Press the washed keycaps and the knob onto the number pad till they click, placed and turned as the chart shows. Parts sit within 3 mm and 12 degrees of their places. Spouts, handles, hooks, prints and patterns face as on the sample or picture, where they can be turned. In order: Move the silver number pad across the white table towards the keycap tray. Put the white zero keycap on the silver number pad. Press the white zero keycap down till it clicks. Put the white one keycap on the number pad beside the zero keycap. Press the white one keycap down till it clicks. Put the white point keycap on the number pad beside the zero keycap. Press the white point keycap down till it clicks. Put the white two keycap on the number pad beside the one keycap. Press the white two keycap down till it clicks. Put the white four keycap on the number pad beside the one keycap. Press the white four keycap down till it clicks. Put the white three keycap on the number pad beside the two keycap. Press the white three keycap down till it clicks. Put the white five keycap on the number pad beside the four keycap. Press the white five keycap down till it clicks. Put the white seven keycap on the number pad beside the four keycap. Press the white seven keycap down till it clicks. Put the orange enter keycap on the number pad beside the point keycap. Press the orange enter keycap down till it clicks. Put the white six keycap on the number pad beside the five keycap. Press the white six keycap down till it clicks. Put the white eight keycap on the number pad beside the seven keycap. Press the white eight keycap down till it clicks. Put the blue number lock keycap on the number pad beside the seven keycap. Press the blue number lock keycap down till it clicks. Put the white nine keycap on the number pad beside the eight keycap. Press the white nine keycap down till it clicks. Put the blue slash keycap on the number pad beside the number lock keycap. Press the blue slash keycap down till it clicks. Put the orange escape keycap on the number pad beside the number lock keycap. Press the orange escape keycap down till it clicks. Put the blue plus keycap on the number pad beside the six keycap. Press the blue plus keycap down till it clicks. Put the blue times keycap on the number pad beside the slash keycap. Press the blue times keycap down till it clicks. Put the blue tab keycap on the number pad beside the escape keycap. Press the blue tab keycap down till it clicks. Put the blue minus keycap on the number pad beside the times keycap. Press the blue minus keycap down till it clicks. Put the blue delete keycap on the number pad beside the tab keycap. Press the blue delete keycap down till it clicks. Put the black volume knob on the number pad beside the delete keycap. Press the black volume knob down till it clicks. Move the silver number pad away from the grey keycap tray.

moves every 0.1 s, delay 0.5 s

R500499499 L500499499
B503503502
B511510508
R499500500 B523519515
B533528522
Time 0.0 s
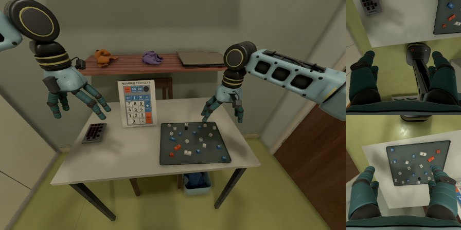C540 R546582346500600500400500504112t519434631i519566631m481566631r481434631e593537287 L432561328500600500600500496112t519566631i519434631m481434631r481566631e389521266 E502540

B540535527
L497502502 B544539530
B546540531
R501498496 B544538530
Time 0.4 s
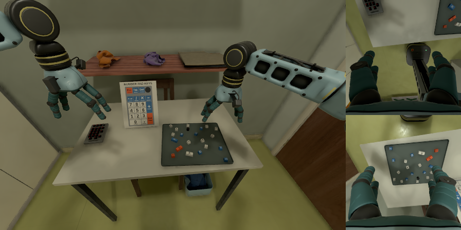C540 R545581347499600500400499504112t519434631i519566631m481566631r481434631e591537289 L431560329499600500600501496112t519566631i519434631m481434631r481566631e388521268 E502540

B538534526
B530527521
B521518515
B511508507
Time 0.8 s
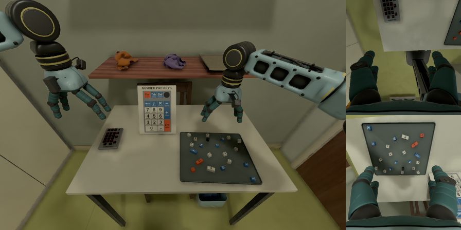C540 R546582347500600500400500504112t519434631i519566631m481566631r481434631e593537287 L432561328500600499600500496112t519566631i519434631m481434631r481566631e390521265 E502540

hold
hold
hold
hold
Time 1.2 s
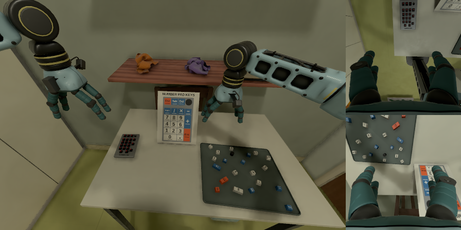C540 R546581346501600500400501504112t519434631i519566631m481566631r481434631e595537284 L432561327501600499600499496112t519566631i519434631m481434631r481566631e391520264 E502540

hold
hold
hold
hold
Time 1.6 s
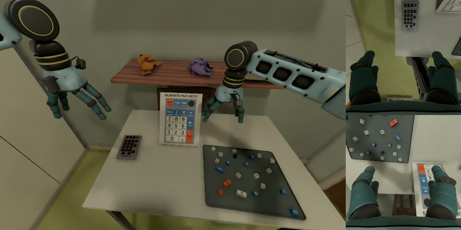C540 R546581347500600500400500504112t519434631i519566631m481566631r481434631e592537287 L432560328500600500600500496112t519566631i519434631m481434631r481566631e388521266 E502540

E494505
E474523
E447547
E428565
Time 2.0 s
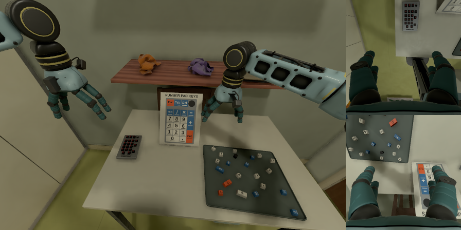C540 R546582346500600500400500504112t519434631i519566631m481566631r481434631e593537287 L432561328500600499600500496112t519566631i519434631m481434631r481566631e390521265 E502540

E430563
E452543
hold
hold
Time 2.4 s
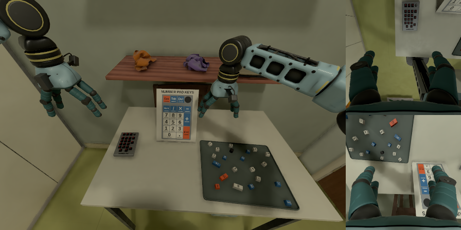C547 R530579353500600500400500492112t519434631i519566631m481566631r481434631e585535299 L420558320500600500600500509112t519566631i519434631m481434631r481566631e386518253 E495546

hold
hold
hold
hold
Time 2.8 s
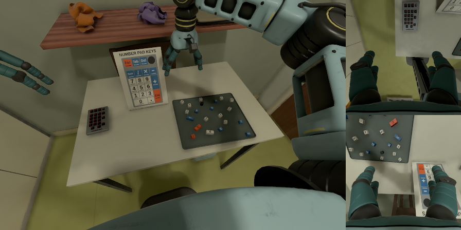C557 R505576359500600500404500472112t519434631i519566631m481566631r481434631e569531318 L404555305500600500596500528112t519566631i519434631m481434631r481566631e383515232 E484556

R504502499499504500500 L501504501500506500500
R507504499498507500500 L501508504500513500500
R511507498497511500500 L501516508500524500500
R513509498497515499500 L501523511500534500500
R517511497496519499500 L501529514500544500500
R519513497495522499500 L501533516500550500500e499510516
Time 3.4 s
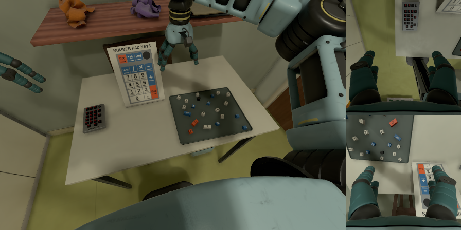C557 R505576359500600499404500473112t519434631i519566631m481566631r481434631e568531319 L403555304500600500596500527112t519566631i519434631m481434631r481566631e383515232 E483557

R522515496495525500500 L501536517501553500500e500510517
R524516495494527500500 L502537518501555500500
R526517495494529501500 L502537518501556500500
R527517494493530501500 L501537518501556500500
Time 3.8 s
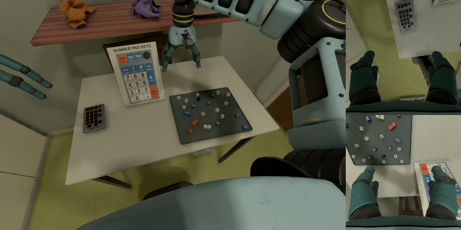C557 R508578359500600496401500486112t519434631i519566631m481566631r481434631e571533318 L403561307500600499600500497112t519566631i519434631m481434631r481566631e382517235 E483557

R527518494493531502500e525508492 L501537518501556500500e501514520
R527518493493531502500 L501537519501556500500e502513520
R527518493494531503500 L501537518501556500500e503514521
R526518492494531504500 L501537518500556500500e504515521
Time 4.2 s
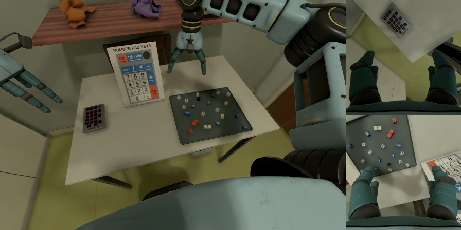C557 R516584357498599490402500518112t519434631i519566631m481566631r481434631e577535317 L403574314500600499577500437112t519566631i519434631m481434631r481566631e382521240 E483557

R526518492494531504500 L501537518500556500500e505516521
R525518491494531504500 L501537518501556500500e506515522
R523517491495529504500 L501537519501556500500
R522516491496527505500 L501537518501556500500
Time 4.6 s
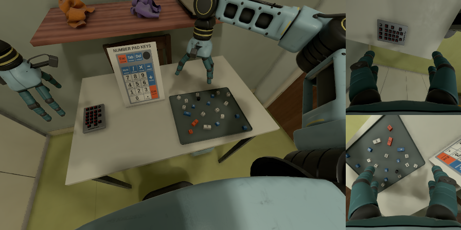C557 R523589356492599485411500546112t519434631i519566631m481566631r481434631e585538314 L403585319500600500535500406112t519566631i519434631m481434631r481566631e383525245 E483557

R520514492496525505500 L501538518501556500500
R518513493497523505500 L500539518501555500500
R516512493497521504500 L501539517500552500500e510521521
R513510493498518503500 L500538515501548500500e510519520
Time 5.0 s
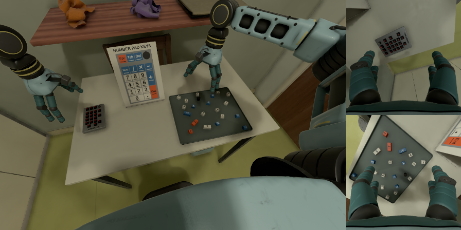C557 R530595353482597483431500572112t519434631i519566631m481566631r481434631e595542309 L403596325500600499476499403112t519566631i519434631m481434631r481566631e384530252 E483557

R511508494498516503500 L501535513501541500500
R509507495499513503500 L500532510501534500500
R508506496499511502500 L500527506501523501500
R506505496499508502500 L500521503
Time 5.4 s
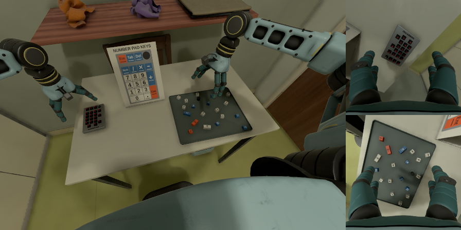C557 R536599352473595486452499588112t519434631i519566631m481566631r481434631e602545303 L403608331500600500426500433112t519566631i519434631m481434631r481566631e386537258 E483557

R504503497499506501500 L500513501
hold
R501500498500501500500
L500500498500500500500
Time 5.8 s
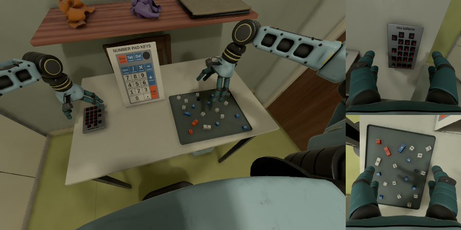C557 R539602350468594489466500594112t519434631i519566631m481566631r481434631e606546298 L403619335500600500406500467112t519566631i519434631m481434631r481566631e389542263 E483557

R500499499
hold
hold
hold
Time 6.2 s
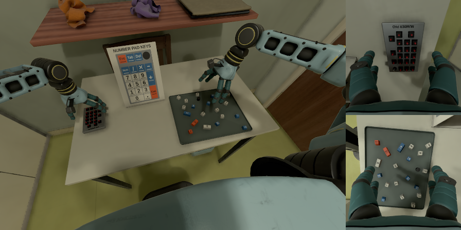C557 R540603350467594490471500596112t519434631i519566631m481566631r481434631e608547297 L404622336499600500404500471112t519566631i519434631m481434631r481566631e389544264 E483557

R499499498
L500499498
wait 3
R500499499
hold
hold
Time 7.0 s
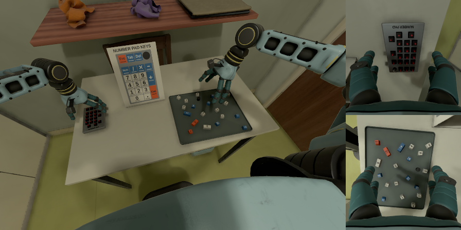C557 R540603350467594490471500596112t519434631i519566631m481566631r481434631e608547297 L404622335500600500404500471112t519566631i519434631m481434631r481566631e389544264 E483557

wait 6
L499506497500499499500
L499512495500498499500
L499517495
L500519497
L500519498
L500518499
L500515499
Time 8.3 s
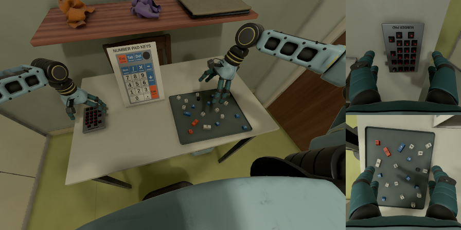C557 R540603350467594490471500596112t519434631i519566631m481566631r481434631e607547297 L403623335500600500404500471112t519566631i519434631m481434631r481566631e389544263 E483557

L500511499
hold
L500503498
hold
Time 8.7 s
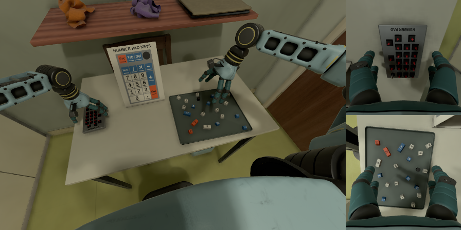C557 R540603350467594490471500596112t519434631i519566631m481566631r481434631e608547297 L403629334500600500405500469112t519566631i519434631m481434631r481566631e389547264 E483557

hold
hold
Lt500494500i500506500m500506500r500494500
Lt500488500i500512500m500512500r500488500
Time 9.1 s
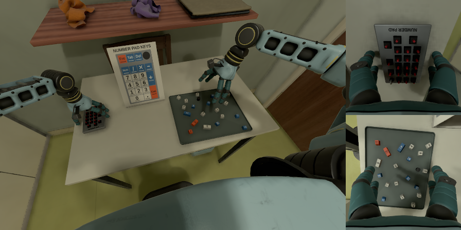C557 R540603350467594490471500596112t519434631i519566631m481566631r481434631e608547297 L403632334500600500405500469112t519566631i519434631m481434631r481566631e389549264 E483557

Lt500488500i500512500m500512500r500488500
Lt500489500i500511500m500511500r500489500
Lt500489500i500499500m500499500r500489500
Lt500499500i500502500m500502500r500499500
Lt500494501i500513502m500513502r500491502
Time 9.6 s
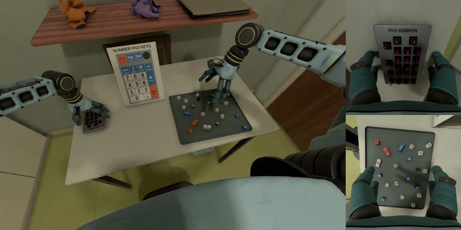C557 R540603350467594490471500596112t519434631i519566631m481566631r481434631e608547297 L403633334500600500405500469105t519560631i519439631m481439631r481561631e389549264 E483557

Lt500489501i500526502m500526502r500483502
Lt500484501i500531501m500530501r500475501
Li500528501m500528501
L500497498t500483501m500527501
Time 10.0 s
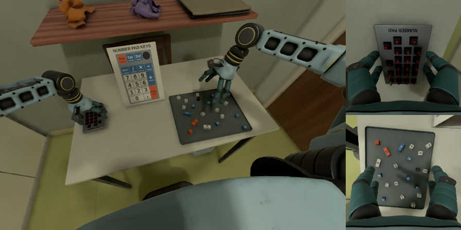C557 R540603350467594490471500596112t519434631i519566631m481566631r481434631e608547297 L403633334500600500405500469094t519552631i519442631m481442631r481552631e389549264 E483557

L500494498
L500490499e501493500
L500486499
L500488499
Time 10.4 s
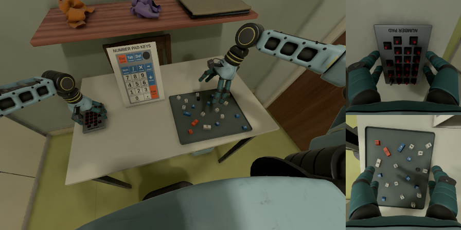C557 R540603350467594490471500596112t519434631i519566631m481566631r481434631e608547297 L403633334500600500405500469091t519553631i519445631m481446631r481553632e389549264 E483557

hold
hold
L500496499
hold
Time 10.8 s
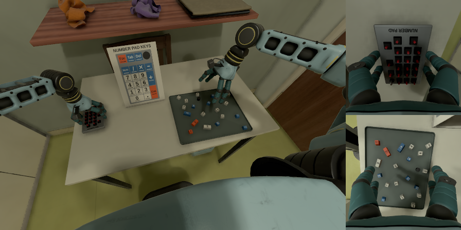C557 R540602350467594490471500596112t519434631i519566631m481566631r481434631e608547296 L404631334500600500405500469091t519553631i519445631m481446631r481553632e389547264 E483557

hold
hold
hold
L501488498
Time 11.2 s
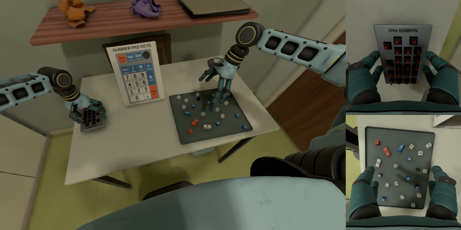C557 R540602350467594490471500596112t519434631i519566631m481566631r481434631e608547297 L403629334500600500405500469091t519553631i519445631m481446631r481553632e389546264 E483557

L505478498
L520469496
L538467494
L556472491e508483507
L567480490e513485512
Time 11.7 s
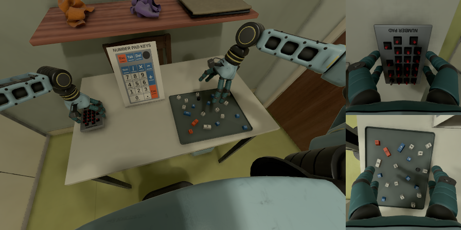C557 R540602350467594490471500596112t519434631i519566631m481566631r481434631e608547296 L404627334500600500405500469091t519553631i519445631m481446631r481553632e389545263 E483557

L573488489500501500500e518487517
L575494488e522492521
L576496488e527493524
L577498488
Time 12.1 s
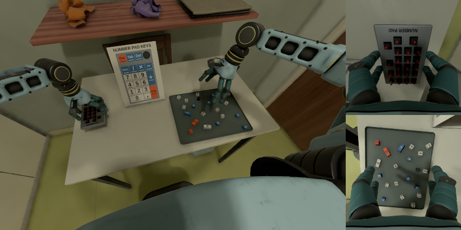C557 R540602350467594490471500596112t519434631i519566631m481566631r481434631e608547297 L413619333500600500405500469091t519553631i519445631m481446631r481553632e389541263 E483557

L577499488500501499500
L577501488
L574506488e541505527
L570513488e544507526
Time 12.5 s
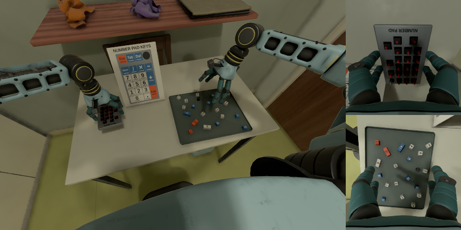C557 R540603350467594490471500596112t519434631i519566631m481566631r481434631e608547297 L438617330499600500405500470091t519553631i519445631m481446631r481553632e395538269 E483557

L555522490e538511521
L539529493
L522531495
L510529498
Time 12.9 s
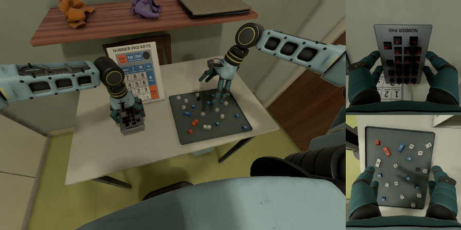C557 R540603350467594490471500596112t519434631i519566631m481566631r481434631e607547297 L462619326500600500404500471091t519553631i519445631m481446631r481553632e406538277 E483557

L503521498
L500513499
L499506499
hold
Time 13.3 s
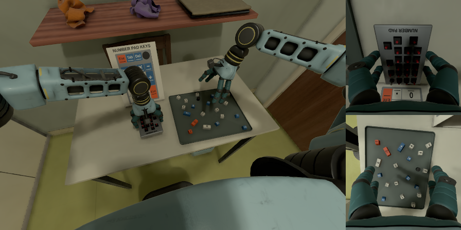C557 R539603350467594490471500596112t519434631i519566631m481566631r481434631e607547297 L474626325500600500404500471091t519553631i519445631m481446631r481553632e416542283 E483557

hold
hold
hold
L500499498t500491501i500513501m500513501r500487501
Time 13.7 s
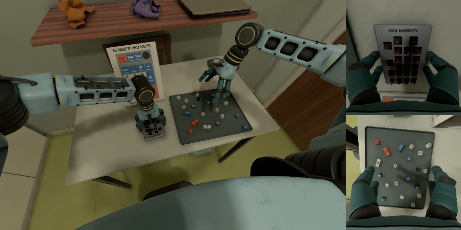C557 R540603350467594490471500596112t519434631i519566631m481566631r481434631e607547297 L475632325500600500404500471091t519553631i519445631m481446631r481553632e418545284 E483557

Lt499500500i500501500m500499500r500501500
Lt500502500i500498500m500498500r500502500
Lt500504500i500496500m500496500r500504500
L499499499t500511500i500490500m500490500r500510500
Lr500511500
Lt500509500
Lt500503500
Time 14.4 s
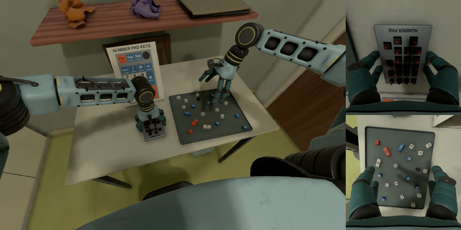C557 R540603350467594490471500596112t519434631i519566631m481566631r481434631e607547297 L475632324500600500404500471095t518555631i519443631m481443631r481555631e418545284 E483557

hold
hold
hold
hold
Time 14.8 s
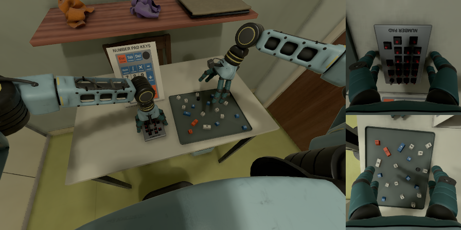C557 R540603350467594490471500596112t519434631i519566631m481566631r481434631e607547297 L475632325500600500404500471112t518566631i519434631m481434631r481566631e418545284 E483557

L500495499
L500486499
L497472498
L492456497e488474492
L478447494
L459447491
L440457487
L426471484e446484460
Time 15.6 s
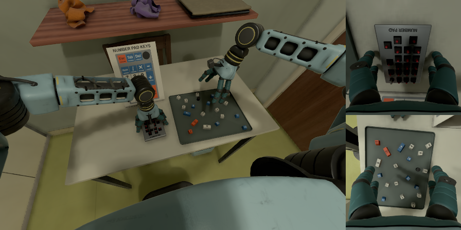C557 R539603350467594490471500596112t519434631i519566631m481566631r481434631e607547297 L475629325500600500404500471112t518566631i519434631m481434631r481566631e417544283 E483557

L419483483e446491455
L416492482e449497452
L415497481e453503450
L415499481e458507449
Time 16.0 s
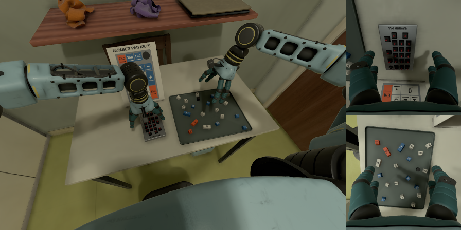C557 R539603350467594490471500596112t519434631i519566631m481566631r481434631e607547297 L465614323501600501404501471112t518566631i519434631m481434631r481566631e407535277 E483557

L417500481e464507449
L422501483
L431501484
L442501487
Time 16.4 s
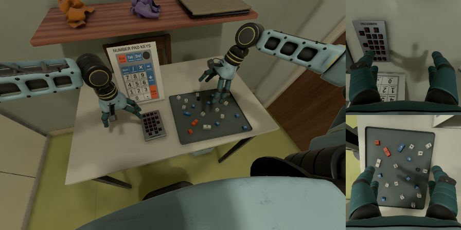C557 R540603350467594490471500596112t519434631i519566631m481566631r481434631e607547297 L443610319501600501404501471112t518566631i519434631m481434631r481566631e390533263 E483557

L454501489
L466501492
L478500494
hold
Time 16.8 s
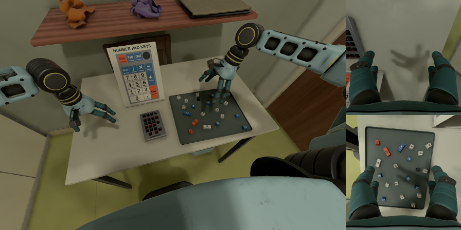C557 R540603350467594490471500596112t519434631i519566631m481566631r481434631e608547297 L416610313501600501404501471112t518566631i519434631m481434631r481566631e380536247 E483557

hold
hold
hold
hold
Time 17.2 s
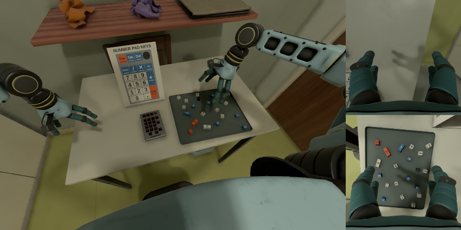C557 R540603350467594490471500596112t519434631i519566631m481566631r481434631e608547297 L404610311501600500404501471112t518566631i519434631m481434631r481566631e377538240 E483557

R501501496501501498500t500512500i500488500m500488500r500512500
R501502493502502497500
R502504491502503495500t500511500i500489500m500489500r500511500
R502504489502504494500t500510499i500490499m500490499r500510499
R502506487502505493500t500511498i500490499m500490499r500510499
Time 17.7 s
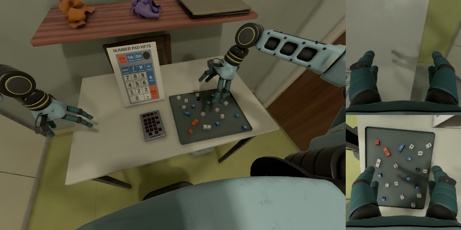C557 R540603350467594490471500596112t519434631i519566631m481566631r481434631e607547297 L402610310501600500404501471112t518566631i519434631m481434631r481566631e377538240 E483557

R502508484502506491500t500511494i500489496m500489496r500511496
R503510480503507489500t500514486i500488489m500488489r500512489
R504511478503508487500t500516483i500483483m500483483r500517483
R504512476503508486500t500513486i500485484m500485484r500515484
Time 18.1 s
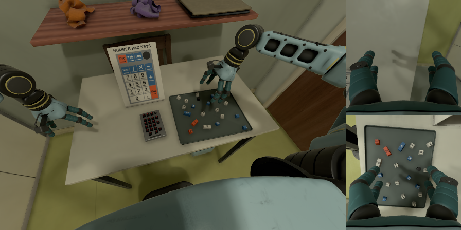C557 R540604348470595492473499596092t519446631i519554632m481554632r481446632e608547296 L402610310500600500404500471112t518566631i519434631m481434631r481566631e377538240 E483557

R504513475502509485500t500510490i500488487m500488487r500512487
R504514474502509485500t500508495i500492492m500492492r500508492
R503516473502510484500t500501500i500499499m500499499r500501499
R503516472501510483500t500504498i500492496m500492496r500508496e491498511
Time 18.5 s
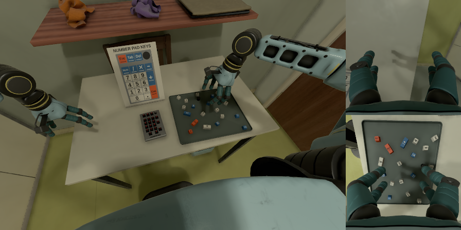C557 R541607343481598497480499598056t519466619i519538623m481538623r481462623e610547294 L402610310500600500404500471112t518566631i519434631m481434631r481566631e377538240 E483557

R503517472501510483500t500502499i500498498m500498498r500502498e489498514
R503517475501509485500t500501499
R502518478500507487500t500500499i500499499m500499499r500501499
R502518481500506489500i500499500m500499500r500501500
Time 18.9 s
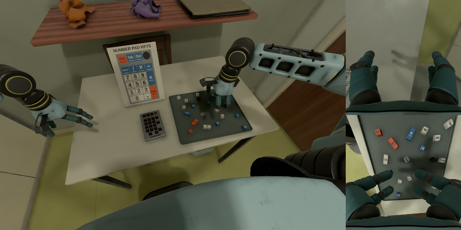C557 R543611336495600500489500599034t519476610i519526611m481526611r481474611e609548295 L402610310500600500404500471112t518566631i519434631m481434631r481566631e377538240 E483557

R502519483499506491500t500501500
R502518487500505492500
R501517489500504494500
R501516492500502496500
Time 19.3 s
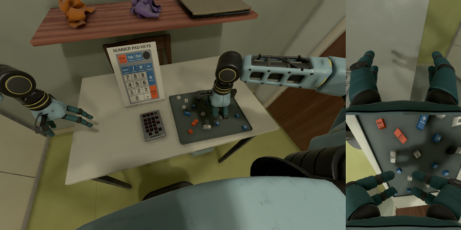C557 R544616328512599501499499600029t519478609i519523609m481523609r481477609e606547299 L402610310500600500404500471112t518566631i519434631m481434631r481566631e377538240 E483557

R501515494
R501514496500501498500
R500513497
R500511498
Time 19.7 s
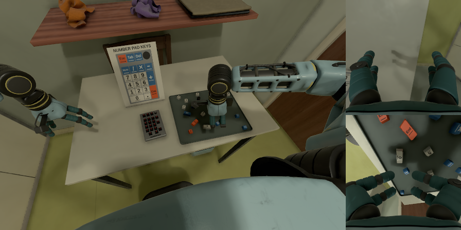C557 R545622323522597499505500600028t519478609i519522609m481522609r481478609e603549303 L402610310500600500404500471112t518566631i519434631m481434631r481566631e377538240 E483557

R500509499
R500507499
R500506499
hold
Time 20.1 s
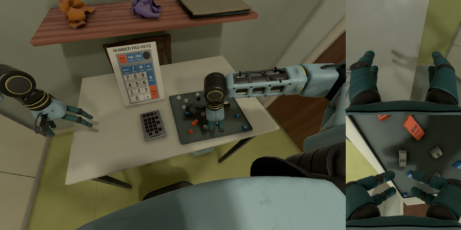C557 R545627322526597499507500600028t519478609i519522609m481522609r481478609e601550304 L402610310500600500404500471112t518566631i519434631m481434631r481566631e377538240 E483557

hold
hold
hold
R501505499t500505500i500495500m500495500r500505500
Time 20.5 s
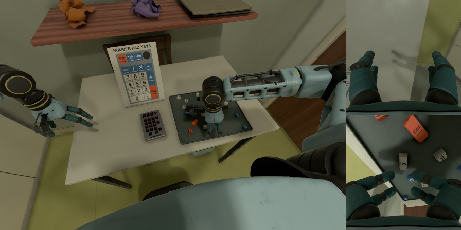C557 R545630321526597499507500600027t519478609i519522609m481522609r481478609e600551305 L402610310500600500404500471112t518566631i519434631m481434631r481566631e377538240 E483557

R501511499
R501513499t500505500i500495500m500495500r500505500
R501511499t500505500i500495500m500495500r500505500
R500507499t500505500i500495500m500495500r500505500
Rt500505500i500495500m500495500r500505500
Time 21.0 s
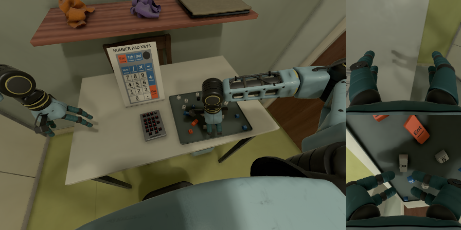C557 R545631321526597499507500600027t519478609i519522609m481522609r481478609e600551305 L402610310501600500404500471112t518566631i519434631m481434631r481566631e377538240 E483557

Rt500505500i500495500m500495500r500505500
Rt500505500i500495500m500495500r500505500
Rt500505500i500495500m500495500r500505500
Rt500501500i500499500m500495500r500505500
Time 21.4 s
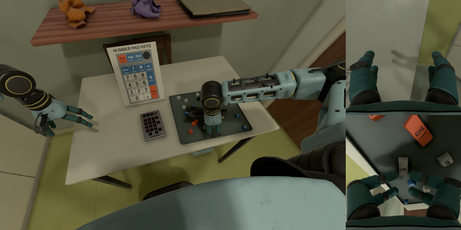C557 R545634321526597499507500600015t519485609i519516609m481516609r481484609e600553305 L402610310501600500404500471112t518566631i519434631m481434631r481566631e377538240 E483557

Rt500500499i500500499m500495500r500505500
R501500500t500502498i500497498m500499499r500501499
Rt500504498i500495497m500499498r500501498
R501498499
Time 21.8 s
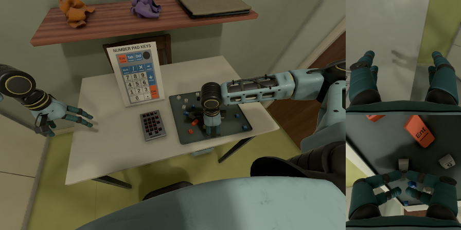C557 R545635321526597499507499600005t519490610i519511609m481510609r481490609e599553305 L402610310501600500404500471112t518566631i519434631m481434631r481566631e377538240 E483557

hold
R500497499
R500494499
R500491499e501494500
R500489499
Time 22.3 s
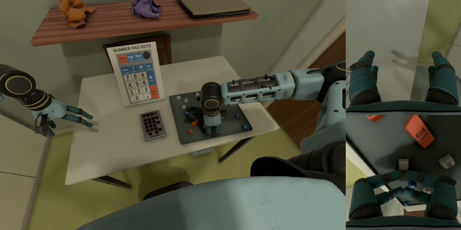C557 R545635322526597499507500600005t519491610i519512610m481507608r481493608e600553305 L402610310501600500404500471112t518566631i519434631m481434631r481566631e377538240 E483557

R501489499
R501491499
hold
hold
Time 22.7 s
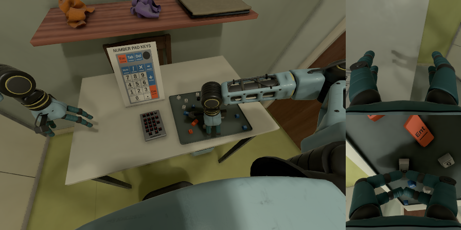C557 R545634321526597499507499600005t519491610i519512610m481507608r481493608e600552305 L402610310500600500404500471112t518566631i519434631m481434631r481566631e377538240 E483557

hold
hold
R500491500
R497482499
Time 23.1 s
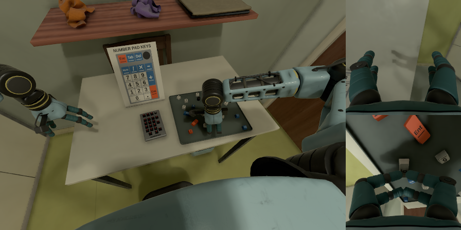C557 R545631321526597499507499600005t519491610i519512610m481507608r481493608e600551305 L402610310501600500404500471112t518566631i519434631m481434631r481566631e377538240 E483557

R483473497500498500500
R466468495500495500500
R447472493500491500500e458488531
R432479492500489500500e440490538 Le501498502
R422488490499487500500e426492539
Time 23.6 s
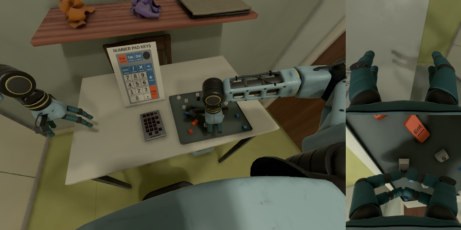C557 R545629321526597499507499600005t519491610i519512610m481507608r481493608e601550304 L402610310501600500404500471112t518566631i519434631m481434631r481566631e377538240 E483557

R417494488499487500500 Le501497502
R416498487500487501500
R417500487500487501500e418505517
R421500488500487501500e422504509
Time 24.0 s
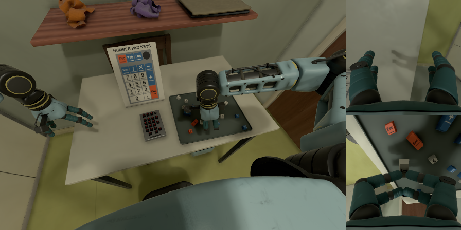C557 R534620321526597500501499600005t519491610i519512610m481507608r481493608e590547312 L402610310500600500404500471112t518566631i519434631m481434631r481566631e377538240 E483557

R428501489500488501500e427503502
R439503490500490501500
R450504492500492502500
R465506495500494502500
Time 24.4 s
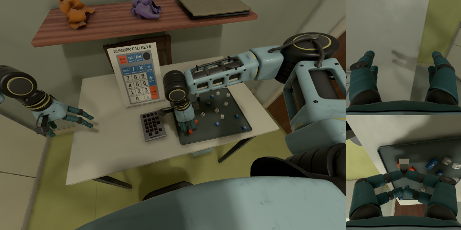C557 R509619318527596504487500599005t519491610i519512610m481507608r481493608e566547321 L402610310500600500404500471112t518566631i519434631m481434631r481566631e377537240 E483557

R479508497
R490507499
hold
hold
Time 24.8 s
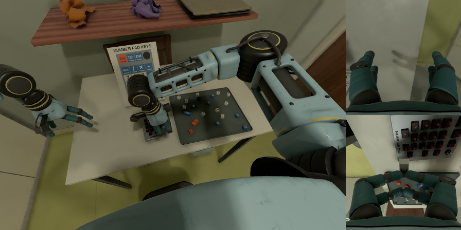C557 R488619315527596506476500597005t519491610i519512610m481507608r481493608e545548322 L403610310501600500404501471112t518566631i519434631m481434631r481566631e377537240 E483557

hold
R501500499
hold
hold
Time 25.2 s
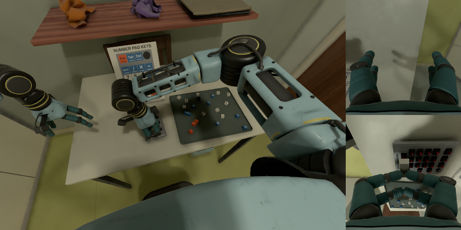C557 R480621314525597507472500596005t519491610i519512610m481507608r481493608e540550321 L403610310501600500404501471112t518566631i519434631m481434631r481566631e377537240 E483557

hold
hold
R502500500
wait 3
R502504498
R503508498500499500500
R503512498
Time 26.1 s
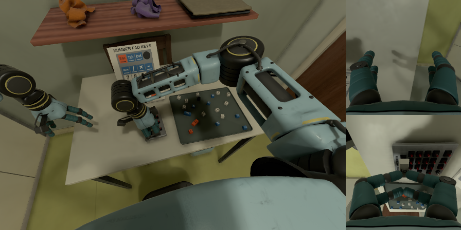C557 R480621314525597507471500596005t519491610i519512610m481507608r481493608e540550321 L403610310501600500404501471112t518566631i519434631m481434631r481566631e377537240 E483557

R502514498
R502514499
R501513499
R501510499
R501508499
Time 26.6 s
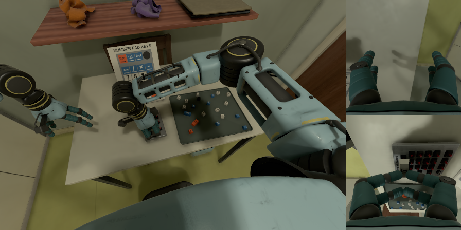C557 R480623314525597507471500596005t519491610i519512610m481507608r481493608e540551321 L403610310501600500404501471112t518566631i519434631m481434631r481566631e377537240 E483557

R501507500
R501506500
hold
hold
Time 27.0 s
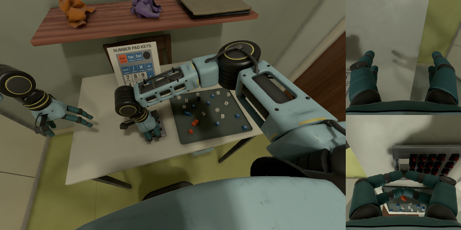C557 R480627314525597507471500596005t519491610i519512610m481507608r481493608e540553321 L403610310501600500404501471112t518566631i519434631m481434631r481566631e377537240 E483557

hold
hold
R502500499500500502500t500501499i500497498
R501499499499500504500t500499500i500500499m500501500r500501500
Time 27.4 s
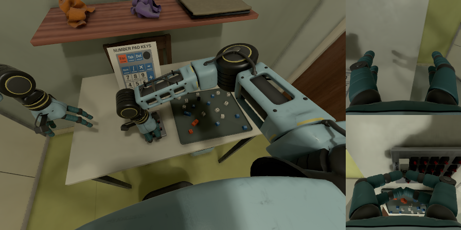C557 R480630314525597507471500596005t519491610i519512610m481507608r481493608e539554321 L403610310501600500404501471112t518566631i519434631m481434631r481566631e377537240 E483557

R501498499498500509500t500498500i500502500m500502500r500498500
R500497500496500513500t500495500i500505500m500504500r500495500
R499499500495500517500t500495500i500505500m500505500
R499501500494500519500i500501500r500495501e533505503
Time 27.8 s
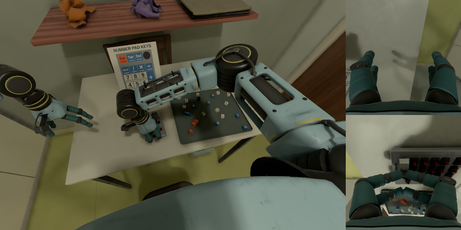C557 R480630314525597507471500596005t519491610i519512610m481507608r481493608e540554321 L403610310501600500404501471112t518566631i519434631m481434631r481566631e377537240 E483557

R500501500495500515500m500503501
R500500500t500500499i500498499m500502501
hold
Rr500499500
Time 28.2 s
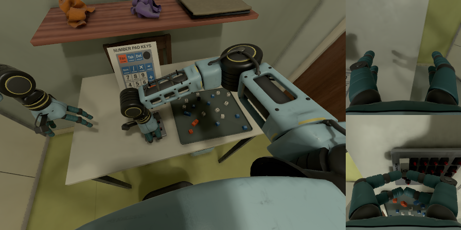C557 R480629314516599505471500596010t519488610i519514610m481509608r481491608e546555322 L403610310501600500404501471112t518566631i519434631m481434631r481566631e377537240 E483557

hold
hold
R501501499t500505500i500495500m500495500r500505500
R502501500r500505500
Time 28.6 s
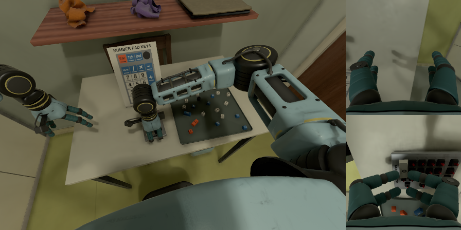C557 R479630314501600500471500596013t519486609i519515610m481513609r481487609e552556322 L402610310501600500404501471112t518566631i519434631m481434631r481566631e377537240 E483557

R502503500t500505500i500495500m500495500
R502504500t500505500i500495500m500495500r500505500
R501508499t500505500i500495500m500495500r500505500
R502510499t500502500i500497500m500498500r500503500
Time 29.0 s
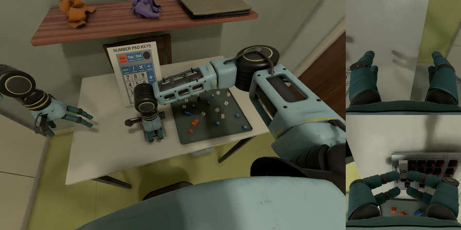C557 R479630314500600500471500596008t519488609i519512609m481512609r481488609e553556322 L403610310501600500404501471112t518566631i519434631m481434631r481566631e377537240 E483557

R502512499t500502499i500497498m500497498r500503498
R503515499t500503498i500495497m500495496r500505496
R503517499
R503518499
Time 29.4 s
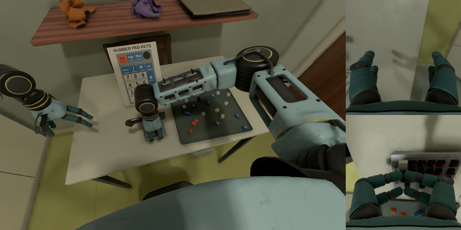C557 R479631314500600500471500596000t519494609i519508609m481507609r481493609e553556322 L403610310501600500404501471112t518566631i519434631m481434631r481566631e377537240 E483557

R503517500
hold
Rt500501503i500496502
hold
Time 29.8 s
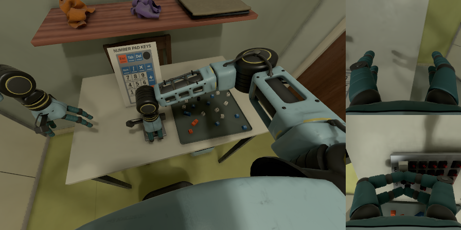C557 R479633314499600500471499596000t519495606i519506605m481506609r481494608e553558323 L402610311501600500404501471112t518566631i519434631m481434631r481566631e377537241 E483557

hold
R503508500
R502502500
R501496500
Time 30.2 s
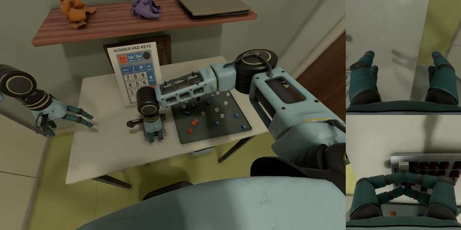C557 R479633315498600500471499596000t519496603i519506603m481506609r481494608e553558323 L402610311501600500404501471112t518566631i519434631m481434631r481566631e377537242 E483557

R501490500
R501487499
R501486498
R501488498
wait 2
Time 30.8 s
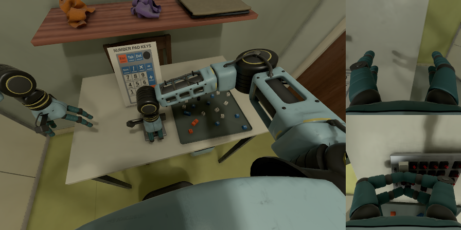C557 R479632314499600500471500596000t519495606i519506606m481506609r481494608e553557322 L402610311501600500404501471112t518566631i519434631m481434631r481566631e377537241 E483557

hold
hold
Rt500501500i500497499m500497499r500502499
R501498499i500498499m500498499e498497500
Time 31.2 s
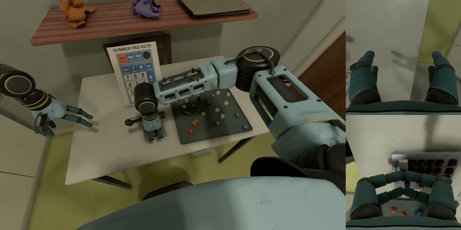C557 R479629314500600500471500596000t519494608i519506608m481506609r481494608e553556322 L403610310501600500404501471112t518566631i519434631m481434631r481566631e377537240 E483557

R502492500500499500500t500496500i500503500m500503500r500497500e502491501
R507484503501496500500t500490500i500511500m500511500r500489500e507488501
R521479512501487499500t500485500i500515500m500515500r500485500
R538477522501476497500t500487500i500513500m500514500r500486500
R555482532502466496500t500492500
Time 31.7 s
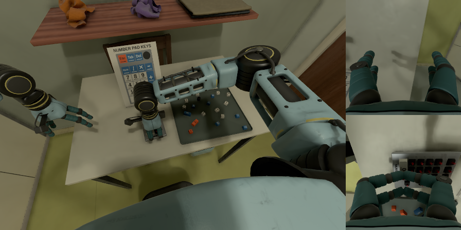C557 R479628314500600500471500596000t519494609i519506609m481506609r481494609e553556322 L403610310501600500404501471112t518566631i519434631m481434631r481566631e377537240 E483557

R566487538503458495500t500497500m500504500r500497500
R571493541504454495500r500499500e561488486
R573496542505452495500e562490481
R573498541505452495500e561492476
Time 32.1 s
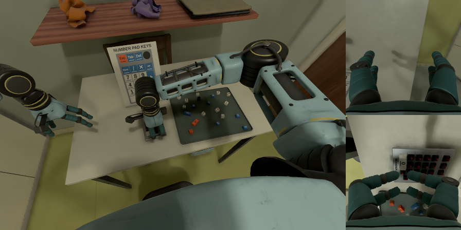C557 R484623317501600501460499592022t519481609i519519609m481518609r481481609e558551322 L403610310501600500404501471112t518566631i519434631m481434631r481566631e377537240 E483557

R572498540506451496500e560495471
R572499539506451496500
R572498538507451497500
R572499538507452498500
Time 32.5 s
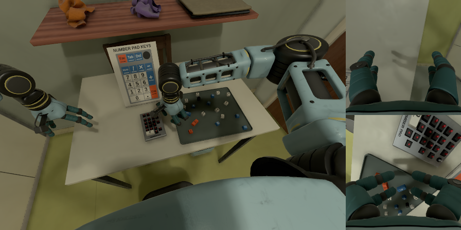C557 R504619329503600506424499565028t519478609i519522609m481522609r481478609e577548319 L402610310501600500404501471112t518566631i519434631m481434631r481566631e377537240 E483557

R572499537507452499500
R572500535507452500500
R571502533507452501500
R567507530507455501500
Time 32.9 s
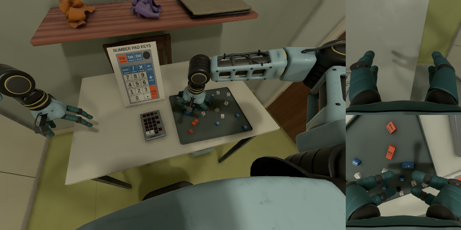C557 R526619342501599514402499518028t519478609i519522609m481522609r481478609e595547309 L402610310501600500404501471112t518566631i519434631m481434631r481566631e377537240 E483557

R560514526506460501500
R546522519505470501500
R532528513504479501500
R518527506502488500500
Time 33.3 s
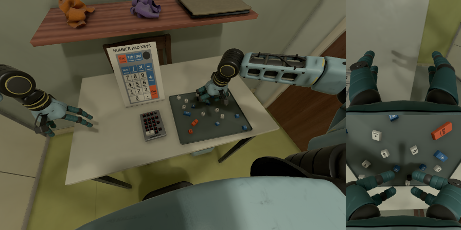C557 R547619353492598519406498467028t519478609i519522609m481522609r481478609e609549295 L402610310501600500404501471112t518566631i519434631m481434631r481566631e377537240 E483557

R508522502
R503514500
hold
R500502499
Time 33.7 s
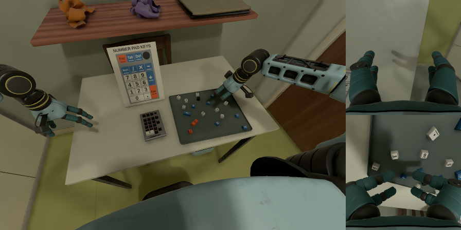C557 R563625361483597519424499435028t519478609i519522609m481522609r481478609e613551289 L402610310500600500404500471112t518566631i519434631m481434631r481566631e377537240 E483557

hold
hold
hold
R499499499
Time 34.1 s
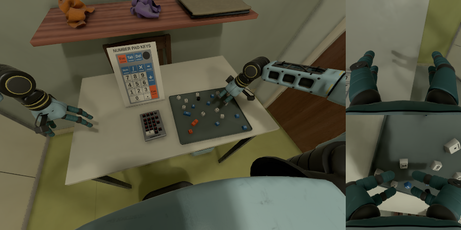C557 R565631361482597519427500431028t519478609i519522609m481522609r481478609e613552289 L402610310500600500404500471112t518566631i519434631m481434631r481566631e377537240 E483557

R498499499
hold
R498499499
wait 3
R500505500500498500500t500505500i500495500m500495500r500505500
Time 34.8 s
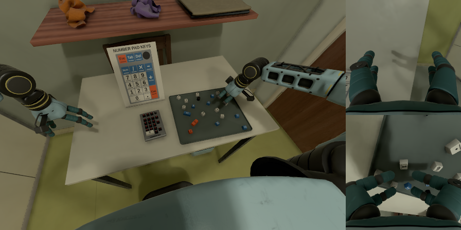C557 R565631361482597519427500431028t519478609i519522609m481522609r481478609e613552290 L402610310500600500404500471112t518566631i519434631m481434631r481566631e377537240 E483557

R500510500500496500500
R500512500500496500500t500505500m500495500r500505500
R500510499t500505500i500495500m500495500r500505500
R500506499t500505500i500495500m500495500r500505500
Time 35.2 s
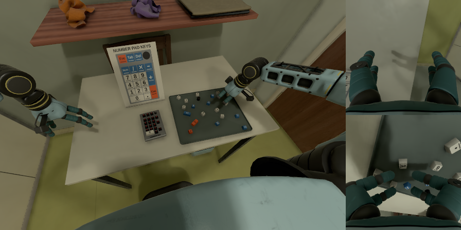C557 R564631361482597519427500431028t519478609i519522609m481522609r481478609e613552290 L402610310500600500404500471112t518566631i519434631m481434631r481566631e377537240 E483557

R500503499501499500500t500505500i500495500m500495500r500505500
Rt500505500i500495500m500495500r500505500
Rt500505500i500495500m500495500r500505500
R500500499500500500500t500505500i500495500m500495500r500505500
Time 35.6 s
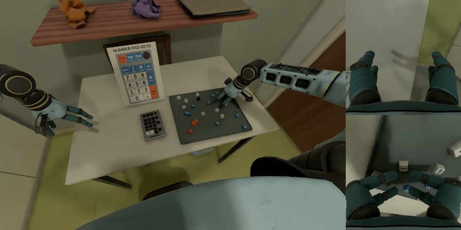C557 R564634362482597518430500429017t519484609i519517609m481517609r481483609e612552291 L402610310500600500404500471112t518566631i519434631m481434631r481566631e377537240 E483557

Rt500505500i500495500m500495500r500505500
R500499499t500500499i500500499m500495500r500505500
Rt500501498i500498498m500499499r500500499
Rt500503497i500495496m500498498r500502498
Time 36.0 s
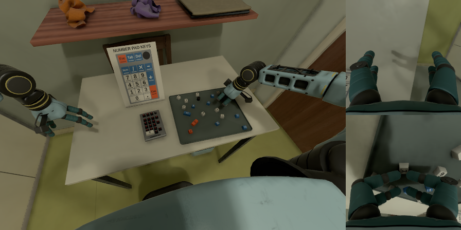C557 R564635362481597518431500428006t519490609i519511609m481511609r481489609e612553291 L402610310500600500404500471112t518566631i519434631m481434631r481566631e377537240 E483557

R500498499
hold
R500496499
R500494499r500501499
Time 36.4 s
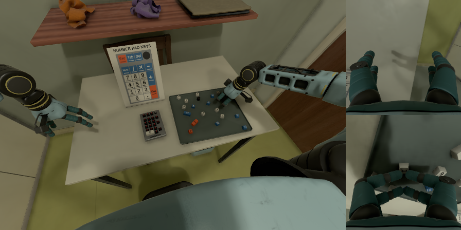C557 R565635362481597518430500428005t519490609i519512610m481507609r481493609e612553291 L402610310500600500404500471112t518566631i519434631m481434631r481566631e377537240 E483557

R500491499
R500489499
R500488499
R500491499
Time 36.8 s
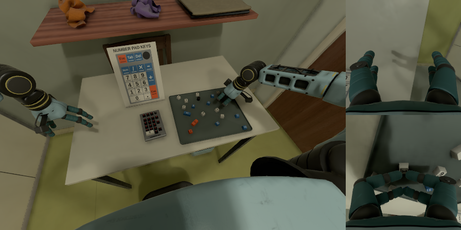C557 R565634362481597518430500428005t519491609i519511610m481507608r481493608e612552291 L402610310500600500404500471112t518566631i519434631m481434631r481566631e377537240 E483557

hold
hold
hold
hold
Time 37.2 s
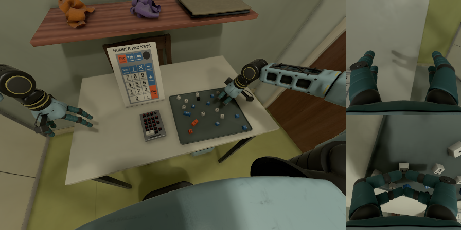C557 R565632362481597518430500428005t519491609i519511610m481507608r481493608e612552290 L402610310500600500404500471112t518566631i519434631m481434631r481566631e377537240 E483557

R499490499
R496481498500502500500
R484471493500510500500
R469468487500520500500e499492502 Le500500500
R453472480500532500500e493492511
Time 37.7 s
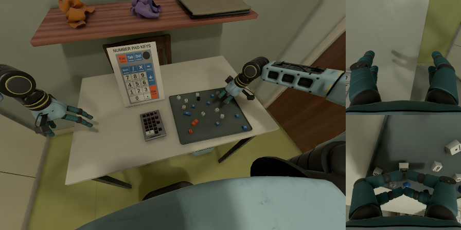C557 R565630362481597518430500428005t519491609i519511610m481507608r481493608e613552290 L402610310500600500404500471112t518566631i519434631m481434631r481566631e377537240 E483557

R440480475500540500500e485491522
R433488471500545500500e475492534
R430494469500548501500e465493543
R429497466500549501500e456493548
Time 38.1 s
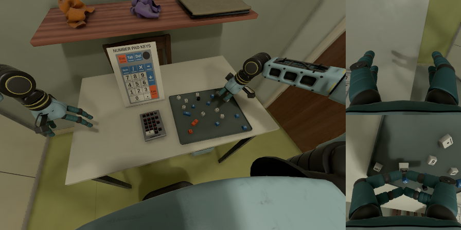C557 R559622360484597520422500437005t519491609i519511610m481507608r481493608e613551289 L402610310500600500404500471112t518566631i519434631m481434631r481566631e377537240 E483557

R429499465501550501500e445495551
R428499463501550501500e433496551
R428499463501550501500
R428499462500550501500
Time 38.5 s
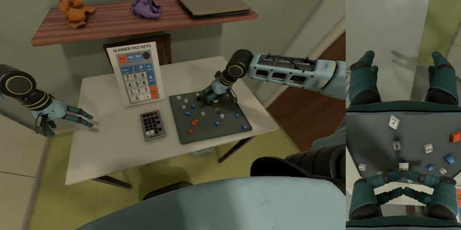C557 R542619353494597525404501473005t519491609i519511610m481507608r481493608e607548297 L402610310500600500404500471112t518566631i519434631m481434631r481566631e377537240 E483557

R428500460500550501500
R427500459500549501500e412509524
R427501458500548501500e412510514
R431502459500546501500
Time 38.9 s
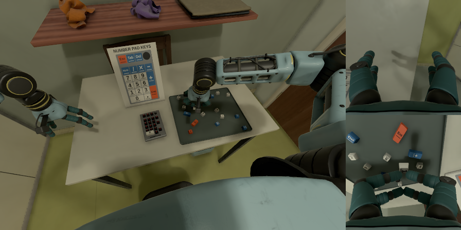C557 R520619342507596525403500525005t519491609i519511610m481507608r481493608e589547313 L402610310500600500404500471112t518566631i519434631m481434631r481566631e377537240 E483557

R436505462500542501500
R447510468501535501500
R459515475501527501500
R475517484501517501500
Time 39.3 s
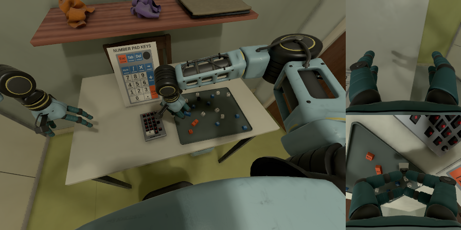C557 R498619330519596518429501571005t519491609i519511610m481507608r481493608e562549322 L402610310500600500404500471112t518566631i519434631m481434631r481566631e377537240 E483557

R488517492
R496512497
R499507499500501501500
hold
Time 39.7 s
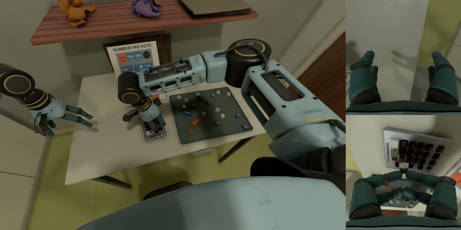C557 R480621320525596510463500593005t519491609i519511610m481507608r481493608e541553321 L403609310501600500404501471112t518566631i519434631m481434631r481566631e377537240 E483557

hold
hold
hold
hold
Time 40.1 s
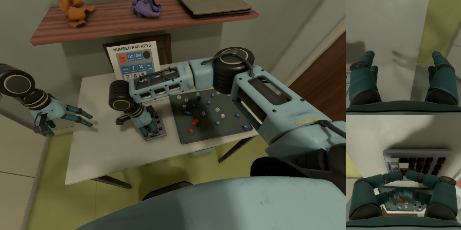C557 R476625318525596508471500596005t519491609i519511610m481507608r481493608e537556320 L403609310501600500404501471112t518566631i519434631m481434631r481566631e377537240 E483557

R502499499
R503500500
hold
R503500500
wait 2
R501499499
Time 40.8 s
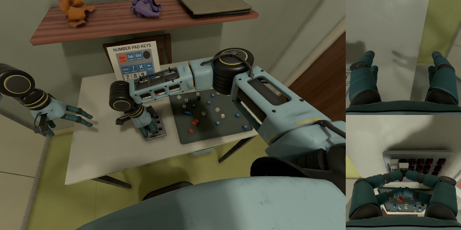C557 R476625318525597508471500596005t519491609i519511610m481507608r481493608e537556320 L403609310501600500404501471112t518566631i519434631m481434631r481566631e377537240 E483557

hold
R501500499
R501503499
R501506499
R502508499
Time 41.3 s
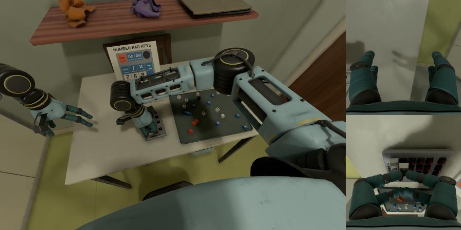C557 R477625318525597508471500596005t519491609i519511610m481507608r481493608e538556320 L403609310501600500404501471112t518566631i519434631m481434631r481566631e377537240 E483557

R502509500
R502508500
R501506500
hold
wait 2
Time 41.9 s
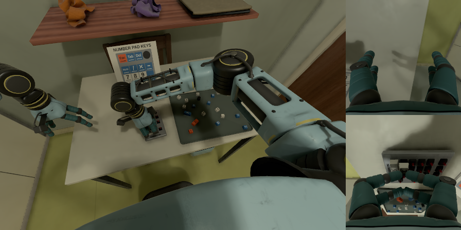C557 R477627318525597508471500596005t519491609i519511610m481507608r481493608e538557320 L403609310501600500404501471112t518566631i519434631m481434631r481566631e377537240 E483557

R501500499
hold
hold
R501500499499500502500t500501499i500497498m500499499
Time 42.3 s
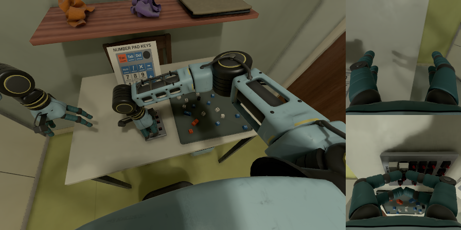C557 R477629318525597508471500596005t519491609i519511610m481507608r481493608e537558320 L403609310501600500404501471112t518566631i519434631m481434631r481566631e377537240 E483557

R501499500499500505500t500499500i500499500m500501500r500501500
R500498500497500509500t500498500i500502500m500502500r500498500
R500497500496500513500t500495500i500505500m500504500r500495500
R500499499495500517500t500496500i500504500m500506500r500494500e529503504
R500501499494500519500i500502500
R500502499495500515500r500497501
Rr500498501
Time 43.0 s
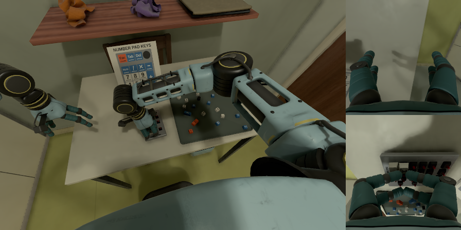C557 R477629318522597507471500596005t519490609i519511609m481507608r481493608e540558320 L403609310501600500404501471112t518566631i519434631m481434631r481566631e377537240 E483557

hold
Rm500501501
Ri500499500
hold
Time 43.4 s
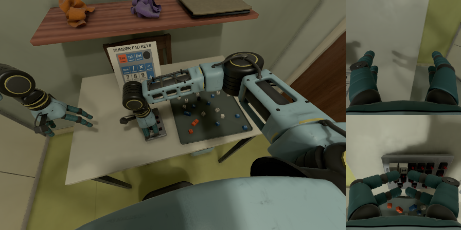C557 R476630318505600502471500596013t519486609i519515610m481513608r481488608e549560321 L403610310501600500404501471112t518566631i519434631m481434631r481566631e377537240 E483557

Rt500505500i500495500m500495500r500505500
Ri500495500
R502501499t500505500i500495500m500495500r500505500
R502502499t500505500i500495500m500495500r500505500
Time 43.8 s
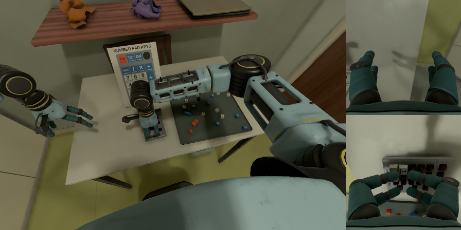C557 R476631318500600500471500596013t519486609i519515610m481514609r481486609e551561321 L403610310501600500404501471112t518566631i519434631m481434631r481566631e377537240 E483557

R502505499t500505500i500495500m500495500r500505500
R501507500t500501499i500499499m500499499r500501499
R502510500t500502498i500496497m500496498r500503498
R502513499t500503497i500494496m500494496r500505496
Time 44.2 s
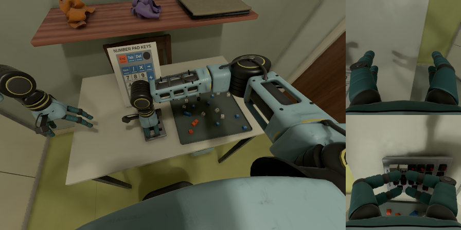C557 R476631318500600500471500596004t519490609i519510610m481510609r481491609e551561321 L403610310501600500404501471112t518566631i519434631m481434631r481566631e377537240 E483557

R503515499
R503516500t500503500
R503518500i500496500m500496497
Rt500502502
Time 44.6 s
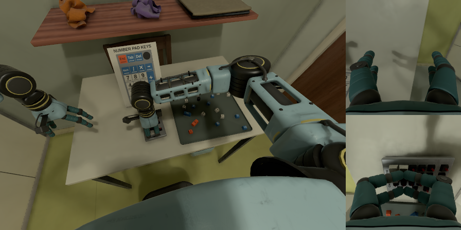C557 R476632318500600500471500596000t519494608i519507608m481507609r481493609e551562321 L402610310501600500404501471112t518566631i519434631m481434631r481566631e377537240 E483557

hold
R502510500
R502504500
R501497500
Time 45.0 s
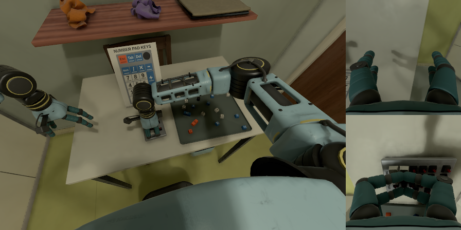C557 R475633318498600500471499596000t519495605i519506605m481505608r481494608e551563322 L402610311501600500404501471112t518566631i519434631m481434631r481566631e377538241 E483557

R501491500
R501488500e497490502
R501486499e499489502
Re498493501
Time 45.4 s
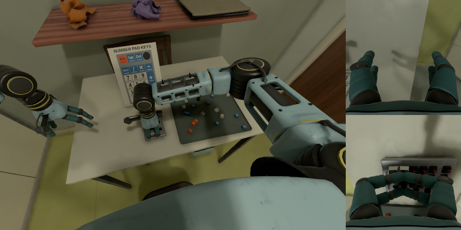C557 R476633318498600500470500596000t519495605i519506605m481506608r481494608e551563322 L402610311501600500404501471112t518566631i519434631m481434631r481566631e377538241 E483557

hold
R501497500t500503498
R501499500
hold
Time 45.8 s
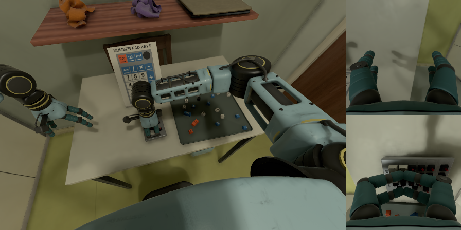C557 R476629317500600500471500596000t519494609i519506608m481506608r481494608e551560321 L403610310501600500404501471112t518566631i519434631m481434631r481566631e377537240 E483557

hold
R503491499t500501499i500498499m500498499r500502499
R507483501501501500500t500497500i500502500m500503500r500498500
R524477504501503498500t500490501i500511501m500511501r500489501
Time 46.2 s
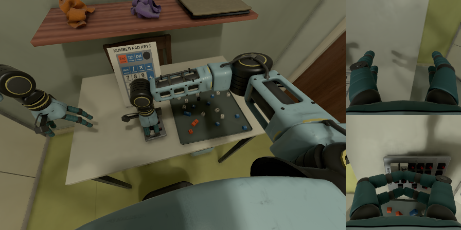C557 R476629318500600500471500596000t519494609i519506609m481506608r481494608e551560322 L403610310501600500404501471112t518566631i519434631m481434631r481566631e377537240 E483557

R543477508501505497500t500487500i500515500m500515500r500484500
R563481512501507495500t500486500i500514500m500514500e551484498
R576487515501508494500t500491500m500509500r500491500
R583492517501509493500t500496500i500504500m500504500
R586496517501510492500r500499500
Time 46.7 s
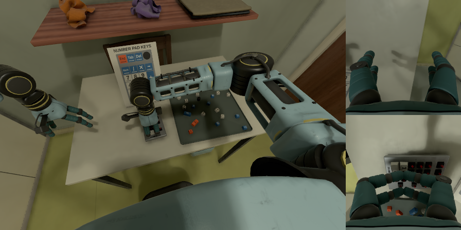C557 R477626318500600500471500596000t519493609i519507609m481507609r481493609e553558322 L403610310501600500404501471112t518566631i519434631m481434631r481566631e377537240 E483557

R587498517501510492500
R587498517501510492500
R587498517501510492500e558492466
R587499517500510492500
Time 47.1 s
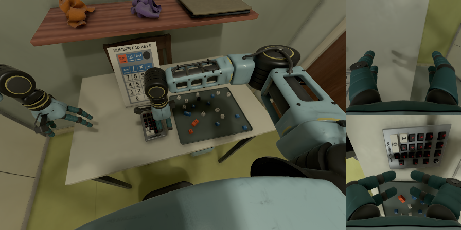C557 R498619323505600502479499598028t519478609i519522609m481522609r481478609e571553320 L403610310501600500404501471112t518566631i519434631m481434631r481566631e377537240 E483557

R586500516500510492500
R585502516500510492500
R580507515500509492500
R572514514500508492500
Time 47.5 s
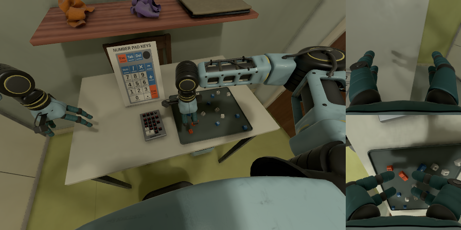C557 R521619327512599502488499599028t519478609i519522609m481522609r481478609e592552311 L402609310501600500404501471112t518566631i519434631m481434631r481566631e377537240 E483557

R555522510500506494500
R538528507500504496500
R521528503
R510523501500501498500
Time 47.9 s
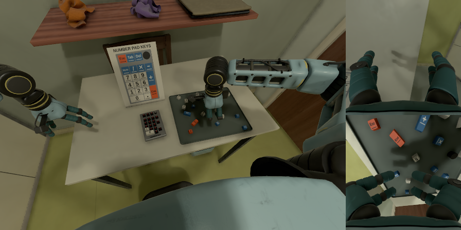C557 R547619333519598501499500600028t519478609i519522609m481522609r481478609e606551299 L402610310501600500404501471112t518566631i519434631m481434631r481566631e377537240 E483557

R504514499
hold
hold
hold
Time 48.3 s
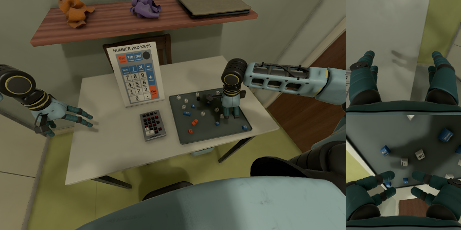C557 R564626336524597499505500600028t519478609i519522609m481522609r481478609e610553293 L402610310500600500404500471112t518566631i519434631m481434631r481566631e377537240 E483557

R500500499
hold
hold
hold
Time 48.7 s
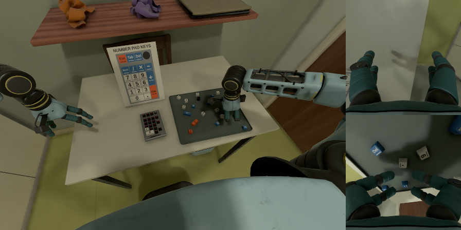C557 R566631337526597498506500600028t519478609i519522609m481522609r481478609e610553294 L402610310500600500404500471112t518566631i519434631m481434631r481566631e377537240 E483557

hold
R499500499
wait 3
R500504499t500505500i500495500m500495500r500505500
R501509499
R501512499t500505500i500495500m500495500
R501511499t500505500i500495500m500495500r500505500
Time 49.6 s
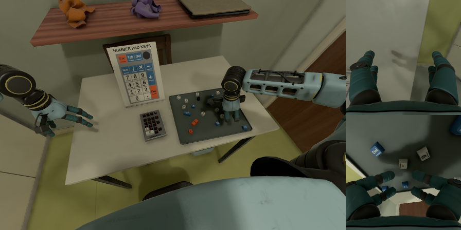C557 R565631337526597499506500600028t519478609i519522609m481522609r481478609e610554294 L402610310500600500404500471112t518566631i519434631m481434631r481566631e377537240 E483557

Rt500505500i500495500m500495500r500505500
Rt500505500i500495500m500495500r500505500
Rt500505500i500495500m500495500r500505500
Rt500505500i500495500m500495500r500505500
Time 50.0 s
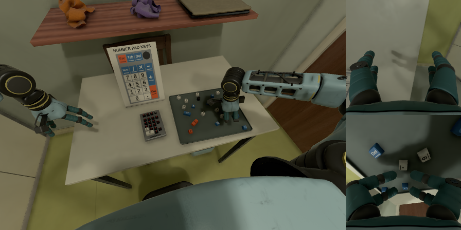C557 R566634336526597498506500600018t519483609i519517609m481518609r481482609e609554294 L402610310500600500404500471112t518566631i519434631m481434631r481566631e377537240 E483557

Rt500505500i500495500m500495500r500505500
Rt500503500i500497500m500495500r500505500
Rt500500499i500500499m500495500r500505500
Rt500501499i500498499m500499500r500501500
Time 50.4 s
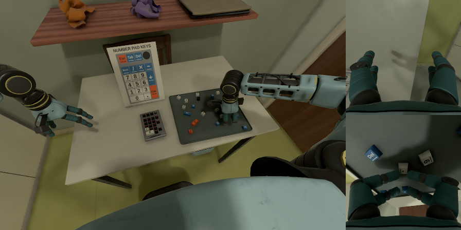C557 R566635336526597498506500600008t519488609i519513609m481513609r481487609e609554295 L402610310500600500404500471112t518566631i519434631m481434631r481566631e377537240 E483557

R500500499t500503497i500496497m500499498r500501498
R500499499m500499498r500501498
R500498499i500495497
R500497499
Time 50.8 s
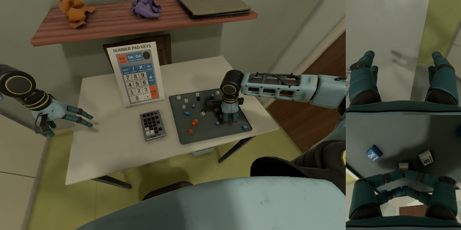C557 R566635337526597499506500600005t519490610i519511610m481507609r481493609e609554295 L402610310500600500404500471112t518566631i519434631m481434631r481566631e377537240 E483557

R500494499
R500491499
R500489499
R500488499
hold
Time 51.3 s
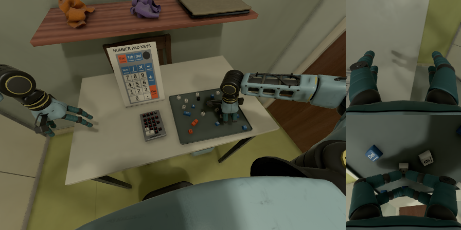C557 R566635336526597498506500600005t519490609i519511610m481507608r481493608e609554295 L402610310500600500404500471112t518566631i519434631m481434631r481566631e377537240 E483557

hold
hold
hold
hold
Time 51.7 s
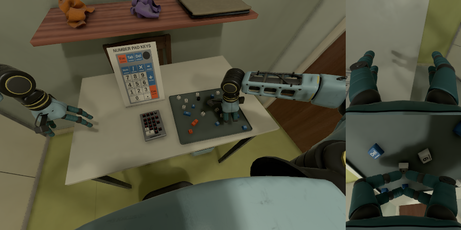C557 R566632336526597499506500600005t519490609i519511610m481507608r481493608e610554294 L402610310500600500404500471112t518566631i519434631m481434631r481566631e377537240 E483557

R500490499
R496480499
R482471495500498500500e496492507
R464467490500495500500e488490517
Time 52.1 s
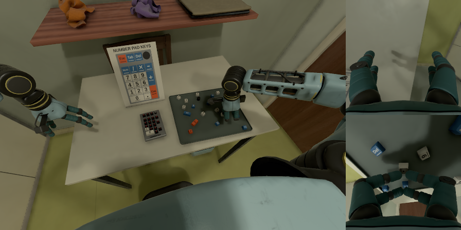C557 R566631336526597499506500600005t519490609i519511610m481507608r481493608e610554294 L402610310500600500404500471112t518566631i519434631m481434631r481566631e377537240 E483557

R443472484500492500500
R429480481500491500500
R420489478500490500500
R417495476500489500500
R415498476500489500500
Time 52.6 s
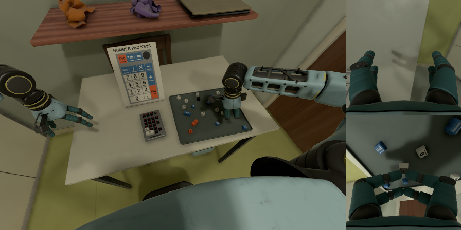C557 R563625336526597499505500600005t519490609i519511610m481507608r481493608e609552295 L402610310500600500404500471112t518566631i519434631m481434631r481566631e377537240 E483557

R414499475500488501500e427503540
R413500475500489501500e422504534
R414501475500489501500e418505526
R419504477500489501500e420505518
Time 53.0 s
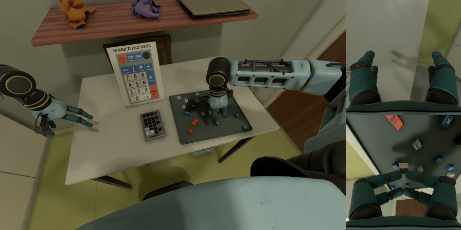C557 R542619331526597502495500600005t519490609i519511610m481507608r481493608e596551308 L402610310500600500404500471112t518566631i519434631m481434631r481566631e377537240 E483557

R426506479500490501500
R438511482500492501500
R452515485500493501500
R469518490
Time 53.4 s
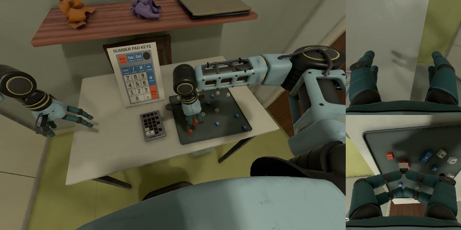C557 R512619323526596505482500598005t519490609i519511610m481507608r481493608e573553320 L402611310500600500404500471112t518566631i519434631m481434631r481566631e377538240 E483557

R484518494
R494512498
R499507499
hold
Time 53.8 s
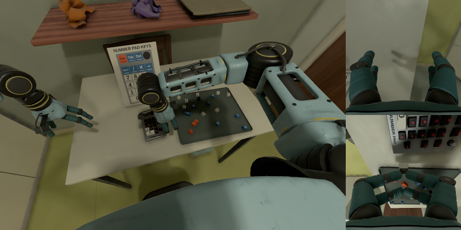C557 R491621317526596508472500596005t519490609i519511610m481507608r481493608e552555322 L403610310501600500404501471112t518566631i519434631m481434631r481566631e377537240 E483557

hold
hold
hold
hold
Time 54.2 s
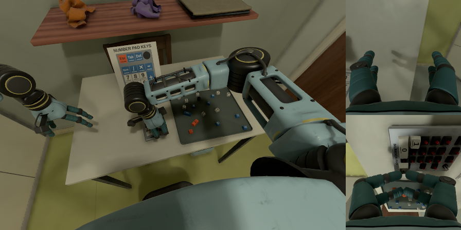C557 R487625316525596508470500595005t519490609i519511610m481507608r481493608e547557322 L403610310501600500404501471112t518566631i519434631m481434631r481566631e377537240 E483557

hold
R502499500
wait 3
R502503499
R502506499
R502509499
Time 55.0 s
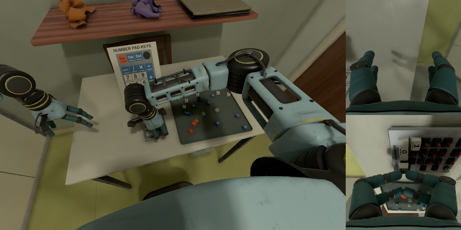C557 R487626316525596508470500595005t519490609i519511610m481507608r481493608e548557322 L403610310501600500404501471112t518566631i519434631m481434631r481566631e377537240 E483557

R502509499
R501508499
R501506499
R501504499
Rt500503499i500495496
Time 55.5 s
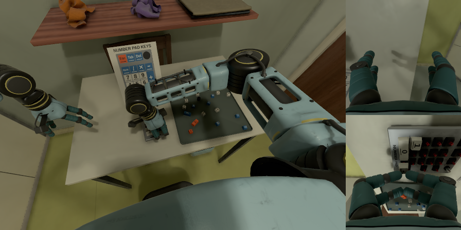C557 R487627316525596508470500595005t519490609i519511610m481507608r481493608e548558322 L403610310501600500404501471112t518566631i519434631m481434631r481566631e377537240 E483557

hold
hold
R501500500499500502500t500502499i500496497
R501499500498500505500t500501500i500499500
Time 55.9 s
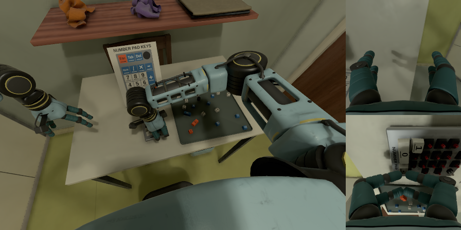C557 R487630316525596508470500595005t519490609i519511610m481507608r481493608e548559321 L403610310501600500404501471112t518566631i519434631m481434631r481566631e377537240 E483557

R501498500497500509500t500499499i500501500m500501500r500499500
R500498500496500513500t500497499i500504500m500504500r500496500
R499499499495500517500t500495499i500505500m500505500r500495500
R499501499494500519500t500496500i500502500m500505500r500495500
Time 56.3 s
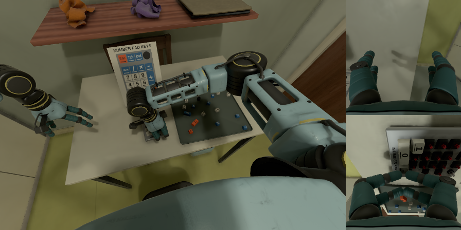C557 R487630316525597508470500595005t519490610i519511609m481507608r481493608e548559321 L403610310501600500404501471112t518566631i519434631m481434631r481566631e377537240 E483557

R499501499495500515500m500504501r500496501
hold
R500500500
R501500500500500502500
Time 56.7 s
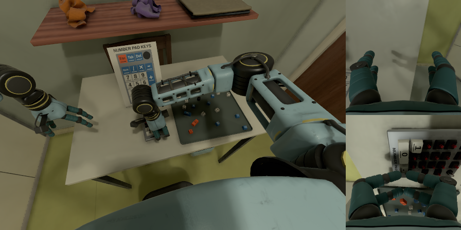C557 R487630316511599503470500595011t519487609i519514609m481510608r481490608e554560322 L403610310501600500404501471112t518566631i519434631m481434631r481566631e377537240 E483557

hold
hold
Rr500499500
Rt500505500i500495500m500495500r500505500
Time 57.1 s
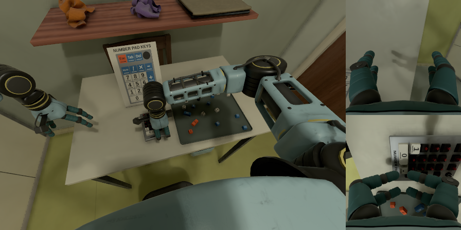C557 R486630316501600500470500595012t519486609i519514609m481513609r481487609e561562321 L402610310501600500404501471112t518566631i519434631m481434631r481566631e377537240 E483557

R501500499
R501501499t500505500i500495500m500495500
R501503499t500505500i500495500m500495500r500505500
R501505500t500505500i500495500m500495500r500505500
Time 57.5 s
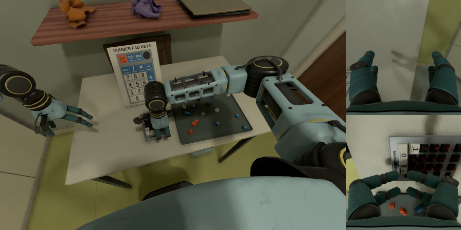C557 R486630316500600500470500595012t519486609i519514609m481513609r481486609e562562321 L402610310501600500404501471112t518566631i519434631m481434631r481566631e377537240 E483557

R502508500t500501499i500499499m500499499r500501499
R502510500t500502498i500496497m500496498r500504498
R503512499t500502498e498501500
R503515499t500503499i500495498m500494497r500506497e498502500
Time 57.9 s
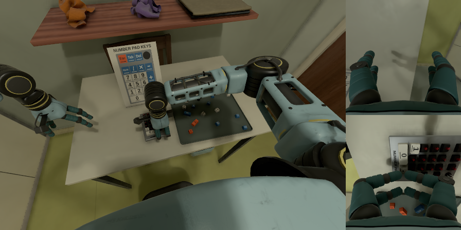C557 R486630316500600500470500595001t519491609i519509609m481508609r481492609e562562321 L403610310501600500404501471112t518566631i519434631m481434631r481566631e377537240 E483557

R503516500r500505497e498505499
R503518500e497507499
R503517501e497507499
R503515501
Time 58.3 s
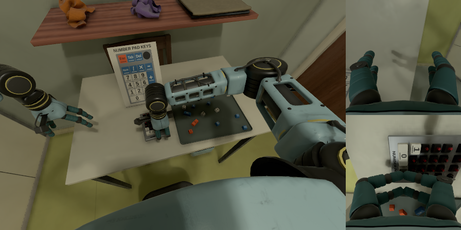C557 R486632316499600500470499595000t519494607i519506607m481506609r481494609e562563321 L402610310501600500404501471112t518566631i519434631m481434631r481566631e377537240 E483557

R503509501
R502503501
R501496501
R501490501
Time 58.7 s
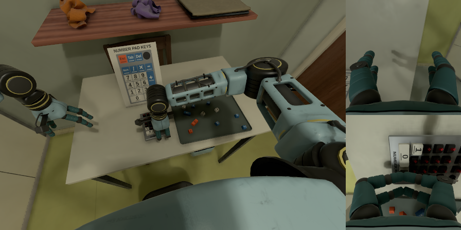C557 R486633317497600500470499595000t519495604i519506604m481506609r481494609e562563322 L402610311501600500404501471112t518566631i519434631m481434631r481566631e377538241 E483557

R501487500
R501486499
R501488498t500503499
hold
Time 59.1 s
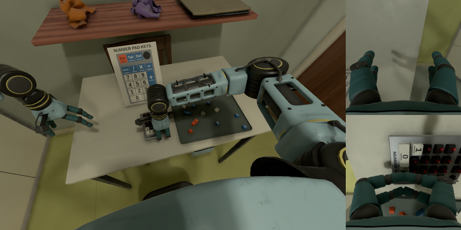C557 R486633317498600500470499595000t519495605i519505605m481506609r481494609e562562322 L402610311501600500404501471112t518566631i519434631m481434631r481566631e377537241 E483557

hold
hold
hold
R502492501t500501499i500497498m500497498r500503498
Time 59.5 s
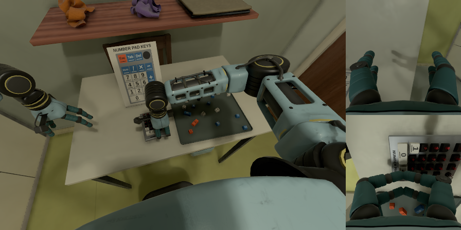C557 R486629316499600500470500595000t519494608i519506608m481506609r481494609e562560321 L402610310501600500404501471112t518566631i519434631m481434631r481566631e377537240 E483557

R505483504500501499500t500494500i500505499m500505499r500495499
R516477516501503498500t500486500i500514500m500514500r500486500
R530477530501505496500t500488500i500515500m500515500r500485500
R543481545502507494500t500489501i500512501
R552487554502508493500t500494500m500507500e533487494
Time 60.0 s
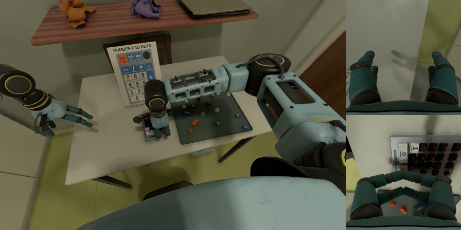C557 R486628316500600500470500595000t519494609i519506609m481506609r481494609e562560321 L402610310501600500404501471112t518566631i519434631m481434631r481566631e377537240 E483557

R557492559502509492500t500497500e531489493
R559495561502509491500e526491493
R559497561501510491500e520493494
R560498562501510491500e516492495
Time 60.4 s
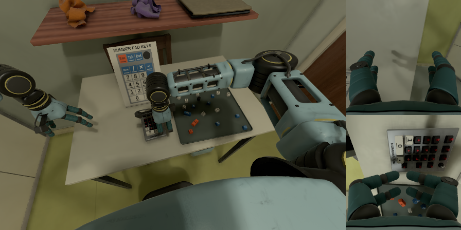C557 R492622322502600501473500596019t519482609i519518609m481517609r481482609e568557321 L403610310501600500404501471112t518566631i519434631m481434631r481566631e377537240 E483557

R559499562501510491500
R559502561502509491500
R555506557502508491500
R549513551502508492500
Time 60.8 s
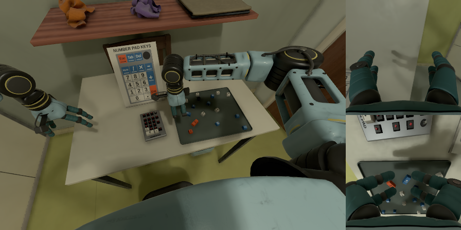C557 R511620342511599502484500599027t519478609i519522609m481522609r481478609e577554319 L402610310501600500404501471112t518566631i519434631m481434631r481566631e377537240 E483557

R537521538501506494500
R526528526501504496500
R514527514
R507523506
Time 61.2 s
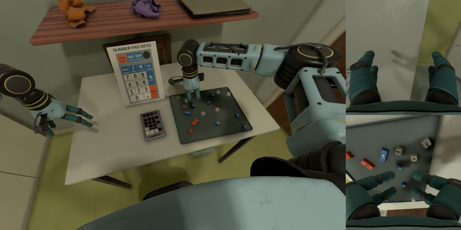C557 R527619359519598501493501600027t519478609i519522609m481522609r481478609e579552318 L402609310501600500404501471112t518566631i519434631m481434631r481566631e377537240 E483557

R502515501
R501508499
hold
hold
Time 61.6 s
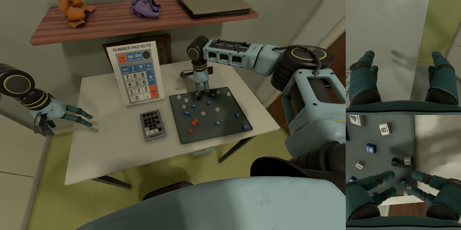C557 R538625371525597499499501600027t519478609i519522609m481522609r481478609e577555318 L402609310500600500404500471112t518566631i519434631m481434631r481566631e377537239 E483557

hold
hold
hold
hold
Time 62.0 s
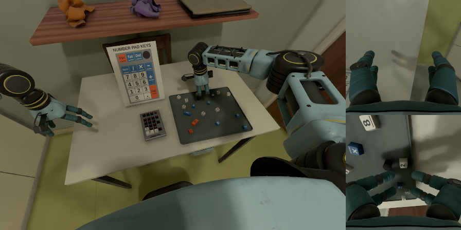C557 R539630372526597500500500600027t519478609i519522609m481522609r481478609e576557318 L402609310501600500404501471112t518566631i519434631m481434631r481566631e377537240 E483557

R499499499
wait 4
R501505500500498500500t500505500i500495500m500495500r500505500
R502510500500496500500
R502512500500496500500t500505500i500495500m500495500r500505500
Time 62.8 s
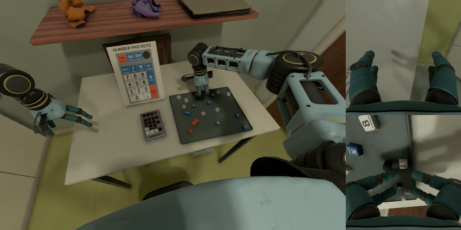C557 R539630372526597500499500600027t519478609i519522609m481522609r481478609e576557318 L402609310501600500404501471112t518566631i519434631m481434631r481566631e377537240 E483557

R501511499t500505500i500495500m500495500r500505500
Rt500505500i500495500m500495500r500505500
Rt500505500i500495500m500495500r500505500
Rt500505500i500495500m500495500r500505500
Rt500505500i500495500m500495500r500505500
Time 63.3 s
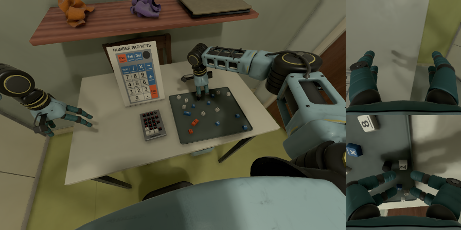C557 R539632372526597501497500600020t519482609i519518609m481519609r481482609e576558318 L402609310501600500404501471112t518566631i519434631m481434631r481566631e377537240 E483557

Rt500505500i500495500m500495500r500505500
Rt500501500i500499500m500495500r500505500
Rt500500499i500500499m500495500r500505500
R501500500t500502499i500498499m500500499r500500499
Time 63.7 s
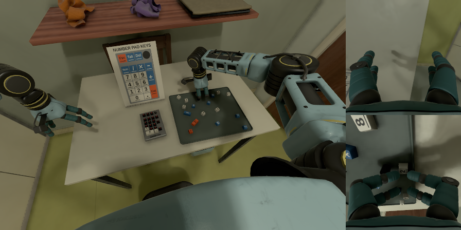C557 R539634372526597501496500600009t519488609i519513609m481513609r481487609e576558318 L402609310501600500404501471112t518566631i519434631m481434631r481566631e377537240 E483557

Rt500503498i500495497m500498498r500501498
R501498499
R501498499r500502498
R501497499
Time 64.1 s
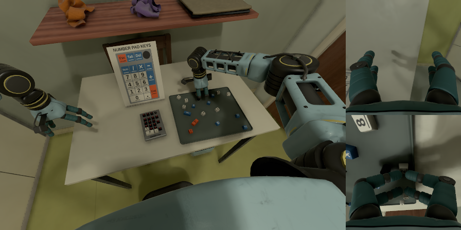C557 R539634372526597501496500600005t519490610i519511610m481508609r481493609e576558318 L402609310501600500404501471112t518566631i519434631m481434631r481566631e377537240 E483557

R500494499
R500491499e500494500
R500489499e499492501
R501488499
hold
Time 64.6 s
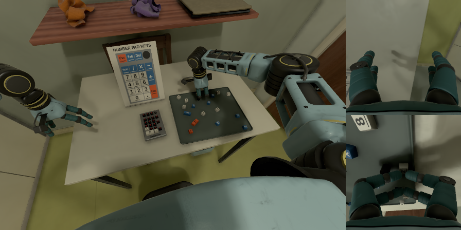C557 R539634372526597501496500600005t519490610i519511610m481507608r481493608e576558318 L402609310501600500404500471112t518566631i519434631m481434631r481566631e377537239 E483557

hold
R500497499
hold
hold
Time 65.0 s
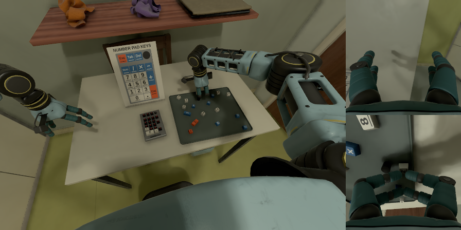C557 R539631372526597501496500600005t519490610i519511610m481507608r481493608e576557318 L402610310501600500404500471112t518566631i519434631m481434631r481566631e377537240 E483557

hold
R500491499500499500500
R499482498500496500500
R491473493500485500500
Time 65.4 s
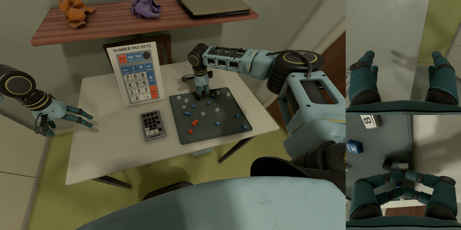C557 R539630372526597501496500600005t519490610i519511610m481507608r481493608e576556318 L402610310500600500404500471112t518566631i519434631m481434631r481566631e377537240 E483557

R483471488500471500500
R474475483500459500500
R468481479500451500500
R464488477500446500500e504491499
R462492476500444500500
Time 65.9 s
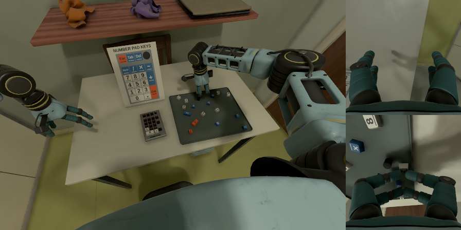C557 R538626372526597502491500600005t519490610i519511610m481507608r481493608e577555318 L402610310501600500404500471112t518566631i519434631m481434631r481566631e377537240 E483557

R460496475500444500500
R459497473500444500500
R458499472500444500500
R458499470499444500500e496497502
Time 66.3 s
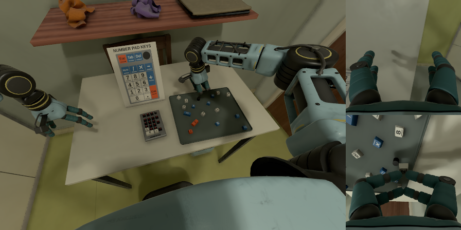C557 R529620367522597514446500584005t519490610i519511610m481507608r481493608e580552317 L402610310501600500404501471112t518566631i519434631m481434631r481566631e377537240 E483557

R457500469499443500500
R457499467499443500500
R457499466500443501500
R458499465500444501500
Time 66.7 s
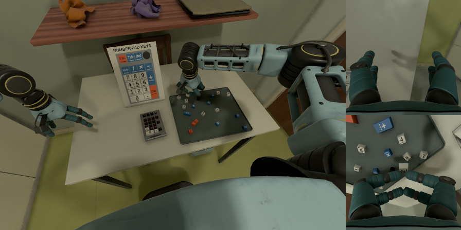C557 R516618359510596524408500538005t519490610i519511610m481507608r481493608e580550317 L402610310501600500404501471112t518566631i519434631m481434631r481566631e377537240 E483557

R459500463500444501500e487498505
R460500462500444500500e484499505
R460500460500443500500e480499506
R461500460500443500500
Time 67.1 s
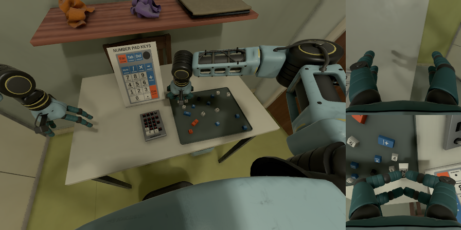C557 R504619351497597526401501486005t519490610i519511610m481507608r481493608e578550318 L402610310501600500404501471112t518566631i519434631m481434631r481566631e377537240 E483557

R463501459500443501500
R465502459499444501500
R468504461499447501500
R471506463500451500500
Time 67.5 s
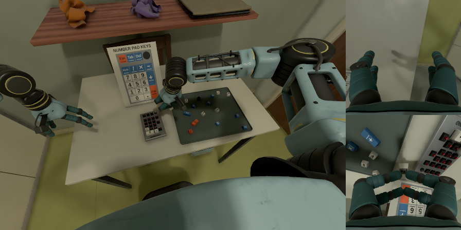C557 R489619338482597518432501427005t519490610i519511610m481507608r481493608e574550320 L402610310500600500404500471112t518566631i519434631m481434631r481566631e377537240 E483557

R476510468500458501500
R482513474500466501500e478506502
R489515483500477501500e484506501
R495515491e490507500
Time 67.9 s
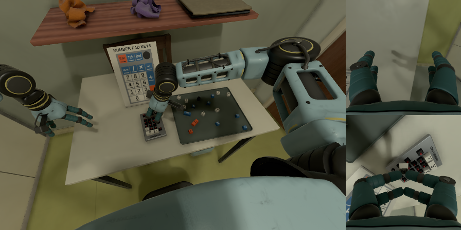C557 R477619326475597504485500401005t519490610i519511610m481507608r481493608e566551321 L402610310501600500404500471112t518566631i519434631m481434631r481566631e377537240 E483557

hold
R500506498
hold
R501501499500500500500
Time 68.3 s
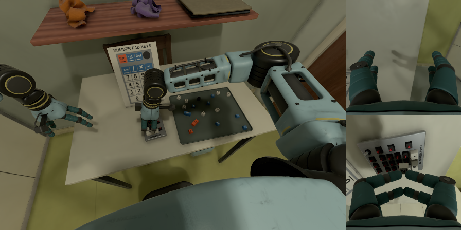C557 R471622317475597494523500403005t519490610i519511610m481507608r481493608e559553322 L403610310501600500404501471112t518566631i519434631m481434631r481566631e377537240 E483557

hold
hold
hold
hold
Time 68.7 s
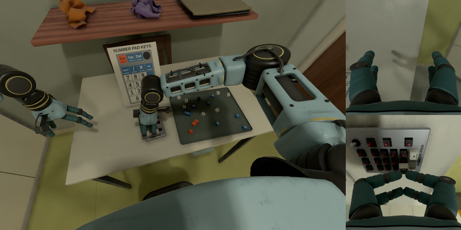C557 R470626316475597492530500405005t519490610i519511610m481507608r481493608e558555322 L402610310501600500404501471112t518566631i519434631m481434631r481566631e377537240 E483557

R502499500
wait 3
R501503499
R500506499
R500509499
R500509499
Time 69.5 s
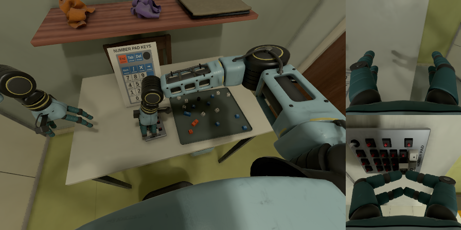C557 R470626316475597492530500405005t519490610i519511610m481507608r481493608e558555322 L403610310501600500404501471112t518566631i519434631m481434631r481566631e377537240 E483557

R501508499
R501506499
hold
hold
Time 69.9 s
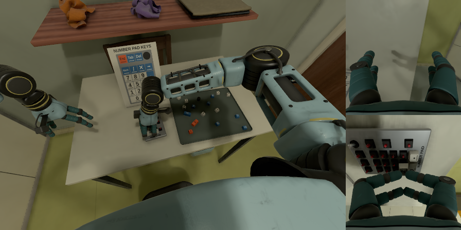C557 R470628316475597492530500405005t519490610i519511610m481507608r481493608e558556322 L403610310501600500404501471112t518566631i519434631m481434631r481566631e377537240 E483557

hold
R501500499
hold
hold
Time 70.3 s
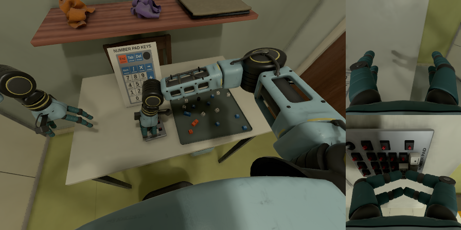C557 R470630316475597492530500405005t519490610i519511610m481507608r481493608e558557322 L403610310501600500404501471112t518566631i519434631m481434631r481566631e377537240 E483557

R501500499501500498500t500502499i500498499m500499500r500501500
R501499499501500496500t500501500i500501500m500499500r500499500
R501498500503500492500t500498500i500502500m500502500r500498500
R501498500504500488500t500495500i500505500m500505500r500496500
R501499500505500483500i500503500m500506500r500495500
R501501500506500481500m500505500
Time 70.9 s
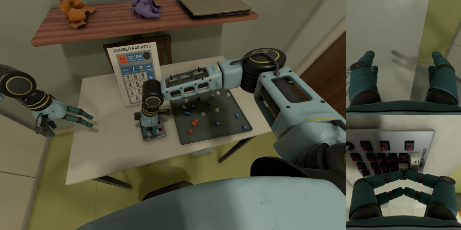C557 R470630316476597493530500405005t519490610i519511610m481507608r481493608e557557322 L403610310501600500404501471112t518566631i519434631m481434631r481566631e377537240 E483557

R501501500505500485500t500499499i500500499r500496500
Rr500498501
Rm500501501
Rr500499501
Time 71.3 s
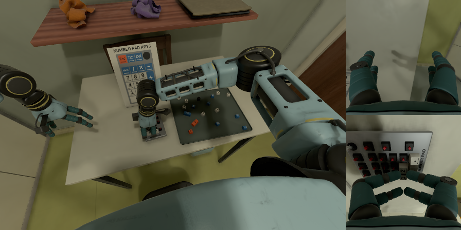C557 R470630316489599496530500405012t519486610i519514610m481511608r481489608e552555322 L402610310500600500404500471112t518566631i519434631m481434631r481566631e377537240 E483557

hold
hold
Rt500505500i500495500m500495500r500505500
R501501499
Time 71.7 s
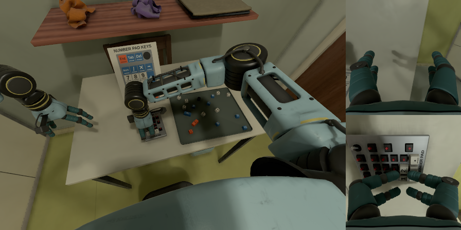C557 R471630316499600500530500405013t519486609i519514609m481513608r481487609e545554322 L403610310501600500404501471112t518566631i519434631m481434631r481566631e377537240 E483557

R501503499t500505500i500495500m500495500r500505500
R501505499t500505500i500495500m500495500r500505500
R501507499t500505500i500495500m500495500r500505500
R502510499t500503500i500497500m500498500r500503500
R503512499t500501499i500497499m500497498r500503498
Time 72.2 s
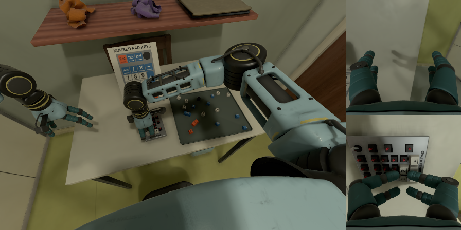C557 R471630316500600500530500405009t519488609i519512609m481512609r481488609e544554322 L403610310501600500404501471112t518566631i519434631m481434631r481566631e377537240 E483557

R503515499t500502499i500495498m500494496r500505496
R503517500i500496499
R503518500
Re498507499
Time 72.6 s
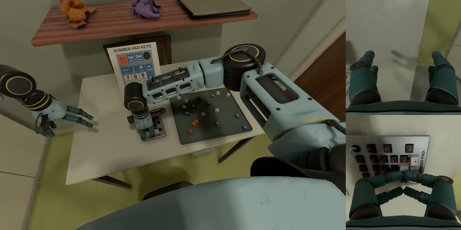C557 R471632317500600500530500405000t519494608i519506608m481507610r481493610e544555322 L403610310501600500404501471112t518566631i519434631m481434631r481566631e377537240 E483557

hold
R503510500
R502503499
R502497499
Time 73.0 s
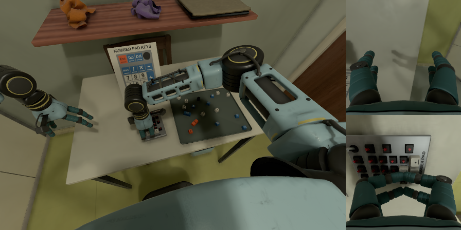C557 R470634317500600501530501405000t519495604i519505604m481505609r481494609e543556322 L402610311501600500404501471112t518566631i519434631m481434631r481566631e377538241 E483557

R501491499
R501487499
R501486499
R501488499
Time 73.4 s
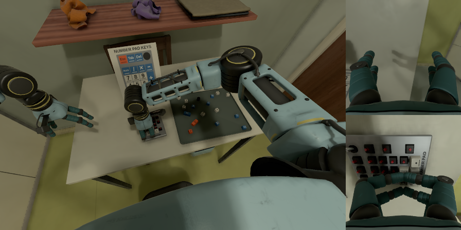C557 R471634317501600501530501405000t519495604i519506604m481505609r481494609e543556322 L402611311501600500404501471112t518566631i519434631m481434631r481566631e377538241 E483557

R501493499500500500500i500496497r500505497
Rt500503498
hold
hold
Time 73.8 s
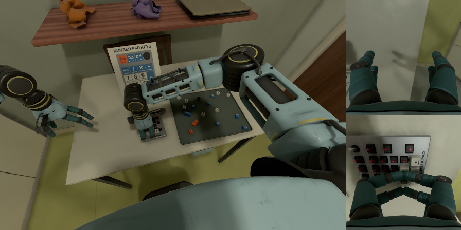C557 R471631316500600500530500405000t519494609i519506609m481505609r481494609e544554321 L403611310501600500404501471112t518566631i519434631m481434631r481566631e377537240 E483557

R503491501500501500500t500501499i500498498m500497498r500503498
R506483504500502501500t500494500i500505499m500505499r500495499
R518477516499507504500t500486500i500514500m500514500r500487500e525487504
R532476529499513506500i500515501m500515500r500485500
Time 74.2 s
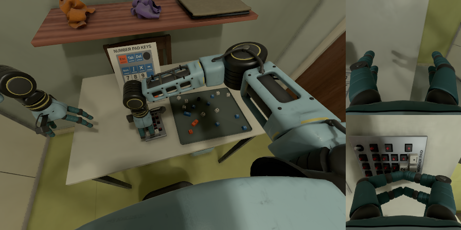C557 R471629316500600500530500405000t519494609i519506609m481505609r481494609e544554322 L403611310501600500404501471112t518566631i519434631m481434631r481566631e377538240 E483557

R547480543498519509500t500489501i500512501m500513501
R558486552498524511500m500507500
R563493557499526512500t500497500
R565499558500526512500e571503483
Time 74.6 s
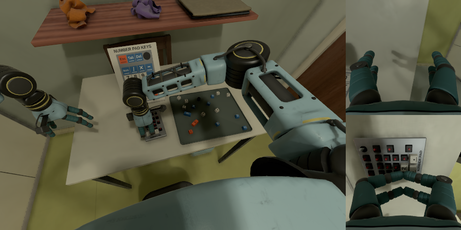C557 R472625318499600500528500404005t519489609i519510608m481509609r481490608e547552322 L403611310501600500404501471112t518566631i519434631m481434631r481566631e377538240 E483557

R561505555501525512500
R555512548501522510500
R542521536501517507500
R529528524501511505500
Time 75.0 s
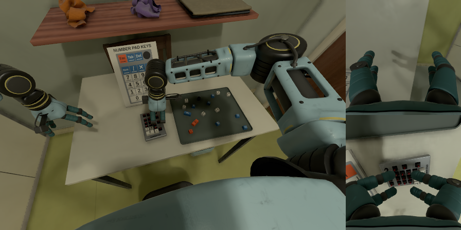C557 R487620332488599499505500400027t519478609i519521609m481522609r481479609e568549321 L403610310501600500404501471112t518566631i519434631m481434631r481566631e377537240 E483557

R516527513
R508522505501503501500
R503514501
hold
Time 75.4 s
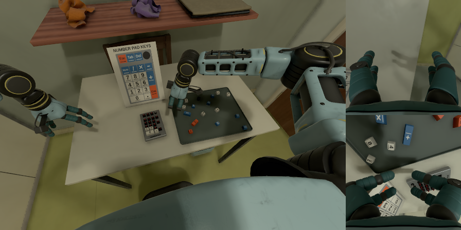C557 R504622349477597504481499402028t519478609i519522609m481522609r481478609e585552315 L402610310501600500404501471112t518566631i519434631m481434631r481566631e377537240 E483557

hold
hold
hold
hold
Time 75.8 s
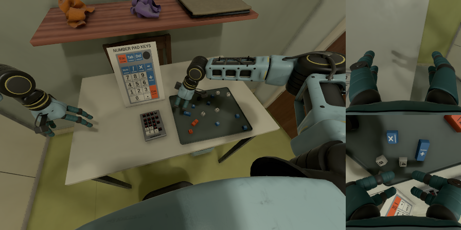C557 R508630352475597506476500403028t519478609i519522609m481522609r481478609e587555314 L402610310501600500404501471112t518566631i519434631m481434631r481566631e377537240 E483557

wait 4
R500505500t500505500i500495500m500495500r500505500
R499510500
R500512500t500505500i500495500m500495500r500505500
R500510500t500505500i500495500m500495500r500505500
R500506500t500505500i500495500m500495500r500505500
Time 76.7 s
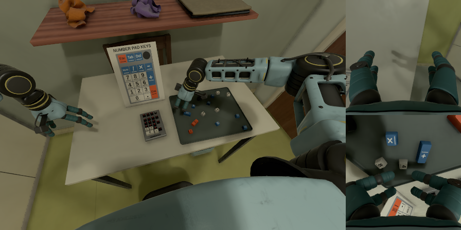C557 R508631352475597506476500403028t519478609i519522609m481522609r481478609e587555314 L402610310501600500404501471112t518566631i519434631m481434631r481566631e377537240 E483557

R500503499t500505500i500495500m500495500r500505500
Rt500505500i500495500m500495500r500505500
Rt500505500i500495500m500495500r500505500
Rt500505500i500495500m500495500r500505500
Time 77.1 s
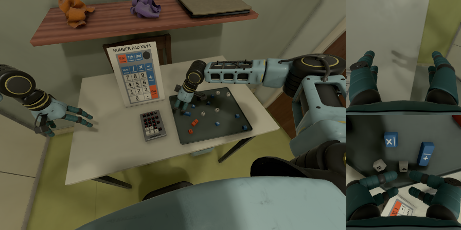C557 R508634352475597506476500403017t519483609i519517609m481517609r481483609e586556314 L402610310501600500404501471112t518566631i519434631m481434631r481566631e377537240 E483557

Rt500503500i500497500m500495500r500505500
Rt500500499i500500499m500495500r500505500
Rt500502498i500498498m500499499r500500499
R501499499t500503498i500495497m500498498r500501498
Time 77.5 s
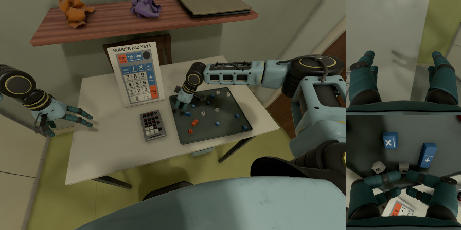C557 R508635352475597506476500403005t519490609i519511609m481511609r481489609e586557314 L402610310501600500404501471112t518566631i519434631m481434631r481566631e377537240 E483557

hold
R501497499r500502498
R500497499t500503498
R500494500
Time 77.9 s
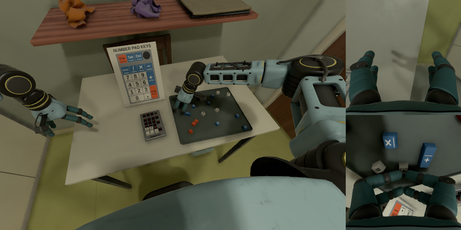C557 R508635352475597506476500403005t519490609i519511610m481507609r481493609e585557315 L402610310501600500404501471112t518566631i519434631m481434631r481566631e377537240 E483557

R500492500
R500489499e501493500
R500488499
hold
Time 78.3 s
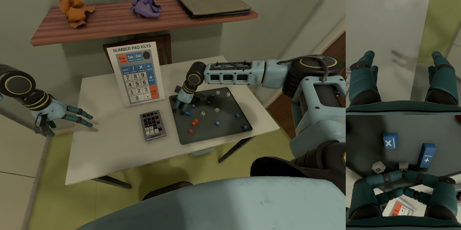C557 R508634352475597506476500403005t519490610i519511610m481507608r481493608e586557314 L402610310501600500404500471112t518566631i519434631m481434631r481566631e377537240 E483557

R501495499
hold
hold
hold
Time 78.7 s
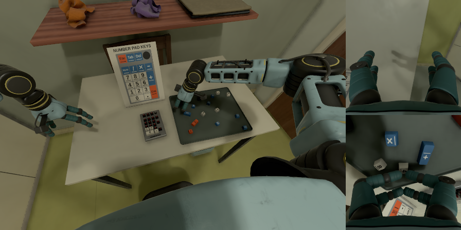C557 R508632352475597506476500403005t519490610i519511610m481507608r481493608e586555314 L402610310501600500404500471112t518566631i519434631m481434631r481566631e377537240 E483557

R500489499500501500500
R498480498500504500500
R491473495500516500500
R484472492500531500500
R478476488500544500500
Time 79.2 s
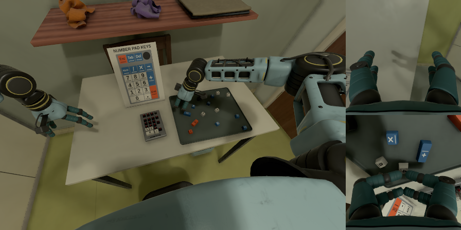C557 R508631352475597506476500403005t519490610i519511610m481507608r481493608e586555314 L402610310501600500404500471112t518566631i519434631m481434631r481566631e377537240 E483557

R474482486500552500500e478490511
R474488484500556500500e471491513
R474492483501558500500
R475495481501558500500
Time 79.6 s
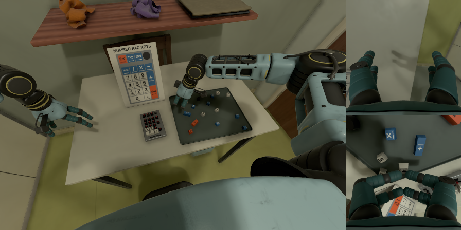C557 R506624351476597509463500407005t519490610i519511610m481507608r481493608e586553314 L402610310500600500404500471112t518566631i519434631m481434631r481566631e377537240 E483557

R475496480501558501500
R476498478501559501500
R477499476500559501500e452503509
R476500474500559501500
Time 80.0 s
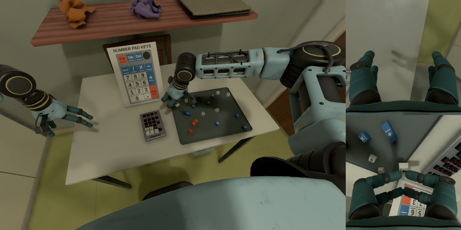C557 R497619347487597522414501448005t519490610i519511610m481507608r481493608e579549318 L402610310500600500404500471112t518566631i519434631m481434631r481566631e377537240 E483557

R476500473500559501500
R476501472501559500500
R476502470501558500500
R476504470501555500500
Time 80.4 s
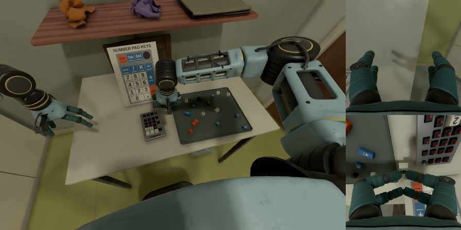C557 R491618341500597526400500501005t519490610i519511610m481507608r481493608e565550322 L402610310500600500404500471112t518566631i519434631m481434631r481566631e377537240 E483557

R477506472500552500500e459513493
R479509475500545500500e468511493
R483513479500537500500
R489515485501524501500
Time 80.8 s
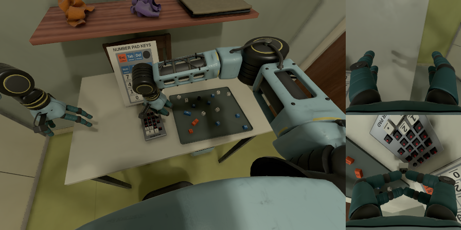C557 R483618333516597521420500559005t519490610i519511610m481507608r481493608e550552322 L403609310501600500404501471112t518566631i519434631m481434631r481566631e377537240 E483557

R495515492
R499511496500506501500
hold
hold
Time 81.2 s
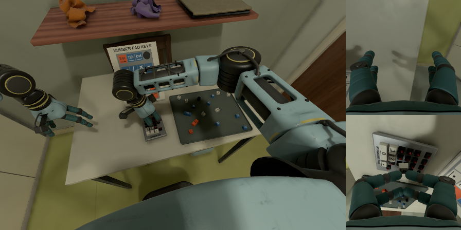C557 R476621325524596510459500591005t519490610i519511610m481507608r481493608e539556320 L403610310501600500404500471112t518566631i519434631m481434631r481566631e377537240 E483557

hold
Rt500503499i500495496
R501500499
hold
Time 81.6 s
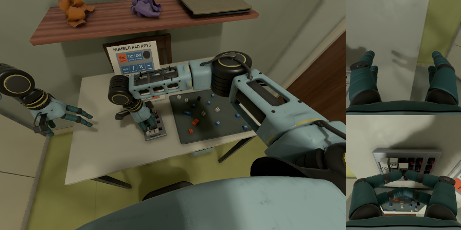C557 R475625323525597508470500595005t519490610i519511610m481507608r481493608e537558319 L403609310501600500404501471112t518566631i519434631m481434631r481566631e377537240 E483557

hold
hold
R502500500
hold
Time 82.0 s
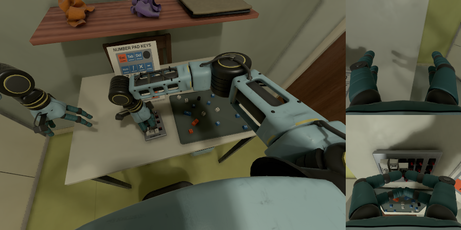C557 R475625323525597508470500596005t519490610i519511610m481507608r481493608e537559319 L403609310501600500404501471112t518566631i519434631m481434631r481566631e377537240 E483557

hold
hold
hold
R502503499
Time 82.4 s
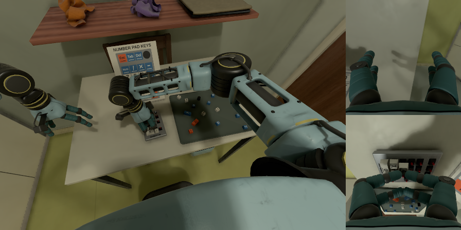C557 R475625323525597508470500596005t519490611i519511610m481507608r481493608e537559319 L403609310501600500404501471112t518566631i519434631m481434631r481566631e377537240 E483557

R502506499
R502508499
R502508499
R502507499
R501506499
R501504499
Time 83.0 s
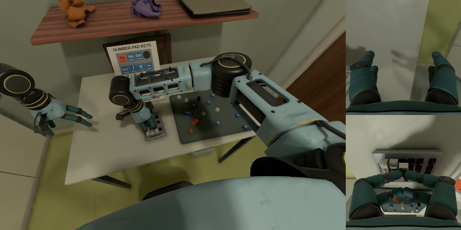C557 R475626323525597507470500596005t519490611i519511610m481507608r481493608e537559319 L403609310501600500404501471112t518566631i519434631m481434631r481566631e377537240 E483557

hold
hold
R501501500500499502500i500497498m500499499
R501500500499499504500t500501500i500499500r500501500
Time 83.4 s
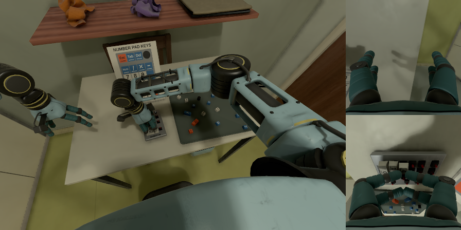C557 R475628322525597508470500596005t519490611i519511610m481507608r481493608e537560319 L403609310501600500404501471112t518566631i519434631m481434631r481566631e377537240 E483557

R501499499498500508500t500499500i500501500m500501500r500499500
R500498499496500512500t500496500i500503500m500504500r500496500
R499499498494500517500t500494500i500505500m500505500r500495500
R499501498494500519500t500496499i500503499m500506500r500495500
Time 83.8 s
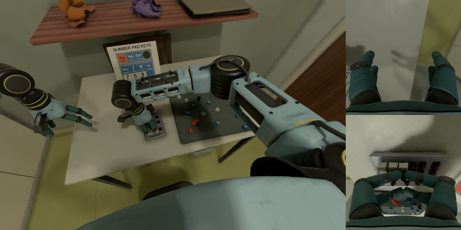C557 R475629323524597508470500596004t519490610i519511609m481507608r481493608e537561319 L403609310501600500404501471112t518566631i519434631m481434631r481566631e377537240 E483557

R499501498495500515500i500501500m500504501r500496501
Rt500500499m500503501
hold
R500500499500500502500t500501500
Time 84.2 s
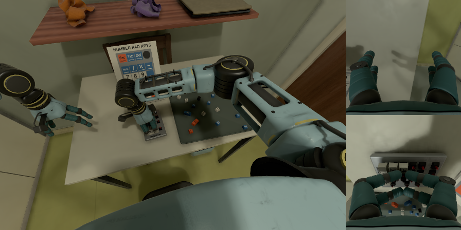C557 R475629322516599505470500595008t519488610i519512609m481508608r481491608e543561320 L403609310501600500404501471112t518566631i519434631m481434631r481566631e377537240 E483557

hold
hold
hold
R503500500t500505499i500495499m500495500r500505500
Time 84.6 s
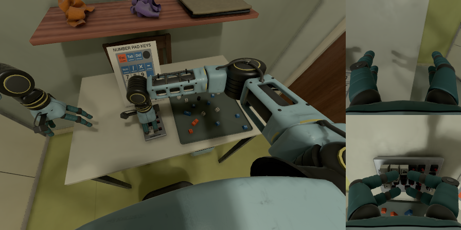C557 R474629322501600500470500595013t519485609i519514609m481513609r481487609e549563321 L402609310501600500404501471112t518566631i519434631m481434631r481566631e377537240 E483557

R503501501
R503502501t500505500i500495500m500495500
R503504500t500505500i500495500m500495500r500505500
R502507500t500505500i500495500m500495500r500505500
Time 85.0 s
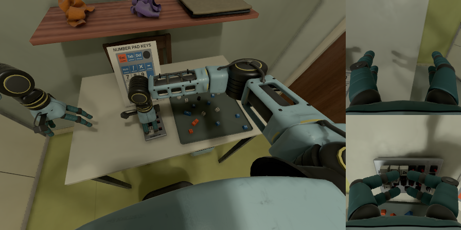C557 R474630322500600500470500595012t519486609i519514609m481514609r481487609e550563321 L403609310501600500404501471112t518566631i519434631m481434631r481566631e377537240 E483557

R502510499t500502500i500497500m500497500r500502500
R503512499t500501499i500497498m500497498r500502498
R503516499t500503498i500495497m500495496r500505496
R504518500
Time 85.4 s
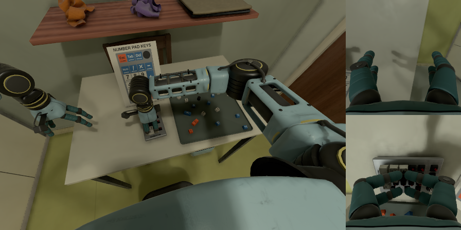C557 R474630322500600500470500595001t519492609i519509609m481509609r481492609e550564321 L403609310501600500404501471112t518566631i519434631m481434631r481566631e377537240 E483557

R504519500t500502501i500496500
hold
R503515500
R503510500r500504498
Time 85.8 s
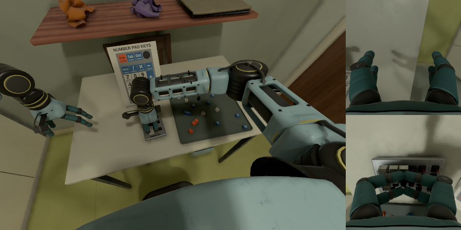C557 R474632323499600500470499595000t519495605i519506605m481506609r481494608e550565321 L402609311501600500404501471112t518566631i519434631m481434631r481566631e377537241 E483557

R502504500e496497500
R501497500
R501491501
R501488500
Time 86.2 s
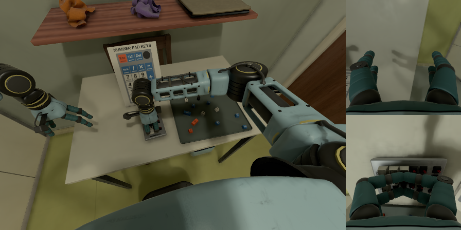C557 R474633323498600501470499595000t519496604i519506604m481505607r481494608e551565322 L402609311501600500404501471112t518566631i519434631m481434631r481566631e377537241 E483557

R501486499
hold
hold
hold
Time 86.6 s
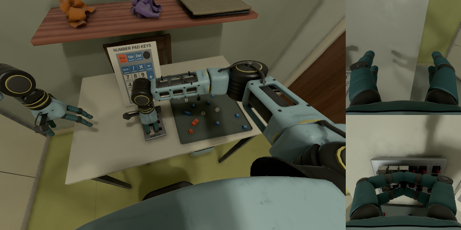C557 R474632322499600500470500595000t519495607i519506607m481506608r481494609e551564321 L402610311501600500404501471112t518566631i519434631m481434631r481566631e377537240 E483557

hold
R501499500
hold
Rt500501499i500498499m500498499r500502499
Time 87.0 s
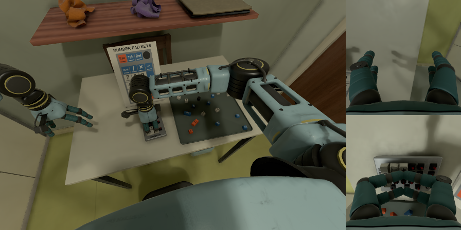C557 R474629322500600500470500595000t519494608i519506608m481506608r481494609e550563321 L403610310501600500404501471112t518566631i519434631m481434631r481566631e377537240 E483557

hold
R502495500t500499500i500500499m500501500r500500499
R504487501t500493500i500507500m500507500r500493500
R514479507500497498500t500486500i500514500m500514500r500486500
R530476518501492496500t500486500i500515500m500515500r500485500
R547478529502487494500t500490500
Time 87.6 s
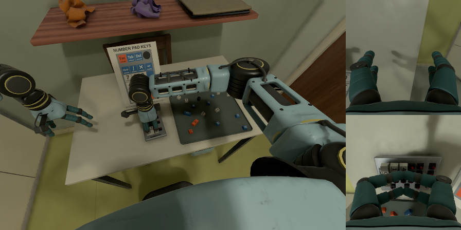C557 R474628322500600500470500595000t519494609i519506609m481506608r481494609e550563321 L403610310501600500404501471112t518566631i519434631m481434631r481566631e377537240 E483557

R561484540504483492500i500505500r500495500e542482500
R568490546504480491500m500502500r500498500
R570494552505479490500
R564496559505479490500
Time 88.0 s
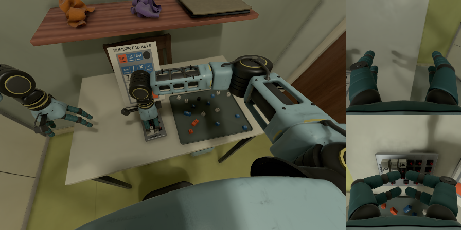C557 R479623325502600501466500594022t519481609i519519609m481519609r481481609e553560322 L403610310501600500404501471112t518566631i519434631m481434631r481566631e377537240 E483557

R554497568506479490500
R539500573507480491500
R523507573507482493500e488498503
R511516562505486494500e479503504
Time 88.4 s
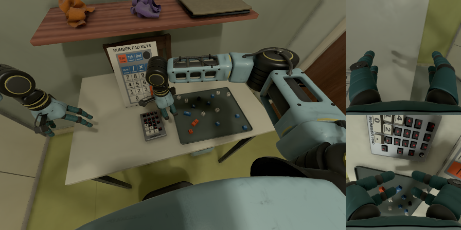C557 R497619338509599506449499586028t519478609i519522609m481522609r481478609e567555321 L402610310501600500404501471112t518566631i519434631m481434631r481566631e377537240 E483557

R504526544504490496500e477508504
R501530526
R500528512
R501521504
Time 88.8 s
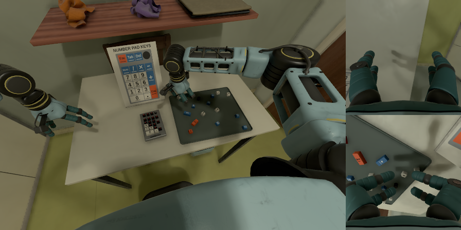C557 R510620359515598514432500574028t519478609i519522609m481522609r481478609e571554320 L402610310500600500404500471112t518566631i519434631m481434631r481566631e377537240 E483557

hold
hold
R501502499501500500500
hold
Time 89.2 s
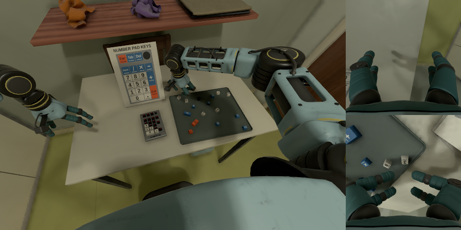C557 R512628371517597518426501568028t519478609i519522609m481522609r481478609e565557321 L403610310501600500404501471112t518566631i519434631m481434631r481566631e377537240 E483557

hold
hold
R500505500t500505500i500495500m500495500r500505500
R500510500
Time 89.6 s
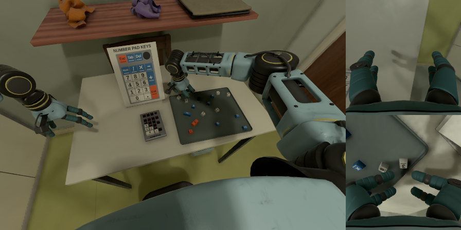C557 R512631371517597519426500567028t519478609i519522609m481522609r481478609e565558321 L402610310501600500404501471112t518566631i519434631m481434631r481566631e377537240 E483557

R500512500r500505500
R501510500t500505500i500495500m500495500r500505500
R501506500t500505500i500495500m500495500r500505500
Rt500505500r500505500
Rt500505500i500495500m500495500r500505500
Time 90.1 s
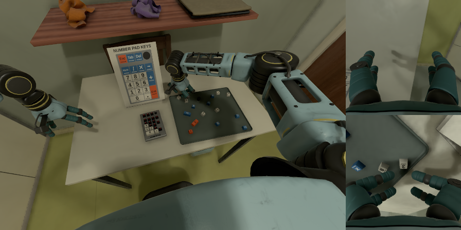C557 R512632371518597519426500567022t519481609i519519609m481519609r481481609e565559321 L402610310501600500404501471112t518566631i519434631m481434631r481566631e377537240 E483557

Rt500505500i500495500m500495500r500505500
Rt500505500m500495500r500505500
Rt500505500i500495500m500495500r500505500
Rt500500499i500500499m500495500r500505500
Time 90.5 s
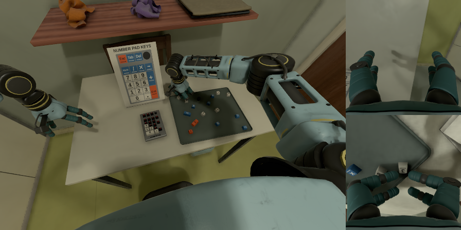C557 R512635371517597519426500567012t519486609i519514609m481515609r481486609e564560321 L403610310501600500404501471112t518566631i519434631m481434631r481566631e377537240 E483557

Rt500499499i500500499m500495500r500504500
R500500499t500503498i500497498m500499499r500501499
R500498499t500504498i500496497m500499497r500502497
Rm500499497
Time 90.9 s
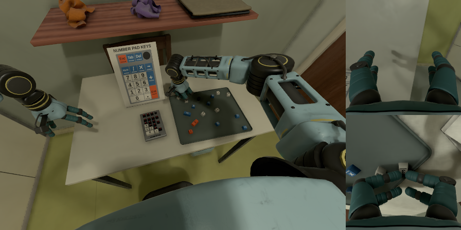C557 R512635371517597519426500567005t519490610i519511610m481510609r481491609e564560321 L402610310501600500404501471112t518566631i519434631m481434631r481566631e377537240 E483557

R501497499i500495497
R501494499
R501492499r500501499
R501489499
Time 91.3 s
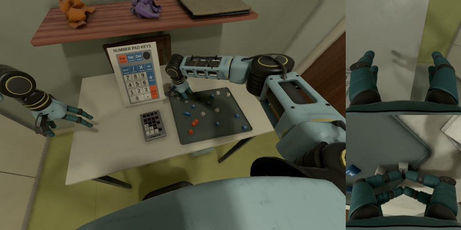C557 R511635371517597519426500567005t519490609i519511610m481507609r481493609e564560321 L403610310501600500404501471112t518566631i519434631m481434631r481566631e377537240 E483557

R501488499
hold
R501494500
hold
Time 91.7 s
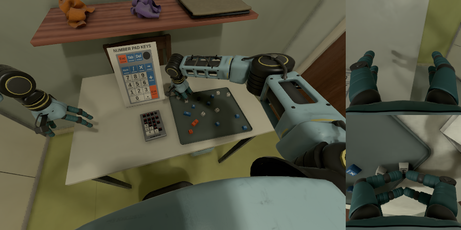C557 R512634371517597519426500567005t519491609i519512610m481507608r481494608e564560321 L402610310501600500404501471112t518566631i519434631m481434631r481566631e377537240 E483557

hold
hold
R501490498
R500480495500498500500
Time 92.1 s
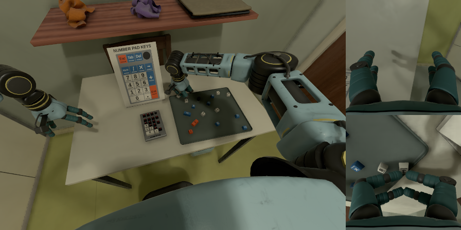C557 R511631371517597519426500567005t519491609i519512610m481507608r481494608e565558321 L402610310501600500404501471112t518566631i519434631m481434631r481566631e377537240 E483557

R495469481500490500500
R488465464500480500500e515482499
R479471444500468500500e517482498
R471482430500459500500e512487498
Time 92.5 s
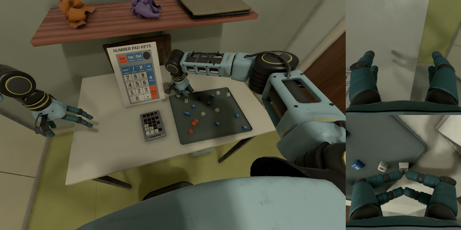C557 R512630371517597519426500567005t519491609i519512610m481507608r481494608e565558321 L403610310501600500404501471112t518566631i519434631m481434631r481566631e377537240 E483557

R461492423499454500500
R452497422499451499500
R445501427499453500500
R443504435499456500500
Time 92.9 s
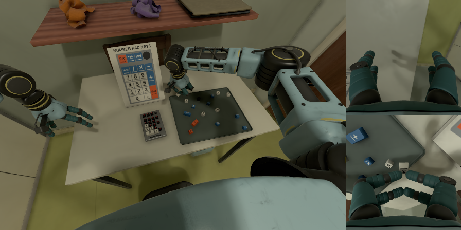C557 R508621363514596522416499554005t519491609i519512610m481507608r481494608e570553320 L402610310501600500404501471112t518566631i519434631m481434631r481566631e377537240 E483557

R449510446499463500500
R459516458499471500500
R474519473499481501500
R486518485
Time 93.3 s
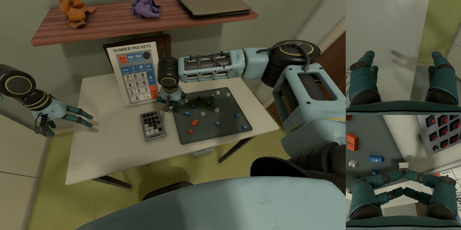C557 R494619341502596527400500508005t519491609i519512610m481507608r481494608e568552321 L402610310501600500404501471112t518566631i519434631m481434631r481566631e377537240 E483557

R495513494
hold
R501503499
R501501499500500500500
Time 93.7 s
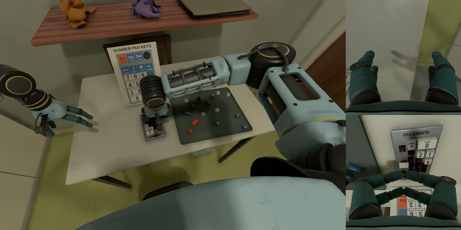C557 R480623326494597525404501473005t519491609i519512610m481507608r481494608e558555322 L403610310501600500404501471112t518566631i519434631m481434631r481566631e377537240 E483557

hold
hold
R501503499e497499500
R501506500e497500500
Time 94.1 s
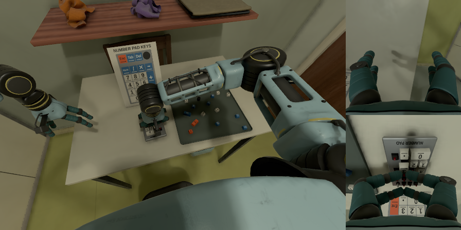C557 R479626325492597525405500470005t519491609i519512610m481507608r481494608e557556322 L403610310501600500404501471112t518566631i519434631m481434631r481566631e377537240 E483557

R501508500
R501508500
R501507499
R501506499
R501504499
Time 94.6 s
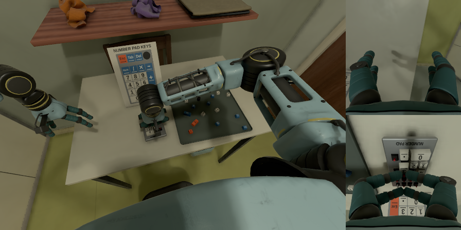C557 R479627325492597525405500470005t519491609i519512610m481507608r481494608e557556322 L402610310501600500404501471112t518566631i519434631m481434631r481566631e377537240 E483557

hold
hold
hold
R501500500499500500500t500501499i500497498m500499499
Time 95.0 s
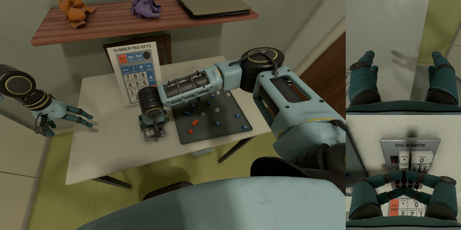C557 R479629325492597525405500470005t519491609i519512610m481507608r481494608e556557322 L403610310501600500404501471112t518566631i519434631m481434631r481566631e377537240 E483557

R501500500496500499500t500500501i500499500m500500501r500500501
R501498499492500498500t500498500i500502500m500502500r500498500
R501498498487500496500t500495500i500505500m500505500r500495500
R501499497483500494500m500505500r500494500
R501501497481500494500i500501500
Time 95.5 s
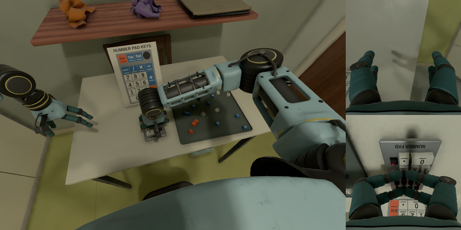C557 R479630325492597524405500470005t519491609i519512610m481507608r481494608e556557322 L402610310501600500404501471112t518566631i519434631m481434631r481566631e377537240 E483557

R500501497485500496500m500503501r500496501
R500501498491500498500
hold
Ri500500499
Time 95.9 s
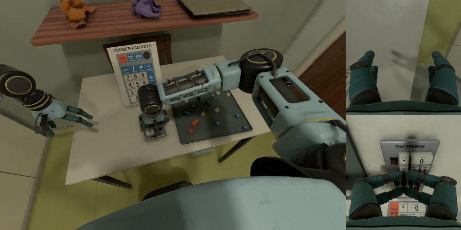C557 R479630325496599513405500470012t519487609i519515610m481511608r481490608e555558322 L402610310501600500404501471112t518566631i519434631m481434631r481566631e377537240 E483557

hold
hold
R501500500t500505500i500495500m500495500r500505500
R501501500
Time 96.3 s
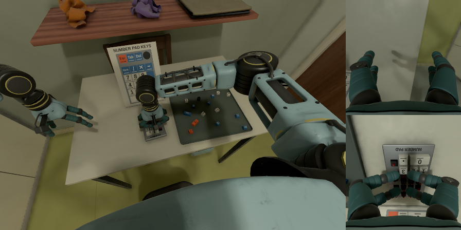C557 R479630324500600501405500470012t519486609i519514610m481513609r481487609e554559322 L403610310501600500404501471112t518566631i519434631m481434631r481566631e377537240 E483557

R501502500t500505500r500505500
R501504500t500505500i500495500m500495500r500505500
R502507500t500505500i500495500m500495500r500505500
R502510499i500495500
R503513499t500501499i500498499m500498499r500502498
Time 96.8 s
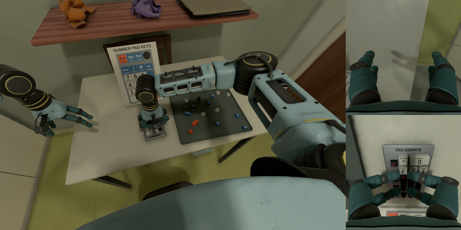C557 R479630324500600500405500470006t519489609i519511609m481511609r481489609e554559322 L403610310501600500404501471112t518566631i519434631m481434631r481566631e377537240 E483557

R503516499t500503498i500496497m500495496r500505496
R503518499i500495498
R503519499
R503518499i500496501
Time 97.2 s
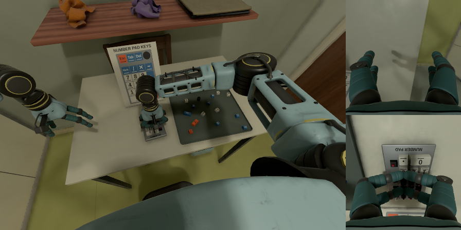C557 R479632324500600500405500470000t519495609i519507609m481506609r481493610e554560322 L403610310501600500404501471112t518566631i519434631m481434631r481566631e377537240 E483557

R503516499r500505497
R502511499
R502504499
R501497499
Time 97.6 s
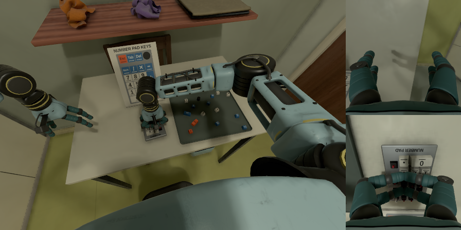C557 R479633325500600499405499470000t519496605i519506605m481505608r481494609e553561322 L402610311501600500404501471112t518566631i519434631m481434631r481566631e377538241 E483557

R500491499e500493501
R500488499e500491501
R501486499
hold
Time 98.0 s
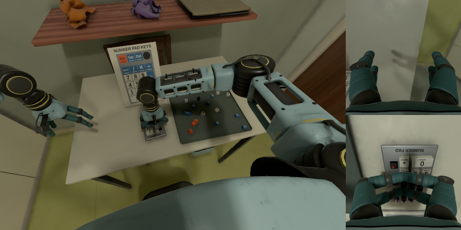C557 R479633325500600499405499470000t519496605i519507605m481506608r481494609e553561322 L402610311501600500404501471112t518566631i519434631m481434631r481566631e377537241 E483557

R501493499
hold
hold
hold
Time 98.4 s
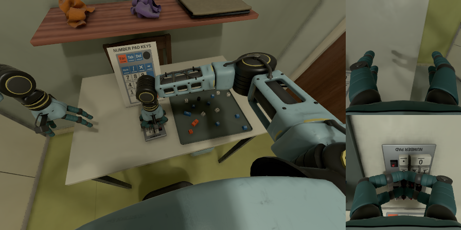C557 R479631324500600500405500470000t519495608i519507608m481506608r481494609e554559322 L403610310501600500404501471112t518566631i519434631m481434631r481566631e377537240 E483557

hold
R502492500t500501499i500497498m500498498r500503497
R506484501501499500500t500493500i500505500m500506500r500495499
R520478507503496501500t500488500i500513500m500514500r500486500
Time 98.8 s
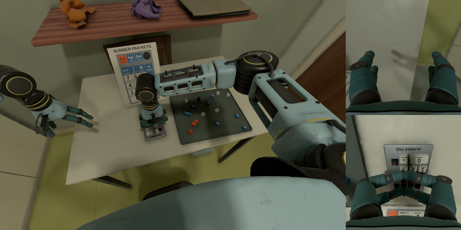C557 R479629324500600500405500470000t519495608i519507608m481506608r481494609e554559322 L403611310501600500404501471112t518566631i519434631m481434631r481566631e377537240 E483557

R537476513505492502500t500486501i500516501m500516501r500484501
R554480520507488503500t500488501r500487501
R566486524508485503500t500493500i500506500m500506500r500493500
R573491526508484503500t500497500m500502500e576490479
R576495527509483504500e578491470
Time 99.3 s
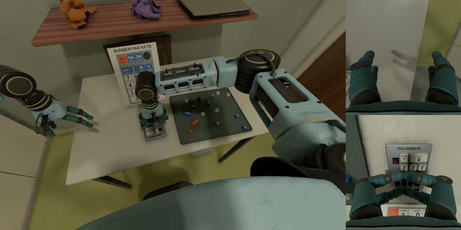C557 R482625325499600502405500468010t519487608i519513609m481513608r481487609e556557322 L403611310501600500404501471112t518566631i519434631m481434631r481566631e377538240 E483557

R576499526509483504500e574494463
R575502526509483505500
R570508523508485504500
R562514520506487504500
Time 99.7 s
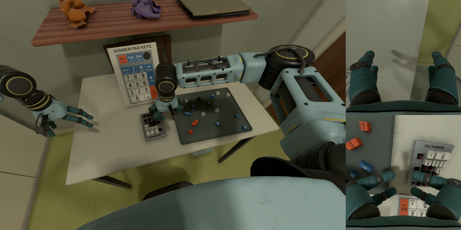C557 R501620333494599510411499454028t519478609i519522609m481522609r481478609e576553319 L402610310501600500404501471112t518566631i519434631m481434631r481566631e377537240 E483557

R546522515505490503500
R530527510503493502500
R517526505
R508521502
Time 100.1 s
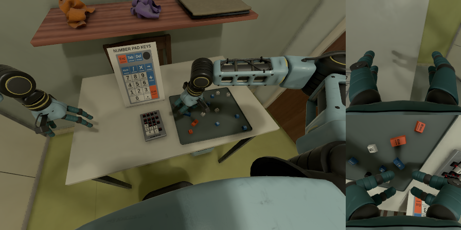C557 R520620340487598516420499440028t519478609i519522609m481522609r481478609e598552306 L402610310501600500404501471112t518566631i519434631m481434631r481566631e377537240 E483557

R503513500
R501507499501500500500
hold
hold
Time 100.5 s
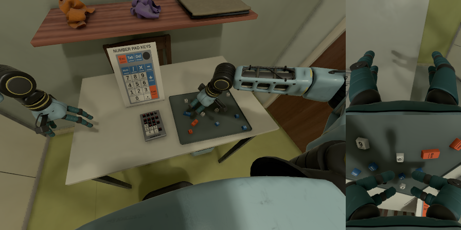C557 R532628345483597519426499433028t519478609i519522609m481522609r481478609e606554299 L402610310501600500404500471112t518566631i519434631m481434631r481566631e377537240 E483557

hold
hold
hold
hold
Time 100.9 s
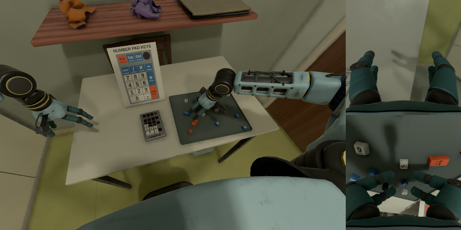C557 R533631345483597519426500433028t519478609i519522609m481522609r481478609e606555298 L402610310500600500404500471112t518566631i519434631m481434631r481566631e377537240 E483557

R499499499
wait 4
R500505500500502500500t500505500i500495500m500495500r500505500
R500510500500504500500
R500512500500505500500t500505500i500495500m500495500r500505500
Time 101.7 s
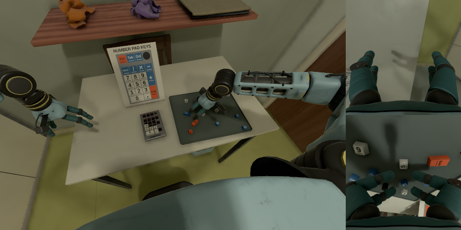C557 R533631345483597519426500433028t519478609i519522609m481522609r481478609e606555298 L402610310500600500404500471112t518566631i519434631m481434631r481566631e377537240 E483557

R500510500t500505500i500495500m500495500r500505500
R501507500t500505500i500495500m500495500r500505500
Rt500505500i500495500m500495500r500505500
Rt500505500i500495500m500495500r500505500
Rt500505500i500495500m500495500r500505500
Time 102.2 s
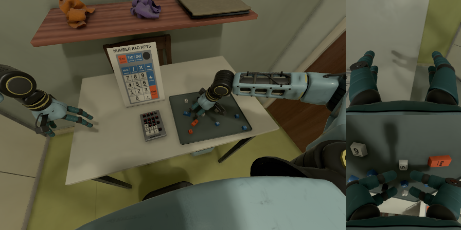C557 R533633345483597520424500435019t519482609i519518609m481518609r481482609e605555299 L402610310500600500404500471112t518566631i519434631m481434631r481566631e377537240 E483557

R500499499t500505500i500495500m500495500r500505500
Ri500500501m500495500r500505500
Rt500500499i500500499m500495500r500505500
Ri500500499m500496500r500505500
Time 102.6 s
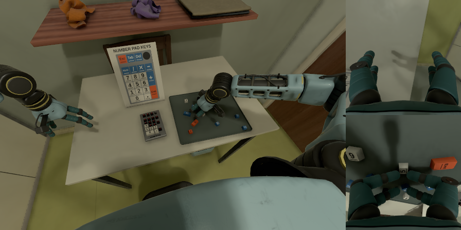C557 R533635345483597520423500437008t519488609i519512609m481512609r481487609e605556299 L402610310500600500404500471112t518566631i519434631m481434631r481566631e377537240 E483557

R499499499t500503498i500496498m500499499r500501499
R500498499t500504498i500495497m500498497r500501497
R500497499r500501497
R500497499
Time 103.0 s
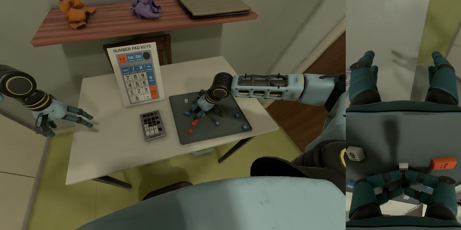C557 R533635345483597520423500436005t519490610i519512610m481507609r481493609e605556299 L402610310500600500404500471112t518566631i519434631m481434631r481566631e377537240 E483557

R500494499m500499499
R500492499
R501489499
R501489499
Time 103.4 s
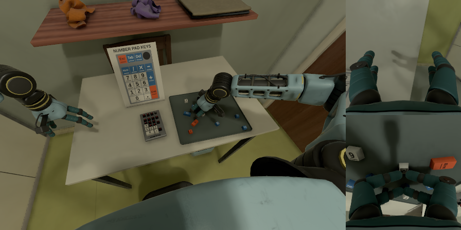C557 R533635345483597520423500436005t519491609i519512610m481506608r481493608e605556299 L402610310500600500404500471112t518566631i519434631m481434631r481566631e377537240 E483557

R500491499
hold
hold
hold
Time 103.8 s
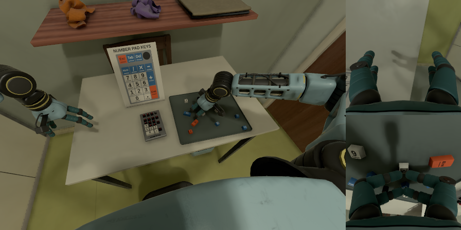C557 R533633345483597520423500437005t519491609i519512610m481506608r481493608e606555299 L402610310500600500404500471112t518566631i519434631m481434631r481566631e377537240 E483557

hold
R500491499
R497481498500498500500
R482472493500490500500
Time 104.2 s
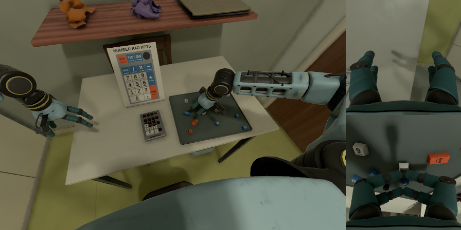C557 R533631345483597520423500437005t519491609i519512610m481506608r481493608e606555299 L402610310500600500404500471112t518566631i519434631m481434631r481566631e377537240 E483557

R464468487500481500500e485490517
R443473480500471500500
R428480475500463500500
R419488470500458500500
R415494468500456500500
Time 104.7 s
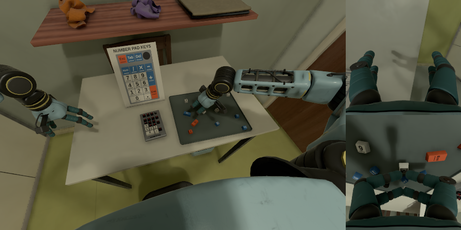C557 R530625344482597519426500433005t519491609i519512610m481506608r481493608e606554299 L402610310500600500404500471112t518566631i519434631m481434631r481566631e377537240 E483557

R415498466500455500500e433503537
R416500466500455501500e427502532
R421502468500458501500
R429505471500461501500
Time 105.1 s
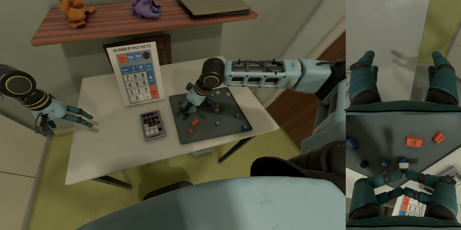C557 R512619338478597513451500413005t519491609i519512610m481506608r481493608e596552309 L402610310500600500404500471112t518566631i519434631m481434631r481566631e377537240 E483557

R442511476500468501500
R456515481500475501500
R472517487500484501500
R486517493
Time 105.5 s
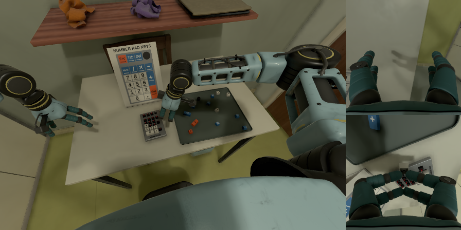C557 R486619328475597501497500400005t519491609i519512610m481506608r481493608e574552319 L402610310500600500404500471112t518566631i519434631m481434631r481566631e377537240 E483557

R495512497
hold
R501502499500500501500
hold
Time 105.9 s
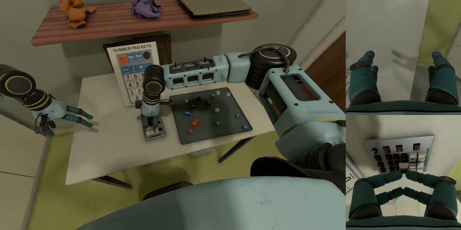C557 R470623322476597493527500404005t519491609i519512610m481506608r481493608e559556322 L403610310501600500404501471112t518566631i519434631m481434631r481566631e377537240 E483557

hold
R501500500
hold
R501502499
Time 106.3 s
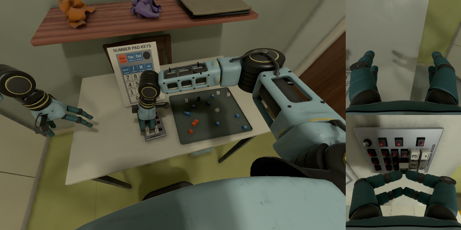C557 R468626321476597492530500405005t519491609i519512610m481506608r481493608e557557322 L403610310501600500404501471112t518566631i519434631m481434631r481566631e377537240 E483557

R500504499
R500507498
R500508499
R501508499
R501507499
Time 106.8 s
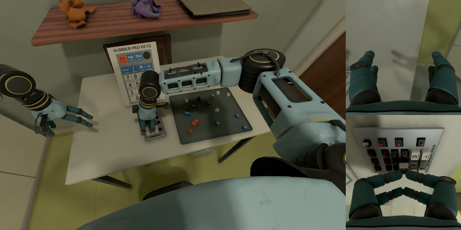C557 R468626321475597492530500404005t519491609i519512610m481506608r481493608e557558322 L403610310501600500404501471112t518566631i519434631m481434631r481566631e377537240 E483557

R501505499
R501503499
hold
hold
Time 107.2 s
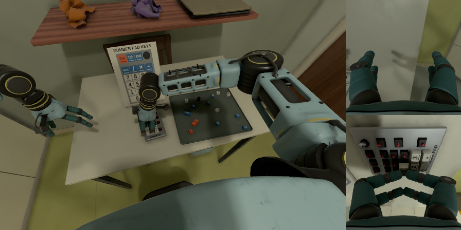C557 R468629321475597492530500404005t519491609i519512610m481506608r481493608e556559322 L403610310501600500404501471112t518566631i519434631m481434631r481566631e377537240 E483557

hold
hold
hold
hold
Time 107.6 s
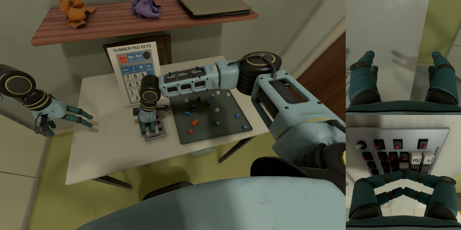C557 R468630321475597492530500404005t519491609i519512610m481506608r481493608e556559322 L403610310501600500404501471112t518566631i519434631m481434631r481566631e377537240 E483557

R502500500
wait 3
R501499499501500498500t500501499i500497498
R501499499501500496500t500500501i500499500m500499500r500499500
R502498499503500492500t500498500i500502500m500502500r500498500
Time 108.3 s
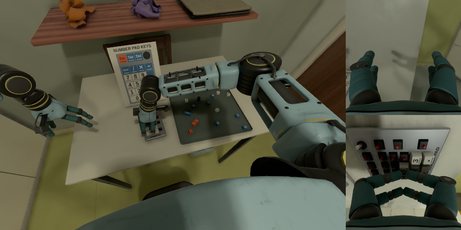C557 R468630321475597492530500404005t519491609i519512610m481506608r481493608e556560322 L403610310501600500404501471112t518566631i519434631m481434631r481566631e377537240 E483557

R502497499504500488500t500495500i500505500m500505500r500496500
R502499499505500483500m500507500r500495500e468489499
R502501499506500481500i500501500
R502501500505500485500m500504501r500497501
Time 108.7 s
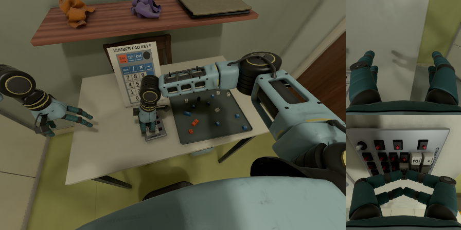C557 R468630321477597493530500404005t519491610i519512610m481506608r481493608e556559322 L403610310501600500404501471112t518566631i519434631m481434631r481566631e377537240 E483557

Ri500499499r500498501
Ri500499499
hold
hold
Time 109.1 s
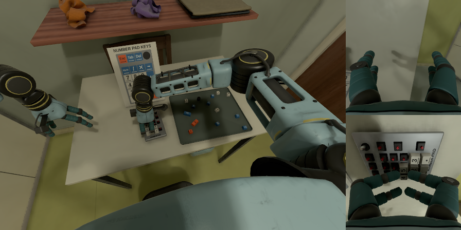C557 R469631321492600497529500404013t519486610i519516610m481512608r481488608e548557322 L402611310500600500404500471112t518566631i519434631m481434631r481566631e377538240 E483557

hold
R501500499t500506499i500495500m500495500r500505500
R501501499
R501503499t500505500i500495500m500495500r500505500
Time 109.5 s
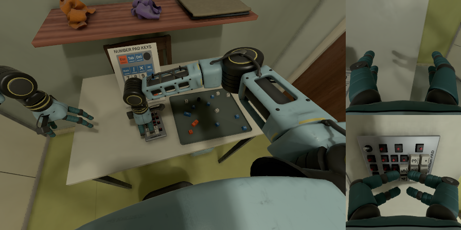C557 R469631321500600500530500404012t519486610i519514609m481514609r481487609e544557321 L403611310501600500404501471112t518566631i519434631m481434631r481566631e377538240 E483557

R501505499t500505500i500495500m500495500r500505500
R502508499t500505500i500495500m500495500r500505500
R502510499t500501500i500499500m500499500r500501500
R503512499t500502499i500497498m500497498r500503498
R503515499t500503498i500495497m500495496r500505496
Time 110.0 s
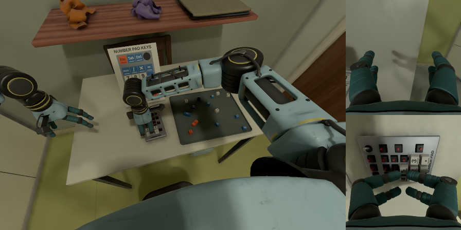C557 R469631321500600500530500404004t519491609i519511609m481510609r481490609e544557321 L403611310501600500404501471112t518566631i519434631m481434631r481566631e377538240 E483557

R503517499
R503518500t500502501i500496500
R503517500
R503515499
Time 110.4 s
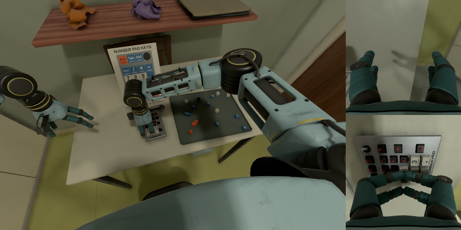C557 R469633321500600500530500404000t519494608i519507608m481507609r481493609e543558321 L403611310501600500404501471112t518566631i519434631m481434631r481566631e377538240 E483557

R503510499
R502503499
R501496500
R501490500
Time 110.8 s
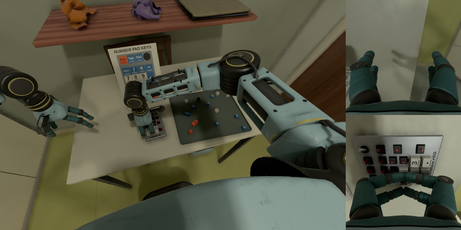C557 R469634322501600501530501405000t519496604i519506604m481506608r481494608e543559322 L402611311501600500404501471112t518566631i519434631m481434631r481566631e377538241 E483557

R501487499
R501486499500500501500
R501489499
hold
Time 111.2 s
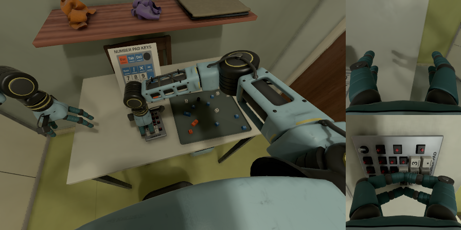C557 R470634321501600501530500405000t519496605i519506604m481506608r481494608e543558322 L403611311501600500404501471112t518566631i519434631m481434631r481566631e377538241 E483557

R501497499
hold
hold
R503490501500502500500
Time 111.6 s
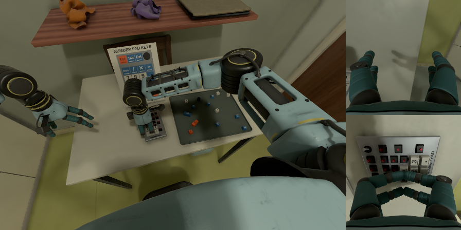C557 R469631321500600500530500404000t519495609i519506608m481506608r481494608e544557321 L403611310501600500404501471112t518566631i519434631m481434631r481566631e377538240 E483557

R507482504500507501500t500498500i500500499m500501499r500499499
R518477514500519502500t500491500i500509500m500509500r500491500e521488503
R531478524500532503500t500487500i500515500m500515500r500485500e535487504 Le500501501
R544483534500545504500t500486501i500515501m500515501r500485501e548490502
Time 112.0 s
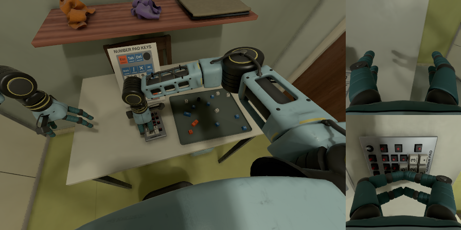C557 R470630321500600500530500404000t519495609i519506609m481506608r481494608e544556321 L403611310501600500404501471112t518566631i519434631m481434631r481566631e377538240 E483557

R552488540500552504500i500509501m500510501r500490501e555494499
R557492542501556505500t500495500i500504500e555494496
R560496543501558504500
R562498542502558504500
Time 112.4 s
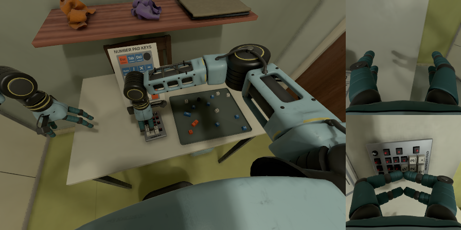C557 R474625324499600500514501401009t519487609i519513609m481512608r481488608e550554322 L403612310501600500404501471112t518566631i519434631m481434631r481566631e377538240 E483557

R563498541503558504500
R564498540503558503500
R565499538504558502500
R566499537504559501500
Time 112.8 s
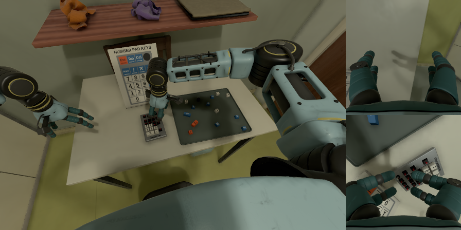C557 R492621339494600504451500413028t519478609i519522609m481522609r481478609e567551321 L402611310501600500404501471112t518566631i519434631m481434631r481566631e377538240 E483557

R567499535505559501500e531498484
R567498533505559500500e528496484
R567498532505558499500
R566499530505558498500
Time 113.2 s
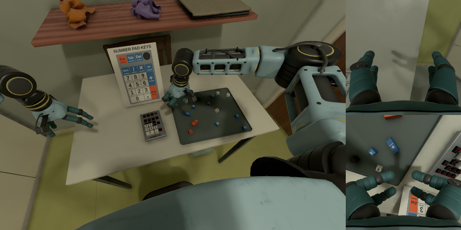C557 R512620352495599511409499458028t519478609i519522609m481522609r481478609e582551316 L402611310501600500404501471112t518566631i519434631m481434631r481566631e377538240 E483557

R565500529505558498500
R565501527505559497500
R563502525504558496500
R560506523503556496500e497501503
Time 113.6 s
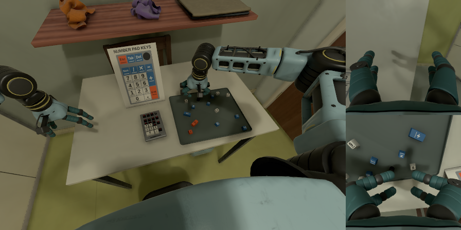C557 R530620361502599516401500512028t519478609i519522609m481522609r481478609e592551311 L402611310501600500404501471112t518566631i519434631m481434631r481566631e377538240 E483557

R553511521503551496500
R543520516502541496500
R531526512502530497500
R518527506501518498500
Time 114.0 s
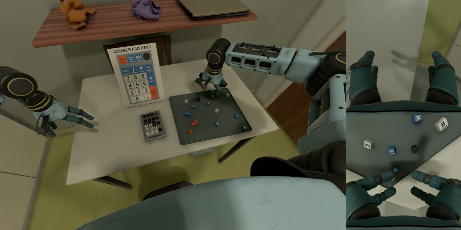C557 R550621370514598515427500568028t519478609i519522609m481522609r481478609e596551309 L402611310501600500404501471112t518566631i519434631m481434631r481566631e377538240 E483557

R509523502
R503515500501504499500
hold
hold
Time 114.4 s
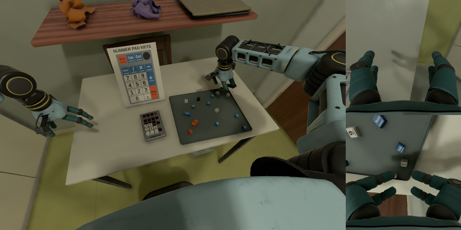C557 R566626376524597507470501596028t519478609i519522609m481522609r481478609e594552310 L402610310500600500404500471112t518566631i519434631m481434631r481566631e377538240 E483557

hold
hold
hold
hold
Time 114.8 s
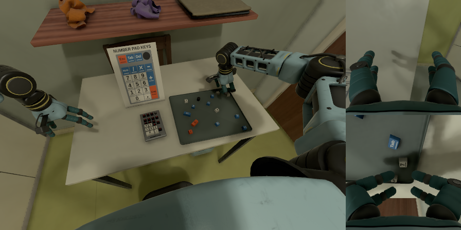C557 R567631377525597506476500597028t519478609i519522609m481522609r481478609e592555311 L402610310500600500404500471112t518566631i519434631m481434631r481566631e377538240 E483557

hold
R499499499
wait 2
R500504499t500505500i500495500m500495500r500505500
R501509498
R501512498t500505500i500495500m500495500r500505500
R501510499t500505500i500495500m500495500r500505500
R500506499t500505500i500495500m500495500r500505500
Rt500505500i500495500m500495500r500505500
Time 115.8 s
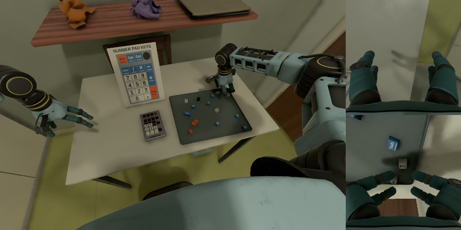C557 R567632377525597506476500597027t519479609i519521609m481522609r481478609e592555311 L402610310500600500404500471112t518566631i519434631m481434631r481566631e377538240 E483557

R500501499t500505500i500495500m500495500r500505500
Rt500505500i500495500m500495500r500505500
Rt500505500i500495500m500495500r500505500
Rt500503500i500499500m500495500r500505500
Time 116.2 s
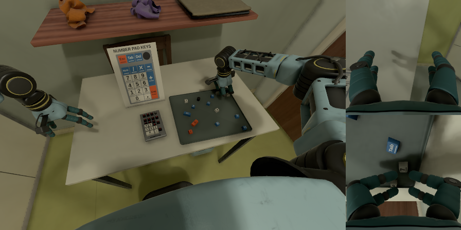C557 R567635377525597506476500597015t519484609i519516609m481516609r481484609e591556311 L402610310500600500404500471112t518566631i519434631m481434631r481566631e377538240 E483557

Rt500500499i500500499m500495500r500505500
Rt500502498i500497498m500499499r500501499
R501499499t500503498i500495497m500498498r500502498
R500498499
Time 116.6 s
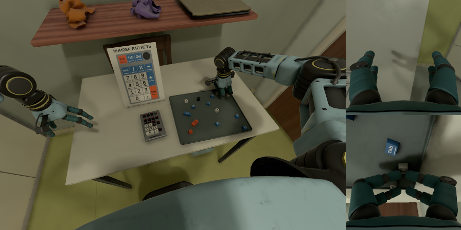C557 R567635377525597506476500597005t519490609i519511609m481510609r481490609e591556311 L402610310500600500404500471112t518566631i519434631m481434631r481566631e377538240 E483557

R500497499
R500496499
R500494499
R500492499
R500489499
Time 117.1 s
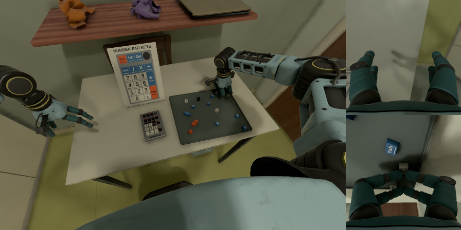C557 R567635377525597506476500597005t519490610i519511610m481507609r481493609e591556311 L402610310500600500404500471112t518566631i519434631m481434631r481566631e377538240 E483557

R500488499
R500490499
hold
hold
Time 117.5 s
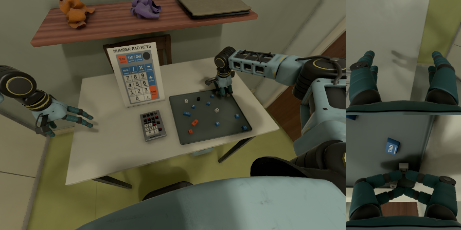C557 R567634377525597506476500597005t519491610i519511610m481507608r481493608e591556311 L402610310500600500404500471112t518566631i519434631m481434631r481566631e377538240 E483557

hold
hold
R500490499500499500500
R497480498500496500500
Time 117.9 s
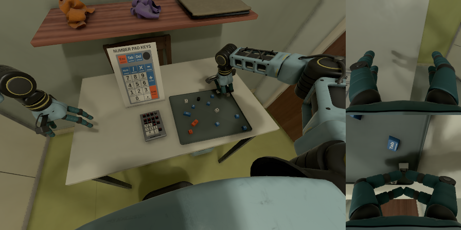C557 R567631377525597506476500597005t519491610i519511610m481507608r481493608e592555311 L402610310500600500404500471112t518566631i519434631m481434631r481566631e377538240 E483557

R484471493500485500500
R468468488500471500500e506485497
R453473482500458500500
R442481479500449500500
R437489476500445500500
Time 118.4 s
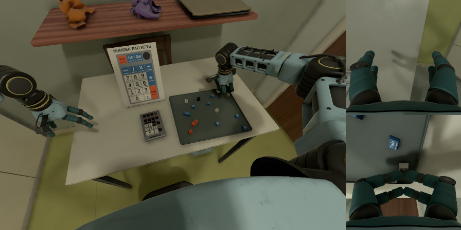C557 R567630377525597506475500597005t519491610i519511610m481507608r481493608e593554310 L402610310500600500404500471112t518566631i519434631m481434631r481566631e377538240 E483557

R433494474500443500500
R432497472500442500500
R431499471499441500500e487497509
R431500469499441501500
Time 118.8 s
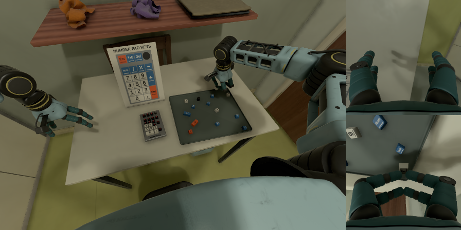C557 R557621374522597514447500585005t519491610i519511610m481507608r481493608e594550309 L402610310500600500404500471112t518566631i519434631m481434631r481566631e377538240 E483557

R431500468499441501500
R430500466500442501500
R430499464500442501500
R431499462500442501500e469500515
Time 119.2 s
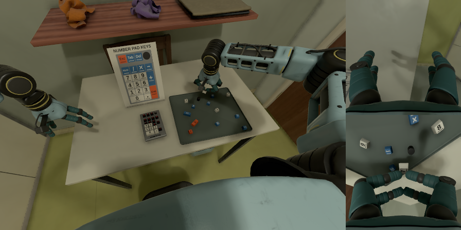C557 R537619366511596524408500539005t519491610i519511610m481507608r481493608e592550311 L402610310500600500404500471112t518566631i519434631m481434631r481566631e377538240 E483557

R432500461500441501500
R433500460500441501500
R434499459500441501500
R436500459500442501500
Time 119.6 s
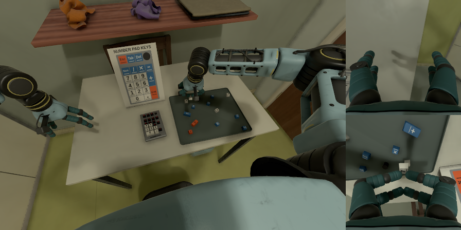C557 R514620357494597525403500477005t519491610i519511610m481507608r481493608e586550315 L402611310500600500404500471112t518566631i519434631m481434631r481566631e377538240 E483557

R438501458500442500500e453506510
R442503459500445500500e450505508
R447505462500449501500
R456510467499456501500
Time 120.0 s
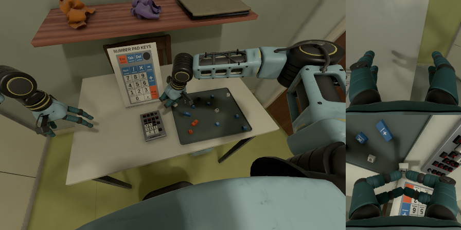C557 R493619345481597517435501424005t519491610i519511610m481507608r481493608e575550319 L402611310500600500404500471112t518566631i519434631m481434631r481566631e377538240 E483557

R465513473500464501500
R478516482500476501500
R489516489
R497512496
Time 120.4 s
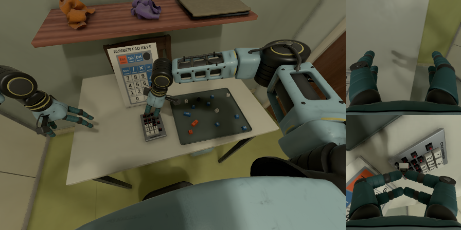C557 R472621331475597501497500400005t519491610i519511610m481507608r481493608e560552322 L403611310500600500404500471112t518566631i519434631m481434631r481566631e377538240 E483557

hold
hold
hold
R501500499
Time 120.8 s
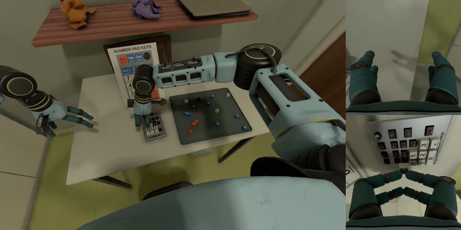C557 R463624324476597493527500404005t519491610i519511610m481507608r481493608e551556322 L403611310501600500404501471112t518566631i519434631m481434631r481566631e377538240 E483557

hold
hold
hold
hold
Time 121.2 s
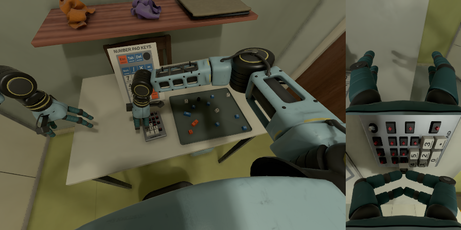C557 R462627324475597492530500404005t519491610i519511610m481507608r481493608e551557322 L403611310501600500404501471112t518566631i519434631m481434631r481566631e377538240 E483557

R502499500
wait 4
R501503499
R501506499
R501509499
R501509499
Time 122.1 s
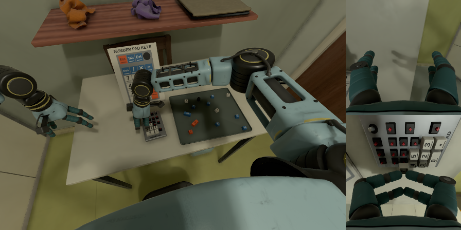C557 R462627324475597492530500404005t519491610i519511610m481507608r481493608e551557322 L403611310501600500404501471112t518566631i519434631m481434631r481566631e377538240 E483557

R501508499
R501506499
hold
hold
hold
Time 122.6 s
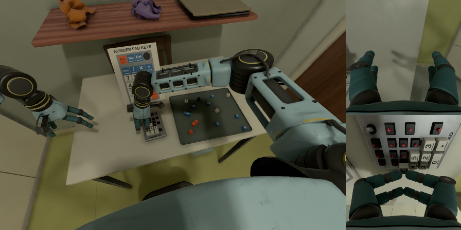C557 R462629324475597492530500404005t519491610i519511610m481507608r481493608e550558322 L403611310501600500404501471112t518566631i519434631m481434631r481566631e377538240 E483557

R501500499501500498500t500502499
R501500499501500496500t500501500i500499500m500499500r500501500
R502499500503500492500t500499500i500501500m500501500r500499500
R502498500504500488500t500497500i500504500m500504500r500496500
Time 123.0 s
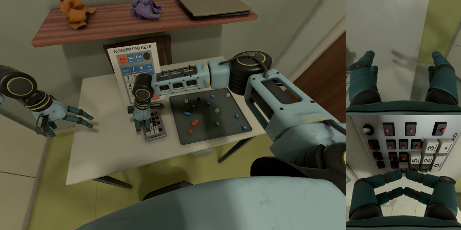C557 R462631324475597492530500404004t519491610i519511610m481507608r481493608e550559322 L403611310501600500404501471112t518566631i519434631m481434631r481566631e377538240 E483557

R503499500505500483500t500495500i500506500m500505500r500495500e469489496
R503500500506500481500t500496500i500503500m500506500r500494500
R502500500505500485500t500498499i500501499
Ri500499499
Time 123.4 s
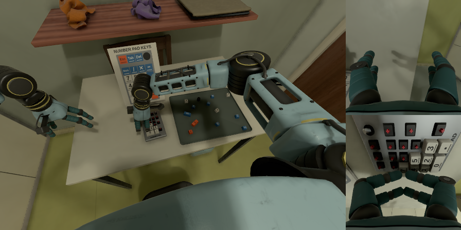C557 R462631324479598493530500404005t519490610i519511610m481507609r481493609e548559321 L403611310501600500404501471112t518566631i519434631m481434631r481566631e377538240 E483557

hold
hold
hold
hold
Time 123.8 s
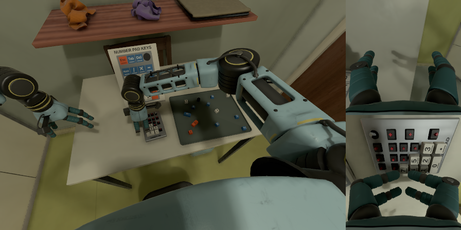C557 R464632324496600499530500405013t519486610i519515610m481513609r481487609e539557320 L403612310501600500404501471112t518566631i519434631m481434631r481566631e377538240 E483557

R501500499t500505500i500495500m500495500r500505500
R501501499
R501503499t500505500i500495500
R501505499t500505500i500495500m500495500r500505500
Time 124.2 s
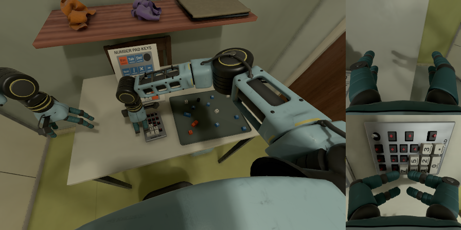C557 R464632324500600500530500404012t519486609i519515609m481514609r481486609e538556320 L403612310501600500404501471112t518566631i519434631m481434631r481566631e377538240 E483557

R502508499t500505500i500495500m500495500r500505500
R502510499i500495500m500495500r500505500
R503512499t500501499i500498499m500498499r500502499
R503515499t500503498i500495497m500496496r500504496
R503518500m500495496r500505496
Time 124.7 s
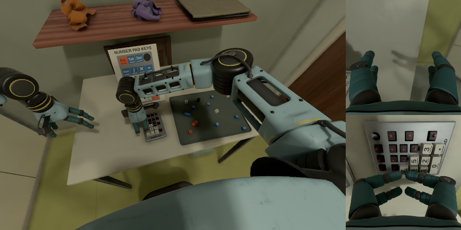C557 R464633324500600500530500405001t519492609i519509609m481509609r481491609e537557320 L403612310501600500404501471112t518566631i519434631m481434631r481566631e377538240 E483557

R503518500
R503517500
R503515499
R503510499i500496502
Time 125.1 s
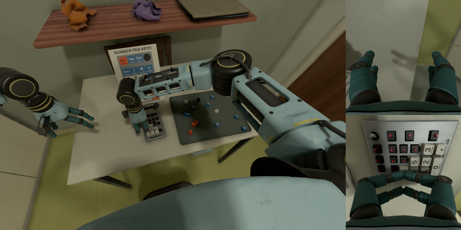C557 R463634324500600501530501405000t519494607i519506607m481507610r481494610e537558320 L403612310501600500404501471112t518566631i519434631m481434631r481566631e377538241 E483557

R502503499499500501500
R502496499
R501490499
R501487499
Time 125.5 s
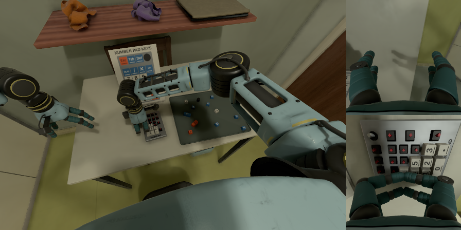C557 R463636325501600501530501405000t519496604i519506604m481506608r481494608e536559320 L402612311501600500404501471112t518566631i519434631m481434631r481566631e377538242 E483557

R501486499
R501488499
hold
Ri500495497
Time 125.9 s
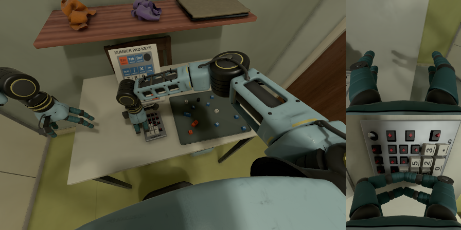C557 R464634324501600500530500405000t519495607i519507607m481506608r481494608e537558320 L403612311501600500404501471112t518566631i519434631m481434631r481566631e377538241 E483557

hold
hold
hold
R504491499t500501499i500497498m500498498r500502498
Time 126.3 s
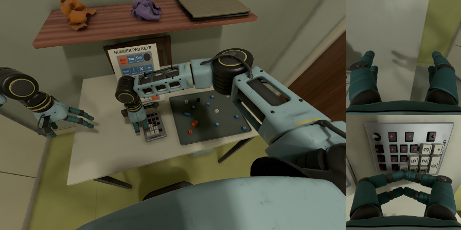C557 R464631324500600500530500405000t519495608i519507609m481506608r481494608e538556320 L403612310501600500404501471112t518566631i519434631m481434631r481566631e377538240 E483557

R509482499500498501500t500493501i500505500m500506500r500494500
R529476499499493504500t500488500i500514500m500514500r500486500e535484508
R551476499498487506500t500485501i500516501m500516501r500484501 Le501500503
R572481499496483508500t500488500
R586487499494479509500
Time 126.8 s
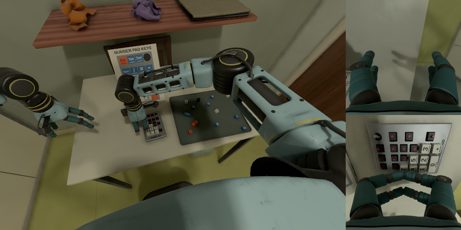C557 R464631324500600500530500405000t519495608i519506608m481506609r481494608e538556320 L403612310501600500404501471112t518566631i519434631m481434631r481566631e377538240 E483557

R593493498493478510500t500498500i500502500m500502500r500498500
R595498498493477510500
R591504498493478509500
R584511498493479508500
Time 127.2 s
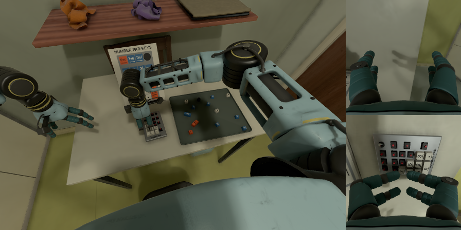C557 R473623324496600499537501407020t519482609i519518609m481518609r481482609e554550322 L403612310501600500404501471112t518566631i519434631m481434631r481566631e378538240 E483557

R566521498494483506500
R547528498495488504500
R528529499
R514525499499497500500
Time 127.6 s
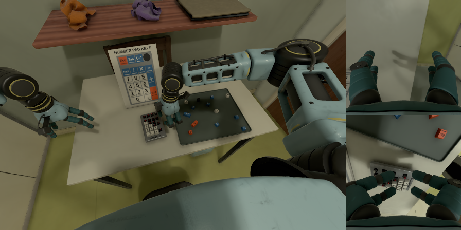C557 R500622324486599491558501418028t519478609i519522609m481522609r481478609e585551315 L402612310501600500404501471112t518566631i519434631m481434631r481566631e377538240 E483557

R506516499
hold
hold
hold
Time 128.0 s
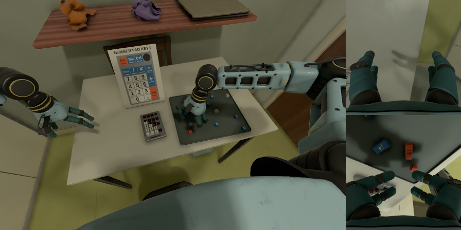C557 R520629324481597482571500430028t519478609i519522609m481522609r481478609e598555306 L402612310501600500404501471112t518566631i519434631m481434631r481566631e377538240 E483557

hold
hold
hold
R499500500
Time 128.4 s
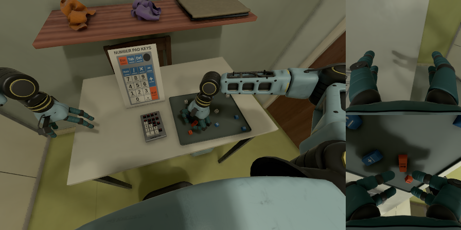C557 R522633324482597481572500431028t519478609i519522609m481522609r481478609e599556306 L402612310501600500404500471112t518566631i519434631m481434631r481566631e377538240 E483557

hold
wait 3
R500505499500502500500t500505500i500495500m500495500r500505500
R499510499500504500500
R499512499500504500500t500505500i500495500m500495500r500505500
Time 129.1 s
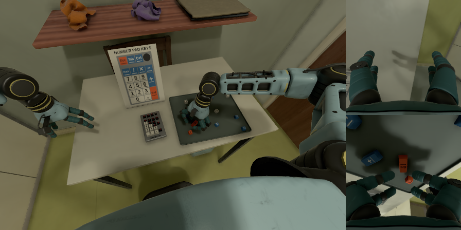C557 R521633324482597481572500431028t519478609i519522609m481522609r481478609e598556306 L402612310501600500404500471112t518566631i519434631m481434631r481566631e377538240 E483557

R500510499t500505500i500495500m500495500r500505500
R500506499t500505500i500495500m500495500r500505500
R500503499t500505500i500495500m500495500r500505500
Rt500505500i500495500m500495500r500505500
Rt500505500i500495500m500495500r500505500
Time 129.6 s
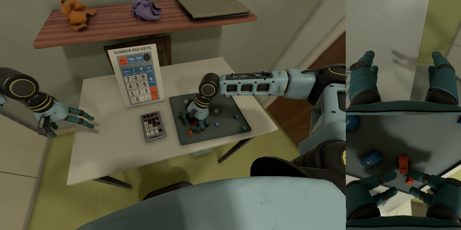C557 R521636324482597482570500429019t519483609i519518609m481518609r481482609e598557306 L402612310501600500404500471112t518566631i519434631m481434631r481566631e377538240 E483557

Rt500505500i500495500m500495500r500505500
Rt500501500i500495500m500495500r500505500
Rt500500499i500499499m500495500r500505500
Rt500502498i500497498m500499499r500501499
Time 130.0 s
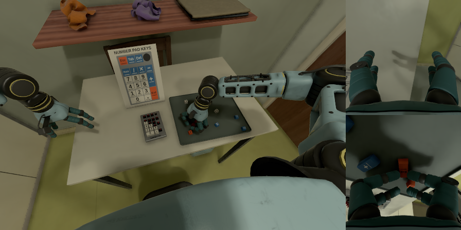C557 R521637324481597482569500428008t519489609i519513609m481513609r481487609e598557306 L402612310500600500404500471112t518566631i519434631m481434631r481566631e377538240 E483557

R500500499t500504497i500496496m500498497r500502497
R500499499i500496497
R500498499m500498498r500502498
R501497499e500495501
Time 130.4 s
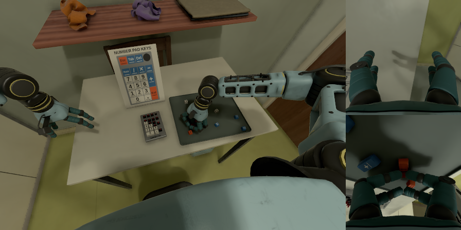C557 R521637324481597482569500428005t519490610i519511610m481507609r481493609e598557307 L402612310500600500404500471112t518566631i519434631m481434631r481566631e377538240 E483557

R501494499i500495497
R500492499
R500489499
R500489499
R501491500
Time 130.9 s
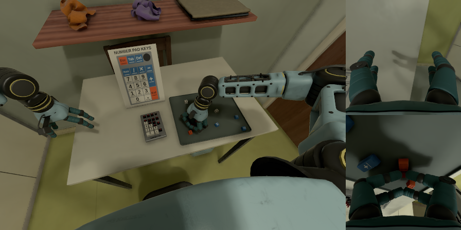C557 R521637324481597482569500428005t519490610i519511610m481507608r481493608e598557306 L402612310501600500404500471112t518566631i519434631m481434631r481566631e377538240 E483557

hold
hold
hold
R500499499
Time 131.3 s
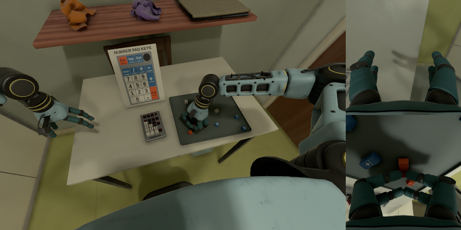C557 R521634324481597482569500428005t519490610i519511610m481507608r481493608e598555306 L402612310501600500404500471112t518566631i519434631m481434631r481566631e377538240 E483557

hold
R500498499
R500491499500501500500
R498483499500503500500
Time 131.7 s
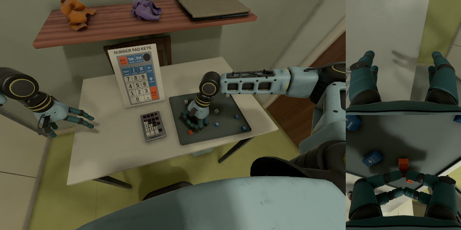C557 R521633324481597482569500428005t519490610i519511610m481507608r481493608e598555306 L402612310501600500404500471112t518566631i519434631m481434631r481566631e377538240 E483557

R490475499500513500500
R480472499500525500500
R470475499500538500500
R464480499500546500500
R462487499500551500500e480496515
R462491499500553501500e478496516
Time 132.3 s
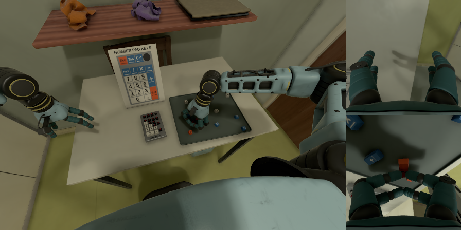C557 R521630324481597482568500427005t519490610i519511610m481507608r481493608e599554306 L402612310501600500404500471112t518566631i519434631m481434631r481566631e377538240 E483557

R463495499500554501500
R464497499500555501500
R465499499500555501500
R466500499500555501500
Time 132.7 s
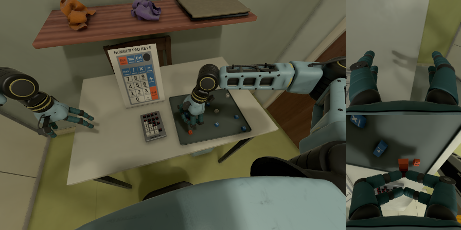C557 R512622324476597491535500406005t519490610i519511610m481507608r481493608e596553309 L402612310500600500404500471112t518566631i519434631m481434631r481566631e377538240 E483557

R468501499501554501500
R469502498501553501500e454507516
R472504497501550501500e455505514
R475506497501546501500e456506511
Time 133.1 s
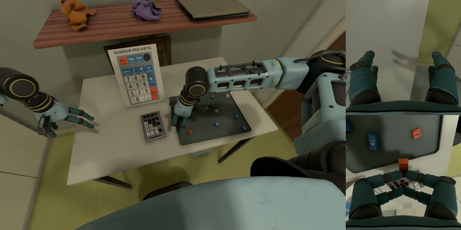C557 R500621325476597505478500402005t519490610i519511610m481507608r481493608e587553314 L402612310500600500404500471112t518566631i519434631m481434631r481566631e377538240 E483557

R480509496501539501500e462510507
R485512497500531501500
R491515497500521501500
R496515498
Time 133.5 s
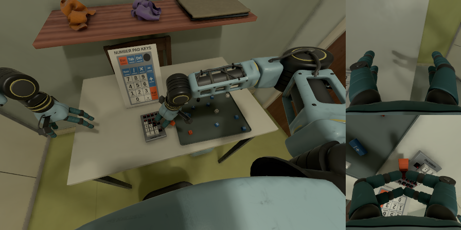C557 R490622325483597518429500430005t519490610i519511610m481507608r481493608e573555320 L402613310500600500404500471112t518566631i519434631m481434631r481566631e377538240 E483557

R499511499
hold
hold
hold
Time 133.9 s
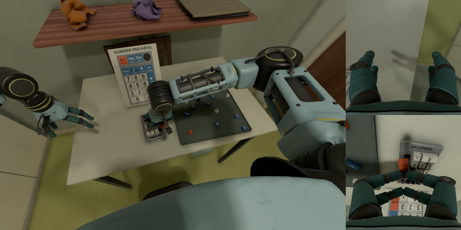C557 R484625324492597524406500467005t519490610i519511610m481507608r481493608e563557321 L403612310501600500404501471112t518566631i519434631m481434631r481566631e377538240 E483557

hold
hold
hold
hold
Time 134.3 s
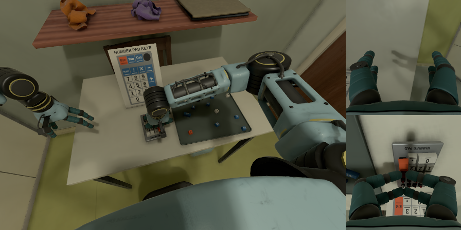C557 R483628324492597525404500471005t519490610i519511610m481507608r481493608e561559321 L403612310501600500404501471112t518566631i519434631m481434631r481566631e377538240 E483557

R502499499
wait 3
R501503500
R501506500
R501509500
R501509500
R501508499
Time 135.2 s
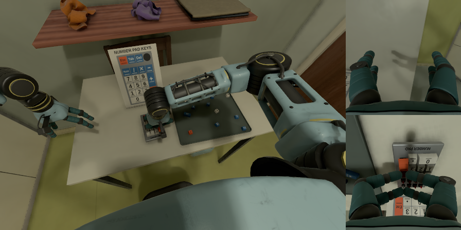C557 R483628324492597525404500471005t519490610i519511610m481507608r481493608e562559321 L402612310501600500404501471112t518566631i519434631m481434631r481566631e377538240 E483557

R501506499
hold
hold
hold
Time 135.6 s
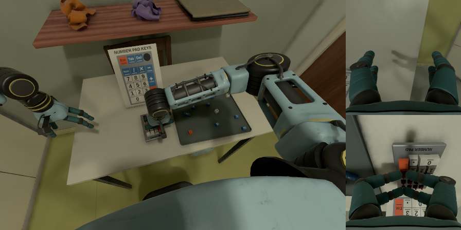C557 R483630324492597525404500471005t519490610i519511610m481507608r481493608e562560321 L403612310501600500404501471112t518566631i519434631m481434631r481566631e377538240 E483557

hold
R500500500498500499500t500502500i500497498m500499500r500501500
R500500500496500498500t500501500i500500501m500501500r500501500
R501498499492500497500t500498500i500502500m500502500r500498500
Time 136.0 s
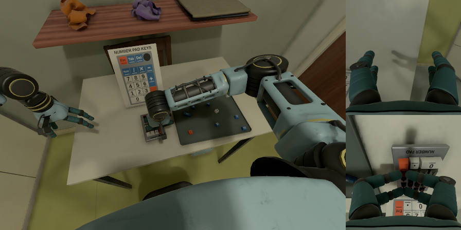C557 R483632324492597525404500470005t519491609i519511610m481507608r481493608e561561321 L402612310501600500404501471112t518566631i519434631m481434631r481566631e377538240 E483557

R501498498488500496500t500495500i500505500m500504500r500495500
R502499498483500495500i500504500m500505500r500494500
R502501497481500494500t500497499i500502499m500505500
R502501498485500496500t500499499i500500499r500497500
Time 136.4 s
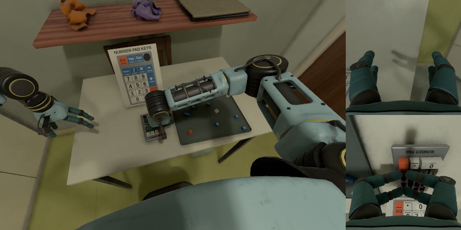C557 R483632324493597522404500470005t519490610i519511610m481507608r481493608e561561321 L402612310501600500404501471112t518566631i519434631m481434631r481566631e377538240 E483557

Rm500502501r500498501
hold
hold
hold
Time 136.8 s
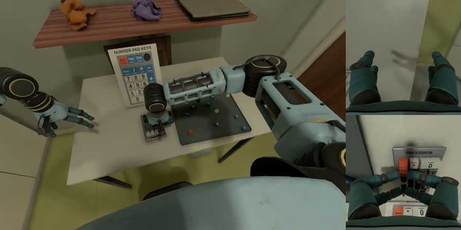C557 R484632323498600508404500471013t519486610i519515610m481512608r481488608e560561321 L403612310501600500404501471112t518566631i519434631m481434631r481566631e377538240 E483557

hold
R501500499t500505500i500495500m500495500r500505500
R501501499
R501503498t500505500i500495500m500495500r500505500
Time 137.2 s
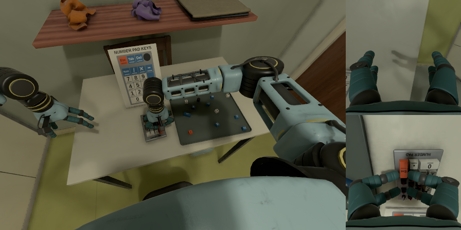C557 R484632323500600500405500470013t519486609i519514609m481514609r481487609e559562321 L403612310501600500404501471112t518566631i519434631m481434631r481566631e377538240 E483557

R501505499t500505500i500495500m500495500r500505500
R501508499t500505500i500495500m500495500r500505500
R501510499i500495500
R502512499t500501499i500497499m500497498r500503498
R503516500t500502498i500495497m500495496r500505496
R503518500
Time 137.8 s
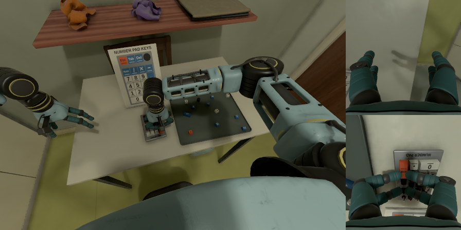C557 R484633323500600500404500470003t519491609i519510609m481509609r481491609e559563321 L403612310501600500404501471112t518566631i519434631m481434631r481566631e377538240 E483557

R503519500m500495496r500505496e498505499
R503517499t500502502i500497501
R503515499
R502509499
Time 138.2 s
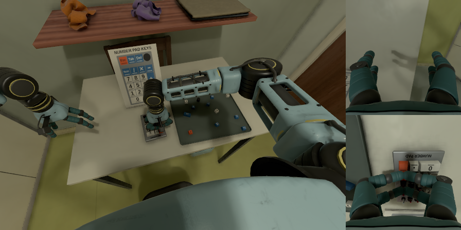C557 R484634323500600500405500470000t519494607i519506607m481506610r481494610e559563321 L402612310501600500404501471112t518566631i519434631m481434631r481566631e377538241 E483557

R502503499
R501497499
R501490499
R500487499
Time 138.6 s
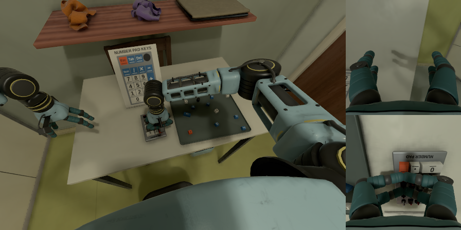C557 R484636324500600499405499470000t519495604i519506604m481506609r481494609e558564322 L402612311501600500404501471112t518566631i519434631m481434631r481566631e377538242 E483557

R500486499
R501489499i500495498
R501493499
hold
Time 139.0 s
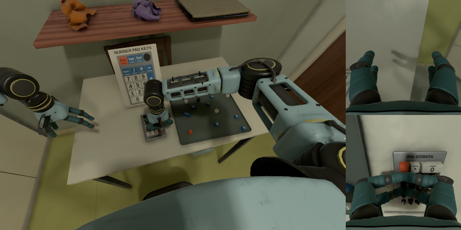C557 R484635323500600499405500470000t519495606i519506606m481506609r481494609e559563321 L402612311501600500404501471112t518566631i519434631m481434631r481566631e377538241 E483557

hold
hold
R503491500i500497497m500496497r500504497
R507483503t500496500i500503499m500502499r500497499 L501499499
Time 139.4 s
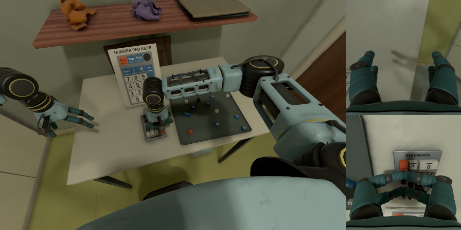C557 R484631323500600500404500470000t519494608i519506608m481506609r481494609e559561321 L403612310501600500404501471112t518566631i519434631m481434631r481566631e377538240 E483557

R521477512502501500500t500488500i500512500m500512500r500488500
R537477522503502501500t500484501i500516501m500516501r500484501
R555482532504503501500t500487501m500514501r500486501
R567487539505503502500
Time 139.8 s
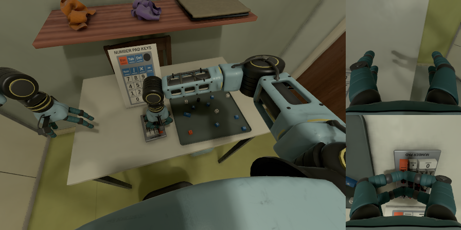C557 R484630323500600500404500470000t519494608i519506608m481506609r481494609e559561321 L403612310501600500404501471112t518566631i519434631m481434631r481566631e377538240 E483557

R573493542506503501500t500498500i500503500r500497500e564490479
R575496544506503501500e560491475
R576498545506503501500e555491472
R576498545506504501500
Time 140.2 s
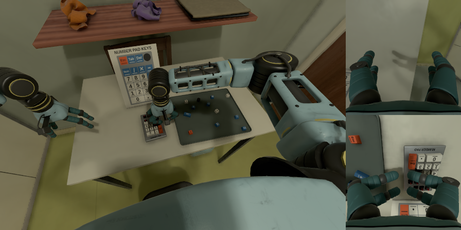C557 R495623330499600504404500472025t519479609i519520609m481520610r481480609e569558320 L403612310501600500404501471112t518566631i519434631m481434631r481566631e377538240 E483557

R576498545506504501500
R576498544506504501500
R576499544506503500500
R576499544507503500500
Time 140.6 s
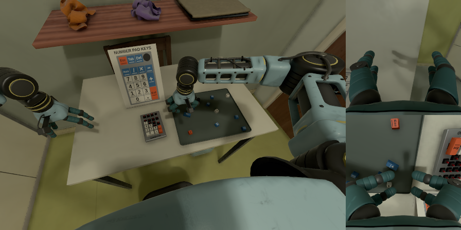C557 R515622342497600509403499475028t519478609i519522609m481522610r481478609e588555313 L402612310501600500404501471112t518566631i519434631m481434631r481566631e377538240 E483557

R576500544507503500500
R575502544507504500500
R570507541506504500500
R562513537506503501500
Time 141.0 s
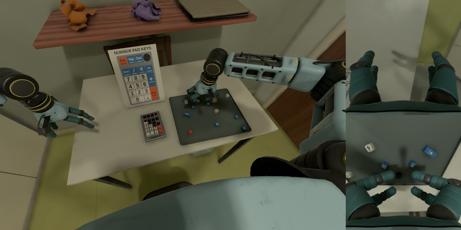C557 R541622358496599515402499479028t519478609i519522609m481522610r481478609e601554304 L402612310501600500404501471112t518566631i519434631m481434631r481566631e377538240 E483557

R547521527
R532527518504501500500
R517527509e496503505
R507523504e495503506
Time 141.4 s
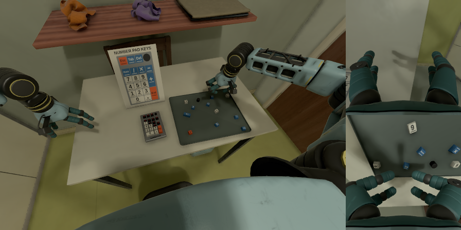C557 R561622370496598521402500482028t519478609i519522609m481522610r481478609e607554297 L402612310501600500404501471112t518566631i519434631m481434631r481566631e377538240 E483557

R502514501
hold
hold
hold
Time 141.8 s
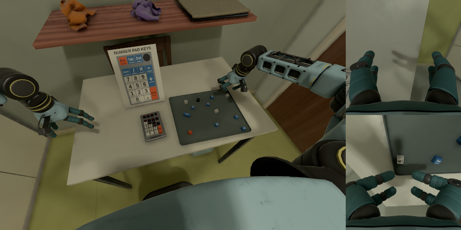C557 R574630378495597525401499483028t519478609i519522609m481522610r481478609e607555297 L402612310500600500404500471112t518566631i519434631m481434631r481566631e376538240 E483557

hold
hold
hold
R499499499
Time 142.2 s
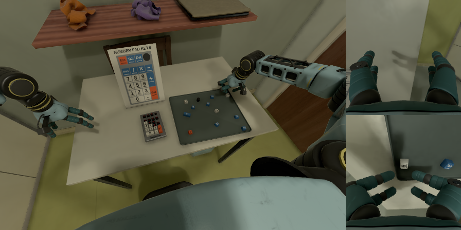C557 R575633378496597526401500484028t519478609i519522609m481522610r481478609e607555298 L402612310500600500404500471112t518566631i519434631m481434631r481566631e377538240 E483557

R498499499
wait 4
R501505499500503500500t500505500i500495500m500495500r500505500
R501510500500505500500
R501512500t500505500i500495500m500495500r500505500
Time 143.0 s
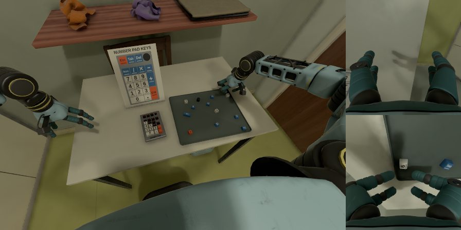C557 R574633378496597526401500484028t519478609i519522609m481522610r481478609e606555298 L402612310500600500404500471112t518566631i519434631m481434631r481566631e377538240 E483557

R501510500500503500500t500505500i500495500m500495500r500505500
R501506499t500505500i500495500m500495500r500505500
Rt500505500i500495500m500495500r500505500
Rt500505500i500495500m500495500r500505500
Rt500505500i500495500m500495500r500505500
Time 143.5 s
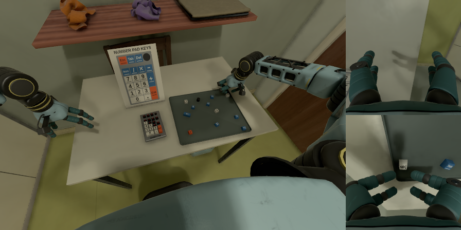C557 R574635379496597526401500487020t519482609i519518609m481519610r481482609e606556299 L402612310500600500404500471112t518566631i519434631m481434631r481566631e377538240 E483557

Rt500505500i500495500m500495500r500505500
Ri500497500m500495500r500505500
Rt500500499i500500499m500495499r500505499
Rt500502498i500497498m500499499r500501499
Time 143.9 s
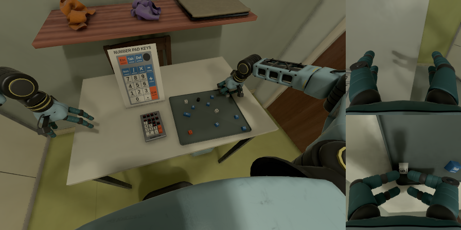C557 R574637379497597526401500488008t519488609i519512609m481513609r481488609e605556299 L402612310500600500404500471112t518566631i519434631m481434631r481566631e377538240 E483557

Rt500503497i500495496m500498497r500502497
R500498499i500495497
Rm500498498r500502498
R500496499
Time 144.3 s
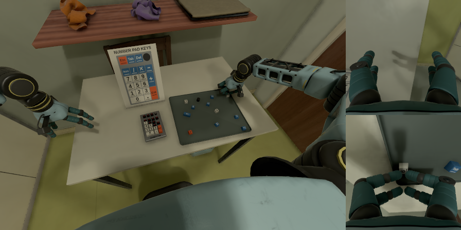C557 R574637379497597526401500488005t519490610i519511610m481508609r481493609e606556299 L402612310500600500404500471112t518566631i519434631m481434631r481566631e377538240 E483557

R500494499
R500491499
R500489499
R499488499
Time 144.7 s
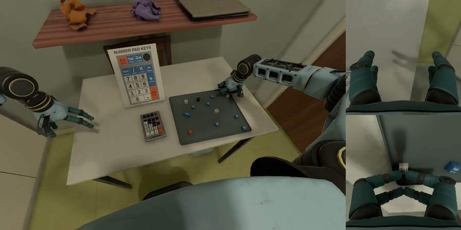C557 R574637378497597526401500488005t519490610i519511610m481507608r481494608e606556299 L402612310500600500404500471112t518566631i519434631m481434631r481566631e377538240 E483557

R499491499
R499494499
hold
hold
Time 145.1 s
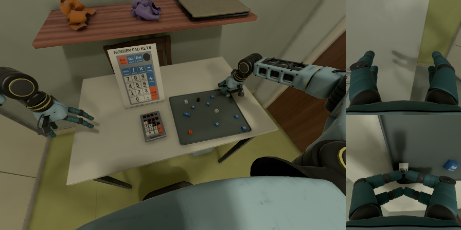C557 R575634378497597526401500488005t519490609i519511610m481507608r481494608e606556298 L402612310500600500404500471112t518566631i519434631m481434631r481566631e377538240 E483557

hold
R500490499
R496481497500498500500
R482471490500491500500
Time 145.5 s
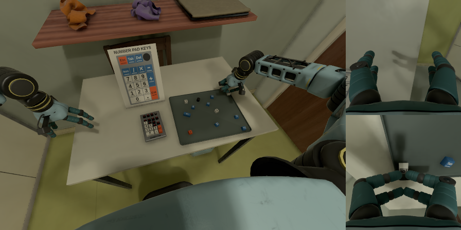C557 R574632378497597526401500488005t519490609i519511610m481507608r481494608e606555298 L402612310500600500404500471112t518566631i519434631m481434631r481566631e377538240 E483557

R464467482500483500500
R443472471500473500500
R428480464500466500500
R420489459500462500500
R416494456500460500500e486500516
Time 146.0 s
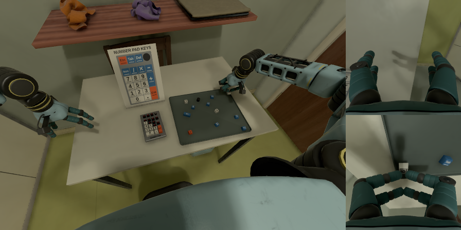C557 R574629378496597526401500487005t519490609i519511610m481507608r481494608e607554297 L402612310500600500404500471112t518566631i519434631m481434631r481566631e377538240 E483557

R415498454500459500500e481499521
R415499452499458500500
R415500451499458500500
R416499451499458501500
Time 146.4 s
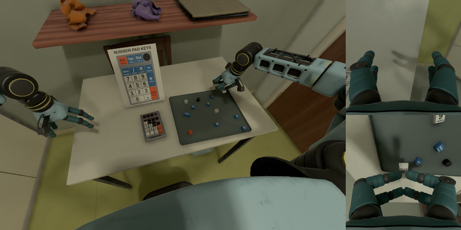C557 R557621370490597524408500461005t519490609i519511610m481507608r481494608e607553297 L402612310500600500404500471112t518566631i519434631m481434631r481566631e377538240 E483557

R417499451500458501500
R418500451500458501500e451503532
R419500450500458501500
R420501451499459501500
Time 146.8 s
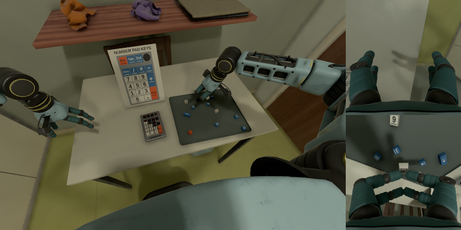C557 R530621357482597518433501426005t519490609i519511610m481507608r481494608e601554304 L402612310500600500404500471112t518566631i519434631m481434631r481566631e377538240 E483557

R425502453499461501500
R432505457499464501500
R444510464500470501500
R457515472500477501500
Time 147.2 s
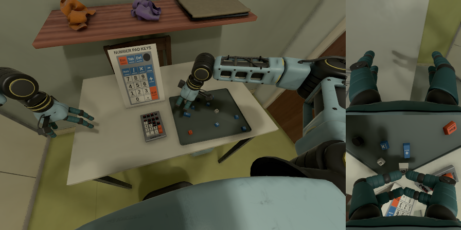C557 R505621342476597508472501404005t519490609i519511610m481507608r481494608e587555314 L402612310500600500404500471112t518566631i519434631m481434631r481566631e377538240 E483557

R473517481500486501500
R487517489
R496512495500497501500
hold
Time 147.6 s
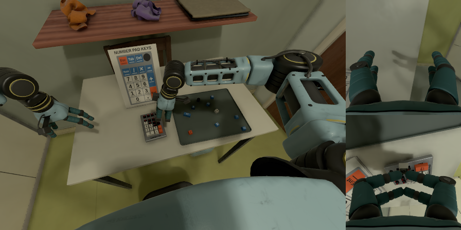C557 R482622328475597497513500401005t519490609i519511610m481507608r481494608e569557320 L403612310500600500404500471112t518566631i519434631m481434631r481566631e377538240 E483557

hold
hold
hold
hold
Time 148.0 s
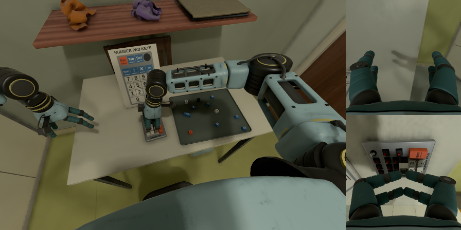C557 R473627322476597492528500404005t519490609i519511610m481507608r481494608e562561321 L403612310501600500404501471112t518566631i519434631m481434631r481566631e377538240 E483557

hold
hold
R502500500
hold
hold
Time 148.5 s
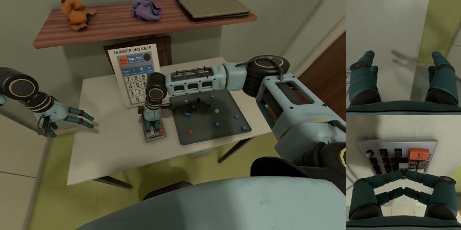C557 R473628322475597492529500404005t519490609i519511610m481507608r481494608e562561321 L402612310501600500404501471112t518566631i519434631m481434631r481566631e377538240 E483557

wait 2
R501503499
R500506499
R500508499
R500508499
R501507499e498501500
R501506499e498500500
hold
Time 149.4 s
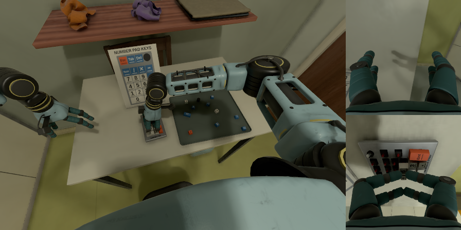C557 R473629322475597492529500404005t519490609i519511610m481507608r481494608e562562321 L402612310501600500404501471112t518566631i519434631m481434631r481566631e377538240 E483557

hold
hold
hold
R501500499501500498500t500502499i500496497
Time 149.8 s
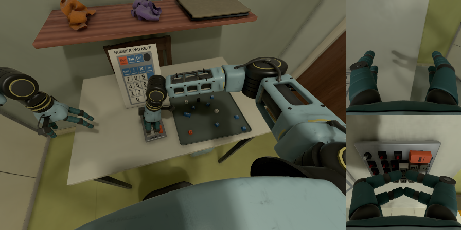C557 R473631322475597492529500404005t519490609i519511610m481507608r481494608e561562321 L402612310501600500404501471112t518566631i519434631m481434631r481566631e377538240 E483557

R501499499502500496500t500501500i500499499m500499500r500501500
R501497499502500495500t500499500i500501500m500501500r500499500
R502495500502500494500t500497500i500504500m500503500r500497500
R510496502502500492500t500495500i500505500m500505500r500495500
R519498506503500490500t500496500i500503500m500505500r500494500
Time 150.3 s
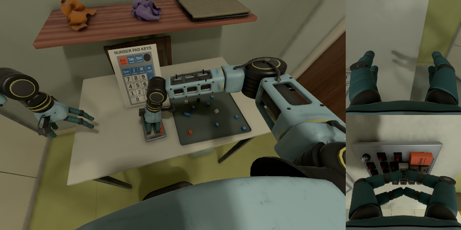C557 R473632322475597492529500404005t519490609i519511610m481507608r481494608e561562321 L403612310501600500404501471112t518566631i519434631m481434631r481566631e377538240 E483557

R527501508504500486500i500501500m500504501r500495501
R529504509505500483500m500503501
R522503506505500486500
Ri500499499
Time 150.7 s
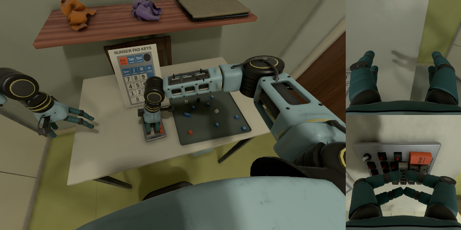C557 R473632322480598494529500404008t519489610i519513610m481509608r481492608e559561321 L403612310501600500404501471112t518566631i519434631m481434631r481566631e377538240 E483557

hold
hold
hold
R501501500t500506499i500495500m500495500r500505500
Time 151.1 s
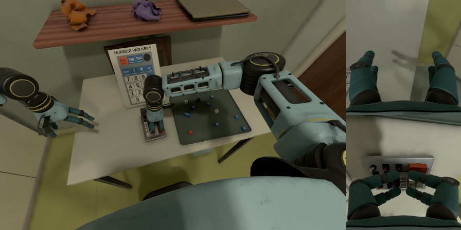C557 R481632324495600498529500404013t519486610i519515610m481513609r481487609e558559322 L402612310501600500404501471112t518566631i519434631m481434631r481566631e377538240 E483557

hold
R501503499m500495500
R501505499t500505500i500495500m500495500r500505500
R502508499t500505500i500495500m500495500r500505500
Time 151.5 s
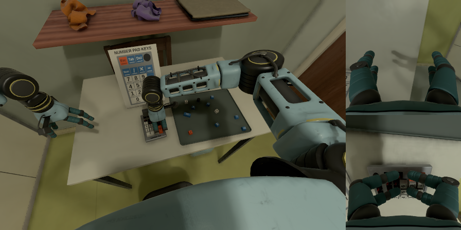C557 R483633325500600500529500404013t519486610i519514609m481514609r481487609e557558322 L403612310501600500404501471112t518566631i519434631m481434631r481566631e377538240 E483557

R502510499i500495500
R503512499t500501499i500498499m500498499r500501499
R503515499t500501499i500497498m500497499r500502499
R503517500
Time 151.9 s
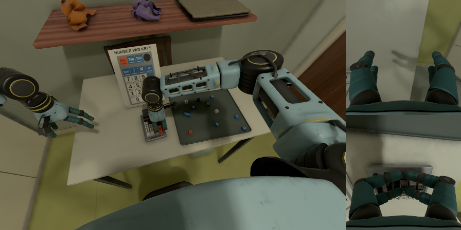C557 R483633325500600500529500404002t519492609i519509609m481509609r481492609e557559322 L403612310501600500404501471112t518566631i519434631m481434631r481566631e377538240 E483557

R504518500t500502499
R504517500m500500503r500501503
hold
R503508500m500501505r500500505
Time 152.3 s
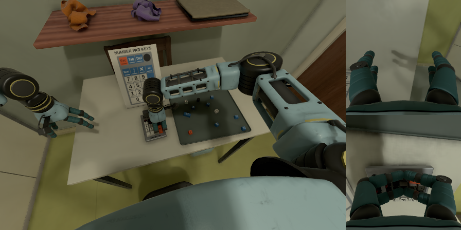C557 R483635326499600501529501404000t519494609i519507609m481505605r481494605e557560322 L402612311501600500404501471112t518566631i519434631m481434631r481566631e377538241 E483557

R502502499m500502506r500499506
R502495500t500501499i500498498e497495501
R501489499m500502505r500498505e496490502
R501486499m500502504e497489502
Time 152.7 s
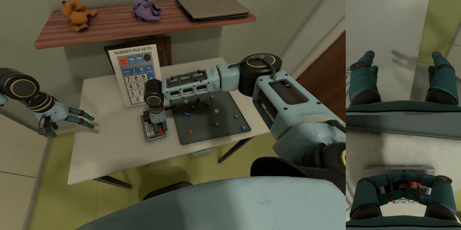C557 R483636326498600501529501404000t519494609i519507609m481505602r481494602e557561323 L402613311501600500404501471112t518566631i519434631m481434631r481566631e377538242 E483557

R501485499e499492501
R501488499
hold
Rm500499500r500501500
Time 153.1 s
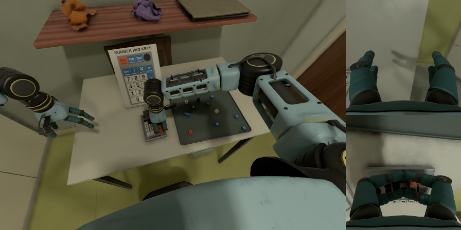C557 R483635325499600500529500404000t519494609i519507609m481507606r481493606e557559322 L402612310501600500404501471112t518566631i519434631m481434631r481566631e377538241 E483557

Rm500498500r500502500
hold
Ri500499499
R501498499t500500499
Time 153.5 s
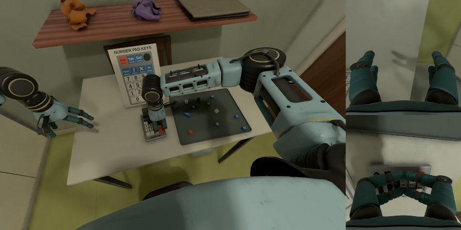C557 R483631325500600500529500404000t519494609i519507609m481508608r481492607e557557322 L403612310501600500404501471112t518566631i519434631m481434631r481566631e377538240 E483557

R502492500t500496500i500503499m500503500r500497500
R504484503499500501500t500489500i500510500m500510501r500489501
R513478515499502503500t500484501i500515501m500515501r500485501
R524476528498503506500i500513501m500513501r500487501
R537480543497505509500
R546485554497506511500
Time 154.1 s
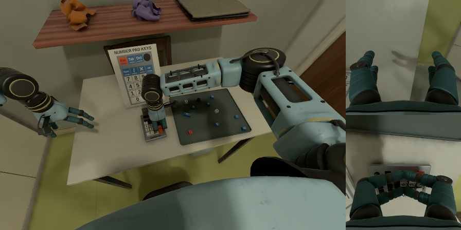C557 R483630325500600500529500404000t519492609i519508608m481508608r481492608e557557322 L403612310501600500404501471112t518566631i519434631m481434631r481566631e377538240 E483557

R551492560497506512500t500500499r500499500e550499487
R552498561497506513500
R549506556498506512500
R543514549499505510500
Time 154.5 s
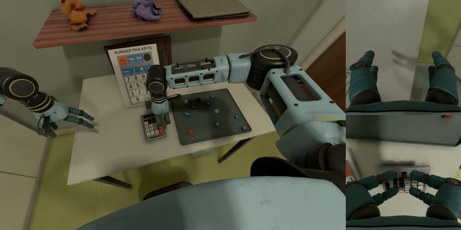C557 R488624332495600499527500404027t519478610i519521610m481521610r481479609e566555321 L403612310501600500404501471112t518566631i519434631m481434631r481566631e377538240 E483557

R532522535500504507500
R521527523500503505500
R511526511
R505521505
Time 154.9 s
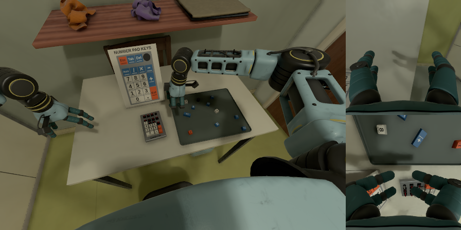C557 R505622353480598495520499402029t519478609i519522610m481522610r481478609e580555317 L402612310501600500404501471112t518566631i519434631m481434631r481566631e377538240 E483557

R501513501
hold
hold
hold
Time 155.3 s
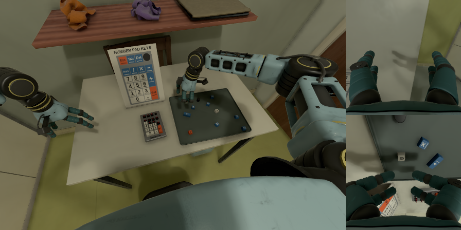C557 R511629360475597495517499401029t519478609i519523610m481522610r481478609e583559315 L402612310501600500404501471112t518566631i519434631m481434631r481566631e377538240 E483557

hold
hold
hold
hold
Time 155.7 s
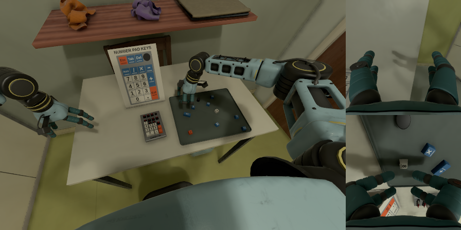C557 R511633360474597495517500401029t519478609i519523610m481522610r481478609e583560315 L402612310501600500404500471112t518566631i519434631m481434631r481566631e377538240 E483557

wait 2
R500505499t500505501i500495500m500494500r500505500
R499510499
R499512499t500505500i500495499r500505499
R500511499t500505500i500495500m500494500r500505500
Rt500505500i500495500m500494500r500505500
Rt500505500i500495500r500505500
Rt500505500i500495500m500494500r500505500
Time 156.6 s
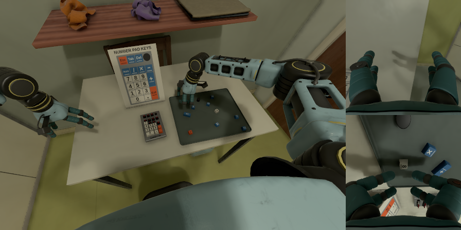C557 R511634360474597496517500401022t519481609i519520610m481519610r481481609e582561315 L402612310501600500404500471112t518566631i519434631m481434631r481566631e377538240 E483557

Rt500505500i500495500m500495500r500505500
Rt500505500i500495500m500495500r500505500
Rt500505500i500495500m500494500r500505500
Rt500500499i500500499r500505500
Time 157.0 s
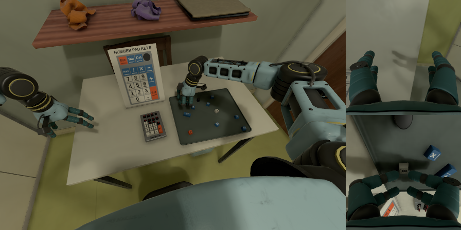C557 R511637360474597496517500401011t519487609i519514609m481513610r481486609e582562315 L402612310501600500404500471112t518566631i519434631m481434631r481566631e377538240 E483557

R500500499t500502498i500497498m500499499r500501499
R500500499t500503497i500495496m500498497r500502498
Rr500502497
R500498499
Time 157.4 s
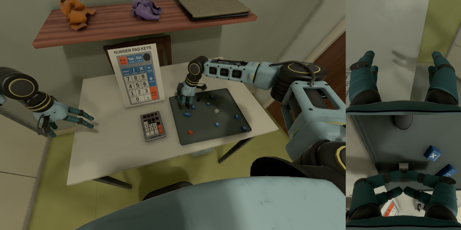C557 R511637361474597496517500401005t519491611i519511610m481507610r481492609e582562315 L402612310501600500404501471112t518566631i519434631m481434631r481566631e377538240 E483557

R500497499
R500494499
R501491499e500494501
R501489499
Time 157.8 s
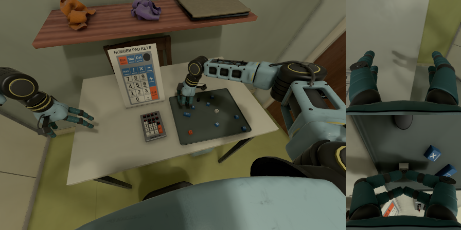C557 R511637360475597496517500401005t519491610i519511610m481506609r481493608e582562315 L402612310501600500404500471112t518566631i519434631m481434631r481566631e377538240 E483557

R501488499
hold
R500494499
hold
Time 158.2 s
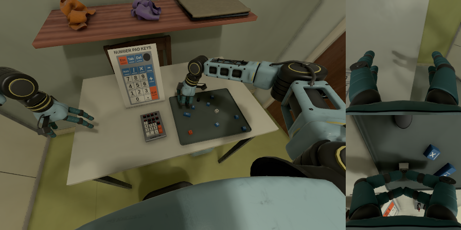C557 R511635360474597496517500401005t519491610i519511610m481506608r481493608e582561315 L402612310501600500404501471112t518566631i519434631m481434631r481566631e377538240 E483557

hold
hold
hold
R500491499
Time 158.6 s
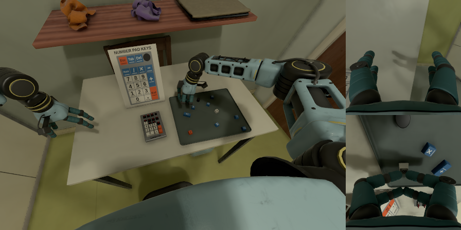C557 R511633360474597496516500401005t519491610i519511610m481506608r481493608e582560315 L402612310501600500404501471112t518566631i519434631m481434631r481566631e377538240 E483557

R499482499500503500500
R493475496500514500500
R486473493500528500500
R480476490500540500500
R477482488500548500500e496490503
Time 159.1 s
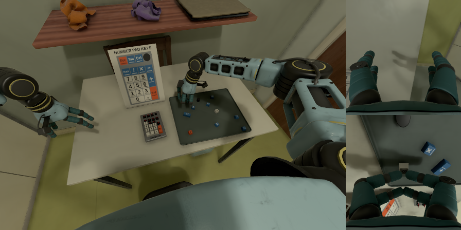C557 R511632360474597496517500401005t519491610i519511610m481506608r481493608e583560315 L402612310501600500404500471112t518566631i519434631m481434631r481566631e377538240 E483557

R476487487500552500500e491491505
R476491486500554500500e486491507
R477494485500555501500
R478496484500555501500
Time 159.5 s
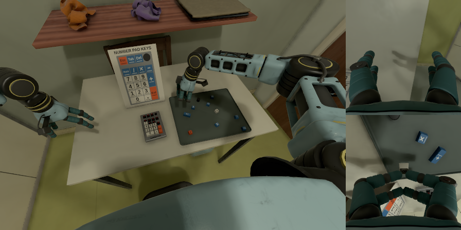C557 R508625359474597502494500400005t519491610i519511610m481506608r481493608e584557315 L402612310501600500404500471112t518566631i519434631m481434631r481566631e377538240 E483557

R479497483500556501500
R480498482500556501500
R481499481500556500500
R482499479500556500500e462501509
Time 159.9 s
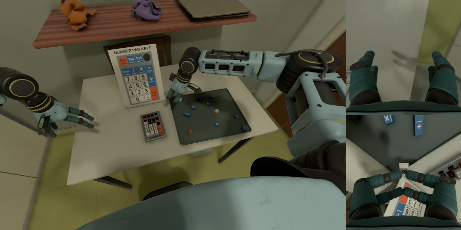C557 R500621356480597515442500419005t519491610i519511610m481506608r481493608e581554317 L402612310500600500404500471112t518566631i519434631m481434631r481566631e377538240 E483557

R482500478501555500500
R482500477501555500500
R482500475501555500500
R482501473500556500500
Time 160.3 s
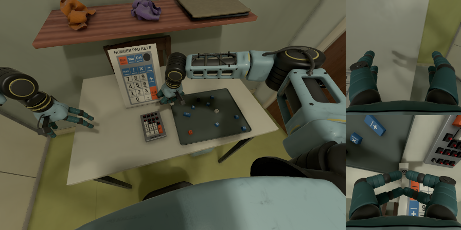C557 R494621351491597524406500465005t519491610i519511610m481506608r481493608e572555320 L402612310500600500404500471112t518566631i519434631m481434631r481566631e377538240 E483557

R481502472500556500500
R481503471500555500500
R481504472501552500500e463512495
R482506474501547500500e467510494
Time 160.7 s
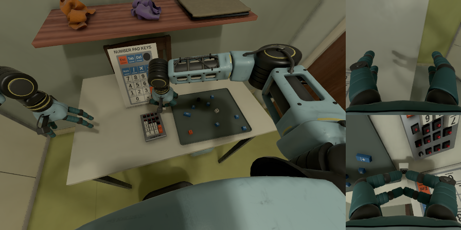C557 R489620344506597525403500524005t519491610i519511610m481506608r481493608e560555322 L402611310500600500404500471112t518566631i519434631m481434631r481566631e377538240 E483557

R484509477501540500500
R488512481500532500500
R492514487500522501500
R496514492
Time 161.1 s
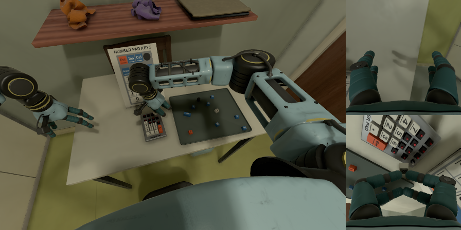C557 R482622334521597516437501578005t519491610i519511610m481506608r481493608e548559321 L403612310501600500404501471112t518566631i519434631m481434631r481566631e377538240 E483557

R499511497
hold
hold
hold
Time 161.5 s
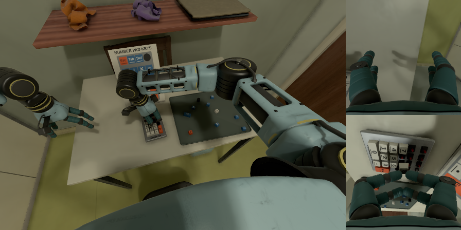C557 R478626329525596509465501594005t519491610i519511610m481506608r481493608e541563320 L403612310501600500404501471112t518566631i519434631m481434631r481566631e377538240 E483557

hold
hold
hold
hold
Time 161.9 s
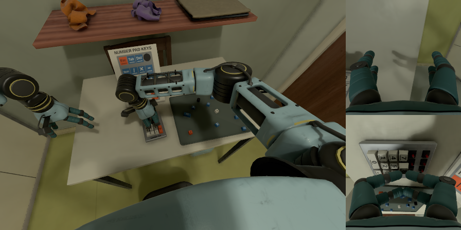C557 R478628328525597508469500595005t519491610i519511610m481506608r481493608e540565319 L403612310501600500404501471112t518566631i519434631m481434631r481566631e377538240 E483557

R502499499
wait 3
R502503500
R503506500
R503509499
R502509499
R502508499
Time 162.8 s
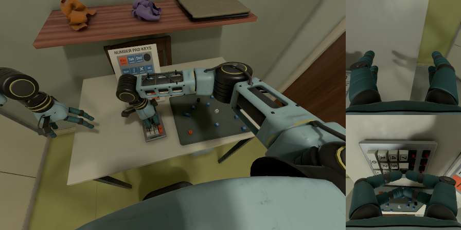C557 R478628328524597508469500595005t519491610i519511610m481506608r481493608e540565319 L403612310501600500404501471112t518566631i519434631m481434631r481566631e377538240 E483557

R501506499
hold
R501502500
hold
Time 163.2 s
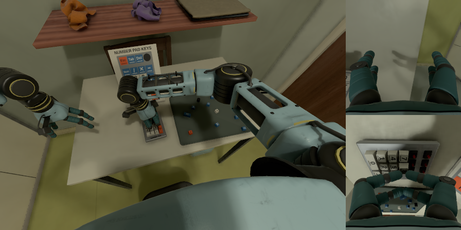C557 R478631328524597508469500595005t519491610i519511610m481506608r481493608e541566319 L403612310501600500404501471112t518566631i519434631m481434631r481566631e377538240 E483557

hold
hold
R502500500
R503500500
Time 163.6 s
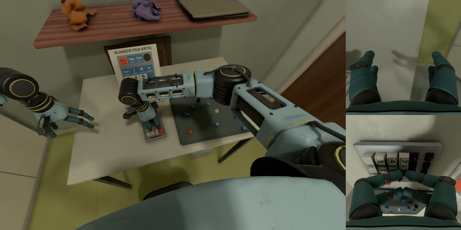C557 R478632328524597508469500595004t519491610i519511610m481506608r481493608e541567319 L403612310501600500404501471112t518566631i519434631m481434631r481566631e377538240 E483557

hold
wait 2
R503500500500500501500t500502499i500498498m500499499r500501499
R502500500499500504500t500500501i500499500m500499500r500499500
R502499500497500508500t500498500i500502500m500502500r500498500
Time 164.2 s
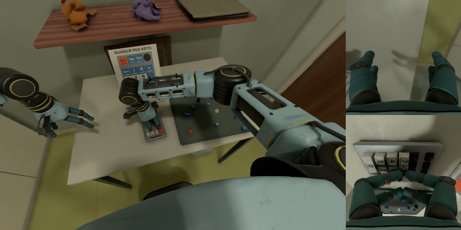C557 R479632328524597508469500595004t519491610i519511610m481506608r481493608e541567319 L403612310501600500404501471112t518566631i519434631m481434631r481566631e377538240 E483557

R500498499496500513500t500495500i500505500m500505500r500496500
R499499499494500517500m500507500r500495500
R499500499494500519500i500502499m500506500
R499501499495501515500t500499499m500504500
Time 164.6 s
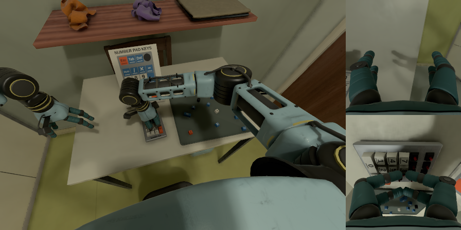C557 R479632329523597508469500595005t519491610i519511610m481506608r481492608e542567319 L403612310501600500404501471112t518566631i519434631m481434631r481566631e377538240 E483557

hold
Ri500499500
hold
hold
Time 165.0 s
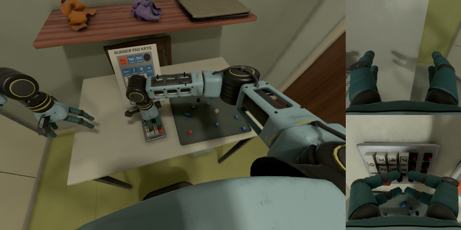C557 R478632328506600502469500595013t519486610i519515609m481512609r481487608e549568320 L403612310501600500404501471112t518566631i519434631m481434631r481566631e377538240 E483557

hold
R502500499t500505500i500495500m500495500r500504500
R502501499
R501503499t500505500i500495500r500504500
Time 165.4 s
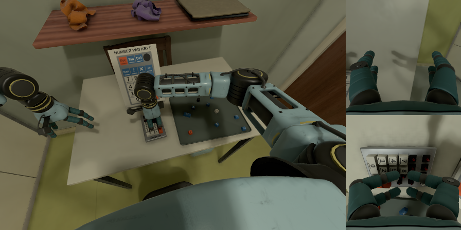C557 R477632328500600500470500595012t519486609i519514609m481513609r481487608e553570319 L402612310501600500404501471112t518566631i519434631m481434631r481566631e377538240 E483557

R501505499t500505500i500495500m500495500r500504500
R501508499t500505500i500495500m500495500r500504500
R502510499i500495500r500504500
R503512499t500501500i500499500m500499500r500501500
R503515500t500502499i500497499m500497498r500503498e499504499
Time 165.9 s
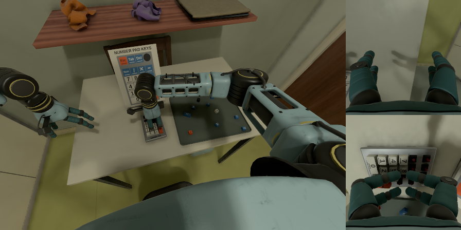C557 R478633328500600500470500595005t519490609i519511609m481510609r481490608e553570319 L403612310501600500404501471112t518566631i519434631m481434631r481566631e377538240 E483557

R503518500t500502499i500495498m500495496r500505497e499504499
R503519500
Ri500496500m500496497r500504497
hold
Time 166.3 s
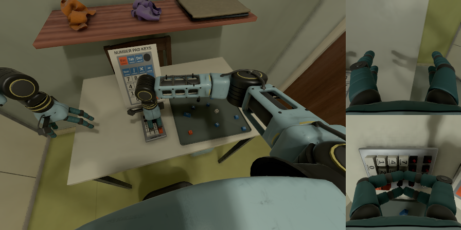C557 R477634328500600500470500595000t519494608i519507608m481506609r481493609e553571319 L402612310501600500404501471112t518566631i519434631m481434631r481566631e377538241 E483557

R503510501500500498500
R502504501
R501497501
R501491501i500496502
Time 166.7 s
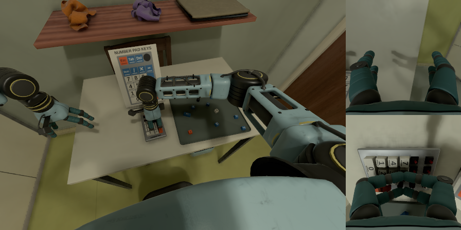C557 R477635329498600500470499595000t519495604i519506604m481505609r481494608e553570320 L402612311501600500404501471112t518566631i519434631m481434631r481566631e377538242 E483557

R501487501
R501486500
R501488498t500503499
hold
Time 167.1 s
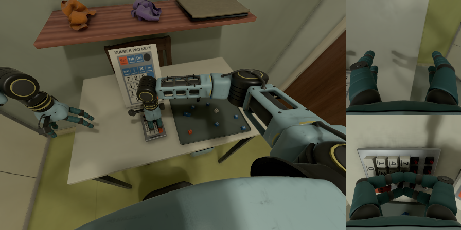C557 R477635329498600500470500595000t519495605i519506604m481505608r481494608e554570320 L402612311501600500404501471112t518566631i519434631m481434631r481566631e377538242 E483557

Ri500496497
hold
hold
R502491500
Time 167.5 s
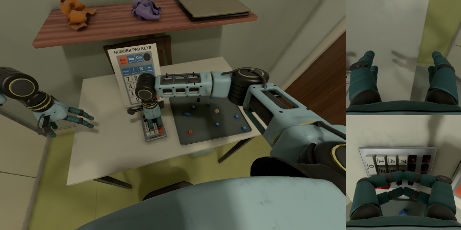C557 R477632328500600500470500595000t519494608i519506608m481505608r481494608e553568319 L403612310501600500404501471112t518566631i519434631m481434631r481566631e377538240 E483557

R507482502500502499500t500498499i500500499m500501499r500499499
R523477508501506498500t500490500i500510500m500510500r500490500
R542476514501512496500t500485500i500515500m500515500r500485501
R561481521501517494500t500486501i500515501m500515501r500486501e545486499
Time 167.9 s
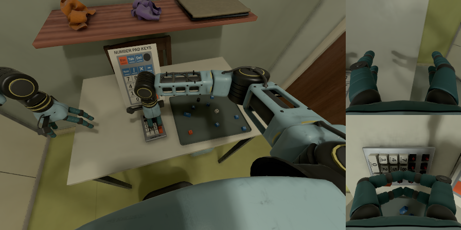C557 R478631328500600500470500595000t519494609i519506609m481505608r481494608e553568320 L403612310501600500404501471112t518566631i519434631m481434631r481566631e377538240 E483557

R574487525501521493500r500491501e553487495
R580492528501523492500i500504500e555488491
R583496528500524491500t500499500m500502500e552490488
R583497529500524491500e547490486
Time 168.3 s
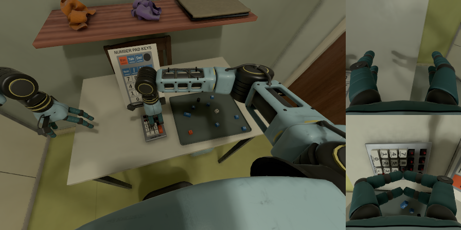C557 R485624331502600501477500597016t519484609i519516609m481515609r481484609e558566320 L403612310501600500404501471112t518566631i519434631m481434631r481566631e377538240 E483557

R583498528499524491500
R583499529499524491500
R582502528498524491500
R577507526498523491500
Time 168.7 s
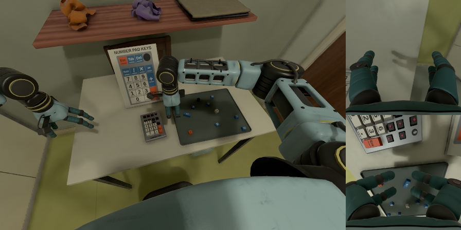C557 R506622338509600500497500600028t519478609i519522609m481522609r481478609e574562318 L402612310501600500404501471112t518566631i519434631m481434631r481566631e377538240 E483557

R568513524498520492500
R552521518499515494500
R536528512499511496500
R521528506
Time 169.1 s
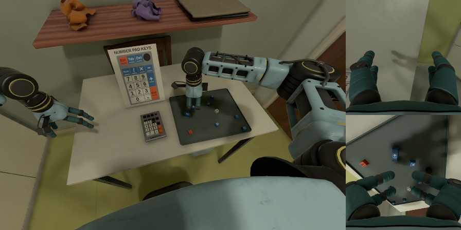C557 R531621347517598496523500597028t519478609i519522609m481522609r481478609e588560313 L402612310501600500404501471112t518566631i519434631m481434631r481566631e377538240 E483557

R510523503
R504514500
hold
R501503499
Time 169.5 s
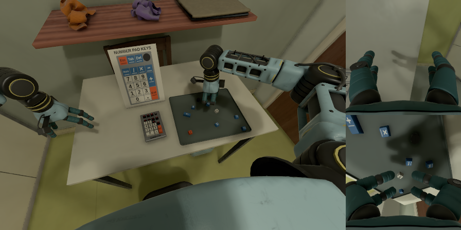C557 R549627354522597489540501591028t519478609i519522609m481522609r481478609e593560309 L402612310501600500404501471112t518566631i519434631m481434631r481566631e377538240 E483557

hold
hold
hold
hold
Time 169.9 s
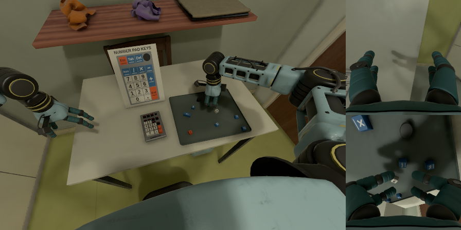C557 R551633354523597489543500590028t519478609i519522609m481522609r481478609e593562309 L402612310500600500404500471112t518566631i519434631m481434631r481566631e377538240 E483557

hold
R499499499
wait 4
R500505498t500505500i500495500m500495500r500505500e498498502
R501510498
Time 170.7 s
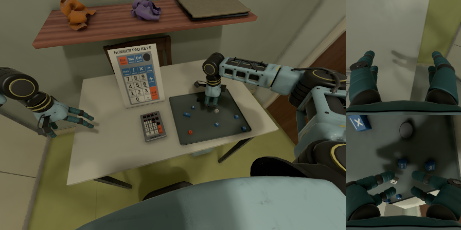C557 R551633354523597489543500590028t519478609i519522609m481522609r481478609e593563309 L402612310500600500404500471112t518566631i519434631m481434631r481566631e377538240 E483557

R501512498t500505500i500495500m500495500r500505500
R501510499t500505500i500495500m500495500r500505500
R500506499t500505500i500495500m500495500r500505500
Rt500505500i500495500m500495500r500505500
Rt500505500i500495500m500495500r500505500
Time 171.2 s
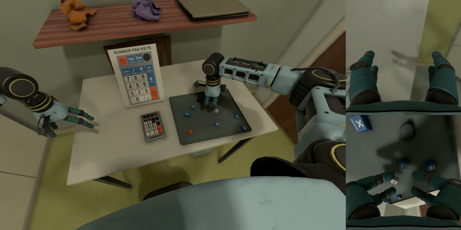C557 R551634354523597489543500590024t519480609i519520609m481520609r481480609e593562309 L402612310500600500404500471112t518566631i519434631m481434631r481566631e377538240 E483557

Rt500505500i500495500m500495500r500505500
Rt500505500i500495500m500495500r500505500
Rt500501500i500499500m500495500r500505500
Rt500500499i500500499m500495500r500505500
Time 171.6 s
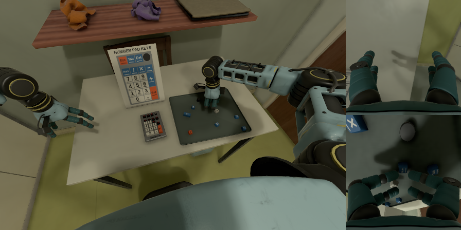C557 R551637354523597489543500590012t519486609i519514609m481515609r481485609e592563309 L402612310500600500404500471112t518566631i519434631m481434631r481566631e377538240 E483557

Rt500502498i500497498m500499499r500501499
R500499499t500504498i500495497m500498498r500502498
R500498499
hold
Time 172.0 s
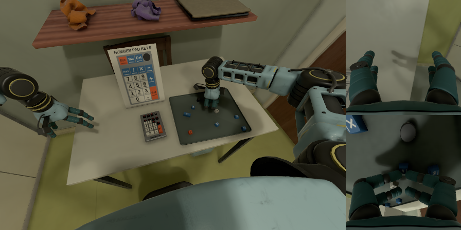C557 R551637354523597489543500590005t519490610i519511610m481509609r481491609e592563309 L402612310501600500404500471112t518566631i519434631m481434631r481566631e377538240 E483557

R500497499t500503498
R500494499
R500491499
R500489499
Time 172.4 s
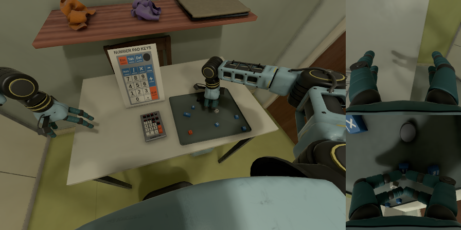C557 R551637354523597489543500590005t519491610i519511610m481507608r481493608e592563309 L402612310500600500404500471112t518566631i519434631m481434631r481566631e377538240 E483557

R500488499
hold
R501494499
hold
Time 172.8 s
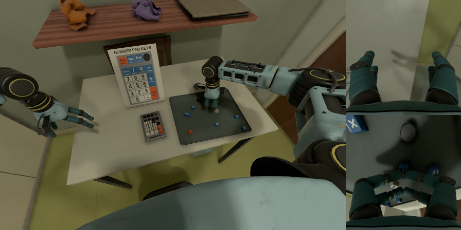C557 R551636354523597489543500590005t519491610i519512610m481507608r481493608e592562309 L402612310500600500404500471112t518566631i519434631m481434631r481566631e377538240 E483557

hold
hold
R500490499500499499500
R497481499500496499500
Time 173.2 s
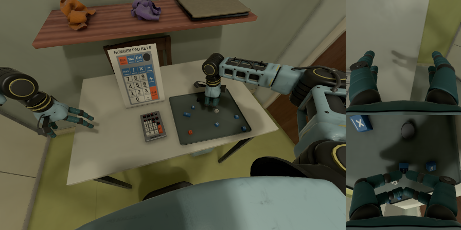C557 R551633354523597489543500590005t519491610i519512610m481507608r481493608e593561309 L402612310500600500404500471112t518566631i519434631m481434631r481566631e377538240 E483557

R489473498500483500500
R479471497500469500500
R470475496500456500500
R464482496500448500500
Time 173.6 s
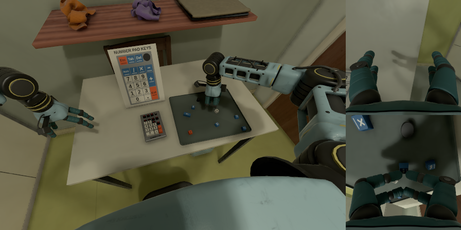C557 R551632354523597489543500590005t519491610i519512610m481507608r481493608e593561309 L402612310500600500404500471112t518566631i519434631m481434631r481566631e377538240 E483557

R460488496500444500500e486493510
R457493495500442500500
R455496495500441500500
R454497494500441500500
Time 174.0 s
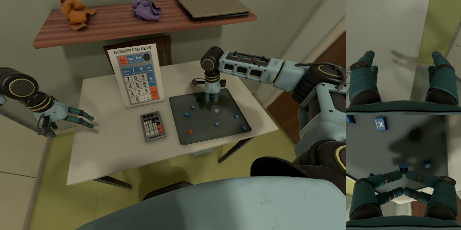C557 R545623354526597497511500599005t519491610i519512610m481507608r481493608e592559310 L402612310500600500404500471112t518566631i519434631m481434631r481566631e377538240 E483557

R452498493500441500500
R451499491500442500500
R450499490500441500500
R449500489500441500500e483498508
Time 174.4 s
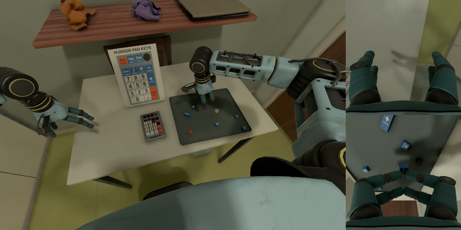C557 R532621353523597513451500587005t519491610i519512610m481507608r481493608e588557313 L402612310500600500404500471112t518566631i519434631m481434631r481566631e377538240 E483557

R449499487500441501500e481497508
R448499486500441501500e480497508
R448499484500441501500e479497508
R449500483500441500500e479501507
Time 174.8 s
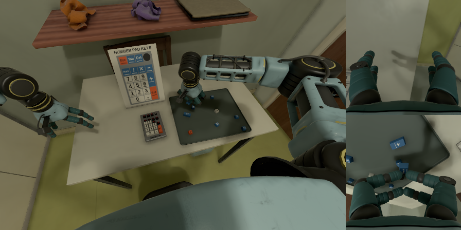C557 R518621351513597523413500549005t519491610i519512610m481507608r481493608e583558316 L402612310500600500404500471112t518566631i519434631m481434631r481566631e377538240 E483557

R450500481500441500500e477500507
R450499480500441501500
R451500478500441501500
R452500477500441501500
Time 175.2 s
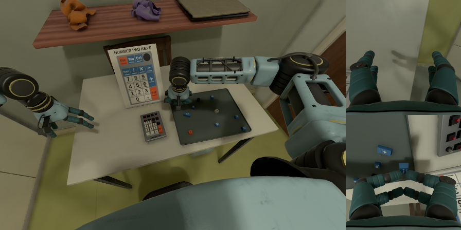C557 R501621348497597526401500487005t519491610i519512610m481507608r481493608e577557318 L402612310500600500404500471112t518566631i519434631m481434631r481566631e377538240 E483557

R454501476500441501500
R456502475500442501500
R459504476500444501500
R463505477500448501500
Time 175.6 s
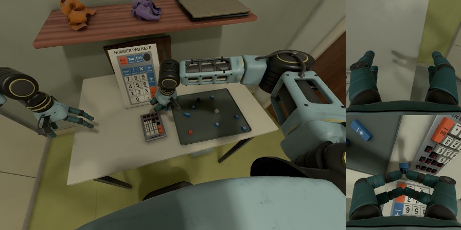C557 R485621342483597518428500431005t519491610i519512610m481507608r481493608e570557320 L402612310500600500404500471112t518566631i519434631m481434631r481566631e377538240 E483557

R469509480500455501500e466505500
R475512483500463501500
R485515489500475501500
R492515493
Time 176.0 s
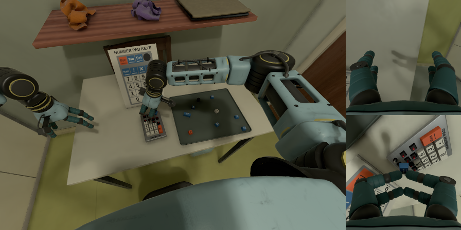C557 R471622334475597504482500402005t519491610i519512610m481507608r481493608e560559322 L402612310500600500404500471112t518566631i519434631m481434631r481566631e377538240 E483557

R498511497
hold
hold
hold
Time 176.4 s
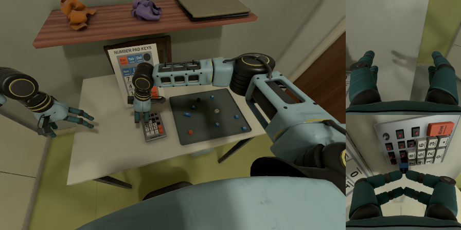C557 R462625329475597493525499403005t519491610i519512610m481507608r481493608e551561321 L403612310501600500404501471112t518566631i519434631m481434631r481566631e377538240 E483557

hold
hold
hold
hold
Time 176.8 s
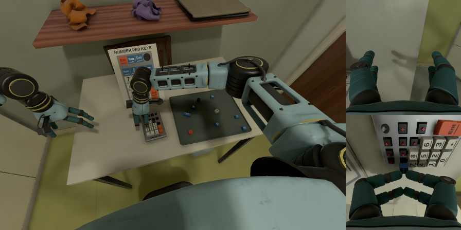C557 R461628328475597492529500404005t519491610i519512610m481507608r481493608e549562321 L403612310501600500404501471112t518566631i519434631m481434631r481566631e377538240 E483557

R502500500
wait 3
R501502499
R500506499
R500508499
R501509499
R501507499
R501506499
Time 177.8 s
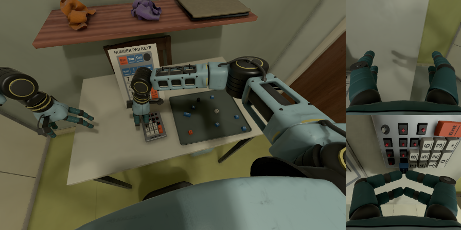C557 R461628328475597492529500404005t519491610i519512610m481507608r481493608e550562321 L403612310501600500404501471112t518566631i519434631m481434631r481566631e377538240 E483557

hold
hold
hold
hold
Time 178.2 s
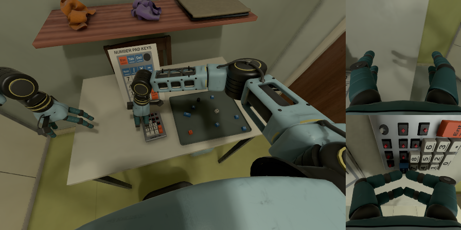C557 R461631328475597492529500404005t519491610i519512610m481507608r481493608e549564321 L403612310501600500404501471112t518566631i519434631m481434631r481566631e377538240 E483557

R501500499501500498500t500501499i500497498m500499499r500501499
R501500499502500496500t500501500i500501500m500499500r500500501
R502499500503500492500t500498500i500503500m500502500r500498500
R502498500504500488500t500496500i500505500m500505500r500495500
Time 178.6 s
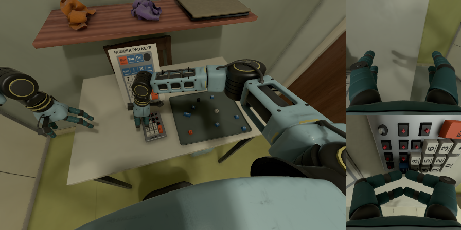C557 R461632328475597492529500404005t519491610i519511610m481507608r481493608e549564321 L403612310501600500404501471112t518566631i519434631m481434631r481566631e377538240 E483557

R502498500505500483500t500495500i500503500m500506500r500494500
R502500500506500481500m500505500
R502501500505500485500t500498499i500500499
Rt500500499r500498500
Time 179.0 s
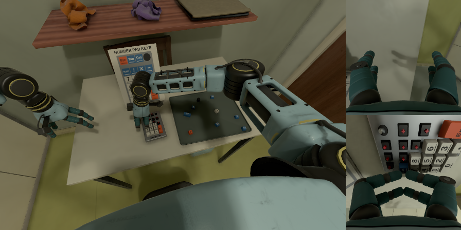C557 R461632328480598494529500404007t519490610i519513610m481508609r481492609e547563320 L403612310501600500404501471112t518566631i519434631m481434631r481566631e377538240 E483557

Ri500499499m500501500
R502499500
hold
hold
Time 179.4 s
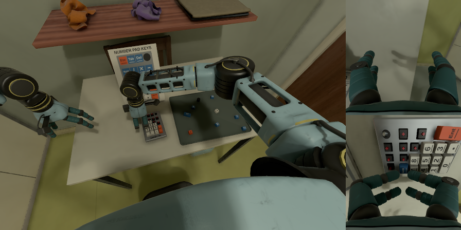C557 R462632328497600499529500404013t519486610i519515610m481513609r481487609e538561319 L403612310501600500404501471112t518566631i519434631m481434631r481566631e377538240 E483557

R501500499t500505500i500495500m500495500r500505500
R501501499
R501503499t500505500i500495500
R501505499t500505500i500495500m500495500r500505500
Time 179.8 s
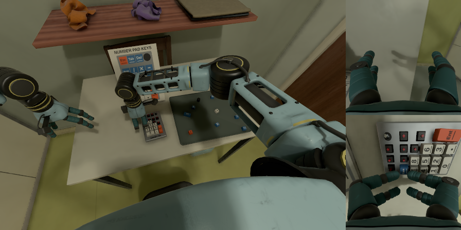C557 R462632329500600500529500404012t519486609i519514609m481514609r481486609e537560319 L403612310501600500404501471112t518566631i519434631m481434631r481566631e377538240 E483557

R502508499t500505500i500495500m500495500r500505500
R502510499t500504500i500495500r500505500
R503512499t500501499i500498499m500498499r500502499
R503516499t500503499i500496498m500496497r500504497
R503518499t500503499i500495498m500495496r500505496
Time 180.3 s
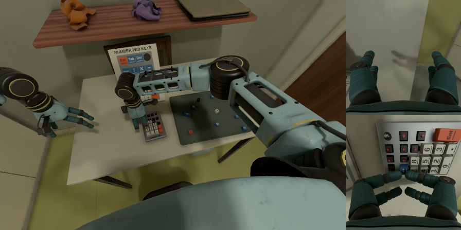C557 R462633329500600500529500404002t519491609i519509609m481509609r481491609e537561319 L403612310501600500404501471112t518566631i519434631m481434631r481566631e377538240 E483557

R503519499
R503518499i500496501r500504497
R503516499
R503510499499500501500
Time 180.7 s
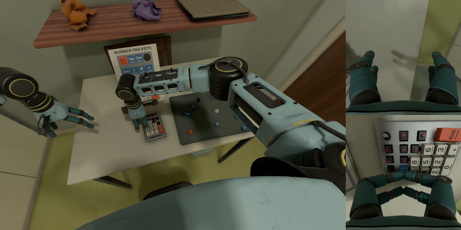C557 R462634329500600500530500404000t519494607i519506607m481506609r481493610e536562319 L403612310501600500404501471112t518566631i519434631m481434631r481566631e377538241 E483557

R502504499
R501497499
R501491499e503493502
R501488499
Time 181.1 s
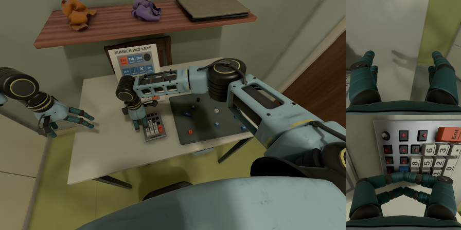C557 R462635330501600501530501405000t519495604i519506604m481506609r481494609e535562320 L402612311501600500404501471112t518566631i519434631m481434631r481566631e377538242 E483557

R501486499
R501488499i500495497
Rr500504497
hold
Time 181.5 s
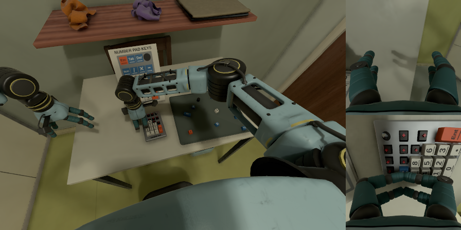C557 R462634329501600501530500405000t519495606i519506606m481506609r481494609e536562319 L403612311501600500404501471112t518566631i519434631m481434631r481566631e377538241 E483557

hold
hold
R503491500500502500500
R506483501500505500500t500498499i500500498m500501498r500499498
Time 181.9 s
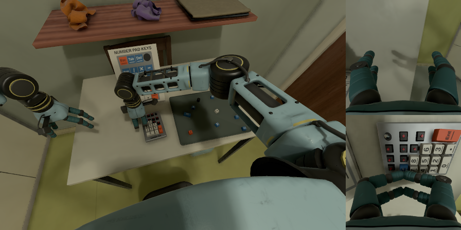C557 R462631328500600500530500405000t519494609i519506609m481506609r481494609e537560319 L403612310501600500404501471112t518566631i519434631m481434631r481566631e377538240 E483557

R517478506500516501500t500490500i500510500m500510500r500490500
R530479510499528503500t500485500i500515500m500515500r500485500
R543483515500540504500t500486501i500515501m500515501r500485501
R553487518500548504500m500509501r500491501e556492506
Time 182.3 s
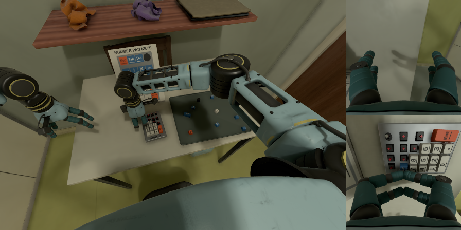C557 R462631328500600500529500404000t519494609i519506609m481506609r481494609e537559319 L403612310501600500404501471112t518566631i519434631m481434631r481566631e377538240 E483557

R558491519501552504500i500504500
R561495519501554505500t500499500
R562497518501555504500m500501500
R564498518502555504500
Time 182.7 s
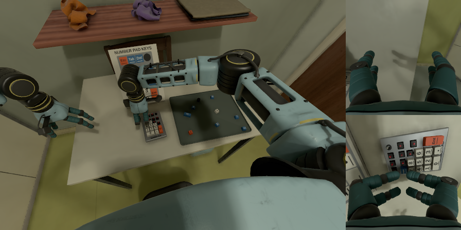C557 R469624331498600500506500400020t519481609i519518609m481518609r481482609e546557321 L403612310501600500404501471112t518566631i519434631m481434631r481566631e377538240 E483557

R565498517503555503500
R566499516504555503500e554496482
R567499515504555502500e552494479
R567499513504554502500
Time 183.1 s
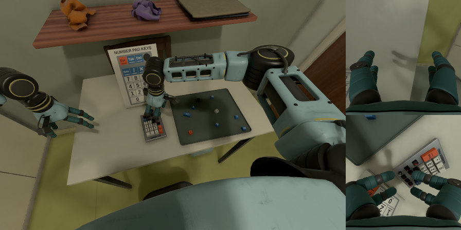C557 R487622337494600504451500413028t519478609i519522609m481521609r481478609e565555321 L402612310501600500404501471112t518566631i519434631m481434631r481566631e377538240 E483557

R567499512504554501500
R568499510505555500500
R568499509505555499500
R567500507505555498500
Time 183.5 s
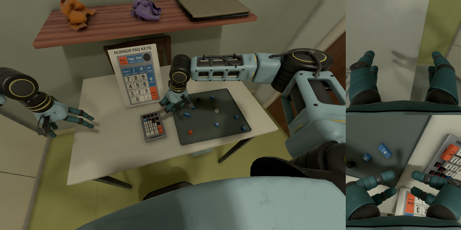C557 R507621343494599512411500455028t519478609i519522609m481522609r481478609e583554316 L402612310501600500404501471112t518566631i519434631m481434631r481566631e377538240 E483557

R566502506504554498500
R565504505504554497500
R561508503504551497500
R554513502503546496500
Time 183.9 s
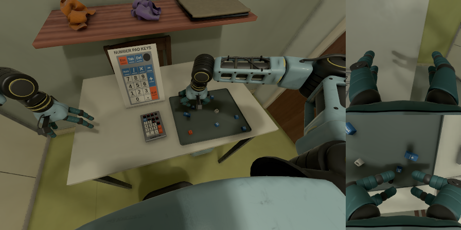C557 R528621347502598518401500512028t519478609i519522609m481522609r481478609e596553308 L402612310501600500404501471112t518566631i519434631m481434631r481566631e377538240 E483557

R542521501502536497500
R530526500502526497500e501504498
R517526499501515498500e499503501
R508521499
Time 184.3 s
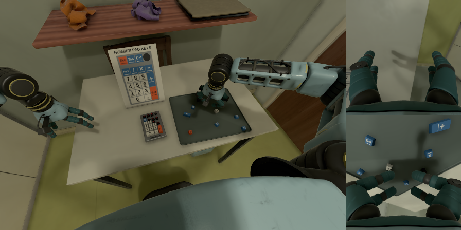C557 R551623349515597517428500569028t519478609i519522609m481522609r481478609e605554300 L402612310501600500404501471112t518566631i519434631m481434631r481566631e377538240 E483557

R503513499
hold
hold
hold
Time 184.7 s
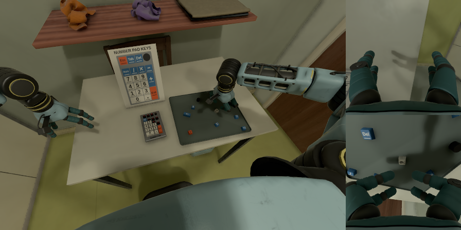C557 R560630349522597513449500586028t519478609i519522609m481522609r481478609e606555298 L402612310500600500404500471112t518566631i519434631m481434631r481566631e377538240 E483557

hold
hold
hold
R499500499
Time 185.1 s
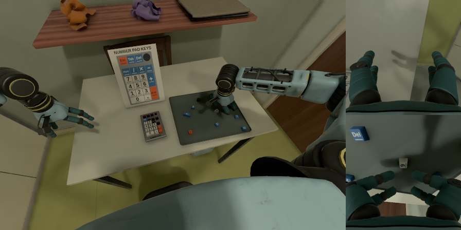C557 R560633349523597513451500587028t519478609i519522609m481522609r481478609e606555299 L402612310500600500404500471112t518566631i519434631m481434631r481566631e377538240 E483557

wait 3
R500505499t500505500i500495500m500495500r500505500
R501510499
R501512499t500505500i500495500m500495500r500505500
R501510499t500505500i500495500m500495500r500505500
R500506499t500505500i500495500m500495500r500505500
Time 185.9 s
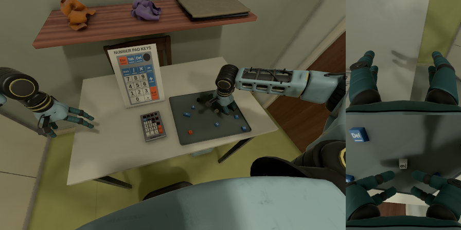C557 R560633349523597513450500587028t519478609i519522609m481522609r481478609e606556299 L402612310500600500404500471112t518566631i519434631m481434631r481566631e377538240 E483557

Rt500505500i500495500m500495500r500505500
Rt500505500i500495500m500495500r500505500
R500500499t500505500i500495500m500495500r500505500
Rt500505500i500495500m500495500r500505500
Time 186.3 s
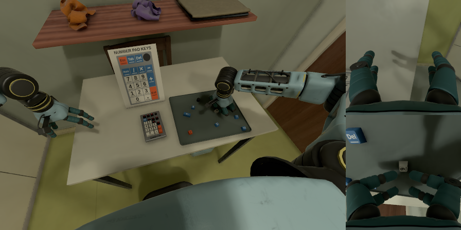C557 R560636349523597512451500587017t519484609i519516609m481517609r481484609e605556299 L402612310500600500404500471112t518566631i519434631m481434631r481566631e377538240 E483557

Rt500501500i500499500m500495500r500505500
Rt500500499m500495500r500505500
Rt500502498i500498498m500500499r500501499
R500499499t500504497i500496497m500498497r500502497
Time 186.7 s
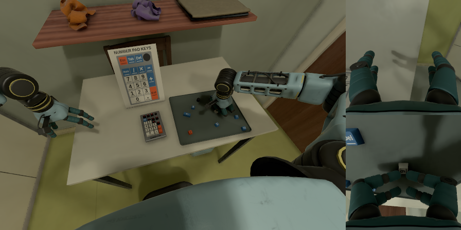C557 R560637349523597513450500587005t519490610i519511609m481510609r481490609e605557299 L402612310500600500404500471112t518566631i519434631m481434631r481566631e377538240 E483557

R500498499t500504498m500498497
Rm500498498
R500497499i500495497
R500494499
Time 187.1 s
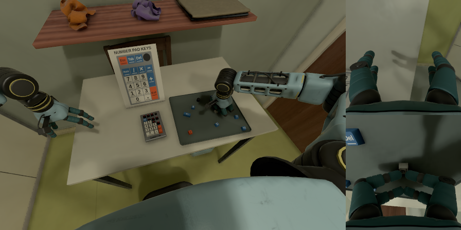C557 R560637349523597512450500587005t519490610i519511610m481507609r481493610e605557299 L402612310500600500404500471112t518566631i519434631m481434631r481566631e377538240 E483557

R500491499
R500489499
R501489500
R501491500
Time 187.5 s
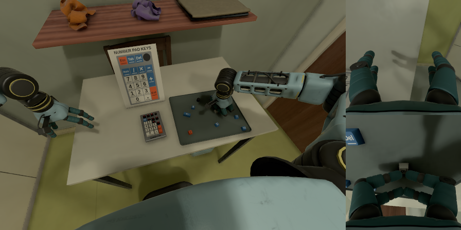C557 R560637349523597513450500587005t519491609i519511610m481507608r481494608e605557299 L402612310500600500404500471112t518566631i519434631m481434631r481566631e377538240 E483557

hold
R500497499
hold
hold
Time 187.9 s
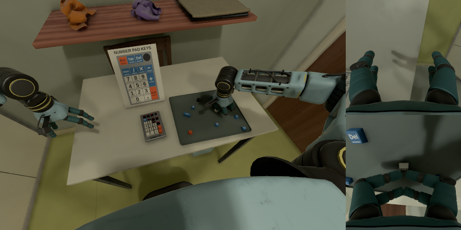C557 R560634349523597513450500587005t519491609i519511610m481507608r481494608e606556299 L402612310500600500404500471112t518566631i519434631m481434631r481566631e377538240 E483557

R499490499
R496480499500496500500
R483472498500484500500
R468470497500470500500
R454474495500457500500
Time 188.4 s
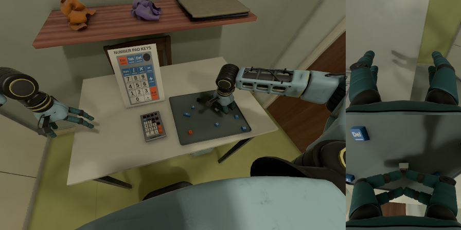C557 R560633349523597513450500587005t519491609i519511610m481507608r481494608e606556298 L402612310500600500404500471112t518566631i519434631m481434631r481566631e377538240 E483557

R444481494500448500500e487495515
R439488492500444500500e483496518
R436494490500442500500
R436497488500441501500
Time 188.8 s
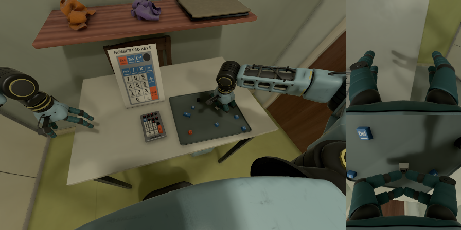C557 R558627349522597514444500583005t519491609i519511610m481507608r481494608e606554298 L402612310500600500404500471112t518566631i519434631m481434631r481566631e377538240 E483557

R435498487500441501500
R435499486500441501500
R435499484500441501500e471500521
R436500482500441501500e468498521
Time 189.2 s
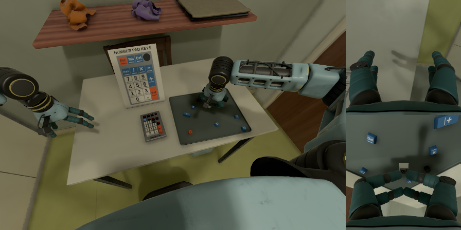C557 R541621348511597523409501542005t519491609i519511610m481507608r481494608e601553304 L402612310500600500404500471112t518566631i519434631m481434631r481566631e377538240 E483557

R437499481500441501500e467499520
R438499479500441501500e464501519
R439500478500441501500e459502519
R440501477500441501500
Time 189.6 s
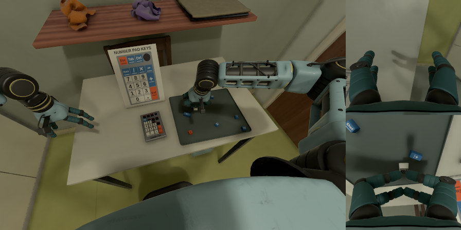C557 R520621344495597525402501480005t519491609i519511610m481507608r481494608e594554310 L402612310500600500404500471112t518566631i519434631m481434631r481566631e377538240 E483557

R442502477500442501500t500502499i500494496
R446503478500444501500
R451505479500448501500
R459509481500455501500
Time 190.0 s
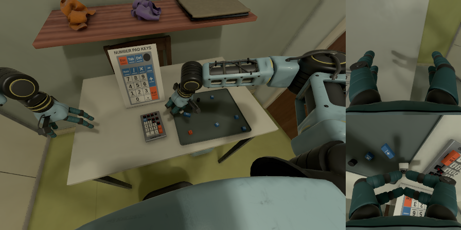C557 R500621338481597517433500426005t519491609i519511610m481507608r481494608e583554316 L402612310500600500404500471112t518566631i519434631m481434631r481566631e377538240 E483557

R467513484500463501500
R479516489500475501500
R489516493
R496512497
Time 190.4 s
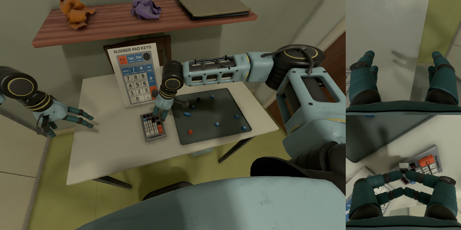C557 R482621331475597503489500401005t519490610i519511610m481507608r481494608e569554321 L402611310500600500404500471112t518566631i519434631m481434631r481566631e377538240 E483557

hold
hold
hold
hold
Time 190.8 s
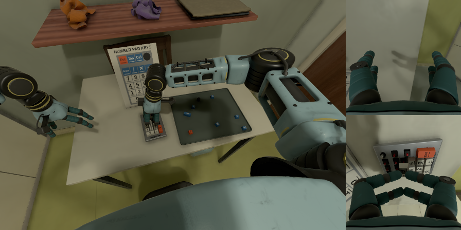C557 R472625327476597493527499404005t519490610i519511609m481507608r481494608e560558322 L403611310501600500404501471112t518566631i519434631m481434631r481566631e377538240 E483557

hold
hold
R502499499
hold
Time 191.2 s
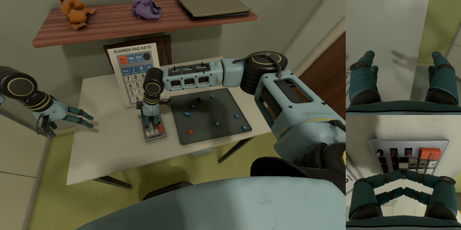C557 R471627326475597492529500404005t519490610i519511609m481507608r481494608e559559322 L402611310501600500404501471112t518566631i519434631m481434631r481566631e377538240 E483557

R502499500
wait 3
R501503499
R501506499
R500508499e496500500
R500508499e496500500
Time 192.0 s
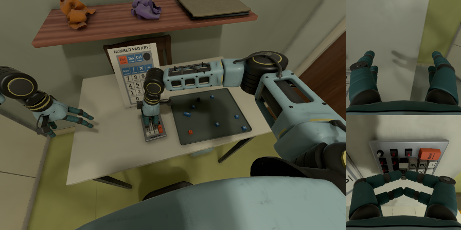C557 R471627327475597492529500404005t519490610i519511609m481507608r481494608e560559322 L402611310501600500404501471112t518566631i519434631m481434631r481566631e377538240 E483557

R501508499e496500500
R502507499e500504499
Re500504499
hold
Rt500504497i500496497
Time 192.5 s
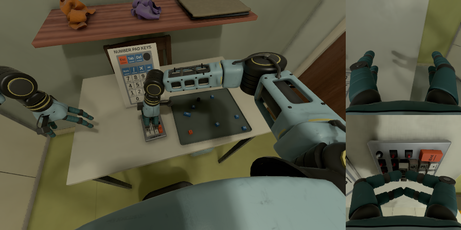C557 R471630326475597492529500404005t519490610i519511609m481507608r481494608e559560321 L403612310501600500404501471112t518566631i519434631m481434631r481566631e377538240 E483557

hold
hold
R500500499501500498500t500502499i500498499m500499500r500501500
R500499499501500496500t500500501i500499500m500501500r500501500
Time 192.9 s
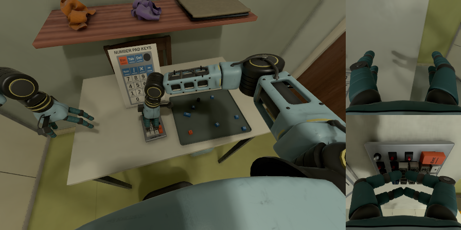C557 R471632326475597492529500404005t519490610i519510609m481507608r481494608e559561321 L403612310501600500404501471112t518566631i519434631m481434631r481566631e377538240 E483557

R500497499502500495500t500497501i500502500m500502500r500498500
R502495500502500494500t500495500i500504500m500504500r500495500
R510495502503500493500m500505500r500494500
R520497505503500491500i500502500r500494501
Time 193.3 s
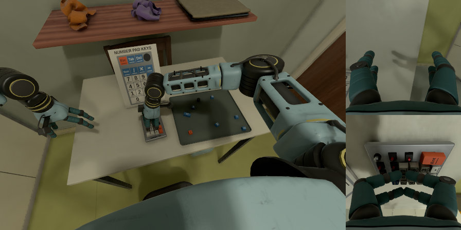C557 R471632326476597493529500404005t519490610i519511609m481507608r481494608e559561321 L402612310501600500404501471112t518566631i519434631m481434631r481566631e377538240 E483557

R527501507504500487500t500499499m500503501
R529504508505500483500t500500499m500502501
R522504506504500486500
R513502504503500491500
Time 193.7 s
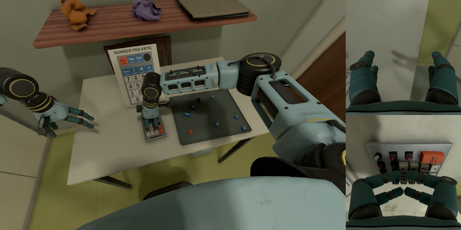C557 R472631327482598494529500404011t519486610i519514609m481510608r481490608e556559322 L403612310501600500404501471112t518566631i519434631m481434631r481566631e377538240 E483557

hold
R503500500
hold
hold
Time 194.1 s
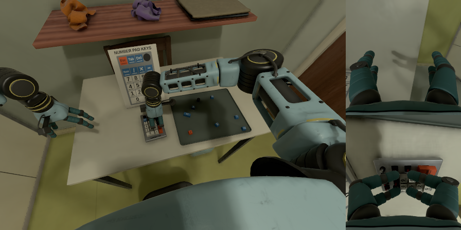C557 R480632329496600499529500404013t519486609i519514609m481513609r481487609e556557322 L402612310501600500404501471112t518566631i519434631m481434631r481566631e377538240 E483557

R501500499t500505500i500495499m500495500r500505500
R501501499
R501503499t500505500i500495500r500505500
R501505499t500505500i500495500m500495500r500505500
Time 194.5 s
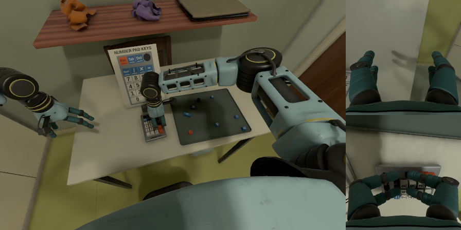C557 R481632330500600500529500404013t519486609i519514609m481513609r481486609e555557322 L403612310501600500404501471112t518566631i519434631m481434631r481566631e377538240 E483557

R501507499t500505500i500495500m500495500r500505500
R502510499i500495500
R503512499t500501499i500498499m500498499r500502499
R503515499t500502498i500497498m500498499r500503499e496503500
R503518500m500498500e497506499
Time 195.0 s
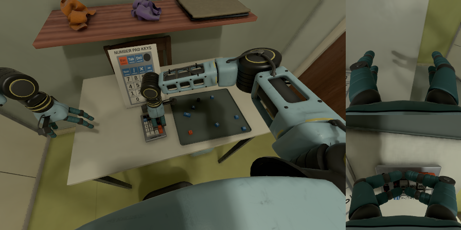C557 R481634330500600500529500404000t519492609i519508609m481508609r481492609e555557322 L403612310501600500404501471112t518566631i519434631m481434631r481566631e377538240 E483557

R503518500t500502499e496507499
R504517500m500499503r500501503e497508499
R504514500m500500504r500500504e495505500
R503509500r500499505
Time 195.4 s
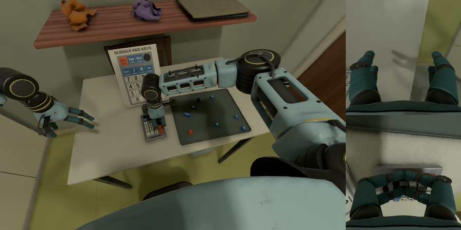C557 R481635330499600500529501404000t519494609i519507609m481506606r481494606e555558323 L402612311501600500404501471112t518566631i519434631m481434631r481566631e377538241 E483557

R502502500t500501499m500501505
R502495500i500498498r500498505
R501489500m500502505r500498505
R501486499r500498504
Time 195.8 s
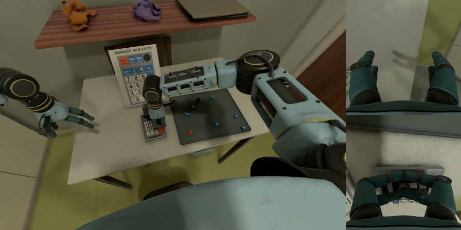C557 R481636331498600500529501404000t519494609i519507609m481506602r481495602e555558323 L402612311501600500404501471112t518566631i519434631m481434631r481566631e377538242 E483557

R501485498
R501488498
Rm500499500r500501500
Rm500498500r500502500
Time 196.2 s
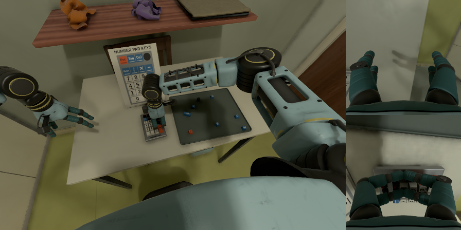C557 R482634330499600500529500404000t519494609i519507609m481507606r481494606e555557322 L402612310501600500404501471112t518566631i519434631m481434631r481566631e377538240 E483557

hold
Ri500499499m500498500
Rr500502499
R501498499t500500499
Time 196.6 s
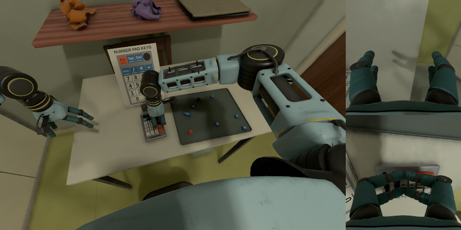C557 R481630330500600500529500404000t519494609i519507609m481508608r481493608e555555322 L402611310501600500404501471112t518566631i519434631m481434631r481566631e377538240 E483557

R503491499500501500500t500496500i500503500m500503500r500497500
R508483500500504500500t500489500i500510500m500510501r500489501
R526477500500513502500t500485501i500515501m500515501r500484501
R546476500500524503500t500487500i500513500
R567481499499534505500e575490486
R581488499499541506500e587493475
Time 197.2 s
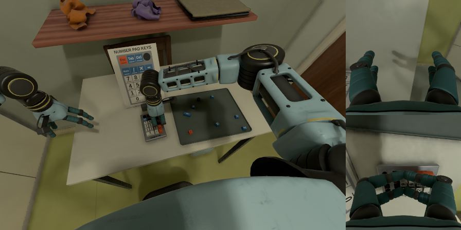C557 R481630329500600500529500404000t519494609i519507609m481507608r481493608e555555322 L403611310501600500404501471112t518566631i519434631m481434631r481566631e377538240 E483557

R589493499500545507500t500500501i500501500r500499500e591495463
R592496498501546507500t500501500e591497450
R593498497502547506500
R594498496502547506500
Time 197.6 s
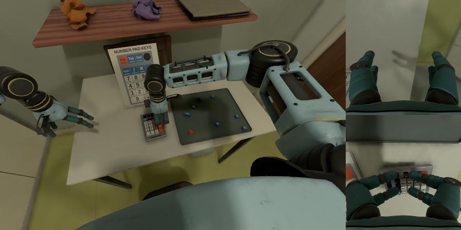C557 R490624330498600500514501401025t519479609i519520609m481520610r481480609e569552321 L403612310501600500404501471112t518566631i519434631m481434631r481566631e377538240 E483557

R596499495503548505500
R597499495504548505500
R598500494505548504500
R597501494505547503500
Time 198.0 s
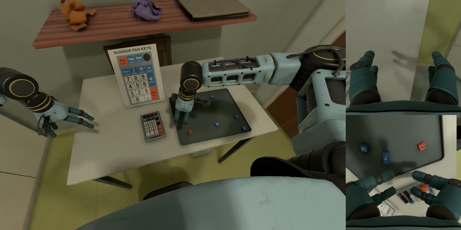C557 R516622330490599504468501405028t519478609i519522609m481522610r481478609e597551307 L402612310501600500404501471112t518566631i519434631m481434631r481566631e377538240 E483557

R593506493505544502500e520499413
R584513493505540501500e510500427
R566522494504532500500
R546528495503522500500
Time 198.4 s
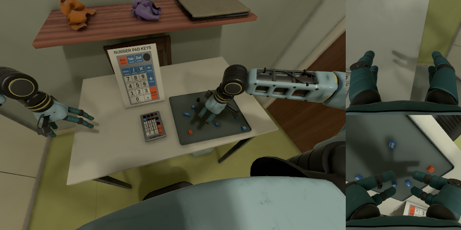C557 R545621329488598513426500433028t519478609i519522609m481522610r481478609e618551280 L402612310501600500404501471112t518566631i519434631m481434631r481566631e377538240 E483557

R527529496502513499500
R513524497
R505515498
R502508498500501500500
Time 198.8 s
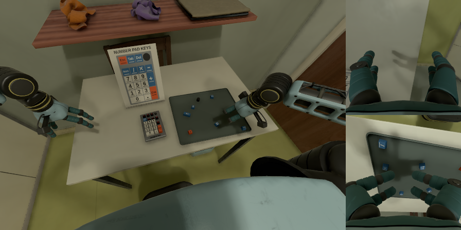C557 R572623328493597523404499472028t519478609i519522609m481522610r481478609e623551256 L402612311501600500404501471112t518566631i519434631m481434631r481566631e377538241 E483557

hold
hold
hold
hold
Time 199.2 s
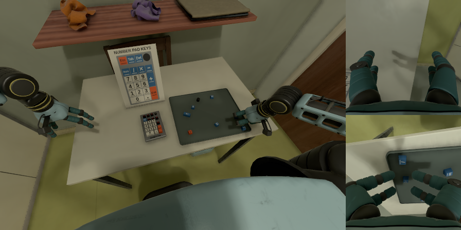C557 R581632328497597526401500487028t519478609i519522609m481522610r481478609e623551254 L402612311500600500404500471112t518566631i519434631m481434631r481566631e377538241 E483557

hold
R499499499
hold
hold
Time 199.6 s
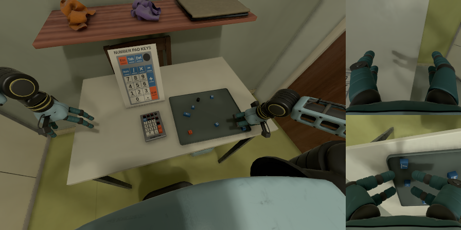C557 R582633327497597526401500488028t519478609i519522609m481522610r481478609e623551254 L402612311500600500404500471112t518566631i519434631m481434631r481566631e377538241 E483557

R499499499
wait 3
R500505499t500505500i500495500m500495500r500505500
R501510499
R501512499t500505500i500495500m500495500r500505500
R500510500t500505500i500495500m500495500r500505500
R500507499t500505500i500495500m500495500r500505500
R500503499t500505500i500495500m500495500r500505500
R500501499t500505500i500495500m500495500r500505500
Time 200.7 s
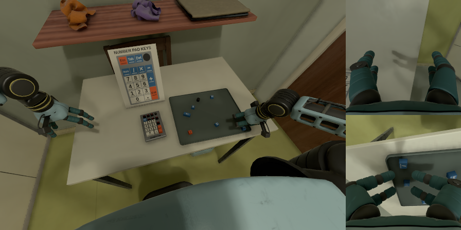C557 R581634327497597526401500487024t519480609i519520609m481520610r481479609e623551255 L402612311500600500404500471112t518566631i519434631m481434631r481566631e377538241 E483557

Rt500505500i500495500m500495500r500505500
Rt500505500i500495500m500495500r500505500
Rt500501500i500499500m500495500r500505500
Rt500500499m500495500r500505500
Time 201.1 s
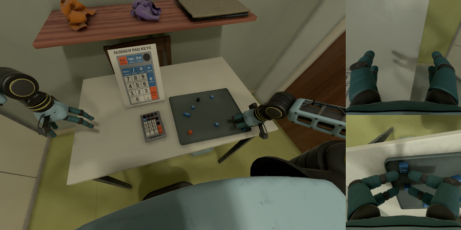C557 R582637327497597526401500488012t519487609i519514609m481515609r481485609e623551257 L402612311500600500404500471112t518566631i519434631m481434631r481566631e377538241 E483557

Rt500502499i500498498m500499499r500501499
R500499499t500503498i500496497m500498497r500502497
hold
R500498499
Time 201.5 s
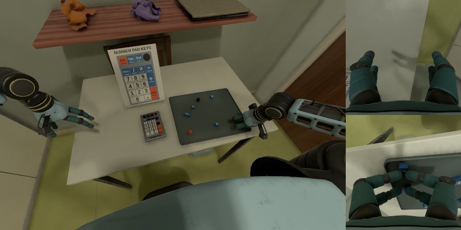C557 R582637328497597526401500487005t519490610i519511610m481509609r481491609e623551257 L402612311500600500404500471112t518566631i519434631m481434631r481566631e377538241 E483557

R500497499m500499499r500501499
R500494499
R500491499
R500489499
R500488499
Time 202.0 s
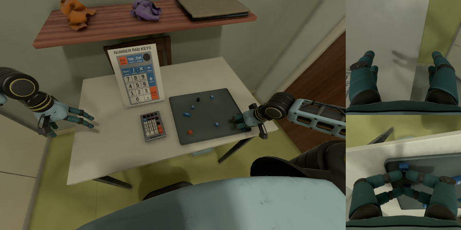C557 R582637327497597525401500487005t519490609i519511610m481507608r481493608e623551256 L402612311500600500404500471112t518566631i519434631m481434631r481566631e377538241 E483557

hold
hold
hold
hold
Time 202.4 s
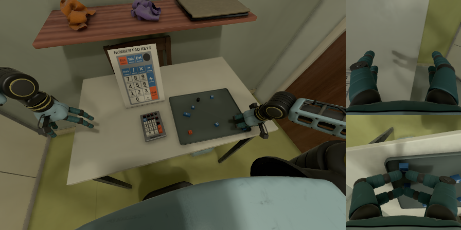C557 R582635327497597526401500487005t519490609i519511610m481507608r481493608e623550255 L402612311500600500404500471112t518566631i519434631m481434631r481566631e377538241 E483557

R500489499
R496479500500501500500e499503496
R483469505500506500500e500503507
R466466511500513500500e499505527
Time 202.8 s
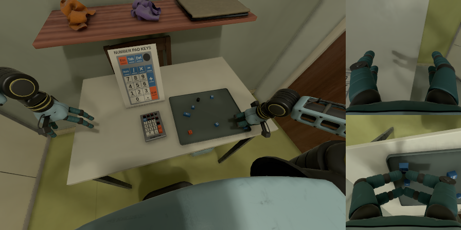C557 R582633327497597526401500488005t519490609i519511610m481507608r481493608e623550254 L402612311500600500404500471112t518566631i519434631m481434631r481566631e377538241 E483557

R446472517500521500500
R432482521500526500500
R422491519500530500500
R417496515501531500500
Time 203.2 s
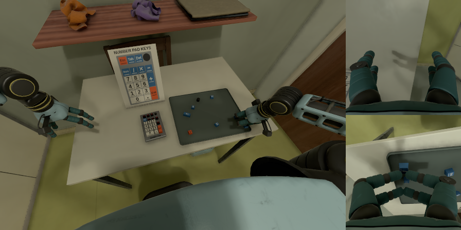C557 R580628328497597526401500489005t519490609i519511610m481507608r481493608e623551254 L402612311500600500404500471112t518566631i519434631m481434631r481566631e377538241 E483557

R415498509501532500500
R414498505501532500500e432497591
R413499501501532500500
R412499499501532501500
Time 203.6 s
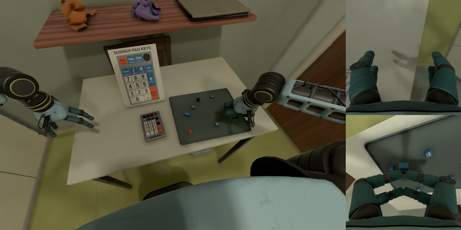C557 R562621334504597525401500514005t519490609i519511610m481507608r481493608e619551275 L402612311500600500404500471112t518566631i519434631m481434631r481566631e377538241 E483557

R411499496501532501500
R411499494501532501500
R411499492501532501500e407509531
R412500492501532501500e405508520
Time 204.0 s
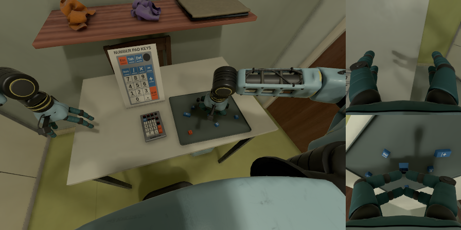C557 R536621337513597522411501546005t519490609i519511610m481507608r481493608e601551304 L402612310500600500404500471112t518566631i519434631m481434631r481566631e377538240 E483557

R416502492500531501500
R422505492500528502500
R435510493500524502500
R449515494501518502500
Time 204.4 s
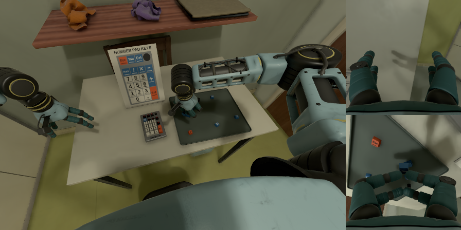C557 R506621335521596516436501577005t519490609i519511610m481507608r481493608e573553320 L402612310500600500404500471112t518566631i519434631m481434631r481566631e377538240 E483557

R468518496501512501500
R483518498
R494513500
hold
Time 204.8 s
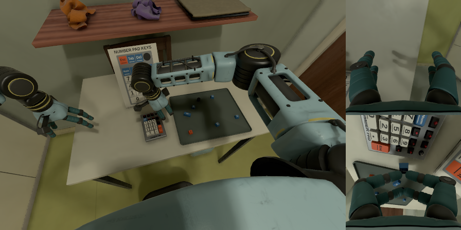C557 R485621334525596510458501591005t519490609i519511610m481507608r481493608e547556322 L403612310500600500404500471112t518566631i519434631m481434631r481566631e377538240 E483557

hold
hold
hold
hold
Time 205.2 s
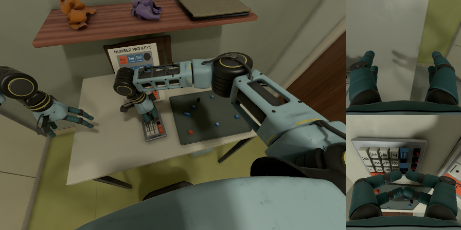C557 R476627333526596508468501595005t519490609i519511610m481507608r481493608e537559319 L403611310501600500404501471112t518566631i519434631m481434631r481566631e377538240 E483557

hold
R502500499
R503500499
hold
R502499500
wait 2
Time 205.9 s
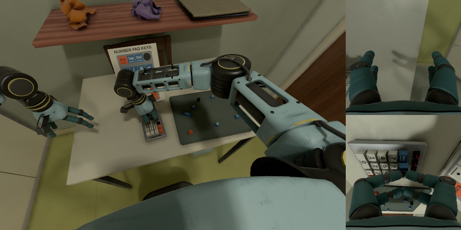C557 R476628333525596508468500595005t519490609i519511610m481507608r481493608e537560319 L403611310501600500404501471112t518566631i519434631m481434631r481566631e377538240 E483557

R502503499
R502506500
R503509500500501501500
R502509500
R502508499
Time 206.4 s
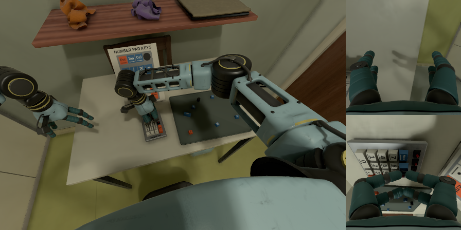C557 R477628333525596508468500595005t519490609i519511610m481507608r481493608e538560319 L403611310501600500404501471112t518566631i519434631m481434631r481566631e377538240 E483557

R501506499500500500500
hold
hold
hold
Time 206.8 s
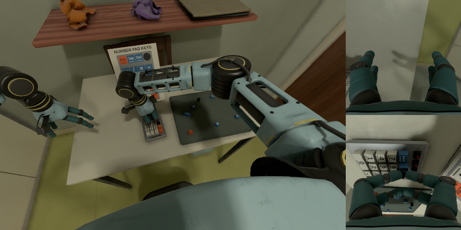C557 R477630333525597508469500595005t519490609i519511610m481507608r481493608e538561319 L403611310501600500404501471112t518566631i519434631m481434631r481566631e377538240 E483557

hold
R501500500500500502500t500502499i500498499
R501500500499500504500t500501500i500500501m500500501r500500501
R501499500497500509500t500498500i500502500m500502500r500498500
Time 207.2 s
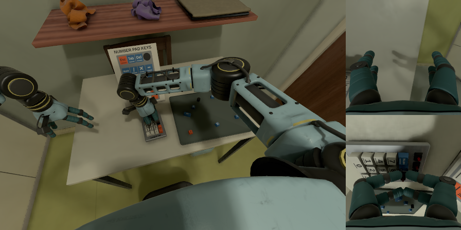C557 R477631333525597508469500595005t519490609i519511609m481507608r481493608e538562319 L403611310501600500404501471112t518566631i519434631m481434631r481566631e377538240 E483557

R501498499496500513500t500495500i500505500m500505500r500495500e523500504
R501499499494500517500i500503500
R500501498494500519500m500505500r500495500
R500501498495500515500r500497501
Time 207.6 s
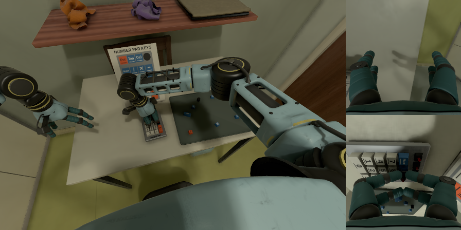C557 R477631333523597508469500595005t519490610i519511610m481507608r481493608e539562319 L403611310501600500404501471112t518566631i519434631m481434631r481566631e377538240 E483557

Rm500503501
Rr500499501
R501500499
Ri500500499
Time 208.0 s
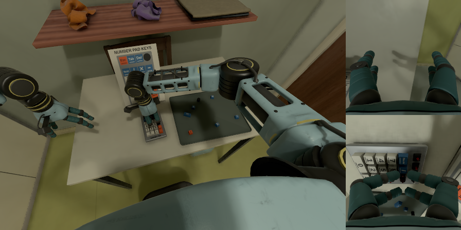C557 R476632333506600502468500595013t519486610i519514610m481512608r481488608e547563320 L403612310501600500404501471112t518566631i519434631m481434631r481566631e377538240 E483557

Rr500499500
Rt500506499i500494499m500495500r500505500
Ri500495500
R502501500i500495500
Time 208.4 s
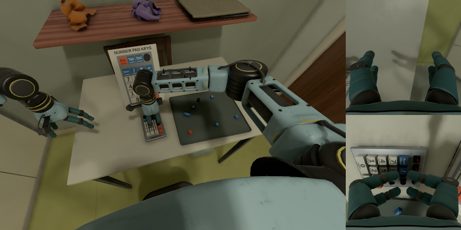C557 R476632333500600500468500595013t519485610i519514610m481514609r481487609e550564321 L403612310501600500404501471112t518566631i519434631m481434631r481566631e377538240 E483557

R502503500t500505500i500495500m500495500r500505500
R502505500t500505500i500495500m500495500r500505500
R501508499i500495500m500495500
R501510499t500501499i500498499m500498499r500502499
R502513499t500502498i500496497m500496497r500504497
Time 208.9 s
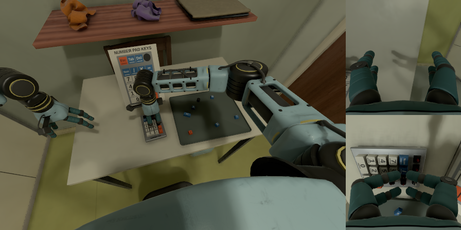C557 R476633332500600500468500595004t519490609i519510609m481510609r481490609e551564321 L403612310501600500404501471112t518566631i519434631m481434631r481566631e377538240 E483557

R503515499t500503499i500495498m500495496r500506496
R503517499i500496499
R504518499t500502501
R504518500
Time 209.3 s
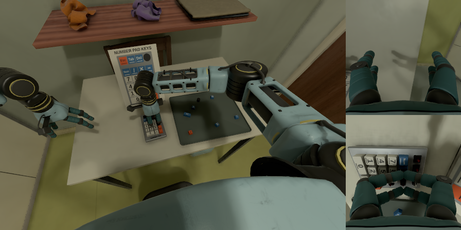C557 R476634333500600500468500595000t519495608i519506608m481507610r481494610e550565321 L402612310501600500404501471112t518566631i519434631m481434631r481566631e377538240 E483557

R503515500
R502510500
R502504500
R501497500
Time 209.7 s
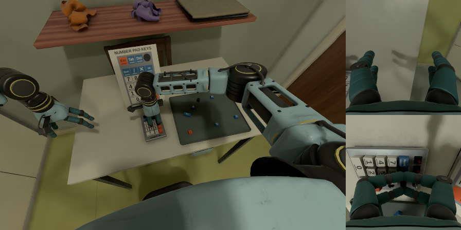C557 R476635334499600500468499595000t519496605i519506605m481506609r481495609e551566321 L402612311501600500404501471112t518566631i519434631m481434631r481566631e377538242 E483557

R501491500
R501487500e497491502
R501486499r500504497
R501488498
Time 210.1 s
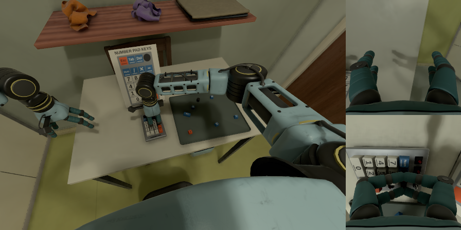C557 R476636334498600500469499595000t519496604i519506604m481506609r481495609e551567321 L402612311501600500404501471112t518566631i519434631m481434631r481566631e377538242 E483557

Ri500495497r500505496
Rr500505496
hold
hold
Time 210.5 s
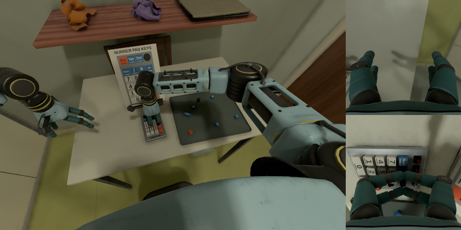C557 R476633333500600500469500595000t519495608i519506608m481506608r481495609e551564320 L403612310501600500404501471112t518566631i519434631m481434631r481566631e377538240 E483557

R503491499t500501499i500497498m500498498r500503497
R507483497500500499500t500494500i500505500m500505500r500495499
R523476493501500497500t500486501i500513501m500514501r500486500
R542476487502501494500t500488500i500515501m500515501r500485500
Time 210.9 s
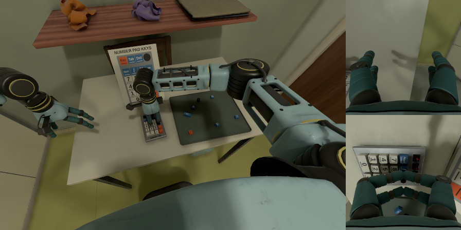C557 R476631333500600500469500595000t519494608i519506609m481506608r481494610e551563321 L403612310501600500404501471112t518566631i519434631m481434631r481566631e377538240 E483557

R561480482503501491500t500489500r500488500
R574486478503501489500i500507500e554487496
R581493476503501488500e556487492
R582498474503501487500
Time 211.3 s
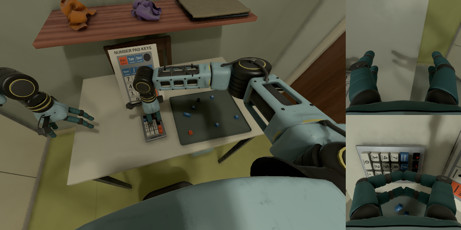C557 R478627332501600500468500595005t519489609i519510609m481510609r481490609e553562321 L403612310501600500404501471112t518566631i519434631m481434631r481566631e377538240 E483557

R578505475503501488500r500499500
R570512477503501489500
R553521483502501491500
R536527488
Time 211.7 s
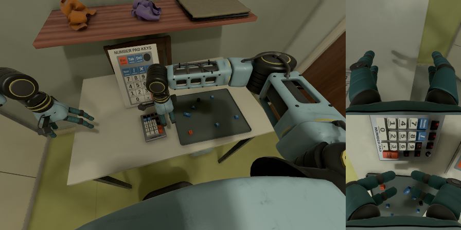C557 R501622325512599505469499595027t519478609i519522609m481521610r481479609e568558321 L402612310501600500404501471112t518566631i519434631m481434631r481566631e377538240 E483557

R521528493500500496500
R510523496
R504515498
hold
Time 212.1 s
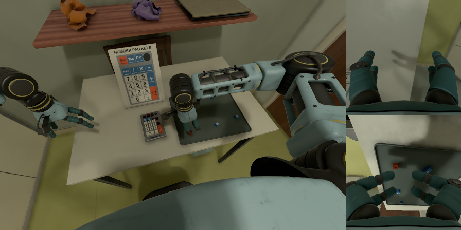C557 R520624320521597508470499595028t519478609i519522609m481522610r481478609e583557316 L402612310501600500404501471112t518566631i519434631m481434631r481566631e377538240 E483557

hold
hold
R501500499
hold
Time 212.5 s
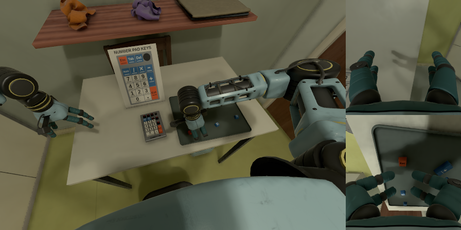C557 R525632318525597508470500595028t519478609i519522609m481522610r481478609e586559314 L402612310501600500404501471112t518566631i519434631m481434631r481566631e377538240 E483557

R501500499t500505501i500495500m500495500r500505500
R501505499
R502510499t500505500i500495500m500495500r500505500
R501512499t500505500i500495500m500495500r500505500
R501510499t500506500i500495500m500495500r500505500
Rt500505500i500495500m500495500r500505500
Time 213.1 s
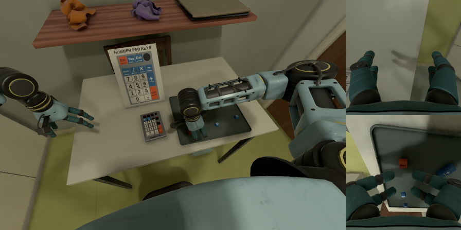C557 R525633318525597508470500595028t519478609i519522609m481522610r481478609e586560314 L402612310501600500404501471112t518566631i519434631m481434631r481566631e377538240 E483557

R501503499t500505500i500495500m500495500r500505500
Rt500505500i500495500m500495500r500505500
Rt500505500i500495500m500495500r500505500
Ri500497500m500495500r500505500
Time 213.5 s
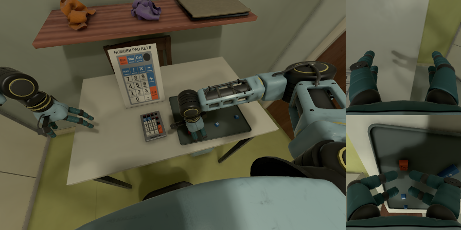C557 R525636318525597507470500595015t519485609i519516609m481516609r481484609e585561314 L402612310501600500404501471112t518566631i519434631m481434631r481566631e377538240 E483557

Rt500500499i500499499m500495500r500505500
Rt500502498i500497498m500499499r500501499
Rt500504497i500495496m500498497r500502498
R500499499
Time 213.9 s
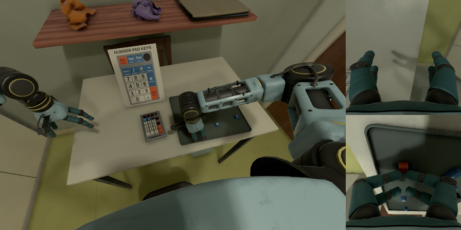C557 R526637318525597508470500595005t519490610i519511610m481510609r481490609e585562314 L402612310501600500404501471112t518566631i519434631m481434631r481566631e377538240 E483557

hold
R500498499
R501497499
R501494499
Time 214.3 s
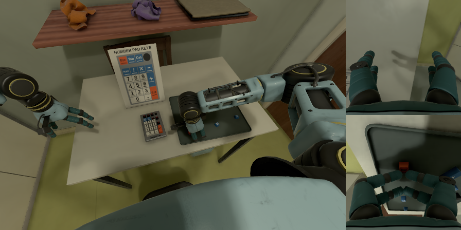C557 R526637318524597508470500595005t519491610i519511610m481507610r481493609e585562314 L402612310501600500404501471112t518566631i519434631m481434631r481566631e377538240 E483557

R501492499
R500489499e499494501
R500489500e498491502
R500491500e499495501
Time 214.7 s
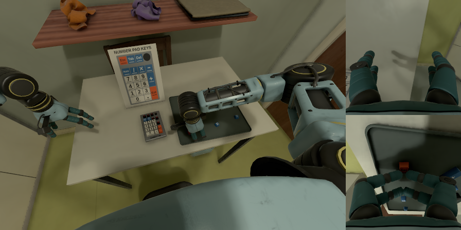C557 R525636318525597508470500595005t519491610i519512610m481506608r481493608e585561314 L402612310501600500404501471112t518566631i519434631m481434631r481566631e377538240 E483557

Re498497501
hold
hold
hold
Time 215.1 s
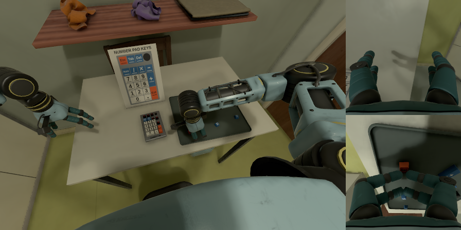C557 R525634318525597508470500595005t519491610i519512610m481506608r481493608e586560314 L402612310501600500404501471112t518566631i519434631m481434631r481566631e377538240 E483557

R500490499500501500500
R497481500500503500500
R484471503500514500500
R468468506500527500500
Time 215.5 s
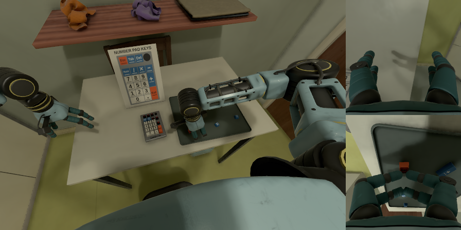C557 R525633318525597508470500595005t519491610i519512610m481506608r481493608e586559314 L402612310501600500404501471112t518566631i519434631m481434631r481566631e377538240 E483557

R451473510500541500500
R439481512500549500500
R432489512500554500500e437506515
R428494512500556500500e434505511
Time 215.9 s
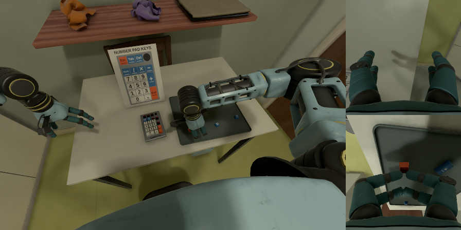C557 R524628318525597507474500596005t519491610i519512610m481506608r481493608e585558315 L402612310500600500404500471112t518566631i519434631m481434631r481566631e377538240 E483557

R426498513501557500500
R426500514501557500500
R428503514501555501500
R433506514501551501500
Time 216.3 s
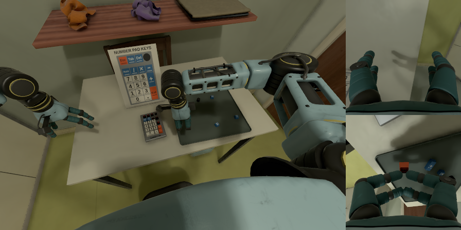C557 R508621322526596494520500598005t519491610i519512610m481506608r481493608e569558320 L402612310500600500404500471112t518566631i519434631m481434631r481566631e377538240 E483557

R443511512501543501500
R454515511501534501500
R471518507502522501500
R485518504502512501500
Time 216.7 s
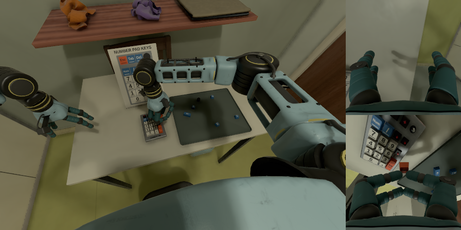C557 R485620326519596480573500569005t519491610i519512610m481506608r481493608e549560321 L403612310500600500404500471112t518566631i519434631m481434631r481566631e377538240 E483557

R495513502
R499508500501502501500
hold
hold
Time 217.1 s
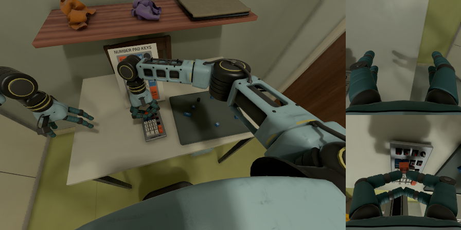C557 R468624329510596474594500534005t519491610i519512610m481506608r481493608e535563318 L403612310501600500404501471112t518566631i519434631m481434631r481566631e377538240 E483557

hold
hold
R501502500
R500506500
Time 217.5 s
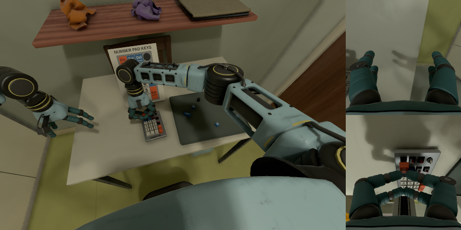C557 R467628330508597475595500530005t519491610i519512610m481506608r481493608e534565317 L403612310501600500404501471112t518566631i519434631m481434631r481566631e377538240 E483557

R500508499
R501509499
R501507499
R502506499
R501504499
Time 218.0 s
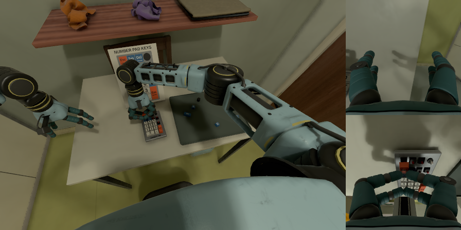C557 R466629330508597475595500530005t519491610i519512610m481506608r481493608e534565317 L403612310501600500404501471112t518566631i519434631m481434631r481566631e377538240 E483557

hold
hold
hold
R501500499502500501500t500501499i500497498m500499499r500501499
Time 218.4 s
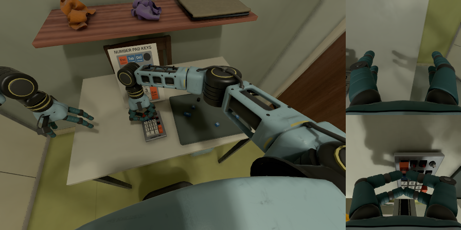C557 R466631330508597475595500530005t519491610i519512610m481506608r481493608e533566317 L403612310501600500404501471112t518566631i519434631m481434631r481566631e377538240 E483557

R501499499504500501500t500499500i500499500m500499500r500499500
R501497499505500502500t500498500i500502500m500502500r500498500
R501495501506500502500t500495500i500505500m500505500r500496500
R499495509507500502500t500494500m500506500r500495500e502492502
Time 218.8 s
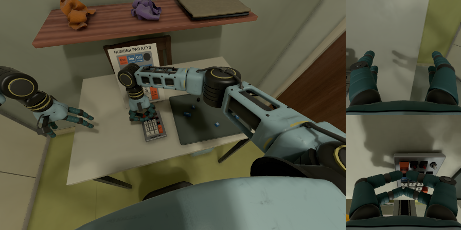C557 R466632330508597475595500530005t519491610i519512610m481506608r481493608e533567317 L403612310501600500404501471112t518566631i519434631m481434631r481566631e377538240 E483557

R496497519509500503500t500496499i500501499m500505500r500495500
R494501527514500504500m500504501r500496501
R493504529517500506500
R494503521514500505500
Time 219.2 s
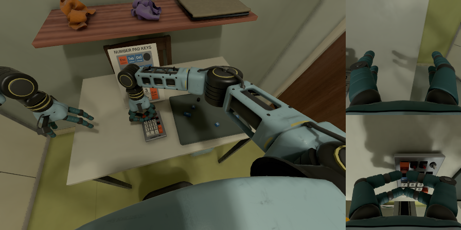C557 R466631330506598480595500530008t519489610i519513610m481508608r481491608e535566317 L403612310501600500404501471112t518566631i519434631m481434631r481566631e377538240 E483557

R497502512
hold
hold
hold
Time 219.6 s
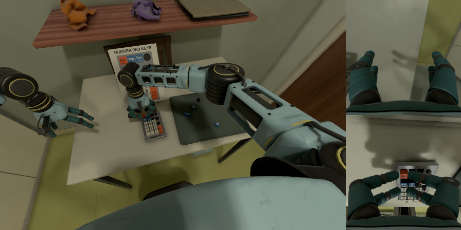C557 R464632338502600494595500530013t519486609i519515609m481513609r481486609e535564318 L403612310501600500404501471112t518566631i519434631m481434631r481566631e377538240 E483557

hold
Rt500505500i500495500m500495500r500505500
R501501499
R501503499i500495500m500495500r500505500
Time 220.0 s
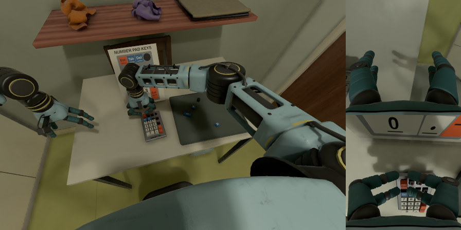C557 R463632341500600499595500530013t519486609i519515609m481514609r481486609e535564318 L403612310501600500404501471112t518566631i519434631m481434631r481566631e377538240 E483557

R501505499t500505500i500495500m500495500r500505500
R502507500t500505500i500495500m500495500r500505500
R502509500t500505500i500495500m500495500
R503512500501500500500t500501499i500498498m500498499r500502499
R503515499t500501499i500497498m500498499r500503499
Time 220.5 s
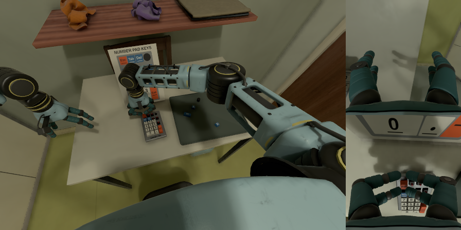C557 R463633341500600499595500530005t519490609i519511609m481510609r481490609e535564318 L403612310501600500404501471112t518566631i519434631m481434631r481566631e377538240 E483557

R503517499i500497497m500498500
R503518500m500499502r500501502
R503517500i500497498m500500503r500500503
R503515500
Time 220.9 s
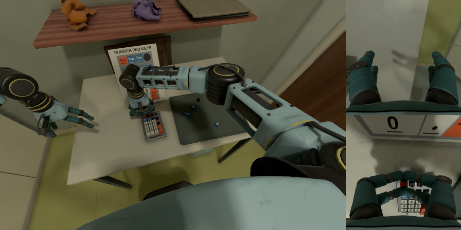C557 R463634341500600499596500530000t519494609i519507610m481505607r481494607e535565318 L403612310501600500404501471112t518566631i519434631m481434631r481566631e377538241 E483557

R502509500m500501504r500499504
R501502500m500501505r500499505
R501495500
R500489500m500502505r500498505
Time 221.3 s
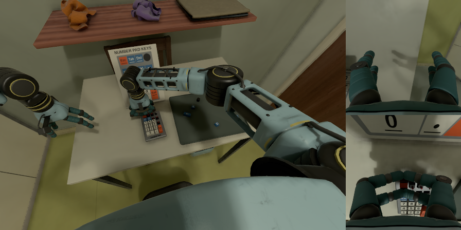C557 R463636342500600499595500530000t519494609i519507609m481505603r481495603e534566318 L402612311501600500404501471112t518566631i519434631m481434631r481566631e377538242 E483557

R500486500m500502504r500498504
R500485499
R501488498
Rm500499500r500501500
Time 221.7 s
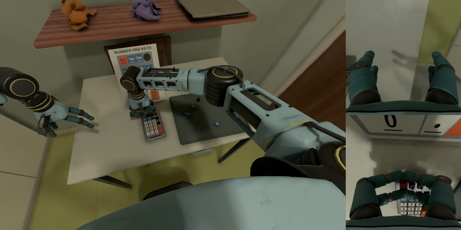C557 R463635341500600499595500530000t519494609i519506609m481506603r481494603e535566318 L402612311501600500404501471112t518566631i519434631m481434631r481566631e377538241 E483557

Rt500501499i500498498m500498500r500502500
hold
Rm500498500r500502500
Rm500498500r500502500
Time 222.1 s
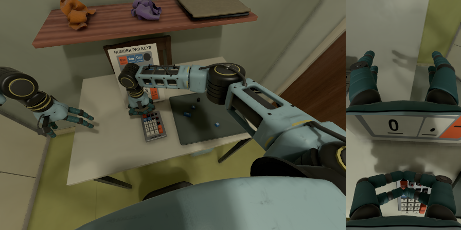C557 R463631341500600500595500530000t519494609i519506609m481508607r481492607e536564318 L403612310501600500404501471112t518566631i519434631m481434631r481566631e377538240 E483557

R502498499
R503491499500497500500t500496500i500503499m500503500r500497500e500492502
R506484500499493500500t500489501i500511501m500511501r500489501
R514481501499481500500t500488501i500515501m500516501r500484501
R522481501498468499500t500487501i500514501
R529485502497456499500t500492500
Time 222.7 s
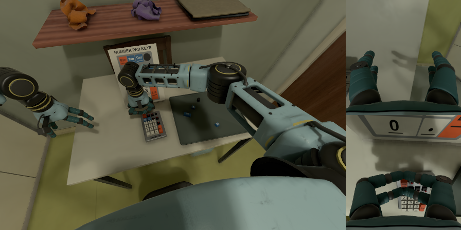C557 R463631341500600500595500530000t519494608i519506609m481507608r481493608e536564318 L403612310501600500404501471112t518566631i519434631m481434631r481566631e377538240 E483557

R533488503497449498500
R534492504497445497500i500501500
R534494505498443497500t500501500m500500499r500500499e523492504
R533495506498443496500t500501500m500499500e520492503
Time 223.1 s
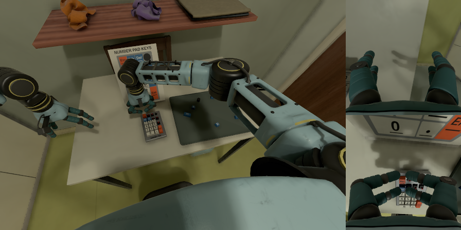C557 R466626341501600499590500545021t519482610i519519610m481519609r481481609e539561320 L403612310501600500404501471112t518566631i519434631m481434631r481566631e377538240 E483557

R532496507499443496500r500501500e518491503
R530496507499443496500e518492502
R528497508499442496500e518494501
R527498508500442496500e517494501
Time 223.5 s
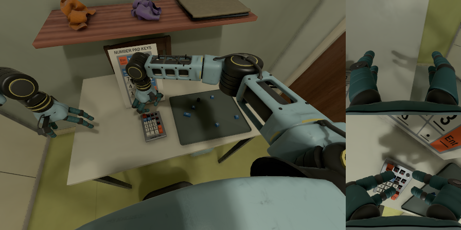C557 R475623342503600498558500581029t519477609i519523610m481523609r481477610e547559321 L403612310501600500404501471112t518566631i519434631m481434631r481566631e377538240 E483557

R525498507501442496500e520493500
R523499506502442496500e519492500
R522499505502443496500
R521498504503443497500
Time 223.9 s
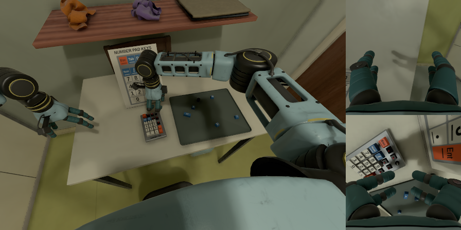C557 R486622345508600501493500600028t519478609i519522610m481522609r481478609e554556322 L403612310501600500404501471112t518566631i519434631m481434631r481566631e377538240 E483557

R520499502503443497500
R519499501503443498500
R518500500503443498500
R518500498503442499500e530494493
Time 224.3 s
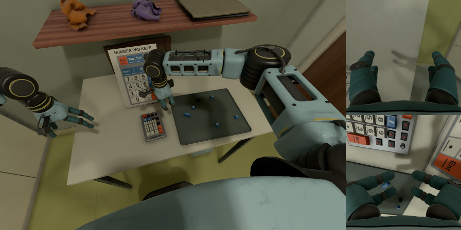C557 R492621347509599507442499581028t519478609i519522610m481522609r481478609e561554322 L402612310501600500404501471112t518566631i519434631m481434631r481566631e377538240 E483557

R517501497504442500500
R518502495504442500500
R518503493504443501500
R519504492503443501500
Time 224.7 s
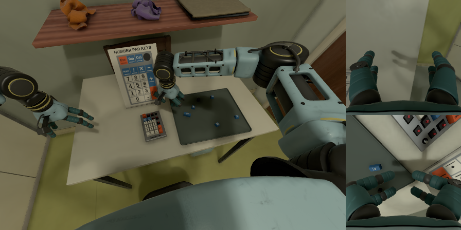C557 R498621348505599515406499533028t519478609i519522610m481522609r481478609e569553321 L402612310501600500404501471112t518566631i519434631m481434631r481566631e377538240 E483557

R519506491503443502500
R519508490502446502500e529500485
R518511490502450502500
R516517491502459502500
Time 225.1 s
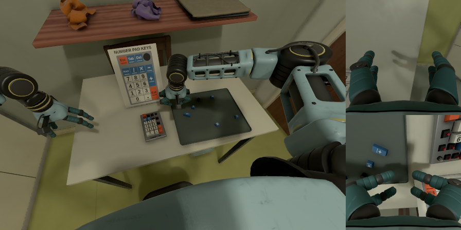C557 R503622347494598519404500472028t519478609i519522610m481522609r481478609e580551317 L402612310501600500404501471112t518566631i519434631m481434631r481566631e377538240 E483557

R513522493501468502500
R509523495501480501500
R505520497
R502513499
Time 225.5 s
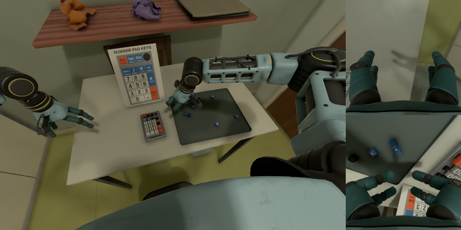C557 R509624344481597514442500419028t519478609i519522610m481522609r481478609e590552313 L402612310501600500404501471112t518566631i519434631m481434631r481566631e377538240 E483557

hold
R500503499
hold
hold
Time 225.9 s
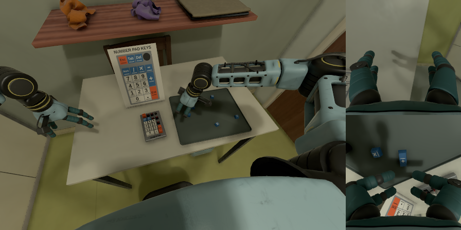C557 R511630343476597509466500406028t519478609i519522610m481522609r481478609e593554311 L402611310501600500404501471112t518566631i519434631m481434631r481566631e377538240 E483557

hold
hold
hold
R500499499
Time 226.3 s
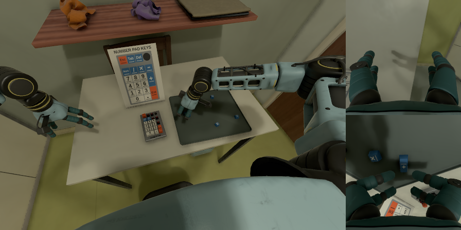C557 R512632343476597509467500405028t519478609i519522610m481522609r481478609e592555311 L402611310501600500404500471112t518566631i519434631m481434631r481566631e377538240 E483557

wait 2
R499505499t500505500i500495500m500495500r500505500
R498510499
R498512499t500505500i500495500m500495500r500505500
R499510499t500505500i500495500m500495500r500505500
R500507499t500505500i500495500m500495500r500505500
Rt500505500i500495500m500495500r500505500
Rt500505500i500495500m500495500r500505500
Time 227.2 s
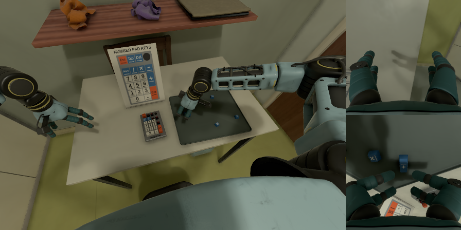C557 R511633343476597509467500406024t519480609i519521610m481520609r481480609e592555311 L402611310501600500404500471112t518566631i519434631m481434631r481566631e377538240 E483557

Rt500505500i500495500m500495500r500505500
Rt500505500i500495500m500495500r500505500
Ri500495500m500495500r500505500
Rt500500499i500499499m500495500r500505500
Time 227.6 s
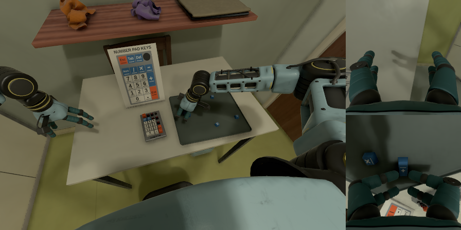C557 R511636343476597509467500406011t519487609i519514609m481514609r481486609e591556311 L402611310501600500404500471112t518566631i519434631m481434631r481566631e377538240 E483557

R500500499t500502497i500497497m500499498r500501498
R500499499t500504497i500495496m500498498r500502498
Rt500504498i500496497m500499497r500501497
R501497499i500495497m500498498r500502498
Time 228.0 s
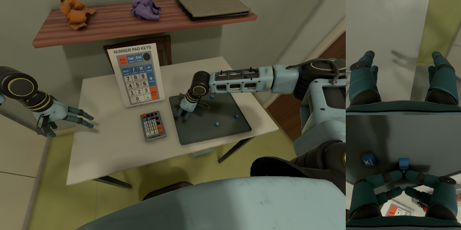C557 R511636343476597509467500406005t519491611i519511611m481508609r481492609e591556311 L402611310501600500404501471112t518566631i519434631m481434631r481566631e377538240 E483557

R501497499
R501495500
R500492500t500502499
R500489499i500498499m500498499r500502499
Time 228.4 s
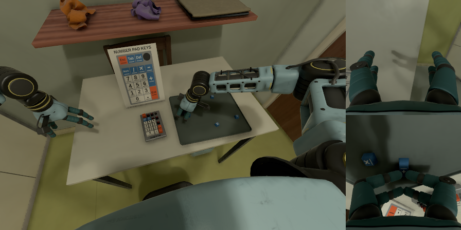C557 R511636343476597509467500406005t519491610i519511610m481507608r481493608e591556311 L402611310501600500404500471112t518566631i519434631m481434631r481566631e377538240 E483557

R500488499
hold
hold
hold
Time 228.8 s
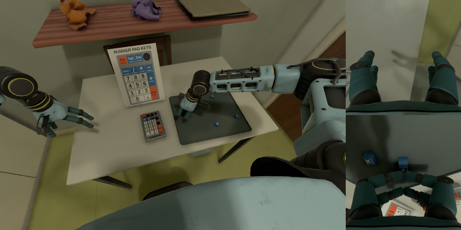C557 R511635343476597509467500406000t519494608i519508608m481507608r481493608e592556311 L402611310501600500404500471112t518566631i519434631m481434631r481566631e377538240 E483557

Ri500499500r500501500
hold
hold
Rt500499500i500501500m500500499r500500499
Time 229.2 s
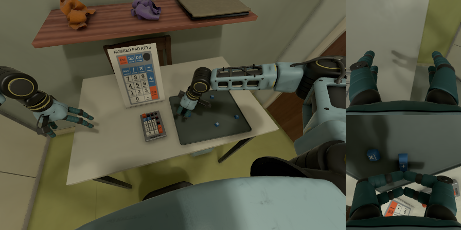C557 R511632343476597509467500406000t519494608i519507608m481507608r481493608e592555311 L402611310501600500404501471112t518566631i519434631m481434631r481566631e377538240 E483557

R501500499t500493501i500506501m500506501r500494501
Rt500487501i500512501m500513501r500487501
Rt500487501i500513501m500514501r500486501
R502500499t500490500
Rm500506500
hold
R501500499
hold
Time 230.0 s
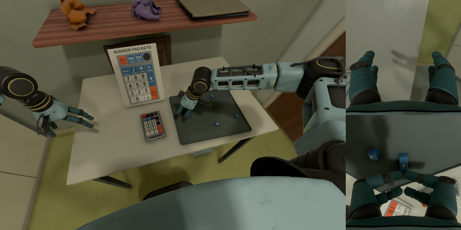C557 R511632343476597509467500406013t519485609i519514609m481514609r481486609e592555311 L402611310501600500404500471112t518566631i519434631m481434631r481566631e377538240 E483557

hold
R500506498500498500500t500505500i500495500m500495500r500505500
R500511498500496500500
R500514498500495500500t500505500i500495500m500495500r500505500
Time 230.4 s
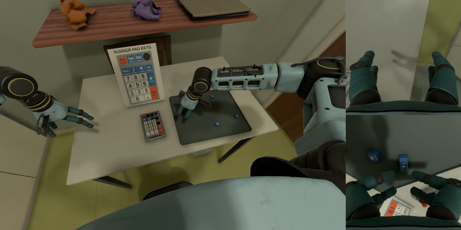C557 R512632343476597509467500406028t519478609i519522609m481522609r481478609e592555311 L402611310501600500404500471112t518566631i519434631m481434631r481566631e377538240 E483557

R500511499t500505500i500495500m500495500r500505500
R500507499t500505500i500495500m500495500r500505500
Rt500505500i500495500m500495500r500505500
Rt500505500i500495500m500495500r500505500
Rt500505500i500495500m500495500r500505500
Rt500505500i500495500m500495500r500505500
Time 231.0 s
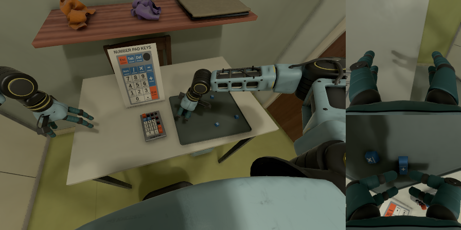C557 R511635342476597508471500404018t519483609i519517609m481517609r481483609e592556311 L402611310501600500404500471112t518566631i519434631m481434631r481566631e377538240 E483557

Rt500499500i500500499m500495500r500505500
Rm500495500r500505500
Rt500502499i500497498m500499499r500501499
Rt500504498i500495497m500498497r500502497
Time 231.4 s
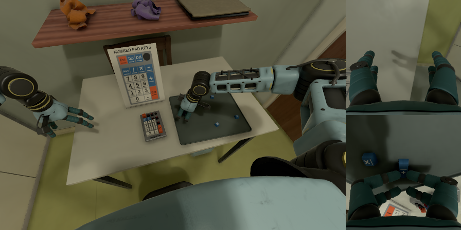C557 R511637342476597507472500404007t519489609i519512609m481512609r481489609e591557311 L402611310501600500404500471112t518566631i519434631m481434631r481566631e377538240 E483557

R501498499i500495498m500499497
hold
R500497499r500501499
R500494499
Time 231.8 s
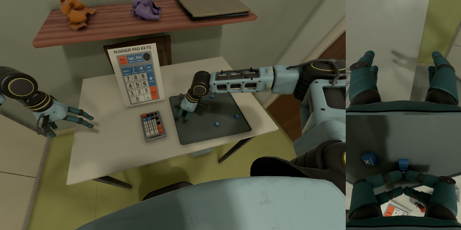C557 R511637342476597507472500404006t519489609i519511609m481507610r481493610e591557311 L402611310501600500404501471112t518566631i519434631m481434631r481566631e377538240 E483557

R500491499
R500489499
R500488499
Re501494500
R501494500
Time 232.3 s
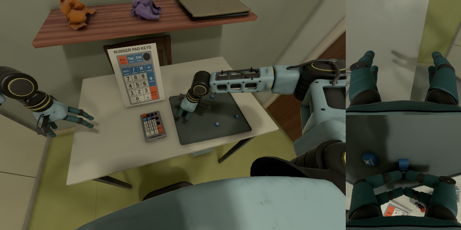C557 R511636342476597507472500404005t519490609i519511610m481507608r481494608e592556311 L402611310501600500404500471112t518566631i519434631m481434631r481566631e377538240 E483557

hold
hold
hold
R500490499500501500500
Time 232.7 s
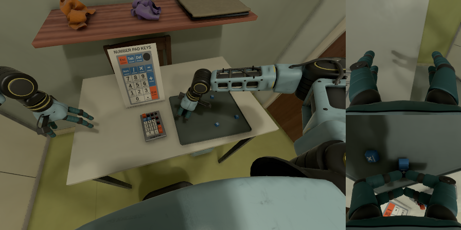C557 R511633342476597508472500404005t519490609i519511610m481507608r481493608e592555311 L402612310501600500404501471112t518566631i519434631m481434631r481566631e377538240 E483557

R497480498500503500500
R484469495500514500500
R469465490500527500500
R453472485500541500500
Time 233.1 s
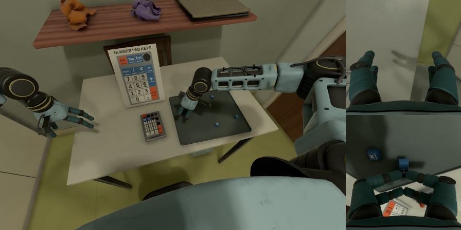C557 R511633342476597507472500404005t519490609i519511610m481507608r481493608e592555311 L402612310501600500404501471112t518566631i519434631m481434631r481566631e377538240 E483557

R443481482500550500500e447495526
R441492481500553501500e435499526
R444500480501551501500e432501522
R452508482501544501500e438508515
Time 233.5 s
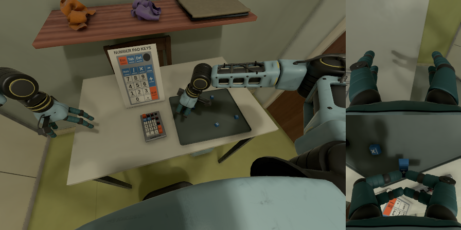C557 R506624341477597511456500410005t519490609i519511610m481507608r481493608e591553312 L402612310500600500404500471112t518566631i519434631m481434631r481566631e377538240 E483557

R462514484501536501500
R476517489500524501500t500502499i500494495
R488518493
R496513497
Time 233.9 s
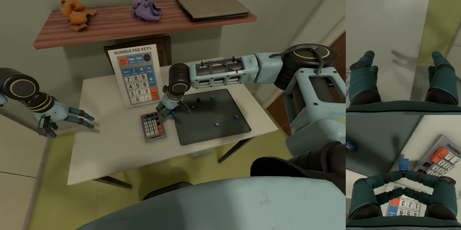C557 R491622336486597520420500440005t519490609i519511610m481507608r481493608e573552320 L402612310500600500404500471112t518566631i519434631m481434631r481566631e377538240 E483557

hold
hold
Rt500503498i500496497
hold
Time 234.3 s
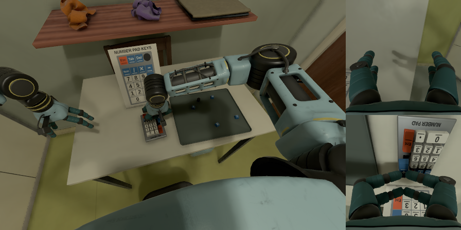C557 R481626333493597524405501468005t519490610i519511609m481507608r481493608e560555322 L403612310501600500404501471112t518566631i519434631m481434631r481566631e377538240 E483557

hold
hold
hold
hold
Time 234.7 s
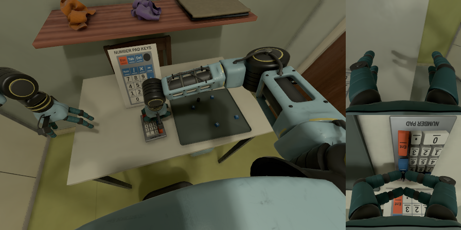C557 R481628333492597524405500470005t519490610i519510609m481507608r481493608e559557322 L402612310501600500404501471112t518566631i519434631m481434631r481566631e377538240 E483557

hold
R501503500
R501507501
R501509500
R501509500
R501508500
R501506500t500504497i500496498
R501504499
hold
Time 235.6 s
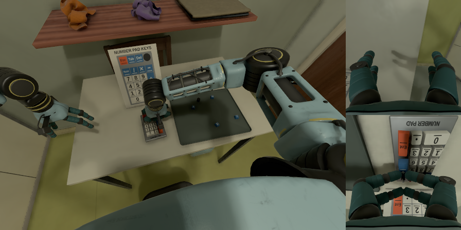C557 R481630333492597524405500470005t519490610i519510609m481507608r481493608e559557322 L402612310501600500404501471112t518566631i519434631m481434631r481566631e377538240 E483557

hold
hold
hold
R501499500499501500500t500502499i500498499m500499500
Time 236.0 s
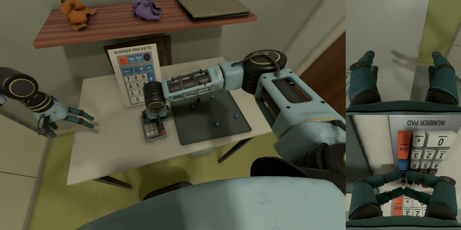C557 R481632333492597524405500470005t519490610i519511609m481507608r481493608e559559322 L402612310501600500404501471112t518566631i519434631m481434631r481566631e377538240 E483557

R500499500496501499500t500500501i500500499m500500501r500500501
R501498499492500497500t500498500i500502500m500502500r500498500
R501497499488500496500t500495500i500505500m500504500r500495500
R501498498483500495500t500496499i500503500m500505499r500494499
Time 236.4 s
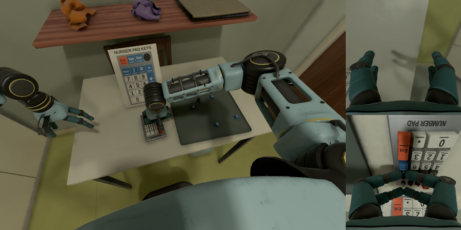C557 R481632333492597524405500470005t519490609i519511609m481507608r481493608e559559322 L402612310501600500404501471112t518566631i519434631m481434631r481566631e377538240 E483557

R501500498481500494500m500505501r500495501
R501501498485500496500
Rr500498501
R501500499496500499500
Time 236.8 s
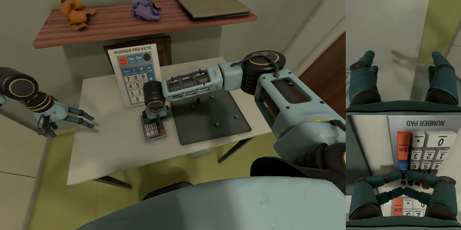C557 R481632333495598518405500470008t519488610i519513609m481509608r481492608e558559322 L402612310501600500404501471112t518566631i519434631m481434631r481566631e377538240 E483557

Rm500501500
hold
R501499499
Rt500505500i500495500m500495500r500505500
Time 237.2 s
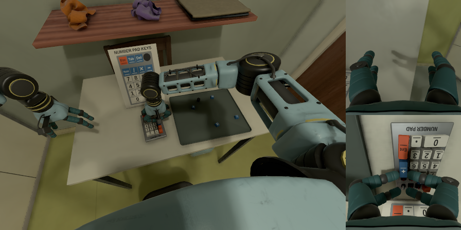C557 R481632332500600502405500470012t519486609i519514609m481513609r481487609e555560321 L403612310501600500404501471112t518566631i519434631m481434631r481566631e377538240 E483557

R501500499m500495500
R501501499t500505500i500495500r500505500
R501503499t500505500i500495500m500495500r500505500
R502505499t500505500i500495500m500495500r500505500
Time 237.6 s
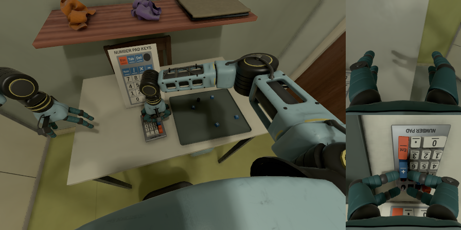C557 R481632332500600500405500470012t519486609i519514609m481514609r481486609e555560322 L403612310501600500404501471112t518566631i519434631m481434631r481566631e377538240 E483557

R502508499i500495500m500495500
R502510499t500501499i500497498m500498498r500503498
R503512499t500502498i500496497m500496497r500504497
R503516500t500503498i500495497m500495496r500506496e498505499
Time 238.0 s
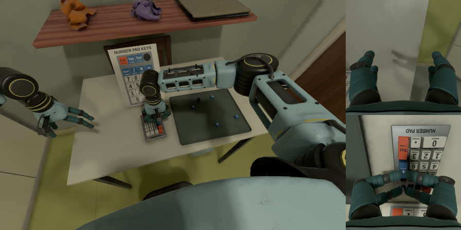C557 R481633332500600500405500470000t519492609i519508609m481508609r481492609e555560322 L403612310501600500404501471112t518566631i519434631m481434631r481566631e377538240 E483557

R504517500e499505499
R503518500e499505499
R503518500
R503515500
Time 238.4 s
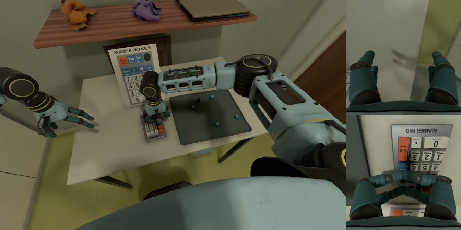C557 R481634332500600500405500470000t519494607i519506607m481506609r481494609e555561322 L402612310501600500404501471112t518566631i519434631m481434631r481566631e377538241 E483557

R502510500
R502503499
R501496499
R500490499
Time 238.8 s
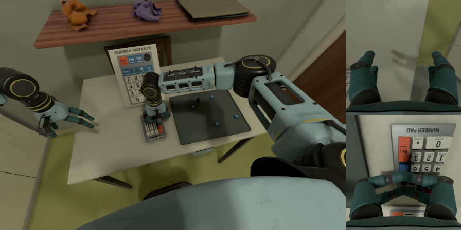C557 R481636333500600499405500470000t519495604i519506604m481506609r481495609e554561322 L402612311501600500404501471112t518566631i519434631m481434631r481566631e377538242 E483557

R500487499
R501486499
R501488499
hold
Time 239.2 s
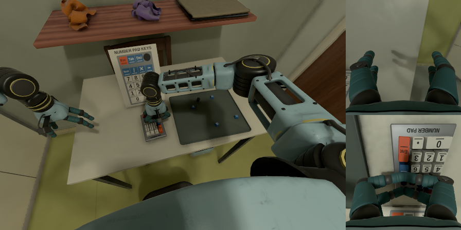C557 R481635332500600499405500470000t519495606i519506606m481506609r481495609e554561322 L402612311501600500404501471112t518566631i519434631m481434631r481566631e377538241 E483557

R501497500
hold
hold
hold
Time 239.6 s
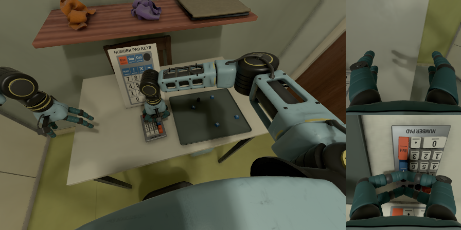C557 R481631332500600500405500470000t519494608i519506609m481506609r481495609e555559322 L403612310501600500404501471112t518566631i519434631m481434631r481566631e377538240 E483557

R502491500t500501499i500497498m500497498r500502498
R507483503501502501500t500497500i500502499m500502499r500497499
R522477511504507501500t500490500i500511500m500511500r500489500
R540476521506513502500t500484500i500516500m500516500r500485500e540484498
R558481531509519502500i500514501r500486501e552485494
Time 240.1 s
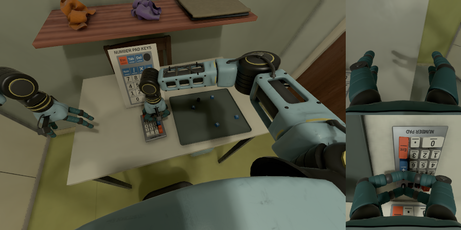C557 R481631332500600500405500470000t519494608i519506609m481506609r481495609e555559322 L403612310501600500404501471112t518566631i519434631m481434631r481566631e377538240 E483557

R570486537511524502500r500491500e562486488
R576493540512526501500m500503500r500496500
R578498540512527500500i500501500
R573505537512525499500
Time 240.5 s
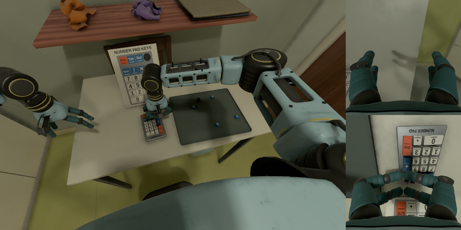C557 R486625335499600503403500476012t519486609i519514609m481514609r481487609e561556322 L403612310501600500404501471112t518566631i519434631m481434631r481566631e377538240 E483557

R565512533511522498500
R550521525508517498500
R534527516505511498500
R519528508503506499500
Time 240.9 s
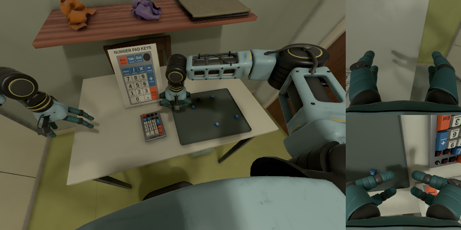C557 R508622347500599515400499501028t519478609i519522609m481522609r481478609e580552317 L402612310501600500404501471112t518566631i519434631m481434631r481566631e377538240 E483557

R509523503502503499500
hold
R501507500
hold
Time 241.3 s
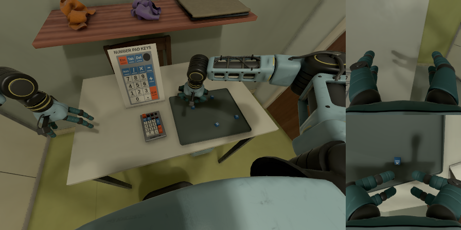C557 R525627356505597524402500522028t519477609i519522609m481522609r481478609e590554312 L402612310501600500404501471112t518566631i519434631m481434631r481566631e377538240 E483557

hold
hold
hold
hold
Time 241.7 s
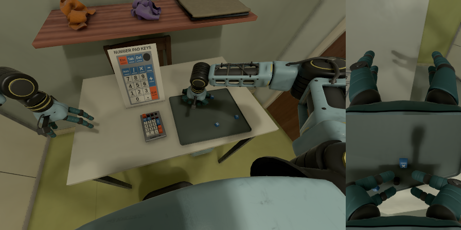C557 R527633357506597525403500524028t519477609i519522609m481522609r481478609e590556312 L402612310501600500404500471112t518566631i519434631m481434631r481566631e377538240 E483557

hold
R500499498
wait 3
R500505500t500505500i500495500m500495500r500505500e497498502
R501511500
R501513500i500495500m500495500r500505500
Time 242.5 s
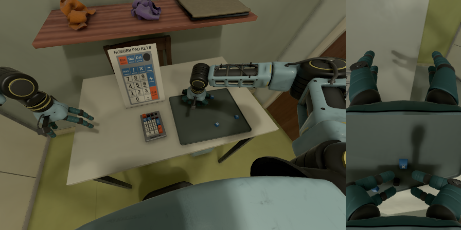C557 R527633357506597525403500524028t519477609i519522609m481522609r481478609e590557312 L402612310501600500404500471112t518566631i519434631m481434631r481566631e377538240 E483557

R501511500t500505500i500495500m500495500r500505500
Rt500505500i500495500m500495500r500505500
R500503499i500495500m500495500r500505500
Rt500505500i500495500m500495500r500505500
Rt500505500i500495500m500495500r500505500
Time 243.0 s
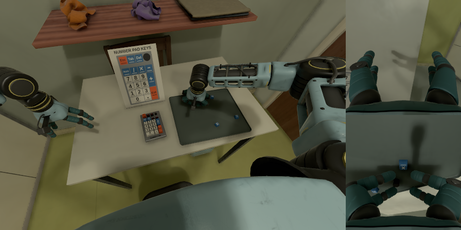C557 R527635358506597525403500524020t519482609i519518609m481518609r481482609e589557313 L402612310501600500404501471112t518566631i519434631m481434631r481566631e377538240 E483557

Ri500495500m500495500r500505500
Rt500505500i500499500m500495500r500505500
Rt500499500m500495500r500505500
Rt500501499i500498498m500500499r500501499
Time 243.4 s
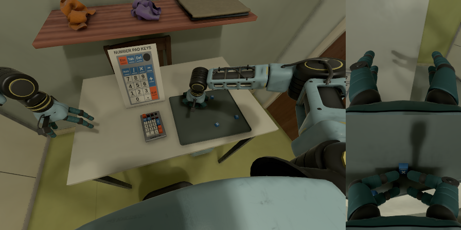C557 R527637358506597525403500524010t519487609i519513609m481513609r481487609e589557313 L402612310501600500404500471112t518566631i519434631m481434631r481566631e377538240 E483557

R501500500t500502498i500495497m500499498r500502498
R501499499
R501498499r500502498
R501497499m500498499
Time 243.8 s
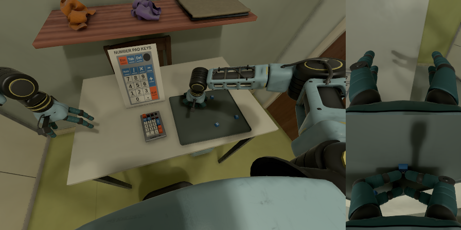C557 R527637358506597525403500524005t519490610i519511610m481507609r481492609e589557313 L402612310501600500404501471112t518566631i519434631m481434631r481566631e377538240 E483557

R500494499
R500492499
R500489499
R501489499
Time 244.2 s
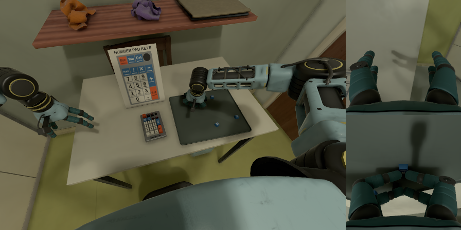C557 R527637358506597525403500524005t519490609i519511609m481507608r481493608e589557313 L402612310501600500404501471112t518566631i519434631m481434631r481566631e377538240 E483557

R501491499
hold
hold
hold
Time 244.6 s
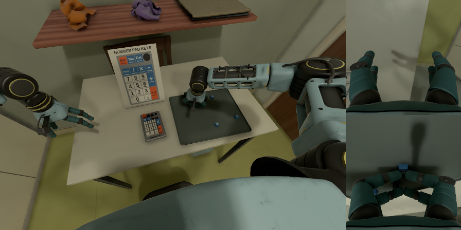C557 R527635358506597525403500524005t519490609i519511609m481507608r481494608e589557312 L402612310501600500404500471112t518566631i519434631m481434631r481566631e377538240 E483557

hold
R499490499
R496480498500499500500
R482470493500494500500
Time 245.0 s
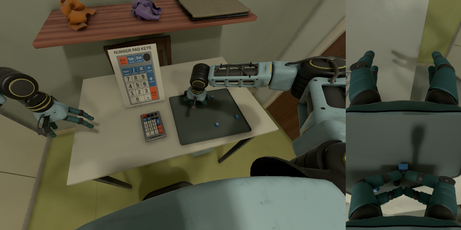C557 R527633357506597525403500524005t519490609i519511609m481507608r481494608e590556312 L402612310501600500404500471112t518566631i519434631m481434631r481566631e377538240 E483557

R464467486500489500500
R442472478500483500500
R427480473500479500500e455495521
R418489468500476500500e444498522
R416495467500475500500e437498520
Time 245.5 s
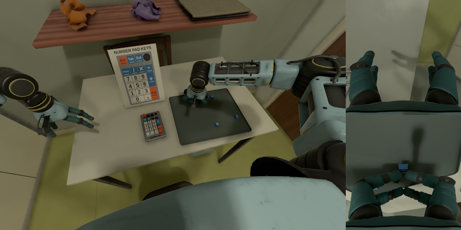C557 R526628357506597525403500523005t519490609i519511609m481507608r481494608e590554312 L402612310500600500404500471112t518566631i519434631m481434631r481566631e377538240 E483557

R419500468500476500500
R426504470500477501500
R438510474500481501500
R452515479500485501500
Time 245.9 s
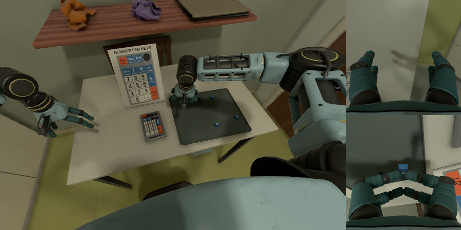C557 R502621349500597526400500500005t519490609i519511609m481507608r481494608e578553318 L402612310500600500404500471112t518566631i519434631m481434631r481566631e377538240 E483557

R470518487
R485517493500495501500
R495513497
R499507498
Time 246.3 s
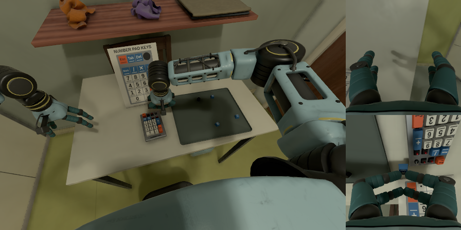C557 R482621341495597525402501479005t519490609i519511609m481507608r481494608e560553322 L403611310501600500404500471112t518566631i519434631m481434631r481566631e377538240 E483557

hold
hold
hold
hold
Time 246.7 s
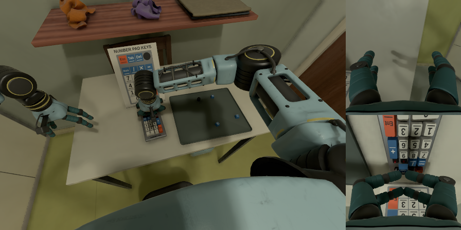C557 R474626338493597525404500471005t519490609i519511609m481507608r481494608e553556322 L403611310501600500404501471112t518566631i519434631m481434631r481566631e377538240 E483557

hold
hold
R502499500
hold
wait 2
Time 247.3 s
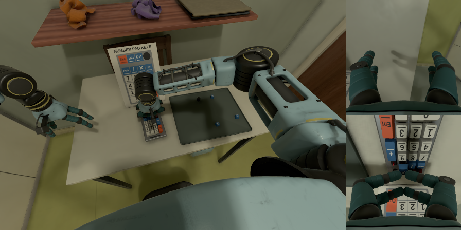C557 R474627338492597525404500471005t519490609i519511609m481507608r481494608e553556322 L403611310501600500404501471112t518566631i519434631m481434631r481566631e377538240 E483557

R501504500
R501507500
R501510500
R501509500
R501508500
R501506500
hold
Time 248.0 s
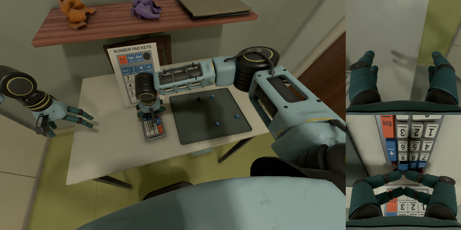C557 R474628338493597525404500471005t519490609i519511609m481507608r481494608e553557322 L403611310501600500404501471112t518566631i519434631m481434631r481566631e377538240 E483557

hold
hold
hold
R501500499498500500500t500501499i500498499m500499499r500501499
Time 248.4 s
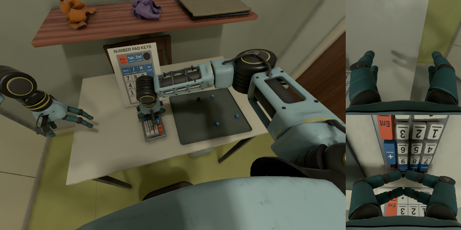C557 R474631338493597525404500470005t519490609i519511609m481507608r481494608e552558322 L403611310501600500404501471112t518566631i519434631m481434631r481566631e377538240 E483557

R501499499496500499500t500500501i500500501m500500499r500500499
R501498499492500497500t500498500i500502500m500502500r500498500
R502497499488500496500t500495500i500505500m500504500r500496500
R502498499483500495500t500497500i500504500m500506501r500494501
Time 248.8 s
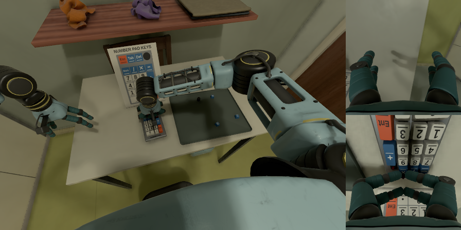C557 R474631338492597525404500471005t519490609i519511609m481507608r481494608e552558322 L402611310501600500404501471112t518566631i519434631m481434631r481566631e377538240 E483557

R502500498481500494500t500498500
R501501498485500496500m500504501r500496501
Ri500500499
hold
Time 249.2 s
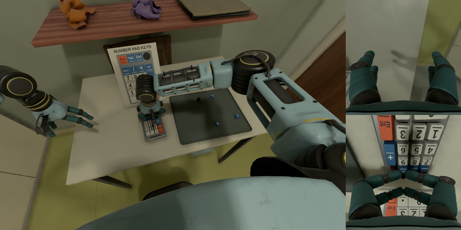C557 R474631338496599516404500471010t519487609i519513610m481509608r481491608e551559322 L403611310501600500404501471112t518566631i519434631m481434631r481566631e377538240 E483557

hold
hold
hold
Rt500505500i500495500m500495500r500505500
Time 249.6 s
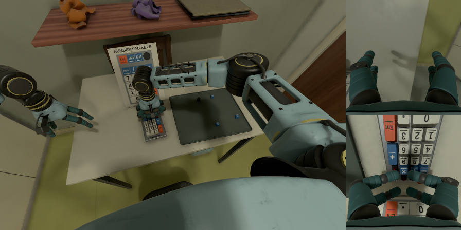C557 R475631337500600501404500471013t519486609i519515610m481513609r481487609e548560321 L403611310501600500404501471112t518566631i519434631m481434631r481566631e377538240 E483557

R501501500
R501502500t500505500r500505500
R501505500t500505500i500495500m500495500r500505500
R502507499t500505500i500495500m500495500r500505500
R502510499i500495500m500495500
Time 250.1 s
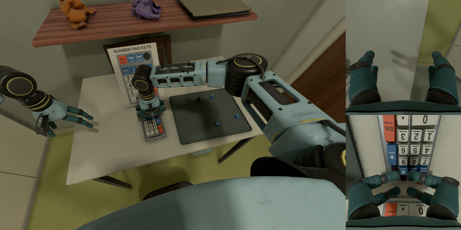C557 R475631337500600500404500471011t519487609i519514609m481513609r481487609e548560321 L403611310501600500404501471112t518566631i519434631m481434631r481566631e377538240 E483557

R503512499t500501499i500499499m500498499r500502498
R503516500t500502499i500496498m500496497r500505497
R503518500t500503499i500495498m500495496r500506496
R503519500
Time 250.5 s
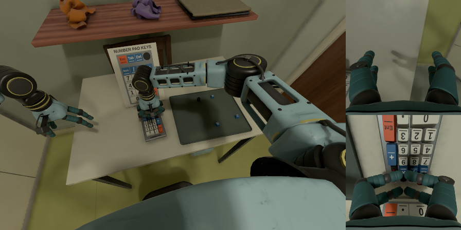C557 R474632337500600500404500471000t519494609i519508609m481507609r481493609e548561321 L403611310501600500404501471112t518566631i519434631m481434631r481566631e377538240 E483557

Ri500496501
R502516499
R501510499
R501504499
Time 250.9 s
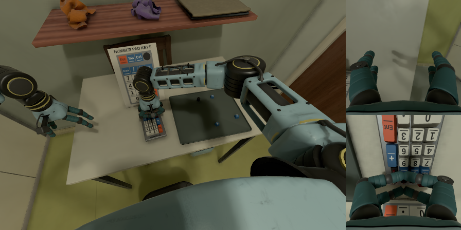C557 R475634338500600500404500471000t519495605i519506605m481506609r481494609e548562322 L402611311501600500404501471112t518566631i519434631m481434631r481566631e377538241 E483557

R500497499
R500491499e499492502
R500488499
R500486499501500500500i500496499
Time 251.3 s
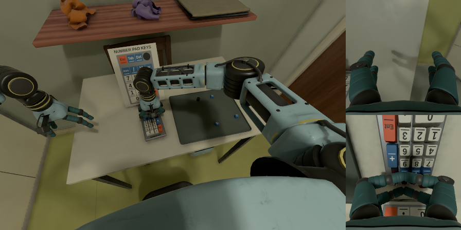C557 R475634338500600499404499470000t519496604i519507604m481506609r481495609e547563322 L402611311501600500404501471112t518566631i519434631m481434631r481566631e377538241 E483557

R501488499
Ri500495497
hold
hold
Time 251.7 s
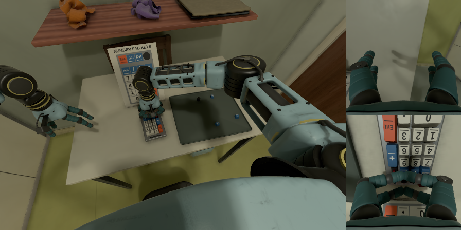C557 R475632337500600500404500470000t519495608i519507608m481506609r481495609e548560321 L402611310501600500404501471112t518566631i519434631m481434631r481566631e377538240 E483557

hold
R502491500500501500500
R507483502501504500500t500498499i500500498m500500498r500500498
R523478509502514501500t500490500i500509500m500510500r500490500
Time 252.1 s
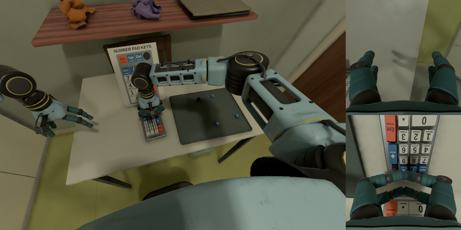C557 R475629337500600500404500471000t519495609i519507609m481506609r481495609e548559321 L403611310501600500404501471112t518566631i519434631m481434631r481566631e377538240 E483557

R542477517504526501500t500487500i500515501m500515500r500485500
R561481525505538500500t500486500i500515501m500515500r500485500
R574486530506546500500t500490500m500510500e560488495
R581492532506551499500t500495500i500504500m500504500
R584496532506553498500
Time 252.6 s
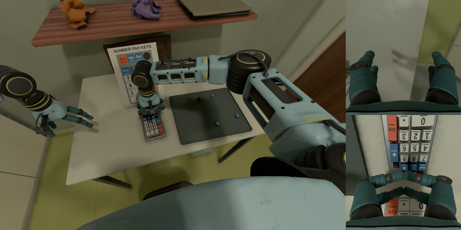C557 R477626338500600501403500475000t519492608i519508608m481508609r481493609e551557322 L403611310501600500404501471112t518566631i519434631m481434631r481566631e377538240 E483557

R584498530506554497500
R583498529506554495500
R582498528506554494500e537496484
R581499527505554494500e531495485
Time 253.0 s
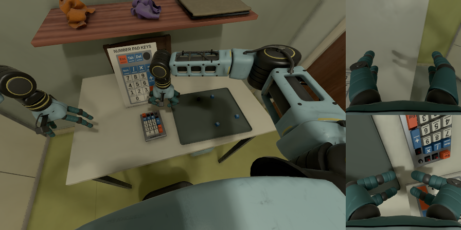C557 R496621347501600507402500518028t519478609i519522609m481522609r481479609e568554321 L402611310501600500404501471112t518566631i519434631m481434631r481566631e377538240 E483557

R580500526504554493500
R577503525503553493500
R571507523502549493500
R562514520502544493500
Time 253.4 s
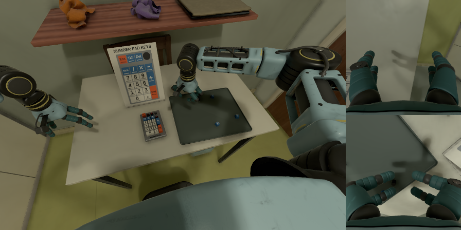C557 R522620357509599510428500569028t519478609i519522609m481522609r481478609e584553316 L402611310501600500404501471112t518566631i519434631m481434631r481566631e377538240 E483557

R547522515501533494500
R531527510501522496500
R517526505
R508522502500505499500
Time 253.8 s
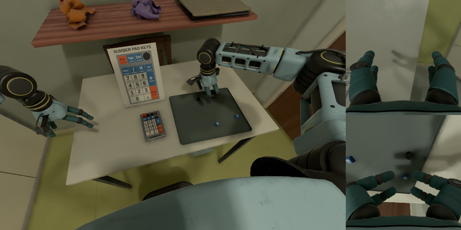C557 R549621366521598503483500599028t519478609i519522609m481522609r481478609e591553312 L402611310501600500404501471112t518566631i519434631m481434631r481566631e377538240 E483557

R503514500
hold
hold
hold
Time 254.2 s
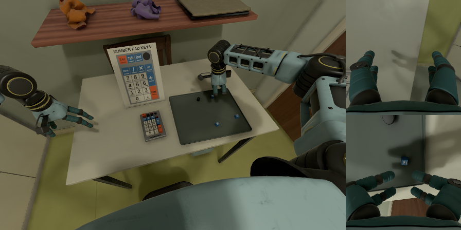C557 R558628369525597498507500600028t519478609i519522609m481522609r481478609e591556311 L402611310500600500404500471112t518566631i519434631m481434631r481566631e377538240 E483557

hold
hold
hold
R499499499
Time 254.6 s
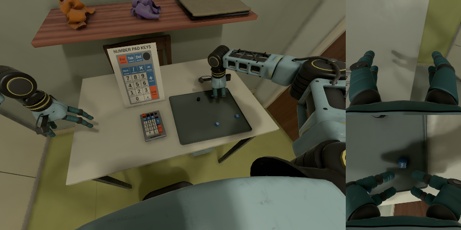C557 R559632369526597497508500600028t519478609i519522609m481522609r481478609e590557312 L402611310500600500404500471112t518566631i519434631m481434631r481566631e377538240 E483557

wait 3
R500505498t500505500i500495500m500495500r500505500
R501511498
R501513498i500495500m500495500r500505500
R500511498t500505500i500495500m500495500r500505500
R500507499t500505500i500495500m500495500r500505500
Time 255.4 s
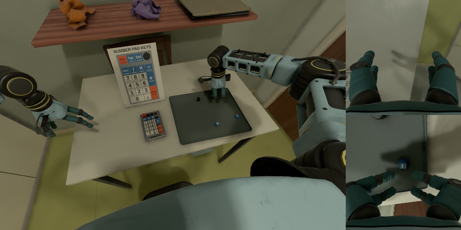C557 R559632369525597497508500600028t519478609i519522609m481522609r481478609e590557312 L402611310500600500404500471112t518566631i519434631m481434631r481566631e377538240 E483557

Ri500495500m500495500r500505500
Rt500505500i500495500m500495500r500505500
Rt500505500i500495500m500495500r500505500
Ri500495500m500495500r500505500
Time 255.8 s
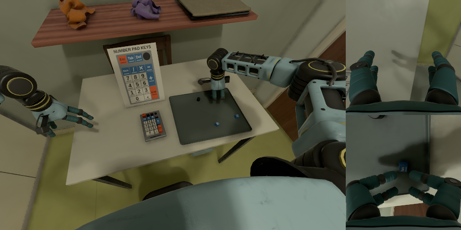C557 R559636369526597497508501600016t519484609i519516609m481516609r481484609e589558312 L402611310500600500404500471112t518566631i519434631m481434631r481566631e377538240 E483557

Rt500499500i500500499m500495500r500505500
R501500499m500495500r500505500
Rt500501500i500499499m500499500r500501500
R500499499t500503499i500496498m500499498r500501498
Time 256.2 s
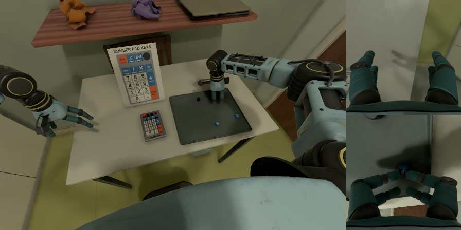C557 R559636369526597497508501600007t519489609i519512609m481511609r481489609e589559312 L402611310500600500404500471112t518566631i519434631m481434631r481566631e377538240 E483557

R500498499m500499498r500501498
R500498499m500498498r500502498e497496503
R500497499
R500494499
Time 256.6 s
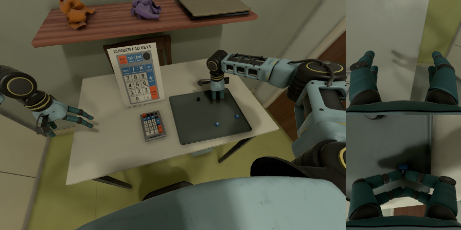C557 R559636369525597497508501600006t519489609i519511609m481507609r481493609e589559312 L402611310501600500404500471112t518566631i519434631m481434631r481566631e377538240 E483557

R501491499
R501489499
R500488499
R500491499
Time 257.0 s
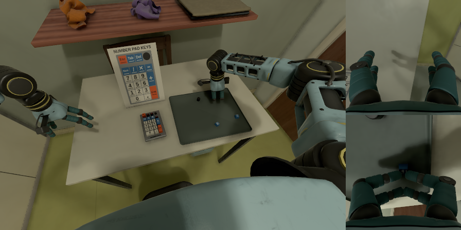C557 R559636369525597497508501600005t519490609i519511609m481507608r481493608e589558312 L402611310500600500404500471112t518566631i519434631m481434631r481566631e377538240 E483557

hold
R500497499
hold
hold
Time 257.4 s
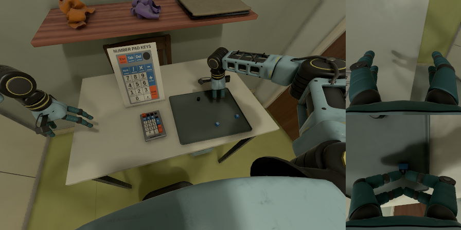C557 R559633369525597498508500600005t519490609i519511609m481507608r481493608e590556312 L402610310500600500404500471112t518566631i519434631m481434631r481566631e377538240 E483557

hold
R500490499
R497480498501497500500
R487472497501485500500
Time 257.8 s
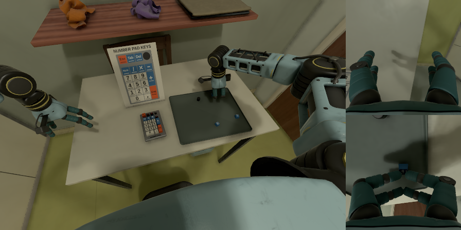C557 R559631369525597497508500600005t519490609i519511609m481507608r481493608e590556312 L402610310500600500404500471112t518566631i519434631m481434631r481566631e377538240 E483557

R475469495500470500500
R463474493500457500500
R455480492500448499500
R450488490500444499500e491492506
R447493490500442500500
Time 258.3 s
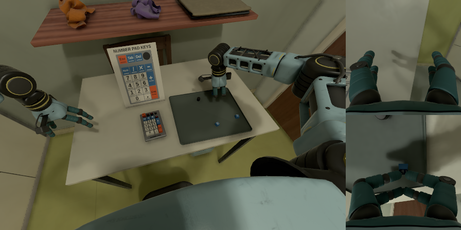C557 R558627368525597499504500600005t519490609i519511609m481507608r481493608e591554311 L402610310500600500404500471112t518566631i519434631m481434631r481566631e377538240 E483557

R446496489500442500500
R444498487500442500500
R444499486500442500500
R442499485500442500500
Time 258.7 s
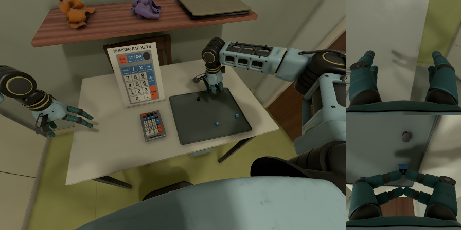C557 R545620367523597512456500590005t519490609i519511609m481507608r481493608e590552312 L402611310500600500404500471112t518566631i519434631m481434631r481566631e377538240 E483557

R442499483499442501500e484499508
R442499481499441501500e480500509
R442499480500441501500e479500509
R442499478500441501500e477501509
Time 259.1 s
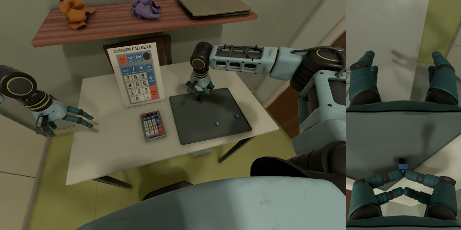C557 R528620364513596523411500546005t519490609i519511609m481507608r481493608e587551314 L402611310500600500404500471112t518566631i519434631m481434631r481566631e377538240 E483557

R443500477500442501500e476500509
R444500475500442501500
R445500474500442501500
R446499473500441501500
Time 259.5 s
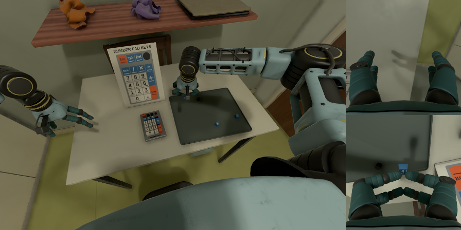C557 R509620359497597525401501485005t519490609i519511609m481507608r481493608e581552317 L402611310500600500404500471112t518566631i519434631m481434631r481566631e377538240 E483557

R447500472500441501500
R449501472500442501500
R453504472500445501500e461509504
R457506474500448501500e461509502
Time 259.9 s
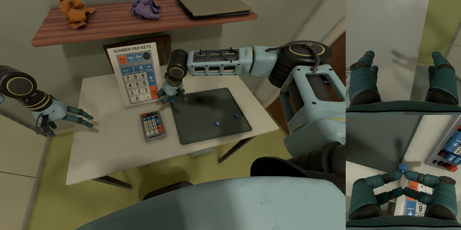C557 R491619351482597518428500430005t519490609i519511609m481507608r481493608e573551320 L402610310501600500404500471112t518566631i519434631m481434631r481566631e377538240 E483557

R464510477500455501500e465509500
R472513481501463501500
R482516487501476501500
R491516492
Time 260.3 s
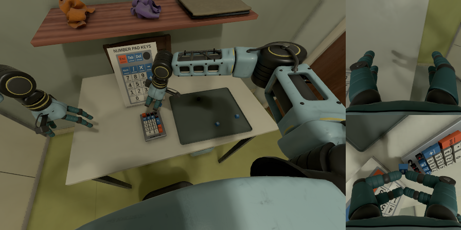C557 R475620343475597504482500402005t519490609i519511609m481507608r481493608e562554322 L402610310500600500404500471112t518566631i519434631m481434631r481566631e377538240 E483557

R497512497
hold
R501502499500499500500
hold
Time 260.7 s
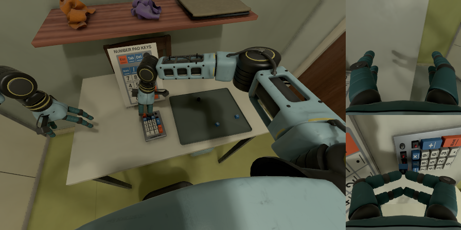C557 R465624336475597493525500403005t519490609i519511609m481507608r481493608e552557322 L403611310501600500404501471112t518566631i519434631m481434631r481566631e377538240 E483557

hold
hold
hold
hold
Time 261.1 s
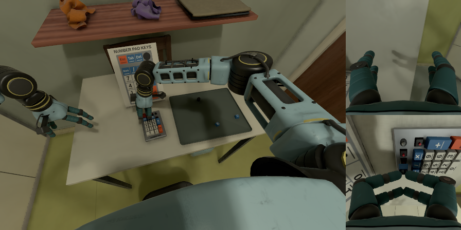C557 R464627336475597492529500404005t519490609i519511609m481507608r481493608e550559322 L403611310501600500404501471112t518566631i519434631m481434631r481566631e377538240 E483557

R502500500
R503500500
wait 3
R501499499
hold
hold
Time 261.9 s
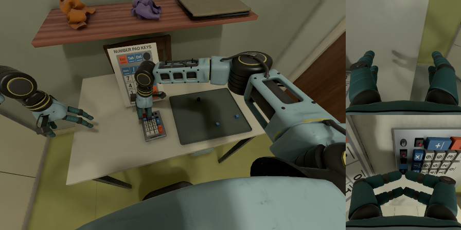C557 R464627336476597492530500405005t519490609i519511609m481507608r481493608e551559322 L403611310501600500404501471112t518566631i519434631m481434631r481566631e377538240 E483557

R500502499
R499506499
R500508499
R500509499
R501508499
R501506499
R501504499
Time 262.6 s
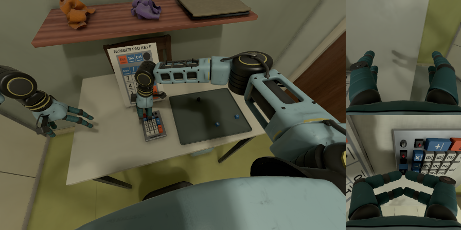C557 R464628336476597492530500405005t519490609i519511609m481507608r481493608e550559321 L403611310501600500404501471112t518566631i519434631m481434631r481566631e377538240 E483557

hold
hold
Rt500502499m500499499r500501499
hold
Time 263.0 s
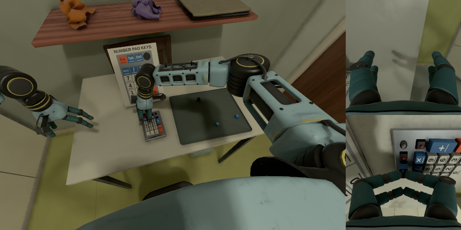C557 R464631336476597492530500405005t519490609i519511609m481507608r481493608e550561321 L403611310501600500404501471112t518566631i519434631m481434631r481566631e377538240 E483557

hold
R501499499501500499500t500501500i500498499
R501499499501500496500t500500499i500501500m500500501r500500501
R501498499503500492500t500498500i500502500m500502500r500498500
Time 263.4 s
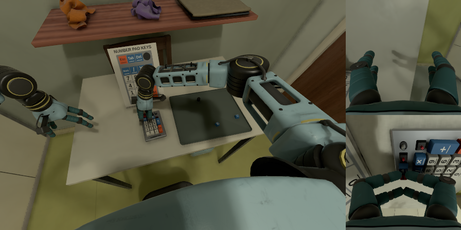C557 R464631336476597492530500405005t519490609i519511609m481507608r481493608e550561321 L403611310501600500404501471112t518566631i519434631m481434631r481566631e377538240 E483557

R501497499504500487500t500496500i500505500m500504500r500496500
R502498499505500483500i500503500m500506500r500494500
R502500500506500481500t500498500
R502501500505500485500m500504501
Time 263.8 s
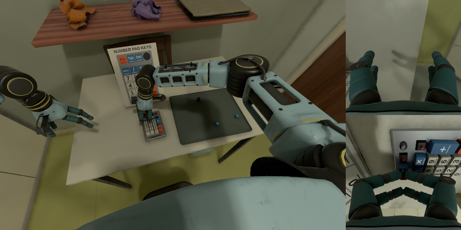C557 R464631336477597493530500405005t519490609i519511609m481507608r481493608e549561321 L402611310501600500404501471112t518566631i519434631m481434631r481566631e377538240 E483557

R501500499
hold
hold
hold
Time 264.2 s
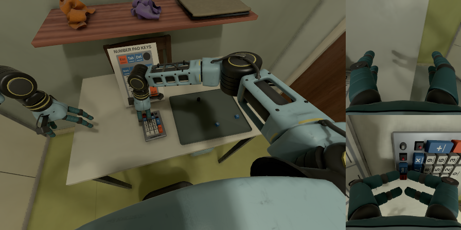C557 R464631336492600497530499405012t519486609i519514609m481512608r481488608e542558321 L403611310501600500404501471112t518566631i519434631m481434631r481566631e377538240 E483557

hold
R501500500t500505500i500495500m500495500r500505501
R501501500
R502503500t500505500i500495500m500495500r500505500
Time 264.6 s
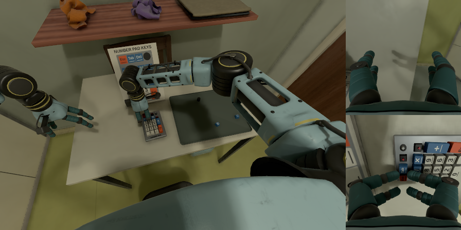C557 R465631336500600500530500405012t519486609i519514609m481513609r481487609e538558320 L403611310501600500404501471112t518566631i519434631m481434631r481566631e377538240 E483557

R502505500t500505500i500495500m500495500r500505500
R502507500t500505500i500495500m500495500r500505500e498502499
R502510500t500501500i500499500m500499500r500501500e497502499
R502512499t500502499i500497498m500497498r500503498
R503515499t500503499i500495498m500494496r500506496
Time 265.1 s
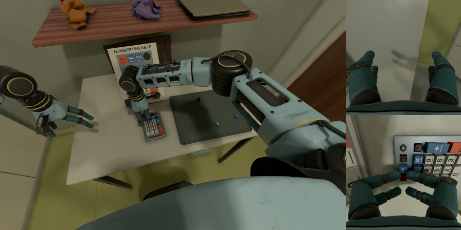C557 R465631336500600500530500405004t519490609i519511609m481510609r481490609e537558320 L403611310501600500404501471112t518566631i519434631m481434631r481566631e377538240 E483557

R503517499t500502500
R503518500i500496500
R503518500
R503515500
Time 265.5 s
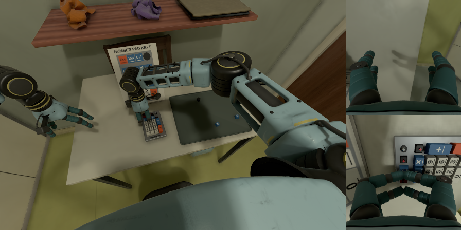C557 R465633337500600500530500405000t519495607i519506607m481507610r481493610e537558320 L402611310501600500404501471112t518566631i519434631m481434631r481566631e377538240 E483557

R502510499
R501503499
R501497500
R500490500
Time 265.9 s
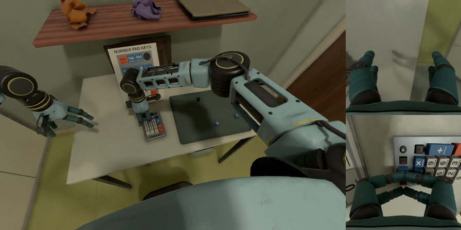C557 R465634337501600501530501405000t519496604i519506604m481506609r481494609e536559320 L402611311501600500404501471112t518566631i519434631m481434631r481566631e377538242 E483557

R500487499
R501486499
R501488498
hold
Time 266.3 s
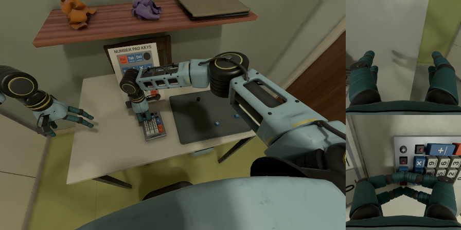C557 R465634337501600501530500405000t519496604i519506604m481506609r481494609e536558320 L402611311501600500404501471112t518566631i519434631m481434631r481566631e377538241 E483557

hold
hold
hold
hold
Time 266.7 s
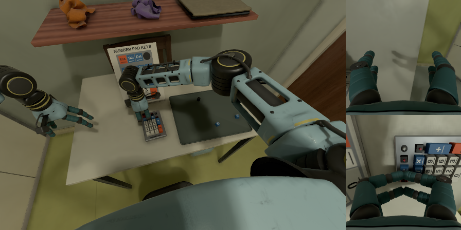C557 R465630336500600500530500405000t519494609i519506609m481506609r481494609e537557320 L403611310501600500404501471112t518566631i519434631m481434631r481566631e377538240 E483557

R503491499500501500500
R508483500500504500500t500498499i500501498m500501498r500499498
R526477501500512502500t500490500i500510500m500510500r500490500
R546477503500521503500t500484501i500516501m500516500r500484500e550483509
R566482505500530505500t500486501m500515501r500485501
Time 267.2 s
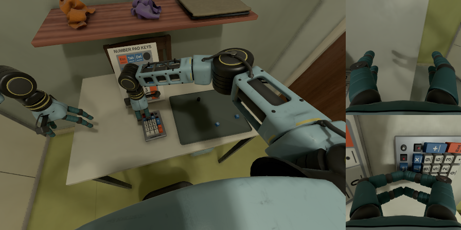C557 R465629336500600500530500405000t519494609i519506609m481506609r481494609e538556320 L403611310501600500404501471112t518566631i519434631m481434631r481566631e377538240 E483557

R580487506499536505500r500490500
R588492506499540506500i500504500
R591496505500542506500m500501500r500499500
R593497505501542506500e590496470
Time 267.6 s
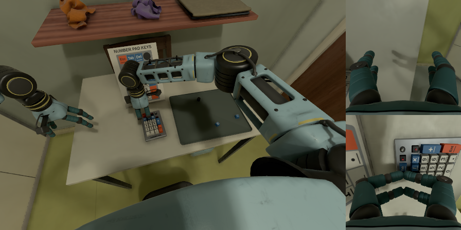C557 R470624337499600500520500402011t519486609i519513608m481513609r481487609e545553322 L403611310501600500404501471112t518566631i519434631m481434631r481566631e377538240 E483557

R593498505501542505500
R594499504502542505500
R595500504502542505500
R596500503503542504500
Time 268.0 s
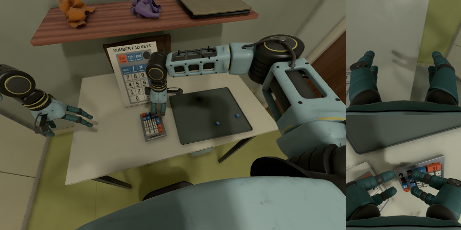C557 R495620339492600502481501402028t519478609i519522609m481522610r481478609e572549320 L402610310501600500404501471112t518566631i519434631m481434631r481566631e377538239 E483557

R597499503504542504500
R597500502505543503500
R597502501505542502500
R591507500505540501500
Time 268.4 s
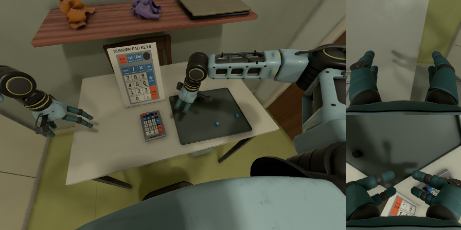C557 R520620341488599508445500417028t519478609i519522609m481522609r481478609e599550306 L402611310501600500404501471112t518566631i519434631m481434631r481566631e377538240 E483557

R582513500504536501500
R564522499503528500500
R545528499502519500500
R526528499502511499500
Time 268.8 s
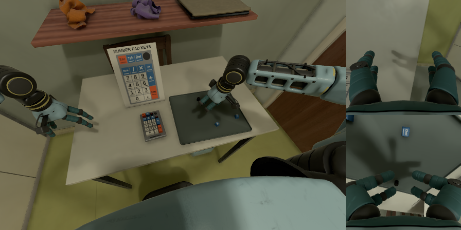C557 R553620343490598519411499454029t519478609i519522609m481522609r481478609e616551284 L402611310501600500404501471112t518566631i519434631m481434631r481566631e377538240 E483557

R512523499
R505515499
hold
hold
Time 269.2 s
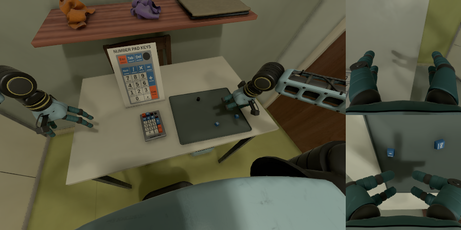C557 R574626343495597525401499485029t519478609i519522609m481522609r481478609e621551271 L402611311500600500404500471112t518566631i519434631m481434631r481566631e376538240 E483557

hold
hold
hold
hold
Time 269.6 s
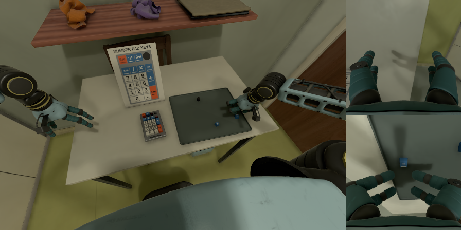C557 R578632343497597526401500490029t519478609i519522609m481522609r481478609e621551271 L402611310500600500404500471112t518566631i519434631m481434631r481566631e377538240 E483557

R499499499
R498499499
hold
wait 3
R500505499t500505500i500495500m500495500r500505500
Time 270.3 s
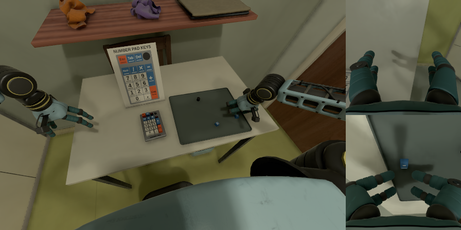C557 R577632343497597526401500490029t519478609i519522609m481522609r481478609e621551271 L402611310500600500404500471112t518566631i519434631m481434631r481566631e377538240 E483557

R500510499
R501513499t500505500i500495500m500495500r500505500
R501511499t500505500i500495500m500495500r500505500
R500507499t500505500i500495500m500495500r500505500
Rt500505500i500495500m500495500r500505500
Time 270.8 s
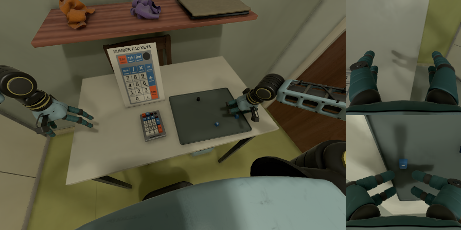C557 R577632343497597526401500490025t519480609i519521609m481520609r481480609e621551271 L402611310500600500404500471112t518566631i519434631m481434631r481566631e377538240 E483557

Rt500505500i500495500m500495500r500505500
Rt500505500i500495500m500495500r500505500
Rt500505500i500495500m500495500r500505500
Rt500500499i500500499m500495500r500505500
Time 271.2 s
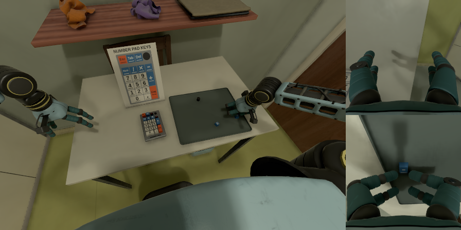C557 R577636343497597526401500490014t519485609i519515609m481515609r481485609e620551272 L402611310500600500404500471112t518566631i519434631m481434631r481566631e377538240 E483557

Rt500499499i500500499m500495500r500505500
Rt500502499i500498498m500499499r500501499
R500499499t500504499i500496498m500498498r500502498
R500498499m500498497
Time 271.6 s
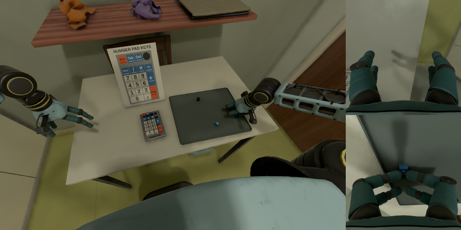C557 R577636343497597526401500490006t519490610i519512610m481510609r481490609e620551273 L402611310500600500404500471112t518566631i519434631m481434631r481566631e377538240 E483557

R500498499i500495498
R500497499
R500494499
R500491499
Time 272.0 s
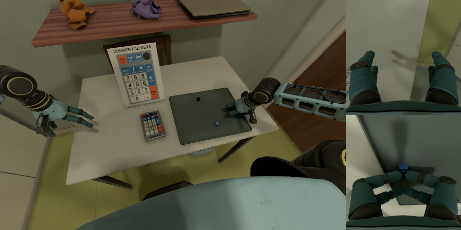C557 R577636343498597526401500490005t519490609i519511609m481507609r481493609e620551273 L402611310500600500404500471112t518566631i519434631m481434631r481566631e377538240 E483557

R500489499
R500489499e501503496 Le500500501
R500491499
hold
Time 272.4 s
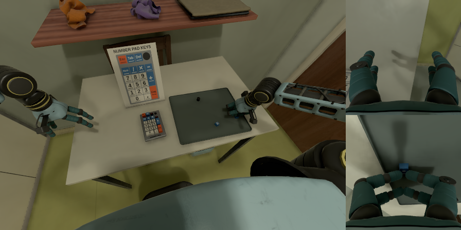C557 R577635343498597526401500490005t519491610i519512610m481507608r481494608e620551272 L402611310500600500404500471112t518566631i519434631m481434631r481566631e377538240 E483557

hold
hold
hold
hold
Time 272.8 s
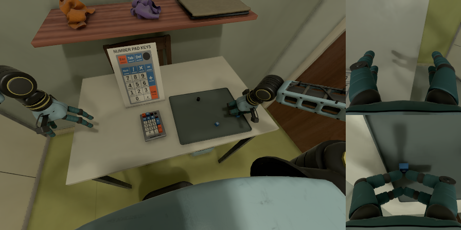C557 R577632343498597526401500490005t519491610i519511610m481507608r481494608e621551271 L402611310500600500404500471112t518566631i519434631m481434631r481566631e377538240 E483557

R500491500
R497482499500502500500
R487472499500512500500
R475469498500525500500
R462472497500538500500
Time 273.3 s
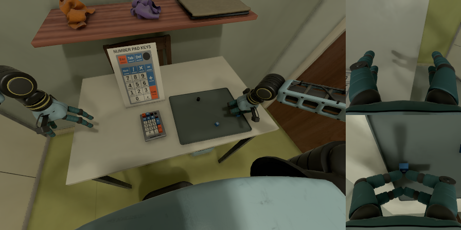C557 R577632343497597526401500490005t519491610i519511610m481507608r481494608e621552270 L402611310500600500404500471112t518566631i519434631m481434631r481566631e377538240 E483557

R454479496500547500500
R449487495500552500500
R446493493500554500500
R444497491500555500500e460497565
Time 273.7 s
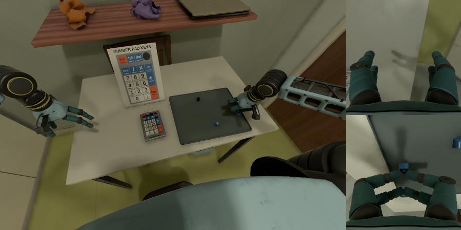C557 R573624343501597526400500505005t519491610i519511610m481507608r481494608e620551271 L402611310500600500404500471112t518566631i519434631m481434631r481566631e376538240 E483557

R443498490501555500500e453497563
R442499489501555500500e448498558
R442499488501555500500e444501552
R441499488501555500500e443504545
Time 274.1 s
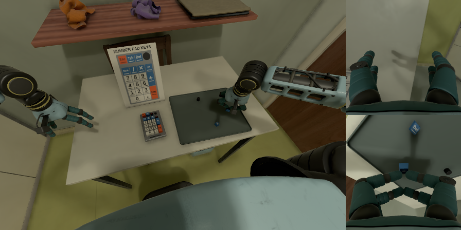C557 R560620342513597522413500549005t519491610i519511610m481507608r481494608e614551287 L402611310500600500404500471112t518566631i519434631m481434631r481566631e377538240 E483557

R439499487501555500500e441506539
R437499486500555501500e443507532
R436499486500555501500e442507527
R435500487500555501500
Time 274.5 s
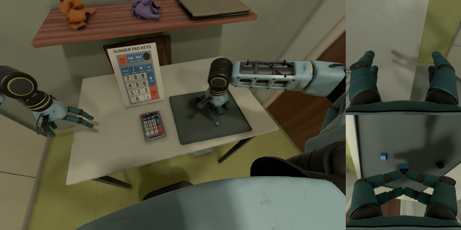C557 R542620339523597511455500589005t519491610i519511610m481507608r481494608e600550305 L402611310500600500404500471112t518566631i519434631m481434631r481566631e377538240 E483557

R433500488501555500500
R432500488501555500500
R432501489501555501500
R435504490500552501500
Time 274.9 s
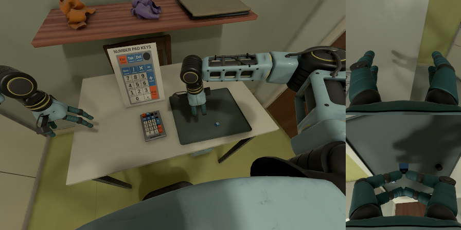C557 R521620334526596495520500598005t519491610i519511610m481507608r481494608e582552317 L402611310500600500404500471112t518566631i519434631m481434631r481566631e377538240 E483557

R440506492500547501500
R450511494500539501500t500502498i500494496m500499499
R460515496501532501500
R475517497501521501500e481508498
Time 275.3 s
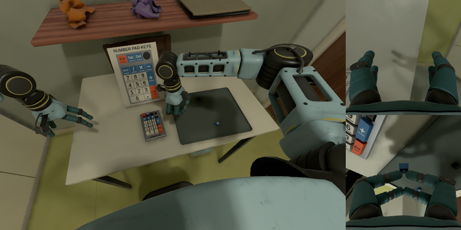C557 R502619331521596483565499576005t519491610i519511610m481507608r481494608e565555321 L403610310500600500404500471112t518566631i519434631m481434631r481566631e377538240 E483557

R487516499
R496511499
R500507500
hold
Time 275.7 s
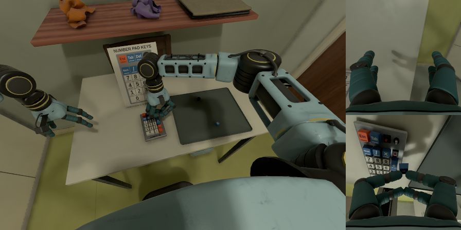C557 R485622328511596475592499539005t519490610i519511610m481507608r481494608e552559322 L403610310501600500404501471112t518566631i519434631m481434631r481566631e377538240 E483557

hold
hold
hold
hold
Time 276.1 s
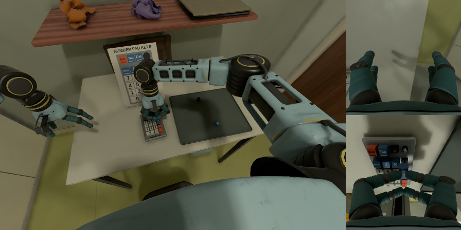C557 R481627328508596475596500530005t519490610i519511610m481507608r481494608e550561321 L403611310501600500404501471112t518566631i519434631m481434631r481566631e377538240 E483557

hold
R502499499
R503499499
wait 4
R501503499
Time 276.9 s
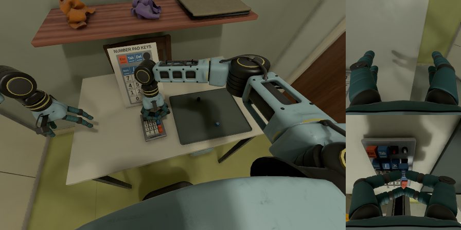C557 R481627328508597475595500530005t519490610i519511610m481507608r481494608e550561321 L403611310501600500404501471112t518566631i519434631m481434631r481566631e377538240 E483557

R502507499
R502509499
R502509499
R501508499
R501506500
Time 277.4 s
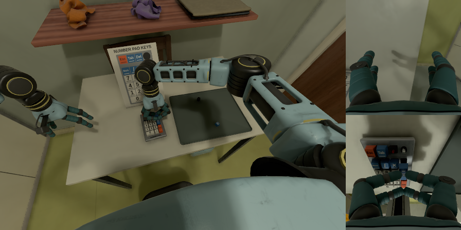C557 R482627328508597475595500530005t519490610i519511610m481507608r481494608e550561321 L403611310501600500404501471112t518566631i519434631m481434631r481566631e377538240 E483557

R501504500
hold
hold
hold
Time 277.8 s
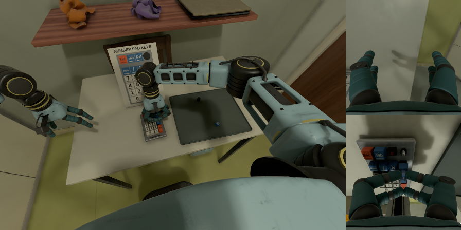C557 R482630328508596475595500530005t519490610i519511610m481507608r481494608e550562321 L403611310501600500404501471112t518566631i519434631m481434631r481566631e377538240 E483557

R501500499502500501500t500501499i500497498r500501499
R501499499504500501500t500501500i500500501m500500501r500500501
R501497499505500502500t500498500i500502500m500502500r500498500
R501495500506500502500t500495500i500505500m500505500r500495500
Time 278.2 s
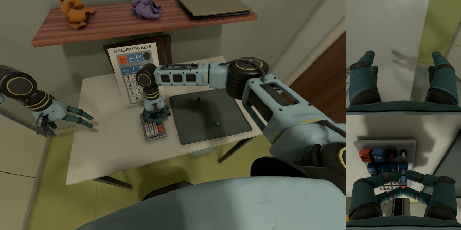C557 R482631328508597475595500530005t519490610i519511610m481507608r481494608e550563321 L402611310501600500404501471112t518566631i519434631m481434631r481566631e377538240 E483557

R498495508508500503500m500506500r500494500
R496497517510500503500t500497500i500502500
R493501525514500504500r500496500
R493504527517500505500i500499499r500498500
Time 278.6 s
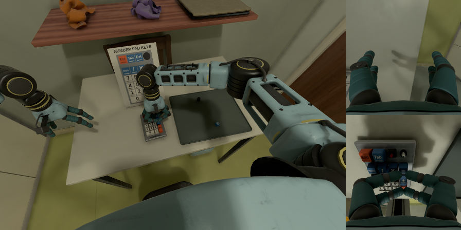C557 R482631328507597478595500530005t519490610i519511610m481508609r481493609e551562321 L403611310501600500404501471112t518566631i519434631m481434631r481566631e377538240 E483557

R494503521514500505500t500501499m500501500
hold
hold
hold
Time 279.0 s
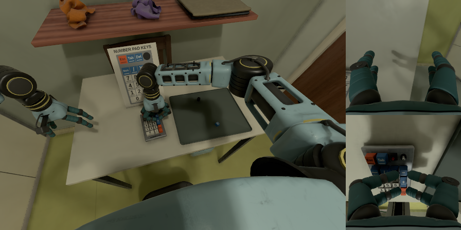C557 R481630333504599488596500530013t519485610i519515610m481513609r481487609e552561321 L402611310501600500404501471112t518566631i519434631m481434631r481566631e377538240 E483557

R501500500
hold
Rt500505500i500495500m500495500r500505500
R501500499
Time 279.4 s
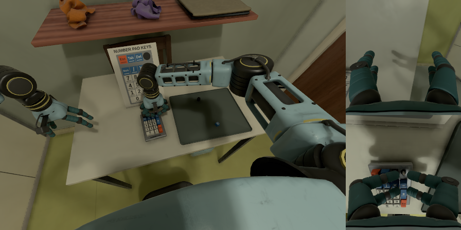C557 R479631338500600500596500530012t519486609i519514609m481514609r481486609e552561321 L403611310501600500404501471112t518566631i519434631m481434631r481566631e377538240 E483557

R501501499t500505500m500495500
R501503499t500505500i500495500m500495500r500505500
R501505499t500505500i500495500m500495500r500505500
R501507499i500495500m500495500
R502510499t500501499i500498499m500498499r500502499
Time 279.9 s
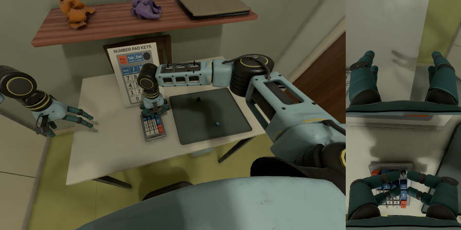C557 R479631338500600500596500530004t519490609i519510609m481510609r481490609e552561321 L403611310501600500404501471112t518566631i519434631m481434631r481566631e377538240 E483557

R502512499t500502499i500497498m500497499r500503499e498504499
R503516499r500503499e498504499
R503517499t500502499m500498500
R504519500m500499501r500501501
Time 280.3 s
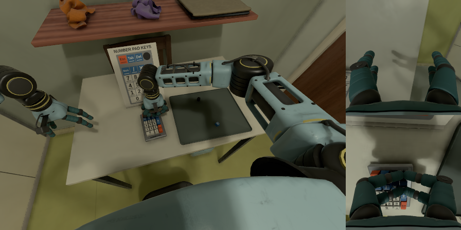C557 R479632338500600500596500530000t519494609i519507610m481506609r481494609e552561321 L403611310501600500404501471112t518566631i519434631m481434631r481566631e377538240 E483557

hold
R503515500m500500503r500500503
R502509500
R502502500i500498498r500500505
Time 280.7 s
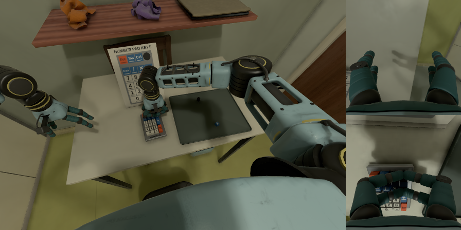C557 R479634339499600499596501530000t519494609i519507609m481505605r481494605e551562322 L402611311501600500404501471112t518566631i519434631m481434631r481566631e377538241 E483557

R501495500m500501505
R500489500t500501499m500501505
R500486499r500499504
R500485499501500500500
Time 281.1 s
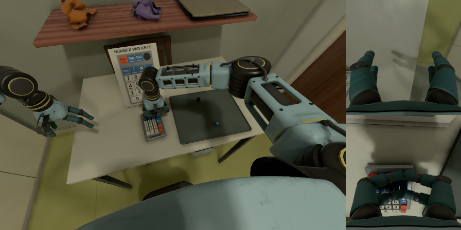C557 R479635339500600499596501530000t519494609i519507609m481505602r481494602e551562322 L402611311501600500404501471112t518566631i519434631m481434631r481566631e377538241 E483557

R501488498r500501500
Rt500501499
hold
Rm500499500
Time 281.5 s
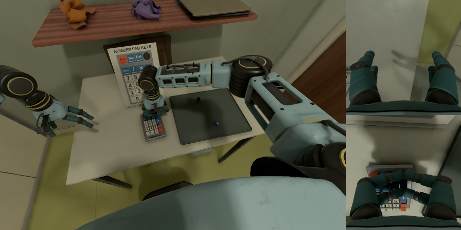C557 R479632338500600500596500530000t519494609i519507609m481507608r481493608e552561321 L402611310501600500404501471112t518566631i519434631m481434631r481566631e377538240 E483557

hold
Rm500498500r500502500
R502498499t500500499i500499499
R503491499500499500500t500496500i500503499m500503500r500497500
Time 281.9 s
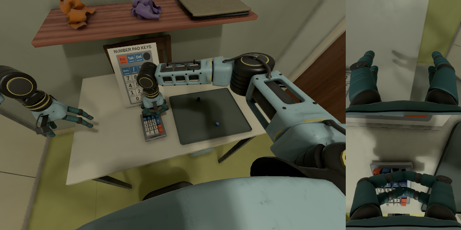C557 R479630338500600500595500530000t519494609i519507609m481507608r481493608e552560322 L402611310501600500404501471112t518566631i519434631m481434631r481566631e377538240 E483557

R509483498500495500500t500489500i500511500m500511501r500489501
R527478495498484499500t500484500i500516500m500516500r500484500
R548477492496471498500e543486499
R569482490495459497500m500508500r500492500e558485495
R582487489494451495500i500503500
R587492488494446494500
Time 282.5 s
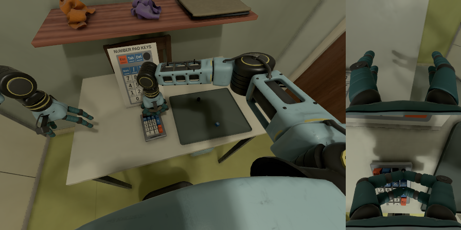C557 R479628338500600500595500530000t519492609i519508609m481508609r481492608e553559322 L403611310501600500404501471112t518566631i519434631m481434631r481566631e377538240 E483557

R588495488494444492500t500501500
R588497488495444491500
R587499489496444491500
R586500490497444490500
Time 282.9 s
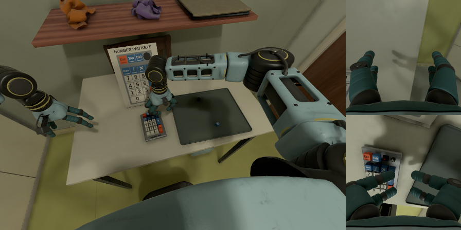C557 R493622336502600497582500557029t519477609i519522609m481522609r481478609e569555321 L403611310501600500404501471112t518566631i519434631m481434631r481566631e377538240 E483557

R583502490498444490500
R577506490499447490500
R569512490500452491500
R553521492501462493500
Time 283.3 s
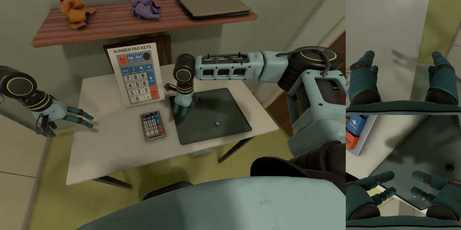C557 R520620333511599497537499593029t519478609i519523609m481522609r481478609e589552313 L402611310501600500404501471112t518566631i519434631m481434631r481566631e377538240 E483557

R537528494501473495500
R521528496
R510523497
R504515498
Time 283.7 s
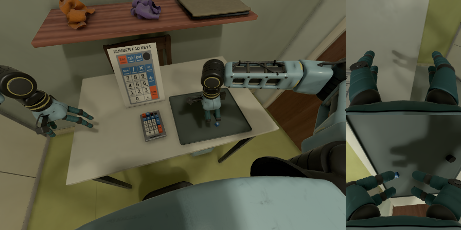C557 R548622331521598507473499596028t519478609i519523609m481522609r481478609e606552299 L402611310501600500404501471112t518566631i519434631m481434631r481566631e377538240 E483557

hold
hold
hold
hold
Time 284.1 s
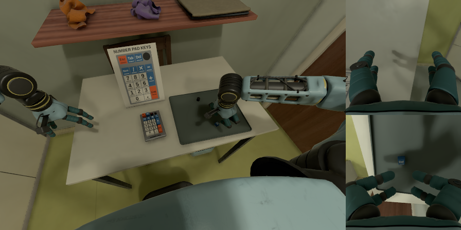C557 R557630329522597513452500588028t519478609i519523609m481522609r481478609e611553292 L402611310501600500404500471112t518566631i519434631m481434631r481566631e377538240 E483557

hold
hold
R499499499
hold
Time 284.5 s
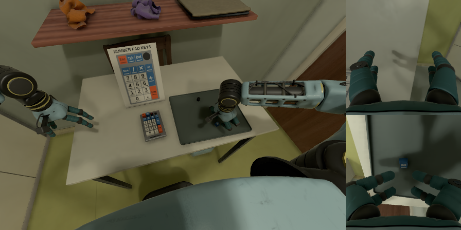C557 R557632329523597513451500587028t519478609i519523609m481522609r481478609e611554293 L402611310500600500404500471112t518566631i519434631m481434631r481566631e377538240 E483557

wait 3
R500506500500497500500t500505500i500495500m500495500r500505500
R500511500500495500500e497498505
R500513500t500505500i500495500m500495500r500505500e496500505
R500510500500497500500t500505500i500495500m500495500r500505500
R501506499t500505500i500495500m500495500r500505500
R501503499t500505500i500495500m500495500r500505500
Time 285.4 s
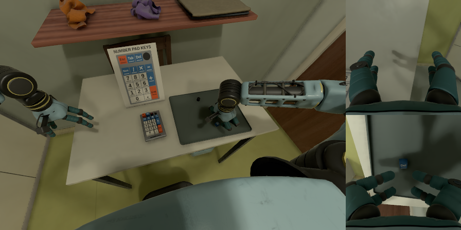C557 R557632329523597513451500587028t519478609i519523609m481522609r481478609e611554293 L402611310500600500404500471112t518566631i519434631m481434631r481566631e377538240 E483557

Rt500505500i500495500m500495500r500505500
Rt500505500i500495500m500495500r500505500
Rt500505500i500495500m500495500r500505500
Rt500503500i500495500m500495500r500505500
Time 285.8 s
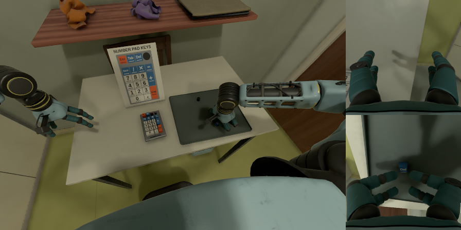C557 R557635330522597513447500585016t519485609i519517609m481516609r481484609e610554294 L402611310500600500404500471112t518566631i519434631m481434631r481566631e377538240 E483557

Rt500500499i500500499m500495500r500505500
Rt500501499i500499499m500497500r500503500
R500500499t500503497i500496497m500499498r500501498
R500499499m500499498r500501498
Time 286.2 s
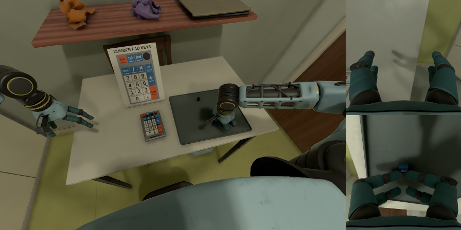C557 R557636330522597514447500585005t519490609i519512609m481511609r481489609e610554294 L402611310500600500404500471112t518566631i519434631m481434631r481566631e377538240 E483557

R500498499
R500497499t500503499
R500494499
R500492499
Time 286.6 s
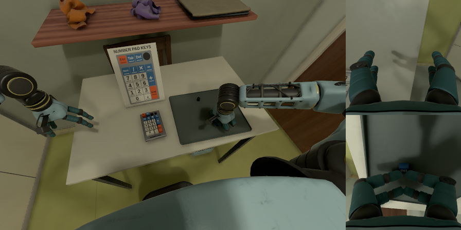C557 R557636330522597514447500585005t519490609i519512609m481507610r481493609e610554294 L402611310500600500404500471112t518566631i519434631m481434631r481566631e377538240 E483557

R500489500
R500488500
hold
R500495499
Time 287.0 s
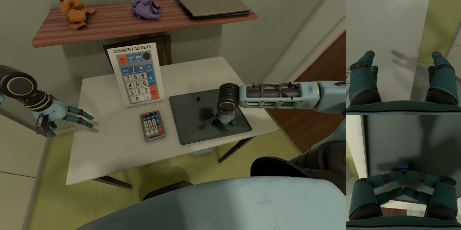C557 R557635329522597514447500585005t519491609i519512610m481507608r481493608e610554294 L402611310500600500404500471112t518566631i519434631m481434631r481566631e377538240 E483557

hold
hold
hold
R500490499
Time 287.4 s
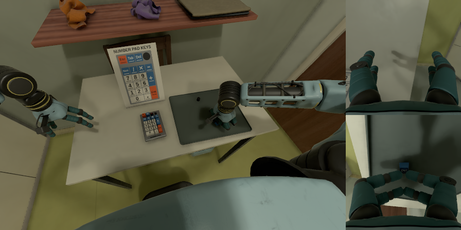C557 R557632330522597514447500585005t519491610i519512610m481507608r481493608e611553293 L402611310500600500404500471112t518566631i519434631m481434631r481566631e377538240 E483557

R497480499500503500500
R483471500500513500500
R465467501500525500500
R444472502500538500500
R430480502500547500500e437496559
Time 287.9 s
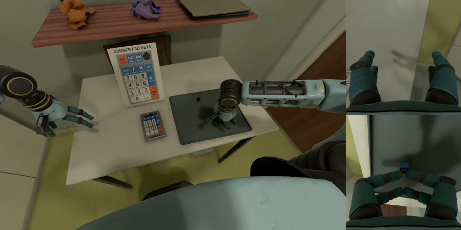C557 R557632329522597514447500585005t519491610i519512610m481507608r481493608e611553293 L402611310500600500404500471112t518566631i519434631m481434631r481566631e377538240 E483557

R420489502500553500500e428499557
R415494501500555500500e424503549
R413497500500557500500e420506540
R411499501501557500500
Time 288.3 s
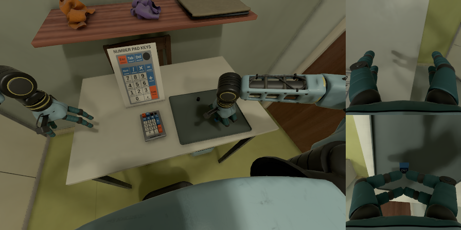C557 R548622330524597509466500594005t519491610i519512610m481507608r481493608e605552300 L402611310500600500404500471112t518566631i519434631m481434631r481566631e376538240 E483557

R410500501501557500500
R409501502501557501500
R413503503501554501500
R420506504501550501500
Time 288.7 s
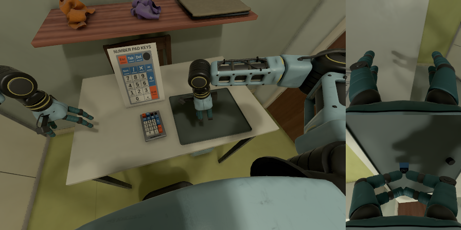C557 R524620331526596494523500597005t519491610i519512610m481507608r481493608e583552316 L402611310500600500404500471112t518566631i519434631m481434631r481566631e377538240 E483557

R433511504501542501500
R447515504501533502500e454510495
R466518503501521502500
R483518502
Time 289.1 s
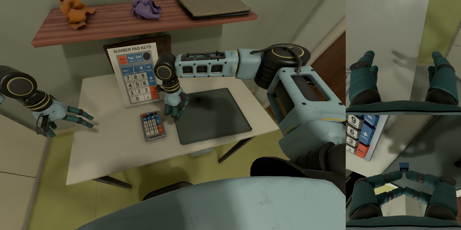C557 R499620331520596482569499572005t519491610i519512610m481507608r481493608e559555322 L402611310500600500404500471112t518566631i519434631m481434631r481566631e377538240 E483557

R495513501501505501500
hold
R501503500
hold
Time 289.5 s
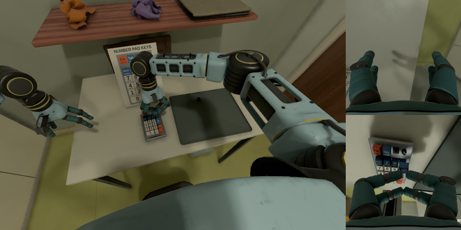C557 R478623332511596475593499536005t519491610i519512610m481507608r481493608e543559321 L403611310501600500404501471112t518566631i519434631m481434631r481566631e377538240 E483557

hold
hold
hold
hold
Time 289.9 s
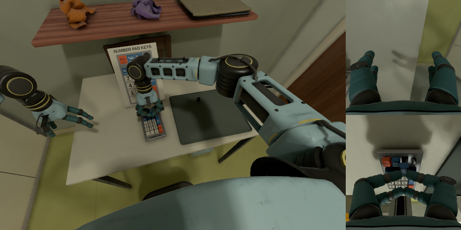C557 R475627332508596475595500530005t519491610i519512610m481507608r481493608e542560320 L403611310501600500404501471112t518566631i519434631m481434631r481566631e377538240 E483557

R502500500
R503500500
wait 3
R501499499
hold
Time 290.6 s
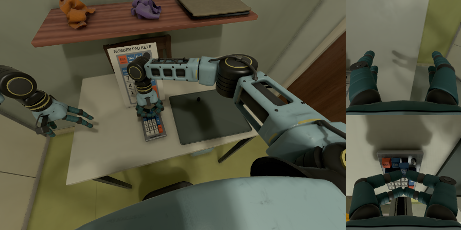C557 R475627333508597475595500530005t519491610i519512610m481507608r481493608e542560320 L403611310501600500404501471112t518566631i519434631m481434631r481566631e377538240 E483557

hold
R501503499
R501507498
R502509498
R502509499
R502507500
R501506500
R501504499
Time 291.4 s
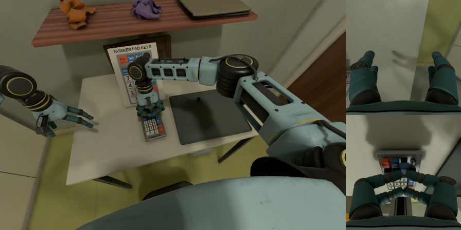C557 R475627333508597475595500530005t519491610i519512610m481507608r481493608e542561320 L403611310501600500404501471112t518566631i519434631m481434631r481566631e377538240 E483557

hold
hold
hold
R501500499502500501500t500501499i500498498
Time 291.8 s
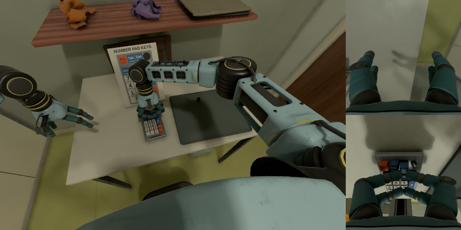C557 R475630333508596475596500530005t519491610i519512610m481507608r481493608e542562320 L403611310501600500404501471112t518566631i519434631m481434631r481566631e377538240 E483557

R501500499504500501500t500500501i500499500m500500499r500500499
R501498499505500502500t500498500i500502500m500502500r500498500
R501495500506500502500t500495500i500505500m500505500r500495500
R498495509508500503500
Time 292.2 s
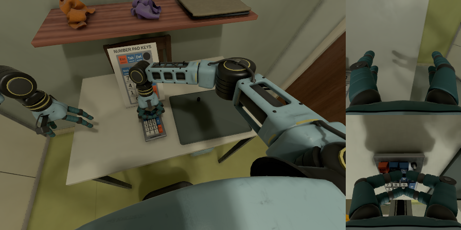C557 R475631333508597475596500530005t519491609i519512610m481507608r481493608e542562320 L403611310501600500404501471112t518566631i519434631m481434631r481566631e377538240 E483557

R496496518510500503500i500501500m500505501r500495501
R493500527514500504500
R493503528517500505500
R495504522514500505500
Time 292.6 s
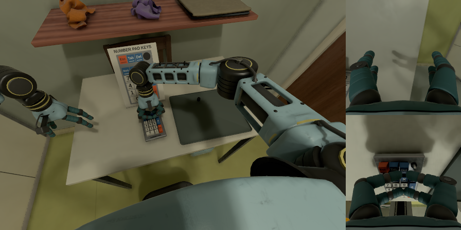C557 R475631333506598480596500530008t519489610i519513610m481509608r481492608e543562320 L403611310501600500404501471112t518566631i519434631m481434631r481566631e377538240 E483557

Rm500501500r500499500
hold
hold
hold
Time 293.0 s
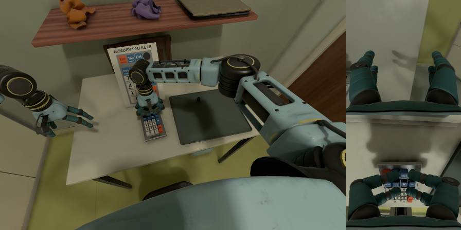C557 R473630340503600492596499530012t519486610i519515610m481513609r481487609e543560321 L403611310501600500404501471112t518566631i519434631m481434631r481566631e377538240 E483557

hold
R501500499t500505499i500494499m500495500r500505500
R501501499
R501502499t500505499m500495500
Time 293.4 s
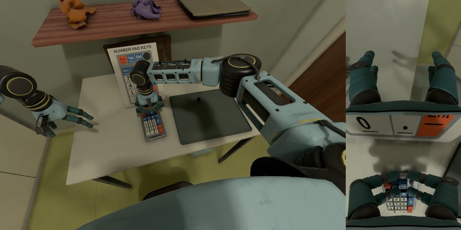C557 R472631343500600500596500530012t519486610i519514610m481514609r481486609e544560321 L403611310501600500404501471112t518566631i519434631m481434631r481566631e377538240 E483557

R501504499t500505500i500495500m500495500r500505500
R502507499t500504500i500495500m500495500r500505500
R502510499t500504500m500495500r500505500
R503512499t500501499i500498499m500498499r500502499
R503515500t500502499i500497498m500498499r500502499e497504499
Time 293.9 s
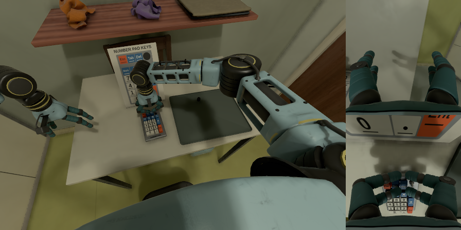C557 R472632343500600500596500530003t519491609i519509609m481510609r481490609e544560321 L403611310501600500404501471112t518566631i519434631m481434631r481566631e377538240 E483557

R503518500
R503519500
R503517500m500500503r500500503
R503514500m500501504
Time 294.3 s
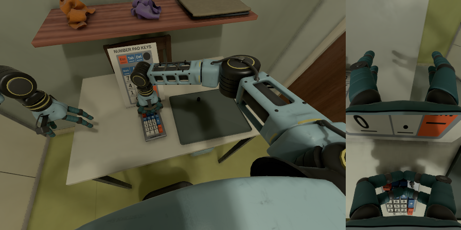C557 R472633344500600500596500530000t519494609i519507610m481506608r481494608e544561321 L402611310501600500404501471112t518566631i519434631m481434631r481566631e377538240 E483557

R502508500t500501499r500499505
R502502500i500498498m500502506r500499506
R501495500r500498506
R500489500
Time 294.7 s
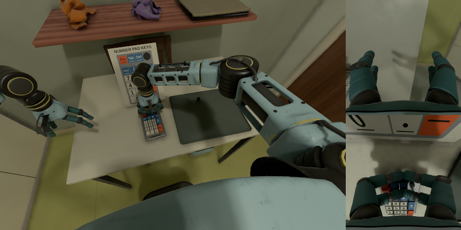C557 R472635344500600499596501530000t519494609i519506609m481505602r481495602e543561321 L402611311501600500404501471112t518566631i519434631m481434631r481566631e377538241 E483557

R500486500m500502504r500498504
R500485499t500501499
R501488499501500500500
Rm500499500r500501500
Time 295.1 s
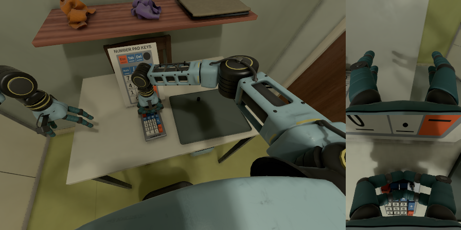C557 R473634343500600499596500530000t519494609i519507609m481506604r481494604e543561321 L402611311501600500404501471112t518566631i519434631m481434631r481566631e377538241 E483557

hold
Rm500498500r500502500
R501499499
hold
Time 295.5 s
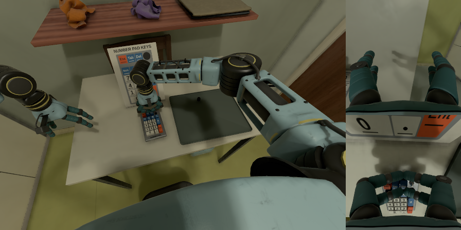C557 R472630343500600500596500530000t519494609i519507609m481508607r481492607e544559321 L403611310501600500404501471112t518566631i519434631m481434631r481566631e377538240 E483557

R502498499t500500499i500499499
R504490500500498500500t500496500i500503500m500503501r500497501
R509482502499495500500t500489500i500511500m500510501r500490501
R528477507497483499500t500488500i500516500m500515501r500485501
R549477513495470498500t500487500m500513500e537485504
R569481519494457496500m500509500
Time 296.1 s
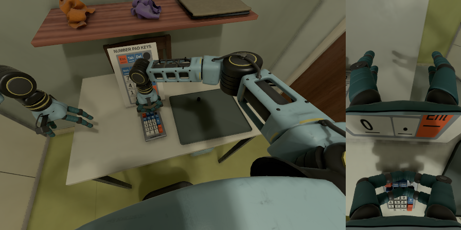C557 R472629343500600500595500530000t519494609i519507609m481507608r481493608e544559321 L403611310501600500404501471112t518566631i519434631m481434631r481566631e377538240 E483557

R581487523493449495500t500496500m500504500
R586492526493444493500i500501500m500501500
R588495527494443491500
R587497528495442490500e542492492
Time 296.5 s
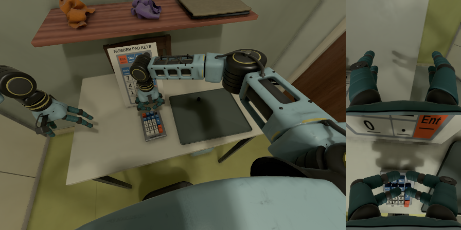C557 R477625344501600499592500538018t519483609i519517609m481516609r481483609e550556322 L403611310501600500404501471112t518566631i519434631m481434631r481566631e377538240 E483557

R585500529496443490500e539491491
R580504528497445490500
R573510525499449490500
R558517520500459492500
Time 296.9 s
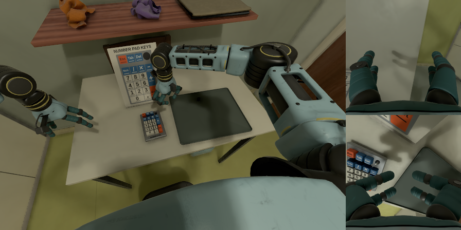C557 R500620352508600495560499580029t519477609i519523609m481522609r481478609e566553321 L402611310501600500404501471112t518566631i519434631m481434631r481566631e377538240 E483557

R542524514501470494500
R525526508501482496500
R513523504
R505515501500496499500
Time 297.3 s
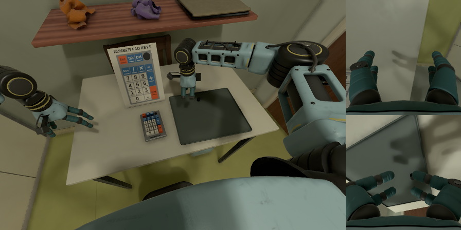C557 R526621361519598500504500600029t519477609i519523609m481522609r481478609e579551318 L402611310501600500404501471112t518566631i519434631m481434631r481566631e377538240 E483557

hold
hold
hold
hold
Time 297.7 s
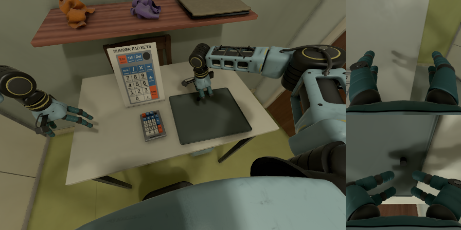C557 R539627366524597507472500596029t519477609i519523609m481522609r481478609e583553316 L402610310501600500404501471112t518566631i519434631m481434631r481566631e377538240 E483557

hold
hold
hold
hold
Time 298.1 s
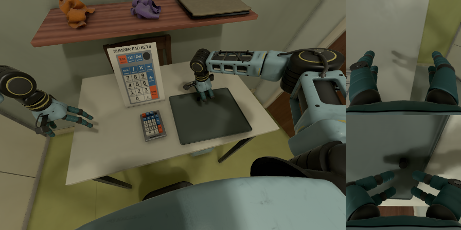C557 R539630366525597508470500595029t519477609i519523609m481522609r481478609e583554316 L402611310501600500404500471112t518566631i519434631m481434631r481566631e377538240 E483557

hold
R500505498t500505500i500495500m500495500r500505500
R500511498
R500513498i500495500m500495500r500505500
R500511499t500505500i500495500m500495500r500505500
R500507499t500505500i500495500m500495500r500505500
Ri500495500m500495500r500505500
R500501499t500505500i500495500m500495500r500505500
Rt500505500i500495500m500495500r500505500
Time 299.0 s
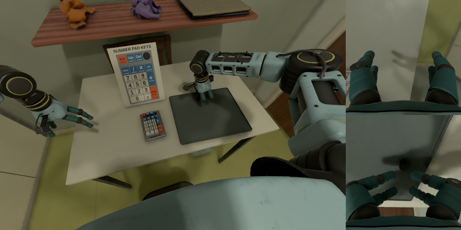C557 R539633366525597507470500596021t519482609i519518609m481518609r481482609e583555316 L402611310501600500404500471112t518566631i519434631m481434631r481566631e377538240 E483557

Rt500505500i500495500m500495500r500505500
Rt500505500i500501500m500495500r500505500
Rt500499500m500495500r500505500
R501500500t500501499i500498499m500500499r500500499
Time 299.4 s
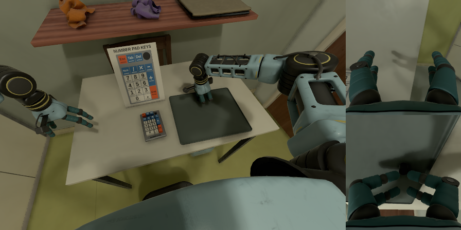C557 R539635366525597508470500596010t519487609i519513609m481512609r481487609e582556316 L402611310501600500404500471112t518566631i519434631m481434631r481566631e377538240 E483557

Rt500502498i500495497m500499498r500502498
R501498499i500494498m500498498
Rt500503498
R500497499r500502499
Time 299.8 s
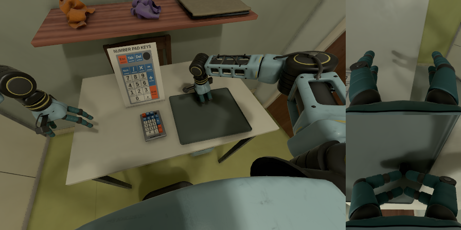C557 R539635366524597508470500595006t519491610i519513610m481507609r481493609e582556316 L402611310501600500404501471112t518566631i519434631m481434631r481566631e377538240 E483557

R500494499t500503499i500496498m500499500
R500491499r500501499
R500489499
R500488499i500495497m500499499e499493501
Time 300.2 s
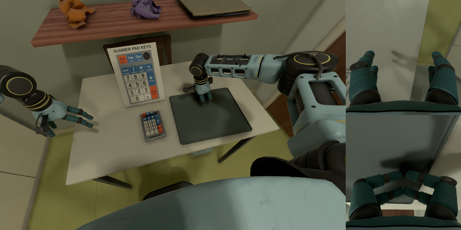C557 R539634366525597507470500595006t519490609i519512610m481507608r481493608e582556316 L402611310501600500404500471112t518566631i519434631m481434631r481566631e377538240 E483557

hold
R501495499
hold
hold
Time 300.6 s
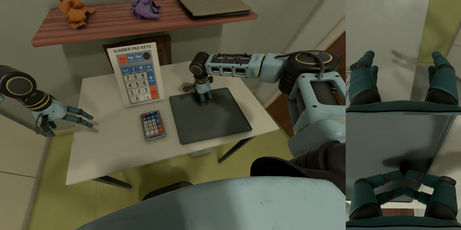C557 R539632366525597508470500595006t519490610i519512610m481507608r481493608e583555316 L402611310501600500404500471112t518566631i519434631m481434631r481566631e377538240 E483557

R500491499
R497483498
R485474493
R471470486
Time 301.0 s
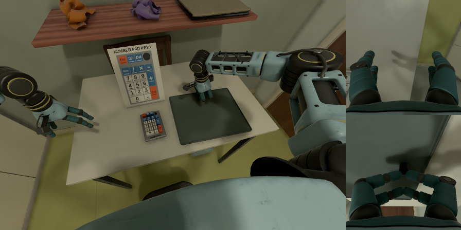C557 R539631366525597508470500595006t519490610i519512610m481507608r481493608e583554316 L402611310501600500404500471112t518566631i519434631m481434631r481566631e377538240 E483557

R453474478
R439481473e463494514
R430489469e453496515
R426494467
R426498466
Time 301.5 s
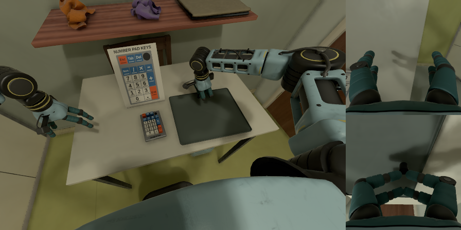C557 R537626365524597508470500596006t519490610i519512610m481507608r481493608e582552316 L402611310500600500404500471112t518566631i519434631m481434631r481566631e377538240 E483557

R427500467
R432502469
R439505471
R450509476e455507497
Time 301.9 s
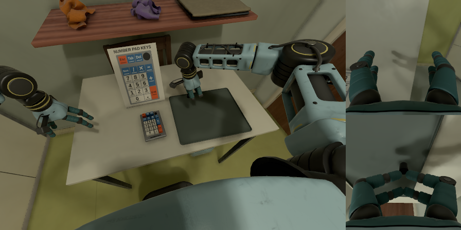C557 R519620357525597508470500595006t519490610i519512610m481507608r481493608e570550321 L402611310500600500404500471112t518566631i519434631m481434631r481566631e377538240 E483557

R461513481e462506496
R476514488e475507496
R488514493
R496510497
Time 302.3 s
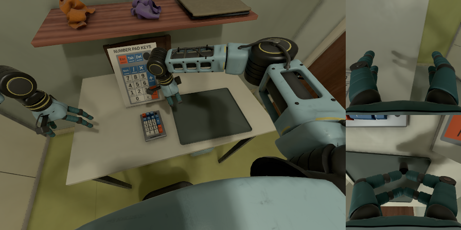C557 R496620347525596508470500596006t519490610i519512610m481507608r481493608e553552322 L403611310500600500404500471112t518566631i519434631m481434631r481566631e377538240 E483557

hold
hold
hold
hold
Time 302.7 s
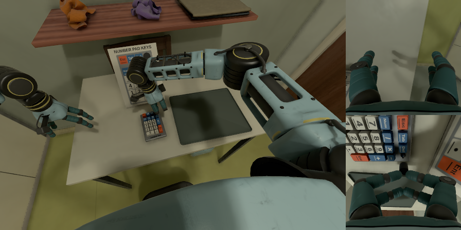C557 R484624342525596507470500596006t519490610i519512610m481507608r481493608e543555321 L403611310501600500404501471112t518566631i519434631m481434631r481566631e377538240 E483557

hold
hold
hold
R502499500
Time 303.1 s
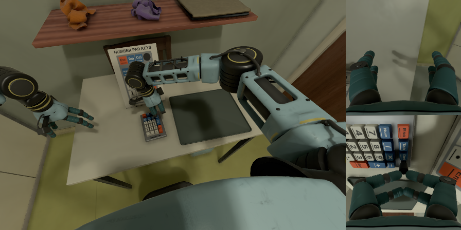C557 R483627342525597507470500595006t519490610i519512610m481507608r481493608e543556321 L403612310501600500404501471112t518566631i519434631m481434631r481566631e377538240 E483557

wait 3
R502504499
R502507499
R502510499
R502509499
R502508499
R501506499
R501504499
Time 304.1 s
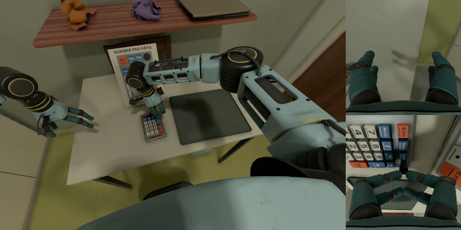C557 R484628342525597508470500596006t519490610i519512610m481507608r481493608e543556321 L403612310501600500404501471112t518566631i519434631m481434631r481566631e377538240 E483557

hold
hold
R501500500500500502500t500502499i500496497
R501500500499500504500t500501500i500499499r500501500
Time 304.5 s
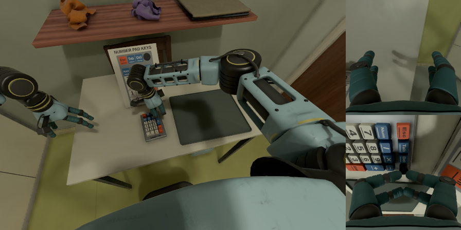C557 R484630342525597507470500596006t519490610i519512610m481507608r481493608e543558321 L403612310501600500404501471112t518566631i519434631m481434631r481566631e377538240 E483557

R501498500498500508500t500499500i500501500m500501500r500499500
R501497500496500512500t500497500i500504500m500504500r500496500
R500498499495500517500t500495500i500505500m500505500r500495500
R500500499494500519500t500496499i500502499m500506500r500495500
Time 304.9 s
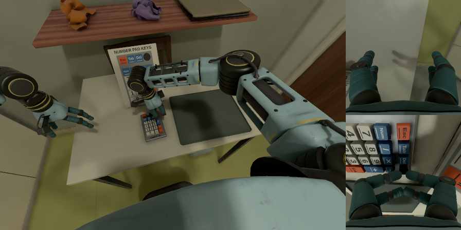C557 R484631342525597508470500596006t519490610i519512610m481507608r481493608e543558321 L403612310501600500404501471112t518566631i519434631m481434631r481566631e377538240 E483557

R501501499495500515500t500498499
Rt500500499r500497500
R501500500m500502501r500498501
Rm500501501
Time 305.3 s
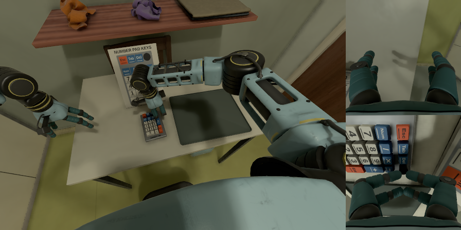C557 R484631342514599504470500595011t519487610i519514610m481509608r481490608e549559321 L403612310501600500404501471112t518566631i519434631m481434631r481566631e377538240 E483557

R500500499500500501500
hold
hold
Rt500505500i500495500m500495500r500505500
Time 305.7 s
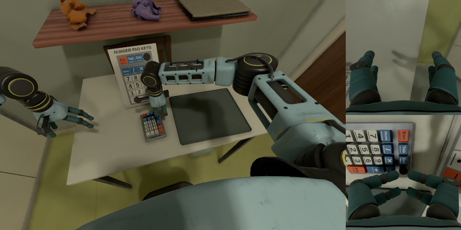C557 R483631342501600500470500595013t519485609i519515609m481513608r481487608e555560321 L402612310501600500404501471112t518566631i519434631m481434631r481566631e377538240 E483557

R502501499
R502502499t500505500i500495500m500495500r500505500
R502505499t500505500i500495500m500495500r500505500
R502507499t500505500i500495500m500495500r500505500
R502510499t500505500i500495500m500495500r500505500
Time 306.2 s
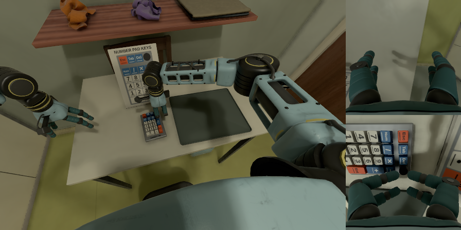C557 R483631342500600500470500595013t519486609i519515609m481514609r481486609e555560321 L403612310501600500404501471112t518566631i519434631m481434631r481566631e377538240 E483557

R503512499t500501499i500498499m500498498r500502498
R503515500t500502499i500496498m500495496r500505496e497504500
R503518500i500495498
R503518500
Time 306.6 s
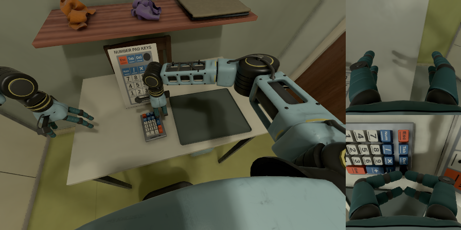C557 R483632341500600500470500595000t519493609i519508609m481507609r481493609e555561321 L403612310501600500404501471112t518566631i519434631m481434631r481566631e377538240 E483557

R504517500m500495497r500505497
Rt500502502i500496501
R503510500
R502504500
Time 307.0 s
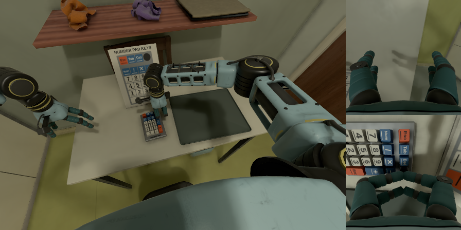C557 R483633342499600500470499595000t519495606i519506606m481506609r481494609e555561322 L402611311501600500404501471112t518566631i519434631m481434631r481566631e377538241 E483557

R501497501
R501491500
R501488500
R501486499
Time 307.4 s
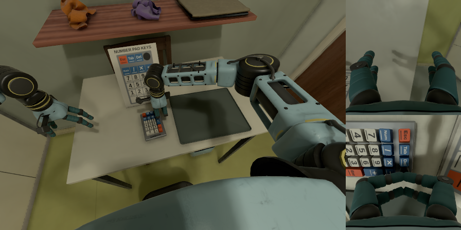C557 R483633343498600500470499595000t519495604i519506604m481506609r481494609e556561323 L402611311501600500404501471112t518566631i519434631m481434631r481566631e377538242 E483557

hold
hold
R501497499
hold
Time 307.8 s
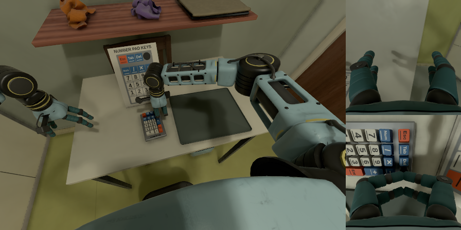C557 R483632342499600500470500595000t519495608i519506608m481506609r481494609e556560322 L402611311501600500404501471112t518566631i519434631m481434631r481566631e377538240 E483557

hold
hold
R501491499m500496497r500504497 L510500501
R503481499t500495503i500504502m500504502r500496502 L521501503
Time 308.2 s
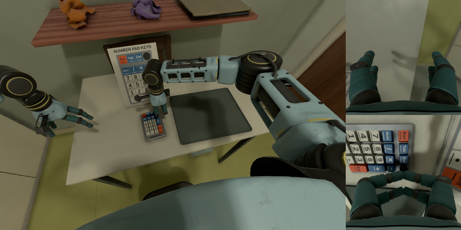C557 R483629341500600500470500595000t519495609i519506609m481506609r481494609e556559322 L402611310501600500404501471112t518566631i519434631m481434631r481566631e377538240 E483557

R511466501t500481509i500519509m500520509r500480509 L540503507500500501500
R523456504t500473510i500527509m500530511r500470511e524479500 L556504510
R543457508t500475508i500529509m500529509r500471509e540479497 L571505513
R561465512t500482504e554482492 L580506514
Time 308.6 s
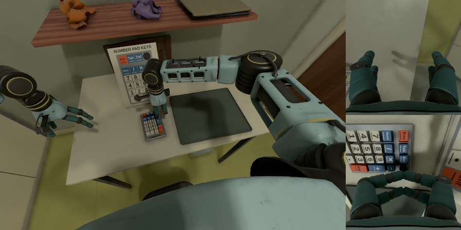C557 R483629341500600500470500595000t519495609i519506609m481506609r481494609e556558322 L403611310501600500404501471112t518566631i519434631m481434631r481566631e377538240 E483557

R575478514t500491501i500510502m500509501r500491501e562488486 L586507515e537495555
R582487515e565493480 L589508516e544497556
R585494515t500499500e564496475 L589508516e550500555
R584498515 L588508516e554504551
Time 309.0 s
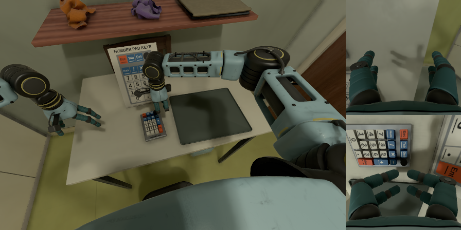C557 R487619342500600500470500595033t519475618i519524617m481525618r481475618e563553322 L415612313500600500404500471112t518566631i519434631m481434631r481566631e381537249 E483557

R580499514 L583509514e555508545
R573500513 L576511513e554510538
R562500510 L564514511e547512529
R551500508 L550516508e540513522
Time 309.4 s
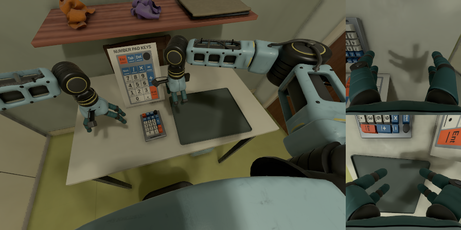C557 R512611347499600501470499595060t519462620i519538620m481538620r481462620e582550316 L443615318499600500404499471112t518566631i519434631m481434631r481566631e393535266 E483557

R537500506 L532517505
R526499504 L517516502
R515499502 L507511501
L501506500
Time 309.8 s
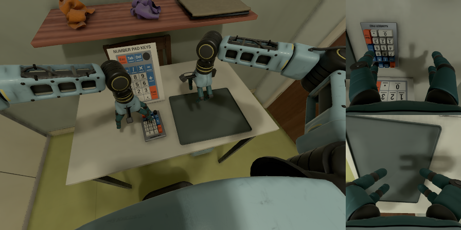C557 R532611351499600500470500595060t519462620i519538620m481538620r481462620e597550307 L465617322499600499404499471112t518566631i519434631m481434631r481566631e410538279 E483557

hold
hold
hold
hold
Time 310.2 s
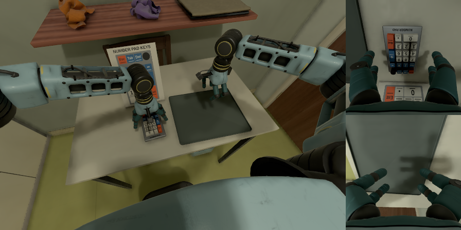C557 R544611354500600500470500595060t519462620i519538620m481538620r481462620e602550303 L475622324499600500404499471112t518566631i519434631m481434631r481566631e417541283 E483557

hold
hold
R498499498
R497499498
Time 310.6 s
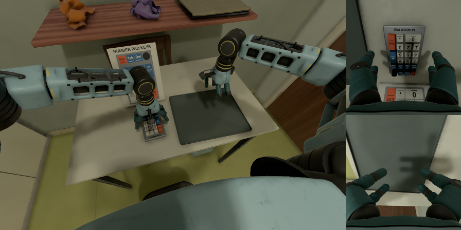C557 R546611354500600500470500595060t519462620i519538620m481538620r481462620e602550302 L475623325500600500404500471112t518566631i519434631m481434631r481566631e417541283 E483557

hold
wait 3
L499506499
L497511500
L497517500
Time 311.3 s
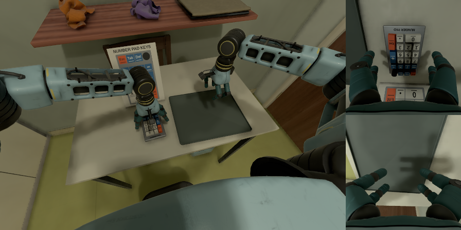C557 R545611354500600500470500595060t519462620i519538620m481538620r481462620e602550303 L475623325500600500404500471112t518566631i519434631m481434631r481566631e417541283 E483557

L498519500
L499519499
L499517499
L499514499
L499511499
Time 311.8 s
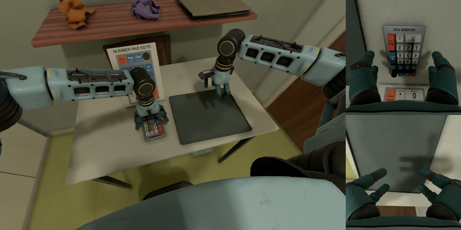C557 R545611354500600500470500595060t519462620i519538620m481538620r481462620e602550303 L475625325500600500404500471112t518566631i519434631m481434631r481566631e417543283 E483557

L499507499
hold
hold
hold
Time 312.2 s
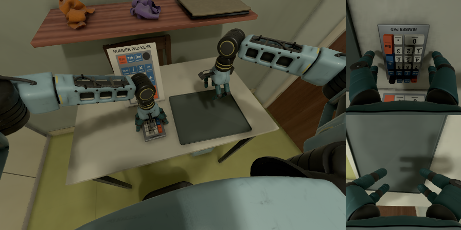C557 R545611354500600500470500595060t519462620i519538620m481538620r481462620e602550303 L475632325500600500404500471112t518566631i519434631m481434631r481566631e418546284 E483557

hold
Lt500488500i500512500m500512500r500488500
hold
Lt500489500i500512500m500511500
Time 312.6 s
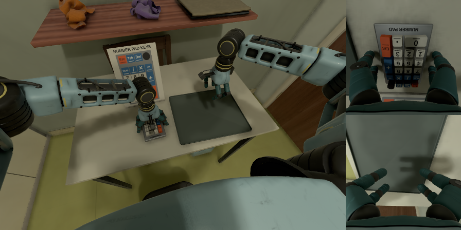C557 R545611354500600500470500595060t519462620i519538620m481538620r481462620e602550303 L475634325500600500404500471112t518566631i519434631m481434631r481566631e418547284 E483557

Lt500489500i500511500m500510500r500491499
Lt500501500i500499500m500499500r500490499
L499499499t500497501i500506501m500505501r500496501
Lt500490501i500517502m500516502r500487502
Lt500483501i500528501m500527501r500478502
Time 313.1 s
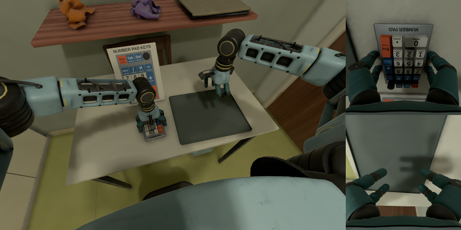C557 R545611354500600500470500595060t519462620i519538620m481538620r481462620e602550303 L475634325500600500404500471095t518555631i519444631m481444631r481556632e418547284 E483557

Lt500483501i500528501m500528501r500475502
hold
Lm500526501
Lr500476501
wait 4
L499498499
L499496498
L499492498
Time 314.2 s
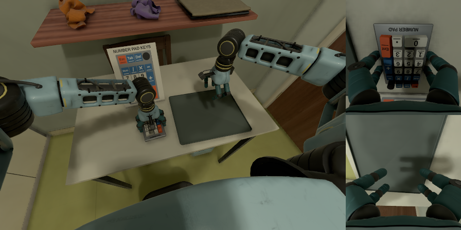C557 R545611354500600500470500595060t519462620i519538620m481538620r481462620e602550303 L475634325500600500404500471091t518553631i519446631m481446631r481553632e418547284 E483557

L500487499e499492499
L500486499e501491500
hold
L499492498
L499495498
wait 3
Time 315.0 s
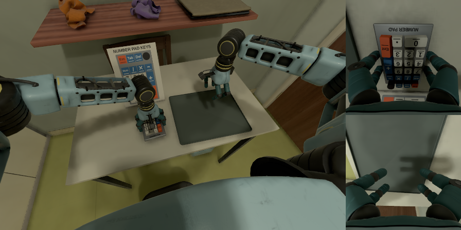C557 R545611354500600500470500595060t519462620i519538620m481538620r481462620e602550302 L475631325500600500404500471091t518553631i519446631m481446631r481553632e418545284 E483557

L499490499
L497481499
L485471498
L470466497
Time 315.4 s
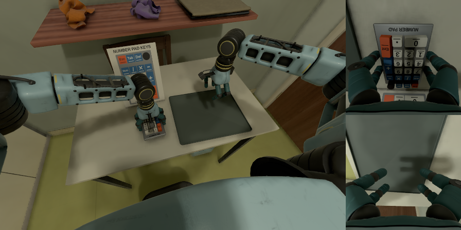C557 R545611354500600500470500595060t519462620i519538620m481538620r481462620e602550302 L475630325500600500404500471091t518553631i519446631m481446631r481553632e418544283 E483557

L453471496e464482480
L440479496
L433488496
L430493497
L429496501e464499471
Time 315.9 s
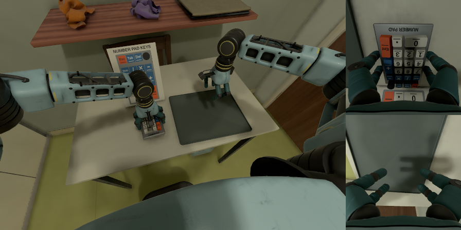C557 R545611353500600500470500595060t519462620i519538620m481538620r481462620e602550302 L471623324500600500404500471091t518553631i519446631m481446631r481553632e413541281 E483557

L429498504
L430498509
L431498513
L432499517
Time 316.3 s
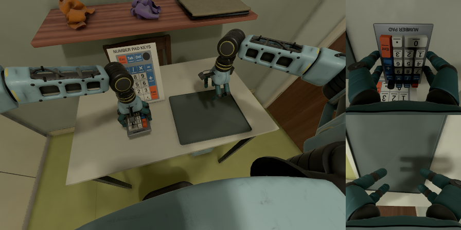C557 R545611354500600500470500595060t519462620i519538620m481538620r481462620e602550302 L455619324500600500404500471091t518553631i519446631m481446631r481553632e400538273 E483557

L433501519e491507491
L436508520e497510499
L442515519
L457524514
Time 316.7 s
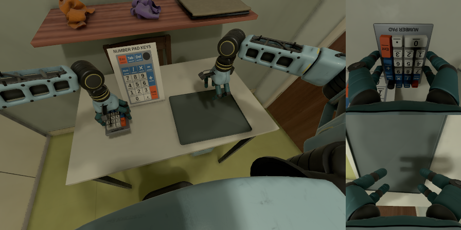C557 R545611354500600500470500595060t519462620i519538620m481538620r481462620e602550302 L433618326500600500404500471091t518553631i519446631m481446631r481553632e391539265 E483557

L472530509
L486530504
L495527501
L499519500
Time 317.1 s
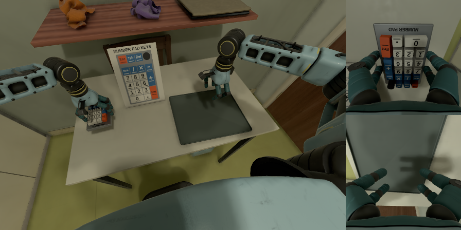C557 R545611354500600500470500595060t519462620i519538620m481538620r481462620e602550302 L413620332500600500404500471091t518553631i519446631m481446631r481553632e389542263 E483557

L500512499
hold
hold
hold
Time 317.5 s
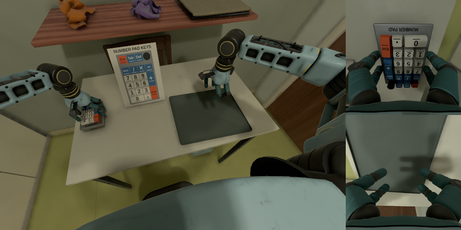C557 R545611353500600500470500595060t519462620i519538620m481538620r481462620e603550302 L404629335500600499404500471091t518553631i519446631m481446631r481553632e390548265 E483557

hold
L501500499t500492501i500513501m500513501r500488501
Lt500499500i500499500m500499500r500499500
Lt500502500i500498500m500498500r500502500
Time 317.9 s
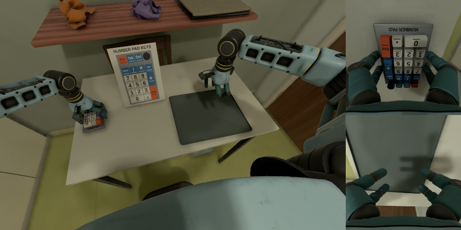C557 R545611354500600500470500595060t519462620i519538620m481538620r481462620e602550302 L403634335500600500404500471091t518553631i519446631m481446631r481553632e391550265 E483557

L500499499t500504500i500496500m500496500r500504500
Lt500511500i500490500m500490500r500510500
Lt500510500i500490500m500490500r500510500
Lt500508500i500493500m500493500
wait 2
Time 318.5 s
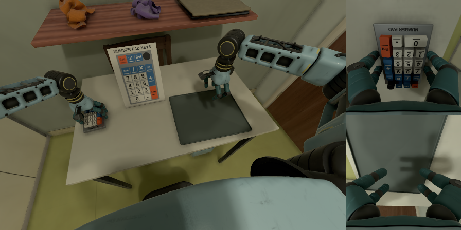C557 R545611354500600500470500595060t519462620i519538620m481538620r481462620e602550303 L403634336500600500404500471096t518556631i519443631m481443631r481556632e391550266 E483557

hold
Lt500499500
hold
L500494499
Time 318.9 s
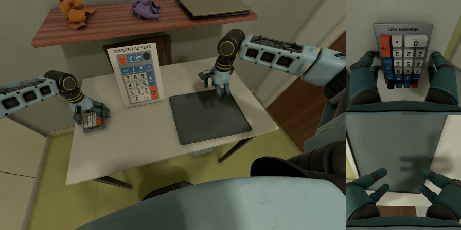C557 R545611354500600500470500595060t519462620i519538620m481538620r481462620e602550303 L403634336500600500404500471112t518566631i519434631m481434631r481566631e391550266 E483557

L500485499
L500471499e498485497
L500456499e497478495
L500445498e496475493
L500439498e497473492
L500439498
L500443499
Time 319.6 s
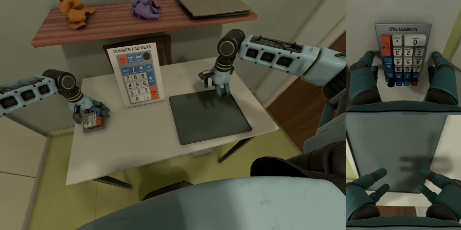C557 R545611354500600500470500595060t519462620i519538620m481538620r481462620e602550303 L403630336500600500404500471112t518566631i519434631m481434631r481566631e390548265 E483557

L500452499
L501463499
L501475499
L500486498
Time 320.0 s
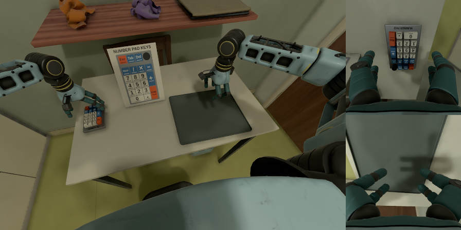C557 R545611354500600500470500595060t519462620i519538620m481538620r481462620e602550303 L403613336500600500404500471112t518566631i519434631m481434631r481566631e388540262 E483557

hold
hold
L500499499
hold
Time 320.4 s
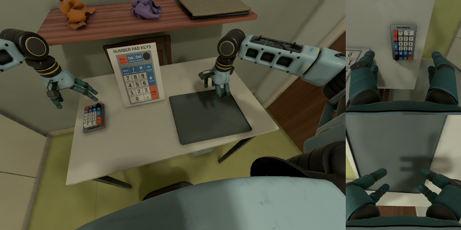C557 R545611354500600500470500595060t519462620i519538620m481538620r481462620e602550303 L404600336500600500404500471112t518566631i519434631m481434631r481566631e388535261 E483557

hold
hold
hold
hold
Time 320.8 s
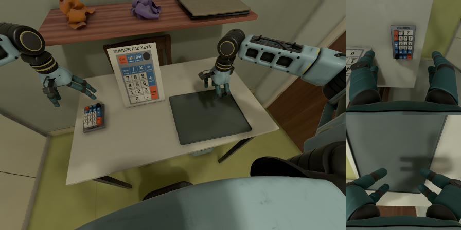C557 R545611354500600500470500595060t519462620i519538620m481538620r481462620e602550303 L403598336500600500404500471112t518566631i519434631m481434631r481566631e388534261 E483557

hold
hold
hold
hold
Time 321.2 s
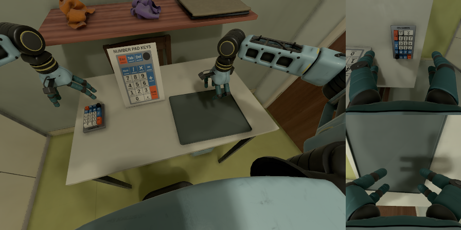C557 R545611354500600500470500595060t519462620i519538620m481538620r481462620e602550303 L403599336500600500404500471112t518566631i519434631m481434631r481566631e388535261 E483557

hold
hold
hold
hold
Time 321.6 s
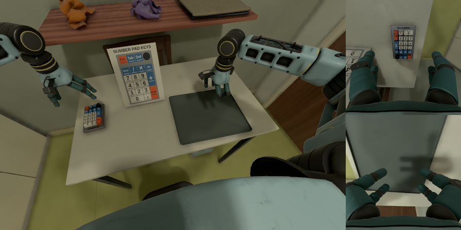C557 R545611354500600500470500595060t519462620i519538620m481538620r481462620e602550303 L403599336500600500404500471112t518566631i519434631m481434631r481566631e388535261 E483557

done
